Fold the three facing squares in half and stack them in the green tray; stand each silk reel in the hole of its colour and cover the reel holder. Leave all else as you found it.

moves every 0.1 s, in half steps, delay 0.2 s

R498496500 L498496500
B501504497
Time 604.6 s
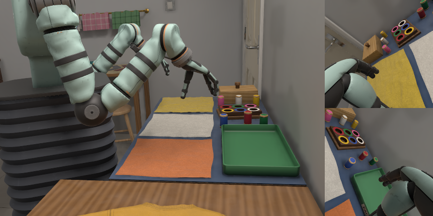C516 R525555477500600500597500526081t513490603i518589604m503590605e448554450 L492555570500600500403500474081t513510603i518411604m503410605e411555561

B504513488
B507524475
B511535464
L498502512 B514545455
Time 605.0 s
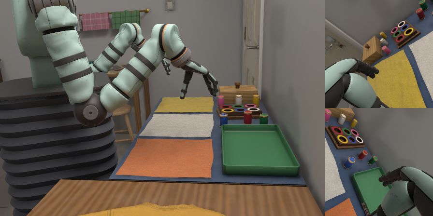C516 R524555477500600501598500522081t513490603i518589604m503590605e446554455 L494554571500600501402500478081t513510603i518411604m503410605e414555567

B517553448
B519558443
B519559441
B519557442
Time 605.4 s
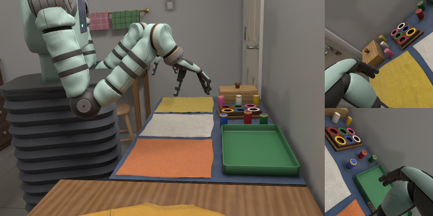C516 R519555485500600500600500506081t513490603i518589604m503590605e439554474 L504555582500600500400500494081t513510603i518411604m503410605e424555589

B518554446
B516549451
B513540460
B509530470
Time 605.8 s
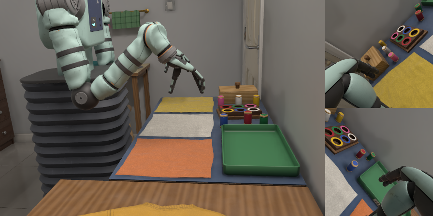C516 R516555493500600500599500489081t513490603i518589604m503590605e434554494 L518555591499600500401499511081t513510603i518411604m503410605e440555611

B505518482
B502507493
hold
hold
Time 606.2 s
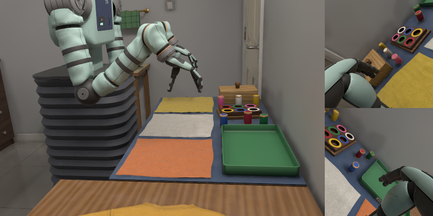C516 R515555496500600500599500483081t513490603i518589604m503590605e434554502 L523555594499600500401499517081t513510603i518411604m503410605e446555618

hold
hold
hold
hold
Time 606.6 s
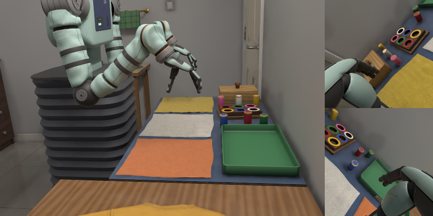C516 R515555494500600500599500483081t513490603i518589604m503590605e434554502 L523555592500600500401500517081t513510603i518411604m503410605e446555618

hold
hold
R498498500 L498498498
R498510500e502512510 L498510500e515514534
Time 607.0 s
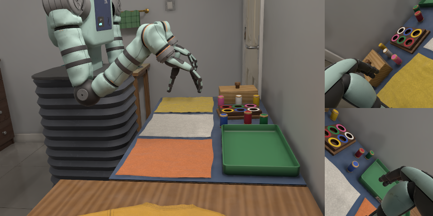C516 R515555495500600500599500483081t513490603i518589604m503590605e434554502 L523555593500600500401500517081t513510603i518411604m503410605e446555618

R498526502e505532519 L498526502e532534564
R499542504e506546523 L499542504e537544571
R500548502e503548522 L500548502e540542573
R500546500500500500500e503546522 L500548502e539534571
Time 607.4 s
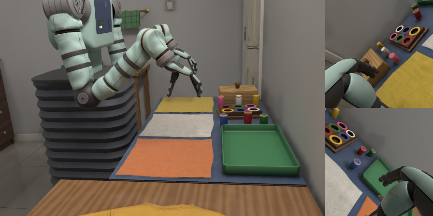C516 R515560495500600500599500483081t513490603i518589604m503590605e434557504 L523559593500600501401500517081t513510603i518411604m503410605e450558626

R498538500e507544521 L498540500e540530559
R496530501e512542524 L496532501e532532535
R498522498e521540531 L498520500e521540505
R498506500e519524529 Le511526490
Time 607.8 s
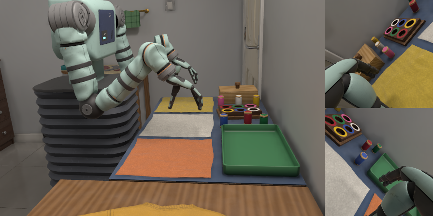C516 R515571495500600500599500483081t513490603i518589604m503590605e435570510 L523571593500600500401500517081t513510603i518411604m503410605e459569642

Re509504517
hold
hold
hold
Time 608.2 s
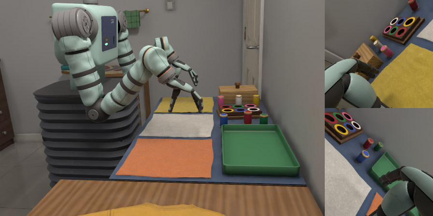C516 R515572495500600500599500483081t513490603i518589604m503590605e438574514 L523572593500600500401500517081t513510603i518411604m503410605e461572641

R501498530e493502491 L499500508
R502498562t500506501i500496501m500498500e485504484 L502500516t500494501i500504501m500502500
R500500577t500502501i500498501e487504482 L503498522t500498501i500502501
R500500579t500509502i500494502m500495500e493502481 L501500522t500491502i500506502m500505500
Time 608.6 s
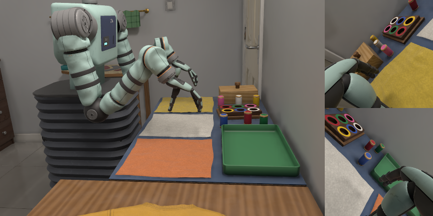C516 R516572502500600500599500483081t513491604i518588605m503589605e436574513 L523572594500600500401500517081t513509604i518412605m503411605e460572643

R501500583t500516503i500489502m500492500e503500477 L502502524t500484503i500511502m500508500
R501502585t500503500i500496500m500496500e512498474 L502502524t500497500i500504500m500504500
R501504585t500502500i500501500m500499500e522496472 L502504524t500498500i500499500m500501500
R501504585t500508500i500497501m500497501e531494479 L502506526t500492500i500503501m500503501
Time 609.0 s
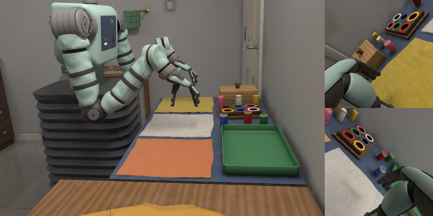C516 R516573518500600499599500483067t513501606i518579607m503583605e436574509 L524573599500600500401500517067t513499606i518421607m504417605e460571646

R501506585502500500500t500498499i500499499m500497500e535492488 L502508528t500502499i500501499m500503500
R501508583t500506500i500495500m500496500e538492498 L504508528t500494500i500505500m500504500
R500508579t500494498i500506498m500499499e541490502 L502510526t500506498i500494498m500501499
R502510575t500499499i500501499m500497500e535490515 L502512526t500501499i500500499m500503500
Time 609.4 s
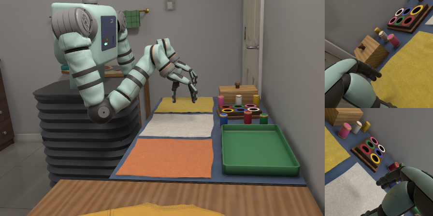C516 R517575539500600499599500483063t513503605i518578606m503580605e444572505 L525575606500600500401500517063t513497605i518422606m504420605e458569654

R501512571i500499499e523494529 L502514526i500501499
R500518567e517496530 L502520526
R501530561t500505500i500498500m500498500e513496520 L502530524500502498500t500494500i500502500m500502500
R500544553t500499500i500499500m500499500e512494510 L502540524t500501500m500501500
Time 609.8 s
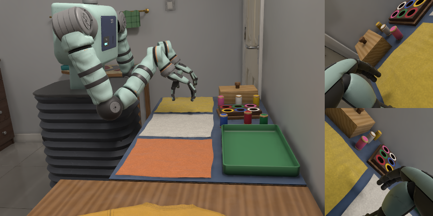C516 R518578555500600500599500483063t513502604i518578605m504577605e450570511 L526579612499600500401499517063t513498604i518422605m504423605e454568660

R499548547t500499500e511496504 L501546522500500500500t500501500
R500544538e511496504 L501542518
R499526520 L500524510
R499506504
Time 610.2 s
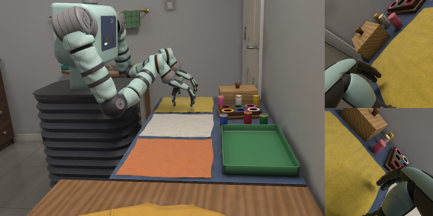C516 R518589566500600499599500483062t513502605i518577605m504576605e453569513 L527589617500600500402500517061t513497605i518423605m504424605e449565666

L497498496
hold
hold
hold
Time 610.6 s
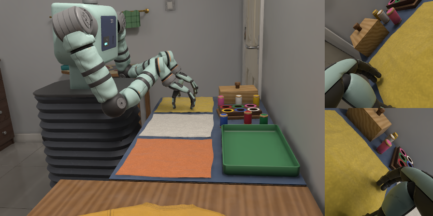C516 R518590566500600500599500483062t513502604i518577605m504576605e453569513 L527590617500600500402500517061t513498605i518423605m504424605e449565666

L498496498
R498496498 L497494496
hold
R498496498 L498496498
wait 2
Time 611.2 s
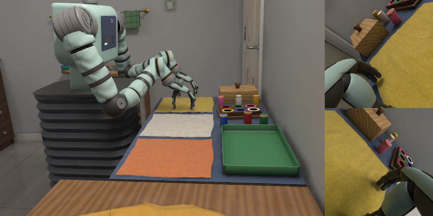C516 R518590566500600500599500483062t513502604i518577605m504576605e453569513 L527590617500600500402500517061t513498605i518423605m504424605e449565666

R498500500 L498500498
R498508498 L498506498
R498512498 L498510498
R498512498 L498510498
R498510498 L498508498
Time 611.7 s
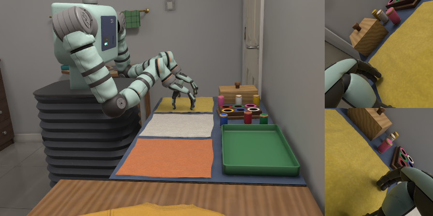C516 R518591566500600500599500483062t513502604i518577605m504576605e453569513 L527591617500600500402500517061t513498605i518423605m504424605e448565666

R498508498
R498508498500500500500m500501500 L498500500
R498506498 L500502500
R498504498 L500502500
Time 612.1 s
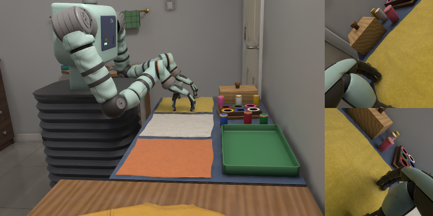C516 R518593566500600500599500483062t513502604i518577605m503576605e453569512 L527593617500600500402500517061t513498605i518423605m504424605e448565666

Rm500501501 L500504500m500499500
L500502500
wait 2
Rt500499500 Lm499498501
hold
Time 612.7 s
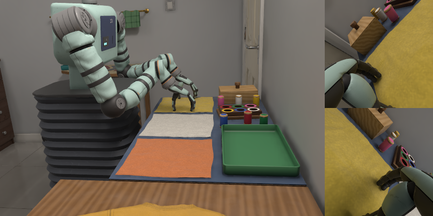C516 R518593566501600500599499483062t513503604i518577605m504577605e453569512 L527593617500600500402500518061t513498604i518424605m504424605e448565666

hold
Rt500503500i500498500m500499500 Lt500497500i500501500m500501500
Rt500511500i500493500m500496500 Lt500489500i500506500m500504500
Rt501519499i500488500m500493500 Lt501481499i500511500m500506500
Rt501520499i500488500m500492500 Lt501479499i500512500m500508500
Rt501525497i500486499m500489500 L500504498t501474496i500516499m500511499
Rt501518497m500491499 Lt501483497i500512498m500509499
Rt501511498i500492499m500495499 L500502500t501491498i500510499m500505500
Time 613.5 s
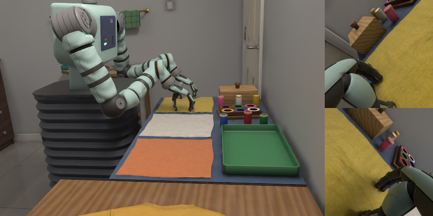C516 R518593566500600500599500483040t513516604i518567605m504570605e453569512 L527593617500600500402500517038t513482604i518431606m504432605e448565666

Rt500495501i500498500m500499500 Lt500506501i500504499m500499500
Rt499485502i500504500m500504501 Lt499516503i500497501m500495501
R494502499t499483502i500506500m500505501 Lt499517502i500496500m500494501
Rt499485501i500506500 Lt499513501i500496500
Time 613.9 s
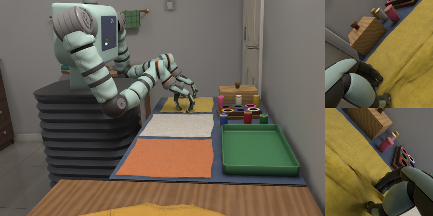C516 R519593566501600500599499483029t513524603i518565605m504565604e453569512 L527593617500600500402500517029t514476603i518434605m504436604e448565666

Rt500487501m500504501 Lt499511500m500497500
Rt500487501i500501501m500504501 Lt500511500i500497500
Rt500487500 Lt500510500m500496500
Rt500487500i500499500m500505501 Lt500509501m499496501
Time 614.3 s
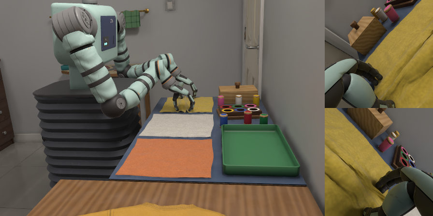C516 R519593566500600500599500483042t513514604i518571605m504568605e453569512 L527593617500600500402500517043t513487604i518431605m504432605e448565666

Rt500489500
R498504500t500499500i500501500m500501500 Lt500496500i500502500m500500501
Rt500516499i500493500m500496500 Lt501486499i500509500m500504500
Rt502532495i500484498m500491498 Lt502474495i499517498m500508499
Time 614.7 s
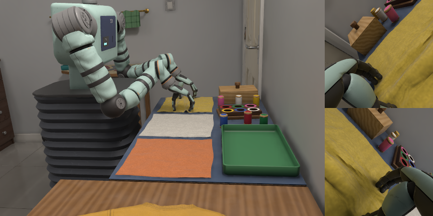C516 R518593566501600500599499483055t513502605i518571605m504569605e453569512 L527593617500600500402500517051t513493605i518429605m503430605e448565666

Rt503544488i499474495m500486497 Lt503465491i499521496m500512498
R500506498t504541485i499474493m500485496 L500504498i499517495m500513497
Rt502522491i499482495m500488498 Lt500489497i500508498m500511498
Rt500502501i500493499m500492500 Lt499504503i500500501m500508500
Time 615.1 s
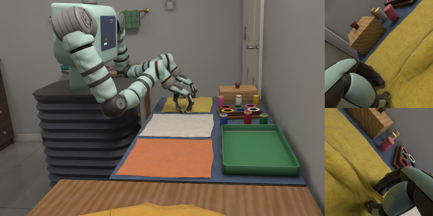C516 R519594566500600500599500483001t515541597i517551602m504557602e453569512 L527594617500600500402500517006t515462598i517450602m503437604e448565666

Rt499495504i500497500m500497502 Lt498509504i500497502
R496504499t499491505i501499501m500500502 L496500501t499509504i500497502m500503501
Rt499491505m500500502 Lt499507503
Rt499493503i500500501 Lt499505502i501498501m500503501
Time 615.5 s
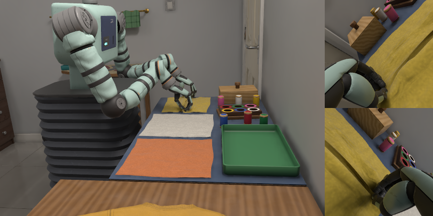C516 R519593566501600500599499483000t514538600i517551603m504550603e453569512 L527594617500600500402500517009t514467601i517449603m503442604e448565666

Rt500495502i500501501 L496504501t500505502
Rt500495502i500502501m500501501 Lt500505501i500497501m500502500
Rt500490502i500506501m500506501 L496502501t500509502i500494502m500499501
Rt499485502i501511501m500512501 Lt499514502i500490501m500495501
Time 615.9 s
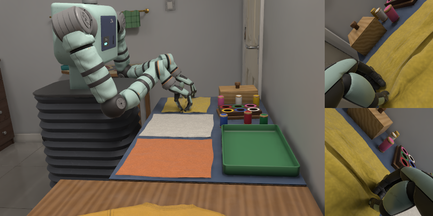C516 R519593566501600500599499483005t513533602i517551604m504550604e453569512 L527593617501600500402501517012t513469603i518448604m503443605e448565666

R498504498t499483502i501512501m500513501 Lt499515502i500489501m500494501
Rt499482503i501513502m500513502 Lt500515501i500489500m500494500
Rt499483502i500511502m500510502 L500502498t501513501i500491501m500494501
Rt499483501i500510501m500508501 Lt501513501i500492501
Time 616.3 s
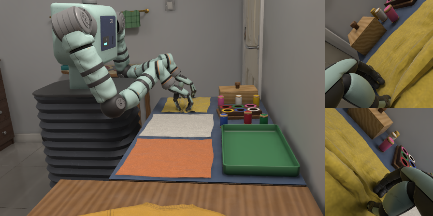C516 R518593566500600500599500483021t513525603i518558604m504559604e453569512 L527593617500600500402500517024t512477604i518441605m503440605e448565666

Rt499483501i500509501m500507501 Lt501512501m500496501
R498506498 Lt501511501
R498504498t500488500i500507501
Rt500498500i500501500m500499500 Lt501499500i500501500m500501500
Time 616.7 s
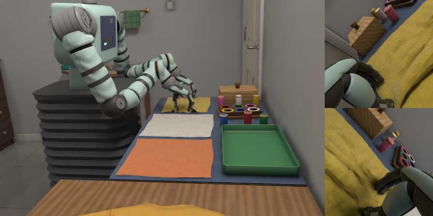C516 R518593567500600500599500483036t513516604i518564605m504565605e453569512 L527593617500600500402500517035t512484604i517436605m503436605e448565666

Rt501514498i500493499m500497499 L498502500t501487498i500509499m500505499
Rt502531493i499483496m500491498 Lt502476494i500516497m500508498
Rt504543485i499474492m500487497 Lt503471491i500520495m500510497
Rt504539483i499476492m500488497 Lt503474489i499522493m500511497
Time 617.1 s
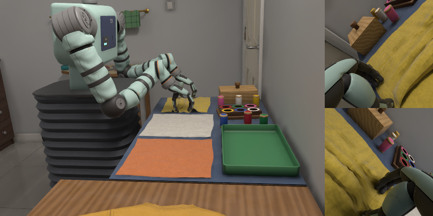C516 R518593567500600500599500483039t513513604i518563605m504565605e453569512 L527593617500600500402500517030t513479604i518437605m503438605e448565666

R498502498t502520491i500486495m500490498 L498500498t499515505i500494502m500498502
R498496498t501508498i500491498m500495500 L498496498t498523507i500489504
Rt501506499 Lt498527507i501487504m500493503
Rt501508497i500488496m500498500 L500498500t499513502i501488502m500495502
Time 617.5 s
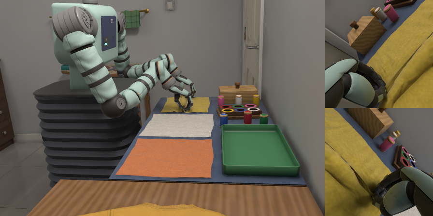C516 R518593566500600500599500483000t514541598i517550603m504551602e453569512 L527593617500600500402500517013t514471603i517447604m503444604e448565666

Rt502509496i500487495m500497500 Lt499508500m500499500
Rt502510496m500496500 Li500492501
hold
Rt500504499i499491497m500499500 Li500494500
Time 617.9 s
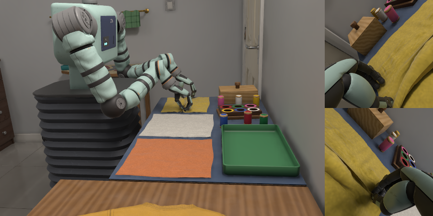C516 R519593566500600500599500483000t514541599i518549604m504549602e453569512 L527593617500600500402500517028t513481605i518440606m503441605e448565666

R498500500t500499501i499493499m500501501
Rt499496502i499495499m500502501 Lt500502501
Rt499494503i499497500 Li500496500
Rt499494503i500498500m500502501 Lt500500501i500498500
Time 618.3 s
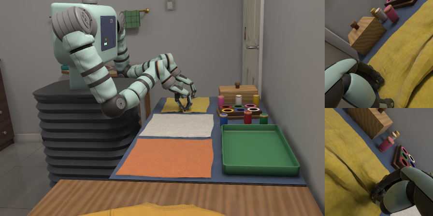C516 R518593566500600500599500483000t514540600i518549605m504549604e453569512 L527593617500600500402500517031t513483604i518438605m503441605e448565666

Rt500495502i500499500
Rt500496502 Lt500499500i500504500
Li500505500
Rt500497501i500501500 Lt500498499
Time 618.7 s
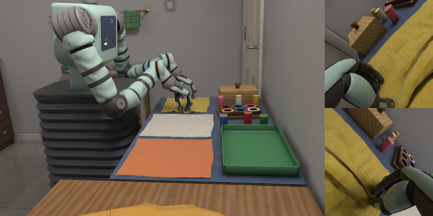C516 R519593566500600500599500483002t513535603i518548605m504551604e453569512 L527593617500600500402500517032t513483605i518436605m503441605e448565666

hold
Rt501504499i500496499m500498500 Lt500497500
Rt502516493i499488496m500494498 Lt500496500i500502500
Rt504528484i499480490m500490495
Rt505531479i498477487m501488494
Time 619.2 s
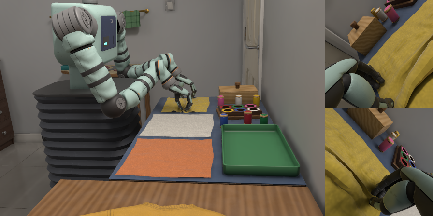C516 R519593566500600500599500483000t513536603i518547604m504550604e453569512 L527593617500600500402500517029t513482605i518440605m503441605e448565666

Rt506529480 Lt500496499i500503499
Rt506528481m501492496
R498498500 Lt500495499
R498494500m499491496
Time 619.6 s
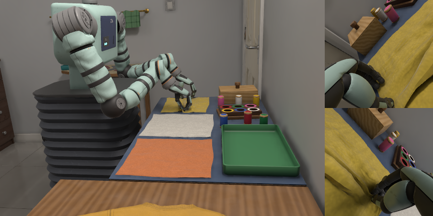C516 R519593566500600500599500483000t513540601i518546604m505546603e453569512 L527593617500600500402500517028t513482605i518441605m503441605e448565666

R498490500t505528481i497477488 Li500499500
R498486498 Lt500495500i500499501
R498484498i497477487m501491496
R498480498t506529481m501491496
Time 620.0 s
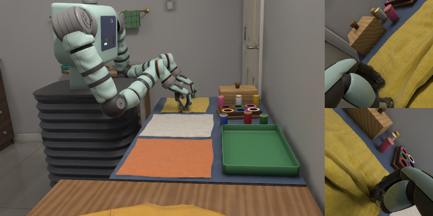C516 R518592566500600500599500483000t512540601i518545604m503546603e453569512 L527593617500600500402500517027t513481604i518442605m503441605e448565666

R500476498i497477487
R500476498t506529480m500490495 Lt500495499i500499500
R500480498
R498488498t506530480
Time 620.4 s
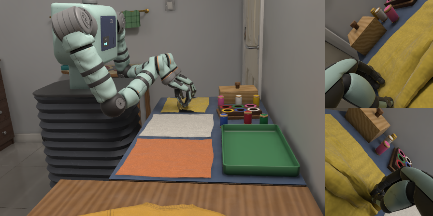C516 R518588566500600500599500483000t513540602i519545605m503546604e452569514 L527593617500600500402500517027t513481605i518442606m503441605e448565666

hold
Ri497476486
Lt499498499i500498500
Rm502490495 Lt499499499
Lt499500500i500500501m500501500
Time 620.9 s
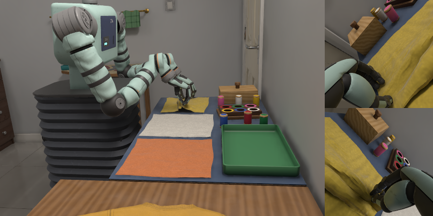C516 R518586566500600500599500483000t512540602i518545605m503545603e452569515 L527593617500600500402500517023t513478604i518442605m503441605e448565666

R496502501t506530479 L498500498500500502500t500499500i500501500
R492506501 L498500498501500506500t501495500i500503500m500502500
R490508502 L500500498501500508500t501489498i500507498m500504499
R490508500 L498500498503500508500t500503501i500500501m500501500
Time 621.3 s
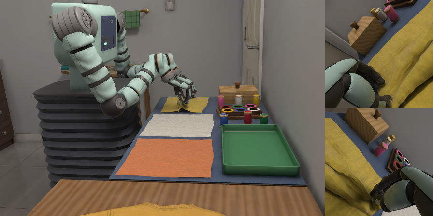C516 R518586566500600500599500483000t514540602i519545605m506545604e452569515 L527593617500600500402500517022t512477604i518443605m503442605e448565666

R492510499 L498498498503500508500i500499500
R494508501 L498498498501500508500m500498501
R496504501
hold
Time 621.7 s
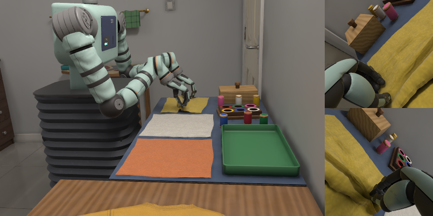C516 R516589567500600500599500483000t514540602i519545605m506545604e450570514 L527593617494600501402494517020t513476604i518443605m503444605e451566665

hold
L498496498500500500500i500499501
hold
hold
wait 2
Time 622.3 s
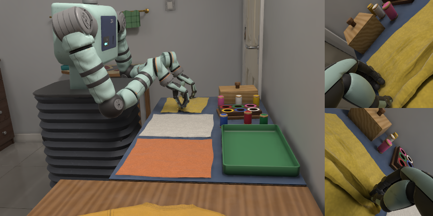C516 R516590567500600500599500483000t514540602i519545605m506545604e450570514 L527593617492600501402492517023t513479605i518443606m503443605e451566664

hold
R502500498 L502500498
R506502497 L504500499i501500500
R508502497 L504500499
R510502498 L506500499i500498500
R510502498 L508500497i500497500
R510502496 L508500497i500495500
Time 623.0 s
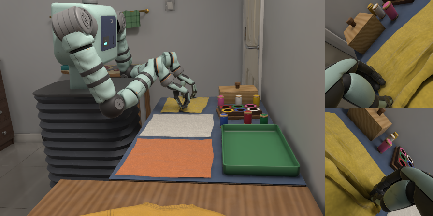C516 R517591567500600500599500483000t514540602i519545605m506545604e451570514 L528593617492600501402492517022t513479605i518445605m503443605e452566664

R510502496 L506500499
R512500498 L506500499i500494501m500497501
R512500498 L508500499
R510500498 L508500499m500496501
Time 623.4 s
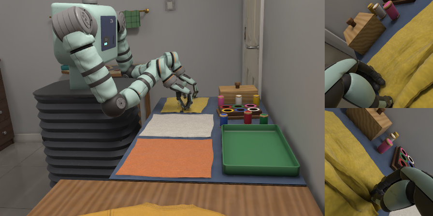C516 R520592566500600500599500483000t514540602i519545605m506545604e454569513 L530593616492600501402492517021t513479605i518445604m503445604e454566664

R510502496 L508500499i500494502
R510502496 L510500498m500495502
R510502496 L510500498i500493502
R512502498 L508502499
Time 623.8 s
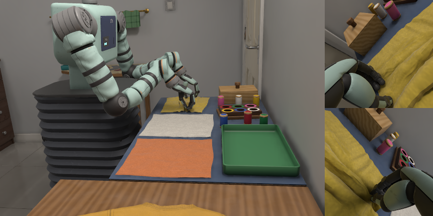C516 R523592566500600500599500483000t514540602i519545605m506545604e455568513 L531593616492600501402492517022t513479605i518445604m503444605e455566664

R512504498 L506502499i500493501m500496501
R510504496 L508502499i500492501
hold
Li500492501m500496501
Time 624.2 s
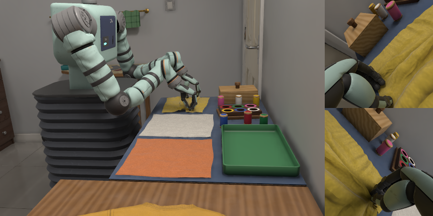C516 R525593566500600500599500483000t514540602i519545605m506545604e457567513 L533593616493600501402493517022t513479605i518444605m504443605e457566663

R502502498 Li500491502
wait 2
Li501491501m500496501
Lm500497501
L502502500t500501500i501489501m500496501
R500498498 L502498500
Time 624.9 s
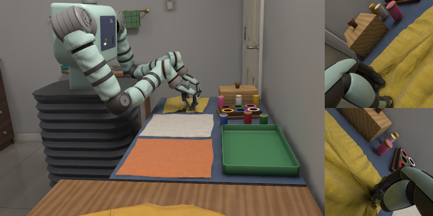C516 R525593566500600500599500483000t514540602i519545605m506545604e457567513 L533593616493600501402493517024t513479605i518443605m504441605e457566663

R500494498t504529480 L504494499t500503500i500488501m500495501
R500494498t502519489i497485492m498495497 L504494499t500504500i500488500m500494501
Rt500496500i499501498m498507500 Lm500498500
Rt499478503i498515501m498515502 L496496499i500496499m500501499
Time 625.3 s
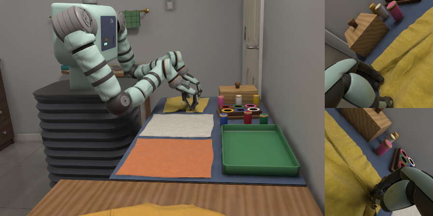C516 R526592566500600500599500483000t514540602i519545605m506545604e457568513 L534592616492600501402492517032t512480605i518434606m504437606e457566663

Rt499475503i497518501m499517502 Li500505500
Rt500477502i498516501m499512501 Li500508500
Rt500490500i499507500m499505500 Li500508500m500501500
Rt500498500i500501500m500501500
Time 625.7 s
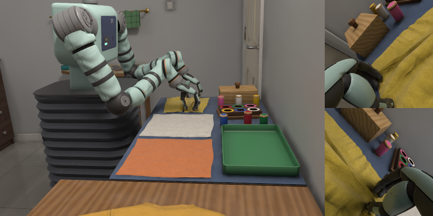C516 R526592566500600500599500483030t512519605i517561606m504561606e457568513 L533592616492600501402492517035t512483605i518433606m504438605e457566663

hold
hold
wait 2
R496478499 L494478499499500494500
R490462500 L486460500498500490500
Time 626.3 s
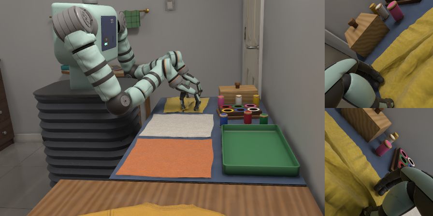C516 R526592566500600500599500483033t513517605i517562605m504562605e457568513 L534592616492600501402492517032t512483605i518438606m504438605e457566663

R484466499 L480464501500500490500
R478476499 L476476502501500492500
R472486500 L470484503499500494500
R464490502500500498500e480508501 L462490504
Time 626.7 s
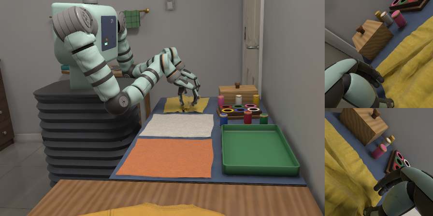C516 R523586566500600500599500483033t513517605i517562605m504562605e455568515 L531586617499600501401499517032t512483605i518438606m504438605e454565664

R456492503e473510498 L457492507500500498500
R450494502e464512502 L451494508
R444494503e458512505 L445496509
R444496503500500498500e458510503 L445496509
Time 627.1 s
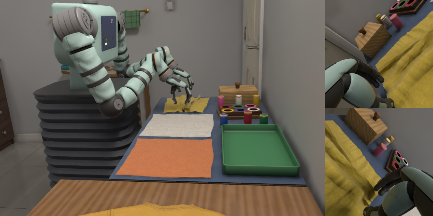C516 R514584566501600500599499483033t513517605i517562605m504562605e448571516 L521584618502600500401502517032t512483605i518438606m504438605e444564668

R456498503e468508501 L456496505500500500500
R470498501e480504503 L472498502
R476498500e484504502 L485494494499502496500e450526439
R476498500 L487492496e415558331
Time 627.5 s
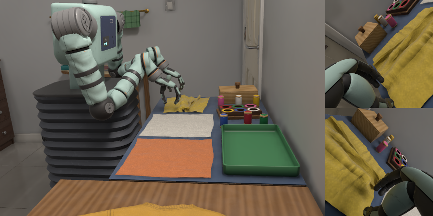C516 R504584567502600500599498483033t513517605i517562605m504562605e440573516 L512584620502600500401502517032t512483605i518438606m504438605e434562670

R478496499 L479500507502498502500e414546275
R488496498 L479506507e452514350
R496498499
hold
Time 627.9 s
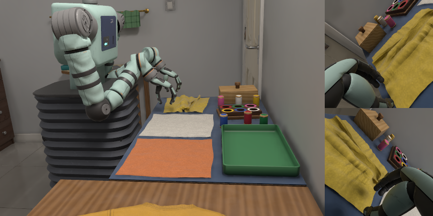C516 R500584568502600500599498483033t513517605i517562605m504562605e438573516 L509584621502600499401503517032t512483605i518438606m504438605e421570640

hold
hold
R504502497 L495500493
R509508494 L492504487e492496513
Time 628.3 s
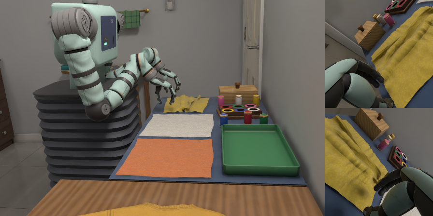C516 R500584568502600500599498483033t513517605i517562605m504562605e437573517 L508585621502600500401502517032t512483605i518438606m504438605e419570634

R512514496 L494510487e492496524
R510516498500502498500 L496514488e494496523
R506516499 L497514494e494496523
R502516498 L497514496e496494525
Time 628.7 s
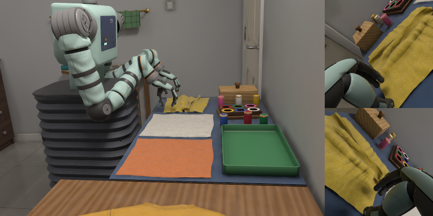C516 R502587567502600500598497482033t513517605i517562605m504562605e439573514 L507587618502600500401502517032t512483605i518438606m504438605e417570638

R500516498 L498516498e496494527
R498514500 L498514498e498496525
R498508498 L500508498
R500500498 L500500500
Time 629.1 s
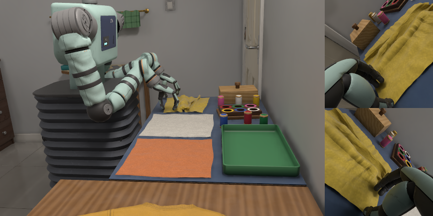C516 R503591567503600500598497482033t513517605i517562605m504562605e440573513 L507591618502600500401502517032t512483605i518438606m504438605e417569642

hold
hold
L498498498
R498502500 L498502498
R498506500 L498506500
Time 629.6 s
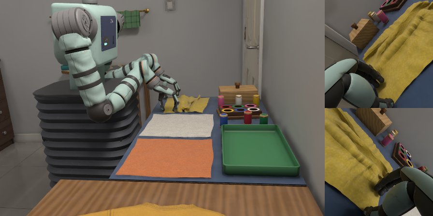C516 R503592567503600500598497482033t513517605i517562605m504562605e440573512 L507591618502600500401502517032t512483605i518438606m504438605e417569644

R500506498 L500506500
R500506498 L500504498
L500502498
R500504498 L500504498
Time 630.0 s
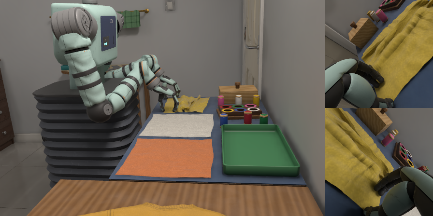C516 R503593567503600500598497482033t513517605i517562605m504562605e440573512 L507593618502600500401502517032t512483605i518438606m504438605e416568644

Lt501501500
L502502500
Lt502501500
L500500500
hold
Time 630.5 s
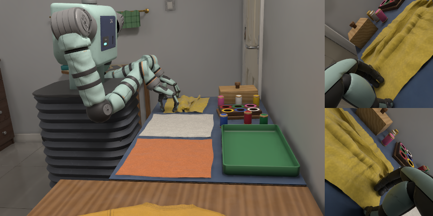C516 R503593567502600500598498482033t513517605i517562605m504562605e440573512 L507593618502600500401502517032t512483604i518438606m504438605e416568644

hold
Rt500503500i500497500m500497500 Lt501498501i500504500m500503500
Rt500505499m500498499 Lt501497500m500502500
Rt501514497i500491498m500495498 Lt501486497i499510498m500505499
Rt502524493i500485496m500493498 L502502498t503475492i499516495m500509497
Rt502526492i500486495m500493498 L502502498
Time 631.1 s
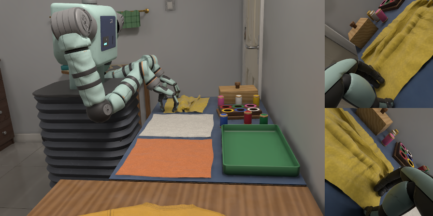C516 R503593567502600500598498482030t513518604i517560605m504560605e440573512 L507593618502600500401502517029t512482605i518441605m504440605e416568644

Rt501517495i500491498m500494499 Lt499508502i500493502m500498501
Rt499488505i500508503m500501502 L500500498t498514505i501491503m500498502
R498500500t499487505i500507503m500503502 L498502498i501493503
R498502500t499489504i500505502m500501502 L498504500t499505503i501497502m500500502
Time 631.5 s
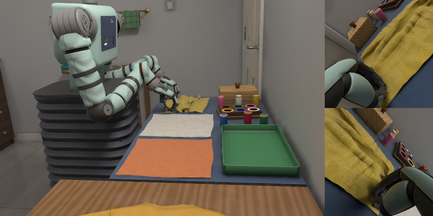C516 R503594567503600500598497482000t514539599i518547602m504554603e440573511 L507594618502600500401502517001t514464600i517452603m504447603e416568644

Rt500497501m500501501 Lt500500501i500500501m500500501
Rt500507498i500496499m500498500 L500504500t501485495i499510497m500506498
R500506500t501516494i500490496m500495498 Lt503474487i499518492m500511496
Rt503522490i499486494m500492497 Lt504473485i499519491m500512495
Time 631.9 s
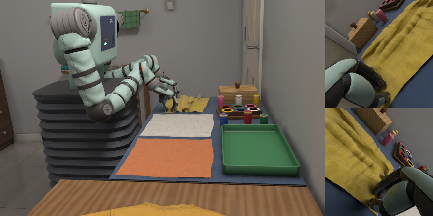C516 R503593567503600500598497482009t513531603i517551604m504554604e440573511 L507593618503600500401503517011t513470603i518448605m504446605e416568644

Rt504525485i499481491m500490496 Lt503479487i500518491m500509496
R498496500500500500500t504521487i499482492m500491497 L498496500500500500500t500514506i501495502m500496503
Ri499481491m500494498 Lt501511505i502497502m500496503
Rt505519488i499481491m500494498 Lt502497500i501507498m500501501
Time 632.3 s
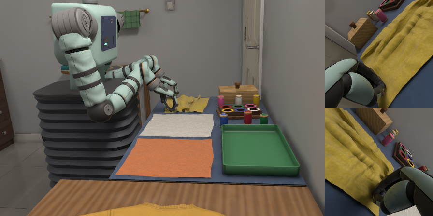C516 R503594567503600500598497482000t513544598i517548603m504548602e440573511 L507594618503600500401503517000t512457598i516453603m503455602e416568644

Rt505520487i498481490m501493498 Lt504478488i500516492m501508496
Lt504473484i499518491m501510495
Rt501487506i500506502m500505503 Lt500509504i501495502m500497502
Rt501491506i499502503m500500503 Lt500507505i500499502m499500503
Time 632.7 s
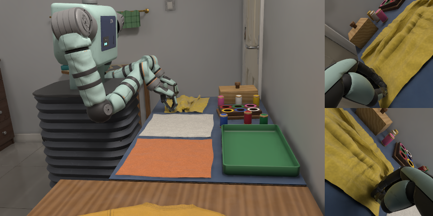C516 R503593567503600500598497482000t512546598i518545603m503546602e440573511 L507594618503600500401503517000t513460601i517454603m504455603e416568644

Rt500493505m500499502 Lt500506505i499500502
R500502498t501498503i500498501m500497501 L500500498t500499502i500502501m500503501
Rt501502501i500495500m500495500 L500504500t500497500i500504500m500505500
Rt501504500i500495500m500495500 Lt501496500i500506500m500505500
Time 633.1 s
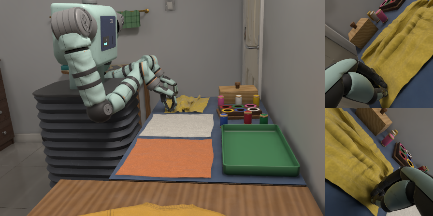C516 R503593567503600500598497482000t512537604i518546605m504547605e440573511 L507593618503600500402503517000t512463604i518453605m503455605e416568644

Ri500494499m500496500 Li500506499m500502499
Rt501503499i499497499m500498499 Li500506498m500500499
Rt503520492i498485494m500492496 Lt501495499i499503499m500502499
Rt505534482i497477488m501487493 L498504500t503479492i498512495m501507497
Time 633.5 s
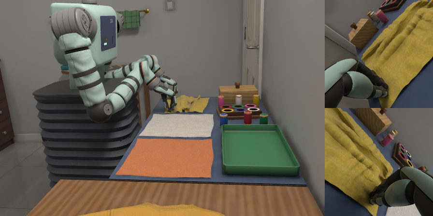C516 R504593567504600500598496482000t512537605i518544606m503545606e440573512 L508593618503600500402503517000t512463605i518456606m503457606e416568644

R500504498t507541473i496471482m501485491 L500502500t505466482i497521489m501512494
Ri497473483m502487493 Lt508460473i497527484m501514492
Rt508536476 L502504500t508462474
hold
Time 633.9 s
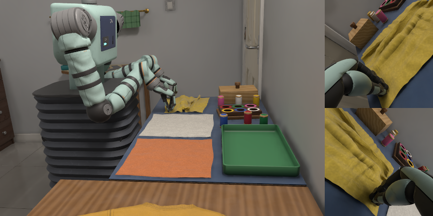C516 R503593567503600500598497482000t511543603i518540605m503541604e440573512 L507593618503600499402503517000t512458604i518456606m504459605e416568644

Rt508535476i496476485 Lt507466476
hold
hold
Ri496476484
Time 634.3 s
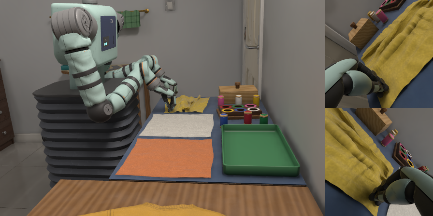C516 R503593567503600500598497482000t511544603i518539604m503540604e440573511 L508593618503600499401503517000t512454602i518458605m504460605e416568644

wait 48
R498490498 L496492501e501500508
R498480498t508533477i496477485 L496482501t507469478i497524485e506500513
R498482498t505520488i498488493m501497497 L498482500t504482489i498514492m500502496e506500509
Rt502494500i500511502m500514502 Lt502507500i500491501m500487501
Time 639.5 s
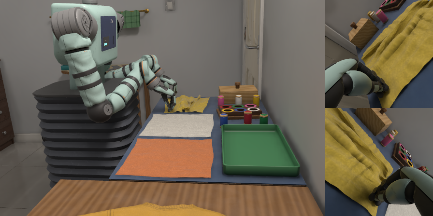C516 R503591567503600500598497482000t511545603i518538604m503540604e440573512 L507592618503600499401503517000t512454602i518458605m504460605e417568646

Rt501473502i501527502m499526502 Lt501534502i500479501m499471502
Rt501468502i503527502m500521502 Lt501534503i501479502m499477502
Rt502471502i502520501m501516500 Lt500532501i500481500m500484500
Rt500482499i499510499m501508499 Lt499515499m501493499
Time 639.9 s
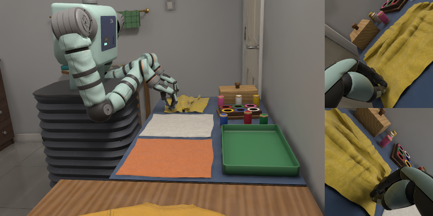C516 R503591567503600500598497482020t512528604i519559606m502560606e440573513 L507591618503600500401503517022t513475605i519442606m503438606e417568646

Lt500507500i499495499
Rt500495500 Li499498499
hold
hold
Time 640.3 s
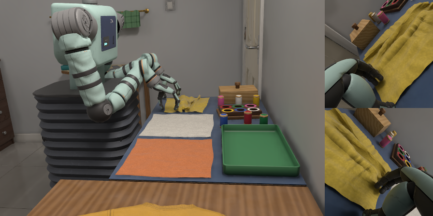C516 R503591567503600500598497482044t512511604i519568606m503568605e440573513 L507591618503600500401503517045t512490604i518432606m503432605e417568646

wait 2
R509498503 L507498495e511502504
R517498505500500502500 L515498492e524506510
R519498505 L515498492e525506514
R517502503500498502500 L511500494e521504515
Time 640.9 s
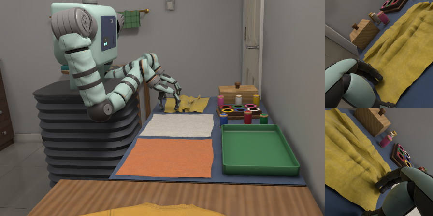C516 R504591567503600500598497482046t512510604i518569606m503568605e441573513 L508591618503600500401503517046t512490605i518432605m504431605e418568646

R508504501 L506502497e512500510
R502506500 L500506498e503498504
L498502498500500500500e500498500
hold
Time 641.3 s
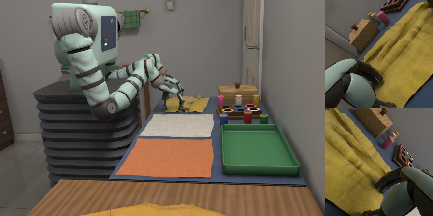C516 R508592568501600500599499483046t512510604i518569606m503568605e444572514 L511592617502600500401502517046t512490605i518432605m504431605e422569649

hold
hold
R498498498 L498500500
R498502498 L498502498
R498504498 L498502498
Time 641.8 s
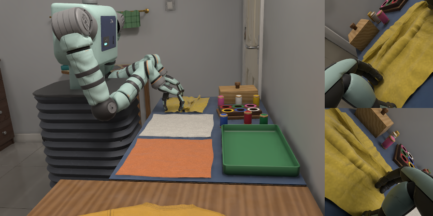C516 R508592568502600500599498483046t512510604i518569606m503568605e444572513 L511592617502600500401502517046t512490605i518432605m504431605e422569649

R498504500 L500502498
R498506500 L500504500
Rt501500501
R500504498i499500500
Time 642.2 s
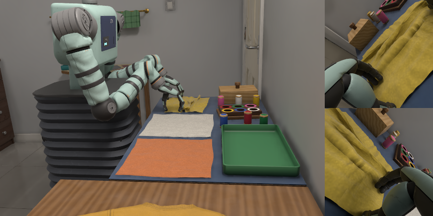C516 R508593568502600500599498483046t512510604i518569606m503569605e444572513 L511593616502600500401502517046t512490605i518432605m504431605e422569649

L500504500500500500500t501500500
Lt502500500
Rt501499500
Rt501503500i500498500m500499500 Lt501496500i500502500m500501500
Rt501512498i500492499m500496499 Lt501489499i500507499m500504499
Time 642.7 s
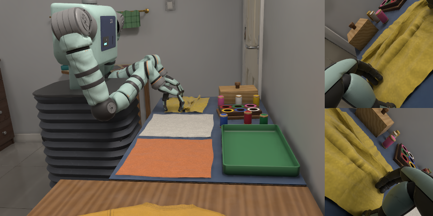C516 R507593568501600500599499483046t512511605i517569605m503569605e444572513 L511593617501600500401501517046t512490604i518432605m504431605e423569649

R500504500t502520497i500487498m500493499 Lt502482498i500511499m500506499
Rt502522496i500487498m500492499 Lt502480497i500511499m500507499
Rt502523495i500489498m500492499 Lt502476495i499511498m500507499
Rt501512497i500495499m500494499 Lt500504501i500494501m500499501
R502498500t500501500i500499500m500495500 L502498500500500500500t500513502
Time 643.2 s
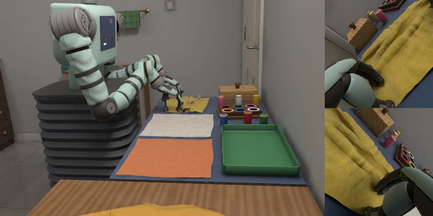C516 R507593568501600500599499483027t513521603i517557604m503563604e444572513 L510593617501600500401501517031t512482604i518441604m504437604e422569649

Rt500498502i500499501m500496501 Lt499515503i501489502m500494502
Rm500496500 Lt499513502i500493501m500495501
Rt500501500i500498500m500496500 Lt499512501i500498500
Rt500503499i500497499m500495499 Lt499512501
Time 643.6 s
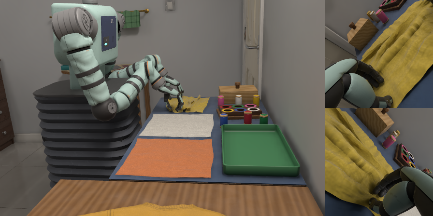C516 R508593568502600500599498483012t514531601i517553603m503558604e444572513 L511593617501600500401501517030t513479604i518437605m504437605e423569649

Rt500503500m500496500 Lt500512501i500501500m500501500
Rt499499501i500500501m500499500 Lt500512500
Rt499496502i500502501 Lt500512500
hold
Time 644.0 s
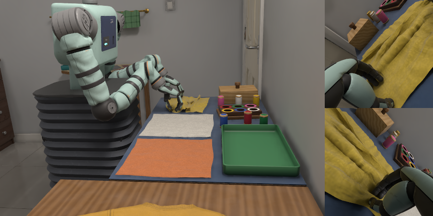C516 R508593568502600500599498483007t514533601i517550603m503554604e444572513 L511593617501600500401501517036t513483604i518435605m504434606e423569649

Rt500496501m500499501
Ri500502501
Rt500496501
R498500498t500497501
Rt500506498i500496499m500497499
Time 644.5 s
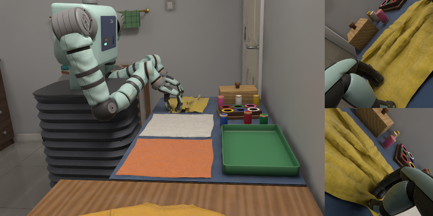C516 R508593568502600500599498483011t513530603i517552604m503554605e444572513 L511593617501600500401501517040t513488604i518435606m504435606e423569649

Rt502520492i500487495m500492497 Lt499506501
Rt504531483i499479490m500488495
Rt504528483i499480490m501489495
Ri498480490m501491496 Lt499506500
hold
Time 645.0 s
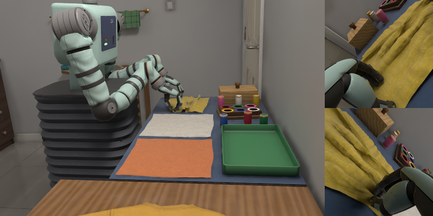C516 R508593568502600500599498483000t514536601i518548603m503548603e444572513 L511593617501600500401501517040t513487605i518435606m504435606e423569649

Rt505524485i497480490m500491497 Lt499506500
Lt499505500
Rt505525484i497479489m500490496
Rm501489496
Ri497479488m501489495
Rt505526483 L498500498t499506500i500499500m500498500
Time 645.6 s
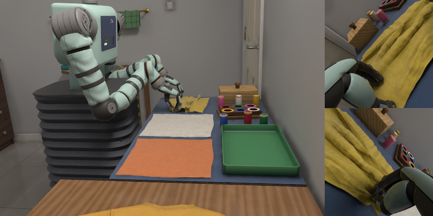C516 R508593568502600500599498483000t512540600i519546604m503547603e444572513 L511593617501600500401501517039t513487605i518435606m504435606e423569649

L498494498500500498500
L498490500499500496500t499509499i500496500m500496500
L498490500499500494500t500503500
Rm499488494 L498492500499500494500t501498500
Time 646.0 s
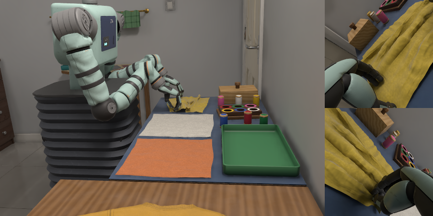C516 R508593568502600500599498483000t512541600i519546604m505547604e444572513 L511592616502600499401502517045t512491605i518434606m504434606e423569649

L498494498
Ri497479488 L498496498499500496500
Ri498480489 Lt500498500
hold
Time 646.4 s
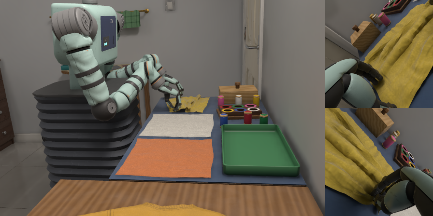C516 R508593568502600500599498483000t511542600i518543603m500546604e444572513 L510591617506600499402506517047t513491605i518431606m504431606e420568650

hold
Rt507525484
Ri498480488
Rt507526483 L495496497502496502500
Rm504488494 L493496493502492502500
L491496491500488502500e493502483
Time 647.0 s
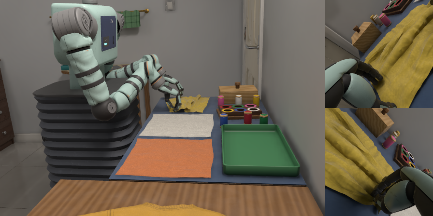C516 R508593568502600500599498483000t510542600i518543603m500546604e444572513 L510591617506600499402506517046t513490605i518431606m504431606e420568650

Rm503487494 L491496493500486502500e496502488
L495498497500486502500e498502490
L497500496500488502500e501502494
L500502498500492500500
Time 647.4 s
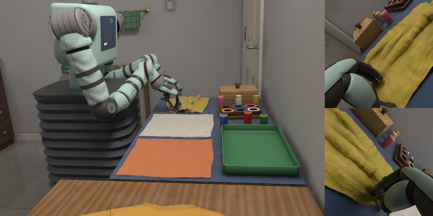C516 R507593568502600500598498483000t511543600i519543604m506549606e444572513 L508591615505600500400505507046t513490605i518431606m504431606e419569646

Rm497484492 L500504500e504498514
L500504500
Rt506525483
hold
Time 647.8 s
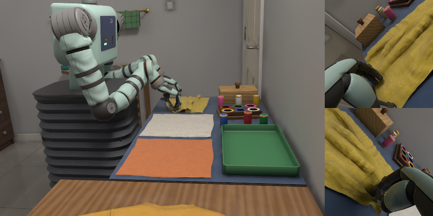C516 R507593568502600499598498483000t511543600i519543604m507549606e444572513 L508592615505600500400505502046t513490605i518431606m504431606e419569647

hold
hold
hold
L500498502
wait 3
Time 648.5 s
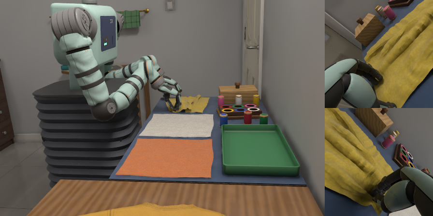C516 R507593568502600499598498483000t511542600i519543604m508549606e444572513 L508592615505600500400505502046t513490605i518431606m504431606e420569648

L502500500
L502502500
L500504500
L500506500
hold
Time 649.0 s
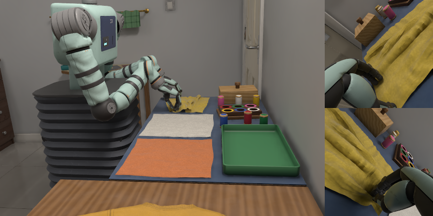C516 R507593568502600500598498483000t511542600i519543604m508550606e444572513 L508593615504600500400504502046t512490605i518431606m504431606e420569648

L500504502
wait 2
Lt500499500i500501500m500501500
Lt501491499i500506499m500503499
Lt501480497i500513498m500507498
Lt502469492i499519496m500511497
L502502502t502473493i500514497m500509498
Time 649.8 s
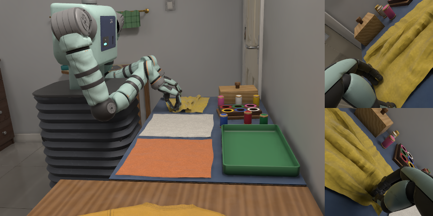C516 R507593568502600500598498483000t511542600i519543604m508550606e444572513 L508593615504600500400504502043t513489604i518435605m504433605e420569648

Lt500511502i500491502m500497502
hold
Lt499521505m500493502
Lt499514502i500495500
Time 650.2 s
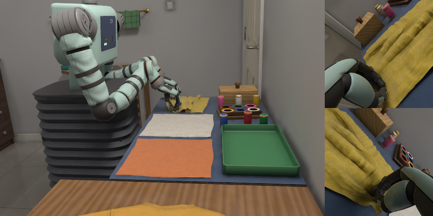C516 R507593568502600499598498483000t511542600i519543604m508549606e444572513 L508594615504600500400504502010t514466600i517447603m504441603e420569648

Lt499513501
Lt499513501
Lt499514501
L498504500t499514500
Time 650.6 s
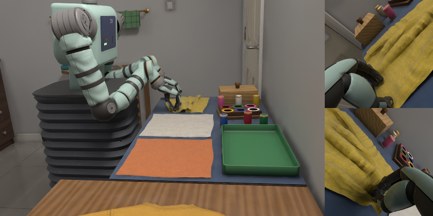C516 R507593568502600499598498483000t511542600i519543604m508549606e444572513 L509593615505600500400505502033t513480604i518435605m504434605e420569648

Lt499514500
L498506500t500502500i500501500m500501500
Lt500494500i500504500m500503500
Lt501485498i500510499m500505499
Lt502477494i500515497m500508498
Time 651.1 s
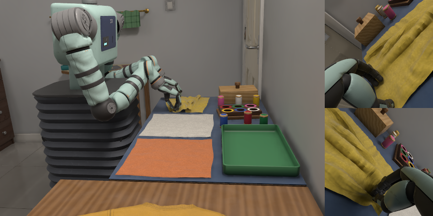C516 R507593568502600500598498483000t511542600i519543604m508550606e444572513 L509593615504600500400504502037t512484604i518435605m504435605e420569648

Lt503473491i500516496m500509497
Lt503476491i500513496m500509498
Lt501492498i500505499m500506499
Lt498519507i500492503m500498502
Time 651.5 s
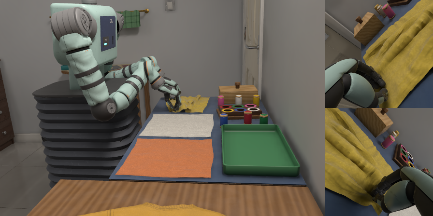C516 R507593568502600499598498483000t511542600i519543604m508549606e444572513 L509594615504600500400504502000t515459597i518452602m504444603e420569648

L500500500i500492503m500497503
Li500491503
Lt499512503i500492502m500497502
Lt499512503i500493502
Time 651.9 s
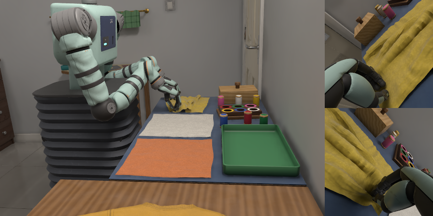C516 R507593568502600499598498483000t511542600i519543604m508550606e444572513 L509594615505600500400505502009t513468602i518448604m504445604e419569648

Lt499513503i500493502m500496502
L500494500500502502500t499514503
L498488500501504504500t499515502
L494486503499506504500i500501500m500500499
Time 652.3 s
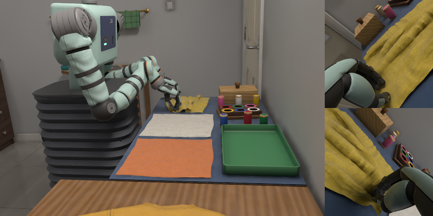C516 R507593568502600500598498483000t511542600i519543604m508550606e444572513 L509593615505600500400505503018t513473604i518442606m504443606e420569648

L491488506498508502500t500498500i500504499m500502499
L483492511500510502500t501494500
L476496514500512502500t501493499
L472496515500510500500
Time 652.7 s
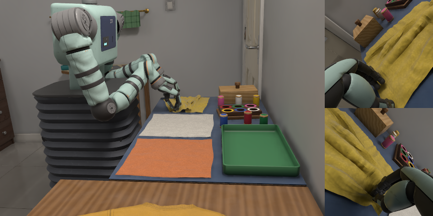C516 R507593568502600499598498483000t511542600i519543604m508550606e444572513 L506591617502600500400502509027t512482605i518442606m504443606e419568651

L472498515500510500500
L478502512500508502500
L485508508500504502500
L493508505500502500500
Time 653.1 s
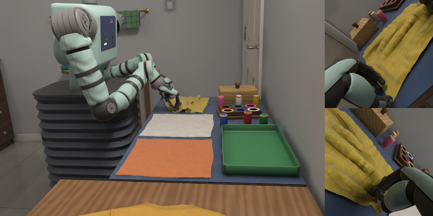C516 R507593568502600499598498483000t511542600i519543604m508550606e444572513 L501591619502600500401502516022t513478604i518443606m504443606e415564657

L498504502
hold
hold
hold
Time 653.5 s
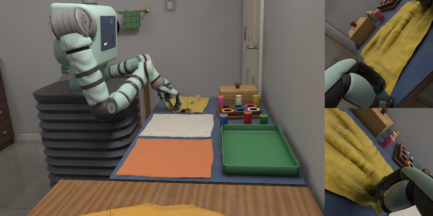C516 R507593568502600499598498483000t511542600i519543604m508550606e444572513 L499592620502600500402502517022t513478604i518443606m504443606e412562659

L498498498
L495498497498500498500
L493496497497500496500
L494496499499500496500
hold
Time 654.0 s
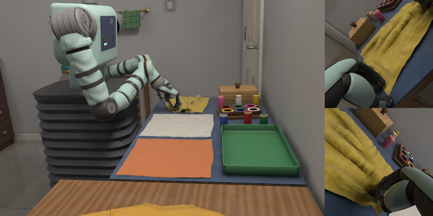C516 R507593568502600499598498483000t511542600i519543604m508550606e444572513 L498592620503600499402503517022t513478604i518443606m504443606e411561659

hold
hold
L500500500
L500504500
L500504500
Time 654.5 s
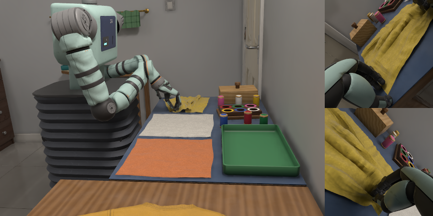C516 R507593568502600499598498483000t511542600i519543604m508550606e444572513 L498592620504600499402504517022t513478604i518443606m504443606e410560660

L502504500
L502506500
hold
Lt500500501
L502502500
Lt500498501i500503500m500503500
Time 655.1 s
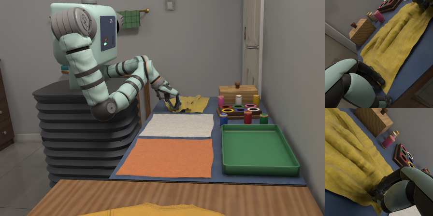C516 R507593568502600499598498483000t511542600i519543604m508550606e444572513 L498593620504600499402504517022t513477604i518443606m504443606e410560660

Lt500495499i500507499m500504499
Lt501487496i500512497m500507498
Lt500498500i500501500m500501500
Lt500499500i500499500
Lt500497499i500501500m500501500
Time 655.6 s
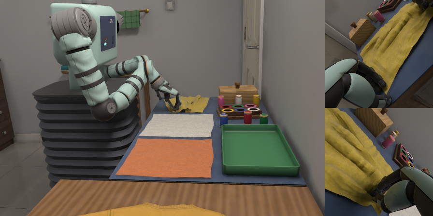C516 R507593568502600499598498483000t511542600i519543604m508550606e444572513 L498593620503600499402504517010t513473603i518451604m504448604e410561659

Lt501488496i500508497m500504498
Lt502482494i499512496m500507498
Lt503478491i499514494m500508497
Lt504475486i499517492m500510496
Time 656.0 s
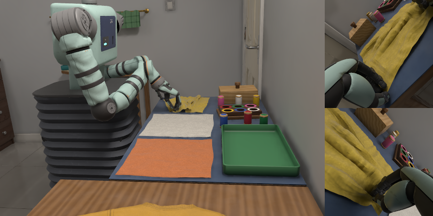C516 R507593568502600499598498483000t511542600i519543604m508550606e444572513 L498593620504600499402504517002t513467602i518454603m504450604e410561659

L500498500t500509504i501495502m500498502
L500500500t501504502i500500501m500498502
L500502500t503493498i500507497m501502500
Lt501501502i500500501m500502501
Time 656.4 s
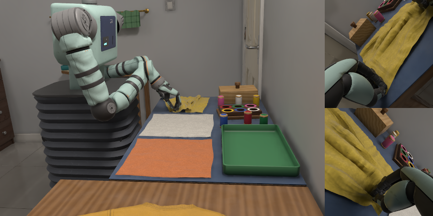C516 R507593568502600499598498483000t511542600i519543604m508550606e444572513 L498594620504600499402504517000t512464602i517455604m503454604e410560659

Lt500502503i500500502m500502502
Lt500502502m500502501
L500504500t501500502i500502501m500504501
Lt501498501i500504500m500505500
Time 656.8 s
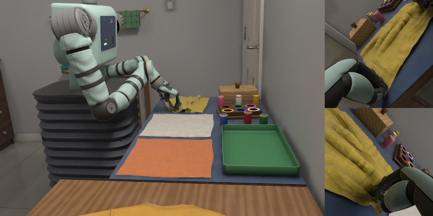C516 R507593568502600499598498483000t511542600i519543604m508550606e444572513 L498593620504600499402504517000t512463603i518456605m504456605e410560660

Lt501497501i500505499m500505500
Lt501491497i499508497m500504498
L498504500t504476489i498517492m501510495
Lt506461477i496527484m502515491
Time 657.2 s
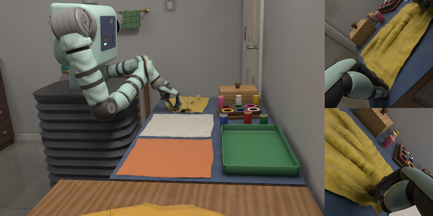C516 R507593568502600500598498483000t511542600i519543604m508550606e444572513 L498593620504600499402505517000t512463605i518457606m503458606e410560659

Lt507459473i496528482m501517490
Lt507461475i496527483
hold
Lt508465476m502515491
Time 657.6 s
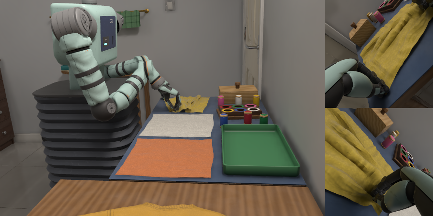C516 R507593568502600500598498483000t511542600i519543604m508550606e444572513 L498593619504600499402504517000t511457603i518461604m503460605e410561659

Lt501504501i500498501m500499500
Lt501506501i500497501m500498500
Lt507466475i496526483m502514491
Lt508462475
R500500502 L500500502t507464476m502515492
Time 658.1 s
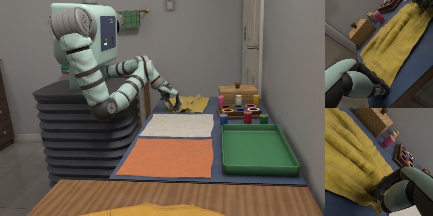C516 R507593568502600500598498483000t511542600i519543604m508550606e444572513 L498593620504600499402504517000t511459604i519458605m503459605e410560659

R500496502 L500494502t507466477i496524484
R500492502 L502488500e487510457
R500488500 L504484497e467524378
R498486498 L498488498e467518369
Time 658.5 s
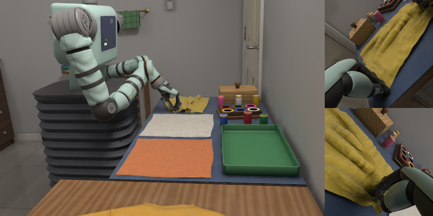C516 R508592568502600500599498483000t511542600i519543604m508550606e444572514 L498593620504600499402504517000t511456603i518462604m503461605e409561656

R497486496 Lt501509502i500496501m500497500e485504431
R498488498 Lt501510503
Li500496500
Lt501498499i500505497m501503498
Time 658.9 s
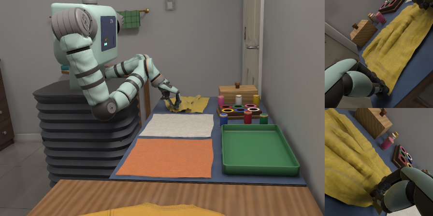C516 R508590568502600500599498483000t511542600i519543604m508550606e443572515 L498591620504600499402504517000t511455602i518461604m503460605e404564638

Lt501499500i500504498m500503499
L500496498t500504501i501501500m500501500
Lt499506502i500499501
Lt499507502i501498501m501500500
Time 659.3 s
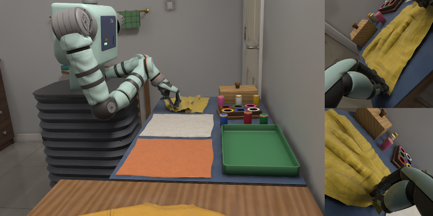C516 R507590568502600500599498483000t511542600i519543604m508550606e443572515 L499591620504600499402504517000t512455602i519461604m503459605e404564638

hold
Lt498506502
Lt498506501
Lt497506501i501499501
hold
Lt497504501
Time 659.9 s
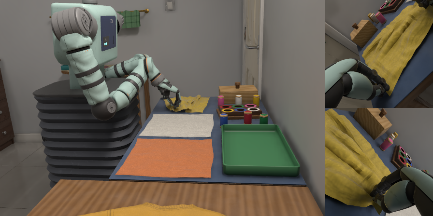C516 R507590568502600500599498483000t511542600i519543604m508550606e443572515 L499591620504600499402504517000t512456602i520460604m503459606e404564638

Lm499500500
Lt496506501i501498501m499499500
hold
Re501492496 L500490500i501498501e499494504
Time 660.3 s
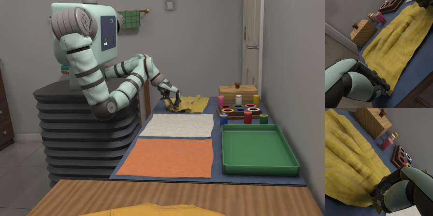C516 R507590568502600500599498483000t511542600i519543604m508550606e443572515 L499591620504600499402504517000t512457601i521460605m503460605e404564638

Re501482492 L500478500t497505501m500499500e501484506
R498500498e500472488 L498470498500500498500t497504501i501499500e499476508
R498500498e501466484 L498468498e499472508
Re502464486 L498468500e501472506
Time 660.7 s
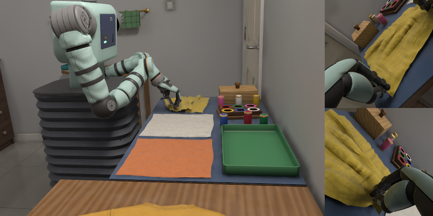C516 R508590568502600500599498483000t511542600i519543604m508550606e443570514 L499588620504600499402504517000t512458601i521459605m502460605e405562639

Re502466490 L498472500e503474506
R500498498e501474492 L500478498m500500501e503480504
Re499486496 L500486498e503488504
L500494498500500502500e503498504
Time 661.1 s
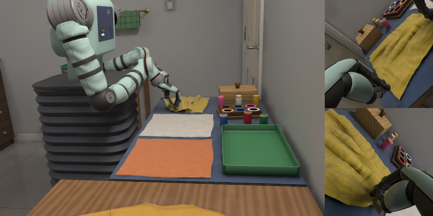C516 R507590568502600499599498483000t511542600i519543604m508550606e444563511 L499582620505600499402505517000t512458601i521460605m503460605e405556641

Lm500499500
Lt496503501
hold
R498496500 L498498500
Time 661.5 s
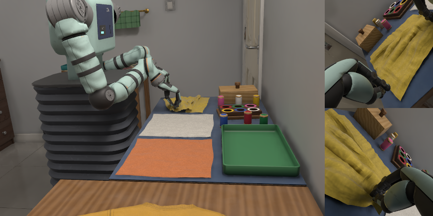C516 R508590568502600500599498483000t511542600i519543604m508550606e444561511 L499581620504600499402504517000t512458601i521460605m503460605e405555641

hold
hold
L500496498
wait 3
L505500495500496498500t496505500i502497501m500498500e504502497
L513502490499490496500t496507501i502495501m500497500e507504495
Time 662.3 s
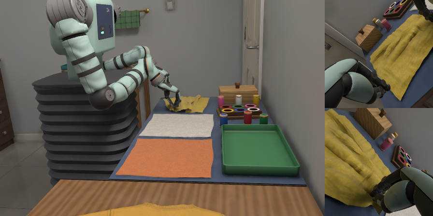C516 R507590568502600500599498483000t511542600i519543604m508550606e444561511 L499581620504600499402504517000t512458601i521460605m503460605e405555641

L516504487501488494500t496515502i503489502m500491501e509506493
L518508487501488494500t495512502i502490502m500494501e509506491
L516512487499486494500t496516502i501488501m499490501e507504491
L514514488499486494500t499505501i500494500m500497500e505502491
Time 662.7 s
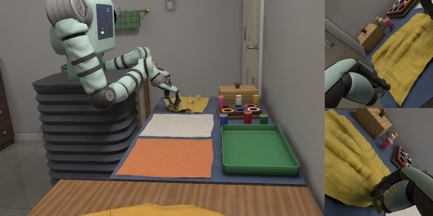C516 R507590568502600500599498483000t511542600i519543604m508550606e444561511 L502583618507600499401507510000t510464602i522457606m503455605e407556639

L511516490501488494500t501507501i499491500m500493500e503502493
L509516491501490494500t502510501i499490499m501489500e500500498
L507518493501490492500t503514501i497485499m501485500e498500500
L505518493501492492500e498500502
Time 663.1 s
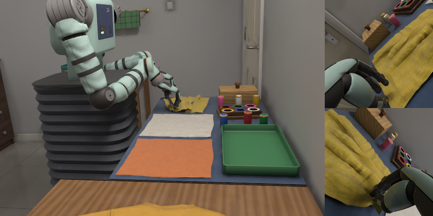C516 R507590568502600500599498483000t511542600i519543604m508550606e444561511 L505586616511599500401511501012t508474603i523448607m502450605e408556638

L501510496499496496500e498500502
Lt501503500i499498500e500498502
Lt501501500i499500500m500499500
hold
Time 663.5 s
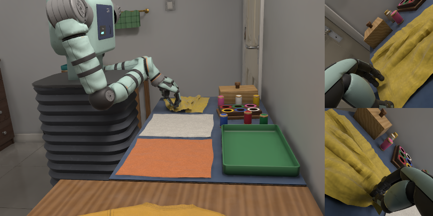C516 R507590568502600500599498483000t511542600i519543604m508550606e444561511 L506590614515599501401515496040t511487604i520434606m503435605e407556638

Lt501500500i499500500
L500500500i499500500e503500508
L500502500e504500515
L500504500e507500519
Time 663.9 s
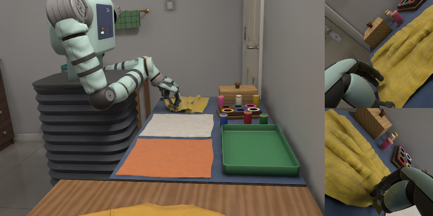C516 R507590568502600500599498483000t511542600i519543604m508550606e444561511 L506590614515599501401515496041t512488604i518434606m503434605e408556639

L498506500e507500519
L498506498e507500517
L500504498e507500517
Le506500511
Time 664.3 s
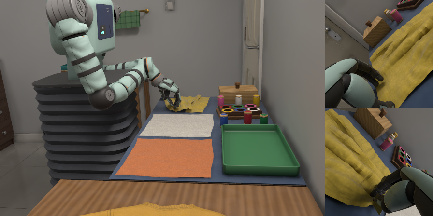C516 R507590568502600500599498483000t511542600i519543604m508550606e444561511 L506592614515599501401515496041t512488604i518434606m503434605e409556643

Lt501499501
hold
hold
Le503500508
L504500499t502499500e508500513
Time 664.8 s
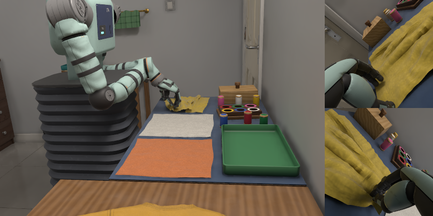C516 R507590568502600500599498483000t511542600i519543604m508550606e444561511 L506592614515599501401515496041t512487605i518434606m503434605e410556645

L506500501e513502516
L506500501e513502516
L506500499t502497500e509502509
L508500499e507502503
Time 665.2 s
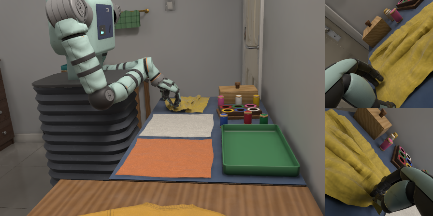C516 R507590568502600500599498483000t511542600i519543604m508550606e444561511 L507592615515599501401515496042t512489605i518434606m503434605e411556647

L508500499t502495500e506502501
L506500499e506502499
L506500501t502494500e506502499
L508500501e506502499
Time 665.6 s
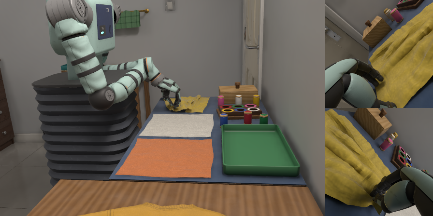C516 R507590568502600500599498483000t511542600i519543604m508550606e444561511 L508592614515599501401515496043t513490605i518434606m503434605e413557648

L508500499t501494499e506502499
Le504500499
L502500500t500496499
hold
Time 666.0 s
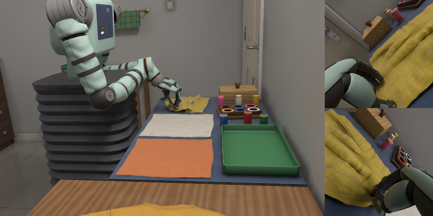C516 R507590568502600500599498483000t511542600i519543604m508550606e444561511 L509592614515599500401515496038t514485604i518434606m503434605e414557648

Lt499499500
hold
Lt499500500
Lt498501500
L500500500500500502500
L500500500501500506500
L500500500501500508500t498502501
L502500500499500508500
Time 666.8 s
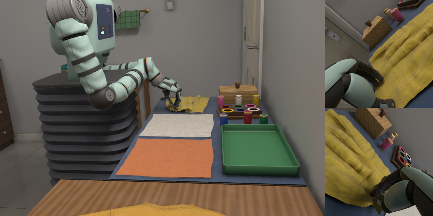C516 R507590568502600500599498483000t511542600i519543604m508550606e444561511 L510592614515599500401515496038t514485604i518434606m503434605e415558648

L502500500499500508500t498503501e516504501
L500502500499500508500t498504500e518504509
L500502500499500508500t498504500e518504511
L500502500501500508500t498505500e518502511
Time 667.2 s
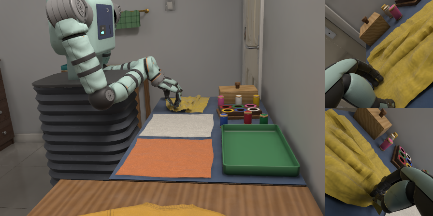C516 R507590568502600500599498483000t511542600i519543604m508550606e444561511 L510593614508600500400508495038t513484605i518434606m503434605e417559647

Lt498505500
Lt498506500
hold
hold
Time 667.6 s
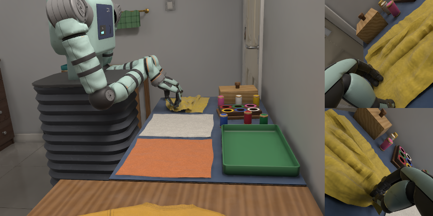C516 R507590568502600500599498483000t511542600i519543604m508550606e444561511 L510593614503600501400503495038t513485604i518434606m503434605e421559648

Lt499499500i500503500m500501500
L498500500t500490499i500508499m500504499
Lt501483497i499512498m500506499
Lt501481496i499511497m500507498
Lt501482495i499510497m500507498
Lt500493498i500505499m500505499
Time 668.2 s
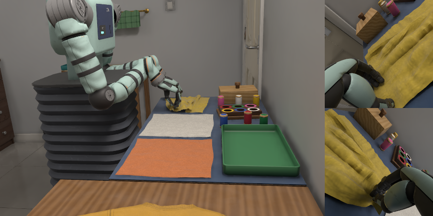C516 R507590568502600500599498483000t511542600i519543604m508550606e444561511 L510593614503600501400503495028t513480604i518441605m503438605e421559649

L500498500t499516504i501491503m500497502
L498500498t499518504
L498496498
Lt499511502i500494501m500497501
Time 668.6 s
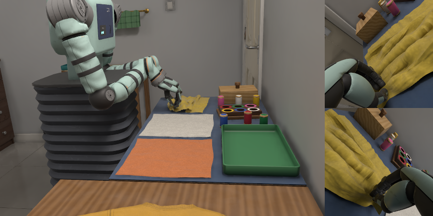C516 R507590568502600500599498483000t511542600i519543604m508550606e444561511 L510593615503600501400503495015t513471602i517446604m503442604e421559649

Lt499509501i500496500m500499500
Lt500508501
Lt500508501i500500499
Lt500502501i500505500m500503500
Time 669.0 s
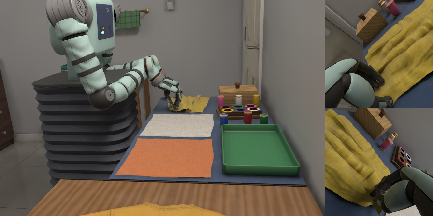C516 R507590568502600500599498483000t511542600i519543604m508550606e444561511 L510593615503600501400503495029t513480604i518438606m503439605e421559649

Lt500495499i500505499m500503499
Lt501481495i500512497m500507498
Lt503470488i499519493m500510496
L500500500t503475490i499515495
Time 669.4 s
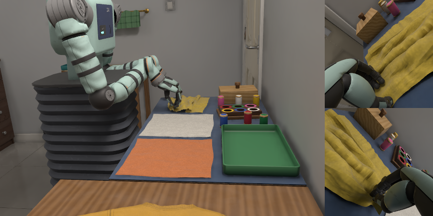C516 R507590568502600500599498483000t511542600i519543604m508550606e444561511 L510593615503600501400503495020t513476603i518444604m503442604e421559649

L500500500t499514504i500492503m500497502
L500500498t499514505m500494503
L498500498t499518506m500495503
Lt499507503i501498502m500500502
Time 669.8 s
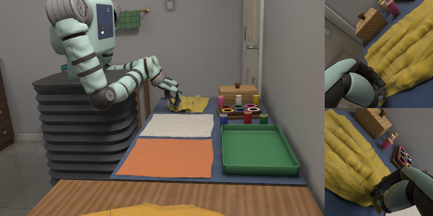C516 R507590568502600500599498483000t511542600i519543604m508550606e444561511 L510594615503600501400503495010t513469602i517448604m503446604e421559649

Lt500500501i500501500m500501500
Lt501492498i500507498m500503499
Lt501487496i500510497m500505498
L500500500t501486495m500505498
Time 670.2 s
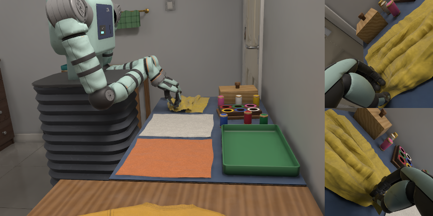C516 R507590568502600500599498483000t511542600i519543604m508550606e444561511 L510593614503600501400503495013t513471604i518446605m503446605e421559649

Lt502484493i500509497m500506498
L500500500t501489496i499507498
Lt501492497i499505498m500502500
L500502498t500494498i499504499m500500501
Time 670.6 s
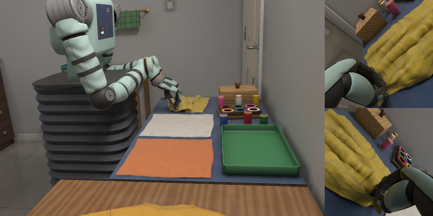C516 R507590568502600500599498483000t511542600i519543604m508550606e444561511 L510594615503600500400503495000t514463601i518452603m503452603e421559649

L500502500t500497499i500503499m500499501
Lt500500501i500501500m500499501
Lt500502501i500500501m500498501
Lt500503501i500499501
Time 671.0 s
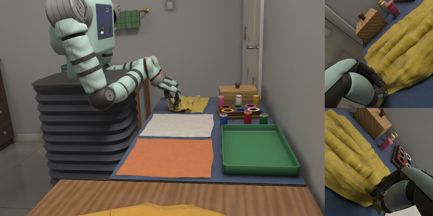C516 R507590568502600500599498483000t511542600i519543604m508550606e444561511 L510594614503600500400503495000t513463602i517452604m503452604e421559649

Lt500503501
Lt500503501i500498501
Lt500504502
Li500497501m500498501
Lt500501500i500499500m500500501
Lt502488495i500508497m500505499
Lt504476486i499516492m501509496
Lt505469480i499521489m501512494
hold
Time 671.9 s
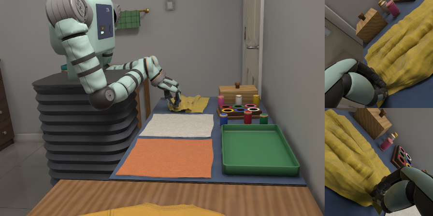C516 R507590568502600500599498483000t511542600i519543604m508550606e444561511 L510593614503600500400503495000t513464602i517452604m503451604e421559649

hold
Li498521489m500508496
hold
Lt505472481i498522488
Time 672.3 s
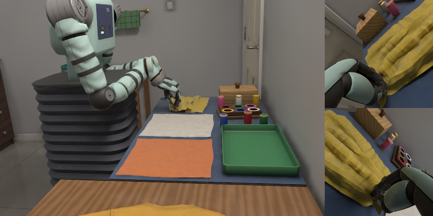C516 R507590568502600500599498483000t511542600i519543604m508550606e444561511 L510594614503600500400503495000t513461601i518453604m504455602e421559649

hold
hold
Lm500509496
hold
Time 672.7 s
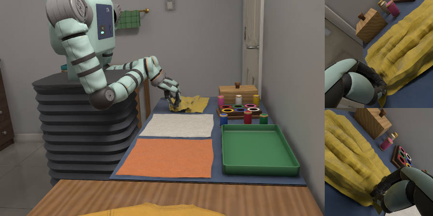C516 R507590568502600500599498483000t511542600i519543604m508550606e444561511 L510594614503600500400503495000t513460601i518453604m504455603e421559649

R500496500 L498496500t505471481
R500494500 L498490500
R500492498 L500484500
R498490498 L500480500i497523488
R498490498 L500480500
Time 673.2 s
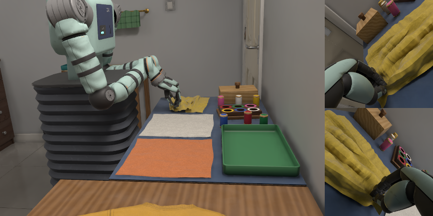C516 R508589568502600500599498483000t511542600i519543604m508550606e444561511 L510592615503600501400503495000t514460602i519453604m505455603e421559648

R498490498 L500480500500502500500m499510495
R500488498 L502480500500506500500t505471480
R500486498 L504480499500506500500
R500486498 L506480499500506500500t505470480i497524487
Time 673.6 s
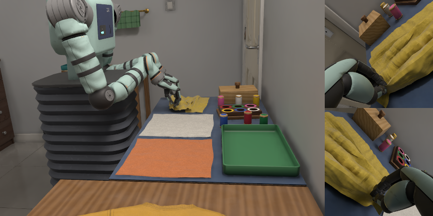C516 R507587568502600500599498483000t511542600i519543604m508550606e443561511 L510589615503600500400503497000t514460602i519453605m504456603e422560648

R499486496 L508482499500506500500
R497484496 L510482498500506500500
R497484496 L510482498500506500500t505470479m502510495
R500484498 L510484500500506500500
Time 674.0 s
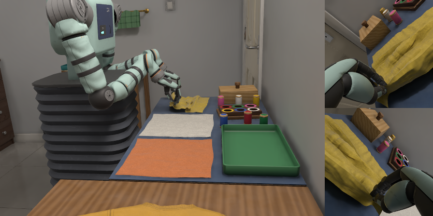C516 R508585568502600500599498483000t511542600i519543604m508550606e443561512 L512585615503600500400503501000t514460602i519453605m503456603e425560649

R500484498 L512484500500506500500
R497484496 L510486498500504500500
R497486496 L508488499500502500500
L506490499500502500500i497525486
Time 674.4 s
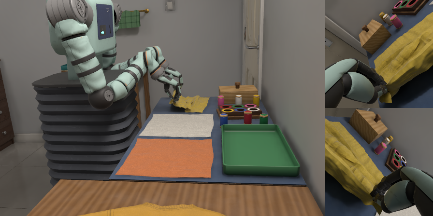C516 R508582567502600500599498483000t511542600i519543604m508550606e442561513 L515582615502600500400502506000t515460602i519453605m507456604e428561649

hold
hold
Lt504469479
hold
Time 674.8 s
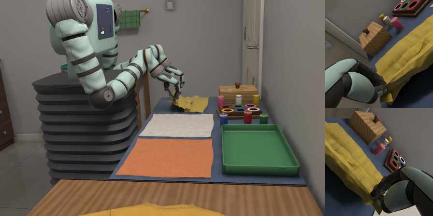C516 R507580567502600500599498483000t511542600i519543604m508550606e442561514 L516581615502600500400502507000t515460602i518453605m507456604e430561649

R502490498500500498500 L502490500500500498500
R508478497499500496500 L506478499499502496500
R512470496499500496500e514496502 L510470498501502496500
R512468496499500496500 L514468498501502496500
R513466494499500494500 L514466496499504494500
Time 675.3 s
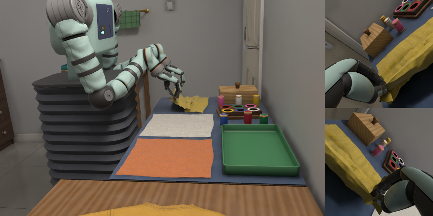C516 R508578567503600500598497483000t511542600i519543604m508550606e443561514 L517579614504600499400504508000t515460602i518453605m507456604e431561649

R515464496499500494500 L514462498499504494500
R515462496499500494500 L514460498499504494500
R514460496499500492500e521492503 L516460498499502494500e528502500
R515460494499502492500e532490495 L516458498501502494500
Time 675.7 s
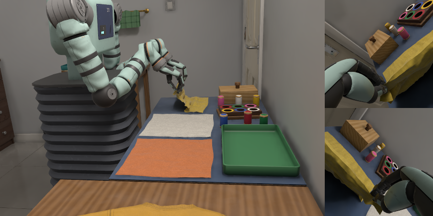C516 R512571566506600499598493483000t511542600i519543604m508550606e446560516 L520572614507600499401507510000t515460602i518453605m507456604e435562648

R517460493499500494500e530488497 L516458498501504494500
R517458493497500494500e523490504 L518458497499504492500
R515458494497500492500e525488504 L518456497499504492500
R515458496499500492500e530488497 L516456498499502494500
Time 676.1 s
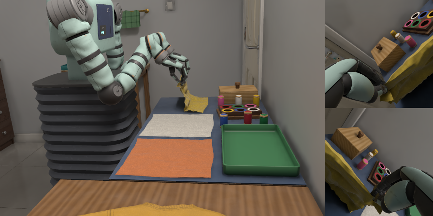C516 R517562565512599498598488483000t511542600i519543604m508550606e453557517 L525562613513599499402513513000t515460602i518453605m507456604e444562646

R517456495499500494500e536484494 L516456498499500494500
R517456493499500494500e537480492 L517456495501502494500e540496498
R517456493499500492500e534482495 L517456495501502494500e543494503
R517458493499500492500e525486504 L518456497499500492500
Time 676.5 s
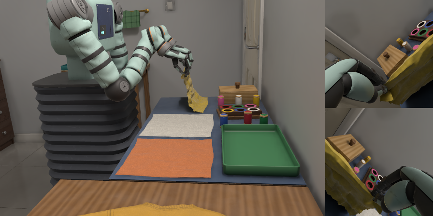C516 R521553565517599497597483483000t511542600i519543604m508550606e460554516 L529553612517598497403517514000t515460602i518453605m507457604e452562644

R517458493499500494500e525484504 L518458497499500492500e540492500
R515460494499500494500e532480497 L516458498499502494500e543488503
R515460496499500494500e532478495 L516458498499502494500e540490498
R517460493499502494500e527482502 L518460497499500494500e537490492
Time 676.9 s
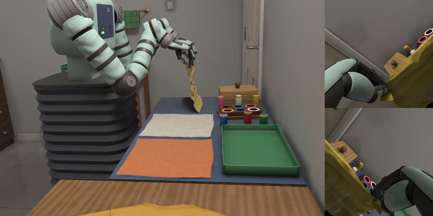C516 R525545564521598496596479483000t511542600i519543604m508550606e464551517 L533545612522598497404522515000t515460602i518453605m507457604e459561644

R517462493499500494500e524482500 L516462498499500494500
R515464496499500494500i497480488e529478493 L514464498499500494500
R513466494499500494500e527478492 L514464498499500494500
R511468494e522482497 L514466498501502496500
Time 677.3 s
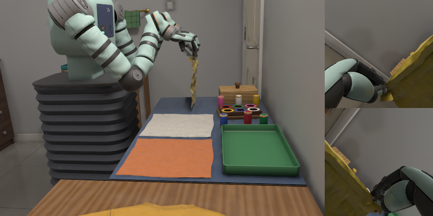C516 R530536563526597495595474484000t511542600i519543603m508550606e472546516 L538536611526596496405526516000t515460602i518453605m507457604e469558641

R511470494499500496500 L512468496501502496500
R509478494 L508476499499500496500
R502488498
R498496498500500498500
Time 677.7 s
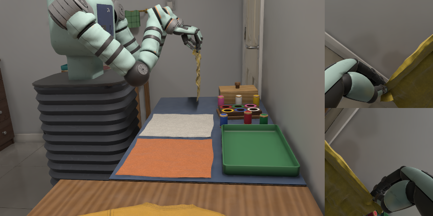C516 R533530562528596495594471484000t511542600i519543604m508550606e475543516 L541530610529596495406529517000t515460602i518453605m507457604e474556639

hold
hold
R497498496
hold
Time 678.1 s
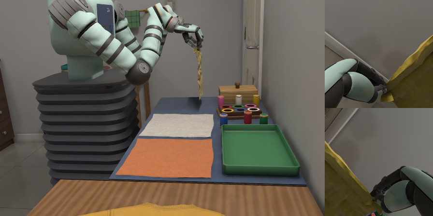C516 R533529562529595495594470484000t511542600i519543604m508550606e476542516 L541529610529595495406530516000t515460602i518453605m507457604e475556639

hold
hold
hold
hold
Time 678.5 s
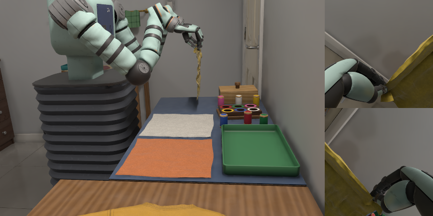C516 R533529562529595495594470484000t511542600i519543604m508550606e476542516 L541529610530595495406530516000t515460602i518453605m507457604e475556639

hold
hold
hold
hold
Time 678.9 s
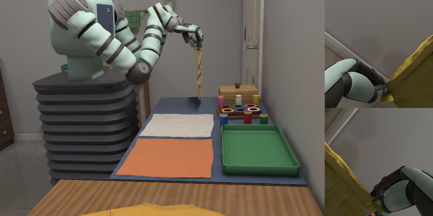C516 R533529562529595495594470484000t511542600i519543604m508550606e476542516 L541529610530595495406530516000t515460602i518453605m507457604e475556639

R498500500 L497498496
R496500503 L499498494
R496498501
hold
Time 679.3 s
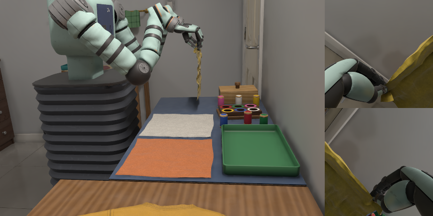C516 R533529563529595495594470484000t511542600i519543604m508550606e476542516 L541529610530595495406530516000t515460602i518453605m507457604e475556639

Lt504469478
hold
L498496498
hold
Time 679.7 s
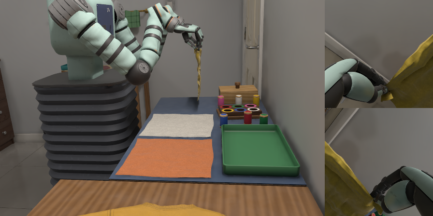C516 R533529563529595495594470484000t509543600i518540603m508550607e476542517 L541529610529595495406530516000t516460602i518453605m507458603e475556639

hold
B500499500
B500493500
B500482500
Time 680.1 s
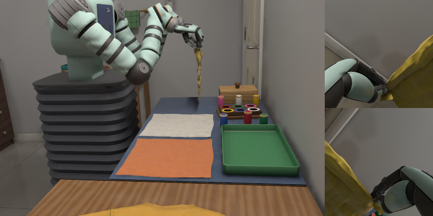C516 R533529563529596495594470484000t509543600i518540603m509550607e476542517 L541529610529595495406530516000t515460602i518453605m507458603e475556639

B500471499
Li497526485 B500460499
Rt509525483 B500451499
B499444499
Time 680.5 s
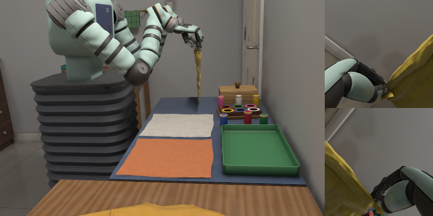C516 R532529554529596494594470484000t509543600i518540603m509550607e474543504 L540530601529595495406530516000t516460602i518453605m506458603e474556626

B499439499
B500437499
B500437498
B500440498
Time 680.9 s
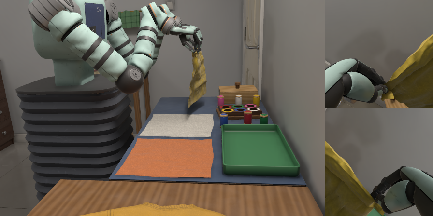C516 R527529528529595495594470483000t509543600i518540602m509550607e469542478 L535529574529595495406530517000t516460602i519453605m506458603e469556600

B500444499
B499450499
Ri498484490 B499458499
B500469500
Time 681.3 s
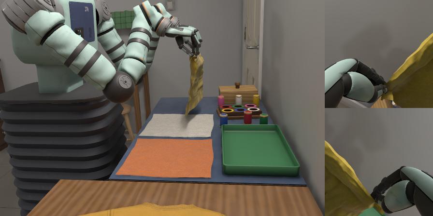C516 R523529504529596495594470483000t508543600i518539602m509550607e466542459 L531529550529595495406530517000t516460602i519453605m506459603e466556581

B500480500
B500491500
hold
hold
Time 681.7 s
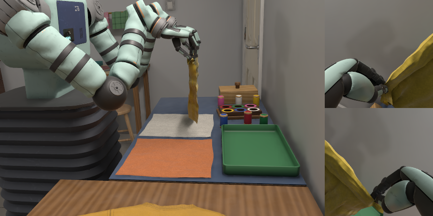C516 R520529488529596495594470483000t508543600i518539602m509550607e463542444 L528529535529595495406530517000t516460602i519452606m506459602e463556566

hold
hold
hold
hold
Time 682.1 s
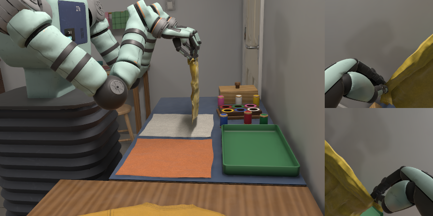C516 R520529490529596494594470483000t508543600i518539602m509550607e463542444 L529529537529595495406530517000t516460602i519452606m506459602e463556566

hold
hold
hold
hold
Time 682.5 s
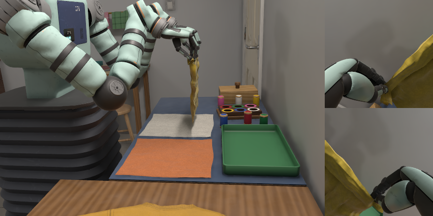C516 R520529489529596494594470483000t508543600i518539602m509550607e463542444 L529529536529595495406530517000t516460602i519452606m506459602e463556566

hold
hold
L498496498
hold
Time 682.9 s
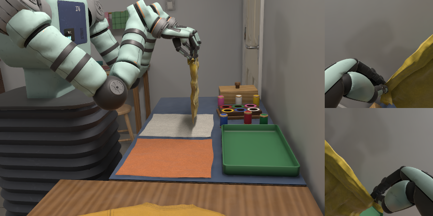C516 R520529489529596494594470483000t508543600i518539602m509550607e463542444 L529529536529595495406530517000t516460602i519452606m506459602e463556566

hold
R495496481 L495496483
R492496463 L492496463e511496492
R491496455 L491494455e516492501
R493496453 L491494455e515492494
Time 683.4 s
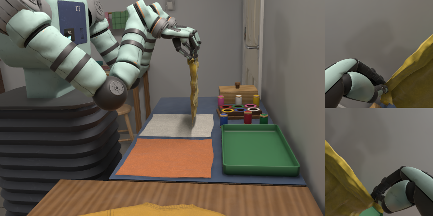C516 R520529487529596494594470483000t508543600i518539602m509550607e462543441 L528529533529595495406530517000t516460602i519452606m506459602e464556564

R493496453 L493494455e517492491
R493496455 L493496455e521490495
R495496454 L493496455e519490489
R497496452 L495496454e520488487
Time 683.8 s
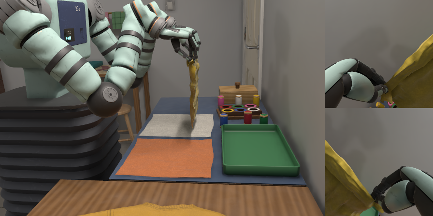C516 R519529478529595495594470483000t508543600i518539602m509550607e460545436 L527529525529595495406530517000t516460602i519452606m506459602e467554563

R495496452 L497494454e523486490
R495496454 L497496454e522488486
R499496456 L497496456e522486488
R499496458 L497496458e525482492
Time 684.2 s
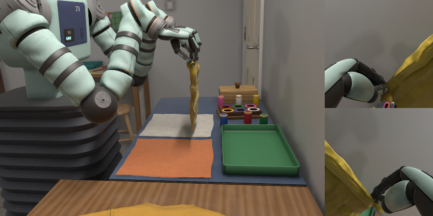C516 R518529467529596495594470483000t508543600i518539602m509550607e457546427 L526529513529595495406530517000t516460602i519452606m506459602e472552559

R501496457 L500496460e522484488
R502498459500498500500 L502496461e522482488
R502498463 L502496463498498500500e527480494
R505496465 L505496465e523482492
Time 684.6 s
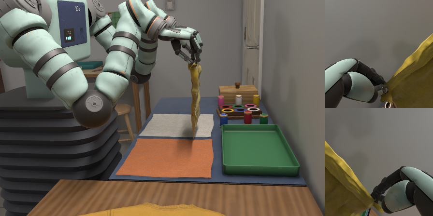C516 R518528458529595495594470483000t508543600i518539602m509550607e455546420 L526529505529595495406530517000t516460602i519452606m506459602e476549557

R511498466 L511498468500500500500e520484487
R517498465 L517496467
R527498465 L525496466
R535496464 L533498466
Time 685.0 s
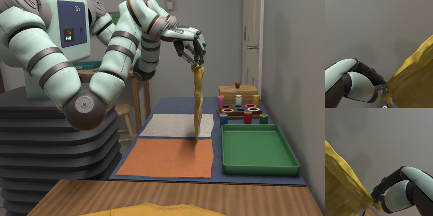C516 R520529449529596495594470484000t508543600i518539602m509550607e453543410 L528529496529596495406529516000t516460602i519452606m506459602e481544553

R539498467 L540498469
R542498471 L544498473
R543498475e508474476 L545498477e531466503
R541498479 L544498481
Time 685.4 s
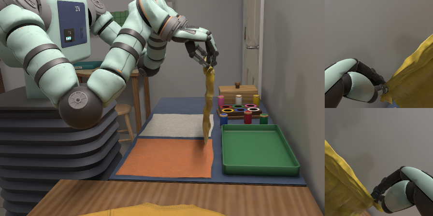C516 R527529442529596495594471484000t508543600i518539602m509550607e454540405 L535529489529596496406529516000t516460602i519452606m506459602e486540551

R540502484 L542500485e518478497
R540506486 L541504488e514484496
R537512490 L537510490
R529516493 L530518495
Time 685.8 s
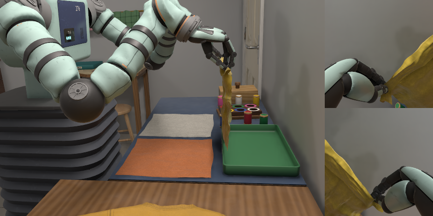C516 R537529437529596495594471484000t508543600i518539602m509550607e456535402 L545530484529596495406529516000t516460602i519452606m506459602e491534549

R516520498 L516522499
R504526501 L504524501
R498530502 L501528504
R496530503 L499530504
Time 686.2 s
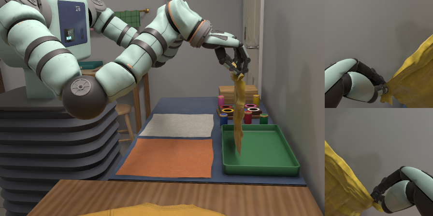C516 R544534435529596495594471484000t508543600i518539602m509550607e457534401 L552534482529596495406529516000t516460602i519452606m506459602e492532550

R496518503 L498518502
R498504502 L498504502
hold
hold
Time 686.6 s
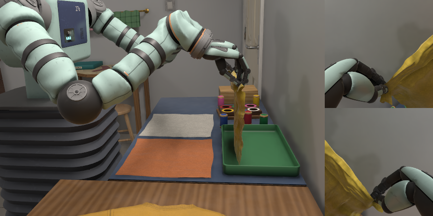C516 R544540435529595495594470484000t508543600i518539602m509550607e454536401 L552540482529596495406530516000t516460602i519452606m506459602e491534551

hold
hold
L498498502
hold
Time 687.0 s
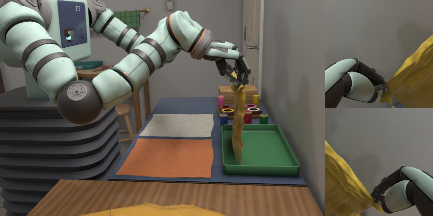C516 R544540435529596495594470484000t508543600i518539602m509550607e454536401 L552540482529596495406530516000t516460602i519452606m506459602e491534552

hold
hold
hold
hold
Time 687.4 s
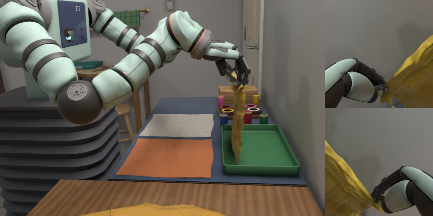C516 R544540435529596495594470484000t508543600i518539602m509550607e454536401 L552540482529596495406530516000t516460602i519452606m506459602e491534552

hold
hold
hold
hold
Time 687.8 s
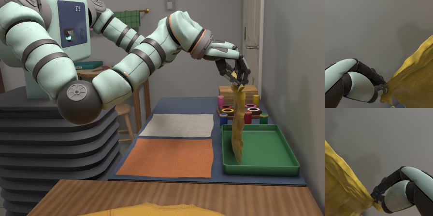C516 R544540435529596495594470484000t508543600i518539602m509550607e454536401 L552540482529596495406530516000t516460602i519452606m506459602e491534552

R498504500 L500504502
R500512500 L503510504
R504514499 L505512503
R506512499 L507512503
R510512498 L510512500
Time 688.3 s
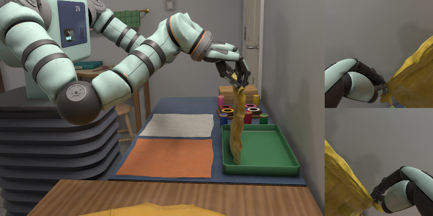C516 R544541435529596495594470484000t508543600i518539602m509550607e454537401 L552541482529596495406530516000t516460602i519452606m506459602e491535552

R512512498 L514512500
R514510498 L516510499
R518510497 L518510501
R518510497 L518512501
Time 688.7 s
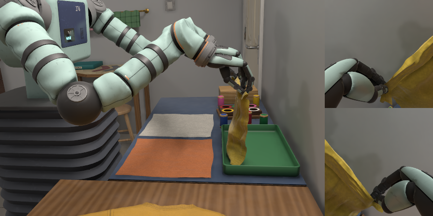C516 R547545435529596495594470483000t508543600i518539602m509550607e454537402 L555545481529596495406529516000t516460602i519452606m506459602e491534552

R518510497 L518512499
R518512497 L518512499e510486502
R518512497500500498500 L518512499500502498500
R516514498 L518512501
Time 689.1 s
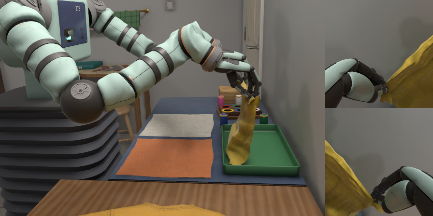C516 R551548434529596495594471484000t508543600i518539602m509550607e456536403 L559548481529596495406529516000t516460602i519452606m506459602e492533551

R516514498 L516514499
R517514495498500498500 L516514499500500498500
R517514495 L518514499
R516514498500500498500 L518514499
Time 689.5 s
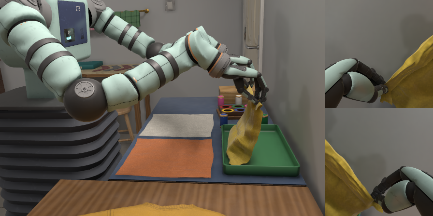C516 R556552433530595495594470483000t508543600i518539602m509550607e458535404 L564552480530595495406530517000t516460602i519452606m506459602e494530551

R516514498 L516514499500500498500
R516514498500500498500 L516514499
R518514497 L518514501
R518514497500500498500 L518514501500500498500
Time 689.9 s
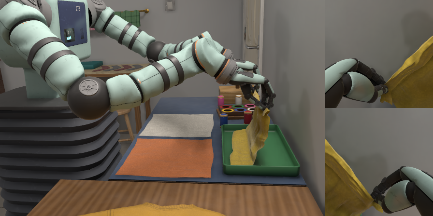C516 R560556432530595494594469483000t508543600i518539602m509550607e459535406 L568556479531595495406531517000t516460602i519452606m506459602e495529549

R516514498 L516516499
R516514498 L516516499500500498500
R516514498500498498500 L516514499
R514512498 L514512500
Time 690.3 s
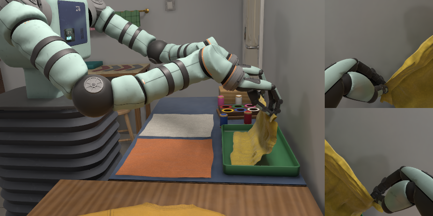C516 R564560432531595494593468483000t508543600i518539602m509550607e461534408 L573560478531595495407532517000t516460602i519452606m506459602e495528547

R514512498500500498500 L514512500500500498500
R514512498 L514514500
R514512496500500498500 L514514500498500498500
R514512498 L514512500
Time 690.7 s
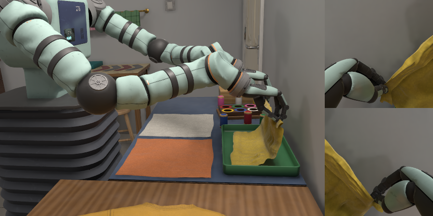C516 R568563431532595494593467484000t508543600i518539602m509550607e463534409 L576563478532595495407532517000t516460602i519452606m506459602e496527545

R512512498 L512512500500500498500
R512512498500500498500 L512512500
R512510498 L512510500
R510510498 L510508500500500498500
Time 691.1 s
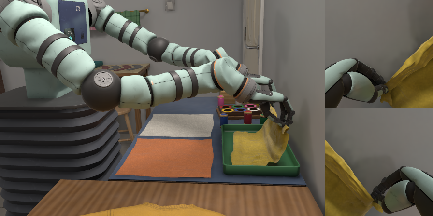C516 R571567430533594494593467484000t508543600i518539602m509550607e465532412 L580568477533594494407533516000t516460602i519452606m506459602e496525540

R508508499 L509508503
R504502499498500498500
L498498502
hold
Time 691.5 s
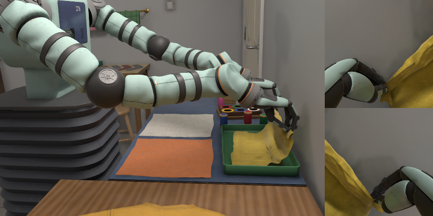C516 R574570430534594494593466484000t508543600i518539602m509550607e467532414 L582570477534594494407534516000t516460602i519452606m506459602e496524538

hold
hold
hold
R498504498502500502500 L498502502500500502500
R496510499503500504500 L496508503
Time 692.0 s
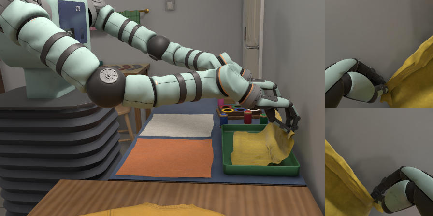C516 R574570430534594494592466484000t508543600i518539602m509550607e467532414 L582570477534594494407534516000t516460602i519452606m506459602e496524537

R494510501501500506500 L495510505501500504500
R492510501501500506500 L491510506501500506500
R488508502501500506500e501496496 L486506504501500506500
R482506503501500506500e499498492 L483506505501500506500
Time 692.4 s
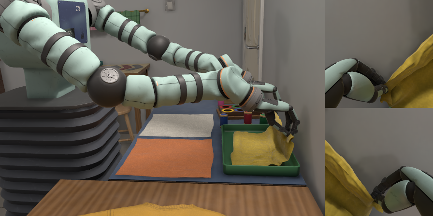C516 R574573430530595495594469483000t508543600i518539602m509550607e467532414 L582573477531595494406531517000t516460602i519452606m506459602e496524536

R478504503501500506500 L479506507503500506500
R474506504501500508500 L475504508503500506500
R472506504501500508500 L473504508501500508500
R472504504501500508500 L473504508501500508500
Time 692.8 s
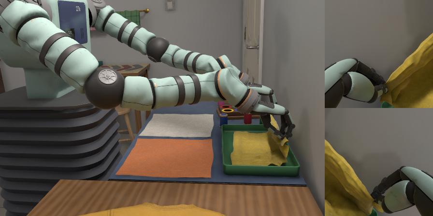C516 R570575430527596496595473483000t508543600i518539602m509550607e466532413 L578575477527596496405527517000t516460602i519452606m506459602e495525538

R474504504501500508500 L475508506501500508500e498506510
R476506504501500508500 L477508506501500508500e499504508
R476508502501500508500 L477506506501500508500e497506509
R476506504501500508500 L477508506501500508500
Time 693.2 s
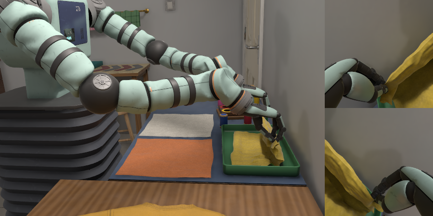C516 R564577431520598497596480483000t508543600i518539602m509550607e463535411 L572577478521598497404521517000t516460602i519452606m506459603e494528542

R476506504501500508500 L477508508501500508500
R476506504501498508500 L477506508501500508500
R476506504501498508500 L477506506501500508500
R476506504501500508500 L477506506501500508500
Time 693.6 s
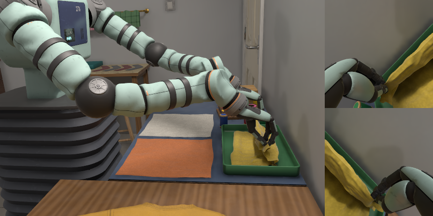C516 R560579432515599498597485483000t508543600i518539602m509550607e461536410 L568579479516599497403516517000t516460602i519452606m506459603e493530543

R476506504501500506500 L477506506501500508500
R478504503501500506500 L479506505501500506500
R478504503501500506500 L479506507501500506500
R478504503501500506500 L479504505
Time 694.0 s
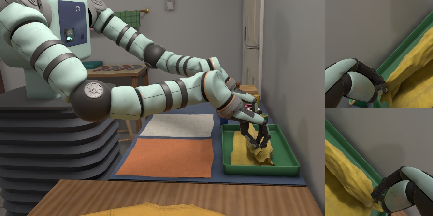C516 R555581433511599499598489483000t508543600i518539602m509550607e459538409 L563581480510599498402510517000t516460602i519452606m506459603e492532545

R480504503 L479504505501500504500
R480504503501500504500 L481504505501500504500
R480502503 L483502507501500504500
R484502502501500504500 L485502506501500504500
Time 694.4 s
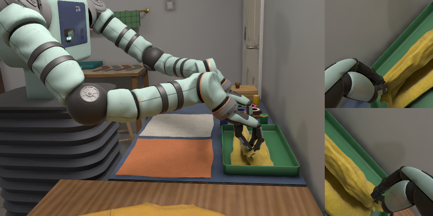C516 R551583434507600499598493483000t508543600i518539602m509550607e457539408 L559583481507600499402507517000t516460602i519452606m506459603e490535547

R490500502 L488502504
L494498503
hold
hold
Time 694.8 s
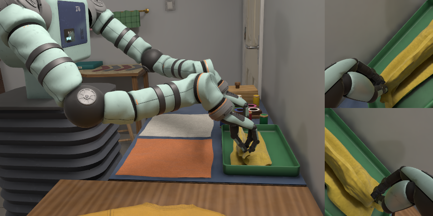C516 R549584434505600500598495483000t508543600i518538602m509550607e455540408 L557584481505600499402505517000t516460602i519452606m506459603e489536547

hold
R492498499 L498498502
R488500502 L496500503
R488500502 L496500501
R490500502 L496502501
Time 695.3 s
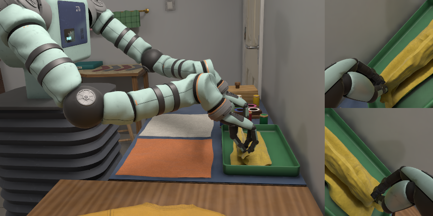C516 R548584434505600500598495482000t508543600i518539602m509550607e455541408 L557584481505600499402505517000t516460602i519452606m506459603e489536548

R494502501 L496502503
R496504501 L496504503
R496504501 L498506502
R498506500 L500506502
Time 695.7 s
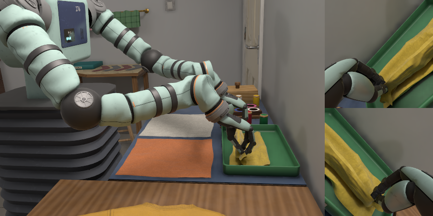C516 R546585435505600500598495482000t508543600i518538602m509550607e453542408 L556585481505600499402505517000t516460602i519452606m506459603e488537547

R500506500 L502506502
R502506500 L504506501
R504504499 L504504501
R506504499 L504502501
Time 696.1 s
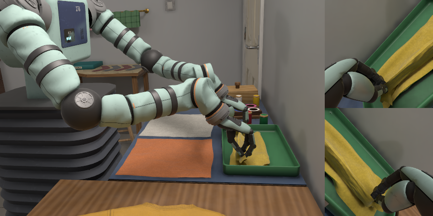C516 R547587435505600500598495482000t508543600i518539602m509550607e453542408 L557587481505600499402505517000t516460602i519452606m506459603e488537547

R508502499 L506502501
R508502499 L508504501
R508500499 L508502501
R508500499498500502500 L506500501500500502500
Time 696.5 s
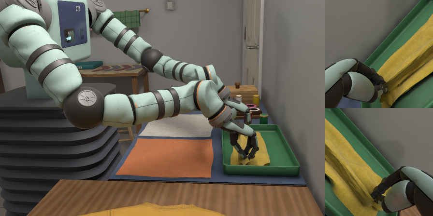C516 R549589434505600500598495482000t508543600i518539602m509550607e455541409 L558589481505600499402505517000t516460602i519452606m506459603e489536545

R508500499 L506500501501500504500
R508500499500498502500 L506500501501500504500
R506498499501498504500 L506500501501500504500
R506498499 L506500501
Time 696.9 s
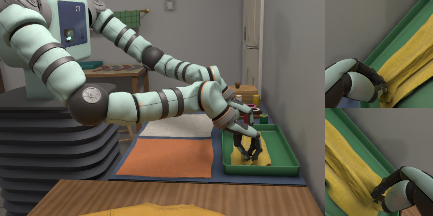C516 R551590434503600500598497483000t508543600i518538602m509550607e457540410 L560590480503600500402503517000t516460602i519452606m506459603e490534543

R506498499501500504500 L506498501500500502500
R506498499 L504498501501500504500
L502498502
hold
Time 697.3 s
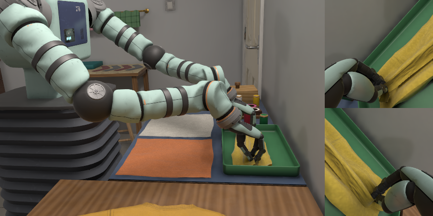C516 R553590433501600500599499483000t508543600i518538602m509550607e459539411 L562590480501600500402501517000t516460602i519452606m506459603e491532541

hold
hold
R500486500 L499486504500500498500
R504476501498500498500 L501476504499500496500
R504472501497500496500 L501470504499500496500
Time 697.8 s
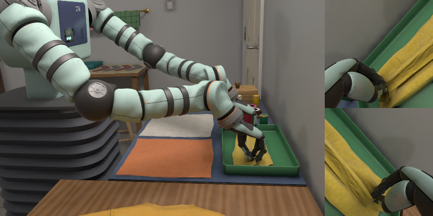C516 R553590433500600500599500483000t508543600i518538602m509550607e460538412 L562590480500600500401500517000t516459602i519452606m506459603e491532540

R504470501499500496500 L501468504499500496500
R504466501499500496500e507488491 L498468502499500496500e508492511
R504464499499500496500 L498466502499500496500
R504464499499500494500 L502464502499500494500
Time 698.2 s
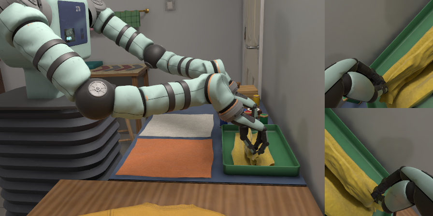C516 R555583433503600499598497483000t508543600i518538602m509550607e461537410 L563583480503600500402503517000t516460602i519452606m506459603e492531543

R502464500499500492500 L502464502499500492500
R502464500499500492500 L502462502499500492500
R502462500499500492500 L502462502499500492500
R504460499498500490500 L502462502498500490500
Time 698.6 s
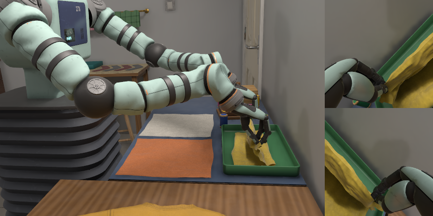C516 R556577433508600498598492483000t508543600i518538602m509550607e461536409 L564577480508600499402508517000t516460602i519452606m506459603e493531545

R504460501498500490500 L502462502498500490500
R502460502499500492500 L502460502498500490500
R500460500499500492500 L502460502497500492500
R498460500498500490500 L500462502497500492500
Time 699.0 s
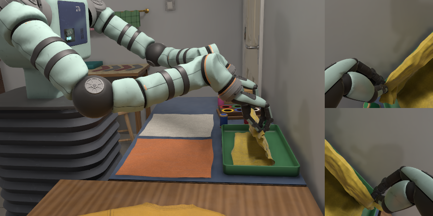C516 R557569433514599497597485483000t508543600i518538602m509550607e460535407 L565569480515599498403515517000t516460602i519452606m506459603e493531547

R496462501499500492500 L496462503499500492500
R492462501497500494500 L490462502499500492500
R486462502497500494500 L486464504499500494500e504496510
R482464503499498494500 L483466505499500494500e504496512
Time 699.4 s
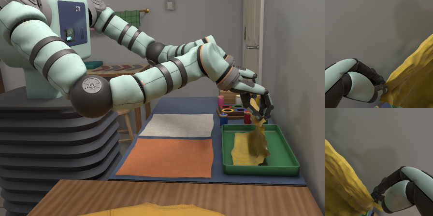C516 R557561433520598496596480483000t508543600i518538602m509550607e460535406 L565561480521598496404521517000t516460602i519452606m506459603e494530549

R479464505499498494500 L479464505499500494500
R477466506499500494500 L477466506499500496500
R474468504e492498487 L475466506499500496500
R474468504499500496500 L475468506499500494500
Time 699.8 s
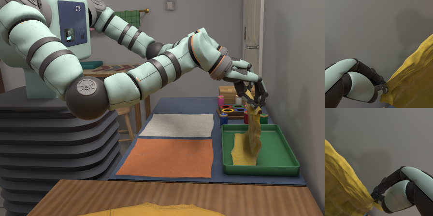C516 R554553434525597495595475484000t508543600i518538602m509550607e458535404 L562553480525597495405525517000t516460602i519452606m506459603e494531551

R476468504499500494500 L477468506499500494500
R476468504 L479470505
R478470503500500498500 L478470503500498498500
R481472505 L478472503
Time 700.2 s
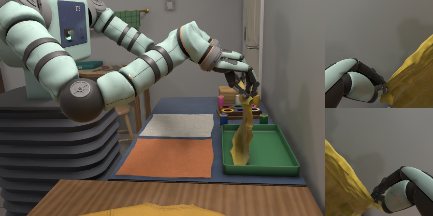C516 R549547434528596495594471484000t508543600i518538602m509550607e456535401 L557547481528596495406529517000t516460602i519452606m506459603e493533553

R480472503 L481474505
R480472503 L481474505
R481474505t510525483 L481474505
R483476505 L483476505
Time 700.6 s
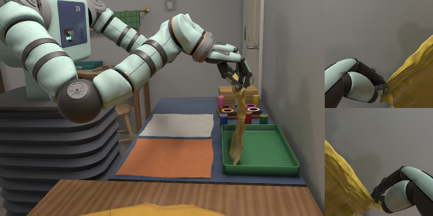C516 R544540435529596495594471484000t508543600i517538602m509550607e455535401 L552540482529596495406529516000t516460602i519452605m506459603e491534552

R484480502 L485480504
R488486502 L488486504
hold
hold
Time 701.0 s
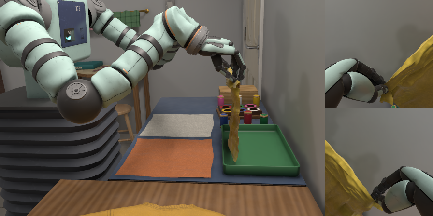C516 R541537436529596495594471484000t508543600i517538602m509550607e454535401 L549537483529596495406529516000t516460602i519452605m506459603e491535552

hold
hold
hold
hold
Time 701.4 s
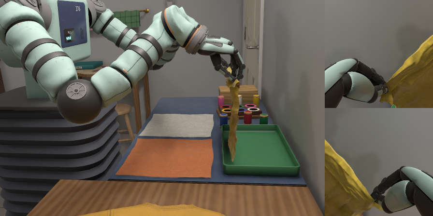C516 R541537436529596495594471484000t508543600i517538602m509550607e454536401 L549537483529596495406529516000t516460602i519452605m506459603e491535551

hold
hold
hold
hold
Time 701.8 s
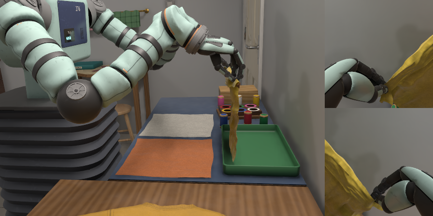C516 R541537436529596495594471484000t508543600i517538602m509550607e454536401 L549537483529596495406529516000t516460602i519452605m506459603e491535551

hold
hold
hold
R498502500 L492502501
R500508500 L486508502500502498500
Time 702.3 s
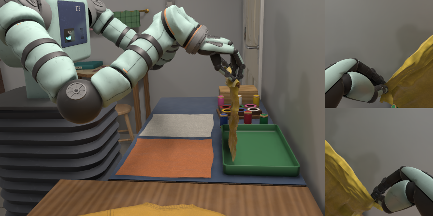C516 R541537436529596495594471484000t508543600i517538602m509550607e454536401 L549537483529596495406529516000t516460602i519452605m506459603e491535551

R500510500 L486510502
R500510500 L490510504e499502508
R500512500 L494510503e501498508
R504514499500500498500t510522485 L500512502
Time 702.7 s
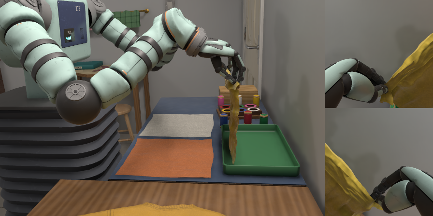C516 R541539436529596495594471484000t508543600i517537602m509550607e454536401 L547539483530595495406530517000t516460602i519452605m506459603e489536552

R506512497m495482490 L506512501502500500500
R510510496 L510510500
R512508498 L514506500
R514504498m499481490 L518506501
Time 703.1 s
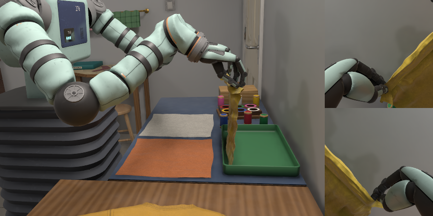C516 R542542436529595495594470484000t506548597i517535600m508551607e453537400 L547542482529595495406530517000t516460602i519452606m506459603e489536553

R516504498i499487492 L520506501
R516504498t514521487 L520504501
R516504498 L518504501
R516506498i499487491 L518506501
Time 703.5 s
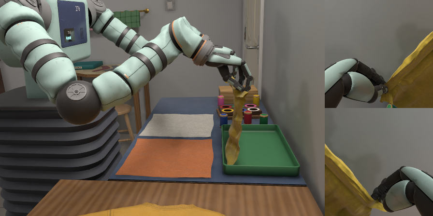C516 R546544435529595495594470484000t504548597i517535600m505550607e454536401 L551544482529595495406530517000t516460602i519452606m506459603e491535553

R515506496t513520486m499480489 L518506501
R515508496i499486491 L518506501
R516508498 L520508501
R516508498t514521486 L520508501
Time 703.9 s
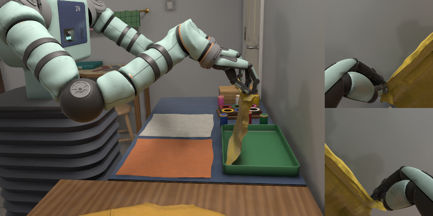C516 R550546434529595495594470484000t504549597i517535601m505551608e456535402 L555546481529595495406530517000t516460602i519452606m506459603e492533553

R516508498i499485490m502480489 L518508499
R518506497 L518508499
R517508495 L520508501
R515510496 L520508501500500498500
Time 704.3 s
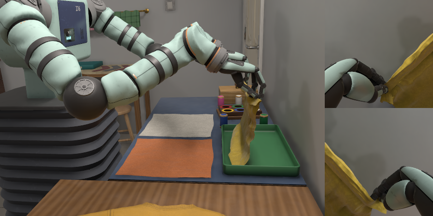C516 R554549434529596495594470484000t503549597i517535602m502550608e457534403 L560548480529595495406530517000t516460602i519452606m506459603e493532552

R515508496500500498500 L520508501
R516508498 L518508501500500498500e510486498
R516508498500500498500 L518510501
R516508498 L520510501500500498500
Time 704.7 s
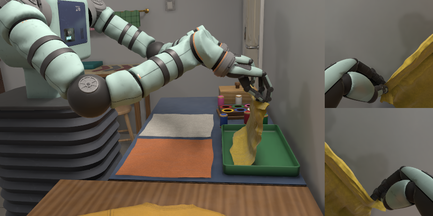C516 R559552433530595495594470484000t505550597i517535601m505551608e460533404 L565551479530595495406530517000t516460602i519452605m506459603e495529550

R515510496500500498500 L520510501
R515510496 L518510501499500496500
R514510498499500496500 L518508501
R514510498 L518508501
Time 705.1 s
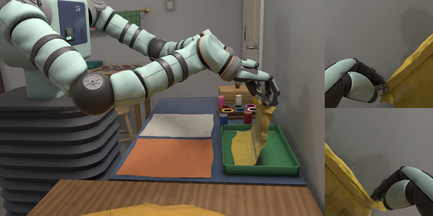C516 R563554432531595495594469483000t505550597i517535601m505551608e461533406 L569554478531595495407531517000t516460602i519452605m506459603e496527549

R514510496497500496500 L518510501499500496500
R514510496 L516510501
R514510498500498498500 L516510501
R514510498 L516510501500500498500
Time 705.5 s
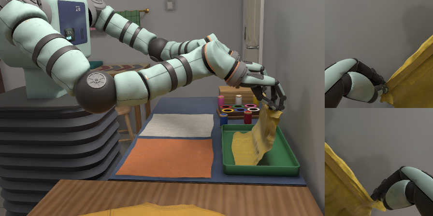C516 R566557431533594494593467483000t505550597i517535601m505551608e462532407 L573557478533594495407533517000t516460602i519453605m506459603e496526547

R514510496500500498500 L518510501
R514510496 L518512501
R514510498 L516512501
R512512498 L516510501
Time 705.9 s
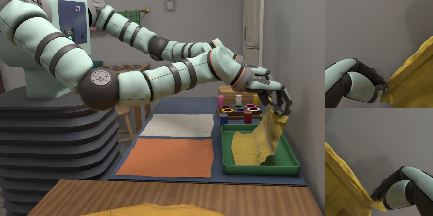C516 R570560431534594494593466484000t505550597i517535601m505551608e464532409 L577560477533594494407534517000t516460602i519453605m506459603e497525544

R510512498 L512510502
R508510497 L509510505
R504512497e509492503 L507512503
R500514500 L503514504
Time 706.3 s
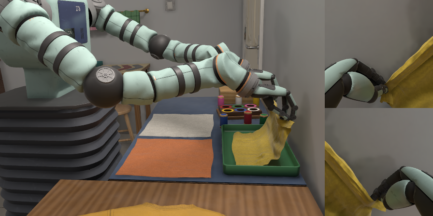C516 R573564430534594494593466484000t505550597i517535601m505551608e466530411 L581564476533594494407534517000t516460602i519453605m506459603e497523540

R500514498 L501514504
R500514498 L501512504
R500514498 L501512504
R498514500 L501514504
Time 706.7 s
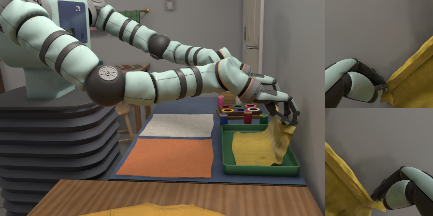C516 R574567430534594494593466484000t505550597i517535601m505551608e467530412 L582567476534594494407534517000t516460602i519453605m506459603e497523539

R498514500 L501514506
R498512500 L499512506
R496506501
R496500499 L499500504
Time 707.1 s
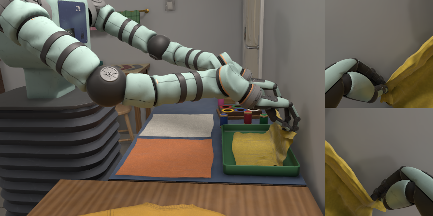C516 R574571430534594494592466484000t505550597i517535601m505551608e467531413 L582571476534594494408534517000t516460602i519453605m506459603e496523537

hold
hold
R492498501500500502500 L491498507
R486498504501500504500 L485500508501498504500
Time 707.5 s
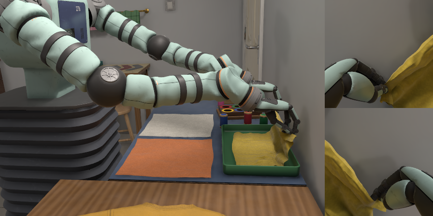C516 R574572430534594494593466484000t505550597i517535601m505551608e467531413 L582572476534594494408534517000t516460602i519453605m506459603e496523536

R483500505499500506500 L483500507501498506500
R480500503499500506500 L481500507501500504500
R480500503501500506500 L481500507501500506500
R480502503501500506500 L481502507501498506500
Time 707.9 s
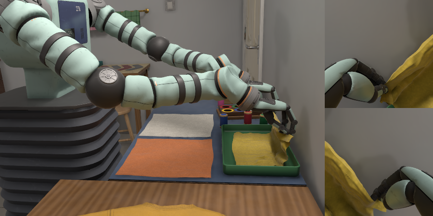C516 R572573431531595494594469484000t505550597i517534601m505551608e466532412 L580573476531595495407532516000t516460602i519453605m506459603e495526539

R480504503501498506500 L481502507501498506500e501502508
R478504503501498508500 L481504507501500508500
R478504503501500508500 L481504507501500508500
R478504503501500508500 L479506507501500508500
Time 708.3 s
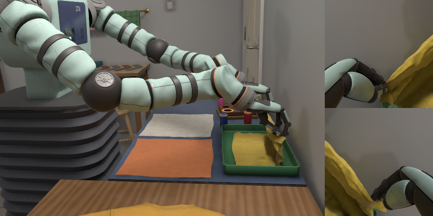C516 R568574432526596495595473484000t505550597i517534601m505551608e464534411 L575574477527596495405527516000t516460602i519452606m506459603e495527541

R478506503501500508500 L479506507501500508500
R478508503502500510500 L479506507501500508500
R480508501502500510500 L479508507502500510500
R480508501501500508500 L481510507504500510500
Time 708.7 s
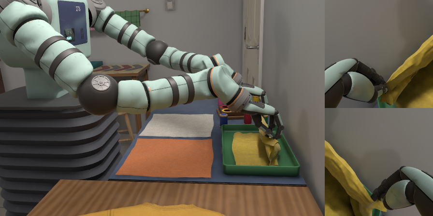C516 R563576433520598497596479483000t505550597i517534601m505551608e462535410 L571576478521598496404521517000t516460602i519452606m506459603e494529543

R480508503501500508500 L483510505503500508500
R480510503501500508500 L483510505501500508500
R482512503499500508500 L483512507501498508500
R482512503501500508500 L485512506501498508500
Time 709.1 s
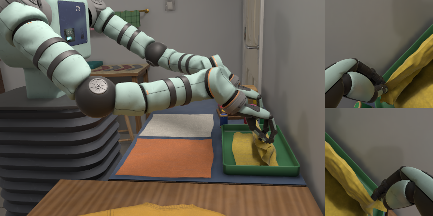C516 R559578433514599498597486483000t505550597i517534601m505551608e461536410 L567579479515599498403515517000t516460602i519452606m506459603e493531544

R482512501501500508500 L485510506501500508500
R484510501501500508500m499479488 L485510506501500508500
R484510502501500508500 L487510506501500506500
R484510502501500506500 L487510506501500506500
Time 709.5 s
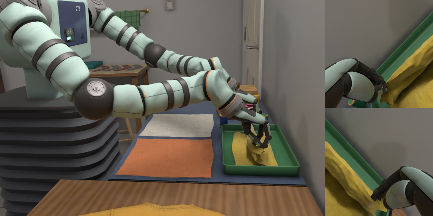C516 R556582434509600498598491483000t505550597i517534601m505551608e460537410 L564581479509600498402509517000t516460602i519452606m506459603e492532544

R486508502501500506500e501496496 L487510506501500506500
R488506502 L489508506501500504500
R492502499498498502500 L493502505
R494498501500498502500 L497498505
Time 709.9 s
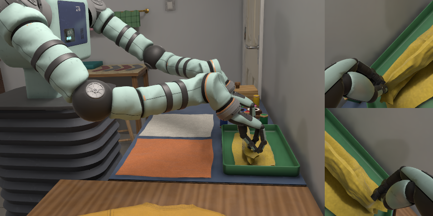C516 R553584434504600499598496482000t504550597i517534601m505551608e459538410 L561584480505600499402505517000t516460602i519452606m506459603e491533544

hold
R498498500
hold
hold
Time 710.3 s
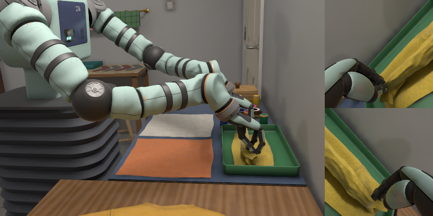C516 R552585434503600500599497483000t504550597i517534601m505551608e459537409 L560585480504600499402504517000t516460602i519452606m506459603e491533544

R492496501 L497496505
R486496502 L493496505
R484496502 L491498506
R484496502 L491498506
R486498502 L492498503
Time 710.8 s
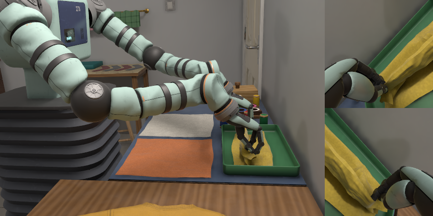C516 R551585435503600500599497483000t504550597i517534601m505551608e458538409 L560585480504600499402504517000t516460602i519452606m506459603e491534545

R486498502 L492498503
R488498502
R490498500 L495498505
R492500499 L495500505
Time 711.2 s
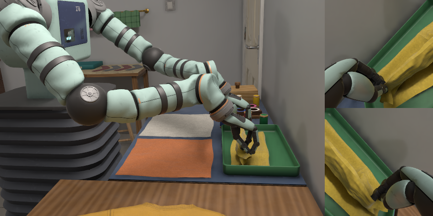C516 R549585435503600500599497483000t504550597i517534601m505551608e456539408 L558585480504600499402504517000t516460602i519452606m506459603e490535545

R494502501 L497502505500500502500
R496506501 L497506505
R498510498498500502500 L498508502
R500508498 L500508502502500502500
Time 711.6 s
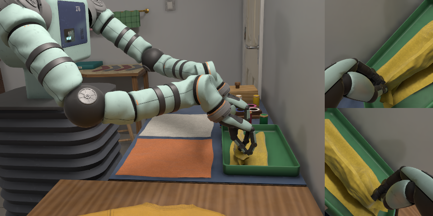C516 R547586435503600500599497483000t504550597i517534601m505551608e455540408 L557586480503600499401503517000t516459602i519453606m506459603e489535546

R500506498500500502500 L503506504503500504500
R502506500501500504500 L505506503501500504500
R504504499 L505504503501500504500
R502500500500500502500 L503500504
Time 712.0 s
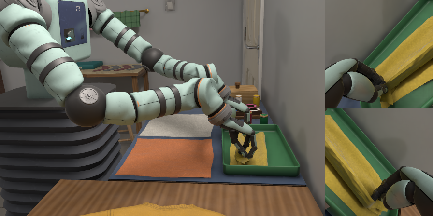C516 R547588435502600500599498483000t504550597i517534601m505551608e456540409 L557588480502600500401502517000t516459602i519453606m506459603e489535544

L501498504
hold
hold
R498496500 L498496502
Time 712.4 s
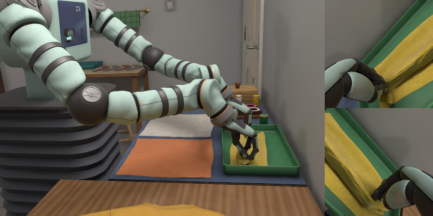C516 R548589435500600500598500483000t504550597i517534601m505551608e457540410 L558589480500600500401500517000t516459602i519453606m506459603e490534543

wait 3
Rt512518488i499489492m500480489 Lt502471481i497524487m498507496
Rt509503498i500501499m499490493 Lt500486492i498513493m498500499
Rt508481506i501516504m499503497 Lt497510501i499496499m498488502
Rt509469508i501525505m500510498 Lt497522502i499488499m499483502
Rt510465507i501526503m500510497 Lt496525502i499487500m498481502
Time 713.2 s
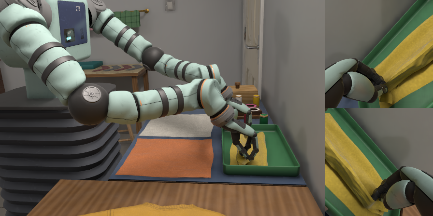C516 R548589435500600500598500483000t503549597i517536601m503551608e457540410 L558589480500600500401500517000t516459602i519452605m505458603e490534543

Rt505477503i500517501m500508499 Lm499488501
Rt502492500i500506500m500503499 Lt499507501i500496501m499495501
Rt500499500
Rt499502500i500498500m500499500 Li500501500m500501500
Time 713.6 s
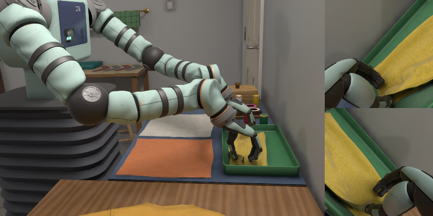C516 R548589435500600500599500483030t513518604i518561605m503560605e457540409 L558589480500600500401500517029t512481604i518440605m503439605e490534543

hold
Ri500499500m500500501
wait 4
R497496505 L496496501
hold
L496496503
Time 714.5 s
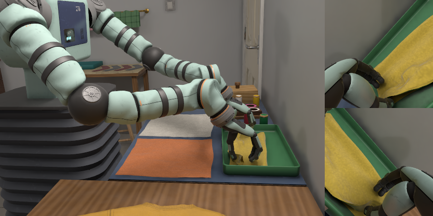C516 R548589435500600500599500483030t513518604i518561605m503561606e457540409 L558589480500600500401500517031t512483605i518440605m503439605e490534543

hold
hold
R496486501 L496486503
R492474499t500499500i500501500 L495474505i500499500m500499500
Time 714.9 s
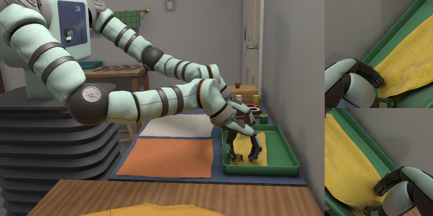C516 R548589435500600500599500483030t513518604i518561605m503561606e457540410 L558589480500600500401500517031t512483605i518440605m503439605e490534543

R490468500 L491468506
R490466504t500497500i500503500m500503500 L488466504t500502500i500498500m500498500
R488462504 L488464504t500503500i500497500m500498500
R488462502t500497500 L486462504t500502500i500498500
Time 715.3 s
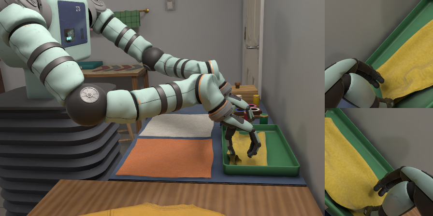C516 R547584435500600500599500483031t513518604i518561605m503561606e456539408 L557584481500600500401500517031t512483605i518439605m503438605e490535546

R486464504t500496500i500503500m500503500 L483464507t500504500i500496500m500497500
R485468504t500497500 L481468507t501502500i500499500m500498500
R481472505t500496500i500504500m500503500 L479472509t501504500i500496500m500496500
R477476506t500498500i500502500 L475476510t500501500i500499500m500498500
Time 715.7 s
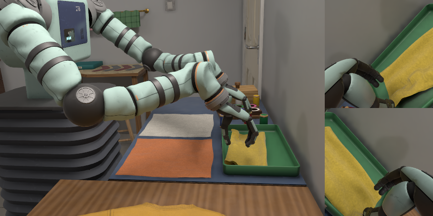C516 R545577436500600500599500483037t512515604i518564605m503564606e455539406 L554577481500600500401500517036t512485605i518436605m503436605e490536548

R475478508t500497500i500503500m500503499 L469480511t500504500i500496500m500496500
R475480508 L470482513t500502500i500498500m500498500e495508517
R473486508t500497500i500503500m500503500 L472486515t500504500i500496500m500496500
R475490508 L474488512
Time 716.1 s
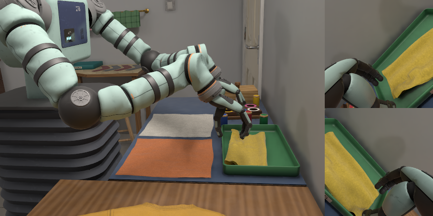C516 R540572437500600500599500483044t512511604i518567605m503567605e453540405 L549572483500600500401500517042t513488605i518433605m503433605e488538551

R485492504i500502500 L483492507m500498500
hold
hold
hold
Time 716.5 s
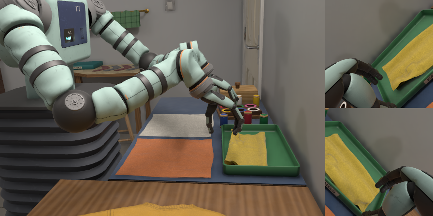C516 R536570438500600500599500483049t512509604i518570605m503570605e450542404 L544570486500600500401500517049t513491605i518430605m503429605e486540554

R483496519 L483496519
R467496538 L467496538t500501500
R461498547500500498500 L463498546t500497500i500503500m500502500
R459498551i500499500e488516516 L461500549500498500500t500499500i500501500m500501500
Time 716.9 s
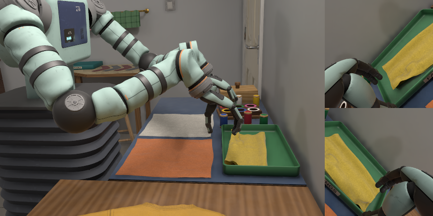C516 R534571440500600500599500483049t512509604i518571605m503570605e450542404 L543570487500600500401500517050t513492605i518429605m503429605e485541556

R458500553500498498500 L459502551t500497500i500503500m500502500
R457502551t500501500m500499500 L459502551500500498500t500500499i500499500m501500500
R456502554 L457502551m501500500
R454502556i500499500 L456502555i500499500m500500499
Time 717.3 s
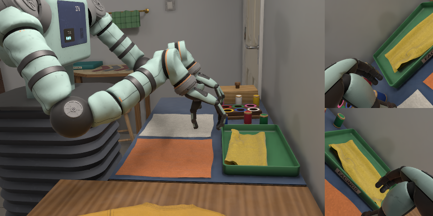C516 R526571451501600500599499483049t512509604i518570605m503570605e446547408 L535571498500600500401500516047t513490605i518431605m503430605e478546566

R452504558 L454504558500498500500m499500500e464508556
R453504560500498498500 L452506558i500501500e463504558
R453504560 L452506558e456502557
R453506560t500501500i500499500 L454504558502500500500m500501500e454496558
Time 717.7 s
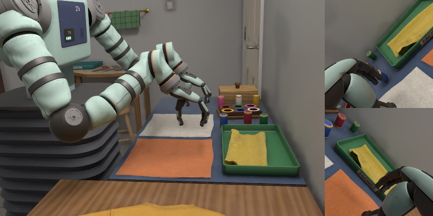C516 R516572463502600500599498484048t512509604i518569605m503569605e443552416 L525572510502600499401502516047t513490604i518430605m504431605e470549578

R453508560 L454506558e453492560
R453508560500500500500 L454508558500498500500e451488562
R453510564 L455512560
R452514566 L453514564500500500500
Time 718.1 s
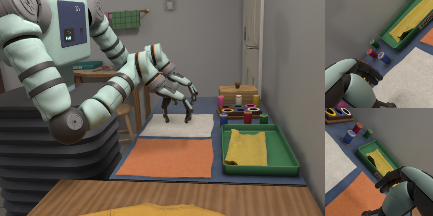C516 R505574478503600500599497484047t512510604i518568605m503569605e437558428 L514574525502600499401502516047t513491604i518431605m503431605e457548596

R453518564e484508539 L453516564
R455520562 L455520560
R458522555 L460524553
R463526546 L465526546
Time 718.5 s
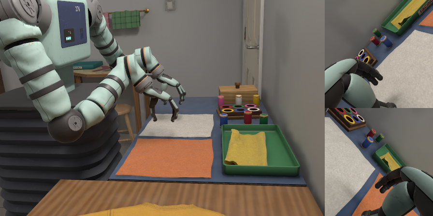C516 R496578491503600499599497484047t512510604i518568605m503569605e434560435 L505577538503600499401503515047t513491604i518431605m503431605e447543607

R467528538 L469526537
R472530529 L472528529
R479536520e500500498 L479538520
R483540511 L484542513
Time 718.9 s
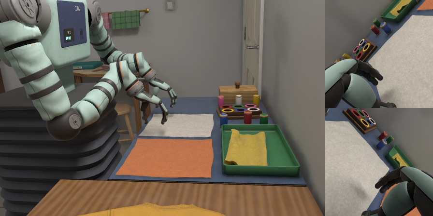C516 R487585503503600499599497484047t512510604i518568605m503569605e430561443 L497584549503600499401503515047t513491604i518431605m503431605e434534618

R492526503 L491526506
hold
hold
hold
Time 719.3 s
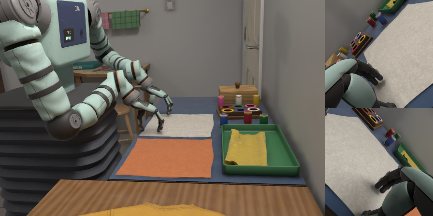C516 R485591506503600499599497484047t512510604i518568605m503569605e430561442 L494591552503600499401503515047t513491604i518431605m503431605e431534618

R498498498
hold
L499496496
R499498496
L499498496
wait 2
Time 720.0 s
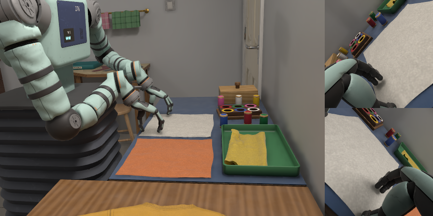C516 R485592506503600499599497484047t512510604i518568605m503569605e430561442 L494591552502600499401502515047t513491604i518431605m503431605e431535618

R498498500
R498502500 L500500500
R498506498 L500504500
R500506498 L498500498
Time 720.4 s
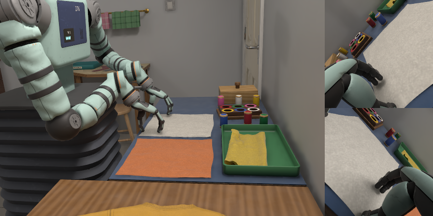C516 R485592506503600500599497484047t512510604i518568605m503569605e430561442 L495592552502600499401502515047t513491604i518431605m503431605e431535617

R500504498
L500498498
L500500498
Rt501500500
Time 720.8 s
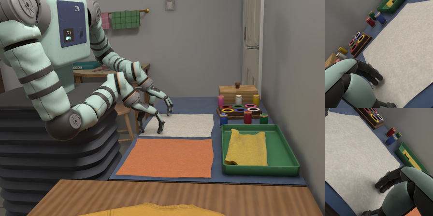C516 R485593506502600500599498484047t512510604i518568605m503569605e430561442 L494592552502600499401503515047t513491604i518431605m503431605e431535617

L500500498
hold
R498500498t501503501i500498500m500497500 L500500498t500497500i500502500m500502500
Rt501508500i500495500 L500500500t500494500i500503500
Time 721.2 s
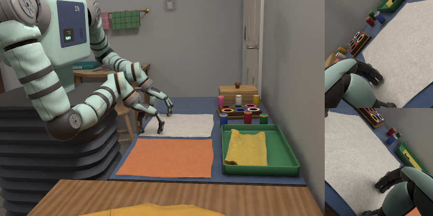C516 R485593506502600500599498484047t512510604i518568605m503569605e430561442 L494593551502600499401502515047t513491604i518431605m503431605e431535617

R500502498t501516498i500490499m500495499 L500500500t500498500i500502500
R500502498500500498500t502521496i500488498m500494498 L500500498t500494500i500504500m500502500
Rt501500500i500501500m501500500 L500502498t500498500i500502500m500502500
Rt500495501m500500501 Lt500495500i500503500
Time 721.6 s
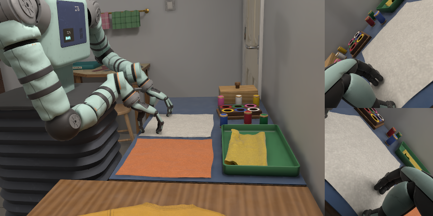C516 R485593506502600500599498485030t513519604i518559604m503564605e430561442 L494593551502600499401503515041t513487604i518434605m503433605e431535617

Rt499489502 Lt501488499i500507499m500504499
Rt499489501 Lt500499500i500499500m500501500
R498502498t499490501i500499500m500498500 L500500500t501500500i500500501m500502500
Rt499490501 Lt501496500i500502500
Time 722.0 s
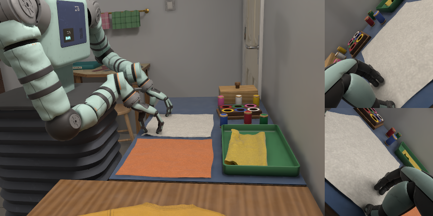C516 R485593506503600500599497484031t513521604i518564605m503564605e430561441 L494593551502600499401502515036t512487604i518439605m503436605e431535617

Rt499496501i500498500m500497500 Lt501489499i500508499m500503500
Rt500502500i500498500 L500500498t502475494i499516495m500507498
R498500498t501512498i500492499m500495499 Lt503464488i499521493m501511497
Rt502521494i500486497m500493498 Lt502474491i500515495
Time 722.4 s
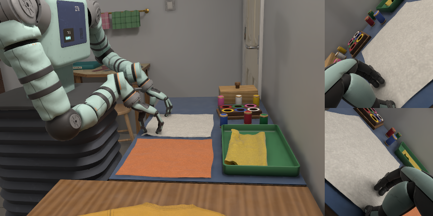C516 R485593506503600500599497484031t513519604i518563605m503562605e430561441 L494593552502600499401502515032t513485604i518442605m503438605e431535617

Rt502519495m500493498 Lt499515505i501487504m500496502
Rt499490502i500505501m500502501 Lt499521507
Li500487503
Rt498483504 Lt499511502i500493501
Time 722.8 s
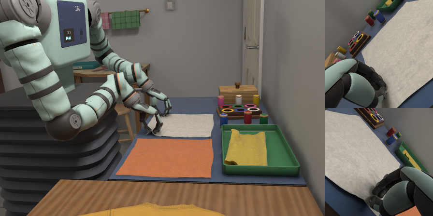C516 R485593506503600499599497484006t514535600i518551603m503556604e430561441 L495593551502600499401503515015t513472603i518445605m504442605e431536617

Rt499491502m500504501 Lt499509501i500498500
Rt499492501 Lt499510501
Rt499492501 Lt499510501
Rt500496501m500499500 Lt499510501
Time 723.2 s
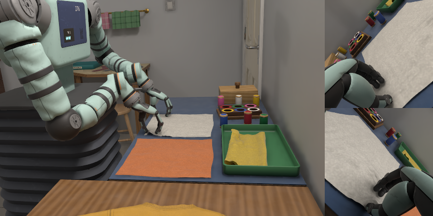C516 R485593506503600500599497484026t513522604i518561605m503561605e430561441 L495593551502600499401503515026t513478604i518439605m503439605e431535617

Rt500498501 Lt499510501
Rt501509499i500493499m500496499 Lt499510501
Rt502519495i499487497m500493498 Lt499510500
R498502498t503526490i499483495m500490497
Rt503525489i499484495m500490497
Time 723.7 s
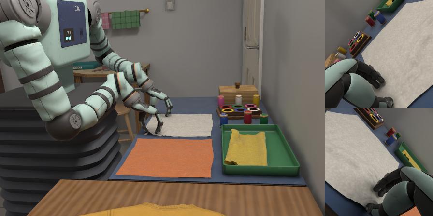C516 R485593506503600500599497485021t513524604i518557605m503558605e430561441 L495593551502600499401503515029t513481604i518439605m503439605e431535617

Rt501512495i500491497
R498500498t500505498i500494498m500498500 Lt500506501
Rt500501500i500496499m500500501 Lt500505501
Rt499498501i500498500
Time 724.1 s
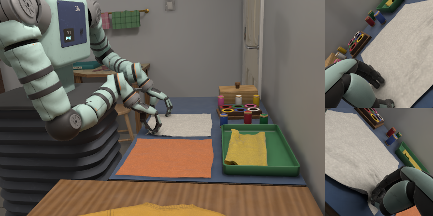C516 R485593506503600500599497484000t514539600i517550603m503550603e430561441 L495593551502600499401502515033t512485604i518439605m503439605e431535617

Rt499496502i500499500m500501501 Lt500504501
Rt499495503i501500501
Rt499490504i501505502m500502502 Lt500503501
Rt499494503
Rt500499501i500501501m500500501 Lt500502501
Rt500501500i500499500m500499500 Lt500502500
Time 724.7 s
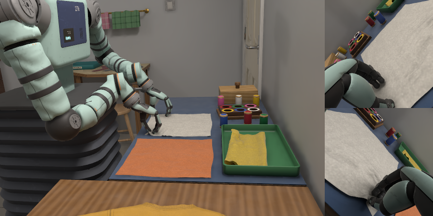C516 R485593506503600500599497484003t513534603i518550604m503550604e430561441 L495593551502600499401502515032t512484605i518439605m503439605e431535617

Rt500499500
Ri500501500
Rm500500501 Lt500502500
Lt500501500
Rt501509497i500494498m500497499
Rt503521490i499485494m501492497
Rt505531480i499478489m501488494 Lt501500500
hold
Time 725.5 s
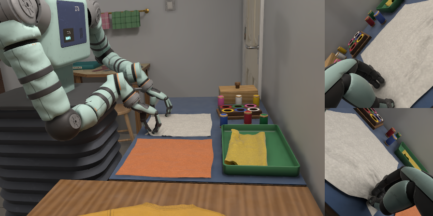C516 R485593506503600499599497484000t514537602i518548604m503549604e430561441 L494593551502600499401502515032t512484605i518439605m503439605e431535617

R498502498
Rt505529481i499479489m500491496
Lt501500501
Ri499478489 Lt501499501
Rt505529480m501491495
Lt501499500
Rt505530480
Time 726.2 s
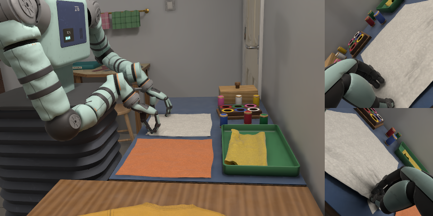C516 R485593506503600500599497484000t514539602i518548604m503545603e430561441 L494593551502600499401502515031t513483605i518439605m503439605e431535617

Rm500490495
hold
hold
Ri498477489
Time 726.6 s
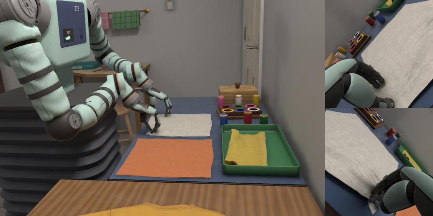C516 R485593506503600500599497484000t514539602i518548604m506545603e430561441 L494593551502600499401502515031t513483605i518439605m503439605e431535617

hold
L500496498t501499499i500499500m500499500
Ri498478488 L500490498500498498500
L502486500499496496500t500501500
Ri498478488 L500486500501494494500i500499500m500499500
L494490499501494494500t499505500i500496500m500496500
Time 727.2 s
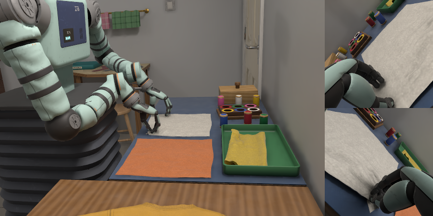C516 R485593506503600500599497484000t514538602i519547604m507545604e430561441 L494592551503600499401503515030t513482604i518439605m503439605e431535617

L486492500499496494500t500501500i500499500m500499500
L484496501499496494500t500505500i500495500m500495500
L486500500499496494500t500504500
L490504502
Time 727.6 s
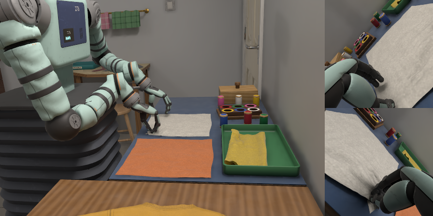C516 R485593506503600500599497485000t514538602i518548604m506545604e430561441 L493590552507600499401507511036t513485604i518436605m503436606e427536617

L492508503
L496506501
hold
hold
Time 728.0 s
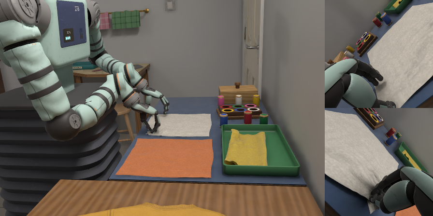C516 R485593506503600500599497485000t514538602i518548604m506545604e430561441 L491592553510600499401510509043t513488604i518433605m503433606e423536616

hold
L500498498
L500502498
hold
L500500500
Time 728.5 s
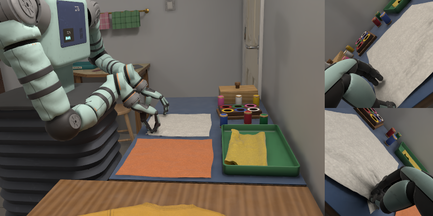C516 R485593506503600500599497485000t514538602i518548604m506545604e430561441 L491592552510600499401510509043t513489604i518433605m503432606e423536616

hold
Lt500499500i500501500m500502500
L502500498t500496500i500502500
L504500497t500499500i500501500m500501500
L504500499t500497500i500502500m500501500
L506500499t501487499i500507499m500504499
L506500499t502476495i499514497m500508498
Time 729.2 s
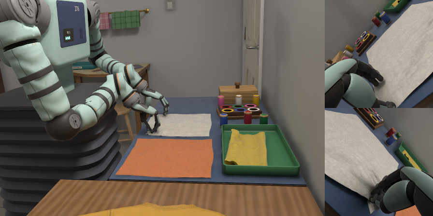C516 R485593506503600500599497485000t514538602i518548604m506545604e430561441 L491592552509600499401510509042t512489604i518434605m503434606e423537616

L506498499t503465489i499521494m500512496
L506498497t503472490i499518495m500512497
L506498497t499512504i501493503m500499502
Lt498521507i501488504
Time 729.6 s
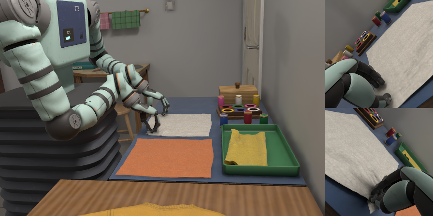C516 R485593506503600500599497485000t514538602i518548604m506545604e430561441 L492593553509600499401510509012t514469601i517447603m503441604e424537616

hold
hold
Lm500499500
Li500501500m500501500
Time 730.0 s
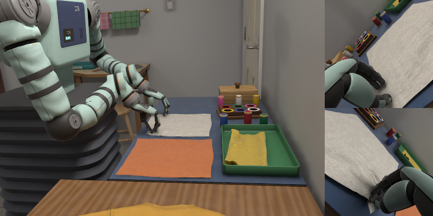C516 R485593506503600500599497485000t514538602i518548604m506545604e430561441 L493593552510600499401510509023t513477604i518442605m503441605e425537616

L500492498t500507501i500497500m500497500
L498486498501500496500t499505501i500499500m500499500
L496488501t500506500i500495500m500495500
L494492501499500496500t500503500
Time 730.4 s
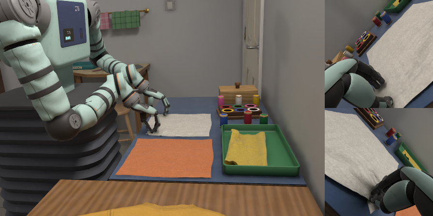C516 R485593506503600500599497485000t514538602i518548604m506545604e430561441 L493592552510599499401510509030t513482605i518440605m503440605e424537616

L492494501499500496500
L488498502501500496500
L492502499
L496506499
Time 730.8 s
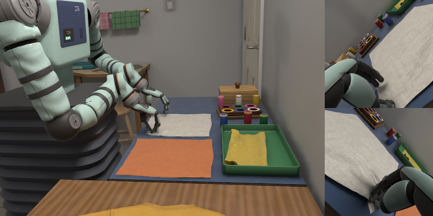C516 R485593506503600500599497485000t514538602i518548604m506545604e430561441 L491591553513599499401513509038t513486605i518436605m503436605e421536616

L498506498
hold
hold
hold
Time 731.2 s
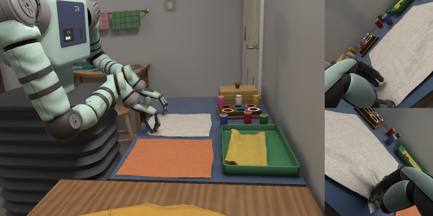C516 R485593506503600500599497485000t514538602i518548604m506545604e430561441 L491592553514599499401514509038t512486605i518436605m503436605e420536616

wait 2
L500500498
hold
L500502500
Lt501500500
hold
L502500498
L504500497
L508500499
L508500499
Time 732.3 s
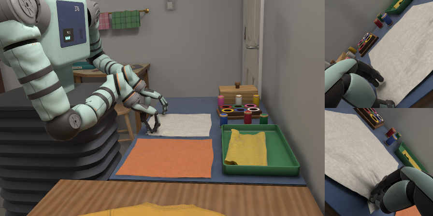C516 R485593506503600500599497485000t514538602i518548604m506545604e430561441 L491592553514599499401514509038t512487604i518436605m503436605e421536616

L508500499
L510500498t501497500
L510500498t501495500
L510500498t501494499
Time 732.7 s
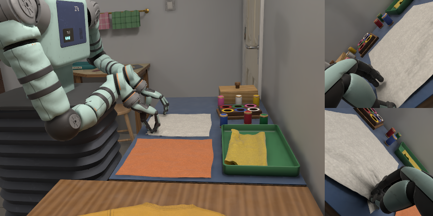C516 R485593506503600500599496485000t514538602i518548604m506545604e430561441 L492592553514599499401514509042t512490605i518436605m503436605e422536616

L510500496t501493499
L510500496t501493499
L510500498t501494500
L510498498
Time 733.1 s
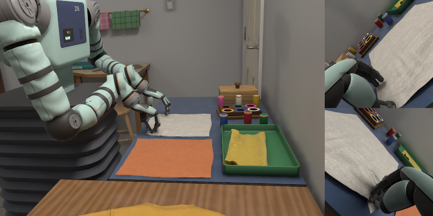C516 R485593506503600500599497485000t514538602i518548604m506545604e430561441 L494592553514599499401514509038t513487604i518436605m503436605e423537615

L510498498
L508498497t500497500
L506500497
Lt500499500
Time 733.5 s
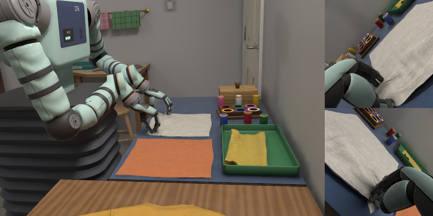C516 R485593506503600500599497485000t514538602i518548604m506545604e430561441 L495592553514599499401514509035t514484604i518436605m503436605e424538615

Lt500499500
hold
Lt499500500
L502500500500500500500
L502500500499500504500t499500500
L502502500499500508500t499500500
L502502498501500508500t499501500
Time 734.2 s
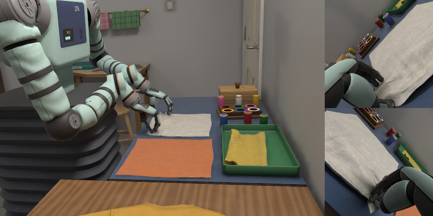C516 R485593506503600500599497485000t514538602i518548604m506545604e430561441 L496592553514599499401514509036t513484604i518436605m503436605e425538615

L502502498501500508500
L502502500502500510500
L502502500501500508500t499502500
hold
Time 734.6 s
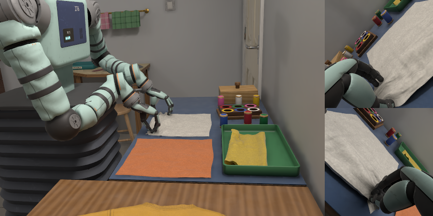C516 R485593506503600500599497485000t514538602i518548604m506545604e430561441 L496593552508600499401508509036t513485604i518436605m503436605e427538615

hold
Lt499500500i500501500m500502500
Lt500495500i500503500
L498502498t500487498i500508499m500505499
Lt501480496i499513498m500507498
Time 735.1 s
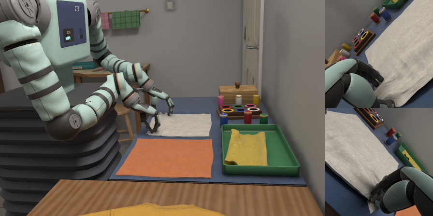C516 R485593506503600500599497485000t514538602i518548604m506545604e430561441 L496593553504600500400504509036t513485604i518436605m503436605e429538615

hold
Lt501485496i500509498m500506499
L500500498t500496499i500504499m500504500
L500500498t499503502i500500501
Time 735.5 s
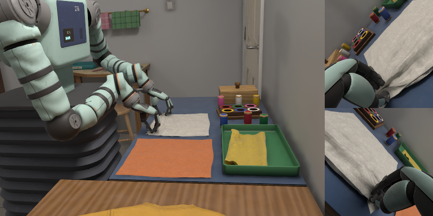C516 R485593506503600500599497485000t514538602i518547604m506545604e430561441 L496594553504600500400504509010t514468601i517448604m503443604e429538615

L500502498t499506503i500498501m500501501
Lt499506502i500497501
Li500497501m500501501
Lt499506502i500497501m500500501
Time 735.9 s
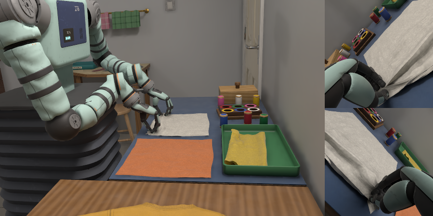C516 R485593506503600500599497485000t514538602i518548604m506545604e430561441 L496594553504600500401505509008t513468602i517449604m503446604e429538615

Lt499508502i500495501m500498501
L498502498t499511502i501493501m500496501
hold
Lt499513502i501494501m500495501
L498502500t499511503i500497501m500497501
Lt500512503
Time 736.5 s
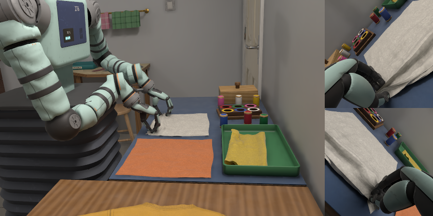C516 R485593506503600500599497485000t514538602i518548604m506545604e430561441 L496593552504600500401504509014t513471602i518444605m503444604e429538615

L498502498t500506502
Lt500499500i500503499m500502499
L496502499t500494499i500507499m500504499
Lt501486496i499512497m500507498
Lt503479491i499515495m500508497
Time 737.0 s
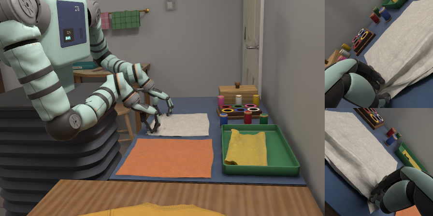C516 R485593506503600500599497485000t514538602i518548604m506545604e430561441 L496593552504600500401504509016t513472603i518443605m503443605e429538615

Lt504474486i499517492m501510496
Lt503481490i500514494m501508497
Lt502485493i500513495m500506499
L500500500t501488495i500512496
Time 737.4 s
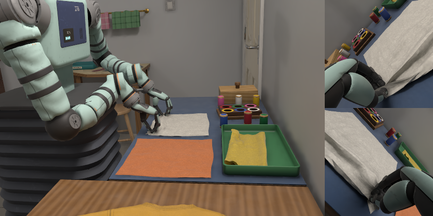C516 R485593506503600500599497485000t514538602i518548604m506545604e430561441 L496594552504600499401504509001t514463600i517450604m503449603e429538615

L500502498t500491497i499510497m500503499
Lt499495499i500507498m500502500
L500502500t499499500i500505499m500501500
L500502500t498501501i500503499m500501500
Lt498502501m500501500
Lt498505502i500501500m500499501
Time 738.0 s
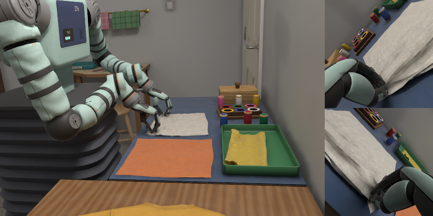C516 R485593506503600500599497485000t514538602i518548604m506545604e430561441 L496593552504600499401504509000t515463602i517450604m503451604e429538615

Lt498508502i500498501m500497501
Lt499509502
Lt498510503i500497502m500496502
Lt498510503
Lt498511503i501496502m500497502
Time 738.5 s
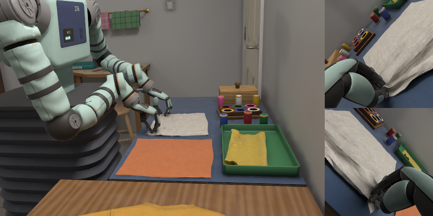C516 R485593506503600500599497485000t514538602i518548604m506545604e430561441 L496593552504600499401504509003t514466602i517451604m503451604e429538615

Lt498511502m500497501
Lt498512502i501495501m500497501
Lt498512502m500497501
Lt498512503i500494501m500497501
Lt498513503
hold
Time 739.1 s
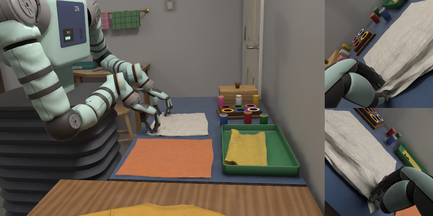C516 R485593506503600500599497485000t514538602i518548604m506545604e430561441 L496593552504600499401504509009t513470603i518449605m503448605e429538615

Lt499513502
Lt499514502i500501500
Lt499502501i500507499m500504499
Lt500498501i500508500m500506500
Li500508499
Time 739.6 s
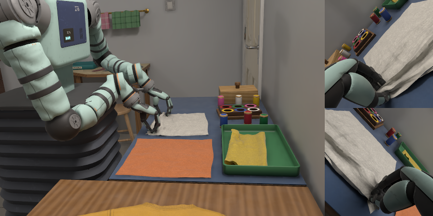C516 R485593506503600500599497485000t514538602i518548604m506545604e430561441 L497593552504600499401504509011t513471604i518446606m503447606e429538615

Lt500497500i500508499m500506499
Lt500495500i500504499m500506500
Lt500495500m500506500
Lt500495500m500505500
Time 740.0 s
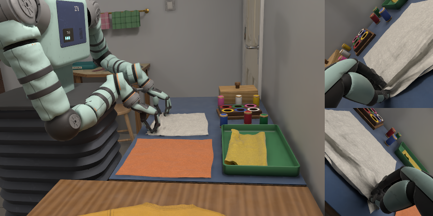C516 R485593506503600500599497485000t514538602i518548604m506545604e430561441 L496593552504600499401504509002t513468605i518454606m503453605e429538615

Lt500493499m500502499
Lt501486495i499510497m500506497
Lt503471486i498520491m501511494
Lt506460475i497528485m501516491
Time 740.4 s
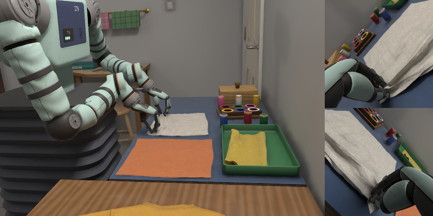C516 R485593506503600500599497485000t514538602i518548604m506545604e430561441 L496593552504600500401504509000t513467606i518453606m503455606e429538615

Lt506459473i497528484
hold
Lm500516491
hold
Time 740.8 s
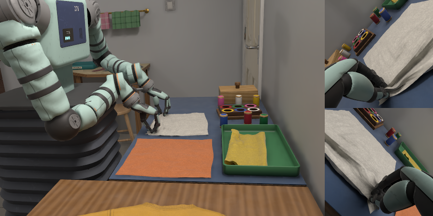C516 R485593506503600500599497485000t514538602i518548604m506545604e430561441 L496593552504600499401504509000t513467605i518455606m504456606e429538615

hold
L500506500
Lm501515491
hold
R502502498 L500504500
R502496500 L500498500t506459473
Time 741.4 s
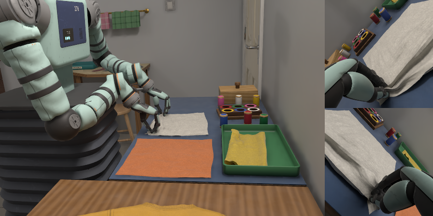C516 R485593506503600500599497485000t514538602i518548604m506545604e430561441 L496593552504600499401504509000t513466605i518455606m503457606e429538615

R502488500 L500492500
R502482500 L500484500
R500480500 L500478498
R500478498 L499478496500502500500
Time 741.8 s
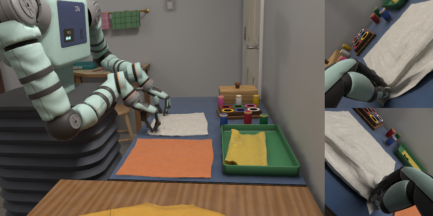C516 R486591506503600499599497485000t514538602i518548604m506544603e430561442 L496592553504600500400504509000t513466605i518455606m503458605e429538615

R502478498 L501478496
R506478499 L502478498500502500500
R508478499500502498500 L503478495
R508478499 L505480495500504500500
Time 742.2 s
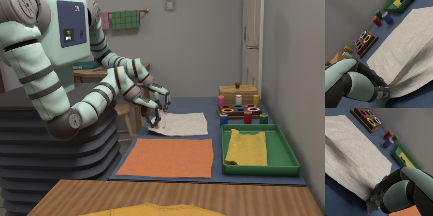C516 R486587506503600500599497485000t514538602i518548604m506544603e430561443 L497588552504600499401504510000t513466605i518455606m503458605e430537616

R508480499e511496504 L506480497
R510480496e518494501 L508478497500502498500
R512482496e518494501 L507480495500502498500
R514482498e520494501 L507482495500504500500
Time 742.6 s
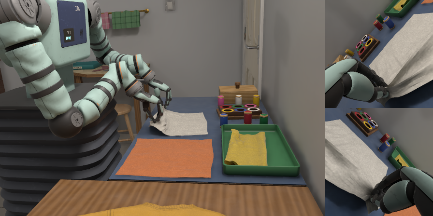C516 R489583506504600499599496484000t514538602i518548604m506544603e432560445 L498583552504600499401504512000t513466605i518455606m503458605e432535617

R514484496500502498500e520492499 L507482495
R512486496e520492499 L507484495502502500500
R510488496e518494499 L505486495
Re510496500 L502492498
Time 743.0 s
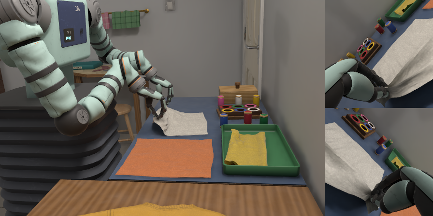C516 R492580505504600499598496483000t514538602i518548604m506544603e436559445 L500580551504600499401504515000t513466605i518455606m503458605e435534617

R500496498
hold
hold
hold
R504484497500500498500 L506484497500502498500
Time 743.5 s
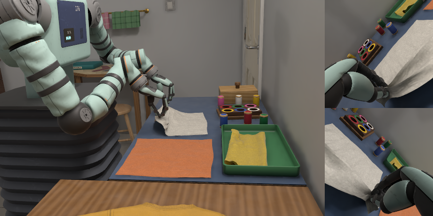C516 R493579505504600499598495483000t514538602i518548604m506544603e437558444 L501579551504600500401504515000t513466605i518455606m503458605e436534617

R510472498499500496500e518494501 L511470494499502496500
R514466498499500496500e530488497 L513466494499500494500
R515464496499500494500e524488500 L514464496499500494500
R517462495499500494500e525488502 L515460496499502494500
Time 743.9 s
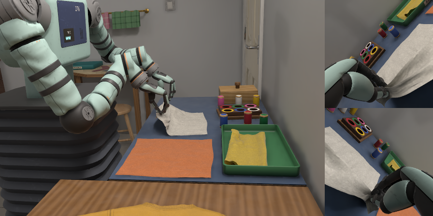C516 R495574505506600499598493483000t514538602i518548604m506544603e441557444 L503574550507600499401507515000t513466605i518455606m503458605e438534618

R517460495499500494500e530486499 L515460494499502494500
R517458495499500494500e527486502 L517458493499500494500
R518456497499500494500e527484502 L519456495499500494500
R520456497499500492500e532480499 L519456495499502494500
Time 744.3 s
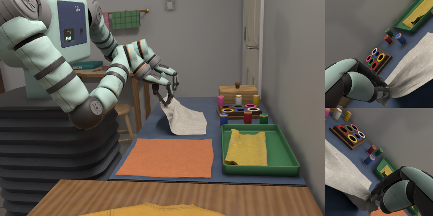C516 R499567504510599498598489483000t514538602i518548604m506544603e445555444 L507567549511599498402511516000t513466605i518455606m503458605e441532618

R519456495499500492500e536478496 L519454493499502492500
R521456495499500494500e534478499 L519454493499502492500
R521456495499500494500e529480504 L519454493499500492500
R521454493499500494500e523482504 L521454493499500494500
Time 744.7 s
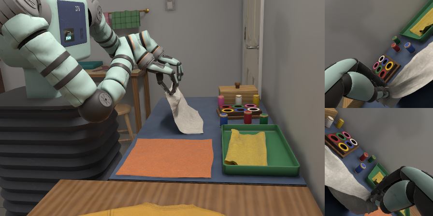C516 R505557503516599497597484483000t514538602i518548604m506544603e454549444 L513556548516599497403516517000t513466605i518455606m503458605e448530618

R519454493499500492500e527480502 L521454493499500494500
R521456495499500492500e530476499 L521454493499500494500
R521456495499500494500t505531479e529476502 L521456493499500494500
R521456493499500494500e523478503 L521456493499500494500
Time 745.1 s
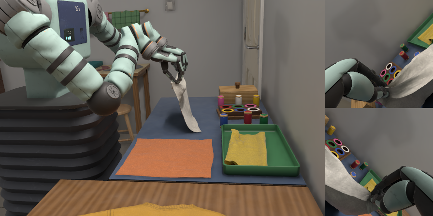C516 R509548502520598496596480484000t514538602i518548604m506544603e458546445 L517548547520598496404520517000t513466605i518455606m503459605e453528617

R519458493501500494500e519482503 L519458493499500494500i497528483
R519458491501500494500e519482503 L517458493499500494500
R519460491499500494500e526476498 L517460493499500494500
R517462493499500494500e529468493 L517462493499500494500
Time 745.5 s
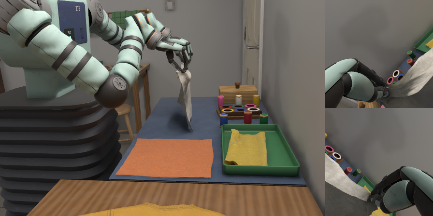C516 R515539501524597496596476483000t514538602i518548604m506544603e463542445 L522539546524597495405524517000t514465605i518454606m503459605e459525616

R517466493499500494500e525472494 L517464495499500494500
R515468494e520478497 L517466493499500494500
R513470494499500496500e514482500 L513470494
R507480495e508488499 L507480495
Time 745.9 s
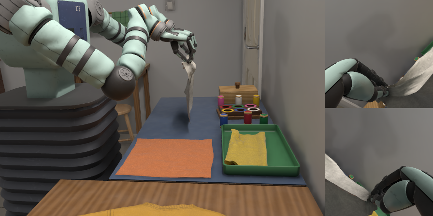C516 R519532500528596495595472484000t514538602i518548604m506544603e469536444 L527531545528596494406528517000t514464605i518454606m503459605e465523615

Re504494499
L496496499500500498500
R496496499
L498498498
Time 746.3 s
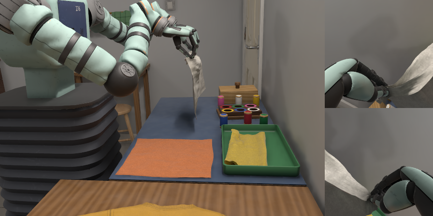C516 R521529499529596495594471484000t514538602i518548604m506544603e470534444 L529528544529596494406530517000t515464605i518454606m503460605e468521614

hold
R498498498
hold
hold
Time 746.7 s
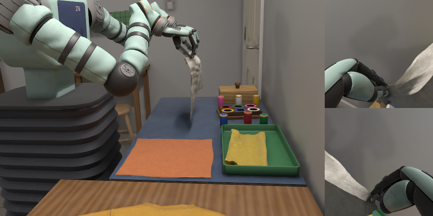C516 R521528499529596495594471484000t514538602i518548604m506544603e470534444 L529529544529595494406530517000t515464605i518454606m503460605e467521614

hold
hold
hold
hold
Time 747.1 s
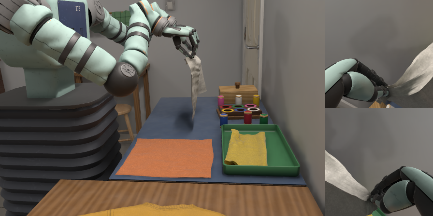C516 R521529499529596495594471484000t514538602i518548604m506544603e470534444 L529529544529595494406530517000t515464605i518454606m503460605e467521614

hold
hold
hold
hold
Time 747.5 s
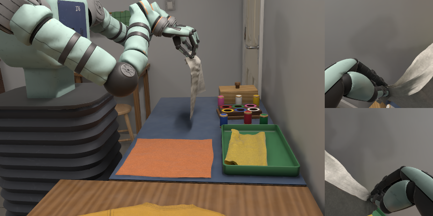C516 R521529499529596495594471484000t514538602i518548604m506544603e470534444 L529529544529595494406530517000t515464605i518454606m503460605e467521614

hold
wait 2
R495494483 L496500485
R493494469 L493502469
R492494463 L492504459
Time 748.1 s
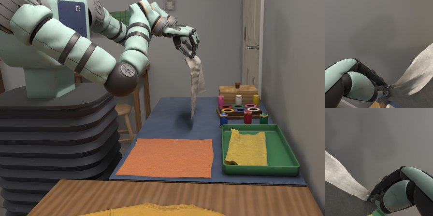C516 R521529499529596495594471484000t514538602i518548604m506544603e470534444 L529529544529595494406530517000t515464605i518454606m503460605e467521614

R492492461 L492504459502500500500
R493492459e496506472 L493506459
R493492459e497504468 L493506459
R493494457e493506469 L493504457
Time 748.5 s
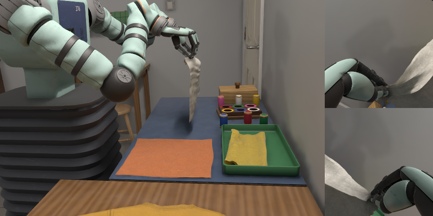C516 R520527491529596495594471484000t514538602i518548604m506544603e468537438 L528530535529595495406530517000t515464605i518454606m503460605e474526606

R493492455e491506469 L493504455
R493492455e493504467 L493504453
R495494454 L495502452
R497494452 L496500450
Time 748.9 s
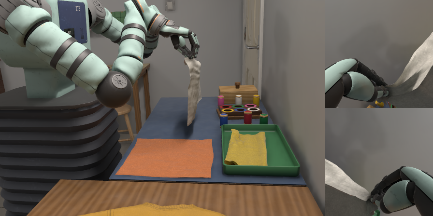C516 R519526481529596495594471484000t514538602i518548604m506544603e466538431 L526532526529595495406530517000t515464605i518454606m503460605e480530596

R496494450500502500500 L496500450e525510452
R496496450 L497500452e523506452
R497496452 L496498450e520508448
R500494447 L498498448500500500500e520508444
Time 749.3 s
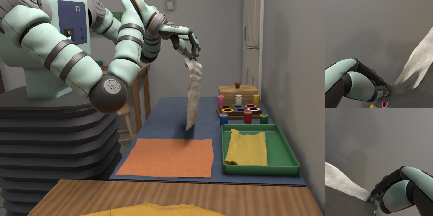C516 R518526472529596495594471483000t514538602i518548604m506544603e464539425 L526533516529595495406530517000t515464605i518454606m503460605e484533588

R502496445 L502496445e519504442
R505496443 L505496443e519500442
R509494442 L509496442e520494444
R512496446 L512494446e519490451
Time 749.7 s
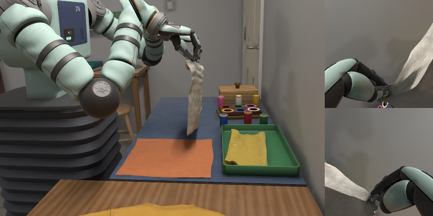C516 R519526459529596495594471483000t514538602i518548604m506544603e460537410 L527533503529596495406529517000t515464605i518454606m503460605e489535572

R514496449 L515496451e518486457
R518496457 L518496459e517484465
R521496466 L519496465e516482473
R526496474 L526496474e517478481
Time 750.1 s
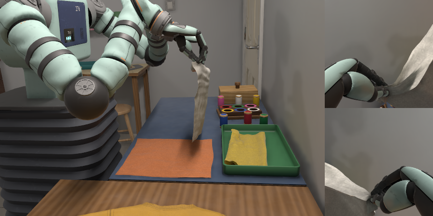C516 R521525448529596495594471483000t514538602i518548604m506544603e457534402 L529533492529596496406529517000t515464605i518454606m503460605e492533564

R533498479 L533496479e516476487
R540498482 L540498482e517474491
R544498481 L544498485e517472493
R542500485500500498500 L543500487e515476494
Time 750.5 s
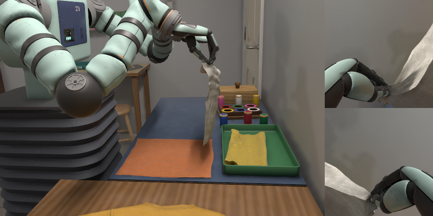C516 R528525441529596495594471483000t514538602i518548604m506544603e456531397 L536533485529596496406529517000t515464605i518454606m503460605e495529559

R539500488 L539500490e513478492
R529504493 L529504493e509484494
R520510497 L520510497
R512520498 L512520498
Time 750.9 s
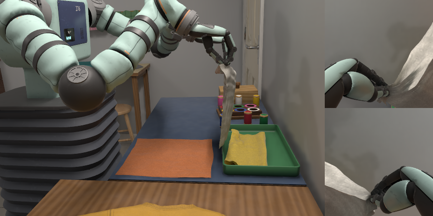C516 R539526437529596495594471483000t514538602i518548604m506544603e458527396 L546534481529596496406529517000t515464605i518454606m503460605e499523557

R506528501 L506526501
R502518502 L502518502
hold
hold
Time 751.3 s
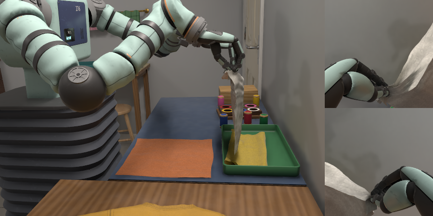C516 R541532436529596495594470483000t514538602i518548604m506544603e457529396 L549539481529596495406530517000t515464605i518454606m503460605e498524558

hold
hold
hold
R499496504 L496498503
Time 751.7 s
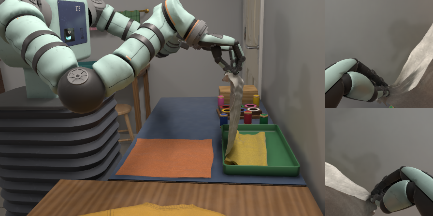C516 R542532436529595495594470483000t514538602i518548604m506544603e457529396 L549540481529596495406530517000t515464605i518454606m503460605e498524558

hold
L496496503
hold
hold
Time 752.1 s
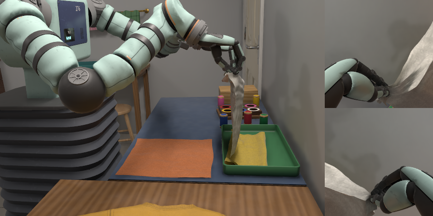C516 R542532437529595495594470483000t514538602i518548604m506544603e458529397 L549540481529596495406530517000t515464605i518454606m503460605e498524558

hold
hold
hold
hold
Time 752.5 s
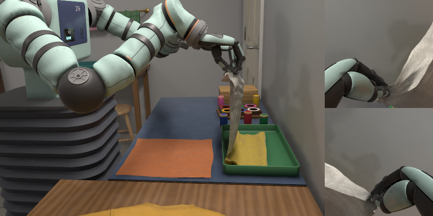C516 R542532437529595495594470483000t514538602i518548604m506544603e458529397 L549540481529596495406530517000t515464605i518454606m503460605e498524558

hold
hold
R496500501 L488500504
R496502503 L481504505
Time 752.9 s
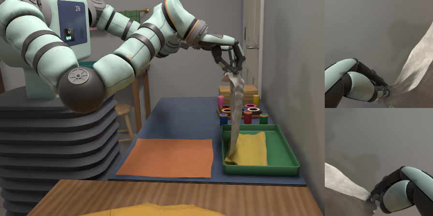C516 R542532437529595495594470483000t514538602i518548604m506544603e457529397 L549540481529596495406530517000t515464605i518454606m503460605e498524558

R496506503 L481506505
R496508503 L485506504
R498508500 L490508504
R500510500 L494510501500498502500
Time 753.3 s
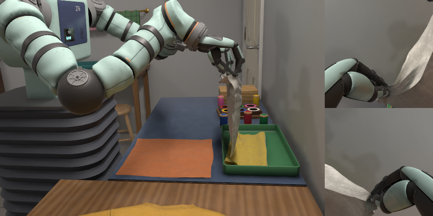C516 R541533437529595495594470483000t514538602i518548604m506544603e457529397 L546541482529595495406530517000t515464605i518454606m503460605e497526559

R502512500 L500512500
R506512501 L504512501500500500500
R510510500 L510510500
R512506500 L514506500
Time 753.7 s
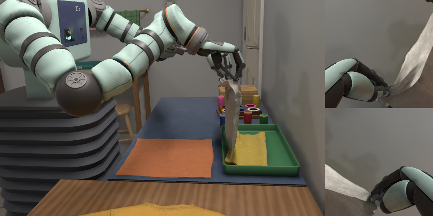C516 R542536437529595495594470483000t514538602i518548604m506544603e456530397 L546544482528596495406529516000t515464605i518454606m503460605e496527559

R516504498 L518504497
R516504498 L520504497e510486498
R516504498 L520506499
R516506498 L518506499
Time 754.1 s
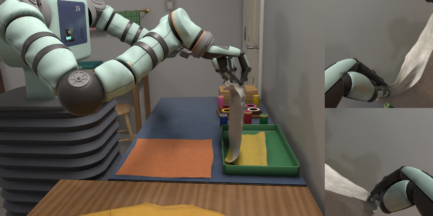C516 R546539436529596495594470483000t514538602i518548604m506544603e457530397 L550546481529596496406529516000t515464605i518454606m503460605e497526558

R514508498 L516506498
R514508500 L516508498
R514508500 L516510499
R514508498 L518510499
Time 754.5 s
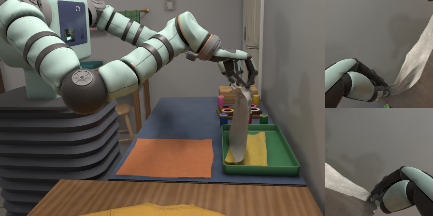C516 R549541435529596495594470483000t514538602i518548604m506544603e458530398 L554549480529596496406529516000t515464605i518454606m503460605e498524558

R516508499 L518508499
R516508499 L518508499
R516508498 L518508497
R516510498 L518508497500500498500
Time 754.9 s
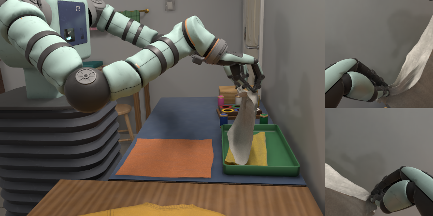C516 R554544435529596495594470483000t514538602i518548604m506544603e460529400 L559552480529596496406529516000t515464605i518454606m503460605e499523556

R516510498500498498500 L518510499
R514508498 L518510499500500498500
R514508500500500498500 L518510497
R516510499 L518508497500500498500
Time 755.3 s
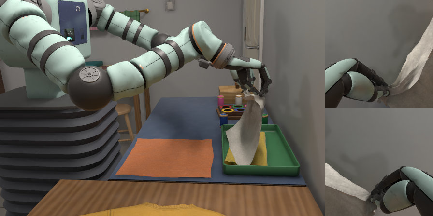C516 R557546434530595495594470484000t514538602i518548604m506544603e461529400 L563554479529596496406530516000t515464605i518454606m503460605e499523554

R516510498500500498500 L518508499
R514510498499500496500e509492505 L516510499499500496500
R514510500 L516512498
R514510500500500498500 L516510498
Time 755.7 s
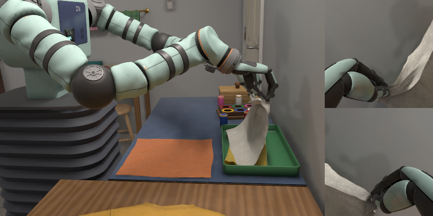C516 R562550433531595495593468484000t514538602i518548604m506544603e463528402 L568558478531595496406531516000t515464605i518454606m503460605e499522551

R514510498500500498500 L516510499498500498500
R514510498499500496500 L516510499497500496500
R512510500 L516510499
R512510498 L516510498500500498500
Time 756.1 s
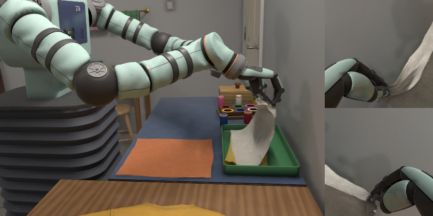C516 R566553433533594495593467484000t514538602i518548604m506544603e464528404 L573561477532594495407533516000t515464605i518454606m503460605e499521549

R514510498500500498500 L516510498
R514510500 L516510499
R514510500 L516510498
R512510498 L516510498
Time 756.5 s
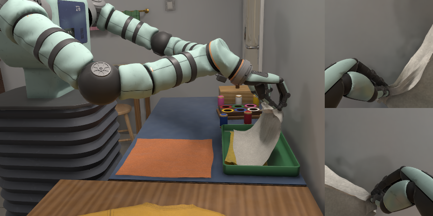C516 R569556432534594494593466484000t514538602i518548604m506544603e465527406 L577564476533594495407533516000t515464605i518454606m503460605e499520545

R510510498 L512512500
R508512501 L508512501
R504512501 L504510501
R502512500 L502512502
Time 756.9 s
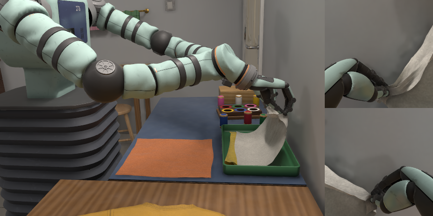C516 R572559431534594494593466484000t514538602i518548604m506544603e467527407 L580567476533594495407533516000t515464605i518454606m503460605e499519541

R500514500 L500512502
R500514502 L500512502
R500514502 L500514500
R500512502 L498514500
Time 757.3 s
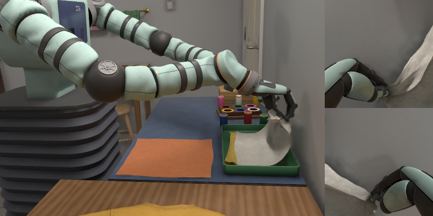C516 R573563431534594494593466484000t514538602i518548604m506544603e467527409 L581571476533594495407534516000t515464605i518454606m503460605e498520539

R498514500 L498514502
R498512500 L496512503
R498506500 L496506503
hold
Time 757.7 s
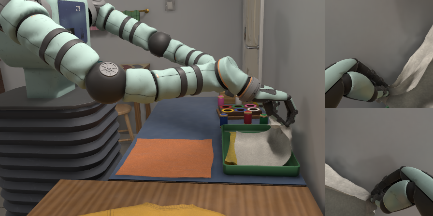C516 R574567431534594494593466484000t514538602i518548604m506544603e467529410 L581575476533594495407534516000t515464605i518454606m503460605e497520535

hold
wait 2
R490498504500500502500 L492496503
R485498504501500504500 L490496504500500502500
R483498505501500506500 L488496502501502506500
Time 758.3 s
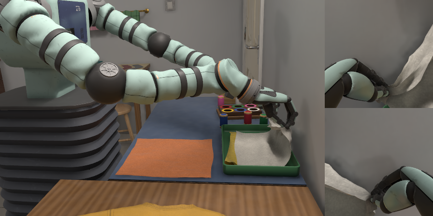C516 R573567431534594494593466484000t514538602i518548604m506544603e467529410 L581576476533594495407534516000t515464605i518454606m503460605e497521536

R483500505501500506500 L486496502501502506500e507494505
R480502503499500506500 L486496502501500506500
R480502503499502506500 L486496504501500506500
R480502503501502508500 L486496504501500506500
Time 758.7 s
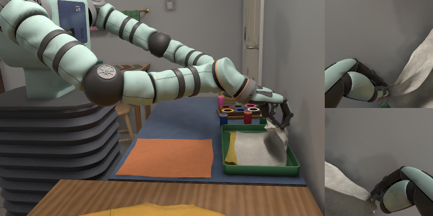C516 R570568432530595495594470484000t514538602i518548604m506544603e465530409 L579576476530595495406530517000t515464605i518454606m503460605e498520537

R479502505501500508500 L486496504501500506500
R479502505501500508500e497498492 L486498504501500508500
R479506505501500508500 L486500504501500508500
R479506505501500508500 L486498502501500508500
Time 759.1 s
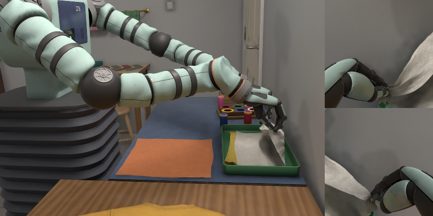C516 R565570433524597495595475483000t514538602i518548604m506544603e464531408 L577576476525597496405525517000t515464605i518454606m503460605e498521539

R478506503501500508500 L486498504501500508500
R478508503501500508500 L486500504501500508500
R481508505501500508500 L486500504501500508500
R481508505501500508500 L486500504501500508500
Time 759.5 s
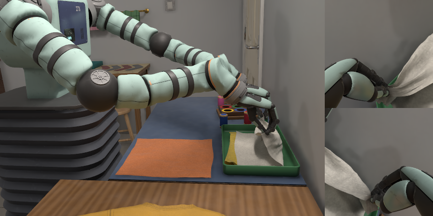C516 R561572433518598496597481483000t514538602i518548604m506544603e462532407 L574576477519598497403519517000t515464605i518454606m503460605e498521540

R481508505501500508500 L486500504499500508500
R482510503501500508500 L486500504501500508500
R482510503501500508500 L486502502501500508500
R484510502501500508500 L486502502501500508500
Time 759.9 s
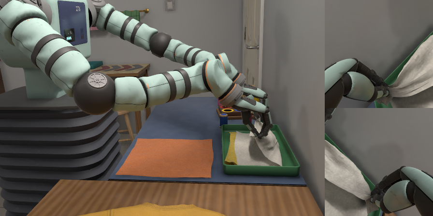C516 R557574434513599497598487483000t514538602i518548604m506544603e461533406 L572577477514599498402514517000t515464605i518454606m503460605e498521541

R485510504501500508500 L488500504501500506500
R485510504501500506500 L488500504501500506500
R486508504501500506500 L488502504501500506500
R488508502501500506500 L488502502501500506500
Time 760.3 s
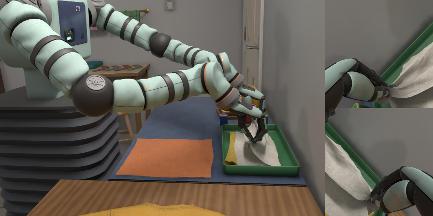C516 R553578435506600498598493483000t514538602i518548604m507544604e460534406 L569578478508600499402508517000t515464605i518454606m503460605e498522541

R490508502501500504500 L490502502501500506500
R492504501
L496498503
L496496503
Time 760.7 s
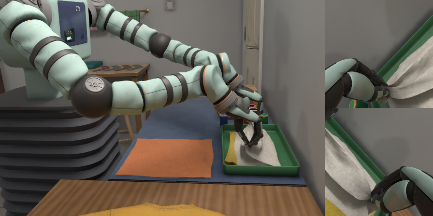C516 R551580435503600499598497483000t514538602i518548604m507544604e460535406 L567579478503600500402504517000t515464605i518454606m503460605e498522541

hold
R498496502
R496500503 L494500503
R494502503 L492504503
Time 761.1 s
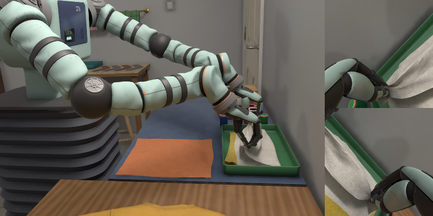C516 R551580435503600499598497483000t514538602i518548604m507544604e459535406 L567580478503600500402503517000t515464605i518454606m503460605e498522541

R492504501 L490506504
R492506501 L490508502
R494508503500500502500 L490508502
R496508503 L492508503500500502500
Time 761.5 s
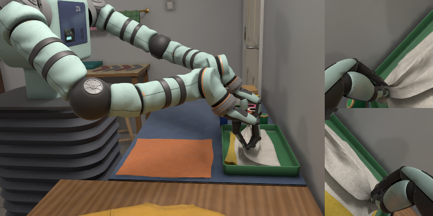C516 R550582435503600499598497483000t514538602i518548604m507544604e459536406 L566581478503600500402503517000t515464605i518454606m503460605e497523542

R498508500500500502500 L494510503
R498508500501500504500 L494510501500500502500
R496508503 L494508503501500504500
R496506503500500502500 L496506503
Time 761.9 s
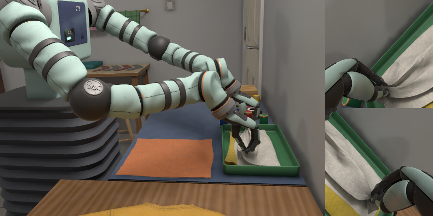C516 R550585435501600500598499483000t514538602i518548604m507544604e459536407 L565585478502600500402502517000t515464605i518454606m503460605e496524541

R498502500
hold
hold
Rt505530480 Lt504461474i497528483
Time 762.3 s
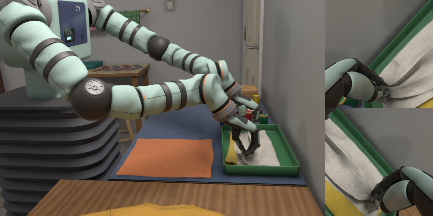C516 R550586435500600500598500483000t514538602i518548604m507544604e459536408 L564586479500600500402500517000t515464605i518454606m503460605e496524540

Rt503520489i499486493m498496497 Lt502473485i498519490m501504496
Rt500497500i500502499m497508501 Lt499499497i499499498m500489500
Rt499479503i500514501m498517502 Lt498519500i500485499m500482501
Rt499475503i500516501m498518502 Lt498523500i500483499m501479500
Rt499478502m499513501 Lt498522500i500484499m501484500
Rt500490500i500506500m499505500 Lt499510500i500493500m500492500
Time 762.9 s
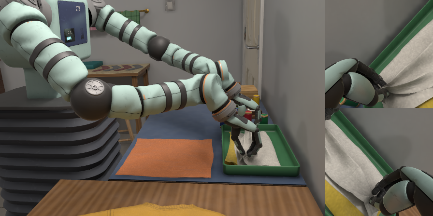C516 R550586435500600500598500483013t513530604i518555605m504555605e459536408 L564586479500600500402500517011t514471604i518447605m503447605e496524540

Rt500497500i500501500m500501500 Lt500502500m500498500
hold
Li500501500m500501500
Rt500501500
hold
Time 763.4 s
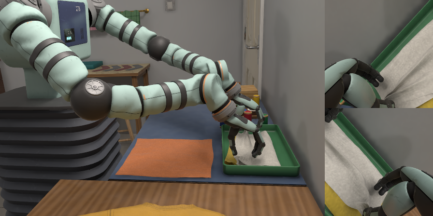C516 R550586435500600500598500483036t513515605i518564605m503563605e459536408 L564586479500600500402500517036t513485604i518436605m503437605e496524540

hold
R496486503 L496486501
R494474503 L494476501
R492468501 L492470503
R492468501 L490468504
R490468504e502490488 L486470504e507492517
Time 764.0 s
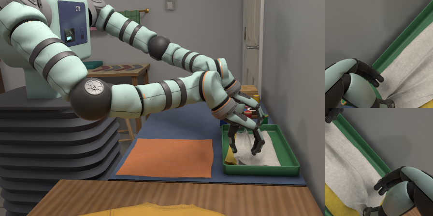C516 R549583436500600500598500483035t513516605i518563605m503563605e459536406 L564583478500600500402500517035t513485604i518437605m503437605e497524542

R486468504 L481470507
R484470502 L475470508
R482474503t500499500 L471472509m500499500
R480476503 L467476507
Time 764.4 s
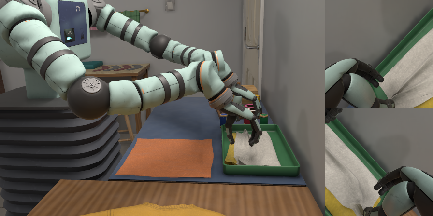C516 R547577436500600500598500483035t513516605i518563605m503563605e458535404 L561577479501600500402501517035t513485604i518437605m503437605e498523546

R478478501i500501500m500501500 L469480507t500501500i500499500
R476482500t500499500 L469482507m500499500
R476484500t500498500m500502500 L466484505t500502500i500498500m500499500
R476486500i500501500 L466486505
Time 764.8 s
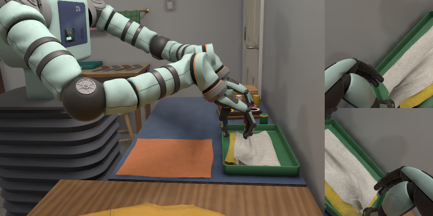C516 R543572436500600500598500483036t513515605i518564605m503563605e456535402 L555572481501600500402501517036t513485604i518437605m503436605e498525552

R473488498i500501500 L466488505m500499500
R475488498 L468490505
R477492497 L472494504
R486496500 L484496502
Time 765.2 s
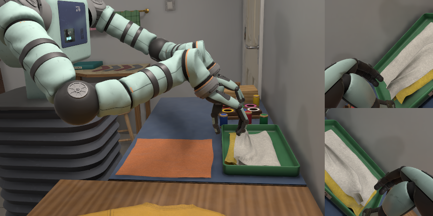C516 R538570436500600500598500483039t513513605i518565605m503565605e453536399 L548570482501600500402501517039t513486604i518435605m503435605e496527556

L494496501
hold
hold
R476496502500500498500 L476496500e497502507
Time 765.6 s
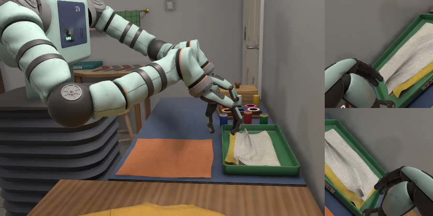C516 R535569435500600500598500483040t512513605i518565605m503565606e451536398 L544569482500600500402500517039t513487604i518435605m503435605e495529557

R454498501t500501500i500499500m500499500 L453498499500500498500t500499500e492512511
R443500501499500496500 L441500501499500496500t500495500i500503500m500501500e483520511
R441502501 L437502500499500496500t500498500i500502500m500502500e481524509
R437504500500500498500t500505500i500497500m500498500 L435504500499500496500t500495500i500503500
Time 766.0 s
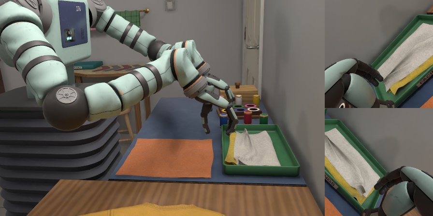C516 R531569435501600500598499483039t512513605i518565605m503565606e447538396 L540569482501600500402501517039t513486604i518435605m503435605e495530558

R435506500499500496500t500502500i500498500 L433508500t500500501i500501500
R436506502499500496500t500506499i500496499m500498499 L431508501500500498500t500497500i500502500
R432508503499500496500t500501500i500499500m500498500 L430508503499500496500t500501500m500502500
R430510503499500496500t500503500i500498500e443506483 L428510503499500496500e470530505
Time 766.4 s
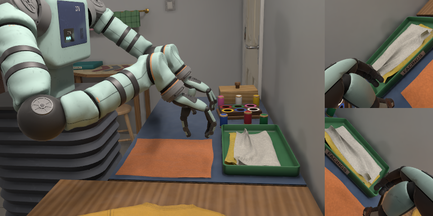C516 R517571435504600499598496483034t513516605i518563605m503563605e436541392 L526571482504600499402504517033t513483605i518437605m503436605e489536560

R430512505499500496500t500499500i500500501e445502484 L427510501499500496500t500501500m500502500e470528501
R428512503t500499500 L428512503499500496500e464532500
R426512504499500496500 L426514504499500496500e460534500
R424514506 L424516504499500496500e457534499
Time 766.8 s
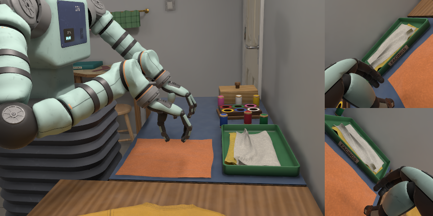C516 R500574436508600499598492483030t513519604i518561606m503562605e419543388 L508574482508600498402508517032t513483605i518439605m503438605e480546561

R424518508499500496500 L424516506499500496500e455532499
R430520507499500496500 L430518505499500496500e457528499
R436522506499500496500 L436522506499500496500e462522500
R446526504 L446526504e468516501
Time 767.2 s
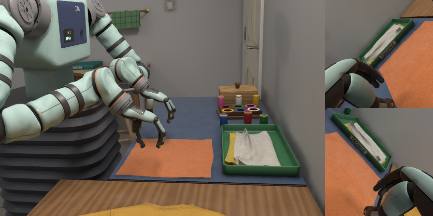C516 R485577437511599499598489483031t513518604i518561606m503561605e408543386 L493577483511599498402511517032t513483605i518439605m503439605e473551561

R456528505498500498500 L458528505500500498500e476512502
R468534505 L468534505e486508502
R478538503 L476538504e492504503
R488524502 L488524502e496500501
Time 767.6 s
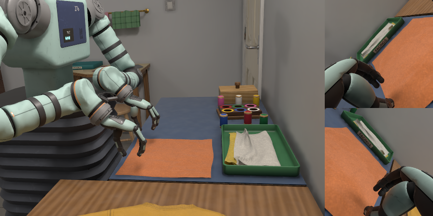C516 R473584438514599498598486483031t513518604i518561606m503561605e395541386 L481584484514599497402514517032t513483605i518439605m503439605e465556562

L496506503e500498500
hold
hold
hold
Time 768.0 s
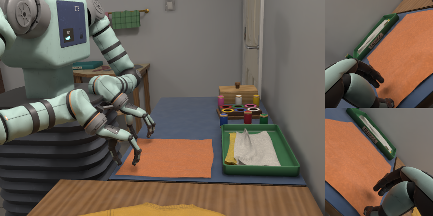C516 R470589438513599498598486483031t513518604i518561606m503561605e393541387 L478589484514599497402514517032t513483605i518439605m503439605e465555563

hold
R500498502 L500498500
R502498502
hold
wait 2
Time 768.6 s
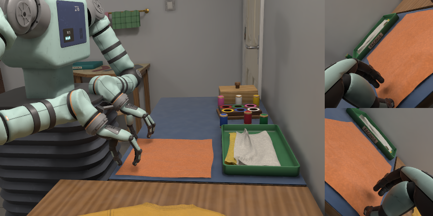C516 R471589438513599498598486483031t513518604i518561606m503561605e394541387 L479589484513599497402514517032t513483605i518439605m503439605e465555562

R498500502 L500500502
R498504500 L501504504
R500508500 L501506504
R500508500 L503508504
R500506502 L502508502
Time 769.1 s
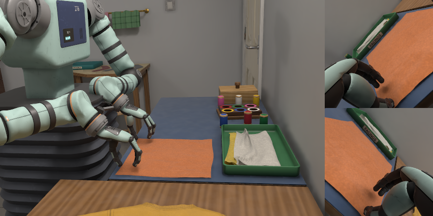C516 R471590438513599498598486483031t513518604i518561606m503561605e394541387 L479590484513599497402514517032t513483605i518439605m503439605e465555563

R498506502 L500506502
hold
hold
hold
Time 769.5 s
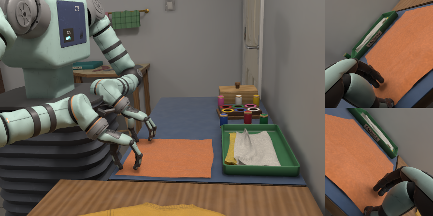C516 R471592438513599498598486483031t513518604i518561606m503561605e394541387 L479592484514599497402514517032t513483605i518439605m503439605e466555563

R500498500
R500500500 L500500502
R500502502
Lt500499500
R500502500 L500500502
R500502500 L500502502
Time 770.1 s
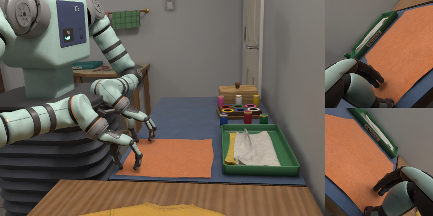C516 R471592438513599498598487483031t512518604i518561606m503561605e394541387 L479592484514599497402514517032t513483605i518439605m503439605e466555563

Rt500499501
R502502500 L504502501
R506502499 L506502499
R508502499 L508502501
R510502498 L510502500
R510502498500500498500 L510502500t500497499
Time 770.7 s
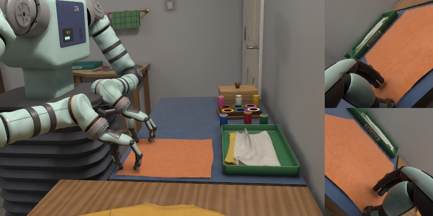C516 R471592438513599498598487483032t512517605i518561606m503561605e394542387 L480592484513599497402513517033t512484605i518439605m503439605e466555563

R510502498 L510502500t500495499
R510502498t501504500 L512500500
R510504498t501506499 L512500500t500494499
R510502498t501508499 L510500500t500496500
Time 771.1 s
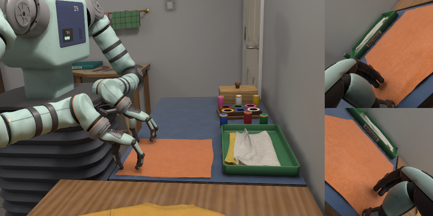C516 R473592438513599498598486483037t512512605i518561606m503561605e395542387 L481592484513599497402513517033t512484604i518439605m503439605e467554563

R510502498t501511499 L508500499t500498500
Rt501510499
Rt501510499
Rt501509499 Lt501498500
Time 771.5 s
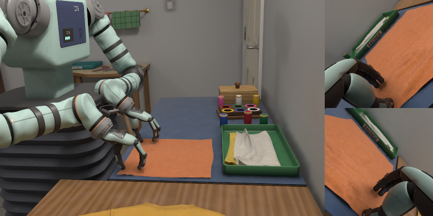C516 R474592437513599498598487483036t513513605i518561606m503561605e396542387 L483592484513599497402514517031t512482604i518439605m503439605e468554563

Rt500507499
Rt500504499
Rt500500499 Lt502498500
Rt500497500
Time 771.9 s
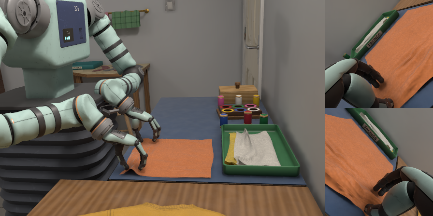C516 R474592437514599498598486483027t513522604i518561606m503561605e396542387 L483592484513599497402513517031t512483604i518439605m503439605e468554563

Rt499495501
R500498502501500504500 L502502502500498502500
R502498502501500508500t499496501 L502504502501498506500
R502500500501500508500t500495501 L502504502501500508500t502497500
R500502500502500510500 L502504502501500508500
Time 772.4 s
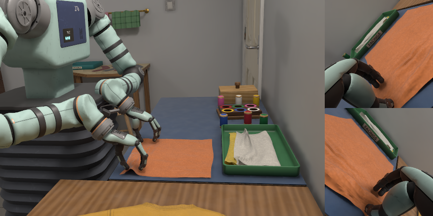C516 R475592437513599498598487483028t513521604i518561606m503561605e397542387 L483592484512599497402512517032t512483604i518439605m503439605e468554563

R500502500502500510500t500495501 L502504500501500508500t502497500
R500502500501500508500 L502504500503500506500
Rt499494501
Rt499493501 L500502502500500500500t503497500
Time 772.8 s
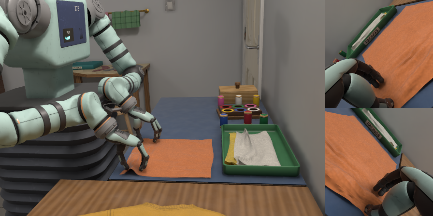C516 R475593437506600499598494483028t513520604i518561606m503561605e399542387 L483593484505600499402505517031t512483604i518439605m503439605e468554563

hold
Rt499492501 L500502500
Rt499498500i500497500m500497500
Rt500502499i500496499m500498499
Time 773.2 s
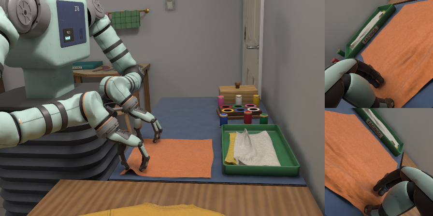C516 R475593437504600500598496483029t513520605i518561606m503561605e399542387 L483593484504600499402504517031t513483604i518439605m503439605e468554563

R498502500t501510498i500492498m500496499
Rt502520494i499486496m500494498
Rt503531488i499481493m500490497
R502500502t503527487i499483493m500490497
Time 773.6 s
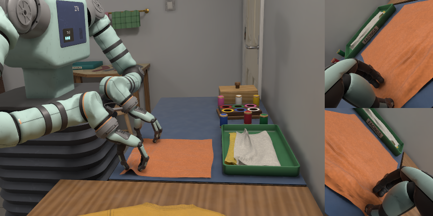C516 R475593437504600500598496483015t514527603i518553604m503557604e399542387 L483593484504600499402504517031t513482604i518439605m503439605e468554562

R500502502t501514494i500490496
Rt501507498i500493498m500499500
R500502500t501501501i500496500m500502502
R500504500t500498502i500497500
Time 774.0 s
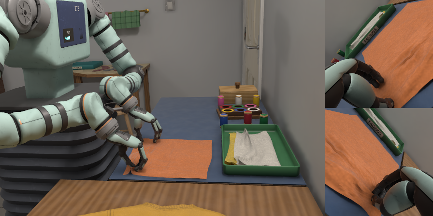C516 R475593437504600500598496483000t514539600i518548603m503549602e399543387 L483593484504600499402504517031t513483605i518439605m503439605e468554562

Rt500496502i500498500
Rt500495502i500499500m500501501
R500504500t500496502i500500501
Rt500495502i500502501m500502501
Rt500494502i500503501
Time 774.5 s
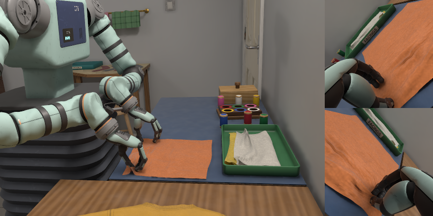C516 R475593437504600500598496483001t513535602i518547604m503550604e399542387 L483593484504600499402504517031t513482604i518439605m503439605e468554562

Rt500492502i500504501m500501501
R500502500t500491503i500505502
Rt500490503i500505502m500502502
R500504500t500489503i500506502
Rt500488503
Rt499487503i501506502m500503502
Rt499486503
Rt499486503i501506502
Rt499486503i501505501m500503501
Rt499485503m500504501 Lt501497500i500502500m500502500
Lt501495499m500501500
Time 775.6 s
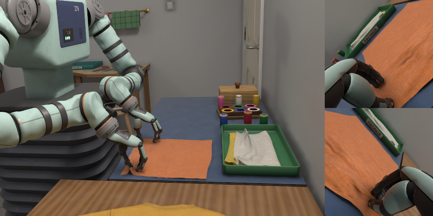C516 R475593437504600500598496483008t513531604i518551606m504551605e399542387 L483593484504600499402504517031t513482604i518439605m503439605e468554562

Rt499484502i500503500 Lt501487497i500507499m500503499
Lt502480495i500510498m500505499
Rt499484502i499499500m500501500 Lt502480495i499510498m500506499
Rt499483502i499497499 Lt502482494i499511497m500507498
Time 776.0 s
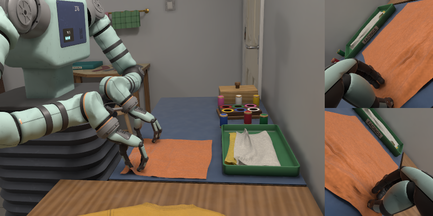C516 R475593437504600500598496483012t513530604i518555606m504553606e400542387 L483593484504600499402504517024t513478604i518443605m503441605e468554562

Rm500501500 Lt500493498i500506498m500505499
Ri500497499 L498500500t498513504i501494502m500498501
Rt500490502i500499500m500499500 Lt498514506i501494503m500498503
Rt500502500i500496499m500497499 L498502500t499509504i500495502m500497502
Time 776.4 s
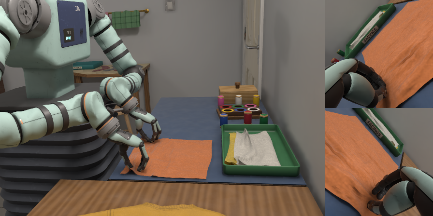C516 R476593437504600500598496483012t513528604i517553605m504553606e400543387 L483594484504600499402504517000t514461599i517452603m504448603e468554562

Rt501509497i500493498m500495498 Lt500497500i500502500m500501500
Rt501512496i500491497m500494498 Lt502486494i499510496m500505498
R498506500t501509497i500494498 L498502502t502482492i499513495m500507497
Rt501505499i500498500m500498500 Lt502487494i499511496m500505498
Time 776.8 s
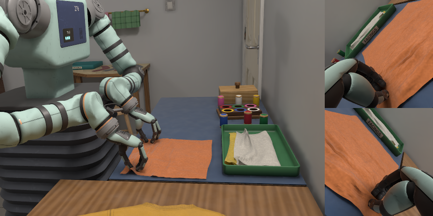C516 R475593437504600500598496483005t513532603i518547604m504550604e400542387 L483593484504600499402505517006t513467602i518449604m503447604e468554562

Rt500502500i499500500 Lt501495498i500506498m500502500
R500498502t500500501i500501500 L500498502t499515505i501495502m500496503
Li501494503
R500498500t500501500i500499500 Li501493503
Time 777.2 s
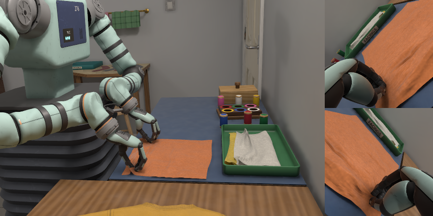C516 R475593437504600500598496483000t513534602i517546604m504549604e399543387 L483594484504600499402504517000t513461600i517453603m503452603e468554563

Lm500497501
Rm500499500 Lt500507502i501494502m500498501
Lt500509502i500493502m500497501
Rt501512495i500492497m500496498 L498498500500500498500t500510503i500492502m500497501
Rt503524487i499483492m500491496 L498494500499500496500i500492502
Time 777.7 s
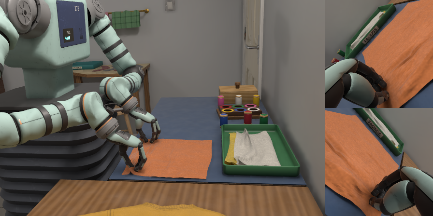C516 R475593437504600500598496483000t513534603i517546604m504548604e399543387 L483593484504600499402504517007t513469603i518450605m503449605e468554563

Rt505531480i499479488m501489494 L496492501499500496500t500511502i500492501m500498500
R498498502i498479488 L492490501499500496500t500506501i500502499m500501500
Rt506529481i498479488 L488490502499500492500t500506499i500500498m500497499
Rm499490495 L486492502498500490500t500496499i500505499m500501500
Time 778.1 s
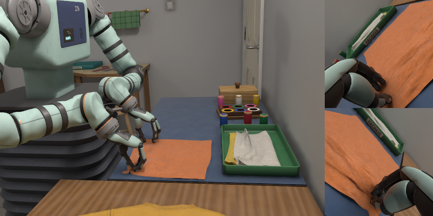C516 R475593437504600500598496483000t512537602i518545604m504545603e399543387 L483592484507600499402507517023t513479606i518441607m503446606e467554563

L488496504498500490500t500500499i500498499m500495500
L490498504499500492500i500497500
Rt506528481i498478488m501490495 L492500501
L494504501
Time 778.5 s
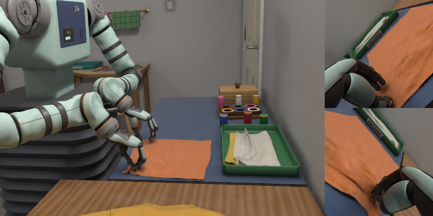C516 R475593437504600500598496483000t513539601i518545604m503544603e399543387 L481591484513599498402513517022t513479605i518444606m503445605e465555563

Ri498478488 L498504502
Rt505529481 L498502502
Rm498489494
hold
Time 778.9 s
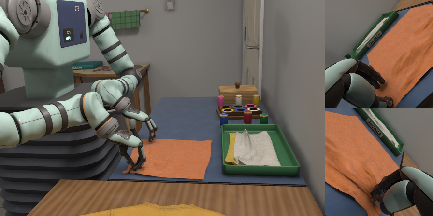C516 R475593437504600500598496483000t513539601i518544604m506544604e399543387 L480592484514599498403515517027t513480605i518441606m503441606e465555563

hold
Ri497478487
hold
Ri497477487 Lt500501500
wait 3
Lt501502500
hold
Rm498489494
hold
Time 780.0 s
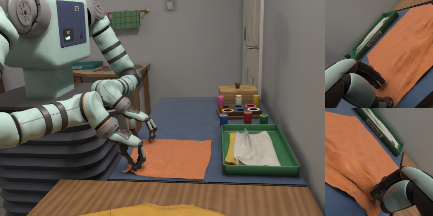C516 R475593437504600500598496483000t514540601i519544605m506544604e399543387 L480592484514599498402514517026t513480604i518441606m503441606e465555563

Rt505529481i497477486
Rm500488494
Lt500502501
Ri497476486 L498496500500500498500
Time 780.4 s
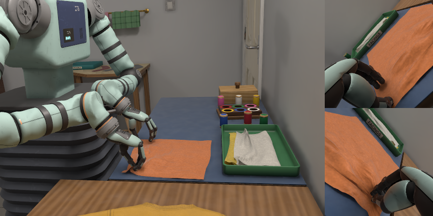C516 R475593438504600500598496483000t513540601i518544605m504544604e399543387 L480592484514599498402514517027t513480604i518441606m503441606e465555563

L498492498
L495494497
Rt506529481 L493496497t500499500
L493496497
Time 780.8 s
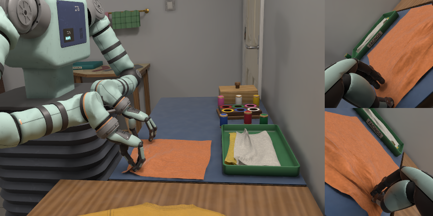C516 R475593437504600500598496483000t512541601i518544605m502543604e399543387 L480592484515599498403515517028t513482605i518441606m503441606e464556563

Rt506529480 L493498497
Ri497476486 L496502499
L498504500
hold
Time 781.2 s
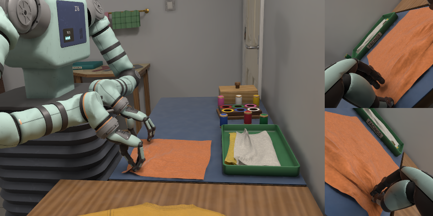C516 R475593437504600500598496483000t512541602i519544605m502543604e399543387 L479592483515599498403515517028t513481605i518441606m503441606e463556562

Rm502488493 L498500502
hold
hold
hold
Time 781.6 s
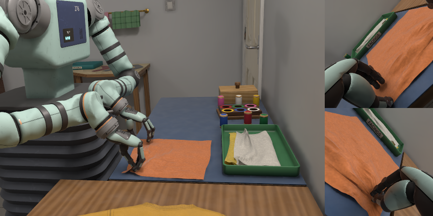C516 R475593437504600500598496483000t512541602i518544605m503544605e399543387 L478592483515599498403515517027t513480605i518441606m503441606e463556561

hold
Lt500501500
L502502502
Lt499501499
L500502502
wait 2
L502502502
L504502501t500501501
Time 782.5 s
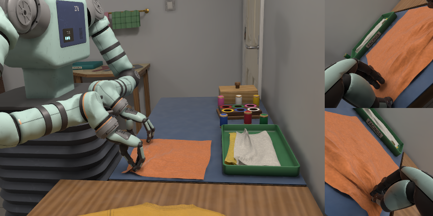C516 R475593437504600500598496483000t513541602i519544605m504544605e399543387 L478592483515599498403515517027t513480604i518441606m503441606e463556562

L506502501
L508502501t500500501
L508504501
L510504500
L510502500500500498500t501496500
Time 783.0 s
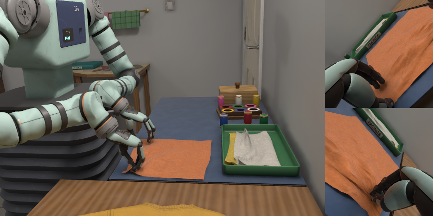C516 R475593437504600500598496483000t513541602i519544605m504544605e399543387 L479592483515599497403515517029t512483604i518441606m503441606e464556561

L510502502t501494500
L510502502t501492500
L512502500t501491499
L512502500t501490499
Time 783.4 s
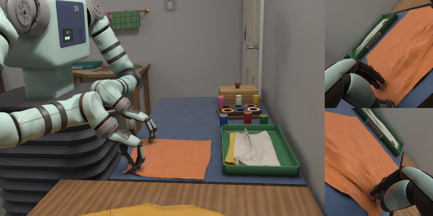C516 R475593437504600500598496483000t513541602i519544605m504544605e399543387 L480592482514599497403515517033t512486605i518441606m503441606e464556561

L510502500t501490499
L510502500t501491499
hold
Lt501495499
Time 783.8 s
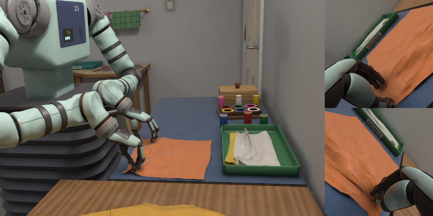C516 R475593437504600500598496483000t513541602i519544605m504544605e399543387 L482592482515599497403515517027t513481605i518441606m503441606e465555561

hold
Lt500499499
Lt500500499
Lt500501500
L502498502499500494500t500502500
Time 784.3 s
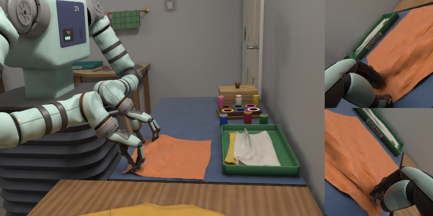C516 R475593437504600500598496483000t513541602i519544605m504544605e399543387 L483593482515599497403515517022t513476604i518441606m503441606e466555561

L500498502498500486500t500503500
L498498502497500482500
L498498502497500482500t499504501i500499500m500499500
L498498502496500485500t499505501i500498500m500498500
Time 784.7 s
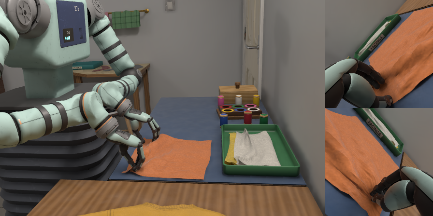C516 R475593437504600500598496483000t513541602i519544605m504544605e399543387 L483592482523597496404524517025t513478604i518441606m503441606e465555561

L500498502496502488500
L502498502499502492500t499508501i500497500m500497500
L504498501501500494500t499506501i500499500m500499500
L504498501499500494500t499510500i500496500m500496500
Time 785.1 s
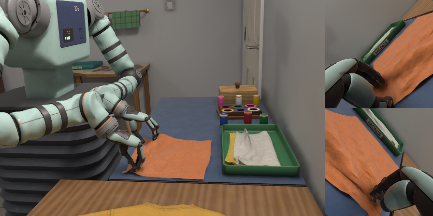C516 R475593437504600500598496483000t513541602i519544605m504544605e399543387 L483592482531595494407532517028t513480604i518439606m503439606e465555562

L504500501499500496500t498507500i500499500m500499500
L504500501t498511500i500495500m500495500
L504500501t498508500i500499500m500499500
L504500501t498513500i500495500m500495500
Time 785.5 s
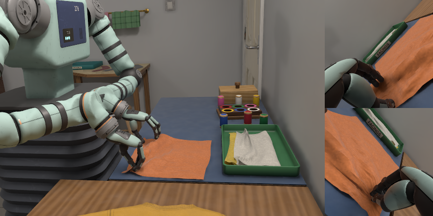C516 R475593437504600500598496483000t513541602i519544605m504544605e399543387 L484591482534594493408535516036t513485604i518436606m503436606e465555561

L504500501t498510500i500499500m500499500
L504500501t498514499i500495499m500495499
L502500502t498514499i500496500
hold
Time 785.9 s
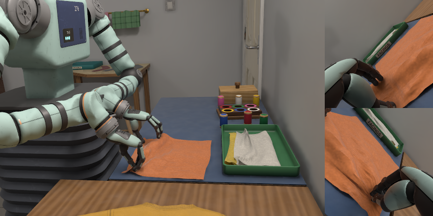C516 R475593437504600500598496483000t513541602i519544605m504544605e399543387 L485591481534594493408535516045t513490604i518433605m503432606e466555561

Lt499512499m500498500
L498502502
hold
L498502502
L498504502501500504500e506498499
L496506503502500512500t499509500i500501500m500501500e506498499
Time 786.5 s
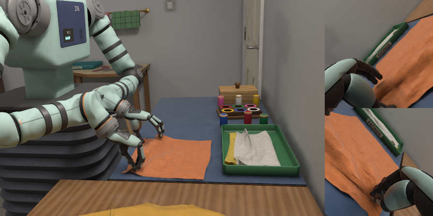C516 R475593437504600500598496483000t513541602i519544605m504544605e399543387 L486590481535594494408535516052t513493604i518429606m503429605e466555561

L496506503502500516500t500500501i500502500m500502501
L496506503502500516500t500502501i500499500m500500501
L498506502504500514500t500496500i499504500m500503500
L500506500504500514500t500487499i499511499m500507499
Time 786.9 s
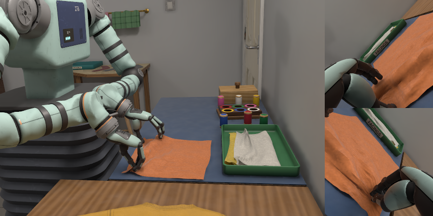C516 R475593437504600500598496483000t513541602i519544605m504544605e399543387 L486591481527596495405528516049t513491604i518430606m503429605e467555561

L500506500502500516500t501478495i499519497m500511497
L500506502502500516500t502476494i500518496m500511497
L500504502502500514500t501484496m500510499e506494501
L498500500502500512500t499513503i501491502m500498502
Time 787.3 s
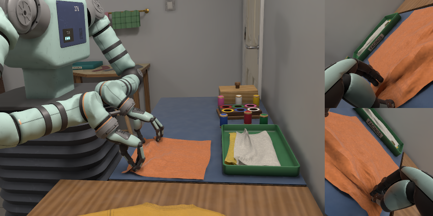C516 R475593437504600500598496483000t513541602i519544605m504544605e399543387 L485592482516599497403516517030t513480604i517440605m503436605e467555561

L498498500502500510500m500494502
L496500503501500508500t499517504
L496500503501500506500t499511502
Lt499512501
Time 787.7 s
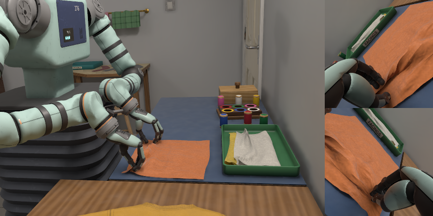C516 R475593437504600500598496483000t513541602i519544605m504544605e399542387 L485593482506600499402506517024t513476603i518439605m503438605e467554561

Lt499512501
Lt499512501
Lt499512501
Lt499506501i500501500m500501500
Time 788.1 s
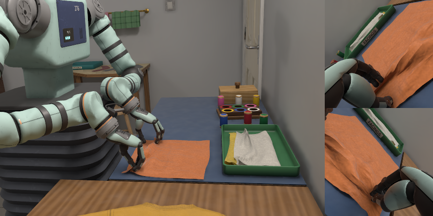C516 R475593437504600500598496483000t513541602i519544605m504544605e399542387 L485593482504600500401504517032t513481604i518437605m503436605e467554561

Lt500500501i500502500
Lt501488498i499508499m500504499
L496504503t502479494i499514497m500507498
Lt502474491i499516495m500509498
L500500502t502477492i500513496m500508498
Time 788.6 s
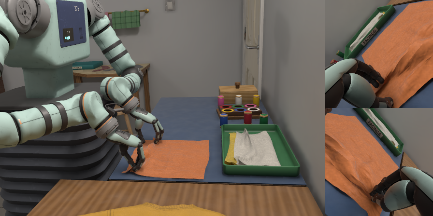C516 R475593437504600500598496483000t513541602i519544605m504544605e399542387 L484593482504600500402504517021t513476603i517445604m503440604e467554561

L500498500t499514505i501491503m500499502
L500500500i501489504
R498498502 L498496502m500495502
Lt499512502i500492502m500497501
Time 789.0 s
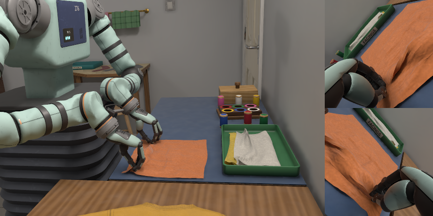C516 R475593437504600500598496483000t513541602i519544605m504544605e399542387 L484594482504600500402504517006t514466601i518450603m503445604e467554561

R500498502 Lt499511501i500497500
Lt499511501i500499500
Lt499512501i500501499
Li500501500
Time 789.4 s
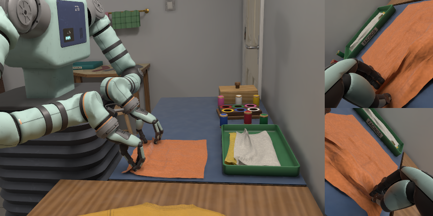C516 R475593437504600500598496483000t513541602i519544605m504544605e399542387 L484593482504600500402504517022t513475603i518441606m503441605e467554561

Lt499511502
hold
Lt499505502i500502500m500502500
L496502503t500498500i500504499
Lt501484496i499512497m500506498
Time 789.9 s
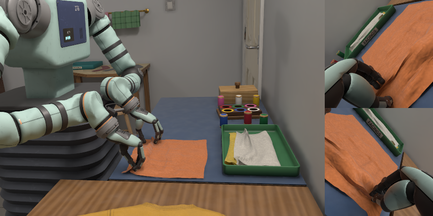C516 R475593437504600500598496483000t513541602i519544605m504544605e399542387 L484593482504600500401504517024t513479604i518442606m503442605e467554561

Lt503473490i499518494m500510497
Lt503472488i499517493m501510496
Lt502483492i500511496m501508498
Lt501489495i500509497m500503499
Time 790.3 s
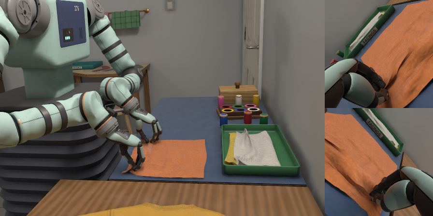C516 R475593437504600500598496483000t513541602i519544605m504544605e399542387 L484593482504600500402504517001t514464601i517453603m503449603e467554561

L498500502t500494498i500506498m500499501
Lt500498500i500505500m500498502
L498502502t499501501i500503500m500498502
Lt499502501i500502500
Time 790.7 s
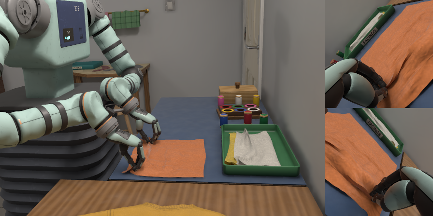C516 R475593437504600500598496483000t513541602i519544605m504544605e399542387 L484593482504600499402504517000t514464601i517453603m504453603e467554561

Lt499502501i500499500m500498501
Lt499505502i500496501m500497501
Lt499508502i500494501m500496501
Li500494501
Lt498510503i500494502m499496502
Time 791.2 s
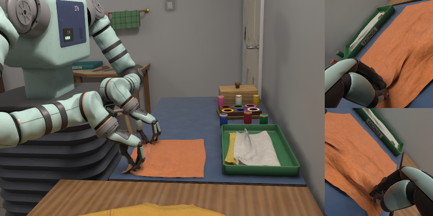C516 R475593437504600500598496483000t513541602i519544605m504544605e399542387 L484593482504600499402504517002t514466602i518452604m504451604e467554561

Lt498510503
Lt498511503i500496502
Lt498512502i500496501m500497501
Lt498506502i500500501m500501501
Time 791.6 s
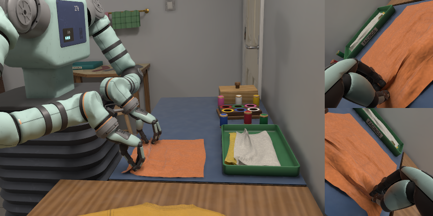C516 R475593437504600500598496483000t513541602i519544605m504544605e399542387 L484593482504600499402504517009t514469604i518448605m503448605e467554561

Lt499500501i500505500m500505500
Lt499499501i500506500
Lt499497500i500507499m500506499
Lt499496500i500507499m500501499
Lt499496500i500506499
Lt499496500i500506499
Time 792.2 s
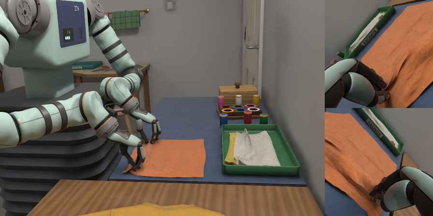C516 R475593437504600500598496483000t513541602i519544605m504544605e399542387 L484593482504600499402504517004t513469604i518453606m503451606e467554561

Lt500495498i500505498m501502499
Lt502480491i498515493m501508497
Lt504467481i497524487m501513495
Lt505462476i498528484m500513494
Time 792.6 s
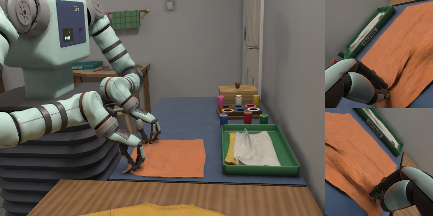C516 R475593437504600500598496483000t513541602i519544605m504544605e399542387 L484593482504600499402504517002t513468605i518455606m503452605e467554561

Li500528484
L498504502
Li497530483
hold
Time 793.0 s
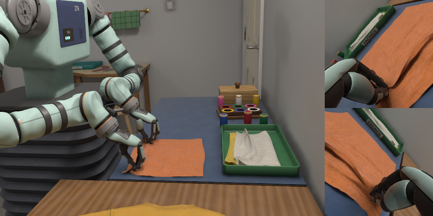C516 R475593437504600500598496483000t513541602i519544605m504544605e399542387 L484593482504600499402504517000t514463603i518454606m502461601e467554561

Lt507469479
Lm503510495
Lt508475483
Lt507484488i498516489
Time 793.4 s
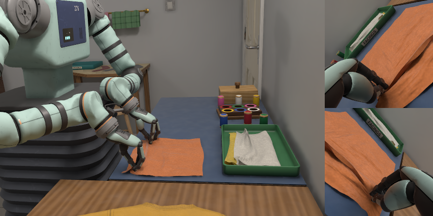C516 R475593437504600500598496483000t513541602i519544605m504544605e399543387 L484593482504600500402504517000t511449597i517465602m502458603e467554561

hold
R498492500 L498494502t507485489
R500482500500500498500 L498488502
R500476502 L500484502500500498500
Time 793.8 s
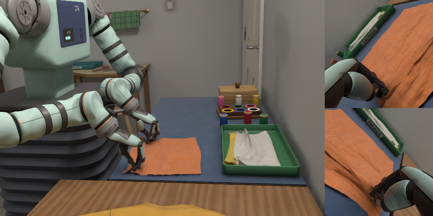C516 R475592437504600500598496483000t513541602i519544605m504544605e399542387 L484594482504600500402504517000t511447595i517467601m502461602e467554561

R498476502498500498500 L500484502
R498474502 L500482502
R498474502500500498500 L500482502500500498500
R500474502499500496500 L502482500499500496500
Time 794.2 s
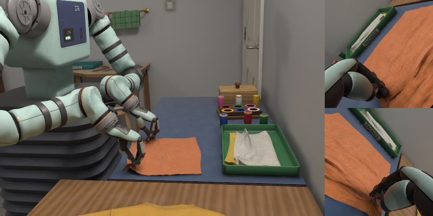C516 R475589437505600499598495483000t513541602i519544605m504544605e399542387 L485591482505600500402505517000t511447595i517467601m503462601e466555561

R502472502499500496500 L502480500499500496500
R504472499499500496500 L504480501499500496500t506487491i498514491m501504498
R506474499499500494500 L504482501499500496500t504492497i500510493m501501499
R508476501e511496494 L506482501497500496500t503498502i501506496m501499501
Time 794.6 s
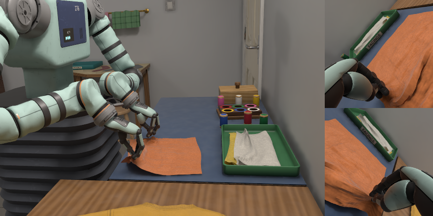C516 R475583437507600499598493483000t513541602i519544605m504544605e399542387 L485588482507600499402507517000t511447595i517467601m503462601e466555560

R510476500497500496500 L506482499497500496500t502505505i502501498m501497502e510494498
R510478500497500496500 L506484499499500496500t501512507i503497500m500495502
R510482500499500496500 L506486501499500496500t499514507i503496500m500495503
R504488501 L504490501i501496500m500496502
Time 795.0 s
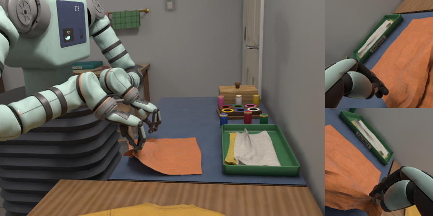C516 R478578437510599498598489483000t513541602i519544605m504544605e401541386 L487584481510600498402510517000t512447598i518465601m503461602e467554560

hold
R498496502 Li501497500m500498501
hold
Li501498501
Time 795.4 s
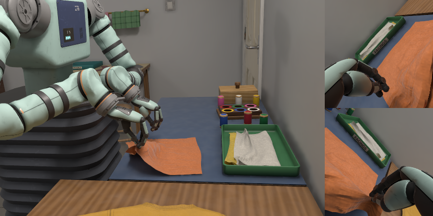C516 R479576437512599498598488483000t513541602i519544605m504544605e402541386 L488583481511599498402511517000t513452602i520462601m503459603e467554560

Lt497509503i501499501
hold
Li501499501
Lt496509503
Li501499501
Lt496509503
Li501498501
hold
Lt496509502
hold
Li501499500
Lt496507502i501500500
L496496503
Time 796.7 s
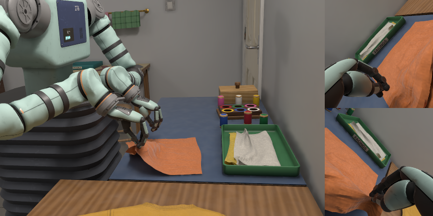C516 R479576437512599498598488483000t513541602i519544605m504544605e402541386 L488583481511599498402511517000t513453602i521461602m503460603e467554560

L490494504t496509503i501501500m500496502
L484494502500498502500t496512504i501497500m500495502
L478494501500496502500t495519505i502488501m500489502
L476494504500496502500t495514504i502492501m500493502
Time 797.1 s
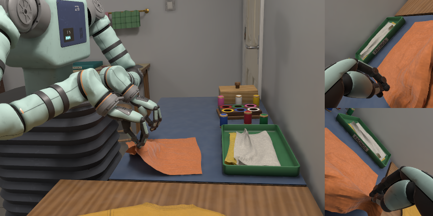C516 R479576437512599498598488483000t513541602i519544605m504544605e402541386 L486582481510599498402511516000t513454602i521461601m504460603e465555559

L474496504500496502500t495518504i502490501m500489502
L474496504500496502500t497508501i500498501m500497501
L475498506500494502500t500509501i498493501m500494500e477510494
L475498506500494502500t501501500i497499501m500500501
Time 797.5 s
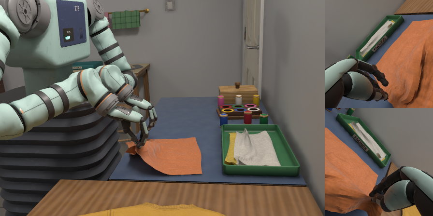C516 R479576437512599498598488483000t513541602i519544605m504544605e402541386 L481582482509600499401509513007t508470606i523451603m503450605e459558558

L474500504500496502500t502506500i498495501m500495500
L475504506500496502500t502500499i499501501m500501500
L475506506500494502500t502505499i499495501m500495500
L477506506500494502500t501500499i498500501m500501500
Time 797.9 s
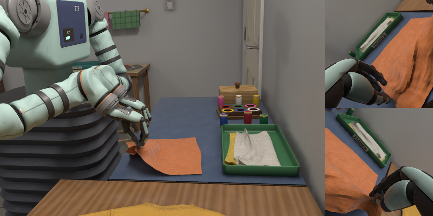C516 R479576437512599498598488483000t513541602i519544605m504544605e402541386 L476582483507600499401507510014t510474606i521448604m503447605e455559558

L481506505500496502500t501506499i499495500m500495500
L483506505500496502500t501510500i499491501m500490500
Lt501514500i499486500m500486500
L496500503
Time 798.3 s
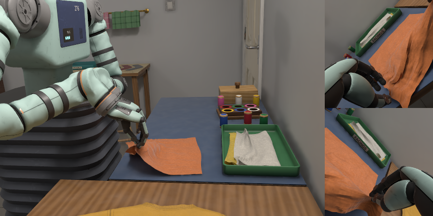C516 R479576437512599498598488483000t513541602i519544605m504544605e402541386 L472584484506600500400506506020t511477605i519444605m503445605e450561557

Lt501506499i499494500
Lt501503499
hold
L498498500500502500500i500499500m500499500
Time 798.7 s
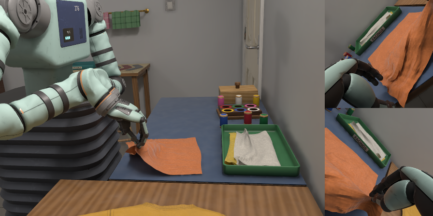C516 R479576437512599498598488483000t513541602i519544605m504544605e402541386 L471585484506600500400506505044t512488605i518432605m503432605e448562557

L496502501499514496500t500502500m500498500e533492515
L492506501496524490500t500502500i500498500m500498500
L492510503496518488500t500503500i500498500m500498500
L494514503498506488500i500498500m500498500
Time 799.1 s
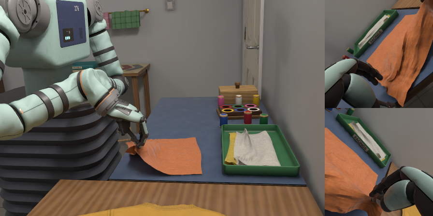C516 R479576437512599498598488483000t513541602i519544605m504544605e402541386 L470585483508600499401508512046t513490604i518431605m503431605e451561559

L494516503498500490500t500503500i500498500m500498500
L494516503498500490500t500502500m500498500
L494516501498500490500
L496516503499500492500i500499500
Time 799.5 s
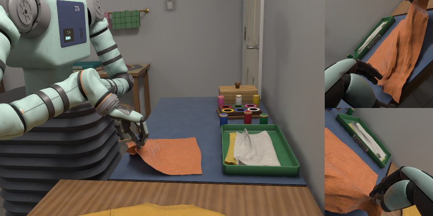C516 R479576437512599498598488483000t513541602i519544605m504544605e402541386 L469589484517599497403517517051t512493604i518429605m503429605e456559561

L498514502499500494500
L500512502t500499500i499500500e510496498
L500508502499500496500m500501500
L500506502t500498500i500502500m500502500
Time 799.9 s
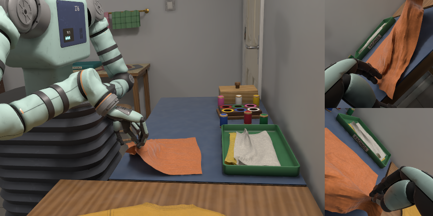C516 R479576437512599498598488483000t513541602i519544605m504544605e402541386 L469593484522597496404523517053t512494604i518428605m503428605e457559562

L500502500499500496500t500495500i500504500
L502498500499500496500t500498500i500502500m500502500
L502496502497500496500t500494500i500504500m500502500
L502496502497500494500t501486498i500509499m500506499
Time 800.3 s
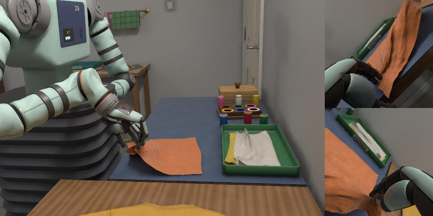C516 R479576437512599498598488483000t513541602i519544605m504544605e402541386 L470595483525597496405526517047t513490604i518431605m503430605e458558561

L502498502499500494500t500497500i500503500m500504500
L504498501499500496500t500491499i500506499m500504499
L504496499499500496500t500503501i500500501m500501501
L502496500t500499500i500502500
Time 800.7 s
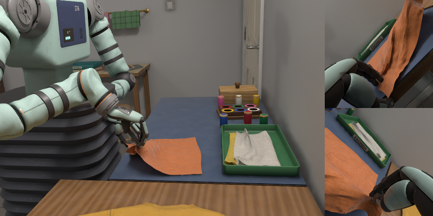C516 R479576437512599498598488483000t513541602i519544605m504544605e402541386 L471595483529596495406529517035t513483604i518436605m503434605e459558561

Lt500495499i500504500m500503500
L500498502t500503500i500499500m500501500
Lm500501500
hold
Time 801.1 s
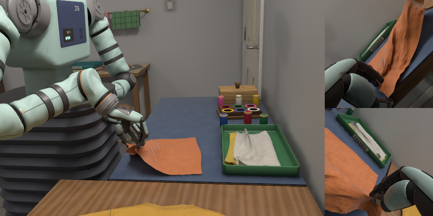C516 R479576437512599498598488483000t513541602i519544605m504544605e402541386 L471594483530595495406530517029t513480604i518439605m503436605e459558561

hold
hold
L500494502502500512500t500499500m500501500
L502492500504500524500t500498500i500502500m500502500
L504490499504500526500t500493499i500504499m500503499e506498499
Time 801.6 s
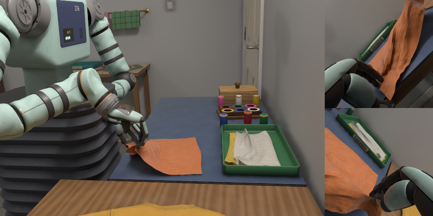C516 R479576437512599498598488483000t513541602i519544605m504544605e402541386 L471594483530595495406530517036t513485604i518437605m503436605e459558561

L504490501504500526500t501485497i500510498m500505498e506498499
L506492501504500528500t502476493i500516496m500508497e502498500
L506492501504500526500t503472489i499519494m500510497e502500498
L504492501503500518500t502479492m500509498e501500496
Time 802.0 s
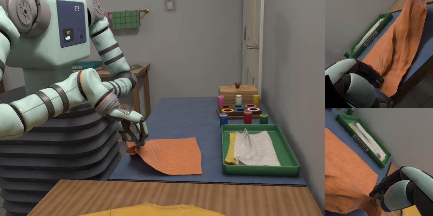C516 R479576437512599498598488483000t513541602i519544605m504544605e402541386 L472593483511599498402511517026t513479603i518441604m503439604e459558561

L504496501502500510500t501490497i500507498m500506499
L504498499t501496500i500507499m500503501
L504498501500498498500t501498500i500507499
L502496502499498496500t500500501i500506499m500501501
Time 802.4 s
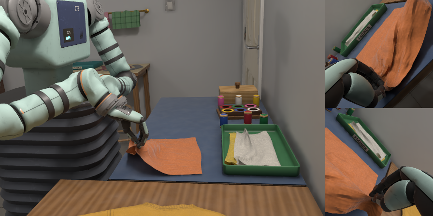C516 R479576437512599498598488483000t513541602i519544605m504544605e402541386 L472592483496600501402496517000t514460598i517451602m503450602e460558561

L502498502499500496500t500502502i500503500m500501501
Lt500504502i500501500m500500501
Lt500505503i500499501
Lt499512504i501494502m500496502
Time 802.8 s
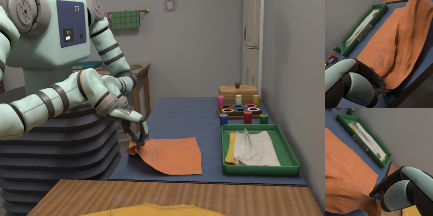C516 R479576437512599498598488483000t513541602i519544605m504544605e402541386 L474593483498600500401498517000t514462601i517454603m503451603e460558561

Lt499512503i501493502m500495502
hold
Lt500504500i500497500
Lm500499500
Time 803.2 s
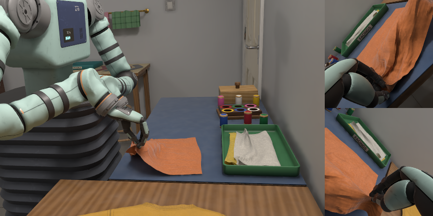C516 R479576437512599498598488483000t513541602i519544605m504544605e402541386 L474593483498600500401498517013t513473605i518448605m503447605e460558561

hold
hold
L496496501498508488500
L496496501495516479500
L496496501493522479500
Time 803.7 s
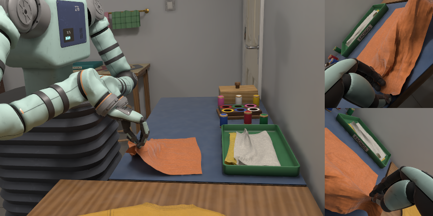C516 R479576437512599498598488483000t513541602i519544605m504544605e402541386 L473593483500600500402500518017t513475604i518446605m503446606e461557561

L496496499495528483500
L496496499496532488500e557466513
L498498498497534492500t500502500i500498500m500498500
L502498498500536498500
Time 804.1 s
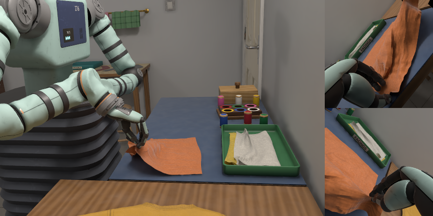C516 R479576437512599498598488483000t513541602i519544605m504544605e402541386 L473592482514599495408515536017t513475604i518446605m503446606e471552564

L501496496501536504500t500502500
L499498494501536504500e559448501
L497498496500536502500t500503500i500498500m500498500
L497496496503536504500
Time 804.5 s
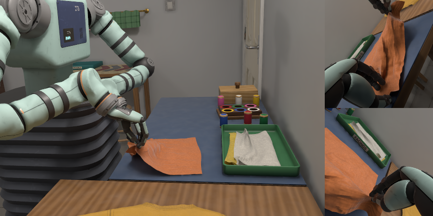C516 R479576437512599498598488483000t513541602i519544605m504544605e402541386 L473592481514599491419517556020t513477604i518444605m503444606e480544566

L497496494505536503500t500503500
L497498496505534503500e543446489
L498498498505530505500
L499498496509524507500
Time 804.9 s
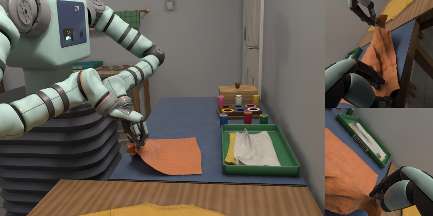C516 R479576437512599498598488483000t513541602i519544605m504544605e402541386 L473592479509599489440514579024t512479604i518442605m503442606e494530564

L499500496513518508500
L497500496514510510500
L500498498513504508500
hold
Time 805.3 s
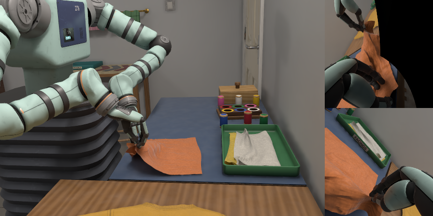C516 R479576437512599498598488483000t513541602i519544605m504544605e402541386 L473593479502600496454504589025t512480604i518442605m503442606e499522559

L498498502m500499500
hold
hold
hold
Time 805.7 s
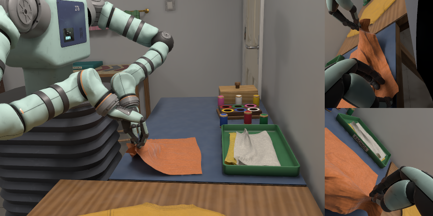C516 R479576437512599498598488483000t513541602i519544605m504544605e402541386 L473593479500600501455499589025t512480604i518442605m503442605e500521558

hold
L498498500502500502500t500499500
L500500500505502503500t500498500i500502500m500502500
L500500498t501495499i500504499m500502499
L500500498502500502500t501486497i500509498m500505499
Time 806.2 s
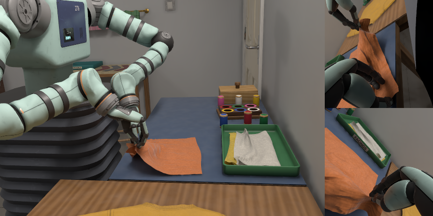C516 R479576437512599498598488483000t513541602i519544605m504544605e402541386 L473593479499600502455498589025t512480604i518442605m503442605e500520557

L500500498t500497500i500503500m500503500
L502498498502500500500t501490497i500507498m500504499
L502498498t502479491i499514495m500509497
L502498498502500500500t500504502i500499501m500501501
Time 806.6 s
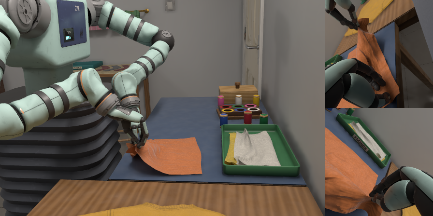C516 R479576437512599498598488483000t513541602i519544605m504544605e402541386 L473593478498600503455496589012t513471603i518448604m503445604e500520556

Lt500503502i500498501m500500501
Lt501493498i500506498m500503500
Lt499506502i500497501m500498501
Lt499507502
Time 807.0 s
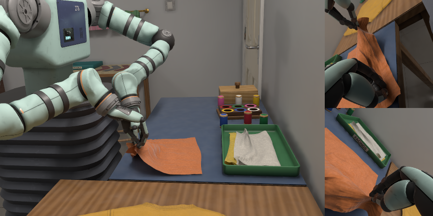C516 R479576437512599498598488483000t513541602i519544605m504544605e402541386 L474593477498600505455495589005t513468603i518451604m503449604e501519555

hold
Lm500497501
Li500498501
L498498500t500502500i500496501m500496501
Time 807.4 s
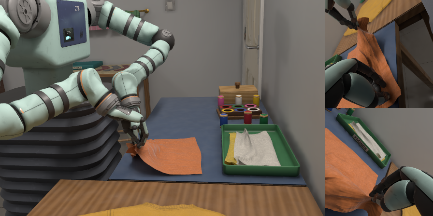C516 R479576437512599498598488483000t513541602i519544605m504544605e402541386 L473593477498600505455495589010t513472604i518450605m503449605e501519555

L500490500498496500500t500502500e502498500
L500482500496490499500t500503500i500494501m501495501e502498502
L500478500496488499500t500503500i500497500m500498500e499504504
L500480500496488499500t500503500e495508507
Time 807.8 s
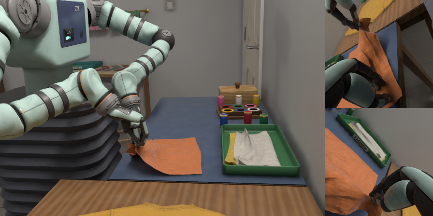C516 R479576437512599498598488483000t513541602i519544605m504544605e402541386 L474591477498600503452496588017t512475604i518445606m503444606e501519555

L500486500495482497500t500504500i500498499m500498499e492516503
L502490498495478497500t500503500m500499499
L502492498497476496500t500505500i500495500m500496500
L502490498497476494500t500503500i500497500m500498500
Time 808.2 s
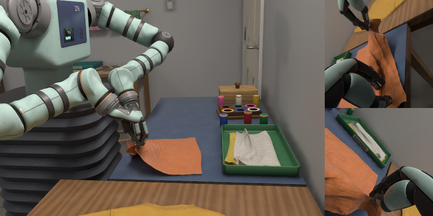C516 R479576437512599498598488483000t513541602i519544605m504544605e402541386 L474588476499600500441499581023t512479604i518443605m504442605e499522556

L501492496495474495500t500506500i500494500m500494500
L501494496495472497500t500503500i500498500m500497500
L502494498497474496500t500506500i500494500m500494500
L502494498495474495500t501502500i500498500m500498500e478530489
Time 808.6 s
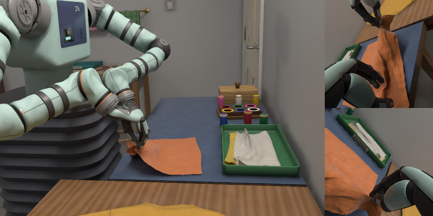C516 R479576437512599498598488483000t513541602i519544605m504544605e402541386 L475587475502600498426503567033t512483604i518438605m504438605e495530555

L501498496495474495500t501506500i500494500m500494500
L501498496497474494500t500502500i500498500m500498500
L501498496499474494500t500506500i500494500m500494500
L502500498497474494500t500502500i500498500m500498500
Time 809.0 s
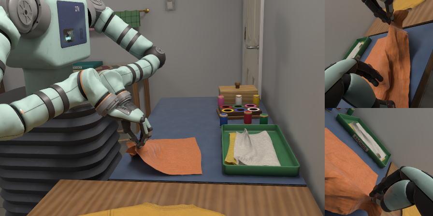C516 R479576437512599498598488483000t513541602i519544605m504544605e402542386 L476587474506600496415507553041t513487604i518434605m503433605e491535554

L500500498497476494500t500506500i500495500m500495500e468530487
L502502498499476496500t500502500i500499500m500498500
L502502498499478496500t500505500i500496500m500496500
L502502498497478494500t500502500i500498500m500498500
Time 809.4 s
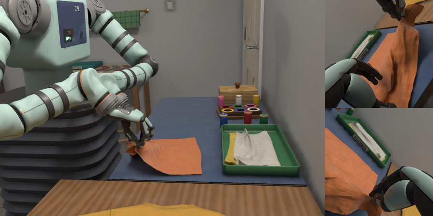C516 R479576437512599498598488483000t513541602i519544605m504544605e402542386 L477587473510599497406511533051t513492604i518429605m503429605e481544550

L502502498497480494500t500504500i500496500m500496500
L500502498499484496500
L500500500500490498500
hold
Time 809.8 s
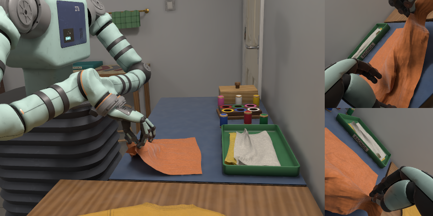C516 R479576437512599498598488483000t513541602i519544605m504544605e402542386 L477589472514599497403514519058t513496604i518425605m503425605e474550548

hold
hold
R502496502 L500496502 B499500500
R506496501 L506496501 B497500500
R508496501 L510498500e514488498 B494500500
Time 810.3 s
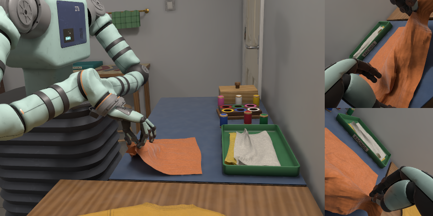C516 R479576437512599498598488483000t513541602i519544605m504544605e402542386 L478589472514599497402514517059t512497604i518425605m503424605e473550548

R512496500 L512498500 B492500500
R516496498 L516496499 B490500501
R520498497 L520496497 B488500501
R524496498 L524498496 B487500500
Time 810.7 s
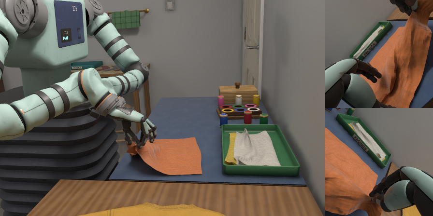C516 R479576437511599498598488483000t513541602i519544605m504544605e401542386 L478589472514599497402514517059t512497604i518425605m503424605e473548548

R526496496 L526498496 B486500500
R528496496 L528496496e524482496 B485500501
R528498498 L528496498e524480496 B485500501
R528496498 L528496498 B485500500
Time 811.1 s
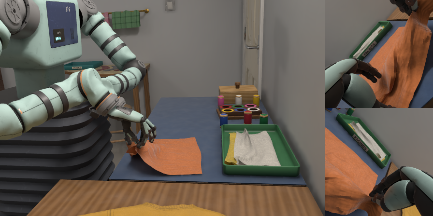C516 R479576437511599498598488483000t513541602i519544605m504544605e400542387 L478589472514599498402514517059t512497604i518425605m503424605e471546549

R528496496 L528496496 B486500500
R524496496 L526498498 B487500501
R522496497 L524498498 B487500501
R520498499 L520496497 B489500500
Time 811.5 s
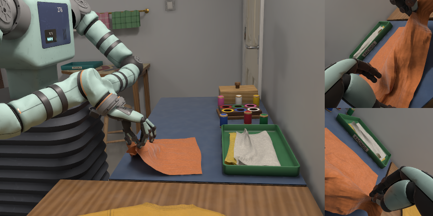C516 R479576437512599498598488484000t513541602i519544605m504544605e399542389 L478589472514599498402514517059t512497604i518425605m503424605e468541549

R516498499 L514496498 B491500500
R514496500e514496498 L512498500 B493500500
R508496499e510496496 L510498500 B495500500
Re504498499
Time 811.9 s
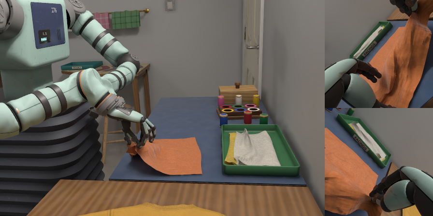C516 R479576437512599498598488483000t513541602i519544605m504544605e398542390 L477589472514599498402514517059t512497604i518425605m503424605e465540550

R500496502 L500496502
hold
hold
hold
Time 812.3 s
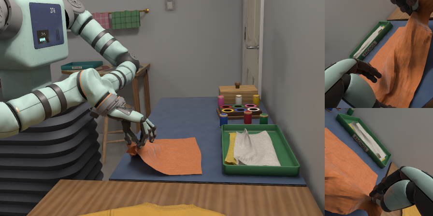C516 R479576436512599498598488483000t513541602i519544605m504544605e397541390 L478589472514599497402514517059t512497604i518425605m503424605e465539550

hold
L489496508m500501500
L482494513500500502500t500498500i500502500m500503500
L478496512t500495500i500504500m500501500
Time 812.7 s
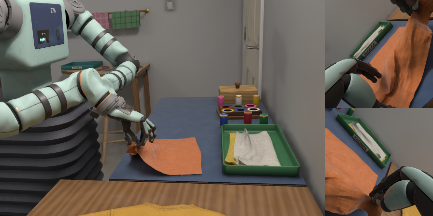C516 R479576436512599498598488484000t513541602i519544605m504544605e397541390 L477588472514599497402514517059t512497604i518425605m503424605e465540550

L473498510500500500500t500497500i500503500m500502500
L471498507500500498500t500494500i500504500m500502500
L473502506499500496500t501487500i500509500m500506500
L475506506t500499500i500501500m500501500e492508499
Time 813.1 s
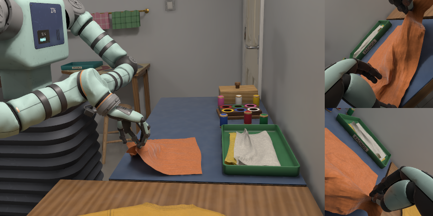C516 R479576437512599498598488484000t513541602i519544605m504544605e397541390 L472588474513599497402514517054t513493604i518428605m503426605e463542552

L478510503t500502500i500499500m500502500
L486512504500500498500i500497500
L492512503499500496500
L496510503499500496500
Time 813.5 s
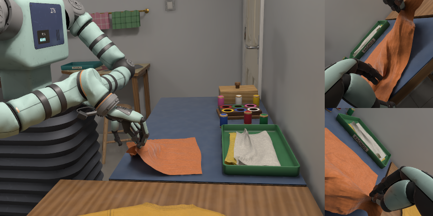C516 R479576436512599498598488483000t513541602i519544605m504544605e397541390 L467591475516599497403516517048t513490605i518430605m503430605e460545552

L498510502499500496500
L498508502
L498506502500500498500
hold
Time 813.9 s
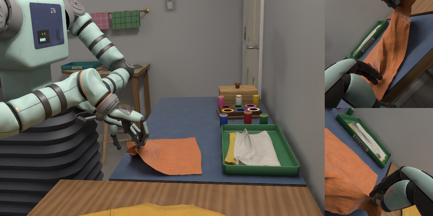C516 R479576436512599498598488484000t513541602i519544605m504544605e397541390 L467593475518598497403518517049t513491605i518430605m503430605e459546551

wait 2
L498498502
L500500502
L500502502
L500502502
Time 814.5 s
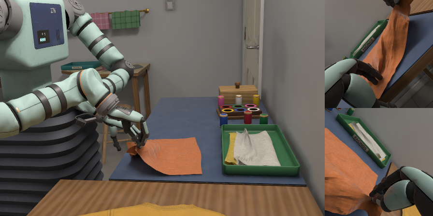C516 R479576436512599498598488484000t513541602i519544605m504544605e397541390 L467594475519598497403519517049t513491604i518430605m503430605e459546551

L498502502
hold
Lm500499501
hold
hold
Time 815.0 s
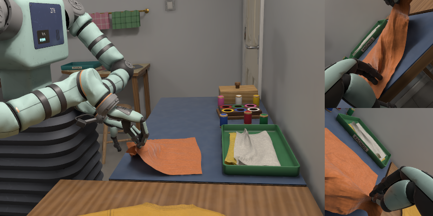C516 R479576436512599498598488483000t513541602i519544605m504544605e397541390 L467595475519598497403520517049t513491604i518430605m503430605e459546551

R494500503 L496502503
R490502504 L492502503
R488502504 L490502504
R486504504 L490502504
R486504502 L490502504
R488502502 L490502504m500504500
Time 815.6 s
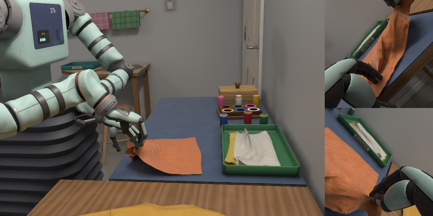C516 R478577437512599498598488484000t513541602i519544605m504544605e396542390 L466595475519598497403520517050t513491604i518430605m503427605e458546551

R488502504 L490500504m500506500
R486504504 L488500504m500508500
R486504504 L488500502m500509500
R486502504 L488500502m500510499
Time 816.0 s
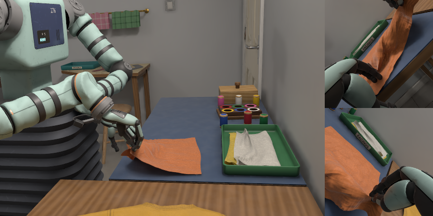C516 R475578437512599498598488484000t513541602i519544605m504544605e394542390 L465595476519598497403520517052t513491604i518430605m504425606e457547552

R486502504 L488502504m500511499
R488504504 L488502504
R488504504 L488502504m500510499
R488502504 L488502502m500511499
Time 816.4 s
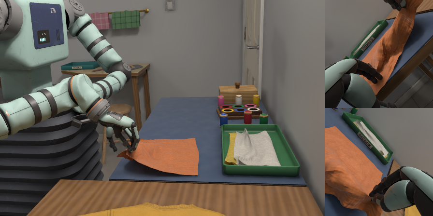C516 R473580438512599498598488484000t513541602i519544605m504544605e391542390 L464595476520598497403520517051t513492604i518430605m503427606e456548552

R492500503 L490502502
Lm500512498
L494502503
Lm501511498
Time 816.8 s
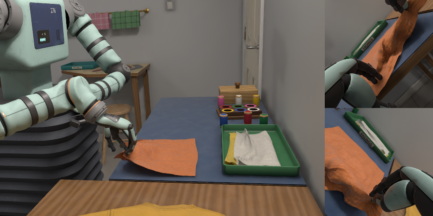C516 R471581438512599498598488484000t513541602i519544605m504544605e390543390 L462595476520598497403520517050t513492604i518430605m503428606e455549552

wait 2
L496502503m500504500
L498504502t500494500i500504500m500503500
L500504502498502500500t500498500i500502500m500500501
L502504502498502498500t500495500i500503500m500501501
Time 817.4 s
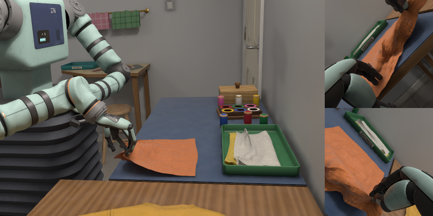C516 R471581438512599498598488484000t513541602i519544605m504544605e390543390 L462595476520598497403520517048t513491604i518430605m504432604e455548552

L502504500499500496500t501483497i500512499m500506500
L504502499499500496500t500496500i500505500m500503501e505496495
L504502501497500496500t500498500i500505500m500503501e506494497
L502504502499500496500t500498500i500504500m500501501e502498498
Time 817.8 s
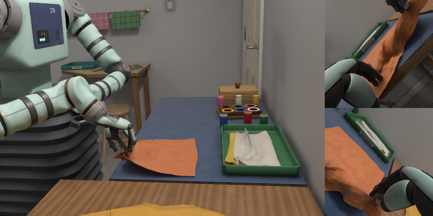C516 R471581438512599498598488484000t513541602i519544605m504544605e390543390 L463595476523597496404523517033t513481604i518434605m503436604e456548552

L502502500499500496500t501483496i500512498m500504500e499498496
L502502502499500494500t500498500i500504500m500503501e502500498
L502502502499500494500t499501501i500502500m500503501
L502502502499500494500t499504502i500498500m500503501
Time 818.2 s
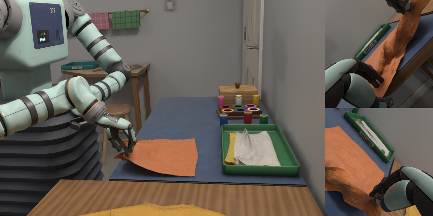C516 R471581438512599498598488484000t513541602i519544605m504544605e390543390 L465595476527596495405528516021t513473603i518439605m503440604e456547551

L504502501m500503501
L502502502500500498500m500503501
L500502502t501491498i500508499m500501501
L500502502t503476491i499518496m500505499
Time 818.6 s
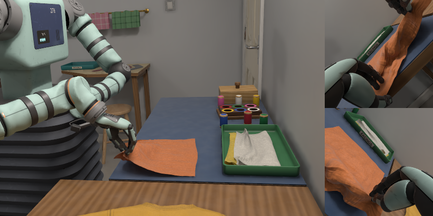C516 R471581438512599498598488484000t513541602i519544605m504544605e390543390 L466595475531595494407532516022t513476604i518438605m503445604e456548551

Lt505465482i499526491m501510496
Lt503474486i499519493
Lt501490495i500512496m500507498
Lt500497499i501509497m500502500
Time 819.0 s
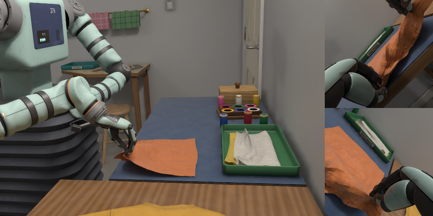C516 R471581438512599498598488484000t513541602i519544605m504544605e390543390 L466595475532595494407532516000t515458599i517449603m503447603e456548551

Lt499502502i501506499m500500502
Lt499505503i500504499
Lt498504503i500505499
L500502502t500491496i500513495m500505499
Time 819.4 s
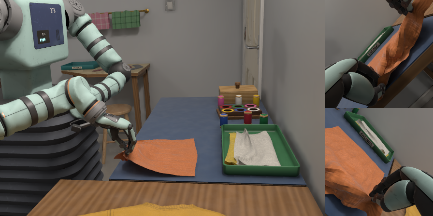C516 R471581438512599498598488484000t513541602i519544605m504544605e390543390 L466594475532595494407532516000t515457599i517448604m504451603e456548551

L500498502t503477486i500521491m500509497
L500496502t503475483i499522489m500509496
Lm500509496
L498496502t505476484i501522489
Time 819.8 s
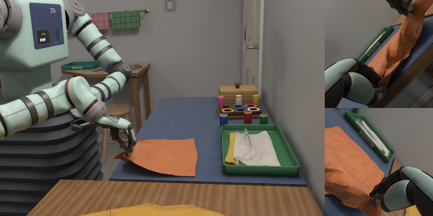C516 R471581438512599498598488484000t513541602i519544605m504544605e390543390 L466594475532595494407532516000t513459600i516450604m504453603e456548551

Lm500509496
hold
hold
Lt504477484i498522489
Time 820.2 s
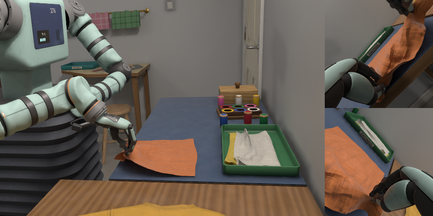C516 R471581438512599498598488484000t513541602i519544605m504544605e390543390 L466594475531595495407532516000t514457599i518451604m503455602e456548551

hold
hold
R498496502 L500490502i497522489
R498494502500500498500 L503484504498500502500
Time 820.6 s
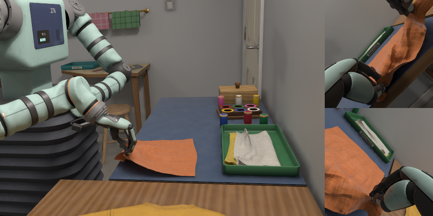C516 R471581438512599498598488484000t513541602i519544605m504544605e390543390 L466594475531595495407532516000t515456599i519451604m503455602e456548551

R498492502 L505480503t503478485i497523489m501507497
R498490502499500496500 L507478503500500502500
R498490500 L507478503i497523488
R498492500499502496500 L507478505501500504500t504476484i498524488m501507497
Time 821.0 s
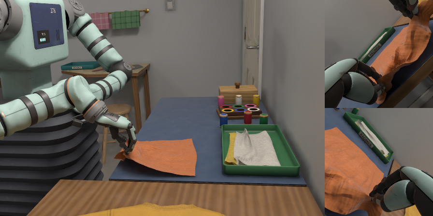C516 R471580438513599498598487484000t513541602i519544605m504544605e389543390 L467591475530595494406531516000t515456599i519451604m503458602e457547552

R498492502499502496500 L507478507501500504500e513490506
R498492502499500496500 L509476507501500504500i498524487
R498492502499500496500 L511476504t504476483i498526486
R500490502499500496500 L513478506500500502500
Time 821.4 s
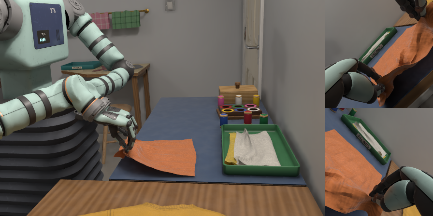C516 R471579438516599497597484483000t513541602i519544605m504544605e388543390 L469586476527596495405527517000t514455600i518450605m502459602e459545553

R500490502499500496500 L513480508501500504500
R498492502499500496500 L511480508501500504500
R498492502499500496500 L511480506500500502500
R500492502499500496500 L511482508500500502500m502506497
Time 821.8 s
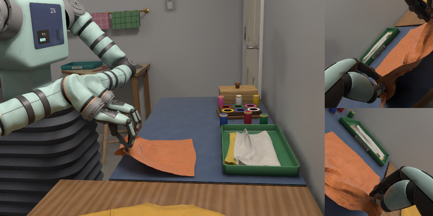C516 R471577438518598497597481483000t513541602i519544605m504544605e388543390 L472582477524597495405524517000t514455600i518450605m502459602e461544555

R500494502499500496500 L513484508501500504500
R498494502499500496500 L511486506
hold
hold
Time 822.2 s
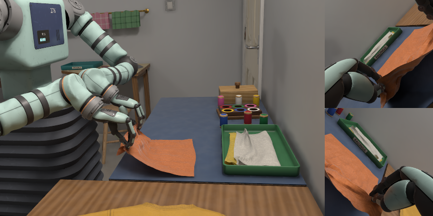C516 R471576438521598497596478483000t513541602i519544605m504544605e387543390 L475579479522598496404522517000t514455600i519450605m503459602e463542557

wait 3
L498498502
hold
hold
R500488502 L505488505e508492501
R504480501498500498500 L511476506e510488502
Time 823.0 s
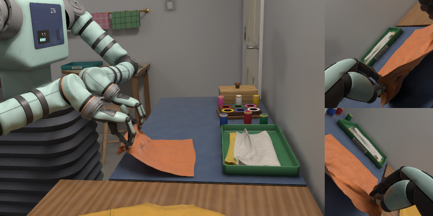C516 R471576438521598497596478483000t513541602i519544605m504544605e387543390 L475578479522598496404522517000t514455600i519450605m503459603e463542557

R506476501 L513470506e509490503
R507472503e515492494 L513470506500498498500e509492503
R509470503500500498500e517494493 L513468508
R508470501 L515466508500500498500
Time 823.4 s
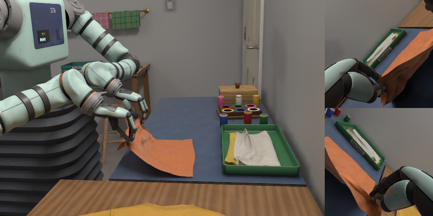C516 R472573438522597496596478483000t513541602i519544605m504544605e388542390 L478574479522597496404522517000t514455600i519450605m503459603e465541558

R509468503500500498500 L515464506
R510466502 L515462508500500498500
R510464502500500498500 L516462510
R510464502499500496500 L515462508500500498500
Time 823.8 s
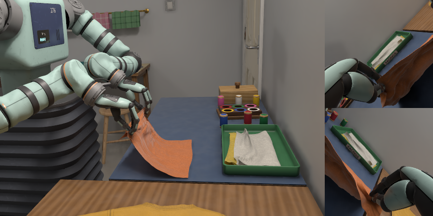C516 R475565438523597496596477483000t513541602i519544605m504544605e393542389 L482566481523597496404523517000t514455600i519450605m503459603e467539559

R510462502 L515462508e510488502
R513460504 L516460510499498496500e512486502
R515460506498500498500 L516458510
R515460506 L516458510500500498500
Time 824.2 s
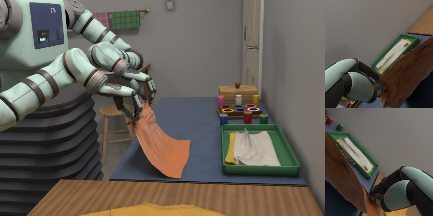C516 R478558438525597496595475483000t513541602i519544605m504544605e396542390 L486559482524597495404524517000t515455600i519450605m503459603e468537559

R515458508500500498500e533496505 L516458510
R516456510499500496500e537494506 L516458512500500498500
R514458510 L514460512499500496500
R514458510 L514460512
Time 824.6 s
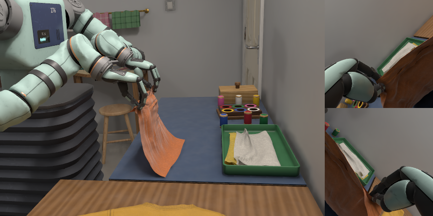C516 R482549440526596495595473484000t513541602i519544605m504544605e405541392 L490549483525597495405526516000t515455600i519450605m503459603e471534560

R514458510500500498500 L512458512
R512460510 L512458510e510488498
R510460511 L510460511500498498500e510488500
R510460513500500498500 L510462513499498496500e506492501
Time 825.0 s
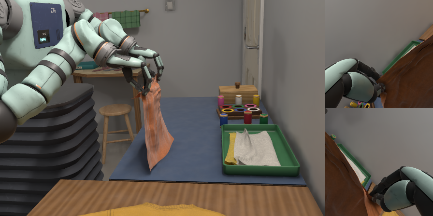C516 R485540442527596495595473484000t513541602i519544605m504544605e414542395 L493540485526596495405527517000t515455600i519450605m503459603e472532559

R510462513 L508464515e506492501
R508464511498500498500 L508464515e506492501
R506466511 L508466513500500498500e504494499
R506466513500500498500 L506466511e504494499
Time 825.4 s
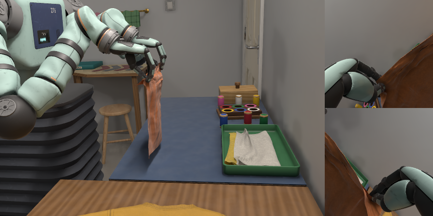C516 R488533444528596495595472484000t513541602i519544605m504544605e420541398 L495533487528596495405528516000t515455600i519450605m503459603e473531559

R506468511 L506468511e504494499
R504472510500500498500 L504472512500500498500e504496499
R501482506 L501482508
hold
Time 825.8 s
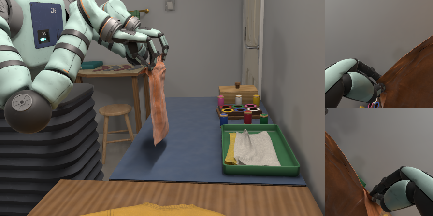C516 R490526446529596495594471484000t513541602i519544605m504544605e428540403 L498526490528596495406529516000t515455600i519450605m503459603e474530558

hold
hold
hold
R498498502
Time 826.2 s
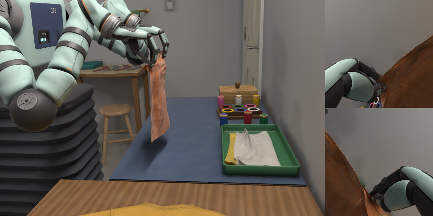C516 R490525446529596495594470484000t513541602i519544605m504544605e429540404 L498526490529596495406529516000t515455600i519450605m503459603e474530558

hold
B503500500
B514500500
B529500500
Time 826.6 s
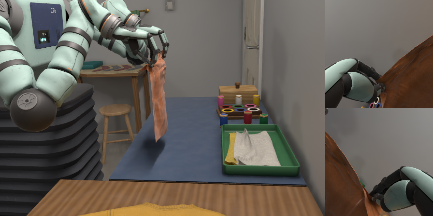C516 R490525447529596495594470484000t513541602i519544605m504544605e429540404 L498526490529596495406529516000t515455600i519450605m503459603e474530558

B540500500
B542500500
B536499500
B523499500
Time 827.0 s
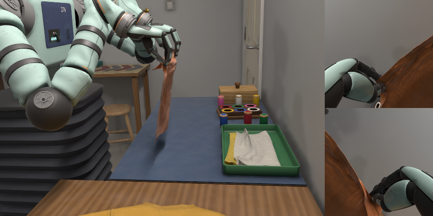C516 R503525444529595495594470484000t513541602i519544605m504544605e440539402 L510525488529596495406530516000t515455600i519450605m503459603e485529557

hold
hold
hold
hold
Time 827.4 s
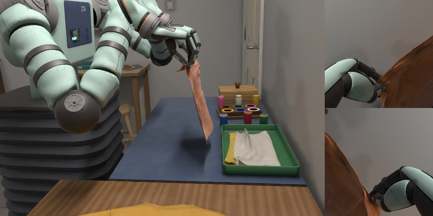C516 R512526442529596495594471484000t513541602i519544605m504544605e450540400 L521526486528596495406529516000t515455600i519450605m503459603e495531554

hold
hold
hold
hold
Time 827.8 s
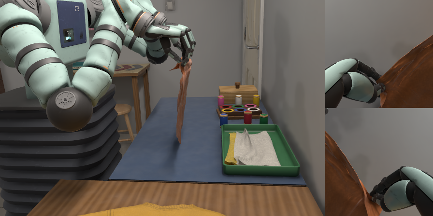C516 R512526443529596495594471484000t513541602i519544605m504544605e450539399 L519526486529596495406529516000t515455600i519450605m503459603e495530555

hold
hold
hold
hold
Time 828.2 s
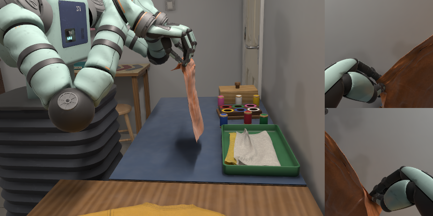C516 R511525443529595495594470484000t513541602i519544605m504544605e450540400 L519526486529596495406529516000t515455600i519450605m503459603e495530554

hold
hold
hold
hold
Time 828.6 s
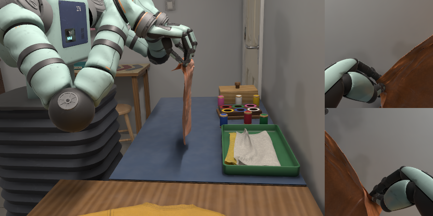C516 R511526443529596495594471484000t513541602i519544605m504544605e450540400 L519526486529596495406529516000t515455600i519450605m503459603e495530554

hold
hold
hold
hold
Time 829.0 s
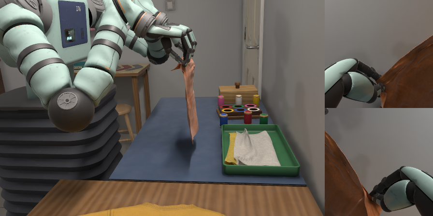C516 R511526443529596495594470484000t513541602i519544605m504544605e450540400 L519526486529596495406529516000t515455600i519450605m503459603e495530554

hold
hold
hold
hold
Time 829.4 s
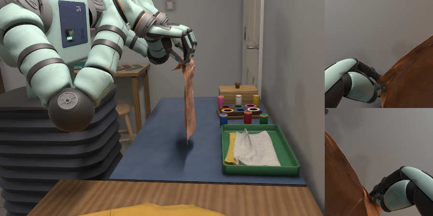C516 R511526443529596495594470484000t513541602i519544605m504544605e450540400 L519526486529596495406529516000t515455600i519450605m503459603e495530554

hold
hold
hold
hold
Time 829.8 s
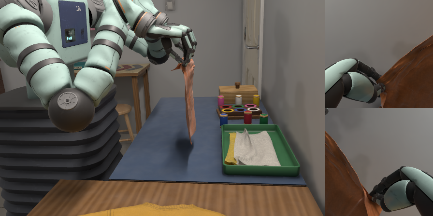C516 R511526443529596495594470484000t513541602i519544605m504544605e450540400 L519526486529596495406529516000t515455600i519450605m503459603e495530554

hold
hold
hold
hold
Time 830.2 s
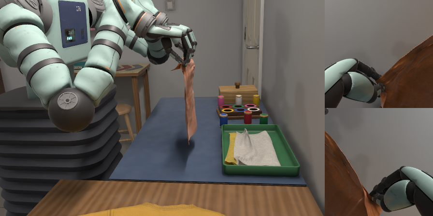C516 R511526443529596495594470484000t513541602i519544605m504544605e450540400 L519526486529596495406529516000t515455600i519450605m503459603e495530554

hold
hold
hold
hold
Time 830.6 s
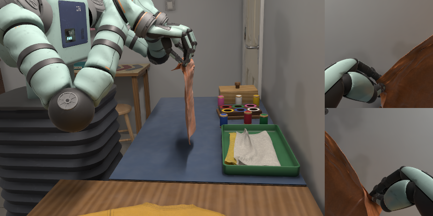C516 R511526443529596495594470484000t513541602i519544605m504544605e450540400 L519526486529596495406529516000t515455600i519450605m503459603e495530554

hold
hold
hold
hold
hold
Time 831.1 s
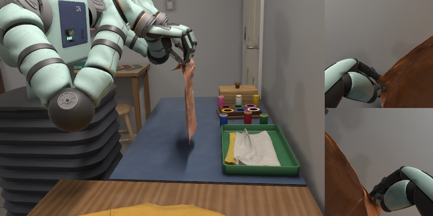C516 R511526443529596495594470484000t513541602i519544605m504544605e450540400 L519526486529596495406529516000t515455600i519450605m503459603e495530554

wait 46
R506496501 L504496501
R512498500 L512494500
R516498498 L518494499
R518498497 L518494499
R518498497 L518494499
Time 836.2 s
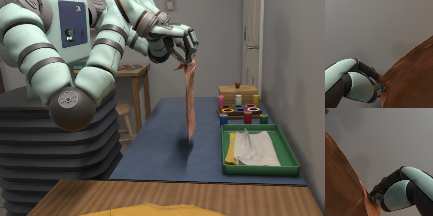C516 R513526442529596495594471484000t513541602i519544605m504544605e451539399 L520525486529596495406529516000t515455600i519450605m503459603e496528555

R518498499 L520494501
R518498499 L520494501
R518500497 L520496499
R520500497 L522496499
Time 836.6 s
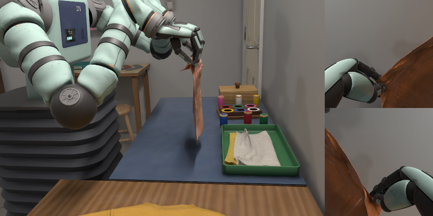C516 R518526442529596495594471484000t513541602i519544605m504544605e452537399 L526525485529596495406529516000t515455600i519450605m503459603e499524557

R522500497 L524496498
R522500497500502498500 L524496498500500498500
R520500497 L522496501
R520500497 L522496501e509480509
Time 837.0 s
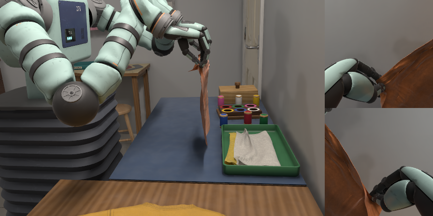C516 R522527441529596495594471484000t513541602i519544605m504544605e453536398 L531525484529596495406529516000t515455600i519450605m503459603e500522558

R520502497 L524498498
R520502497 L524498498
R519502495 L524498498
R519504495 L522500499
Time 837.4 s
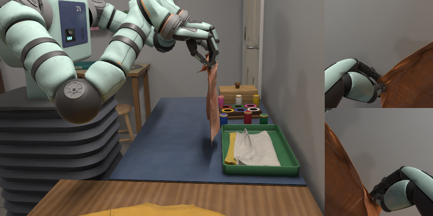C516 R527528440529595494594470483000t513541602i519544605m504544605e455535398 L536525483529596495406530516000t515455600i519450605m503459603e502518559

R518504497 L522500499m501507496
R518502497 L520500501
R516502498 L520502501
R514504496 L520502499t504476483m502505497
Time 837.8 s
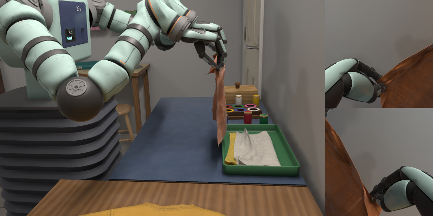C516 R532529439529595494594470483000t513541602i519544605m504544605e456533398 L542526482529596495406530516000t515455600i519450605m503459603e503516559

R514504496500500500500 L518502499
R514504498 L516502499
R512502498 L514502502m500506496
R506500499 L509500503
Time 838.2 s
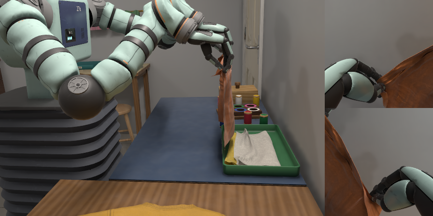C516 R536530439529595495594470484000t513541602i519544605m504544605e457533398 L546527482529596495406529516000t515455600i519450605m504460602e503515558

hold
hold
hold
hold
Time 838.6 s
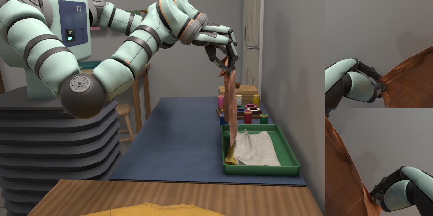C516 R538531438529596495594470484000t513541602i519544605m504544605e457532398 L549528481529596495406530516000t515455600i519450605m503462601e503515558

hold
hold
hold
hold
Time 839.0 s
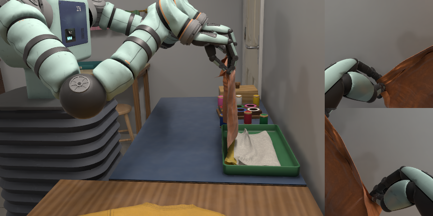C516 R538531438529595495594470484000t513541602i519544605m504544605e457532398 L549528481529595495406530516000t515455600i519450605m503462601e503515558

hold
hold
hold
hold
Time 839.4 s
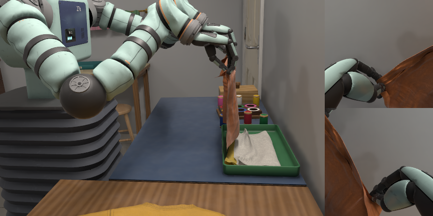C516 R538531438529595495594470484000t513541602i519544605m504544605e457532398 L549528481529595495406530516000t515455600i519450605m503462601e503515558

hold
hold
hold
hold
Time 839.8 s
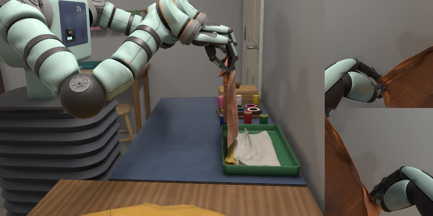C516 R538531438529595495594470484000t513541602i519544605m504544605e457532398 L549528481529595495406530516000t515455600i519450605m503462601e503515558

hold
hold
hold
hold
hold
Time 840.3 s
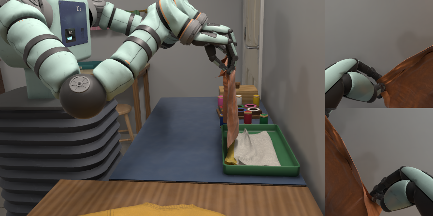C516 R538531438529595495594470484000t513541602i519544605m504544605e457532398 L549528481529595495406530516000t515455600i519450605m503462601e503515558

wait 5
R502500500 L506498501
R508502499 L514500498
R510506498 L516504499502500500500
R508508499 L514508500
R506510499 L510510500
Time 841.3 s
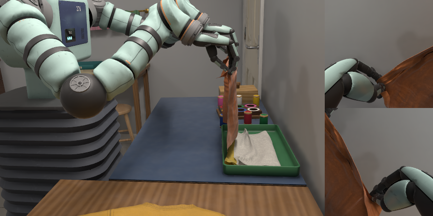C516 R539532438529595495594470484000t513541602i519544605m504544605e457532398 L550528481529595495406530516000t515455600i519450605m503462601e503514558

R504512499 L508510501
R504516499 L506514501
R504518499 L504518501
R508516499 L506516501
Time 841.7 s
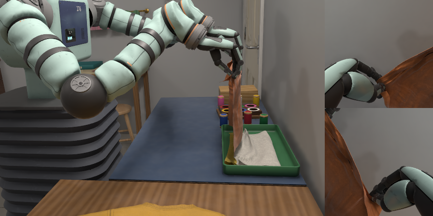C516 R541534438529595495594470484000t513541602i519544605m504544605e457532398 L553531480529596495406530516000t515455600i519450605m503462601e503514557

R512514498 L508514501
R515512496500500498500 L510512500500500498500
R518508497 L512508500
R520508497 L514508500500500498500
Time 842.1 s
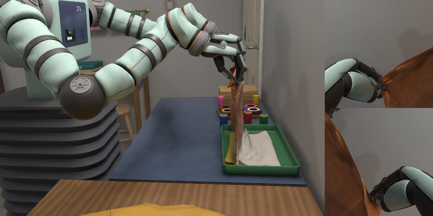C516 R544539437529595495594470484000t513541602i519544605m504544605e457533399 L556535480529595495406530516000t515455600i519450605m503462601e503516557

R520508497500500498500 L516508499
R520510497 L516510499e504492497
R520512497 L516510499500500498500
R518512497500500498500 L516512499
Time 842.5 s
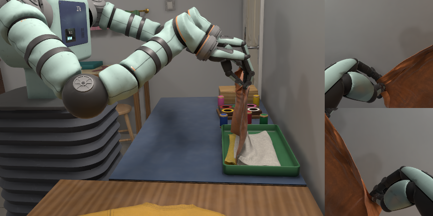C516 R548541437530595495594469484000t513541602i519544605m504544605e458532399 L559537479530595495406531517000t515455600i519450605m503462601e503515557

R517512495 L516512499
R520512497 L516512499
R520512497500500498500 L518510499500500498500
R518512497 L518512499
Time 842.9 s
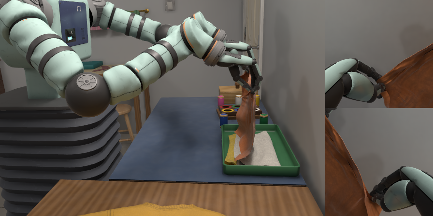C516 R554545436531595495594469484000t513541602i519544605m504544605e460532401 L563541479531595495406531517000t515455600i519450605m503462601e503515555

R518512497 L518512499500500498500
R520512497500500498500e510490502 L516512499
R520512497 L516512499
R518512497 L516512499500500498500
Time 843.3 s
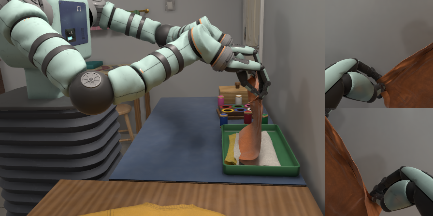C516 R559548435531595495593468484000t513541602i519544605m504544605e462531402 L568544478532595495407532517000t515455600i519450605m503462601e503515553

R518512497500500498500 L516512499
R518512497 L516512499
R518514497 L516514499498500498500
R518514497 L516514499
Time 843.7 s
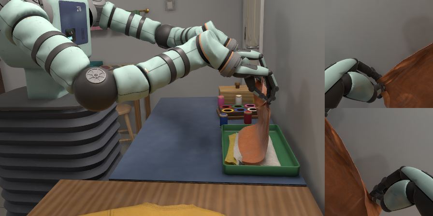C516 R563551434532595495593467484000t513541602i519544605m504544605e463530403 L571547477532595495407532517000t515455600i519450605m503462601e503514551

R518514497500500498500 L514512500500500498500
R516512498 L514512500
R516512498500500498500 L514512500500500498500
R516514498 L514512498
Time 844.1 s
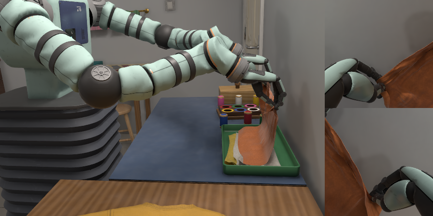C516 R567555433533594495593467484000t513541602i519544605m504544605e465529405 L575551477533594495407533517000t515455600i519450605m503462601e503515549

R514514498 L512514500
R510514498500500498500 L510514500500500498500
R508514499 L506514501
R506514499 L504516501
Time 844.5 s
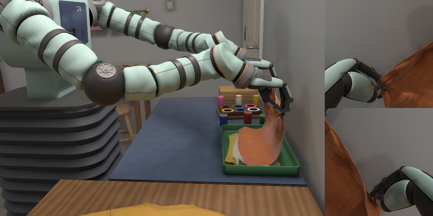C516 R571559433533594494593466484000t513541602i519544605m504544605e467529407 L579555476533594495407534517000t515455600i519450605m503462601e503515546

R504514499 L504516501
R502516500 L502516502
R500516500 L500516502
R498516500 L498516502
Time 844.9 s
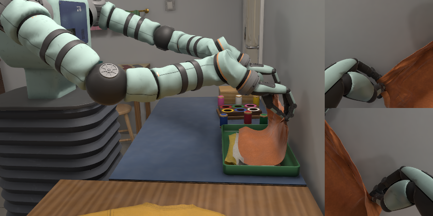C516 R573563432534594495593466484000t513541602i519544605m504544605e468529409 L581559476534594494408534517000t515455600i519450605m503462601e502515543

R498514500 L498512502
R498508500 L498506502
hold
hold
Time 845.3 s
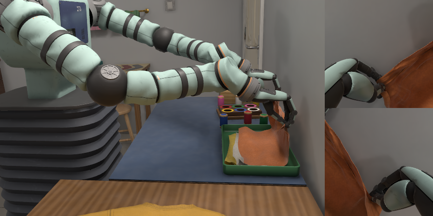C516 R574567432534594495593466484000t513541602i519544605m504544605e468530411 L581563475534594494408534517000t515455600i519450605m503462601e501517542

hold
R490496504500500502500 L490496504500500502500e502494502
R485498504501500506500 L483498505501500506500
R480500503499500508500 L479500505499498506500
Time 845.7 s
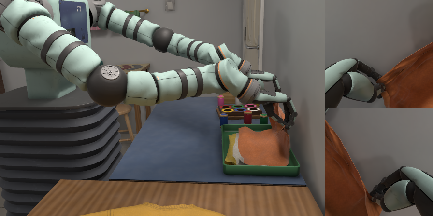C516 R574567432534594495593466484000t513541602i519544605m504544605e468530411 L581564475534594495407534517000t515455600i519450605m503462601e501517541

R479500505499500508500 L479502505499498508500
R479500505501500508500 L477504506501500508500
R478502503501500508500 L477506506501500508500
R476504504501500508500 L476506504501500508500
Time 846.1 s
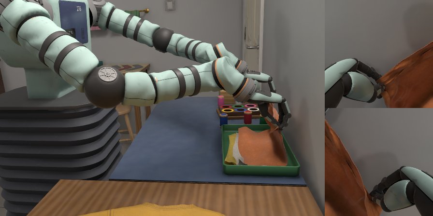C516 R569568433528596495594471484000t513541602i519544605m504544605e467531410 L577565476528596495406529516000t515455600i519450605m503462601e501517544

R476506504501500508500 L476506504501500508500
R476508504501500508500 L477508506501500508500
R476508504501500508500e497500492 L477512506501500508500
R476510504501500508500 L477512506501500508500
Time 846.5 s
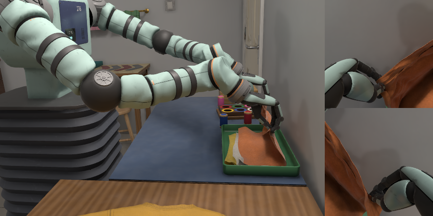C516 R565570434522597496596477483000t513541602i519544605m504544605e465532408 L572567477523597496404523517000t515454600i519450605m503462601e501519546

R479510505501500508500 L479512505502500510500
R480510503501500508500 L481512505502500510500
R480510503502500510500 L480514503502500510500
R480512503502500510500 L481514505501500508500
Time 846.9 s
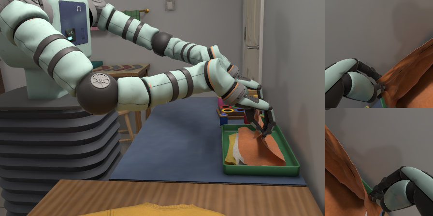C516 R559573435516599497597484483000t513541602i519544605m504544605e463534407 L567571478515599497403515517000t515454600i519450605m503462601e500522548

R483512505501500508500 L483514505501500508500
R485510504501500508500 L485512504502500510500
R486510502502500510500 L486512504502500510500e501496494
R488510502500500510500 L486512502501500508500e501496494
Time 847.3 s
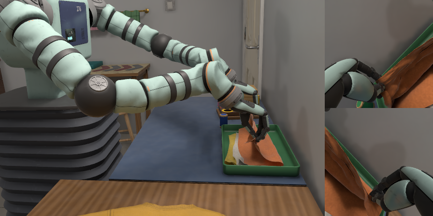C516 R556577436509600499598491483000t513541602i519544605m504544605e462535407 L563575479508600498402509517000t515454600i519450605m503462601e499523548

R488508504501500508500 L488510502501500508500
R492502503501500504500 L492506503
R496498501
hold
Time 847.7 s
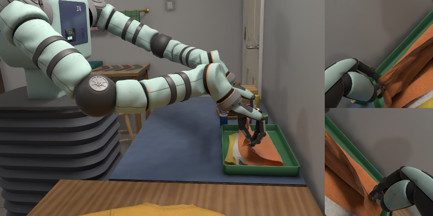C516 R554579436503600499598497483000t513541602i519544605m504544605e462535407 L561578479503600499402503517000t515454600i519450605m503462601e499523547

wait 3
R506488499500500498500 L506490499500498498500
R514480498499500496500 L514482498499498496500
R516478498499500494500 L516480498499500494500
R516476498499500494500 L515478496499500494500
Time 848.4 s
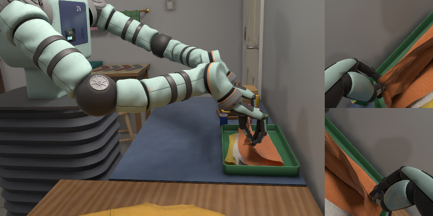C516 R555577435505600499598495483000t513541602i519544605m504544605e463534407 L563576478505600499401505516000t515454600i519450605m503462601e499522547

R516474498499500494500 L515476496499500494500
R516474498499500492500 L518474497499500492500
R518472497499500492500 L518472499499500492500
R518470497499500492500 L516472498499500492500
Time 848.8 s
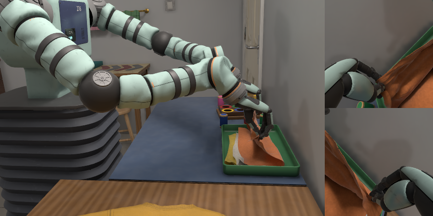C516 R560573435510600499598490483000t513541602i519544605m504544605e464532408 L567572477510600499402510517000t515454600i519450605m503462601e500520545

R518468497499500492500 L518470497499500492500
R518466497499500492500 L518466499499500492500
R516464498496500490500 L516464499498500490500
R514464498496500490500 L514464500498500490500
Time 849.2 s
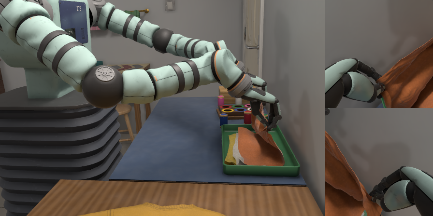C516 R564566434515599498597485483000t513541602i519544605m504544605e467529408 L572566476515599498403515517000t515454600i519450605m503462601e501517544

R508464499499500492500 L508464501499500492500
R500464500499500494500 L500464500499500494500
R490464504 L490462502
R485462504 L483462505e508488515
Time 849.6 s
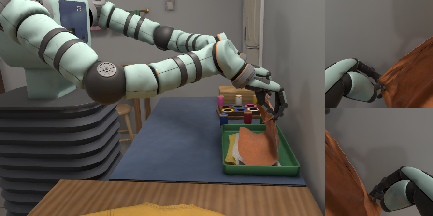C516 R567560433521598496596479483000t513541602i519544605m504544605e467528407 L574559476521598497404521517000t515454600i519450605m503462601e502515544

R479462505e498492486 L479462505
R474464504 L475462506
R474466504 L475464506
R475468506 L475468506500500502500
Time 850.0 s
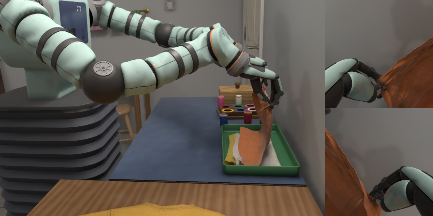C516 R563551434521598496596478483000t513541602i519544605m504544605e466527404 L570550477522598496404522517000t515454600i519450605m503462601e504513549

R475468506500500502500 L475468506
R472470504501500504500 L475468506500500502500
R472472504501500504500 L473470506501500504500
R471472507501500504500 L472472504
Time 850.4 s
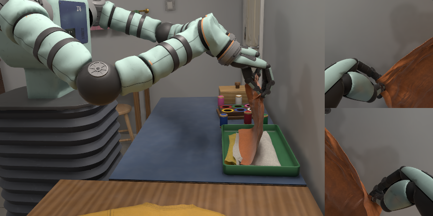C516 R557545435520598496596480483000t513541602i519544605m504544605e465527402 L565544478520598497404521517000t515454600i519450605m503462601e504513552

R471472507 L472472504500498502500
R472472504500500502500 L473472506501500504500
R474472504501500504500 L475470506501500504500
R475472506501500504500 L477468506501500504500
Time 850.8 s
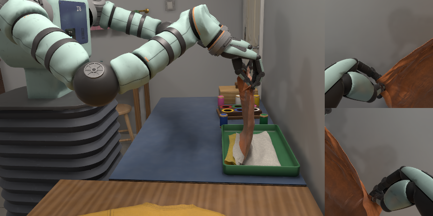C516 R552540436519598497597481483000t513541602i519544605m504544605e464527401 L560539478518598497403519516000t515454600i519450605m503462601e504512554

R477470506501500504500 L477468506501500504500
R476472504501500504500 L476472504501500504500e504486501
R474480504501500504500 L476478504
R475486506501500504500 L479486505503500504500
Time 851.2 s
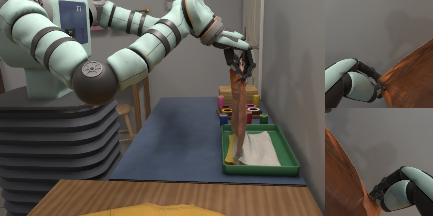C516 R547534437516599498597484483000t513541602i519544605m504544605e464526400 L555533479515599497403516517000t515454600i519450605m503462601e505511555

R475492506501500504500 L479492505
R476496504501500504500 L479494505501500504500
R484496502499500504500
L494498503500498502500
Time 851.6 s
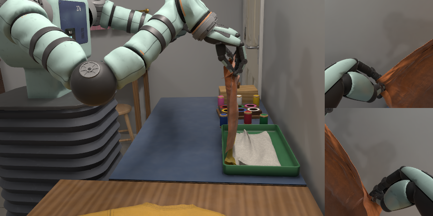C516 R541532438513599498598487483000t513541602i519544605m504544605e463526399 L550530480513599498402513517000t515454600i519450605m503462601e505510556

hold
hold
L498496500
hold
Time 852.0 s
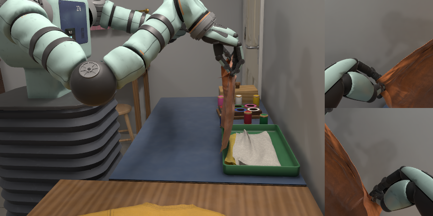C516 R540532438512599498598488483000t513541602i519544605m504544605e463526399 L549530480512599498402512516000t515454600i519450605m503462601e505510556

hold
hold
hold
hold
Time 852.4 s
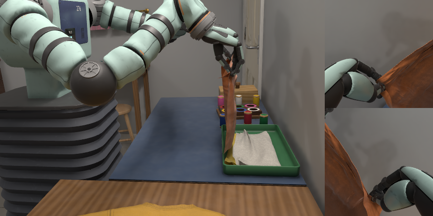C516 R540532438512599498598488483000t513541602i519544605m504544605e463526399 L549530480512599498402512516000t515454600i519450605m503462601e505510555

hold
hold
hold
hold
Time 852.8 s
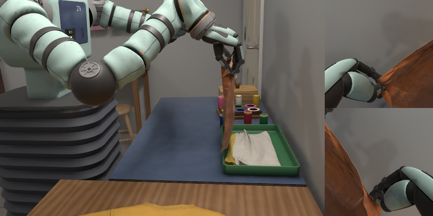C516 R540532438511599498598488483000t513541602i519544605m504544605e463526399 L549530480512599498402512516000t515454600i519450605m503462601e505510555

hold
hold
hold
hold
hold
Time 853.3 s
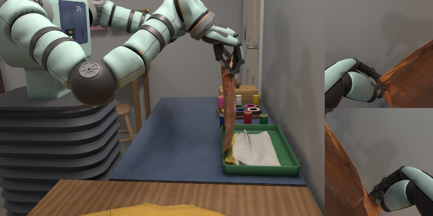C516 R540532438511599498598488483000t513541602i519544605m504544605e463526399 L549530480512599498402512516000t515454600i519450605m503462601e505510555

hold
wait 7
R504500501500500498500 L500500502500500498500
R510504500499500496500 L502502502497502496500
R510506500501500494500 L502504502497502494500
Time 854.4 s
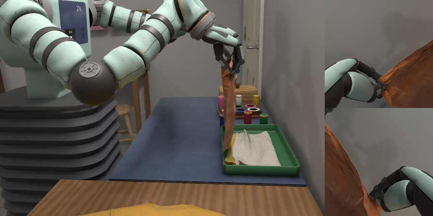C516 R541533438512599498598488483000t513541602i519544605m504544605e463526399 L549531480512599498402513516000t515454600i519450605m503462601e505510555

R508508501501500494500 L500504502499500494500
R502510500499500494500 L498508500499500494500
R498512500499500494500 L498512500499500494500
R498514502499500494500 L498516500499500494500
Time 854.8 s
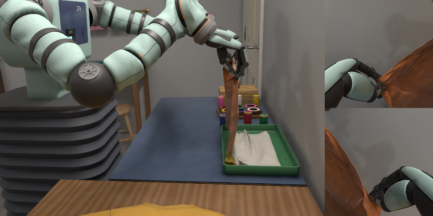C516 R543535437516599498597484483000t513541602i519544605m504544605e462528399 L550533480516599497403517517000t515454600i519450605m503462601e504512557

R498516502499500494500 L498518502499500494500
R502516502499500494500 L500518502
R504516499499500494500 L504516501499500496500
R506516499499500494500 L506514499499500494500
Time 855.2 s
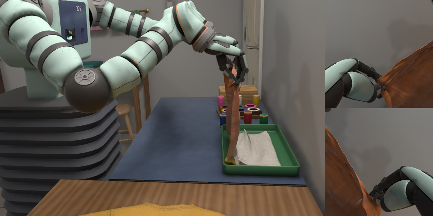C516 R544539437520598497596479483000t513541602i519544605m504544605e459530398 L551537480520598496404520517000t515454600i519450605m503462601e503514557

R508512499 L508512499499500494500
R510510498499500496500 L512510500
R514510500499500496500 L514510500500500498500
R516508499499500496500 L516508498499500496500
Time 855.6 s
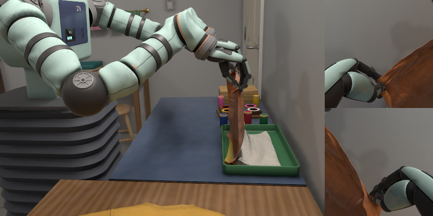C516 R546542437523597496596477483000t513541602i519544605m504544605e458531398 L553540479523597496404523517000t515454600i519450605m503462601e503516557

R516508498499500496500 L518508497497500496500
R516508498499500496500 L518508497497500496500
R516510498 L516510499499500496500
R516510499499500496500 L516510499
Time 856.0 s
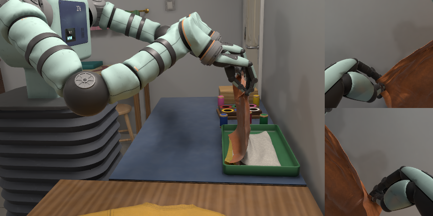C516 R550545436525597496595474483000t513541602i519544605m504544605e459531399 L557543479525597495405525517000t515454600i519450605m503462601e503516557

R516510499 L516510499500500498500
R514510498500500498500 L516510499499500496500
R514512498500500498500 L516512498
R516512498499500496500 L514512498
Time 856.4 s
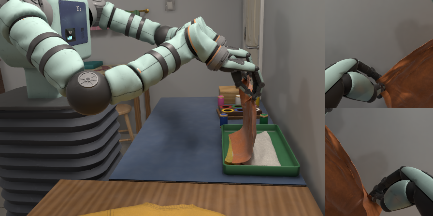C516 R554549435527596496595472483000t513541602i519544605m504544605e460531400 L562546478527596495405528517000t515454600i519450605m503462601e503516555

R516512498 L514512498497500496500
R514510500500500498500 L516510499
R514510500499500496500 L514510500500500498500
R516510498 L514512500500500498500
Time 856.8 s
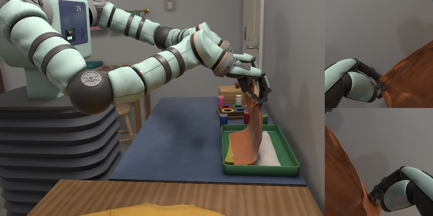C516 R558552435529596495594471484000t513541602i519544605m504544605e461531402 L566550477529596494406529517000t515454600i519450605m503462601e503516553

R516512498 L514512498499500496500
R514512500500500498500 L514510498
R514512500499500496500e509494503 L514510498500500498500
R514510498 L514510500e504494487
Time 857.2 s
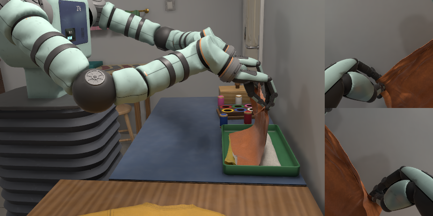C516 R562555434530595495594470484000t513541602i519544605m504544605e462531403 L569553477530595494406531517000t515454600i519450605m503462601e502516552

R514510498500500498500 L514510500499500496500e502492488
R514510500 L514510500e500496486
R512510500500500498500 L514512500
R512510498500500498500 L512512498
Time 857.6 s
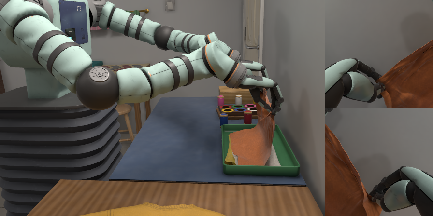C516 R566559433532595495593468484000t513541602i519544605m504544605e464530405 L574556476532595494407532517000t515454600i519450605m503462601e503515549

R512510498499500496500 L512510498500500498500
R512510498 L512510498499500496500
R510510500 L510510498
R508510501 L508508501
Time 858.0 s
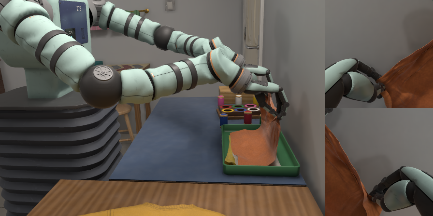C516 R569562433533594495593466484000t513541602i519544605m504544605e465530406 L577559475533594494407533517000t515454600i519450605m503462601e502516546

R508510499 L508508501
R508508499 L506510501
R506508499 L506512499
R506510501 L506512499
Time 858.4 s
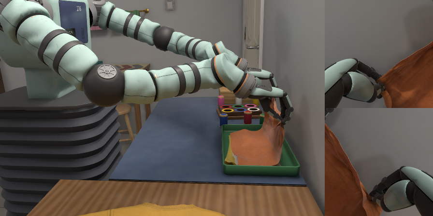C516 R572565432533594495593466484000t513541602i519544605m504544605e467529408 L579562475533594494407534517000t515454600i519450605m503462601e502516544

R506508501 L504508501
L500502502
R498498500 L498498502
hold
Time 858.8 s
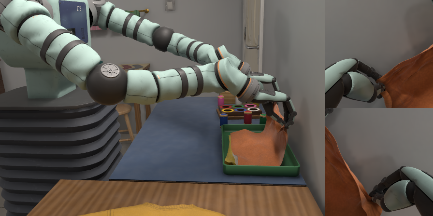C516 R573567432533594495593466484000t513541602i519544605m504544605e468529410 L581565474533594494407534517000t515454600i519450605m503462601e501516541

hold
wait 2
R492500501500500502500 L492502503
R488502502501500504500 L486506504
R486504502501500506500 L485508506
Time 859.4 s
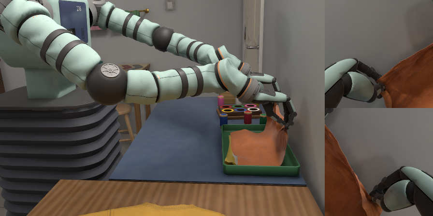C516 R573567432533594495593466484000t513541602i519544605m504544605e468529410 L581565474533594494407534517000t515454600i519450605m503462601e501516540

R484506502501500506500 L483508505
R484508502501500506500 L481510505500500498500
R484508502501500508500 L481512505
R483508505501500508500 L483512505
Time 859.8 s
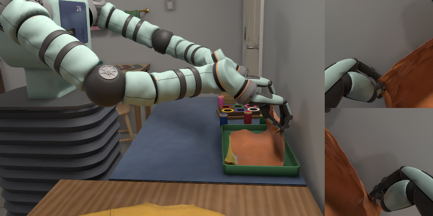C516 R570569432529596495594471484000t513541602i519544605m504544605e467530409 L578568475534594494407534517000t515454600i519450605m503462601e500518543

R483510505501500508500 L481512505498498498500
R483512505501500508500 L479512505
R482512503502500510500 L481512505500500498500
R482510503502500510500 L481512505499500496500
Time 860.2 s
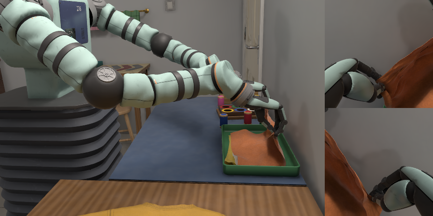C516 R566573433522597496596477483000t513541602i519544605m504544605e466531409 L573572476535594493408535515000t515454600i519450605m503462601e499523546

R482510503499500508500 L479512505499500496500e497508509
R483512505501500508500 L478512503e497508507
R483512505501500508500 L480512503500500498500
R484510502501500508500 L483512505499500496500
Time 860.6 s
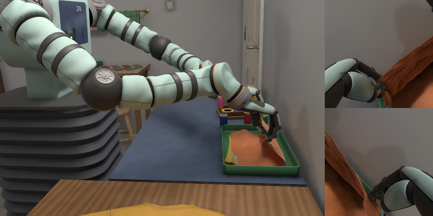C516 R563576434516599497597484483000t513541602i519544605m504544605e465532408 L569575477537593493409537516000t515454600i519450605m503462601e497526548

R484510502501500508500 L481512505
R484510502501500508500 L482510503500500498500
R486508504501500508500 L485510504500500498500
R486508504501500508500 L485510504499500496500
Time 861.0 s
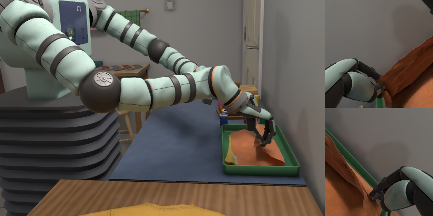C516 R559579434510600499598490483000t513541602i519544605m504544605e464533408 L566578477539592493409539516000t515454600i519450605m503462601e496529550

R488506502501500506500 L486506504
R492502501 L490502502
hold
hold
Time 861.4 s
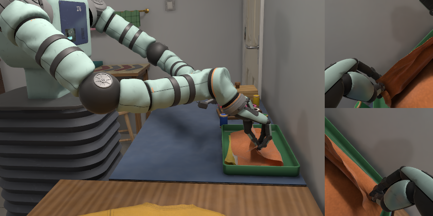C516 R557581435506600499598494483000t513541602i519544605m504544605e464533409 L563580478540591493410541515000t515454600i519450605m503462601e494531551

hold
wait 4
R494500501 L494500503500500498500
R492502501498500502500 L490504504499500496500
R490504504 L486504504499500494500
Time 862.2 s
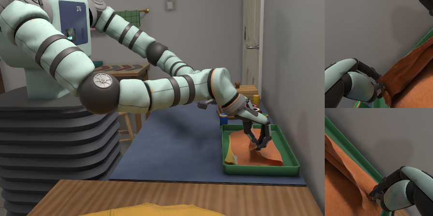C516 R557582435505600499598495483000t513541602i519544605m504544605e463534408 L563581478540591493410541515000t515454600i519450605m503462601e494531551

R488504504 L485506504499500494500
R486504502500500502500 L485508504499500496500
R488504502 L485506504499500496500
R488504502 L483504505499500494500
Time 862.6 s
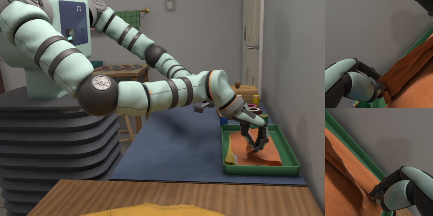C516 R555583435504600499598496483000t513541602i519544605m504544605e463535408 L561583478543590492412544515000t515454600i519450605m503462601e493533552

R488502502500500502500 L482506503
R488502502 L486504502499500496500
R488502504 L488502504499500496500
L490500504e500498502
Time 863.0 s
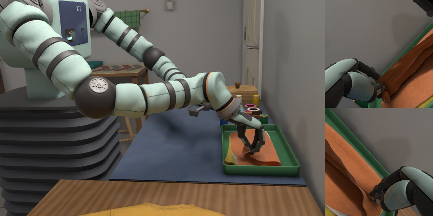C516 R553585435503600499598497483000t513541602i519544605m504544605e461536408 L557584479546588492413547515000t515454600i519450605m503462601e491536553

hold
hold
hold
R498496500
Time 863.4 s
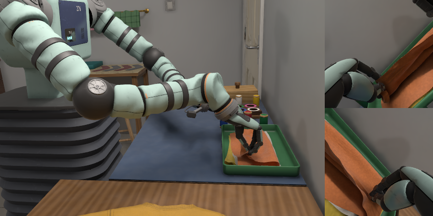C516 R552585436503600499598497483000t513541602i519544605m504544605e460536408 L556585479547588492414548515000t515454600i519450605m503462601e490536554

Rt505528481 Li497526487
Rt503517490i498485492m499494496 Lt502487492i498518492m501499500
Rt501494500i499502498m499507499 Lt499510502i499502498m500488503
Rt500476503i501516500m499517500 Lt498526505i498491500m500482504
Rt501473503i500519500m500513500 Lt498530505i498489500m500478503
Rt501476503i500517501m501513501 Lt498528504i498489501m501483502
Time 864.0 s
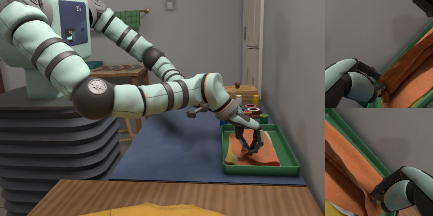C516 R552585436503600499598497483000t511540601i518546605m503548604e460536408 L556585479547588492413548515000t515456599i519449605m503457602e490536554

Rt500490501i499507501m500506501 Lt499511501i500495500m501493500
Rt500498500i500501500 Lt500502500i500499500
Lm500502500
Lt500498500m500501500
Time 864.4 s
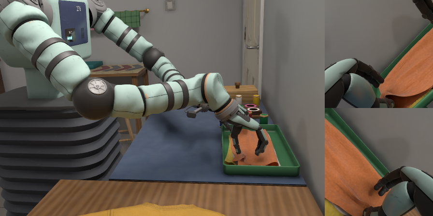C516 R552585436503600499598497483036t513515605i518564606m503562605e460536408 L556585479547588492413548515034t512484605i517439605m504438605e490536554

Rt500501500
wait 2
R498488500 L490494504
R496480501 L483492507500500502500
R494478503e502492490 L479490507501500504500
R492476501500500498500 L479488507501500504500
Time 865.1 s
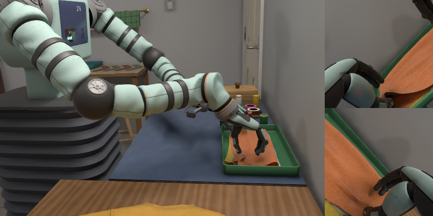C516 R552584436503600499598497483034t513516604i518562605m503563606e460536408 L556585479547588492413548515030t513482605i518439605m504439605e490536554

R488474502 L479486509501500506500
R483474505500500498500 L479484509502500510500
R481476505 L481482509502500512500
R478478503500500498500 L483480509502500512500
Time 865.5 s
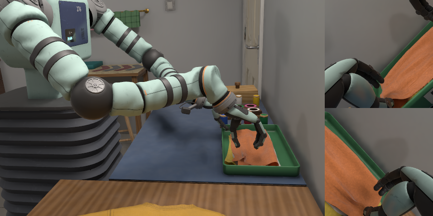C516 R550579436504600499598496483034t513516604i518562605m503563606e459535404 L551582481543590492411543515030t513482605i518439605m504439605e489538559

R476478504499500496500 L485480508502500512500
R476478504 L487478506502500512500e509488507
R474480504500500498500 L487476506504500514500
R472482504500500498500 L489476508504500514500
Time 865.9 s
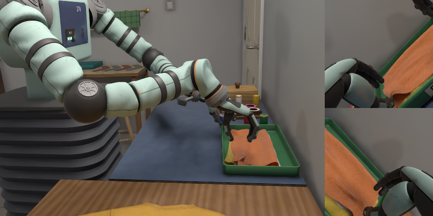C516 R546575437506600499598494483034t513516604i518562605m503563606e457536402 L547579483535593493408536516030t513482605i518439605m504439605e489537561

R475482506500500498500 L489476508502500514500
R477480506500500498500 L489474506502500512500
R480480503500500498500 L489472508502500510500
R480482503 L489474508502500510500
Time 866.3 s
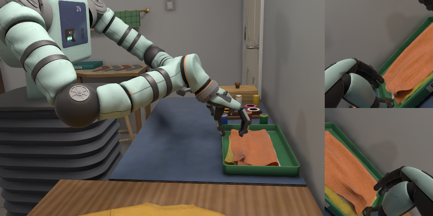C516 R541572438508600499598492483034t513516604i518562605m503563606e453538400 L545575484525597496405526517030t513482605i518439605m504439605e491535563

R481482505 L491474507502500510500
R483482505500500498500 L493474507502500510500
R486484502 L495476507502500510500
R486486502 L495478507501500508500
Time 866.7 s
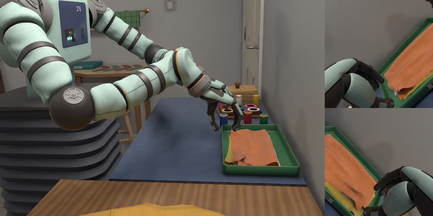C516 R537568438509600498598491483034t513516604i518562605m503563606e451538399 L543569486518598497403518517030t513482605i518439605m504439605e492534564

R490490504 L494484503
hold
hold
L500498502
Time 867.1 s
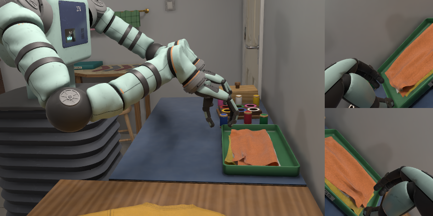C516 R534565439510600498598490483034t513516604i518562605m503563606e449539398 L541565487512599498402513517030t513482605i518439605m504439605e493533564

hold
L498496502
R498492502496492499500 L497492507504506499500
R497488505492486499500t500499500i500501500 L498490514508514497500t500501500i500499500m500499500e511480519
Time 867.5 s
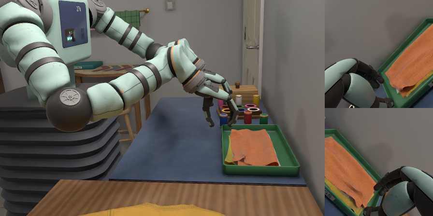C516 R534565439510600498598490483034t513516604i518562605m503563606e450539398 L542565487512599498402513517030t513482605i518439605m504439605e493533564

R497486505490482500500 L501486516508518497500
R497484507490480498500m500501500 L501484518510520496500t500502500i500498500m500498500
R497484507490478498500t500499500 L501486520510522496500i500499500m500499500
R497484507490478498500t500498500i500501500m500502500 L499484520510522496500t500502500i500499500m500498500
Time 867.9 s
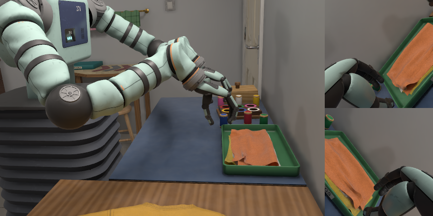C516 R534564439511599493599489495035t513516604i518563605m503563606e450537396 L542563490514599502405513528032t513483605i518438605m504438605e494529567

R497484507490476500500 L499482520512524496500i500499500m500499500
R497482507488476500500i500502500 L499482522511524494500t500502500i500498500m500498500
R497482507488476498500 L501484522511524494500m500499500
R497482507488474498500t500499500m500501500 L501484522512524496500t500502500i500498500m500499500
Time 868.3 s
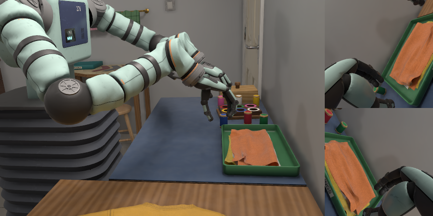C516 R534560440514598486598488516038t513514604i518564605m503565606e452532393 L543560495520598508413514548036t512485605i518437605m503436605e496524576

R497482507488474498500 L499482522512524496500m500499500
R495482507488474498500t500498500i500501500m500502500 L499482522512526496500t500502500m500498500
R495482507488474500500 L500482524512526496500i500499500
R497482507488476500500t500498500i500502500 L499482522511526494500i500498500
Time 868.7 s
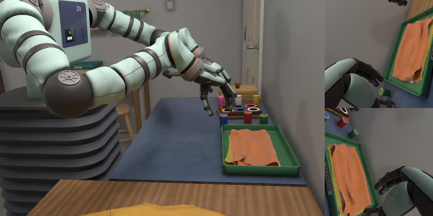C516 R534557442518596480594489534039t512514604i518565605m503565606e452529391 L543557499524596512423512563039t512486605i518435605m503435605e497519580

R497484507488476498500 L499484522511524494500m500499500
R495484505488476498500m500501499 L501484522512522496500t500502500m500499500
R495482505490476498500 L499484520512524496500i500499500m500499500
R497484505490478500500t500499500i500501500 L499484520512524496500i500499500m500498500
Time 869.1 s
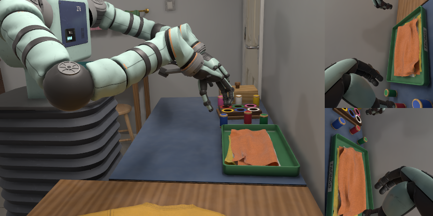C516 R534554443524594474584493554043t512512604i518567605m503567605e454524388 L544554505531594515439508579042t512488605i518433605m503433605e497512588

R497484505490478500500 L501484520512520496500i500499500m500499500
R497486505490478500500t500498500i500501500m501501500 L501484518510520496500t501501500i500499500m500499500
R497486505492482499500 L499486516508520497500i500499500m500499500
R497486505491484497500 L499488516508516497500
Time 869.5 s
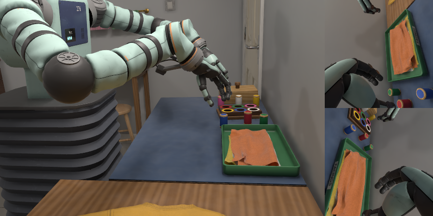C516 R533551444529591472573498568044t512511604i518568605m503568605e455520386 L545551509537591517454502589044t512489605i518432605m503432605e496507592

Lt500501500
L498496502502502500500
hold
hold
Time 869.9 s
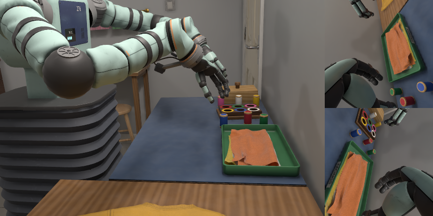C516 R533549444532590470568500573046t512510604i518568605m504568605e456518386 L545549511540590517461499592046t513490605i518432605m503431605e496504594

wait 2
R498496500500498500500 B500503500
B500512500
B501524500
B501536499
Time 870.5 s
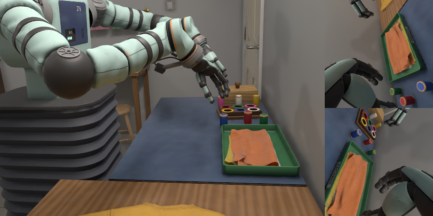C516 R534549445533590471568499574046t512510604i518568605m504568605e456518388 L545549512540590518461499592046t513490605i518432605m503431605e496504597

B500546499
B500554499
B501559499
B501562499
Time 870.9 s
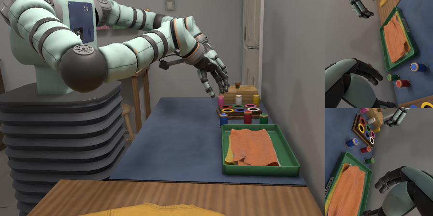C516 R537549465532590471568500574046t512510604i518568605m504568605e460518407 L549549532540590517461499592046t513490605i518432605m503431605e500504616

B500562499
B500558499
B501552499
B501545500
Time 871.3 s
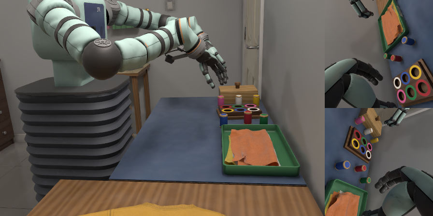C516 R542549489532590470568500573046t512510604i518568605m504568605e463518427 L554550556540590517461500592046t513490605i518432605m503431605e504504636

B500535500
B500523500
B500510500
hold
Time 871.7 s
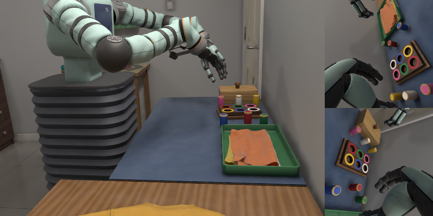C516 R545549508532590470568500573046t512510604i518568605m504568605e467518448 L558550575540590517461500592046t513490605i518432605m503431605e509504657

hold
hold
hold
hold
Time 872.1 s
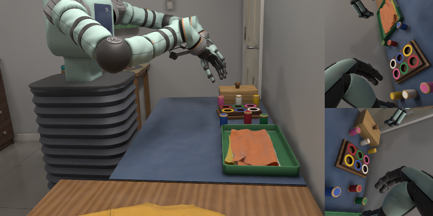C516 R545549506532590471568499573046t512510604i518568605m504568605e467518449 L557549573540590517461499592046t513490605i518432605m503431605e509504658

hold
hold
hold
hold
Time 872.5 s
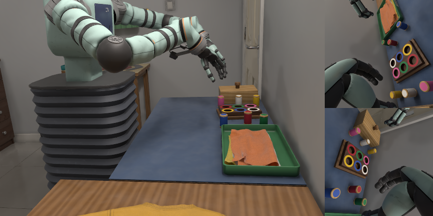C516 R545549508532590470568500573046t512510604i518568605m504568605e467518449 L557549575540590517461500592046t513490605i518432605m503431605e508504658

R498506500e504506499 L498506500e502512498
R498522500e506518497 L498522500e504532499
R498538500e509532494 L498538500e506550499
R500546500e509540494 L500548500500500502500e506558499
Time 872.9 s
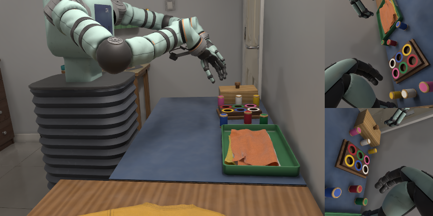C516 R545551507532590471568500573046t512510604i518568605m504568605e467519449 L557551574540590517461499592046t513490605i518432605m503431605e508505658

R500548500500500502500e509544494 L500548500e506558499
R498544500e509542494 L498544500e506554501
R496536501e509540493 L498536500e507550503
R496532501500500498500e509536493 L496530501500500498500e509546503
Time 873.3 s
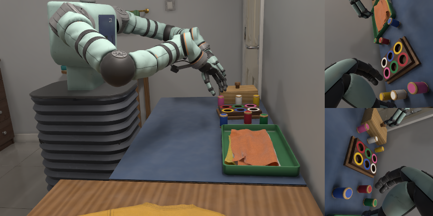C516 R545564507531590471568500573046t512510604i518568605m504568605e469530447 L557564574539591517461499592046t513490605i518432605m503431605e510520658

R498526500e513532492 L496526503e509542503
R498510500e513522492 Le510532502
Re507506495 L500498500500500498500
R498494500 L498494498
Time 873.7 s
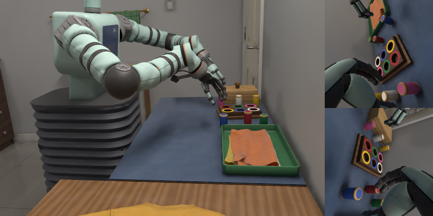C516 R545570507532590471568500573046t512510604i518568605m504568605e471536445 L557570574539590517461499592046t513490605i518432605m503431605e512529659

hold
hold
hold
L504510497500492500500t500499500m500501500
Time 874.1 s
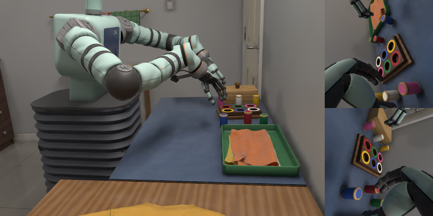C516 R545569507532590470568500573046t512510604i518568605m504568605e471536445 L557569574540590517461500592046t513490605i518432605m503431605e512529659

L507518495500486500500m501500500
L507524495500482500500t500495500i500503500m500501500
L505528495500480500500t500498500i500502500m500502500
L503530495500482500500t500495500i500504500
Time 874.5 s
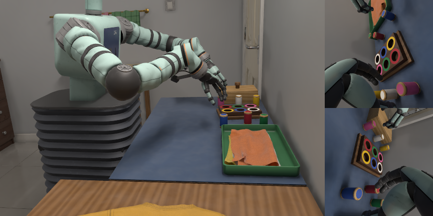C516 R545569507532590470568500573046t512510604i518568605m504568605e471536445 L559572573539590520455500589045t513489605i518432605m504432605e512531657

L502530498500486500500t500501500i500499500
L500530500500492500500i500499500
L498532500
L498530500
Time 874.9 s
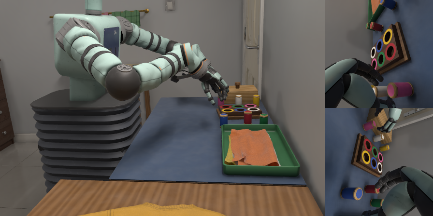C516 R545569507532590471568500573046t512510604i518568605m504568605e471536445 L560580573535590525444499583041t513487605i518434605m504433605e512538653

L498524500
L498514500
hold
hold
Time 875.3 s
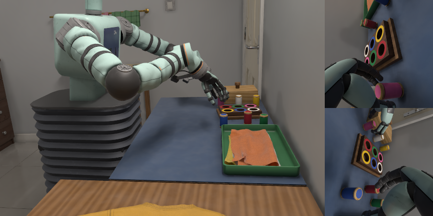C516 R545569507532590470568500573046t512510604i518568605m504568605e471536445 L560586573535590525444499583042t513488605i518433605m504433605e511541652

hold
Lt500495500i500505500m500505500
hold
Lt500495500i500505500m500505500
Lt500495500i500505500m500505500
Lt500496500i500505500m500505500
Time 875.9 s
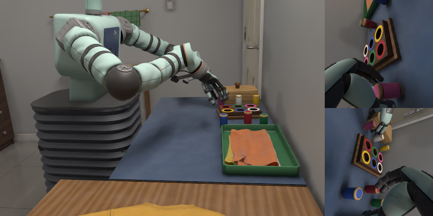C516 R545569507532590470568500573046t512510604i518568605m504568605e471536445 L560586573535590525444499583036t513485605i518437605m504437605e510541652

Lt500496500i500505500m500505500
Lt500495500i500505500m500505500
Lt500498500i500505500m500505500
Lt500497499i500502499m500501499
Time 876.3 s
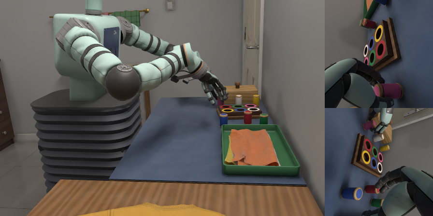C516 R545569507532590471568500573046t512510604i518568605m504568605e471536445 L560586573535590525444499583025t513480605i518443605m504443605e510541652

Lt500491498i500504499m500502499
Lt501485496i500506498m500502498
Lt501485496i499508498m500504499
Li499509497m500506498
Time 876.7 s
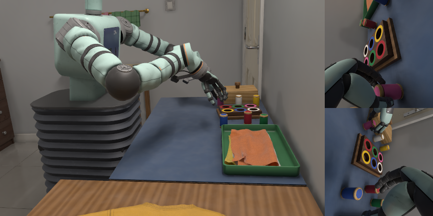C516 R545569507532590471568500573046t512510604i518568605m504568605e471536445 L560586573535590525444499583024t513480605i518444605m504444605e510541652

hold
Lt501491498i500507498m500505498
Li500506499m500504499
hold
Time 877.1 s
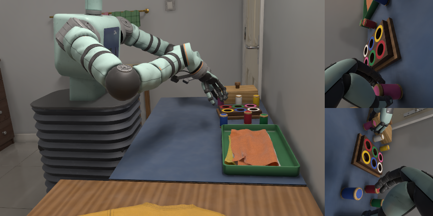C516 R545569507532590471568500573046t512510604i518568605m504568605e471536445 L560586573535590525444499583021t513478604i518445605m503444605e510541652

L500488500t500490498
L500474498500498498500
R498496500 L501466496
L505466493
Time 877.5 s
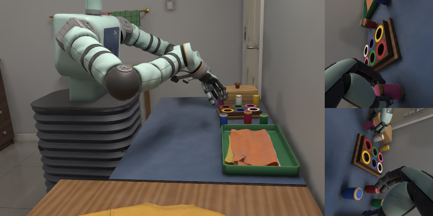C516 R545569507532590471568500573046t512510604i518568605m504568605e471536445 L560585573535590525444499583022t513479604i518444605m503444605e511541652

L512466488
L521468478
L528476473
L532482469
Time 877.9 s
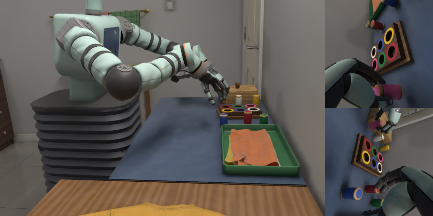C516 R545569507532590470568500573046t512510604i518568605m504568605e471536445 L562578571536590525443500582022t513479605i518445605m503444605e513538650

L531488467
L534494468
L534496470t501489497i499507498m501505498
L534496468t501488497i499508498
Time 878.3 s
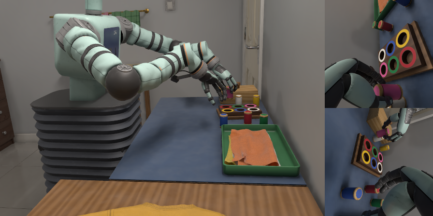C516 R545569507532590470568500573046t512510604i518568605m504568605e471536445 L570575563535590525443499582022t513479605i518445605m503444605e518536640

L532496469t501486496i499509497m501506498
L532496469
L530498471
L526500474i500508498
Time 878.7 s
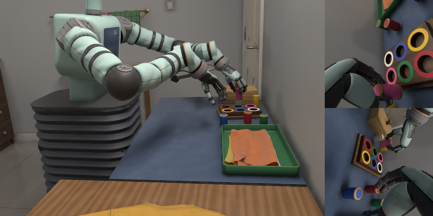C516 R545569507532590470568500573046t512510604i518568605m504568605e471536445 L577575557535590525443499582022t513478604i517445605m504444605e520535633

L523502476
L521508480t501488497i500507498m500505498
L516508487
Lt501487497i499508498
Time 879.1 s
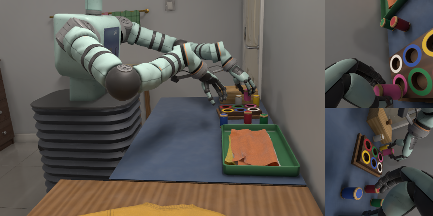C516 R545569507532590471568500573046t512510604i518568605m504568605e471536445 L583576550535590525443499582021t513478604i518445605m504444605e522535625

L498498500
L496496501498500498500
hold
hold
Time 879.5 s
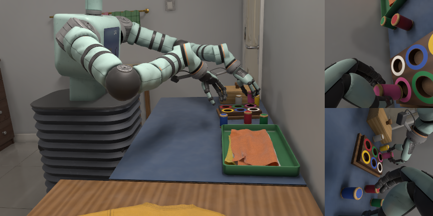C516 R545569507532590471568500573046t512510604i518568605m504568605e471536445 L586577548536590525443500582021t513479604i517445605m503444605e522535622

L498498502498500500500
L498498500494500503500
L496498501494500503500
L496500501496500501500
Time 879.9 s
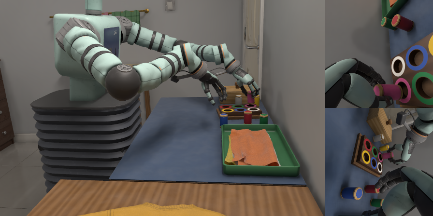C516 R545569507532590471568500573046t512510604i518568605m504568605e471536445 L585577548536590524443501582021t513479604i517445605m503444605e522535622

L498502500496500501500
L498502500
L498504500
L498506502
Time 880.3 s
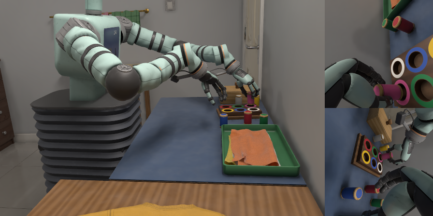C516 R545569507532590471568500573046t512510604i518568605m504568605e471536445 L585578548535592520443503582021t513479604i517445605m503444605e522536623

L496508503
L496508501
L498508500
L498508500
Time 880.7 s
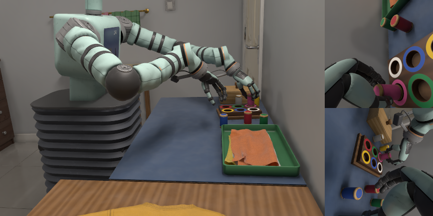C516 R545569507532590471568500573046t512510604i518568605m504568605e471536445 L585580548534592520443503582021t513479604i517445605m503444605e521537623

L498508502
L498506502
L498504500
L496502501
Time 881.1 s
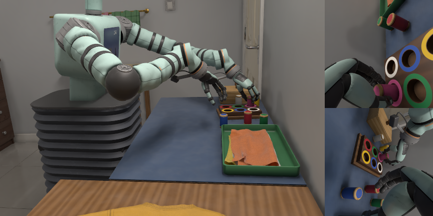C516 R545569507532590471568500573046t512510604i518568605m504568605e471536445 L585583548534592520443503582021t513479604i517445605m503444605e521538622

L496504503
hold
hold
hold
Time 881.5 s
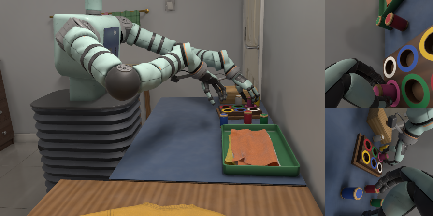C516 R545569507532590471568500573046t512510604i518568605m504568605e471536445 L585583548535592520443503582021t512478604i517445605m503444605e521538622

L498496502
hold
L498498502
hold
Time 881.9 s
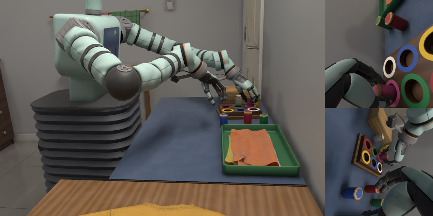C516 R545569507532590471568500573046t512510604i518568605m504568605e471536445 L585584548535592520443503582021t512478604i517445605m503444605e521538622

Lt501491498i500505499m500504499
Lt500498500i500501500m500501500
Lt500501500i500499500m500499500
Lt500502500i500499500m500499500
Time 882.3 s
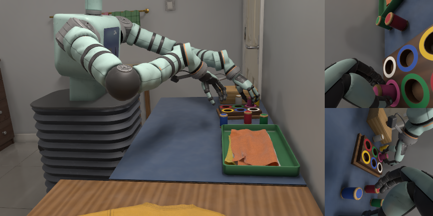C516 R545569507532590471568500573046t512510604i518568605m504568605e471536445 L585584548535592520443503582021t513478604i517445605m503443605e521538622

Lt500502500i500498500m500498500
Lt500502500i500497500m500497500
Lt500506500i500492500m500493500
Lt500507500i500491500m500492500
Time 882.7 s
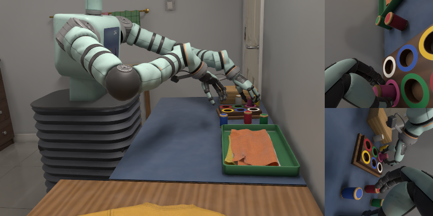C516 R545569507532590471568500573046t512510604i518568605m504568605e471536445 L585584548534592520443503582027t512481605i517443606m503441606e521538622

hold
hold
hold
hold
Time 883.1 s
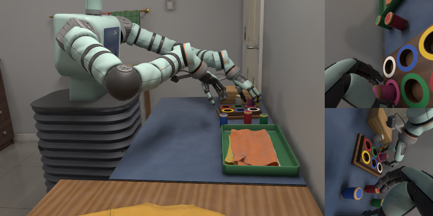C516 R545569507532590471568500573046t512510604i518568605m504568605e471536445 L585584548534592520443503582042t512488605i517434606m503433606e521538622

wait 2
L498484500502500500500
L496470501506502499500
L496466501506502497500
L496470503506500497500
L494476511504500499500
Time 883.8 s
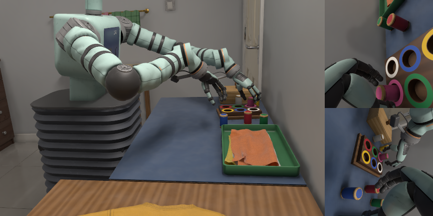C516 R545569507532590471568500573046t512510604i518568605m504568605e471536445 L585580548535591522444501583042t512488605i517434606m503433606e522536622

L491482522
L489486534
L487490545
L485494549
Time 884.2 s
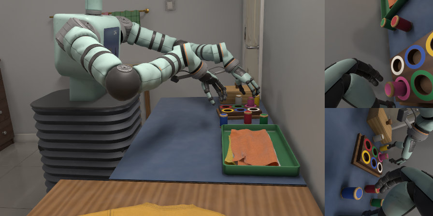C516 R545569507532590471568500573046t512510604i518568605m504568605e471536445 L584576551536590524444500583042t512488605i517434606m503433606e522535627

L485498547
L485502549
L485504549
L487506545
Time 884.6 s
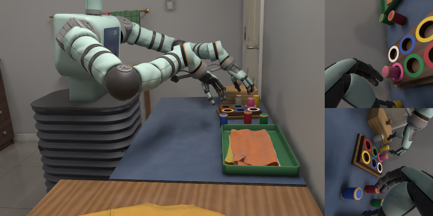C516 R545569507532590471568500573046t512510604i518568605m504568605e471536445 L581575561536590524444500583042t512488605i517434606m503433606e519536637

L489508536
L492510526
L494512513
L499518504
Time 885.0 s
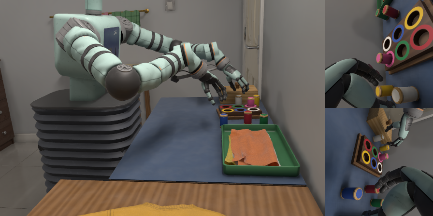C516 R545569507532590471568500573046t512510604i518568605m504568605e471536445 L579577570536590524444500583042t512488605i517434606m503433606e516536645

L498526500
L498530500
L500528500
L500516500
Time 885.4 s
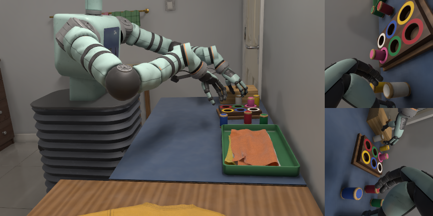C516 R545569507532590471568500573046t512510604i518568605m504568605e471536445 L579582571536590524444500583042t512488605i517434606m503433606e516538645

L498504500
hold
hold
Lt500496500i500503500m500503500
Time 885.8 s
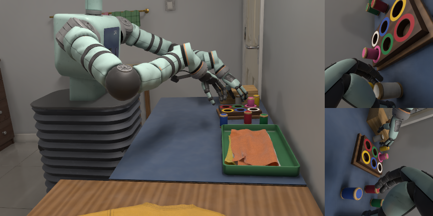C516 R545569507532590471568500573046t512510604i518568605m504568605e471536445 L579586571536590524444500583042t512488605i517434606m503433606e515540644

Lt500494500i500505500m500506500
Li500506500
Lt500495500i500506500m500506500
Lt500495500i500506500m500506500
Lt500495500i500506500m500506500
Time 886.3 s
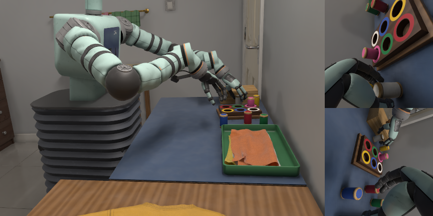C516 R545569507532590471568500573046t512510604i518568605m504568605e471536445 L579586571536590524444500583031t512483605i517439606m503438606e515540644

Lt500495500i500506500m500506500
Lt501500500i500501500m500506500
Lt501496499i500504499m500502499
Lt501490497i500507498m501502498
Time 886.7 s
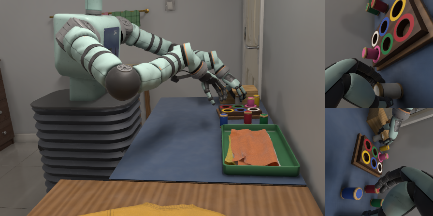C516 R545569507532590471568500573046t512510604i518568605m504568605e471536445 L579586571536590524444500583023t512480605i517443606m503445606e515540644

Lt501485496i500509497m501502498
Lm500503498
Lm500504499
Li499509498
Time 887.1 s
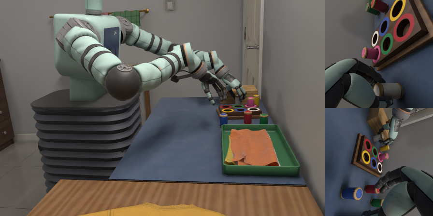C516 R545569507532590471568500573046t512510604i518568605m504568605e471536445 L579586571536590524444500583022t513479604i518444605m504445605e515540644

Lt501486497
Li499510497m500505498
hold
L498494500t501486496
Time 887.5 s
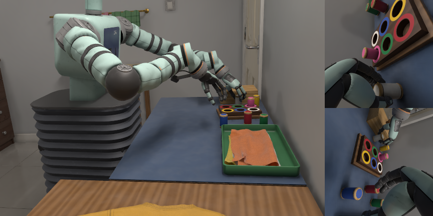C516 R545569507532590471568500573046t512510604i518568605m504568605e471536445 L579586571536590524444500583022t512479604i518444606m503445606e515540644

L498482500t502485496
L498470500
L498464498
L497462496
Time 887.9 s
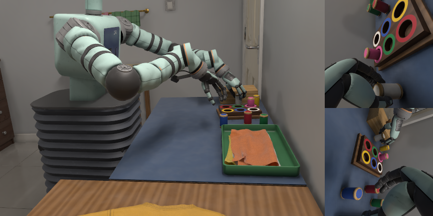C516 R545569507532590471568500573046t512510604i518568605m504568605e471536445 L579583571536590524444500583021t512479605i517444605m503445605e515539644

L497458492498500500500
L496458486496500503500
L497460478496500503500
L497464470496500501500
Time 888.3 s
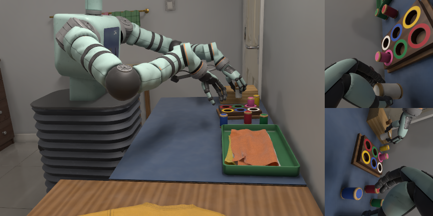C516 R545569507532590470568500573046t512510604i518568605m504568605e471536445 L579576570535591523444501583021t513479605i517444605m503445605e517536645

L497472466496500501500
L496484464e513490470
L498490460498500500500
L497492456
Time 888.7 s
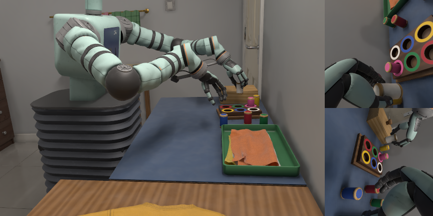C516 R545569507532590470568500573046t512510604i518568605m504568605e471536445 L579570562534592521444502583021t513479605i517444605m503445605e520533639

L501494453
L500496451
L501494453
L503496455
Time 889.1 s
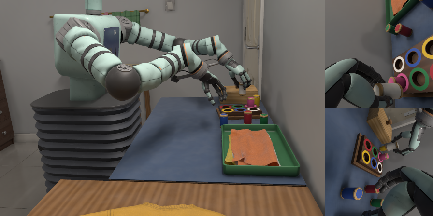C516 R545569507532590470568500573046t512510604i518568605m504568605e471536445 L579569551534592520444502583021t513479605i517444605m503445605e522533629

L509498456
L514502457
L516504461
L517508467
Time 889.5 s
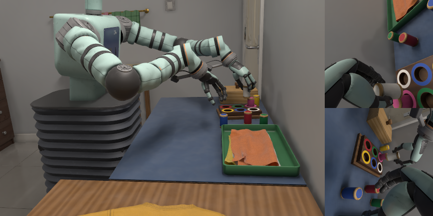C516 R545569507532590470568500573046t512510604i518568605m504568605e471536445 L581570541534592520444502583021t513479605i517444605m503445605e523532619

L513512480
L505518491
L500526498
L500528502
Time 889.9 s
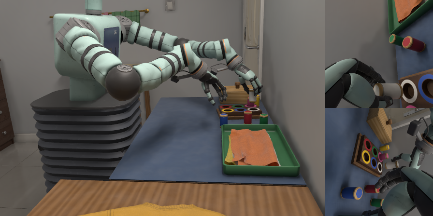C516 R545569507532590471568500573046t512510604i518568605m504568605e471536445 L584573536534592521444502583021t513479605i517444605m503445605e523532612

L498516502
Lt500485496m501504499
hold
L498496502
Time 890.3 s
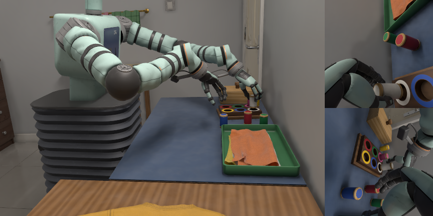C516 R545569507532590471568500573046t512510604i518568605m504568605e471536445 L584578535534592520444503583021t512479605i517444605m503445605e522535611

hold
L498498502502500498500
L501498504501500496500
L501500504501500496500
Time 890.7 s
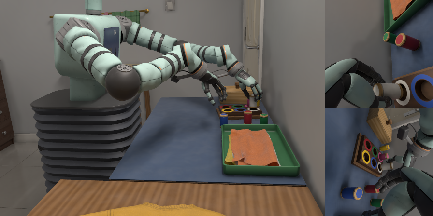C516 R545569507532590471568500573046t512510604i518568605m504568605e471536445 L584578535534592521444503583021t511479605i517444605m504445605e522534611

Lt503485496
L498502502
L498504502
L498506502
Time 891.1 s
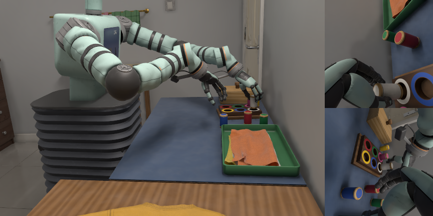C516 R545569507532590471568500573046t512510604i518568605m504568605e471536445 L585579536536591522444503583021t512479605i517444605m504445605e522535611

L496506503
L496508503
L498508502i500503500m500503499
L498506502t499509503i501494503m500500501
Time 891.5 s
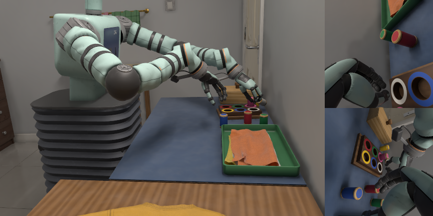C516 R545569507532590471568500573046t512510604i518568605m504568605e471536445 L585580536536591521444503583003t514466601i517453603m504448604e521536611

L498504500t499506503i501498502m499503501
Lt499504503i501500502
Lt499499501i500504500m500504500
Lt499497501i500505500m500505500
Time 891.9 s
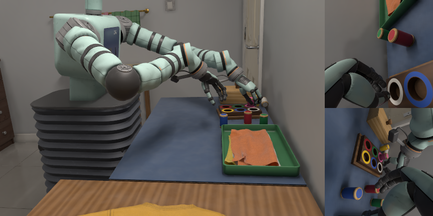C516 R545569507532590471568500573046t512510604i518568605m504568605e471536445 L585582536536591521444503583008t513471604i518450605m503450605e521537610

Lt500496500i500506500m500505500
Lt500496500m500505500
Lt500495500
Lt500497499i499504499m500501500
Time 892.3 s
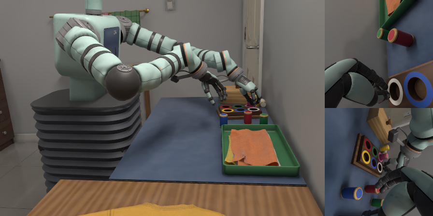C516 R545569507532590471568500573046t512510604i518568605m504568605e471536445 L585582536536591521444503583000t513467604i518456606m503457605e521537610

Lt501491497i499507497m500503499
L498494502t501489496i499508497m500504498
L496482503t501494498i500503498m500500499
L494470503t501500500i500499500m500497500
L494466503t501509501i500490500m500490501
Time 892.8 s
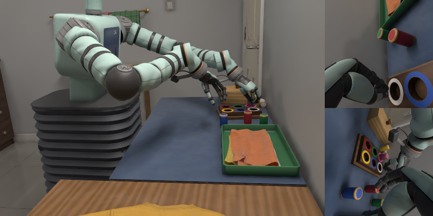C516 R545569507532590471568500573046t512510604i518568605m504568605e471536445 L585582536536591522444503583000t512464604i518458605m503459605e521537610

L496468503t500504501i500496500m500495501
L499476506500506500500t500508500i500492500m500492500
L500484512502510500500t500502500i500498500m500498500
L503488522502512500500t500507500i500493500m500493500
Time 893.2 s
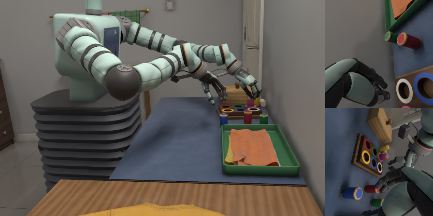C516 R545569507532590471568500573046t512510604i518568605m504568605e471536445 L585575536537591521446503584006t513470605i518452605m503452605e522534612

L507488531502516500500t500502500i500498500m500498500
L509490543502516500500t500507500i500493500m500493500
L509490547502514502500t500502500i500498500m500498500
L512492549502516502500t500507500i500493500m500493500
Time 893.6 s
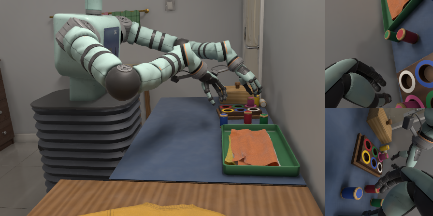C516 R545569507532590471568500573046t512510604i518568605m504568605e471536445 L586573541539590519454502589015t512474605i518447605m503447605e523533617

L511494547502516500500t500502500i500498500m500499500
L511496543500514500500t500507500i500494500m500494500
L510498539500514500500t500502500i500499500m500499500
L510500537500514500500t500506500i500495500m500495500
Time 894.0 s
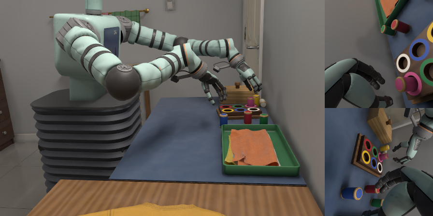C516 R545569507532590471568500573046t512510604i518568605m504568605e471536445 L589572551541590515465500594025t512479605i518442605m503442605e523531626

L512502537500512500500t500502500i500499500m500499500
L512502535500510500500t500504500i500496500m500496500
L509504533500510500500t501502500i500498500m500498500
L509508529500512500500t501503500i500497500m500497500
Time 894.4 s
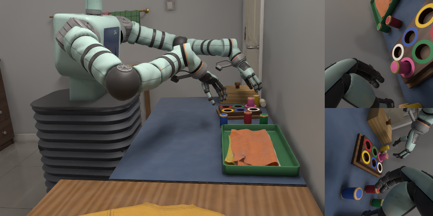C516 R545569507532590471568500573046t512510604i518568605m504568605e471536445 L593573560542590511475500597033t512484605i518438606m503438605e522531633

L509508529500510500500
L508506527500508500500t500502500
L508504523500508500500
L502502514
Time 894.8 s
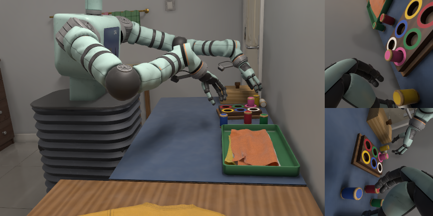C516 R545569507532590471568500573046t512510604i518568605m504568605e471536445 L595575566543590508482500598039t513486605i518435606m503435605e521532635

hold
hold
hold
hold
hold
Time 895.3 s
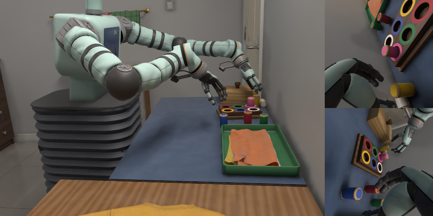C516 R545569507532590471568500573046t512510604i518568605m504568605e471536445 L596576568543590506485500599040t513487605i518435606m503435605e521532636

L498498498
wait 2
L496498501
L496508501
L498518502500502500500
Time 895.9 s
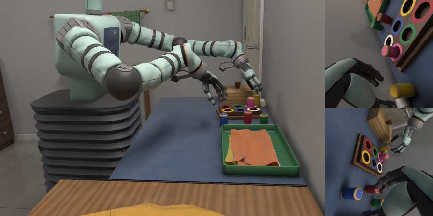C516 R545569507532590471568500573046t512510604i518568605m504568605e471536445 L596577568543590506485500599040t513487605i518435606m503435605e521532636

L500524502
L500526500
L500524500
L498522500
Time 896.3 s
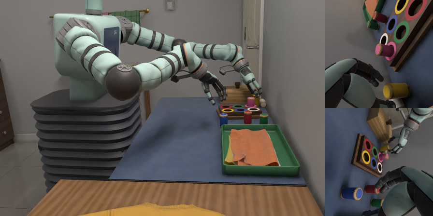C516 R545569507532590470568500573046t512510604i518568605m504568605e471536445 L596582568543590506486500599040t513487605i518435606m503435605e520535634

hold
L498500500
hold
hold
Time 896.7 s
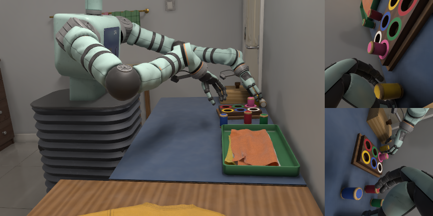C516 R545569507532590471568500573046t512510604i518568605m504568605e471536445 L597586568543590506486500599040t513487605i518435606m503435605e520537633

L496496501t500496500i499503500m501503500
Lt500494500i499505500m501505500
Li500505500m500505500
Lt500495500i500506500m500505500
Lt500495500i500506500m500505500
Lt500495500i500506500m500505500
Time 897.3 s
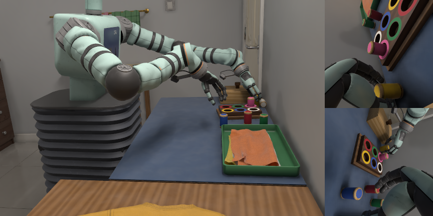C516 R545569507532590471568500573046t512510604i518568605m504568605e471536445 L596586568543590506486500599030t513482605i518440606m504440605e520537633

Lt500495500i500506500m500505500
Lt500496499i500503499m500501499
Lt501490497i500506498m500502499
Lt501483495i500509497m500504498
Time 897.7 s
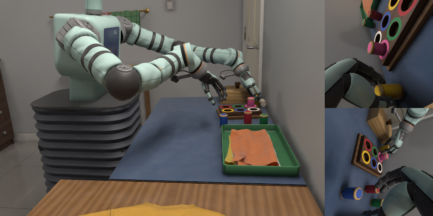C516 R545569507532590471568500573046t512510604i518568605m504568605e471536445 L596586567543590506486500599023t513480605i518444606m503443606e520537633

Lt501483495i499510497m500505498
Lt501483495i499512496m500506498
hold
hold
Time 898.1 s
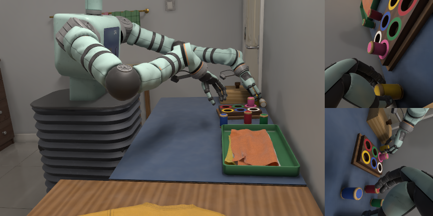C516 R545569507532590471568500573046t512510604i518568605m504568605e471536445 L596586568543590506486500599021t513478604i518445605m503443605e520537633

L498482500
L496466501
L494462503
L492462503500498500500
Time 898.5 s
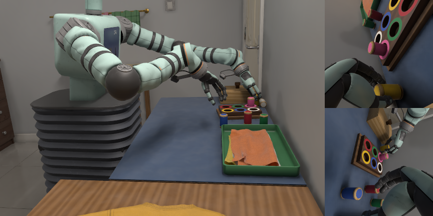C516 R545569507532590471568500573046t512510604i518568605m504568605e471536445 L596584567543590506486500599021t513478604i518445605m503444605e520535634

L486462498500492500500
L477464496500486500500e503478518
L467468493498482500500
L460472492498482500500
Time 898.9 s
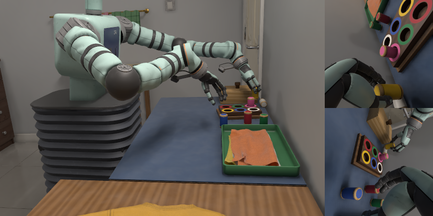C516 R545569507532590471568500573046t512510604i518568605m504568605e471536445 L594576567543590508481500598021t513478604i518445605m503444605e521531638

L460484488498486500500
L461494484498488500500
L462498480500490500500
L461496474500492500500
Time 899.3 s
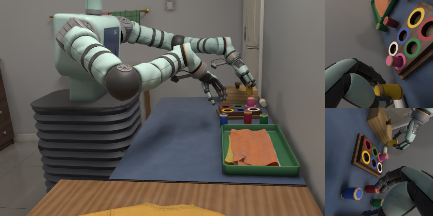C516 R545569507532590471568500573046t512510604i518568605m504568605e471536445 L587572566542590512471501596021t513478604i518445605m503444605e520530642

L461496470498492500500
L460498466498492500500
L460498464500492500500
L462498463500490500500
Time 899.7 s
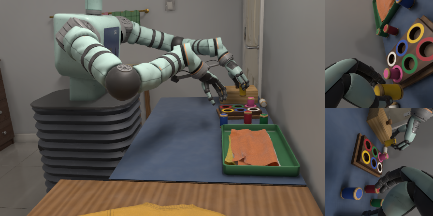C516 R545569507532590471568500573046t512510604i518568605m504568605e471536445 L578572559541590514463502593021t513478604i518445605m503444605e520533640

L466496463500490500500
L468496465500490500500
L470500464498490500500
L470502462498490500500
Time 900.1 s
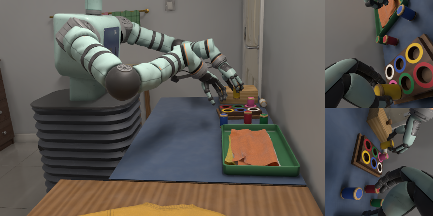C516 R545569507532590471568500573046t512510604i518568605m504568605e471536445 L570572551540590517456502590021t513478604i518445605m503444605e520535633

L472504464500490500500
L474506466500490500500
L477508469498490500500
L480508477498490498500
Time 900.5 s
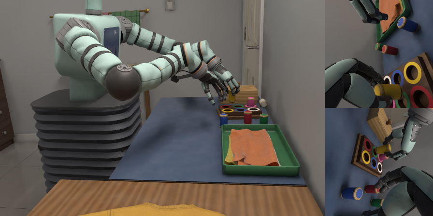C516 R545569507532590471568500573046t512510604i518568605m504568605e471536445 L564573543538590520449502586021t513478604i518445605m503444605e520539625

L483514482
L488518488500498500500
L493510495
L496502501
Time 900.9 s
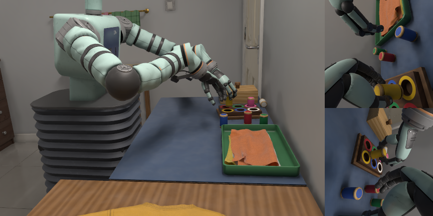C516 R545569507532590471568500573046t512510604i518568605m504568605e471536445 L561576538537590521444503583021t513478604i518445605m503444605e519541621

hold
hold
hold
hold
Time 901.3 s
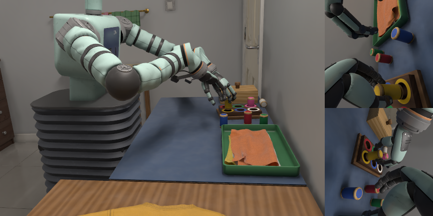C516 R545569507532590471568500573046t512510604i518568605m504568605e471536445 L560578537537590521444503583021t513478604i518445605m503444605e519542620

L498496502
hold
hold
L496500501504500497500
L491502497505500493500
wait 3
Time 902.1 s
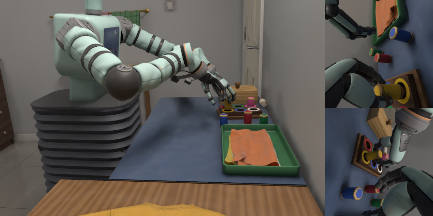C516 R545569507532590471568500573046t512510604i518568605m504568605e471536445 L559578537539589524444503583021t513478604i518445605m503444605e518543619

hold
L496498501
hold
L498498500
L498500502
L498500502
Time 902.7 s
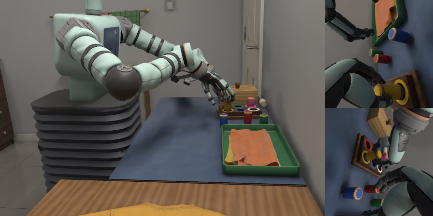C516 R545569507532590471568500573046t512510604i518568605m504568605e471536445 L559578537539589523444503583021t513478604i518445605m503444605e518543619

hold
L498498500
L498500500
hold
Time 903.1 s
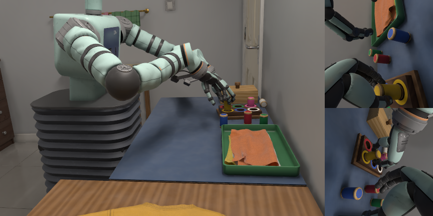C516 R545569507532590471568500573046t512510604i518568605m504568605e471536445 L559579537539589523444503583021t513478604i518445605m503444605e518543619

L498498502
L498498502
L498500502
hold
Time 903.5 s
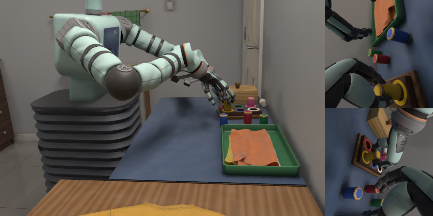C516 R545569507532590471568500573046t512510604i518568605m504568605e471536445 L559580536539589523444503583021t513478604i518445605m503444605e518543619

L498498502
L498498502
L498500502
L498502502
L498504500
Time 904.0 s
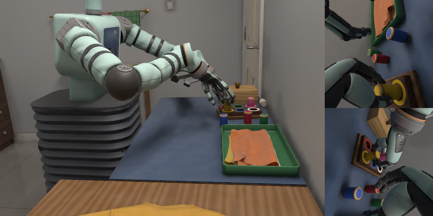C516 R545569507532590471568500573046t512510604i518568605m504568605e471536445 L559580537540589523444503583021t513478604i518445605m503444605e518544619

L498504500
L498504502
L498504502
L498504502
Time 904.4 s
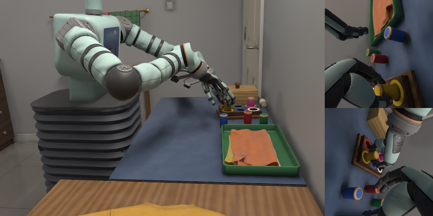C516 R545569507532590471568500573046t512510604i518568605m504568605e471536445 L559582537539589524444503583021t513478604i518445605m503444605e518544619

hold
L496500501
L496502501
L498502502
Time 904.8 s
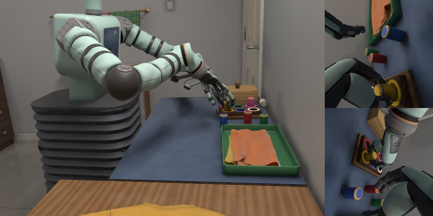C516 R545569507532590471568500573046t512510604i518568605m504568605e471536445 L559583537540589523444503583021t513478604i518445605m503444605e517545619

hold
Lm501507498
hold
hold
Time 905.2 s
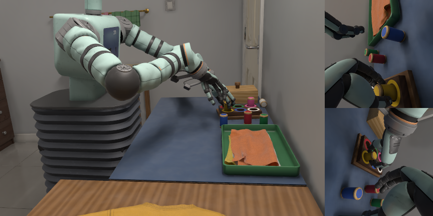C516 R545569507532590471568500573046t512510604i518568605m504568605e471536445 L559583536540589523444503583021t512478604i518445605m503444605e517545619

L498496502
hold
hold
hold
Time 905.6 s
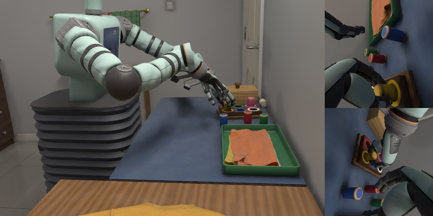C516 R545569507532590471568500573046t512510604i518568605m504568605e471536445 L559583536540589523444503583021t512478604i518445605m503444605e517545619

Lt502490498i499507499m500504499
Lt500498500i500501500m500501500
Lt500501500i500499500m500499500
Lt500501500i500499500m500498500
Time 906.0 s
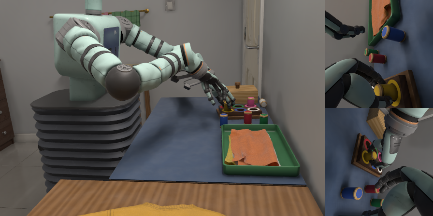C516 R545569507532590471568500573046t512510604i518568605m504568605e471536445 L559583537540589523444503583022t512479605i517444606m503443606e517545619

Lt500502500i500498500m500498500
L498498500t500502500i500498500m500497500
Lt500507500i500492500m500494500
Lt500505500
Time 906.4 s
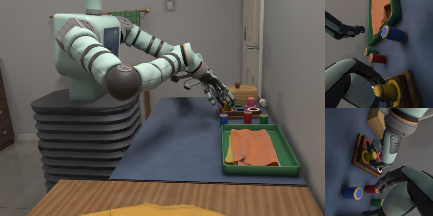C516 R545569507532590471568500573046t512510604i518568605m504568605e471536445 L559583537539589523444503583026t512481605i518443606m503441606e517545619

hold
hold
hold
hold
Lt501500500
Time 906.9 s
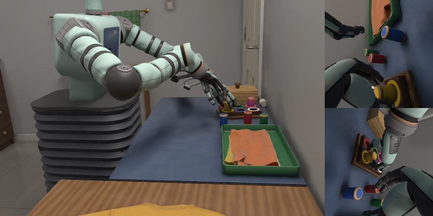C516 R545569507532590471568500573046t512510604i518568605m504568605e471536445 L559583536540589523444503583038t513486605i518435606m503436606e517545619

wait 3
L496484503
L496472503
L496468503
L499468504500498500500t500501500
L501474506496496501500
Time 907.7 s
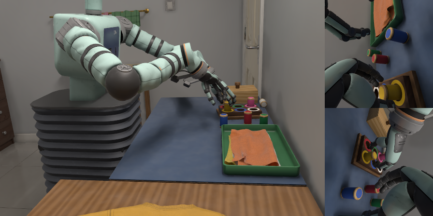C516 R545569507532590471568500573046t512510604i518568605m504568605e471536445 L559580537540589523444503583038t513486605i518435606m503436606e518544619

L502480510494492503500m500499500
L507484517492488503500
L514484524490488504500t500501500i500499500
L519486533488488504500
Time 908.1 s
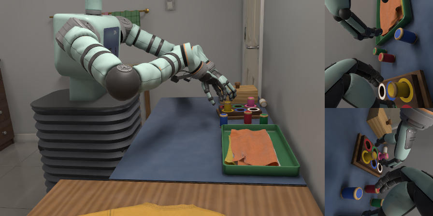C516 R545569507532590471568500573046t512510604i518568605m504568605e471536445 L559575538537590523440505580039t513486605i518435606m503435606e518543620

L522486539488486504500m500499500
L525488543490484504500
L527490544488484504500t500501500i500499500
L529494540488486502500
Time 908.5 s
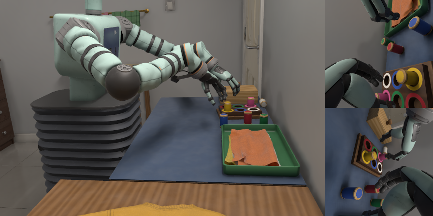C516 R545569507532590471568500573046t512510604i518568605m504568605e471536445 L564572545532593518432509573040t513487605i518434606m503434606e518543625

L526496536488484502500
L528496534488482500500
L528498534487482496500t500501500m500499500e495500521
L530500534485482496500
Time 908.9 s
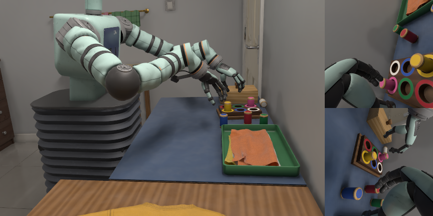C516 R545569507532590471568500573046t512510604i518568605m504568605e471536445 L571572553528595513423514563041t513488605i518434606m503434606e517543631

L529500532485484496500
L531500532487484494500
L531502530487482494500i500499500
L533502527485482496500
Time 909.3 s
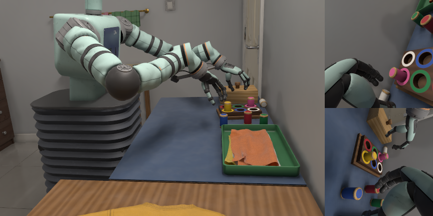C516 R545569507532590471568500573046t512510604i518568605m504568605e471536445 L578572560529595507416522550042t512488605i518434606m503433606e515544636

L532504523485482496500
L529504520487482496500
L529504516487484496500
L528506512489488496500
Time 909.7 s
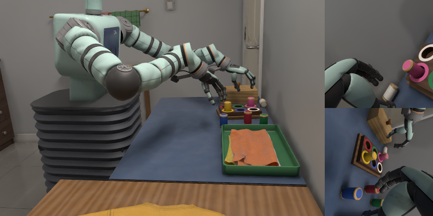C516 R545569507532590471568500573046t512510604i518568605m504568605e471536445 L586574566531595501411529535043t512488605i518433606m503433606e514546638

L526508510491490495500
L524512508493490495500
L523516506495492495500
L523518504495494495500
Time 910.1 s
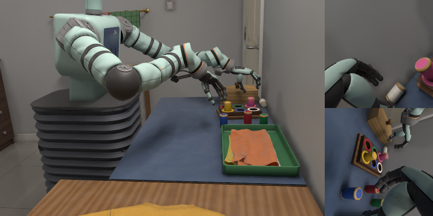C516 R545569507532590471568500573046t512510604i518568605m504568605e471536445 L592576568534594496409534524043t512488605i518433606m503433606e513548637

L523518504495494495500
L521518503495494497500
L516516501495494497500
L508508501
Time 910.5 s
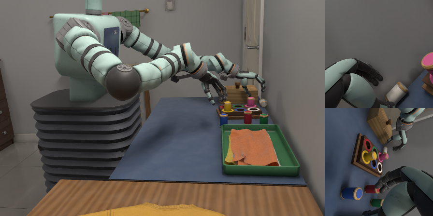C516 R545569507532590471568500573046t512510604i518568605m504568605e471536445 L599581569537593494409538518043t512488605i518433606m503433606e513550633

hold
L498496500
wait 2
L500502500
L502506500
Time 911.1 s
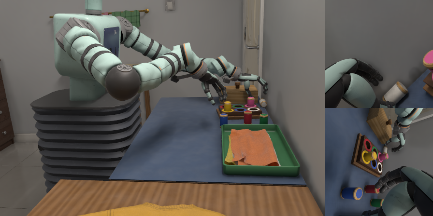C516 R545569507532590471568500573046t512510604i518568605m504568605e471536445 L600583569538592494409539516043t512488605i518433606m503433606e513550631

L502506500
L502506500m500498500
L504508499
L504510499m500496500
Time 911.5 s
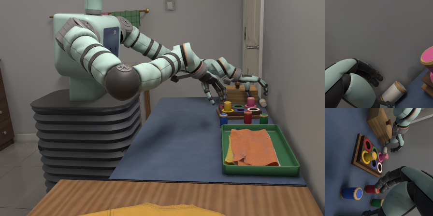C516 R545569507532590471568500573046t512510604i518568605m504568605e471536445 L601584568538592494409539516042t512488605i518433606m503435606e513550631

L498496500
L500492500m500494500
Lm501494500
L500496502
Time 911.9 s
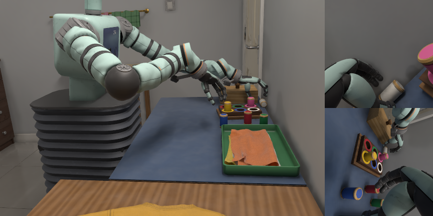C516 R545569507532590471568500573046t512510604i518568605m504568605e471536445 L601585568539592494409539516042t512488605i518433606m503435605e512551630

Lm500492501
Lm500491501
hold
L498496500m500490501
L496498501
L496502501m500490500
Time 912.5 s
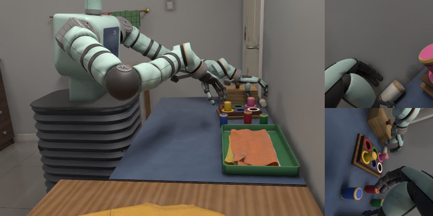C516 R545569507532590471568500573046t512510604i518568605m504568605e471536445 L601585568538592494409539516042t512488605i518433606m504435605e513551630

L498506500
L500510498
L502512500
L502508500
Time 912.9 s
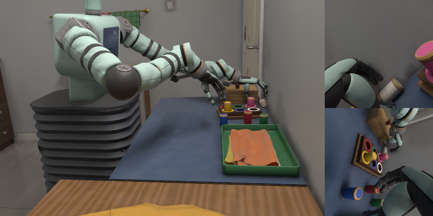C516 R545569507532590470568500573046t512510604i518568605m504568605e471536445 L600587568539592494409539516045t512488605i518433606m504430605e512552630

Lm500496501
hold
hold
Lm500497501
L502500502
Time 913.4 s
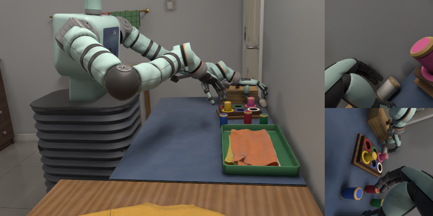C516 R545569507532590471568500573046t512510604i518568605m504568605e471536445 L600588568539592494409539516044t512488605i518433606m504430605e512552630

Lm500498500
L502500500
L500500500
L500500500m499497500
L500500502
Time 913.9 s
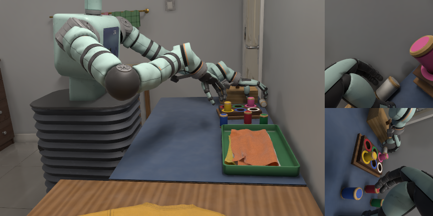C516 R545569507532590471568500573046t512510604i518568605m504568605e471536445 L600588568539592494409539516044t512489605i518433606m504432605e512552630

L500500502
L500500502
L500500500
Lm500498501
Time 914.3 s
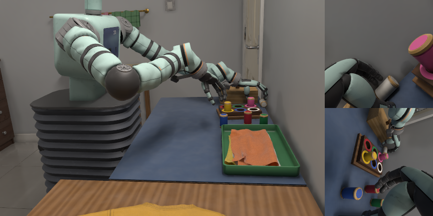C516 R545569507532590471568500573046t512510604i518568605m504568605e471536445 L600589568539592494409539516044t512489605i518433606m503432605e511552630

L500500502
L500500502
Lm501498500
hold
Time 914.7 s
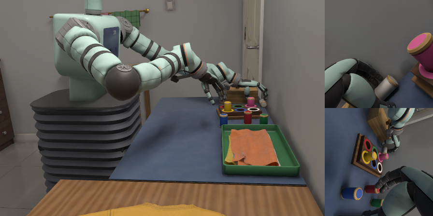C516 R545569507532590471568500573046t512510604i518568605m504568605e471536445 L600589568539592494409539516044t512489605i518433606m503432606e511553629

hold
L500498500
Lm500498500
hold
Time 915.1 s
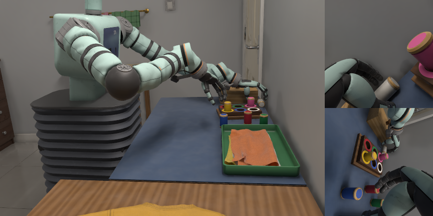C516 R545569507532590471568500573046t512510604i518568605m504568605e471536445 L600590568539592494409539516043t512489605i518433606m504432606e511553629

hold
L496500503499500506500m500498500
L492502503500500510500m500499500
L492500501501500516500
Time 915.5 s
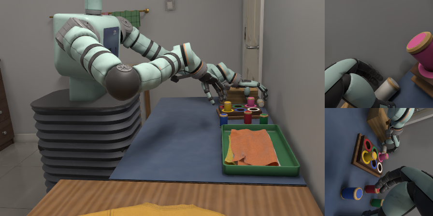C516 R545569507532590471568500573046t512510604i518568605m504568605e471536445 L600590568538592494409538516044t512489605i518433606m503432605e511553629

L494500501503502522500m500501500
L494500501504502526500m500502500
L494500501504500528500
L494500501504500526500
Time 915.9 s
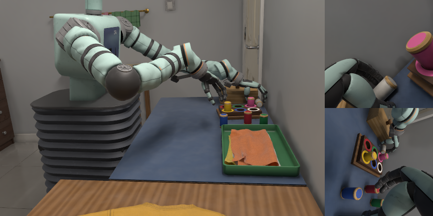C516 R545569507532590471568500573046t512510604i518568605m504568605e471536445 L599591568525597495405525517044t512489605i518433606m503432605e513550629

L494498501503500520500
L496496501502500512500
hold
hold
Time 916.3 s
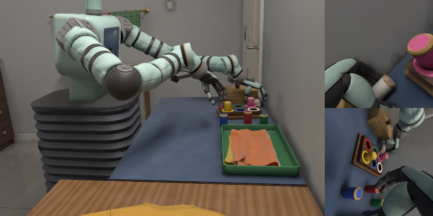C516 R545569507532590471568500573046t512510604i518568605m504568605e471536445 L597592568508600498402508517043t512489605i518433606m503433605e516546625

hold
L500496502t500499500i500502500m500502500
L502494502t500495499i500503499
Lt500498500m500502500
Lt500495500i500505500m500505500
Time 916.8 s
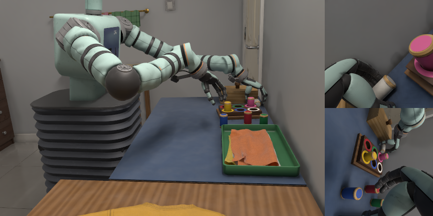C516 R545569507532590471568500573046t512510604i518568605m504568605e471536445 L598591569507600498402507517040t512487605i518434605m503435605e517546624

Lt500496500m500505500
Lt500496500i500504500m500505500
Lt500496500i500505500m500505500
Lt500496500i500505500m500505500
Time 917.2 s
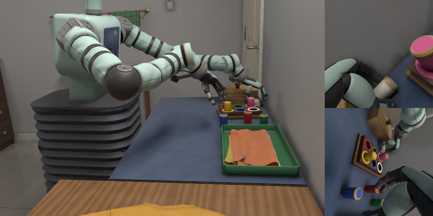C516 R545569507532590471568500573046t512510604i518568605m504568605e471536445 L598591568507600498402507517031t513483604i518439605m504440605e517545624

Lt500496500i500505500m500505500
Lt500501500i500505500m500501500
Lt500498499i500501499m500501499
Lt501493499i500503499m500502499
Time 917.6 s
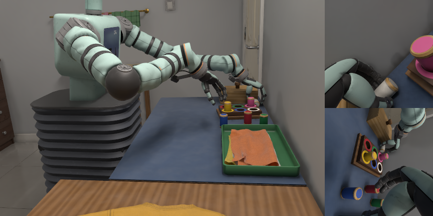C516 R545569507532590471568500573046t512510604i518568605m504568605e471536445 L598591568507600498402507517025t513481605i518443606m503443606e517545624

Lt501487497i500505498m500503498
Lm500504499
Li500507499
hold
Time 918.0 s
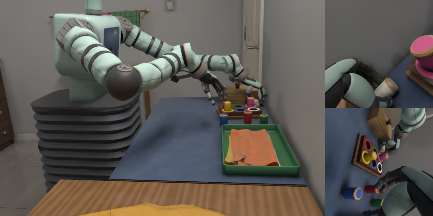C516 R545569507532590471568500573046t512510604i518568605m504568605e471536445 L598591568507600498402507517023t513479604i518444605m503443605e517545624

hold
L494480499i499507498
L491466497
L487464496
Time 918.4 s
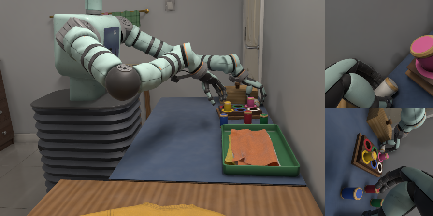C516 R545569507532590471568500573046t512510604i518568605m504568605e471536445 L598590568507600498402507517023t513479604i518444606m503443605e517545624

L481470497e504492510
L472476500
L462478504
L454480505
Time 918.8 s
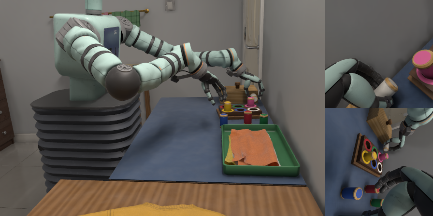C516 R545569507532590471568500573046t512510604i518568605m504568605e471536445 L595584568507600498402507517023t513479604i517444605m503444605e517544626

L448484504
L446490504
L448494504
L448498504
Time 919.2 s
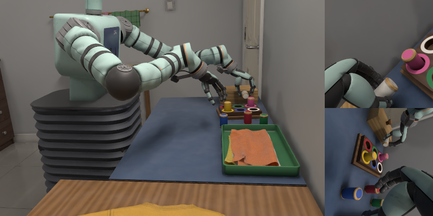C516 R545569507532590471568500573046t512510604i518568605m504568605e471536445 L585581568507600498402508517023t513479604i517444605m503444605e514547633

L446498504
L444498505
L444498505e485512519
L444498503
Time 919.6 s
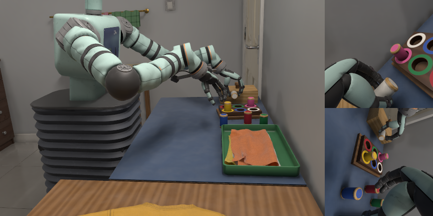C516 R545569507532590471568500573046t512510604i518568605m504568605e471536445 L571581570507600498402508517023t513479604i517444605m503444605e509553639

L444498503
L446496502
L448496502
L451498500
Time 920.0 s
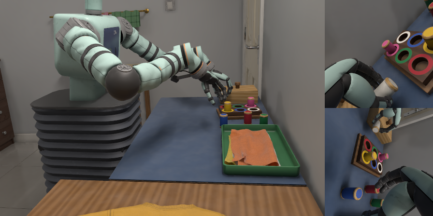C516 R545569507532590471568500573046t512510604i518568605m504568605e471536445 L561581570507600498402508517023t513479604i517444605m503444605e506555642

L453498495
L455498487
L454500479
L455500471
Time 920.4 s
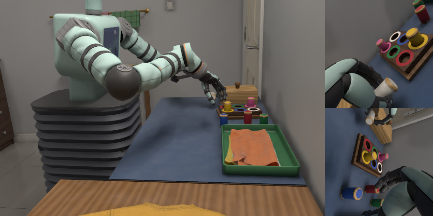C516 R545569507532590471568500573046t512510604i518568605m504568605e471536445 L549581569507600498402507517023t513479604i517444605m503444605e501560643

L456502466e495516468
L458504462e494516464
L460502462t499490498e492518461
L462504463e492518461
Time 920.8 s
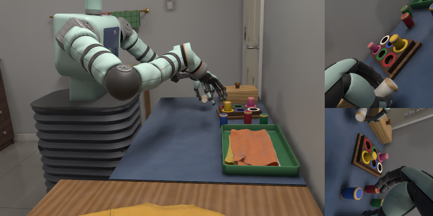C516 R545569507532590471568500573046t512510604i518568605m504568605e471536445 L539582562507600498402507517023t513479604i517444605m503444605e499564636

L466506465e492516463
L473506468e493512467
L476508473e492508473
L478518477e493506481
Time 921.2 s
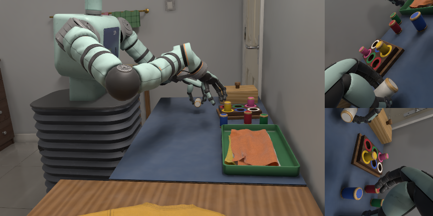C516 R545569507532590471568500573046t512510604i518568605m504568605e471536445 L533583554507600498402507517023t512480604i517444605m503444605e497568630

L481524481e496504488
L488526486
L495524493t502489498
L498514498
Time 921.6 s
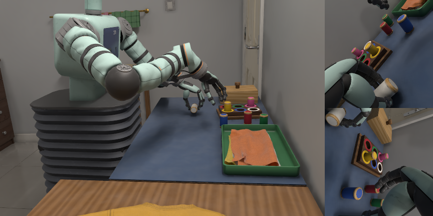C516 R545569507532590471568500573046t512510604i518568605m504568605e471536445 L529588549507600498402507517023t512480604i517444605m503444605e495569625

L498502502
hold
hold
L498498502
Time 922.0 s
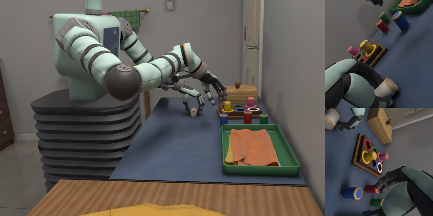C516 R545569507532590471568500573046t512510604i518568605m504568605e471536445 L528591549507600498402507517023t512480604i517444605m503444605e495570625

Lt500492498i500505499m500503499
Lt500497500i500502500m500501500
Lt500501500i500499500m500499500
Lt500501500i500499500m500499500
Lt500502500i500498500m500498500
Lt500502500i500498500m500497500
Lt500505500i500494500m500494500
Lt500506500i500493500m500493500
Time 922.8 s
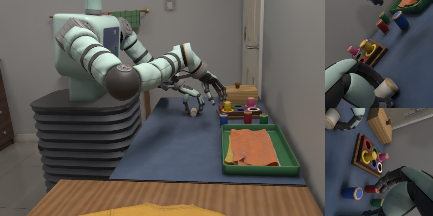C516 R545569507532590471568500573046t512510604i518568605m504568605e471536445 L528591549507600498402507517027t512482605i517442606m503442606e495570626

Lt500504500
hold
hold
hold
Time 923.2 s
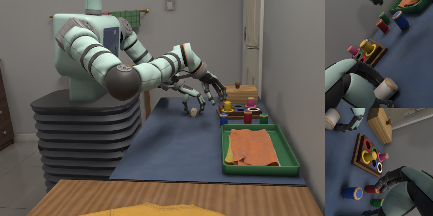C516 R545569507532590471568500573046t512510604i518568605m504568605e471536445 L528591549507600498402507517039t512487605i517436606m503435606e495570626

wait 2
R494498501505504505500t500501500 L498482500
R490498500509510509500 L498466502
R488498500512512510500i500499500m500499500 L498462502
R488500502512512512500t500502500 L499462504e504498487
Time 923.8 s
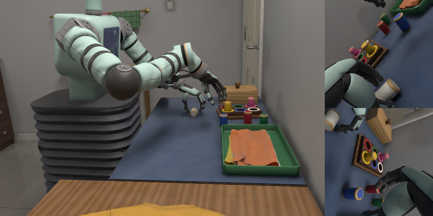C516 R544569507529592472570500572046t512510604i518568605m504568605e471536445 L528589549507600498402507517040t512487605i517435606m503434606e495570625

R488500502514514514500t501505500i499497500 L499464504e504496489
R488500502514514514500t500501500i500499500 L499468506502502500500e505496491
R486502504516514512500 L502472510504508499500
R486502504520514509500 L502474512504514499500
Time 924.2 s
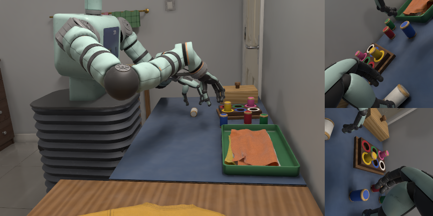C516 R542570507517596480577500564042t513513604i518566605m504567605e471535444 L528581549507600498402507518040t512487605i517435606m503434606e495570622

R487502506520514509500t500499500 L505476517504518499500
R485502508520514509500 L510478523506518499500
R485502510522514511500 L515478530506518499500
R486504512522514511500 L517478534506518499500
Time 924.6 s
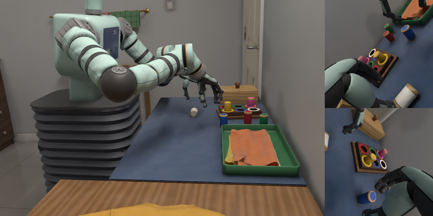C516 R539571509508599493584497555042t513512604i518566605m504567605e468537444 L530576552507600501404507529040t512487605i517435606m503434606e497568625

R486504514522516509500 L520478537506518501500
R484504517522516511500 L523480541506518501500
R484504517522516511500 L525482543506520499500
R485506519522516511500 L525482545506520499500
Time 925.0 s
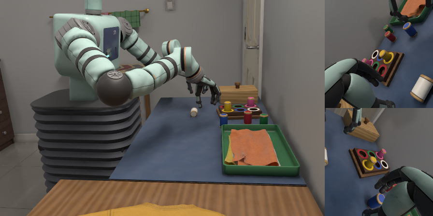C516 R536573512501600509590495544043t512512604i518566605m504567605e466539443 L534572560507600505409505542040t512487605i517435606m503434606e501563633

R487506520524516510500 L528482546506520499500
R487506520524516510500 L529484546504520501500
R487506520524516510500 L529488544506520501500
R487506518522516511500 L529488540506518499500
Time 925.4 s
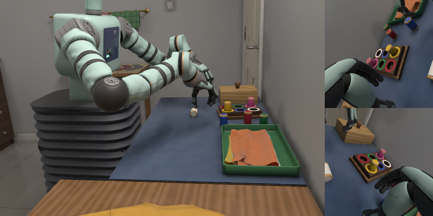C516 R532575517494595530595496530043t512512604i518566605m504567605e462544444 L542569571509599508418503558040t512487605i517435606m503434606e503555648

R489506518522516509500 L528488536506518499500
R489506518522514509500 L528490534506520499500
R489508520521514505500 L529490532504518499500
R491508520518514501500 L529492530502516498500
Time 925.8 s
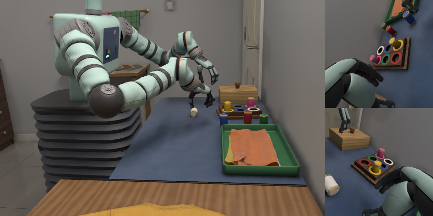C516 R530576521492589544598499519043t512512604i518566605m504567605e459548445 L548567578510599511427500568040t512487605i517435606m503434606e503551654

R489506520518514499500 L531492528500516498500
R489508520518514499500 L532492525502516498500
R491508522516514499500 L532492523502516498500
R493508521516514499500 L534492521502516498500
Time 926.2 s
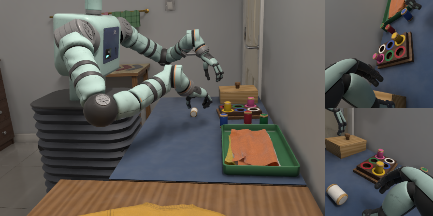C516 R528579527497581559600498507043t512512604i518566605m504567605e453556448 L556565585513599510438500578040t512487605i517435606m503434606e502547659

R491508522516514501500 L536494521502514498500
R491508522516512501500 L536494521502514498500
R493508521514512500500 L535494519500514498500
R495506521514512500500 L533494517500514498500
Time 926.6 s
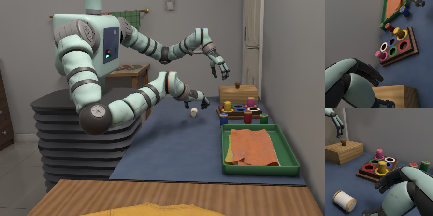C516 R527581532503573569600499497043t512512604i518566605m504567605e448564454 L565565590515598510447500585040t512487605i517435606m503434606e503544660

R495506519514512500500 L533496517502512498500
R495508519514512500500 L533496515502512498500
R495506519512510500500 L530496513502512498500
R495504517510508498500 L528496512502510498500
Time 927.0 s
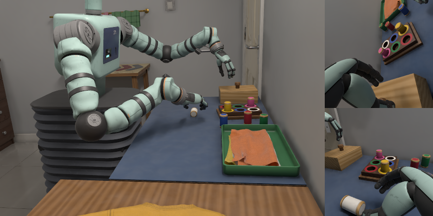C516 R527582536509566575599499488043t512512604i518566605m504567605e444569459 L572564593517598508455500589040t512487605i517435606m503434606e505543659

R495502509506506499500 L515496506
L502496502500502500500
hold
R498496500
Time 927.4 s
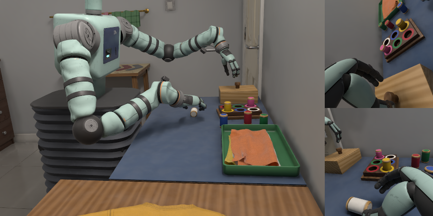C516 R527584539514561578598500483043t512512604i518566605m504567605e440574464 L577564595518598508461500592040t512487605i517435606m503434606e507542657

hold
hold
L498498498
L497498496
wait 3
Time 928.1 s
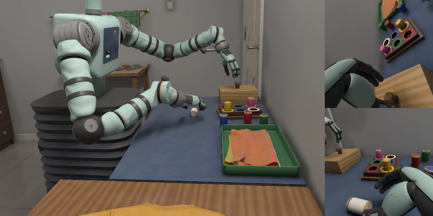C516 R527584539514561578599500483043t512512604i518566605m504567605e440574465 L577564595518598508461500592040t512487605i517435606m503434606e507542657

R498500502
R499502506502500500500
R499504508
R499506508
R499506508
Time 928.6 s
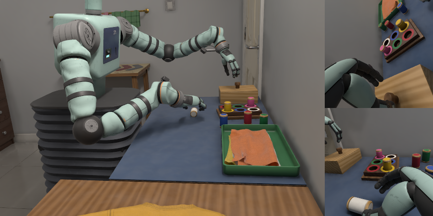C516 R527584539514561578599500483043t512512604i518566605m504567605e440574465 L577564595518598508461500592040t512487605i517435606m503434606e507542657

R499504506
R499504506
R499504508
R499504508
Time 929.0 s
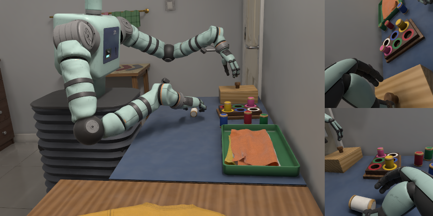C516 R527586541514560579599500483043t512512604i518566605m504567605e440575467 L577564595518598508461500592040t512487605i517435606m503434606e507542657

R499506508
R499506506
R499504506
R499504506
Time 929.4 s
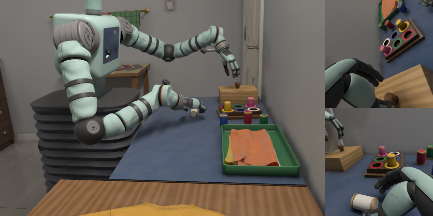C516 R527588543514560579599500483043t512512604i518566605m504567605e440576469 L577564595518598508461500592040t512487605i517435606m503434606e507542657

R499506508
R499506508
R499506506
R499506506
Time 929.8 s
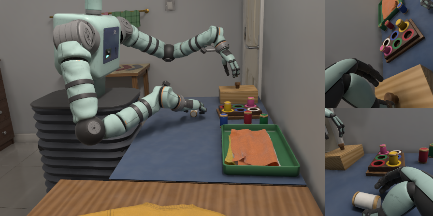C516 R528589545514560579599500483043t512512604i518566605m504567605e440577470 L577564595518598508461500592040t512487605i517435606m503434606e507542657

R499504506
R499502504
hold
hold
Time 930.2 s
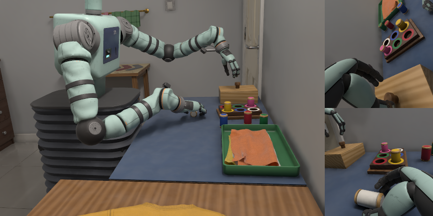C516 R528591546514560579599500483043t512512604i518566605m504567605e440578472 L577564595518598508461500592040t512487605i517435606m503434606e507542657

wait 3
R499498496
hold
R498496498
hold
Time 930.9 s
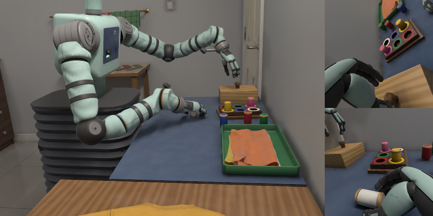C516 R528592546514560579599500483043t512512604i518566605m504567605e440578472 L577564595518598508461500592040t512487605i517435606m503434606e507542657

hold
Rt500504500i500496500m500497500
Rt500505500i500495500m500496500
hold
Rt500504500i500495500m500496500
Rt500504500i500495500m500496500
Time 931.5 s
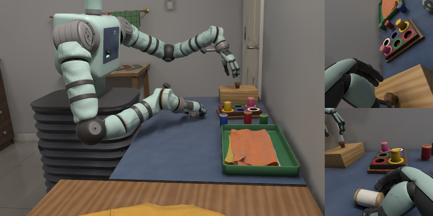C516 R528591546514560579599500483036t513515604i518563605m504564605e440578472 L577564595518598508461500592040t512487605i517435606m503434606e507542657

Rt500504500m500496500
Rt500504500i500495500m500496501
Rt500504500i500496500m499496501
Rt500499500i499500500m499496500
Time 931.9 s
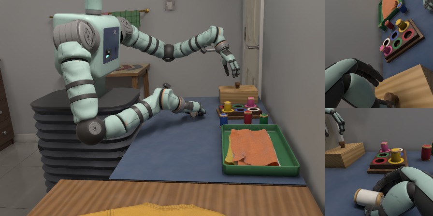C516 R528591546514560579599500483027t513519604i518558605m504560605e440578472 L577564595518598508461500592040t512487605i517435606m503434606e507542657

Rt500499500m500495500
Ri500501500m500494500
Rt500506499i500496499m500499499
Rt501513497i500493498m500499498
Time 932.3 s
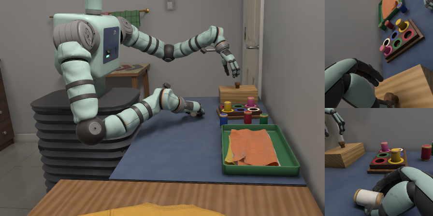C516 R528591546514560579599500483026t513519605i517558605m503556606e440578472 L577564595518598508461500592040t512487605i517435606m503434606e507542657

R498498500t501515497i500492498m500499498
Rt501513497m500497499
Ri500492498m500496499
Rt501511497
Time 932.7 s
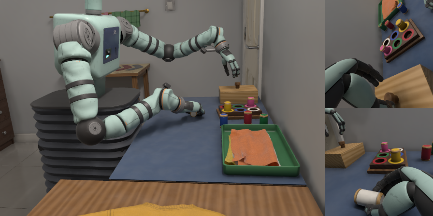C516 R528591546514560579599500483023t513521604i518556605m503556605e440578472 L577564595518598508461500592040t512487605i517435606m503434606e507542657

Ri499492498
hold
R498494500
R498480498496500501500
R500470498494500501500
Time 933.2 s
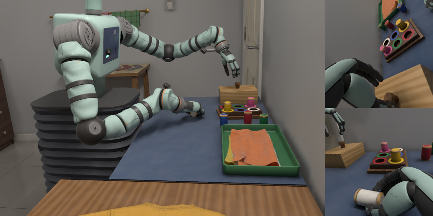C516 R528591546514560579599500483022t513522604i518556605m503556605e440578472 L577564595518598508461500592040t512487605i517435606m503434606e507542657

R500466498494500499500
R500466498492500499500t501512497
R502468500488498502500i500491498
R502470500486498502500
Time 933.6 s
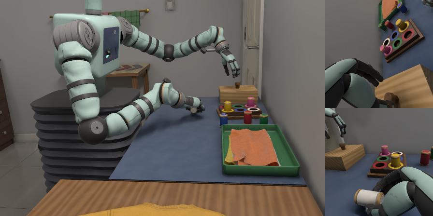C516 R528586546514564576598500483022t513522604i518556605m503556605e443577472 L577564595518598508461500592040t512487605i517435606m503434606e507542657

R504472497482496501500t501513497m501495499
R506472499480496501500
R506472499478496503500i499491497m501495498
R508472499478494503500t501514496m500495498
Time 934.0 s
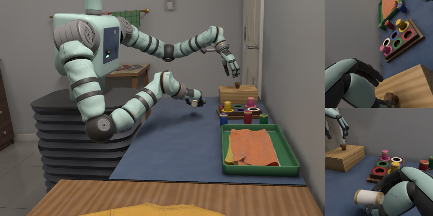C516 R529581545511571569599499485022t513522604i518556605m503556605e448575472 L577564595518598508461500592040t512487605i517435606m503434606e507542657

R510474498478494501500i499490497
R510476498476496502500t501515496
R512476498476496502500
R514478498476494502500
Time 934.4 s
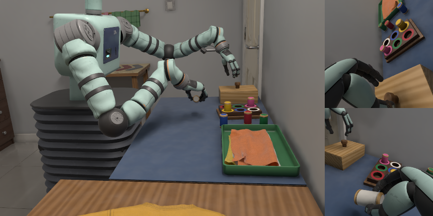C516 R531575545507584554599499489022t513521604i518556605m503555605e461571473 L577564595518598508461500592040t512487605i517435606m503434606e507542657

R514480498476494502500t501516496
R514482500474494502500
R516484499474494502500
R516486499474496502500
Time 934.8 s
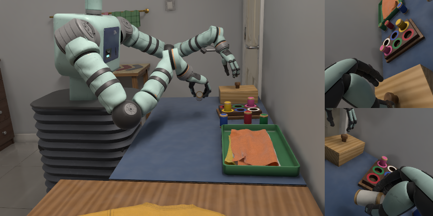C516 R534572544504592540600499493022t513521604i518556605m503555605e469566474 L577564595518598508461500592040t512487605i517435606m503434606e507542657

R516486499474496500500
R518488499475494498500
R518488499475494498500
R520488499474494500500
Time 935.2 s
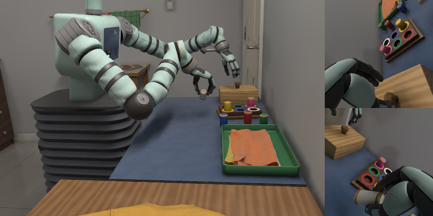C516 R538570543501598521600499497022t513522604i518556605m503556605e479561478 L577564595518598508461500592040t512487605i517435606m503434606e507542657

R522490499474494500500
R522490499473494498500
R524492498473494498500
R526492498473494498500
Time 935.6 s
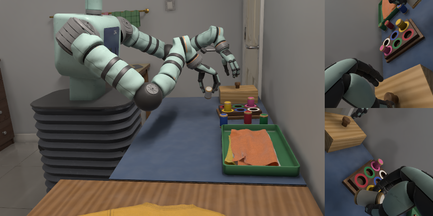C516 R544568542501600498600499502022t513522604i518556605m503556605e487554483 L577564595518598508461500592040t512487605i517435606m503434606e507542657

R526492498475494498500
R526494496475494498500
R528496496475494498500
R528496498475494498500
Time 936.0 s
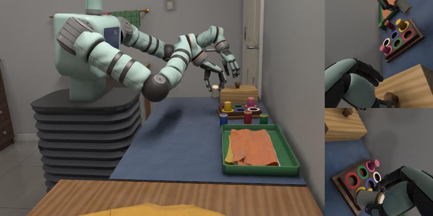C516 R551567542502598478600499507022t513522604i518556605m503556605e493548488 L577564595518598508461500592040t512487605i517435606m503434606e507542657

R530496495479494497500
R532498495483494497500
R536498494485494496500
R538498494485496496500
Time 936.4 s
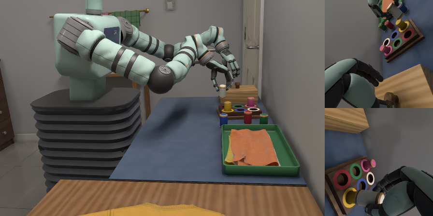C516 R558567540505592462599500512022t513522604i518556605m503556605e497543492 L577564595518598508461500592040t512487605i517435606m503434606e507542657

R538500494485496496500
R538500494488494498500
R537500492488494498500
R536500494487496496500
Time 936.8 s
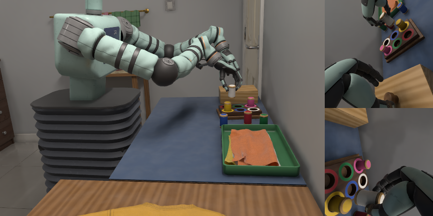C516 R567567539508587451599500515022t513522604i518556605m503556605e500537495 L577564595518598508461500592040t512487605i517435606m503434606e507542657

R532502495485496496500
R530502495488496498500
R530506495493496497500
R530508497
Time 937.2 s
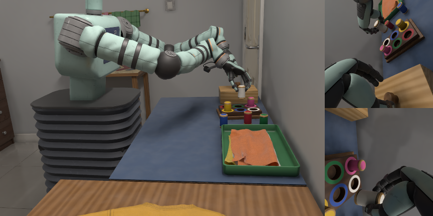C516 R576568537511581442598500519022t513522604i518556605m503556605e502533500 L577564595518598508461500592040t512487605i517435606m503434606e507542657

R528512500
R524514500
R518518499500500500500
R510520500
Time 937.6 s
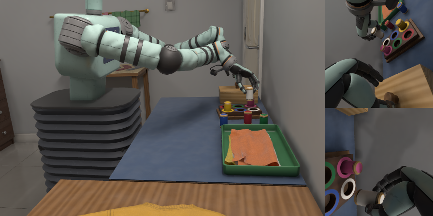C516 R583571537512580441598500520022t513522604i518556605m503556605e503530506 L577564595518598508461500592040t512487605i517435606m503434606e507542657

R504522497
R500520498
R498510498
hold
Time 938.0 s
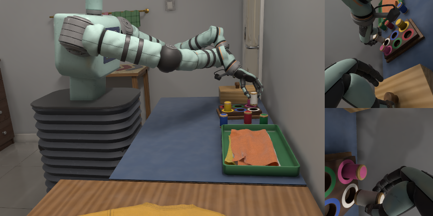C516 R585576537512580441598500520022t513522604i518556605m503556605e502530509 L577564595518598508461500592040t512487605i517435606m503434606e507542657

hold
hold
hold
R495496497
R495494497
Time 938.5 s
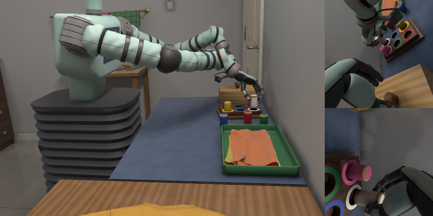C516 R586578537512580441598500520022t513522604i518556605m503556605e502531510 L577564595518598508461500592040t512487605i517435606m503434606e507542657

hold
hold
R493502497504500497500
R491506497506500497500e500502488
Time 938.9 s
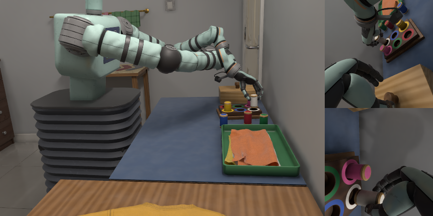C516 R586577537512580441598500520022t513522604i518556605m503556605e502531509 L577564595518598508461500592040t512487605i517435606m503434606e507542657

R493504497504500497500
hold
hold
hold
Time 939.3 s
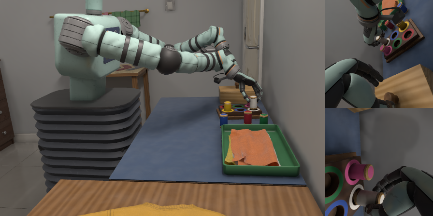C516 R585579537513581443598498520022t513522604i518556605m503556605e502532507 L577564595518598508461500592040t512487605i517435606m503434606e507542657

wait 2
R497498496
hold
R498498498
hold
R496498499
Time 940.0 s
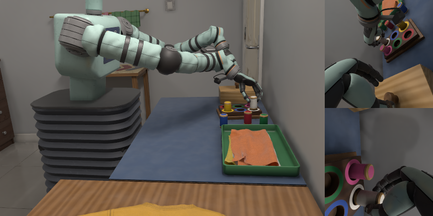C516 R585579537513581443598498520022t513522604i518556605m503556605e502532507 L577564595518598508461500592040t512487605i517435606m503434606e507542657

R496500499
hold
hold
R496498499
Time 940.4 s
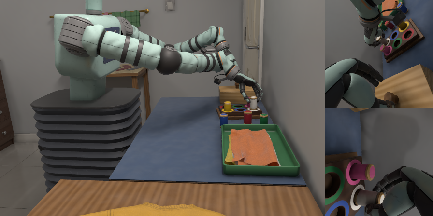C516 R585580537513581443598498520022t513522604i518556605m503556605e502532507 L577564595518598508461500592040t512487605i517435606m503434606e507542657

R496500499
hold
R498498498
R498500498
R496502499
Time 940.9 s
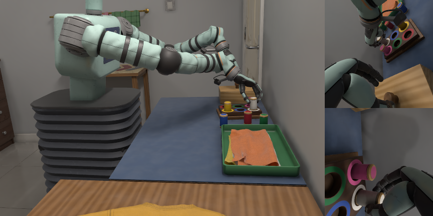C516 R585580537513581443598498520022t513522604i518556605m503556605e502532508 L577564595518598508461500592040t512487605i517435606m503434606e507542657

R496504499
R496504499
R495504497
R497502496
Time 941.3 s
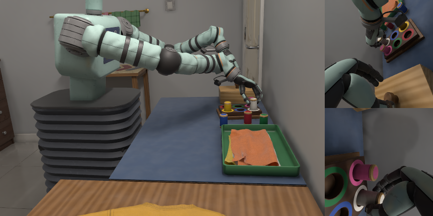C516 R585581537513581443598498520022t513522604i518556605m503556605e502533508 L577564595518598508461500592040t512487605i517435606m503434606e507542657

R498502498
R496502499
R496502499
hold
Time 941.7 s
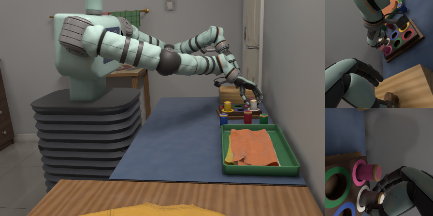C516 R585583537513581443598498520022t513522604i518556605m503556605e502533509 L577564595518598508461500592040t512487605i517435606m503434606e507542657

R496500499
hold
hold
R498496498
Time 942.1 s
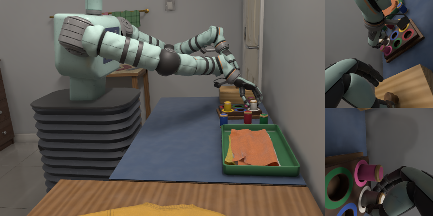C516 R585584537514581443598497520022t512522604i517556605m503556605e501533509 L577564595518598508461500592040t512487605i517435606m503434606e507542657

Rt503515496i500489497
hold
hold
hold
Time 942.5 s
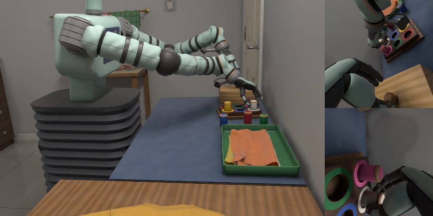C516 R585583537513581443598498520022t512522604i518556605m503556605e501533509 L577564595518598508461500592040t512487605i517435606m503434606e507542657

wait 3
Rt503515496i499490497
Rt502507499i500495499m500497499
Rt500499500i501500500m500501500
Ri500501500
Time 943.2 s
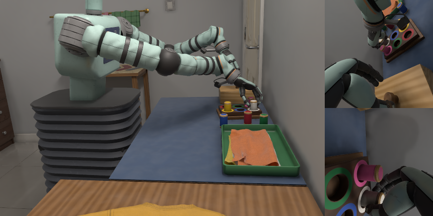C516 R585583537513581443598498520022t512521604i518556605m503556605e501533509 L577564595518598508461500592040t512487605i517435606m503434606e507542657

Rt500499500i500502500m500502500
Rt500498500i499502500m500502500
Rt500497500i500503500m500504500
Rt500494500i500506500m500506500
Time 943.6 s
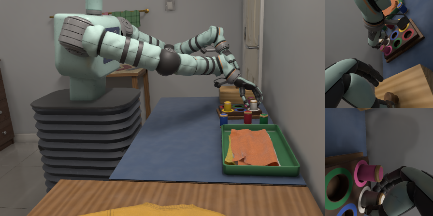C516 R585584537513581443598498520026t512520605i518558605m503558605e501533509 L577564595518598508461500592040t512487605i517435606m503434606e507542657

Rt501496500
hold
hold
hold
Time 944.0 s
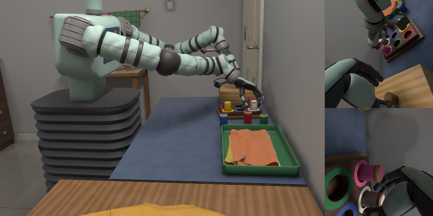C516 R585584537513581443598498520036t512515605i518563605m503564605e501533509 L577564595518598508461500592040t512487605i517435606m503434606e507542657

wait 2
R495482497
R495470497
R495466497
R493468497i499501500
R493476495502494502500
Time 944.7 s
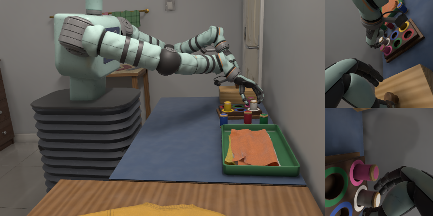C516 R585581537514581443598498520037t513515605i518564605m503564605e502532508 L577564595518598508461500592040t512487605i517435606m503434606e507542657

R491480491504486501500t500499500m500501500
R483484484505482503500
R478486477505480503500t500498500i500501500
R473488470507480503500t500499500
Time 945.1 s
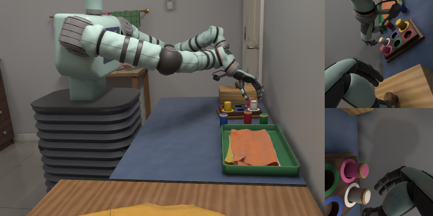C516 R584576537516582445597498525037t513515605i517564605m503564605e502532502 L577564595518598508461500592040t512487605i517435606m503434606e507542657

R468488465507480503500t500499500i500501500m500501500
R464490461505478505500t500499500
R461492460505478505500i500501500m501501500e480496424
R464494461505478503500t500499500
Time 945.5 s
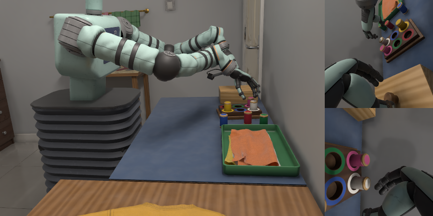C516 R579573531522584451592499540039t513513605i517565605m503565605e500534486 L577564595518598508461500592040t512487605i517435606m503434606e507542657

R464496465505478503500m500501500
R461498470505482505500
R459500470503484504500
R457502468502484502500
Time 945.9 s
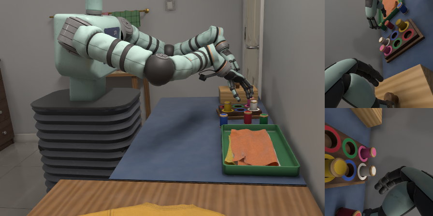C516 R570573522529587459582499557041t513513605i517566605m504566606e492533467 L577564595518598508461500592040t512487605i517435606m503434606e507542657

R454504467503484504500
R455504469503486504500
R455506471503486504500
R458508474503486504500
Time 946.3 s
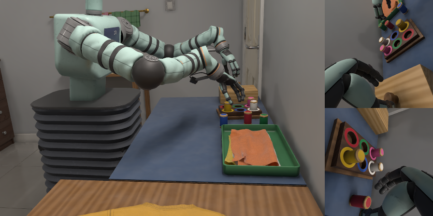C516 R562574517531588464576500565042t513512605i517566605m503567606e486533458 L577564595518598508461500592040t512487605i517435606m503434606e507542657

R464508477502486502500
R471510482502486502500
R475512486503486504500
R484512490502486502500
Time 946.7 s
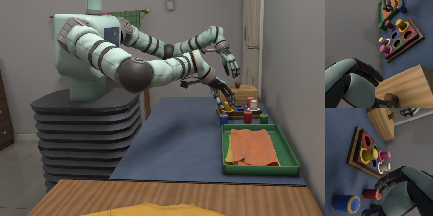C516 R552576511534589470567500574042t513512605i517566605m503567606e477532447 L577564595518598508461500592040t512487605i517435606m503434606e507542657

R491512493502490502500
R496518499500494502500
R498524500
R498528500
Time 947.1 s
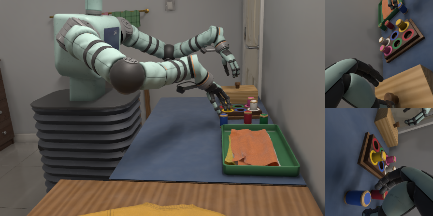C516 R550579509535590474561499580042t513512605i517566605m503567606e474532445 L577564595518598508461500592040t512487605i517435606m503434606e507542657

R500528500
R498516500
hold
R498498500
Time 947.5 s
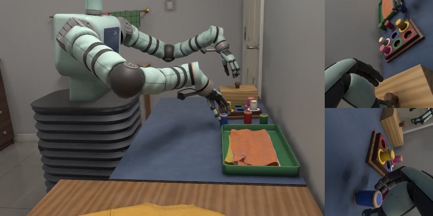C516 R550586509535590474560500580042t513512605i517566605m503567606e473536446 L577564595518598508461500592040t512487605i517435606m503434606e507542657

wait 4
R500496502
hold
hold
R498498500
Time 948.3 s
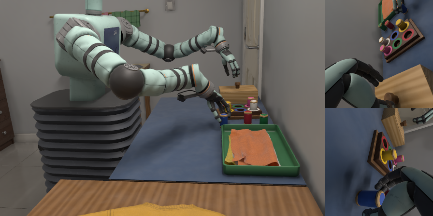C516 R550586509535590474560500580042t513512605i517566605m503567606e474536447 L577564595518598508461500592040t512487605i517435606m503434606e507542657

hold
Rt500505500i500495500m500495500
hold
Rt500505500i500495500m500494500
Rt500505500i500495500m500494500
Rt500504500i500495500m500494500
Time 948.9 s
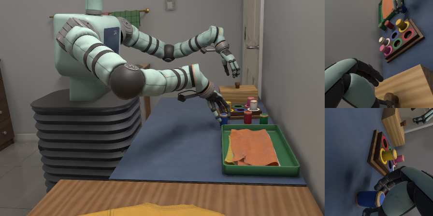C516 R550586509535590474560500580034t513516605i517562605m503563606e474536447 L577564595518598508461500592040t512487605i517435606m503434606e507542657

Rt500504500i500495500m500494500
Rt500505500i500495500m500494500
Rt500500499i500499500m500494500
Rt500505499i500497499m500498499
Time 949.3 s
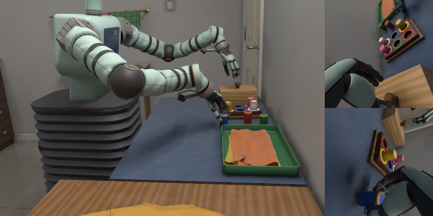C516 R550586509535590474560500580025t513519605i517557605m503557606e474536447 L577564595518598508461500592040t512487605i517435606m503434606e507542657

Rt501512497i500494498m500498498
Rt501518495i500491497m501497497
Rt501518495i500490497m501495498
hold
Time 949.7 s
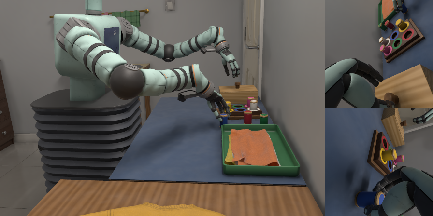C516 R550586509535590474560500580022t513521604i518556605m503555605e474536447 L577564595518598508461500592040t512487605i517435606m503434606e507542657

Rm500494498
Rt502516496
hold
hold
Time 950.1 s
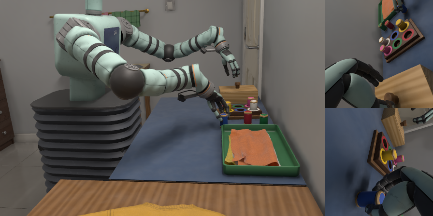C516 R550586509535590474560500580021t512522604i518556605m503555605e474536447 L577564595518598508461500592040t512487605i517435606m503434606e507542657

R498482500
R498466500
R500462500
R502464502
R509462507
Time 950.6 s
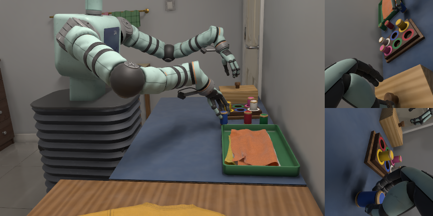C516 R550582509535590474560500580021t512522604i518556605m503555605e474533446 L577564595518598508461500592040t512487605i517435606m503434606e507542657

R516462514
R525466520500498500500
R532470523
R533476527
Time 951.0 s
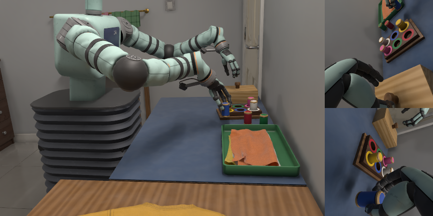C516 R553575511535590474560500580021t513522604i518556605m503555605e479529448 L577564595518598508461500592040t512487605i517435606m503434606e507542657

R531482530
R529488532500498498500
R530492534
R528494538
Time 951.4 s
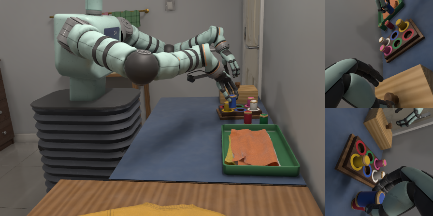C516 R561571518535590475559500581021t513522604i518556605m503555605e486528455 L577564595518598508461500592040t512487605i517435606m503434606e507542657

R527494540500498500500
R524494539
R520494537
R514502538
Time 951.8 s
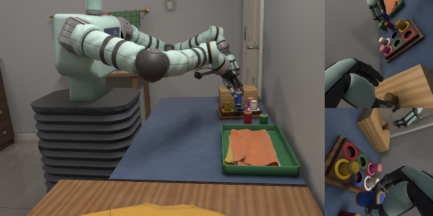C516 R567570525535590475558500582021t513522604i518556605m503555605e491528461 L577564595518598508461500592040t512487605i517435606m503434606e507542657

R510510539502498498500t503516496i499489497
R507516531
R503522522500498500500
R500526512500498500500
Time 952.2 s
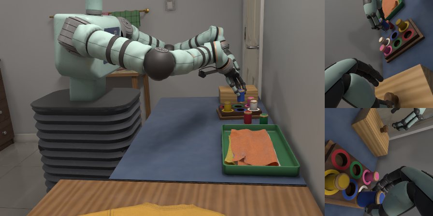C516 R572572535536590476557500582021t513522604i518556605m503555605e496530471 L577564595518598508461500592040t512487605i517435606m503434606e507542657

R499526506
R498514500
hold
R496498499
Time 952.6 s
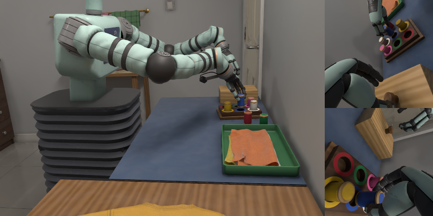C516 R573577537536590476556500583021t514522604i518556605m503555605e496532473 L577564595518598508461500592040t512487605i517435606m503434606e507542657

hold
hold
hold
R498498498502500502500
R498500498505500503500
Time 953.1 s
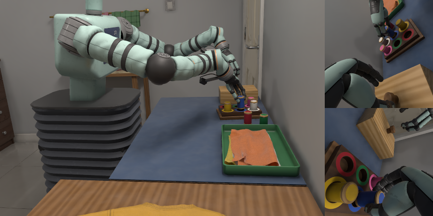C516 R572578537536590476556500583021t514522604i518556605m503555605e496533473 L577564595518598508461500592040t512487605i517435606m503434606e507542657

R498500498503500504500
R498498498
hold
hold
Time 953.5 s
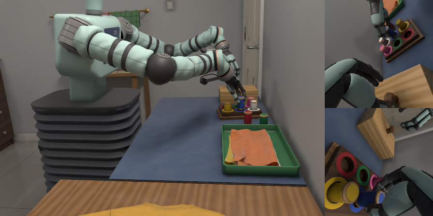C516 R573579537534591478556499583021t514522604i518556605m503555605e496533473 L577564595518598508461500592040t512487605i517435606m503434606e507542657

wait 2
R496498499
hold
R498500500t501516495
hold
R498498498
R496498499
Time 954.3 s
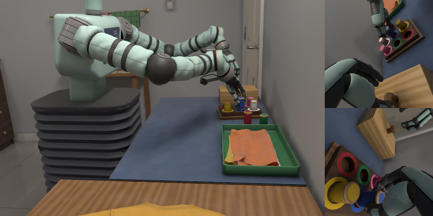C516 R573579537534591478556499583021t513522604i518556605m503555605e496533474 L577564595518598508461500592040t512487605i517435606m503434606e507542657

hold
R498500498
hold
R498498500
R498498500
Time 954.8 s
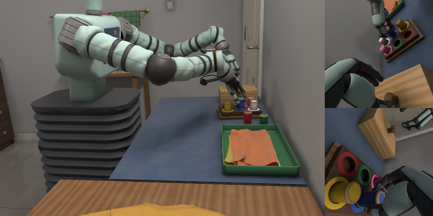C516 R572580537534591478556499583021t513522604i518556605m503555605e496533474 L577564595518598508461500592040t512487605i517435606m503434606e507542657

hold
R496500499
hold
R498500498
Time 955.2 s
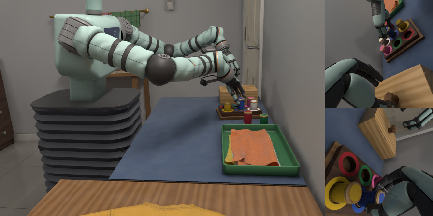C516 R573580537534591478556499583021t513522604i518556605m503555605e496534474 L577564595518598508461500592040t512487605i517435606m503434606e507542657

R498502498
R498502498
R498504498
R498504498
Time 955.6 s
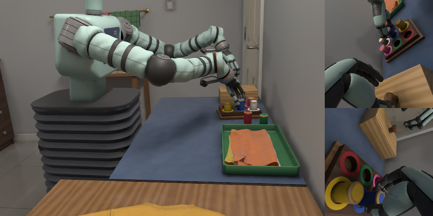C516 R572581537534591478556499583021t513522604i518556605m503555605e495534474 L577564595518598508461500592040t512487605i517435606m503434606e507542657

R498504498t500516496
R498504498
R498502500
R498500500
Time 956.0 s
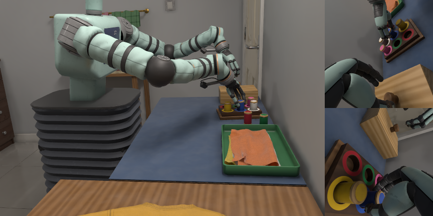C516 R572583537534591478556499583021t513522604i518556605m503555605e495535474 L577564595518598508461500592040t512487605i517435606m503434606e507542657

R496500499
R496500499
hold
hold
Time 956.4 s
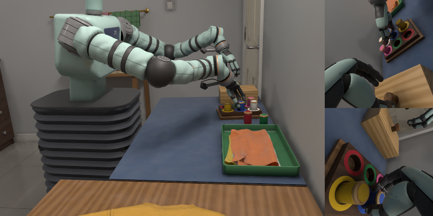C516 R572584537534591478556499583021t512521604i518555605m503555605e495535474 L577564595518598508461500592040t512487605i517435606m503434606e507542657

Rt501508498i500495499m500497499
Rt501500500i500499500m500499500
Rt500499500i500501500m500501500
Rt500499500i500502500m500502500
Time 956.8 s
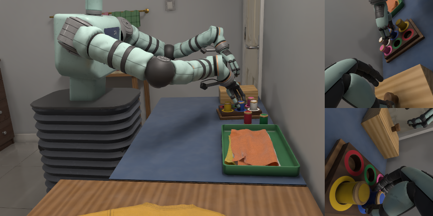C516 R572584537534591478556499583022t512521604i518556605m503555605e495535474 L577564595518598508461500592040t512487605i517435606m503434606e507542657

Rt500499500i500503500m500503500
Rt500498500i500503500m500503500
Rt501494500i500506500m500507500
Rt501495500
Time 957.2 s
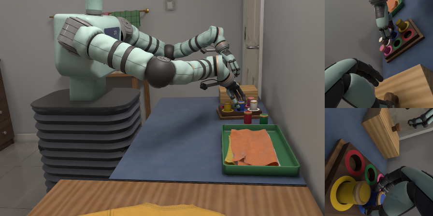C516 R572584537534591478556499583026t512519605i518558605m503557605e495536474 L577564595518598508461500592040t512487605i517435606m503434606e507542657

Rt501497500
hold
hold
hold
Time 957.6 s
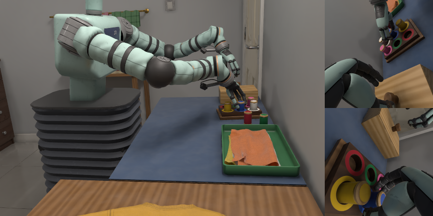C516 R572584537534591478556499583037t513515605i518564605m503564605e495536474 L577564595518598508461500592040t512487605i517435606m503434606e507542657

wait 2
R498482498
R498468498
R498464498
R498466500i500501500e508478497
R498474498e506480499
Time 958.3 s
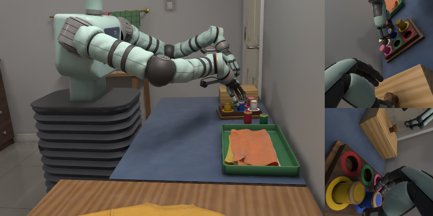C516 R572580537534591478556499583037t513515605i518564605m503564605e496533473 L577564595518598508461500592040t512487605i517435606m503434606e507542657

R501482492500502498500t500499500m501501500
R503486481
R506490471498502498500t500499500i500501500m500501500
R510490460498504498500t500499500m500501500
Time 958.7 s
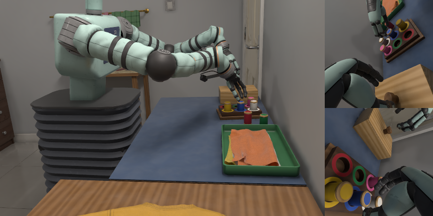C516 R573575536535591477557499582038t513514605i518565605m503565605e496530472 L577564595518598508461500592040t512487605i517435606m503434606e507542657

R513490453t500498500i500502500m500501500
R513492451500504498500
R512494449498504498500m500501500
R513496451
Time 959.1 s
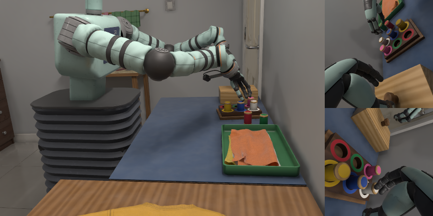C516 R576574527535591476559499581040t512513605i518566605m504566606e494529467 L577564595518598508461500592040t512487605i517435606m503434606e507542657

R511498456
R511502454
R513502451
R513504451
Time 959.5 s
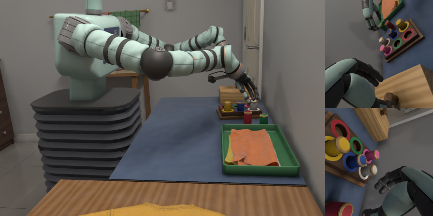C516 R578574518535590474560500580042t512512605i518566605m504566606e493528465 L577564595518598508461500592040t512487605i517435606m503434606e507542657

R511508454
R510510460
R507510469
R505510479
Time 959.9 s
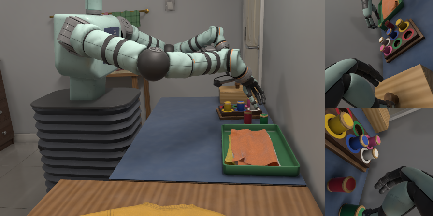C516 R582575507535590474560500580042t512512605i518566605m504566606e491528462 L577564595518598508461500592040t512487605i517435606m503434606e507542657

R502512490
R499518496
R498524498
R498528500
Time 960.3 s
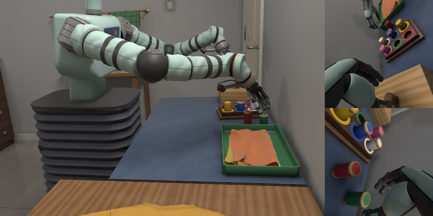C516 R583579502535590474560500580042t512512605i518566605m504566606e491529462 L577564595518598508461500592040t512487605i517435606m503434606e507542657

R498526502
R498516500
hold
hold
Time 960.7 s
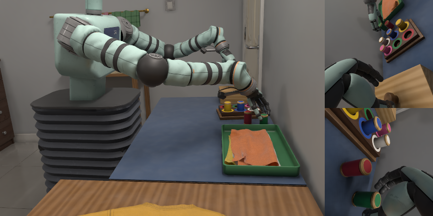C516 R584586502535590474560500580042t512512605i518566605m504566606e490533464 L577564595518598508461500592040t512487605i517435606m503434606e507542657

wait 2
Rt500503500i500497500m500497500
Rt500505500i500495500m500495500
Rt500505500i500495500m500494500
Rt500505500i500495500m500494500
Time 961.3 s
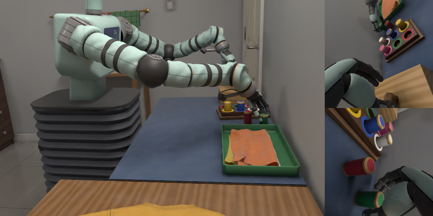C516 R584586502535590474560500580040t512513605i518565605m504565606e490533464 L577564595518598508461500592040t512487605i517435606m503434606e507542657

Rt500505500i500495500m500494500
Ri500495500m500494500
Rt500505500i500494500m500494500
Rt500505500i500494500m500494500
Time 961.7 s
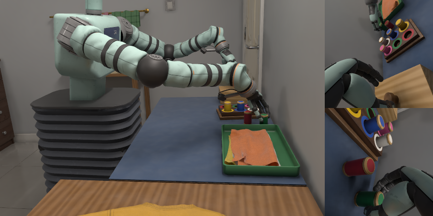C516 R584586502535590474560500580026t513519605i518558605m504557606e490533464 L577564595518598508461500592040t512487605i517435606m503434606e507542657

Rt500502499i500499499m500499499
Rt501508498i499496498m500498498
Rt501515496i499493498m500496498
Rt501518495i499490497m500494498
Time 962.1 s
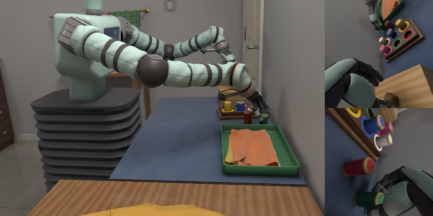C516 R584586502535590474560500580024t513519605i518556605m503555606e490533464 L577564595518598508461500592040t512487605i517435606m503434606e507542657

hold
Ri500489497m500493498
hold
hold
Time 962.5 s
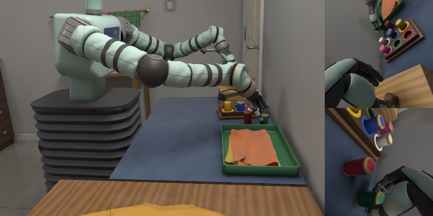C516 R584586502535590474560500580021t513522604i518556605m503555605e490533464 L577564595518598508461500592040t512487605i517435606m503434606e507542657

R496482501
R496466501
R496462501
R496464503
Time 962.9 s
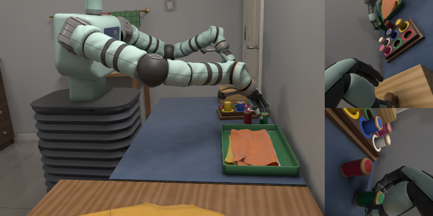C516 R584583502535590474560500580021t513521604i518555605m503554606e490531463 L577564595518598508461500592040t512487605i517435606m503434606e507542657

R496464511500502500500
R495464519
R492466530
R492468538
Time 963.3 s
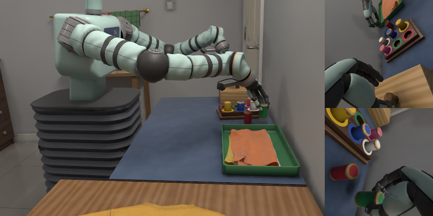C516 R583576504535590474560500580021t513521604i518555605m503554606e491529462 L577564595518598508461500592040t512487605i517435606m503434606e507542657

R490474542502502500500
R491480544
R489484544
R487490545
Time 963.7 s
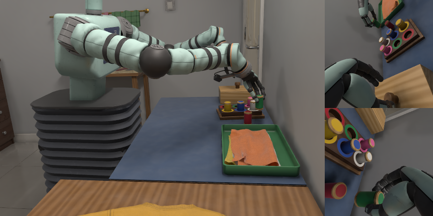C516 R582571512534590474561500579021t513521604i518555605m503554606e493526463 L577564595518598508461500592040t512487605i517435606m503434606e507542657

R486492543
R485492545
R483492545500502500500
R481494547e514496522
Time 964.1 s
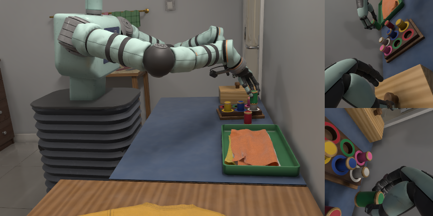C516 R580569522534590474561499579021t513521604i518555605m503554606e495526467 L577564595518598508461500592040t512487605i517435606m503434606e507542657

R483494547
R483496545
R485494545
R484496543
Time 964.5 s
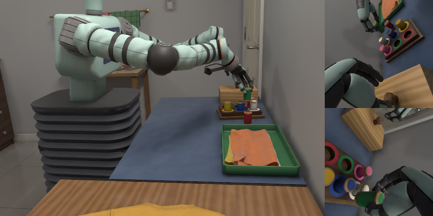C516 R577568533534590474562500579021t513521604i518555605m503554606e498525472 L577564595518598508461500592040t512487605i517435606m503434606e507542657

R487498545500502502500
R489502546
R492508542502502500500
R493512533
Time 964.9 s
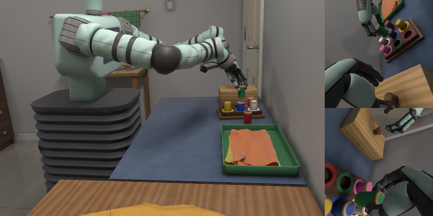C516 R574569545533591473562500578021t513521604i518555605m503554606e501526480 L577564595518598508461500592040t512487605i517435606m503434606e507542657

R493520519500502500500
R493526509500502500500
R496528503502502500500
R498528498
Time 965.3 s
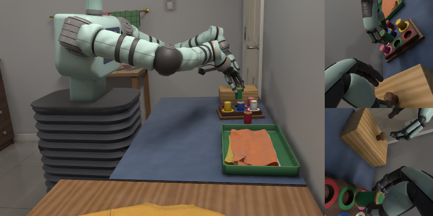C516 R573573550533591473564500577021t513521604i518555605m503554606e501528484 L577564595518598508461500592040t512487605i517435606m503434606e507542657

R498516498
hold
hold
hold
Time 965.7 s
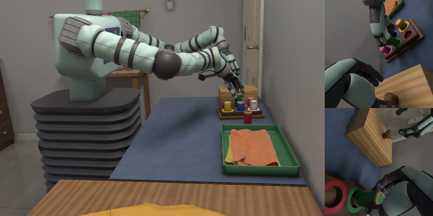C516 R573578550532591474564499577021t513521604i518555605m503554606e500532485 L577564595518598508461500592040t512487605i517435606m503434606e507542657

hold
R495496497
hold
R497496496
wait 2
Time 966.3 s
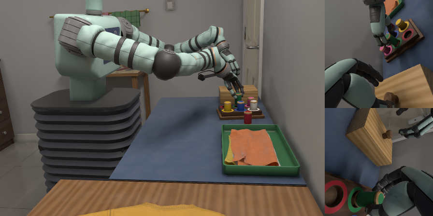C516 R573578550532591474564499577021t513521604i518555605m503554606e500532485 L577564595518598508461500592040t512487605i517435606m503434606e507542657

hold
hold
R496498499
R496500499
R498502498
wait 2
R496498499
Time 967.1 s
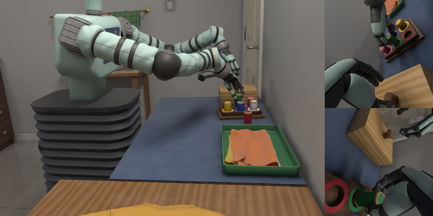C516 R573579550532591474564499577021t513521604i518555605m503554606e500532485 L577564595518598508461500592040t512487605i517435606m503434606e507542657

R496500499
R498500498i498489497m501493497
hold
R498498498
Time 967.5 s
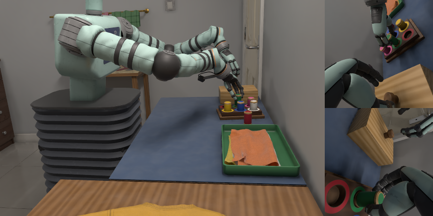C516 R573579550532591474564499577021t513521604i518555605m503554606e500533485 L577564595518598508461500592040t512487605i517435606m503434606e507542657

hold
R498498498
R498500498
hold
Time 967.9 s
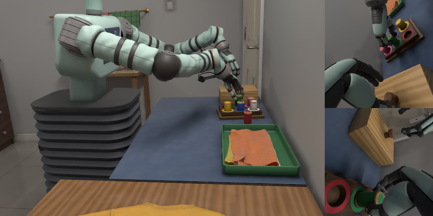C516 R573580550532591474564499577021t513521604i517555605m503554605e500533485 L577564595518598508461500592040t512487605i517435606m503434606e507542657

hold
R498498498
hold
R496500499
R496502499
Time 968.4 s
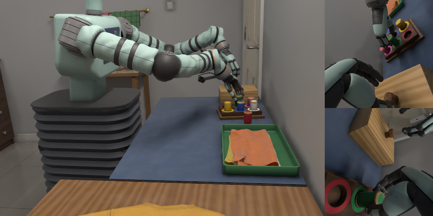C516 R573580550532591474564499577021t513521604i517555605m503554605e500533485 L577564595518598508461500592040t512487605i517435606m503434606e507542657

R498504500
R498504500
R498504498
R496502499
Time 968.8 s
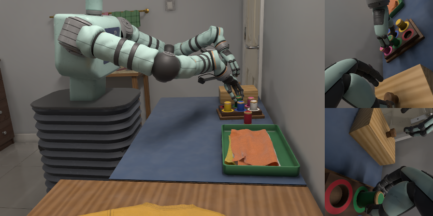C516 R573582550532591474564499577021t513521604i517555605m503554605e500534485 L577564595518598508461500592040t512487605i517435606m503434606e507542657

R496502499
R498502498
R498502498
hold
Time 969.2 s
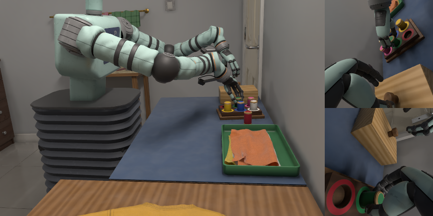C516 R573583550532591474564499577021t513521604i517555605m503554605e499534485 L577564595518598508461500592040t512487605i517435606m503434606e507542657

R498502498
hold
R498496498
hold
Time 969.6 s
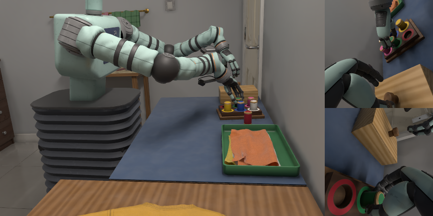C516 R573583550533591474564499577021t512521604i517555605m503554605e499535486 L577564595518598508461500592040t512487605i517435606m503434606e507542657

R498498498
hold
hold
hold
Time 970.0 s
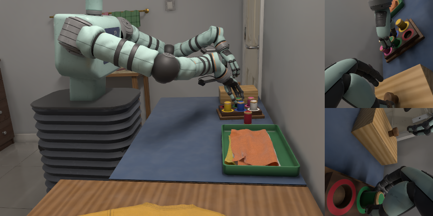C516 R573583550532591474564499577021t512521604i517555605m503554605e499535486 L577564595518598508461500592040t512487605i517435606m503434606e507542657

Rt501515496i500491497m501494498
Rt500507499i500496499m500497499
Rt500499500i500501500m500501500
Rt500499500
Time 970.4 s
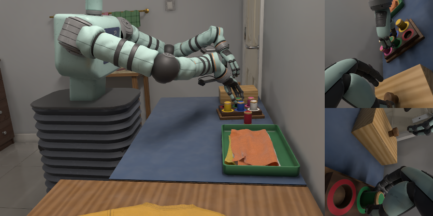C516 R573583550532591474564499577021t512521604i517555605m504554605e499535486 L577564595518598508461500592040t512487605i517435606m503434606e507542657

Rt500499500i500502500m500502500
Rt500498500i500502500m500502500
Rt500496500i500504500m500504500
Rt501494500i500507500m500508500
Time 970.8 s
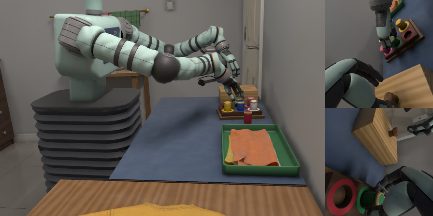C516 R573583550532591474564499577025t511519605i517557605m503556606e499535486 L577564595518598508461500592040t512487605i517435606m503434606e507542657

Rt501496500
Rt501498500m500504500
Ri501501500
hold
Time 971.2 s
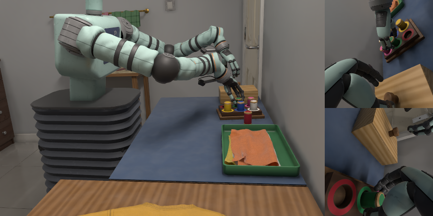C516 R573583550532591474564499577036t512514605i517563605m503563606e499535485 L577564595518598508461500592040t512487605i517435606m503434606e507542657

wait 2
R496482499
R496466499
R498464498
R498468498
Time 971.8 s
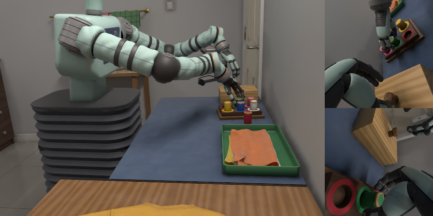C516 R573581550533591474564499577038t512514605i518564605m503564606e500533485 L577564595518598508461500592040t512487605i517435606m503434606e507542657

R497474496
R496482490498498500500i500501500m500501500
R499486480
R497488470500498500500t500499500
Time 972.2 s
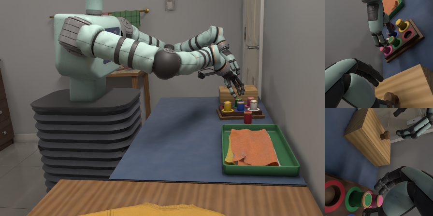C516 R573576550532591474564499577038t512514605i518564605m503564606e500531484 L577564595518598508461500592040t512487605i517435606m503434606e507542657

R498488460500498498500
R499490454500496498500i500501500m500501500
R496492448
R496494446498498500500t500499500i500501500
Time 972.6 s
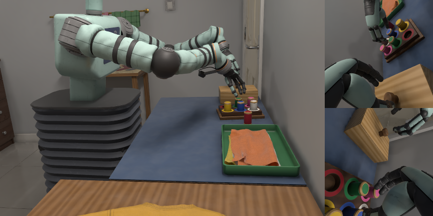C516 R573573542534590473562500578039t512513605i518565605m503565606e498529477 L577564595518598508461500592040t512487605i517435606m503434606e507542657

R498494450498496500500
R498496452
R497498452
R496502450
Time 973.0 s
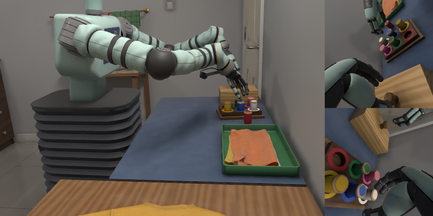C516 R573572532534590474560500580041t512513605i518566605m503566606e496529470 L577564595518598508461500592040t512487605i517435606m503434606e507542657

R496506450
R497510452
R497512458
R497514466
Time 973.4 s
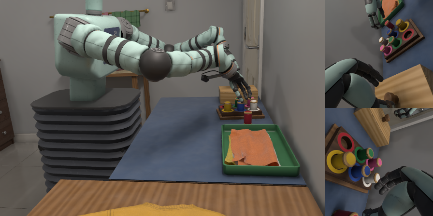C516 R572574520534590474560500580041t512513605i518566605m503566606e491529461 L577564595518598508461500592040t512487605i517435606m503434606e507542657

R496516476
R498516486
R499520494
R500526500
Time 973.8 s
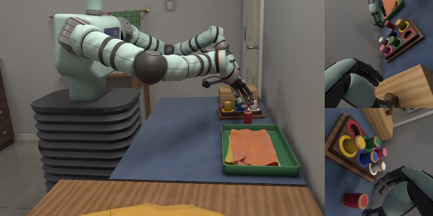C516 R572578513534590474560500580041t512513605i518566605m503566606e488530459 L577564595518598508461500592040t512487605i517435606m503434606e507542657

R498528500
R498526500
R498516500
hold
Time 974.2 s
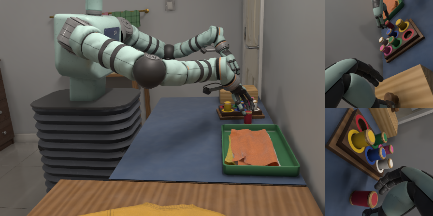C516 R573583513534590474560501580041t512513605i518566605m503566606e488533460 L577564595518598508461500592040t512487605i517435606m503434606e507542657

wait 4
R498496500
hold
hold
Rt500503500i500497500m500496500
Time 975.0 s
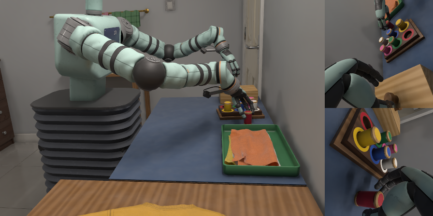C516 R573586513534590474560500580041t512513605i518566605m503566606e488534461 L577564595518598508461500592040t512487605i517435606m503434606e507542657

Rt500506500i500495500m500494500
Ri500495500
Rt500505500i500495500m500494500
Rt500505500i500495500m500494500
Rt500504500i500495500m500494500
Rt500505500i500495500m500494499
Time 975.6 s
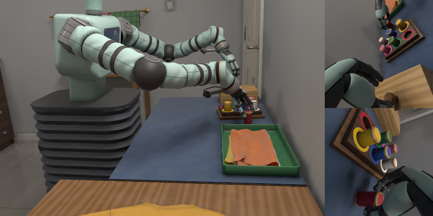C516 R573586513534590474560500580030t512518605i518561605m503560606e488534461 L577564595518598508461500592040t512487605i517435606m503434606e507542657

Rt500500499i500494500m500499499
Rt501505499i500498499m500497499
Rt501512497i499495498m501496498
Rt502517496i499493497m501494498
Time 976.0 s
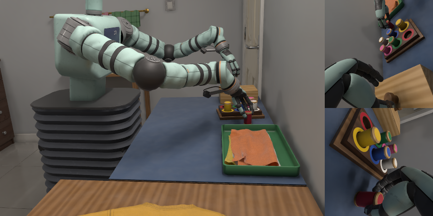C516 R573586513534590474560500580024t512520605i518556606m503555606e488534461 L577564595518598508461500592040t512487605i517435606m503434606e507542657

Rt501513497i499494498m500495498
hold
hold
R498482500
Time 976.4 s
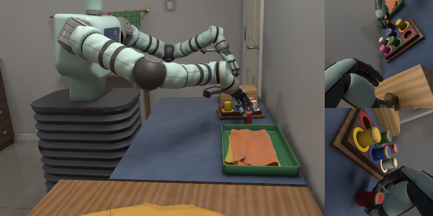C516 R573586513534590474560500580022t513521604i518556605m503555605e488534461 L577564595518598508461500592040t512487605i517435606m503434606e507542657

R496468501
R496462501
R496462503
R495464505
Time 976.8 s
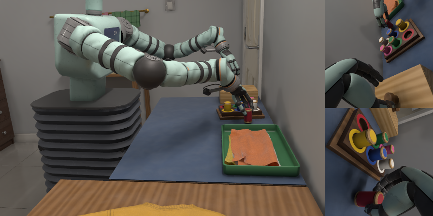C516 R573583513534590474560500580022t513521604i517556605m503555605e488532460 L577564595518598508461500592040t512487605i517435606m503434606e507542657

R493464509
R491464518t499511497
R488466528500502500500
R485472535e514486512
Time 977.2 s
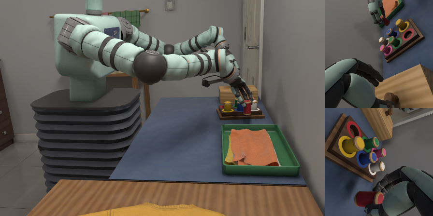C516 R572575515534590474560500580022t513521604i517556605m503555605e489529459 L577564595518598508461500592040t512487605i517435606m503434606e507542657

R484480537
R482488537
R482490539
R482492541
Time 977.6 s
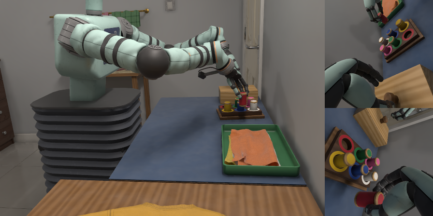C516 R569569523534590473561501579022t512521604i517556605m503555605e492526462 L577564595518598508461500592040t512487605i517435606m503434606e507542657

R482494541502502500500
R481496544
R481496544
R482496543
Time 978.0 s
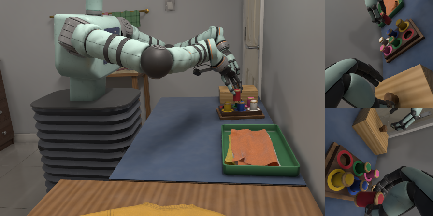C516 R566568532534590474562500579022t512521604i517556605m503555605e494527466 L577564595518598508461500592040t512487605i517435606m503434606e507542657

R484496543
R486496543
R486500541500502500500
R487508536
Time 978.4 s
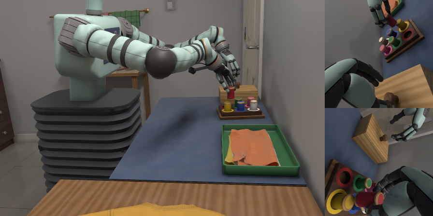C516 R562568542534590474562500579022t512521604i517556605m503555605e497528472 L577564595518598508461500592040t512487605i517435606m503434606e507542657

R491514532
R495522519502502502500
R495528507
R496528499500502500500
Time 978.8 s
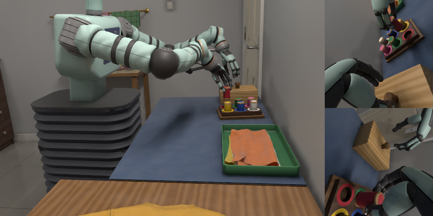C516 R561570550533590473563500578022t512521604i517556605m503555605e499530477 L577564595518598508461500592040t512487605i517435606m503434606e507542657

R496524499
R498514498
R498502498
hold
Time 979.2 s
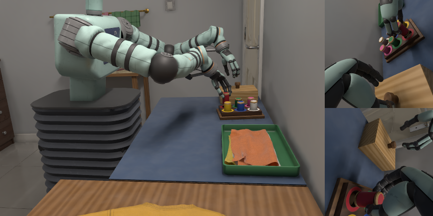C516 R560578551532591473564500577022t512521604i517556605m503555605e498534479 L577564595518598508461500592040t512487605i517435606m503434606e507542657

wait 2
R498498498
R498500498
R498500498
R498500498
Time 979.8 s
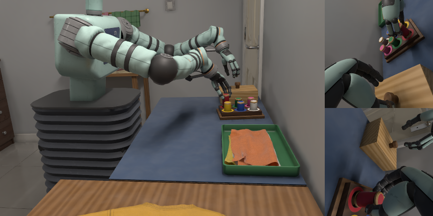C516 R561578551532591473564500577022t512521604i517556605m503555605e498534479 L577564595518598508461500592040t512487605i517435606m503434606e507542657

hold
R498498498
R498498498
R498500498
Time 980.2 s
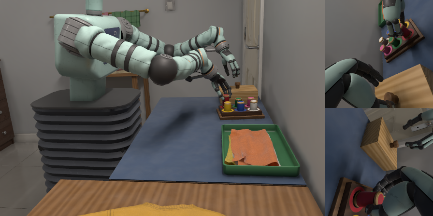C516 R561579551532591473564500577022t512521604i517556605m503555605e498535479 L577564595518598508461500592040t512487605i517435606m503434606e507542657

hold
R498498498
R498498498
R498500498
hold
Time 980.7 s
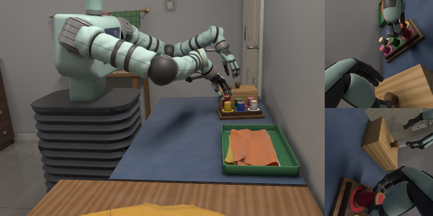C516 R561579551532591473564500577022t512521604i517556605m503555605e497535479 L577564595518598508461500592040t512487605i517435606m503434606e507542657

hold
R498500498
hold
R498500498
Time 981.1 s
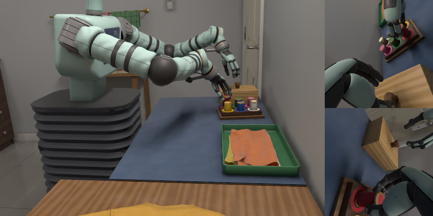C516 R561580551532591473564500577022t512521604i517556605m503555605e497535479 L577564595518598508461500592040t512487605i517435606m503434606e507542657

R496502499
R496504499
R498504498
R498504498
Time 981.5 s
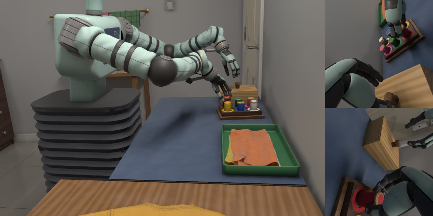C516 R561581551532591473564500577022t512521604i517556605m503555605e497536479 L577564595518598508461500592040t512487605i517435606m503434606e507542657

R498504500
R498502500
R498500498
R498500498
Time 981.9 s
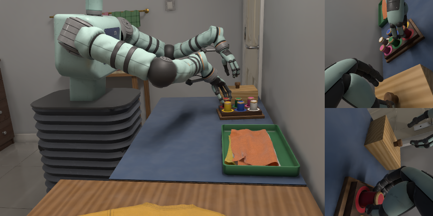C516 R561582550532591473564500577022t512521604i517556605m503555605e497537479 L577564595518598508461500592040t512487605i517435606m503434606e507542657

hold
hold
Rt499509498i500495499m501497499
Rt500503500i500498500m500499500
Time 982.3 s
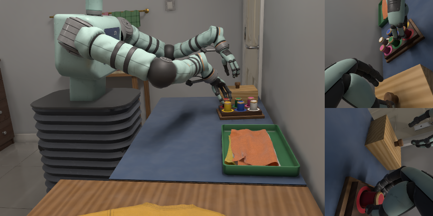C516 R561583550532591473564500577022t512521604i517556605m503555605e497537480 L577564595518598508461500592040t512487605i517435606m503434606e507542657

Rt500499500i500501500m500501500
Rt500499500i500501500
Rt500498500i500502500m500502500
R498498498t500498500i500503500m500502500
Rt501494500i500506500m500507500
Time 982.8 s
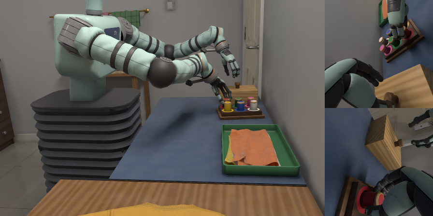C516 R561583551532591473564500577025t511519604i517557605m503557606e497537480 L577564595518598508461500592040t512487605i517435606m503434606e507542657

Rt501496500
hold
Rm501502500
Ri500501500
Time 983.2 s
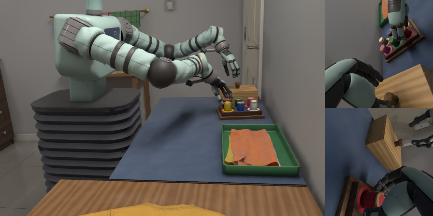C516 R561583550532591473564500577035t512515604i517563605m503563606e497537480 L577564595518598508461500592040t512487605i517435606m503434606e507542657

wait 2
R496482499
R496466499 L500496498
R498460498 L500496500
R498464498 L500496500
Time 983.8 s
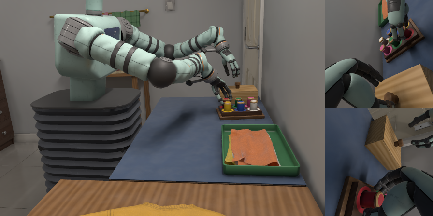C516 R560581551532591473564500577037t512515604i518564605m504564606e497535479 L577564595518598508461500592040t512487605i517435606m503434606e508542657

R495472495 L502496500
R492480489t501499500i500501500m500501499 L504498499498498502500
R487486480e497488480 L506498499499496504500
R479488469m500501500 L506498499499496504500
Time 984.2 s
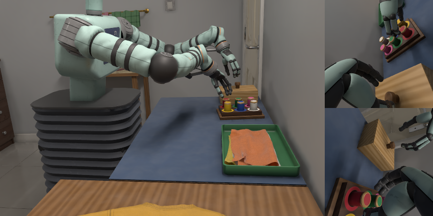C516 R560574550532591473564500577037t512515604i518564605m504564606e498533477 L578564595518598508461500592040t512487605i517435606m503434606e508542656

R471488460t500499500 L506500499499498504500
R469490454i500501500m500501500 L506500499498498502500
R471492454 L506500499498496502500
R471494456t500499500m500501500 L506498499499496504500
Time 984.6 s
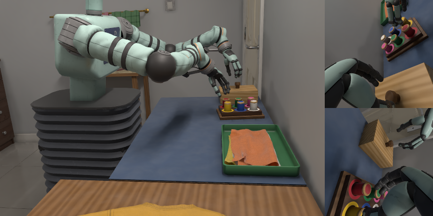C516 R555572543532591473564500577039t513514604i518565605m504565605e494531468 L580565595514599506459500591040t512487605i517435606m503434606e509541655

R473496458500502498500 L504500499499496504500
R477498459498504498500t500499500i500501500 L504500499
R480498461498506498500 L504500501498498502500
R478498463498506498500t500499500m500501500 L504502501
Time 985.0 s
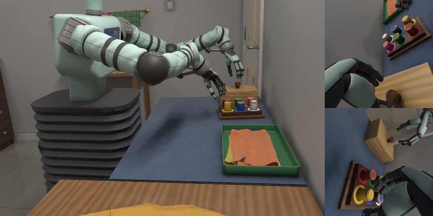C516 R550572534533591473564499577040t513513604i518565605m504566605e490531461 L581566595511599506456500590040t512487605i517435606m503434606e510541654

R478498463498506498500 L502502500500498500500
R480498463498504498500t500499500i500501500 L502500500500496500500
R480498465498504498500 L502500500498496502500
R483496466498504498500t500499500m500501500 L502502500
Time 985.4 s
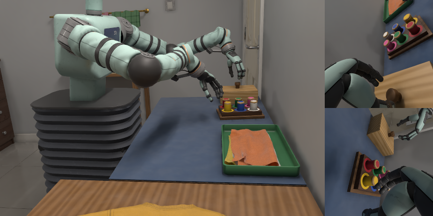C516 R546572526533590470567500574042t513512604i518566605m504567605e485530454 L582567595510599505455500589040t512487605i517435606m503434606e510541653

R483498466498504498500 L502502500
R483498468498504498500 L500500502500498502500
R485496470498504498500 L500500500498498502500
R488498474498504498500 L500500500
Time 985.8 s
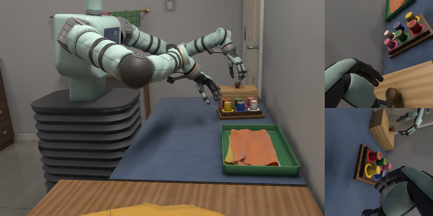C516 R542572518533589468569500572043t513512604i518567605m503567605e479530449 L583568595508600504453500588040t512487605i517435606m503434606e511541652

R492498485
hold
hold
hold
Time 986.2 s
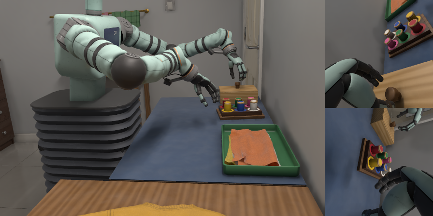C516 R539572513534588466571500570043t513511604i518567605m503568605e475529445 L584568595507600504453500588040t512487605i517435606m503434606e511541652

hold
L498504500500498502500
L500512500498498502500
L500518500498500502500
L498520500499500504500
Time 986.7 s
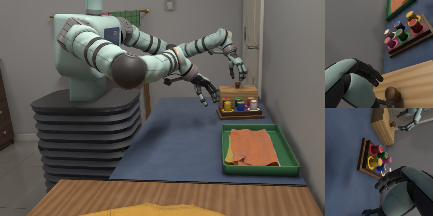C516 R540572513534588466571500570043t513511604i518567605m503568605e476529445 L584569596507600504452500588040t512487605i517435606m503434606e511542652

L498520500
L498520500
L498518500
L498514500
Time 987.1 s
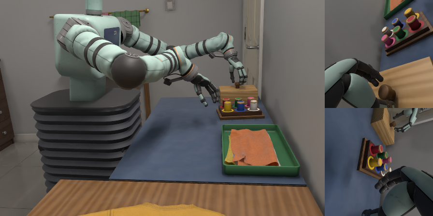C516 R540572513534588466571500570043t513511604i518567605m503568605e476529445 L584574596504600503452500588040t512487605i517435606m503434606e510543650

L498506500
hold
hold
Lt501495500i500503500m500504500
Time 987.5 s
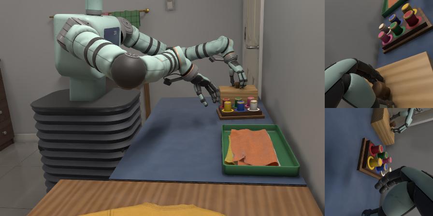C516 R540572513534588466571500570043t513511604i518567605m503568605e476529445 L584578596504600503452500588040t512487605i517435606m503434606e510545650

Lt501493500i500506500m500506500
hold
Lt500495500i500506500m500506500
Lt500495500i500506500m500506500
Lt500495500i500506500m500506500
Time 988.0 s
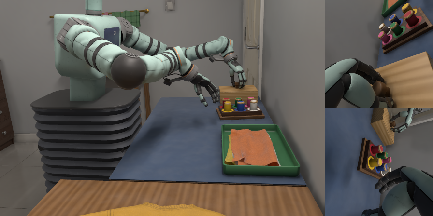C516 R540572513534588466571500570043t513511604i518567605m503568605e476529445 L584578596504600503452500588028t513481605i517440606m503440606e510545650

Lt500495500i500506500m500506500
Lt500495500i500506500m500506500
Lt500495500i500506500m500506500
Lt500500499i500501499m500506499
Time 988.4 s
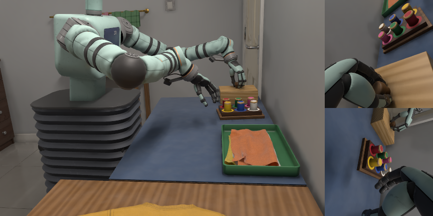C516 R540572513534588466571500570043t513511604i518567605m503568605e476529445 L584578596504600503452500588016t513475605i517447606m503448606e510545650

Lt500492497i500506497m500503498
Lt501483494i500510496m500504497
hold
hold
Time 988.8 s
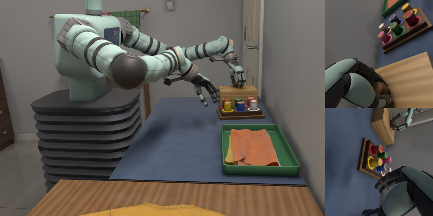C516 R540572513534588466571500570043t513511604i518567605m503568605e476529445 L584578596504600503452500588013t513475604i518449605m503450605e510545650

L498492498t501486496
L498490498i499510497
L496488501m501505498
L496486501
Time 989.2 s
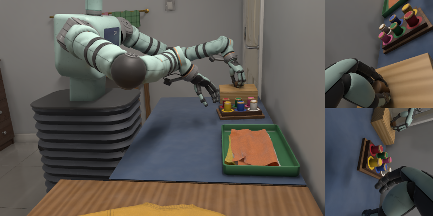C516 R540572513534588466571500570043t513511604i518567605m503568605e476529445 L584577596504600503452500588011t513473604i519449605m503450605e510545650

L496486501
L496486501t501486495i498511496
Lt501484494i498512495m500506497
Lt502482493i498514495m500507497
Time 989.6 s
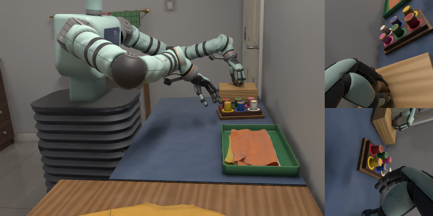C516 R540572513534588466571500570043t513511604i518567605m503568605e476529445 L584575596504600503452500588011t513473604i519449605m503450605e510544651

Lt502481493
Lm501507497
L498492498
L498480498498500498500
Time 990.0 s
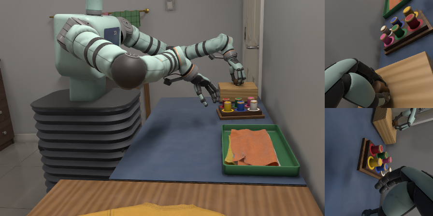C516 R540572513534588466571500570043t513511604i518567605m503568605e476529445 L584575596504600503452500588010t513472604i517449606m503450605e510544651

L496468501496500499500
L494464501494500499500
L493464497493500497500
L495466495496498499500
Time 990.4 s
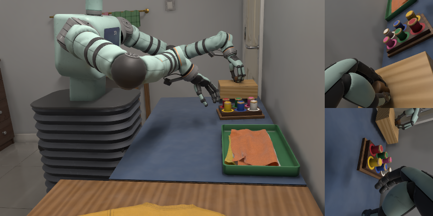C516 R540572513534588466571500570043t513511604i518567605m503568605e476529445 L584570596505600501452502588010t513472604i517449606m503450605e510543651

L495466493496498499500
L493466483
L492468473
L488472465500498500500
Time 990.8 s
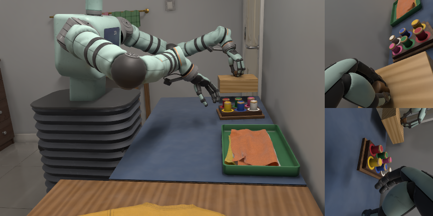C516 R540572513534588466571500570043t513511604i518567605m503568605e476529445 L583563593506600497451506587010t513472604i517449606m503450605e511540653

L488478461
L490484459
L490492461500498500500
L490494459
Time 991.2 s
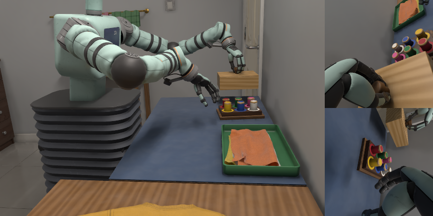C516 R540572513534588466571500570043t513511604i518567605m503568605e476529445 L581559586506600497450506587010t513472604i517449606m503450605e513539651

L491494457t501482493i500515494
L489494457
L489494457498498500500e509508468
L489494457
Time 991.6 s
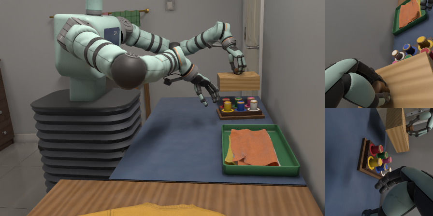C516 R540572513534588466571500570043t513511604i518567605m503568605e476529445 L579559577506600497449505586010t513472604i518449605m503450605e515539646

L489494455
L489496455500498498500
L491496457
L489496457
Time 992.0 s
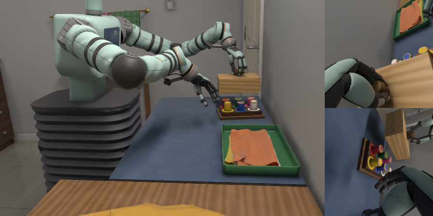C516 R540572513534588466571500570043t513511604i518567605m503568605e476529445 L577558566506600497448506585010t513472604i518449605m503450605e517540639

L490494459500498500500
L490494461
L492496463
L492498463
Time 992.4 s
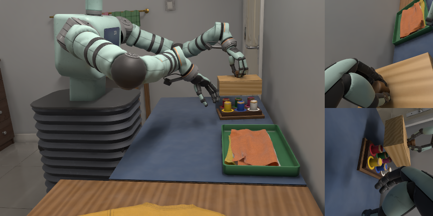C516 R540572513534588466571500570043t513511604i518567605m503568605e476529445 L576558557506600497447506585010t513472604i518449605m503450605e519539634

L490500465
L491504467
L493504471
L494504473
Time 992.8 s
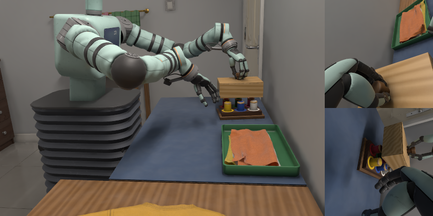C516 R540572513534588466571500570043t513511604i518567605m503568605e476529445 L574559549506600497447506585010t513472604i518449605m503450605e520539628

L492504475
L494500485
hold
hold
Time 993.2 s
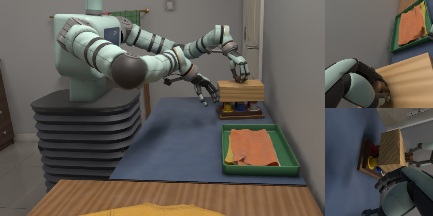C516 R540572513534588466571500570043t513511604i518567605m503568605e476529445 L573561543506600497447506585010t513472604i518449605m503450605e520540623

hold
L498498502500498500500
hold
L496500503
L496502503500498500500
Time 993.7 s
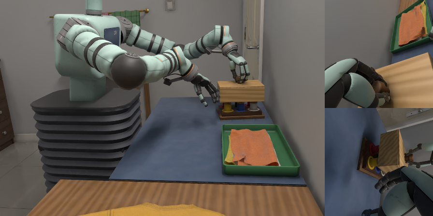C516 R540572513534588466571500570043t513511604i518567605m503568605e476529445 L573561543506600497446506584010t513472604i518449605m503450605e520540623

L498504502500496498500
L498506502
L498506502500498500500t503482493
L498508502500496500500
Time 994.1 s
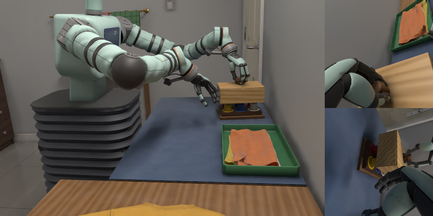C516 R540572513534588466571500570043t513511604i518567605m503568605e476529445 L573562543507600497445506583010t513472604i518449605m503450605e520541623

L496508501
L496508501
L498508502500498500500
L498508502
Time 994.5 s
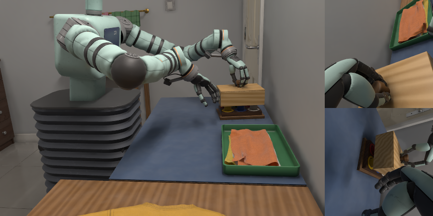C516 R540572513534588466571500570043t513511604i518567605m503568605e476529445 L573565543507600497444506582010t513472604i518449605m503450605e519542623

L498508502
L498506500
L498506500
L498506502
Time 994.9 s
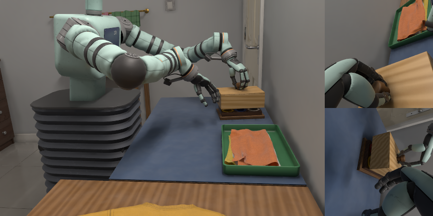C516 R540572513534588466571500570043t513511604i518567605m503568605e476529445 L573568543507600497443506582010t513472604i518449605m503450605e518543623

L498506502
L496504503
hold
L498498500
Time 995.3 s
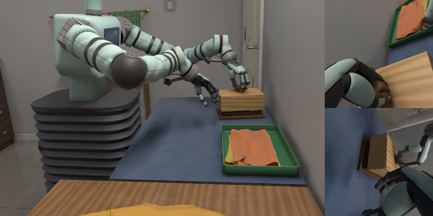C516 R540572513534588466571500570043t513511604i518567605m503568605e476529445 L573570543507600497443506582010t513472604i518449605m503450605e518545623

hold
hold
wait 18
Lt502482494i498516494
hold
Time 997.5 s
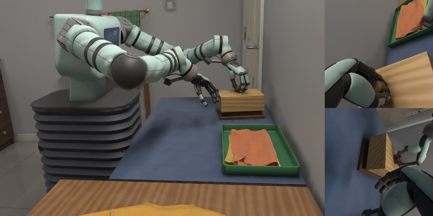C516 R540572513534588466571500570043t513511604i518567605m503568605e476529445 L573570543507600497443506582010t513472604i518449605m503450605e518545623

hold
hold
hold
L498496502500502498500i500514494m501506498
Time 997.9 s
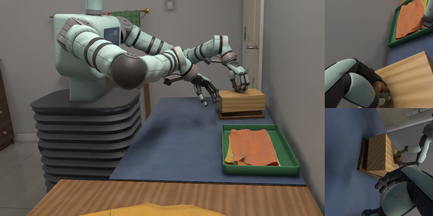C516 R540572513534588466571500570043t513511604i518567605m503568605e476529445 L573570543507600497443506582011t513473604i516450605m503450605e518545623

hold
L496496501500502500500
L496496501500502500500
L498496500500502498500
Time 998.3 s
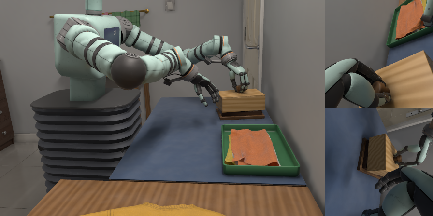C516 R540572513534588466571500570043t513511604i518567605m503568605e476529445 L573570543507600497444506583011t514473604i516449605m504450605e517545623

hold
L498496502500502500500
hold
hold
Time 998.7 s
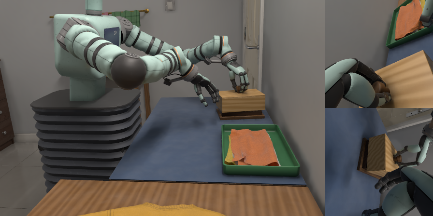C516 R540572513534588466571500570043t513511604i518567605m503568605e476529445 L573570543508600497445507583011t514473604i516449605m504450605e517545623

Lt500482493
L496496501
hold
hold
hold
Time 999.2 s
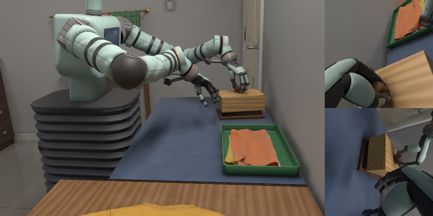C516 R540572513534588466571500570043t513511604i518567605m503568605e476529445 L573570543508600497445507583011t513473604i516450605m504450605e517545623

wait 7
L498496500500502500500
L498496500500504500500
L498496500502504498500
L498496500502504498500
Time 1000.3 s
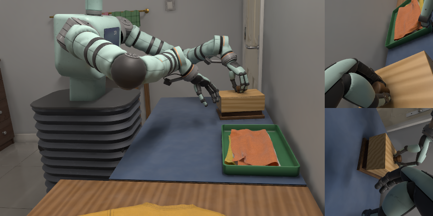C516 R540572513534588466571500570043t513511604i518567605m503568605e476529445 L573570543508600497446506584011t513473604i516450605m504450605e518545623

L498498500500504500500
L498498500498504500500
L496498501500504500500
hold
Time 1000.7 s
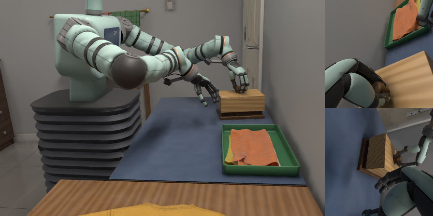C516 R540572513534588466571500570043t513511604i518567605m503568605e476529445 L573571543508600497449507586011t513473604i516450605m504450605e518544623

hold
L498498502
hold
L498498500
L498498500
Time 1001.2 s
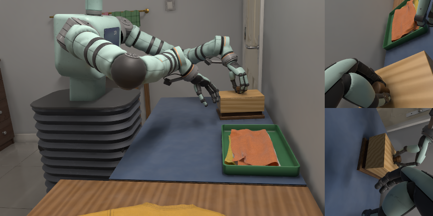C516 R540572513534588466571500570043t513511604i518567605m503568605e476529445 L573571543508600498450506586011t513473604i516450605m504450605e518545623

hold
L496498503
hold
L498498500
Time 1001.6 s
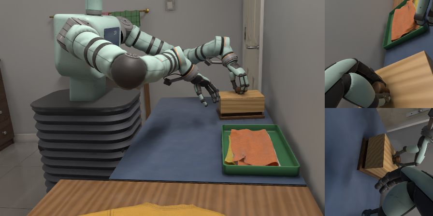C516 R540572513534588466571500570043t513511604i518567605m503568605e476529445 L573572543508600498450506586011t513473604i516450605m504450605e517545623

L498498500
L498498500
hold
hold
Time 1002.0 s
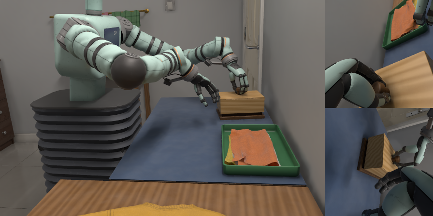C516 R540572513534588466571500570043t513511604i518567605m503568605e476529445 L573572543508600498450506586011t513473604i516450605m504450605e517545623

hold
L498498502
L498502502
L496502501
L496502501
L498502500
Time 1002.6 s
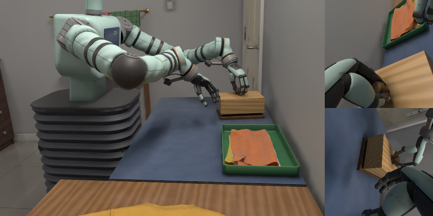C516 R540572513534588466571500570043t513511604i518567605m503568605e476529445 L573573543508600498450506586011t513473604i516450605m504450605e517545623

L498502502
L496502503t500482494i501514494m500507496
hold
L498498500
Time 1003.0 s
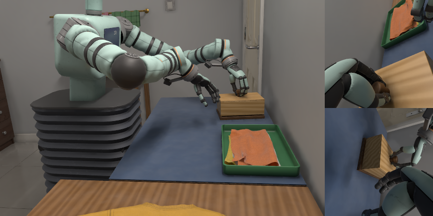C516 R540572513534588466571500570043t513511604i518567605m503568605e476529445 L573574543508600498450506586011t513473604i516450605m504450605e517546623

L498498500
L498498500i498511496
L498500500
hold
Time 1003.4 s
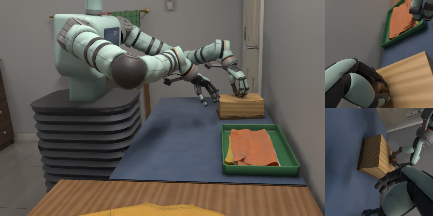C516 R540572513534588466571500570043t513511604i518567605m503568605e476529445 L573575543508600498450506586010t512473604i519451604m503450605e517546623

L498500502
hold
L498502502
L498496502t502483494i499513495
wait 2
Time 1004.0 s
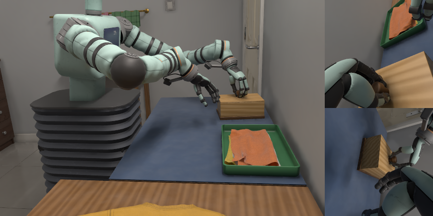C516 R539572513534588466571500570043t513511604i518567605m503568605e476529445 L573575543508600498450506586010t512472604i518450605m503449605e517546623

hold
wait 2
L498498500t501491498i500507498m501504499
Lt499500500i500501500m500501500
Lt500501500i500499500m500499500
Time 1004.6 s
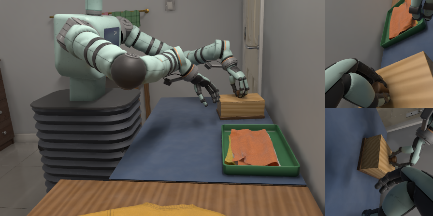C516 R539572513534588466571500570043t513511604i518567605m503568605e476529445 L573575543508600498450506586011t512473604i518450605m503449605e517546623

Lt500502500i499498500m500498500
Lt500502500i500498500
Lt500503500i500497500m500497500
Lt501510500i500491499m500492499
Lt501518500i500486500m500487500
Lt502520500i500487500m500488500
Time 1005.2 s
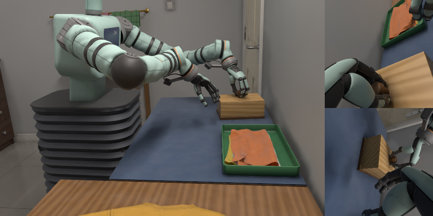C516 R539572513534588466571500570043t513511604i518567605m503568605e476529445 L573575543508600498450506586015t512475604i518447605m503446606e517546623

Lt502519499
Lt501514499
hold
Lt501505500i500499500
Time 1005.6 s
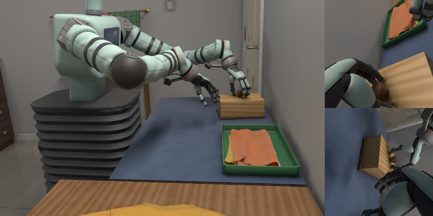C516 R539572513534588466571500570043t513511604i518567605m503568605e476529445 L573575543508600498450506586045t513491604i518434605m503433605e517546623

Lt500502501
Lt500500501
Lt500498501
L498496502t500497500
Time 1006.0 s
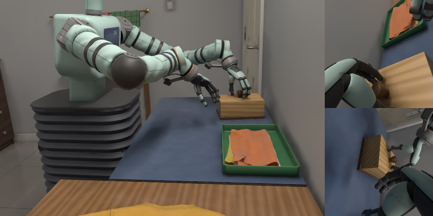C516 R539572513534588466571500570043t513511604i518567605m503568605e476529445 L573575543508600498450506586053t513497604i518432605m503432605e517546623

L498488502t500496500
L498482502t499495500
L498478502t499495500
L496470501
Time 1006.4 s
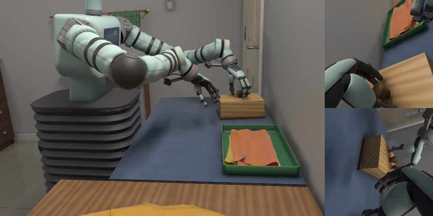C516 R540572513534588466571500570043t513511604i518567605m503568605e476529445 L573573543508600498450506586049t513494604i518432605m503432605e517545623

L496458501
L498450502
L498446502
L498458500
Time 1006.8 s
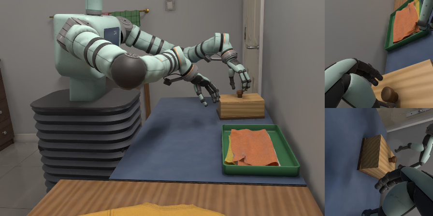C516 R539572513534588466571500570043t513511604i518567605m503568605e476529445 L573567543508600498450506586046t513490604i518432605m503432605e518543623

L498478500
hold
hold
hold
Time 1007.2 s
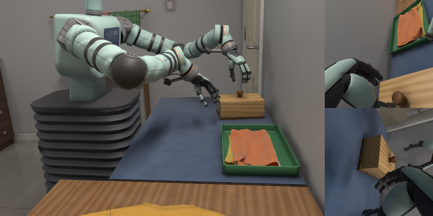C516 R540572513534588466571500570043t513511604i518567605m503568605e476529445 L573560543508600498450506586045t513490604i518432605m503432605e520539623

hold
R490486498t500497500i500503500m500502500 L480486511t500502500i500497500m501497500
R479474493 L459472523
R472468492t500493500i500507500m500507500 L448466530t500506500i500493500m500493500
R472468490t500498500i500502500m500502500 L444466533t500502500i500498500m500498500
R472468488t500494500i500506500m500506500 L445474537t500506500i500494500m500494500
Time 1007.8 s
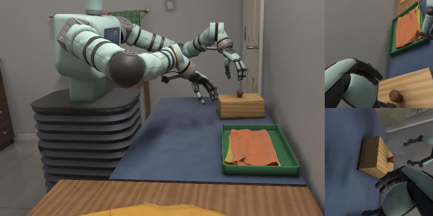C516 R536568511534588466571500570049t513508604i518570605m503570605e474526443 L566556547509600497450507586051t512492604i518429605m504429605e520539629

R470468489t500498500i500502500m500502500 L444482541t500502500i500499500m500498500
R468470489t500492500i500507500m500507500 L444486545t500507500i500493500m500493500
R466470489t500498500i500502500m500502500 L443490549t500502500i500499500m500498500
R468472489t500493500i500506500m500507500 L444494553t500507500i500494500m500494500e474506555
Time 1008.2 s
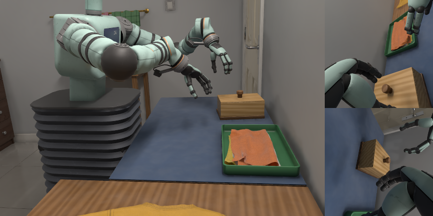C516 R530561508534588466571500570059t512504605i518575605m503575605e470521439 L554552556509600497450507586060t512497604i518424605m503424605e517538641

R468474489t500497500i500502500m500503500 L448494555t500502500i500498500m500498500
R468476489t500492500i500508500m500508500 L452494556t500507500i500493500m500493500
R472478490t500493499m500507500 L456496554t500507500i500493500m500493500
R483486495i500506499e487522496 L473498533
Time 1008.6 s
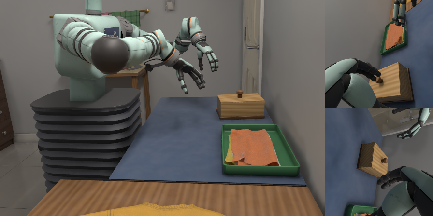C516 R523557506534588466571500570070t512498605i518580605m503580605e466516436 L544551566509600497450507586070t512502604i518420605m503420606e513539650

Re491568506
Re492588515
Rm500501500e492594524
Re491598532
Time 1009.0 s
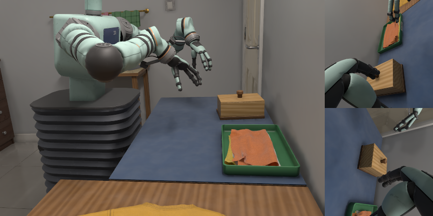C516 R521554505533588466571500570081t512492604i518587605m503587605e462526436 L540551572508600497450506586081t512509604i518415605m503413606e509538658

Re493600544
Re495602556 L496496503
R492494499t500498500i500502500m500502500e493574546 L490496512t500502500i500496499m500497500
R486488498e493576558 L478496530
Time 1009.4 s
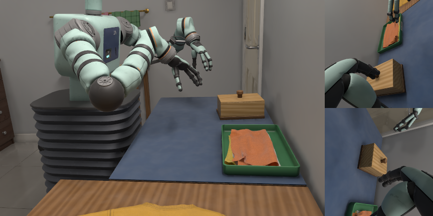C516 R521554505533588466571500571081t512492604i518587605m503587606e461542442 L540551572508600498450506586081t512509604i518415606m503413606e509538658

R481488497e491604597 L475496534
R487494496e494574576 L485498521
R496496499e498522529
L500498498
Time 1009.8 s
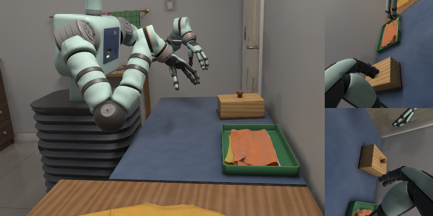C516 R518553504534588467571500571081t512490603i518589604m503589606e459562457 L536551577508600497450507586081t512510603i518411604m503410606e505537663

hold
hold
hold
hold
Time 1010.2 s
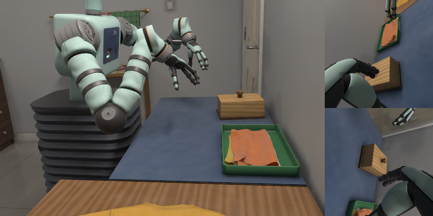C516 R518553504534588466571500570081t512490603i518589604m503589606e458565460 L536551577508600497450506586081t512510603i518411604m503410606e505537664

hold
hold
hold
hold
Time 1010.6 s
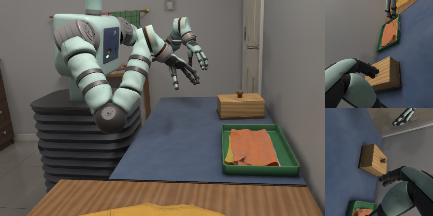C516 R518553504534588466571500570081t512490603i518589604m503589606e458565460 L536551577508600497450506586081t512510603i518411604m503410606e505537664

hold
hold
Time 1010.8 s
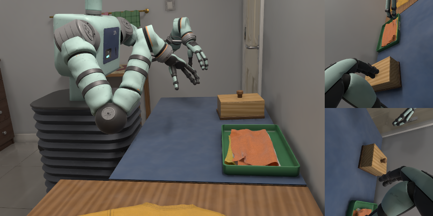C516 R518553504534588466571500570081t512490603i518589604m503589606e458565460 L536551577508600497450506586081t512510603i518411604m503410606e505537664

hold
hold
hold
hold
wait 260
done
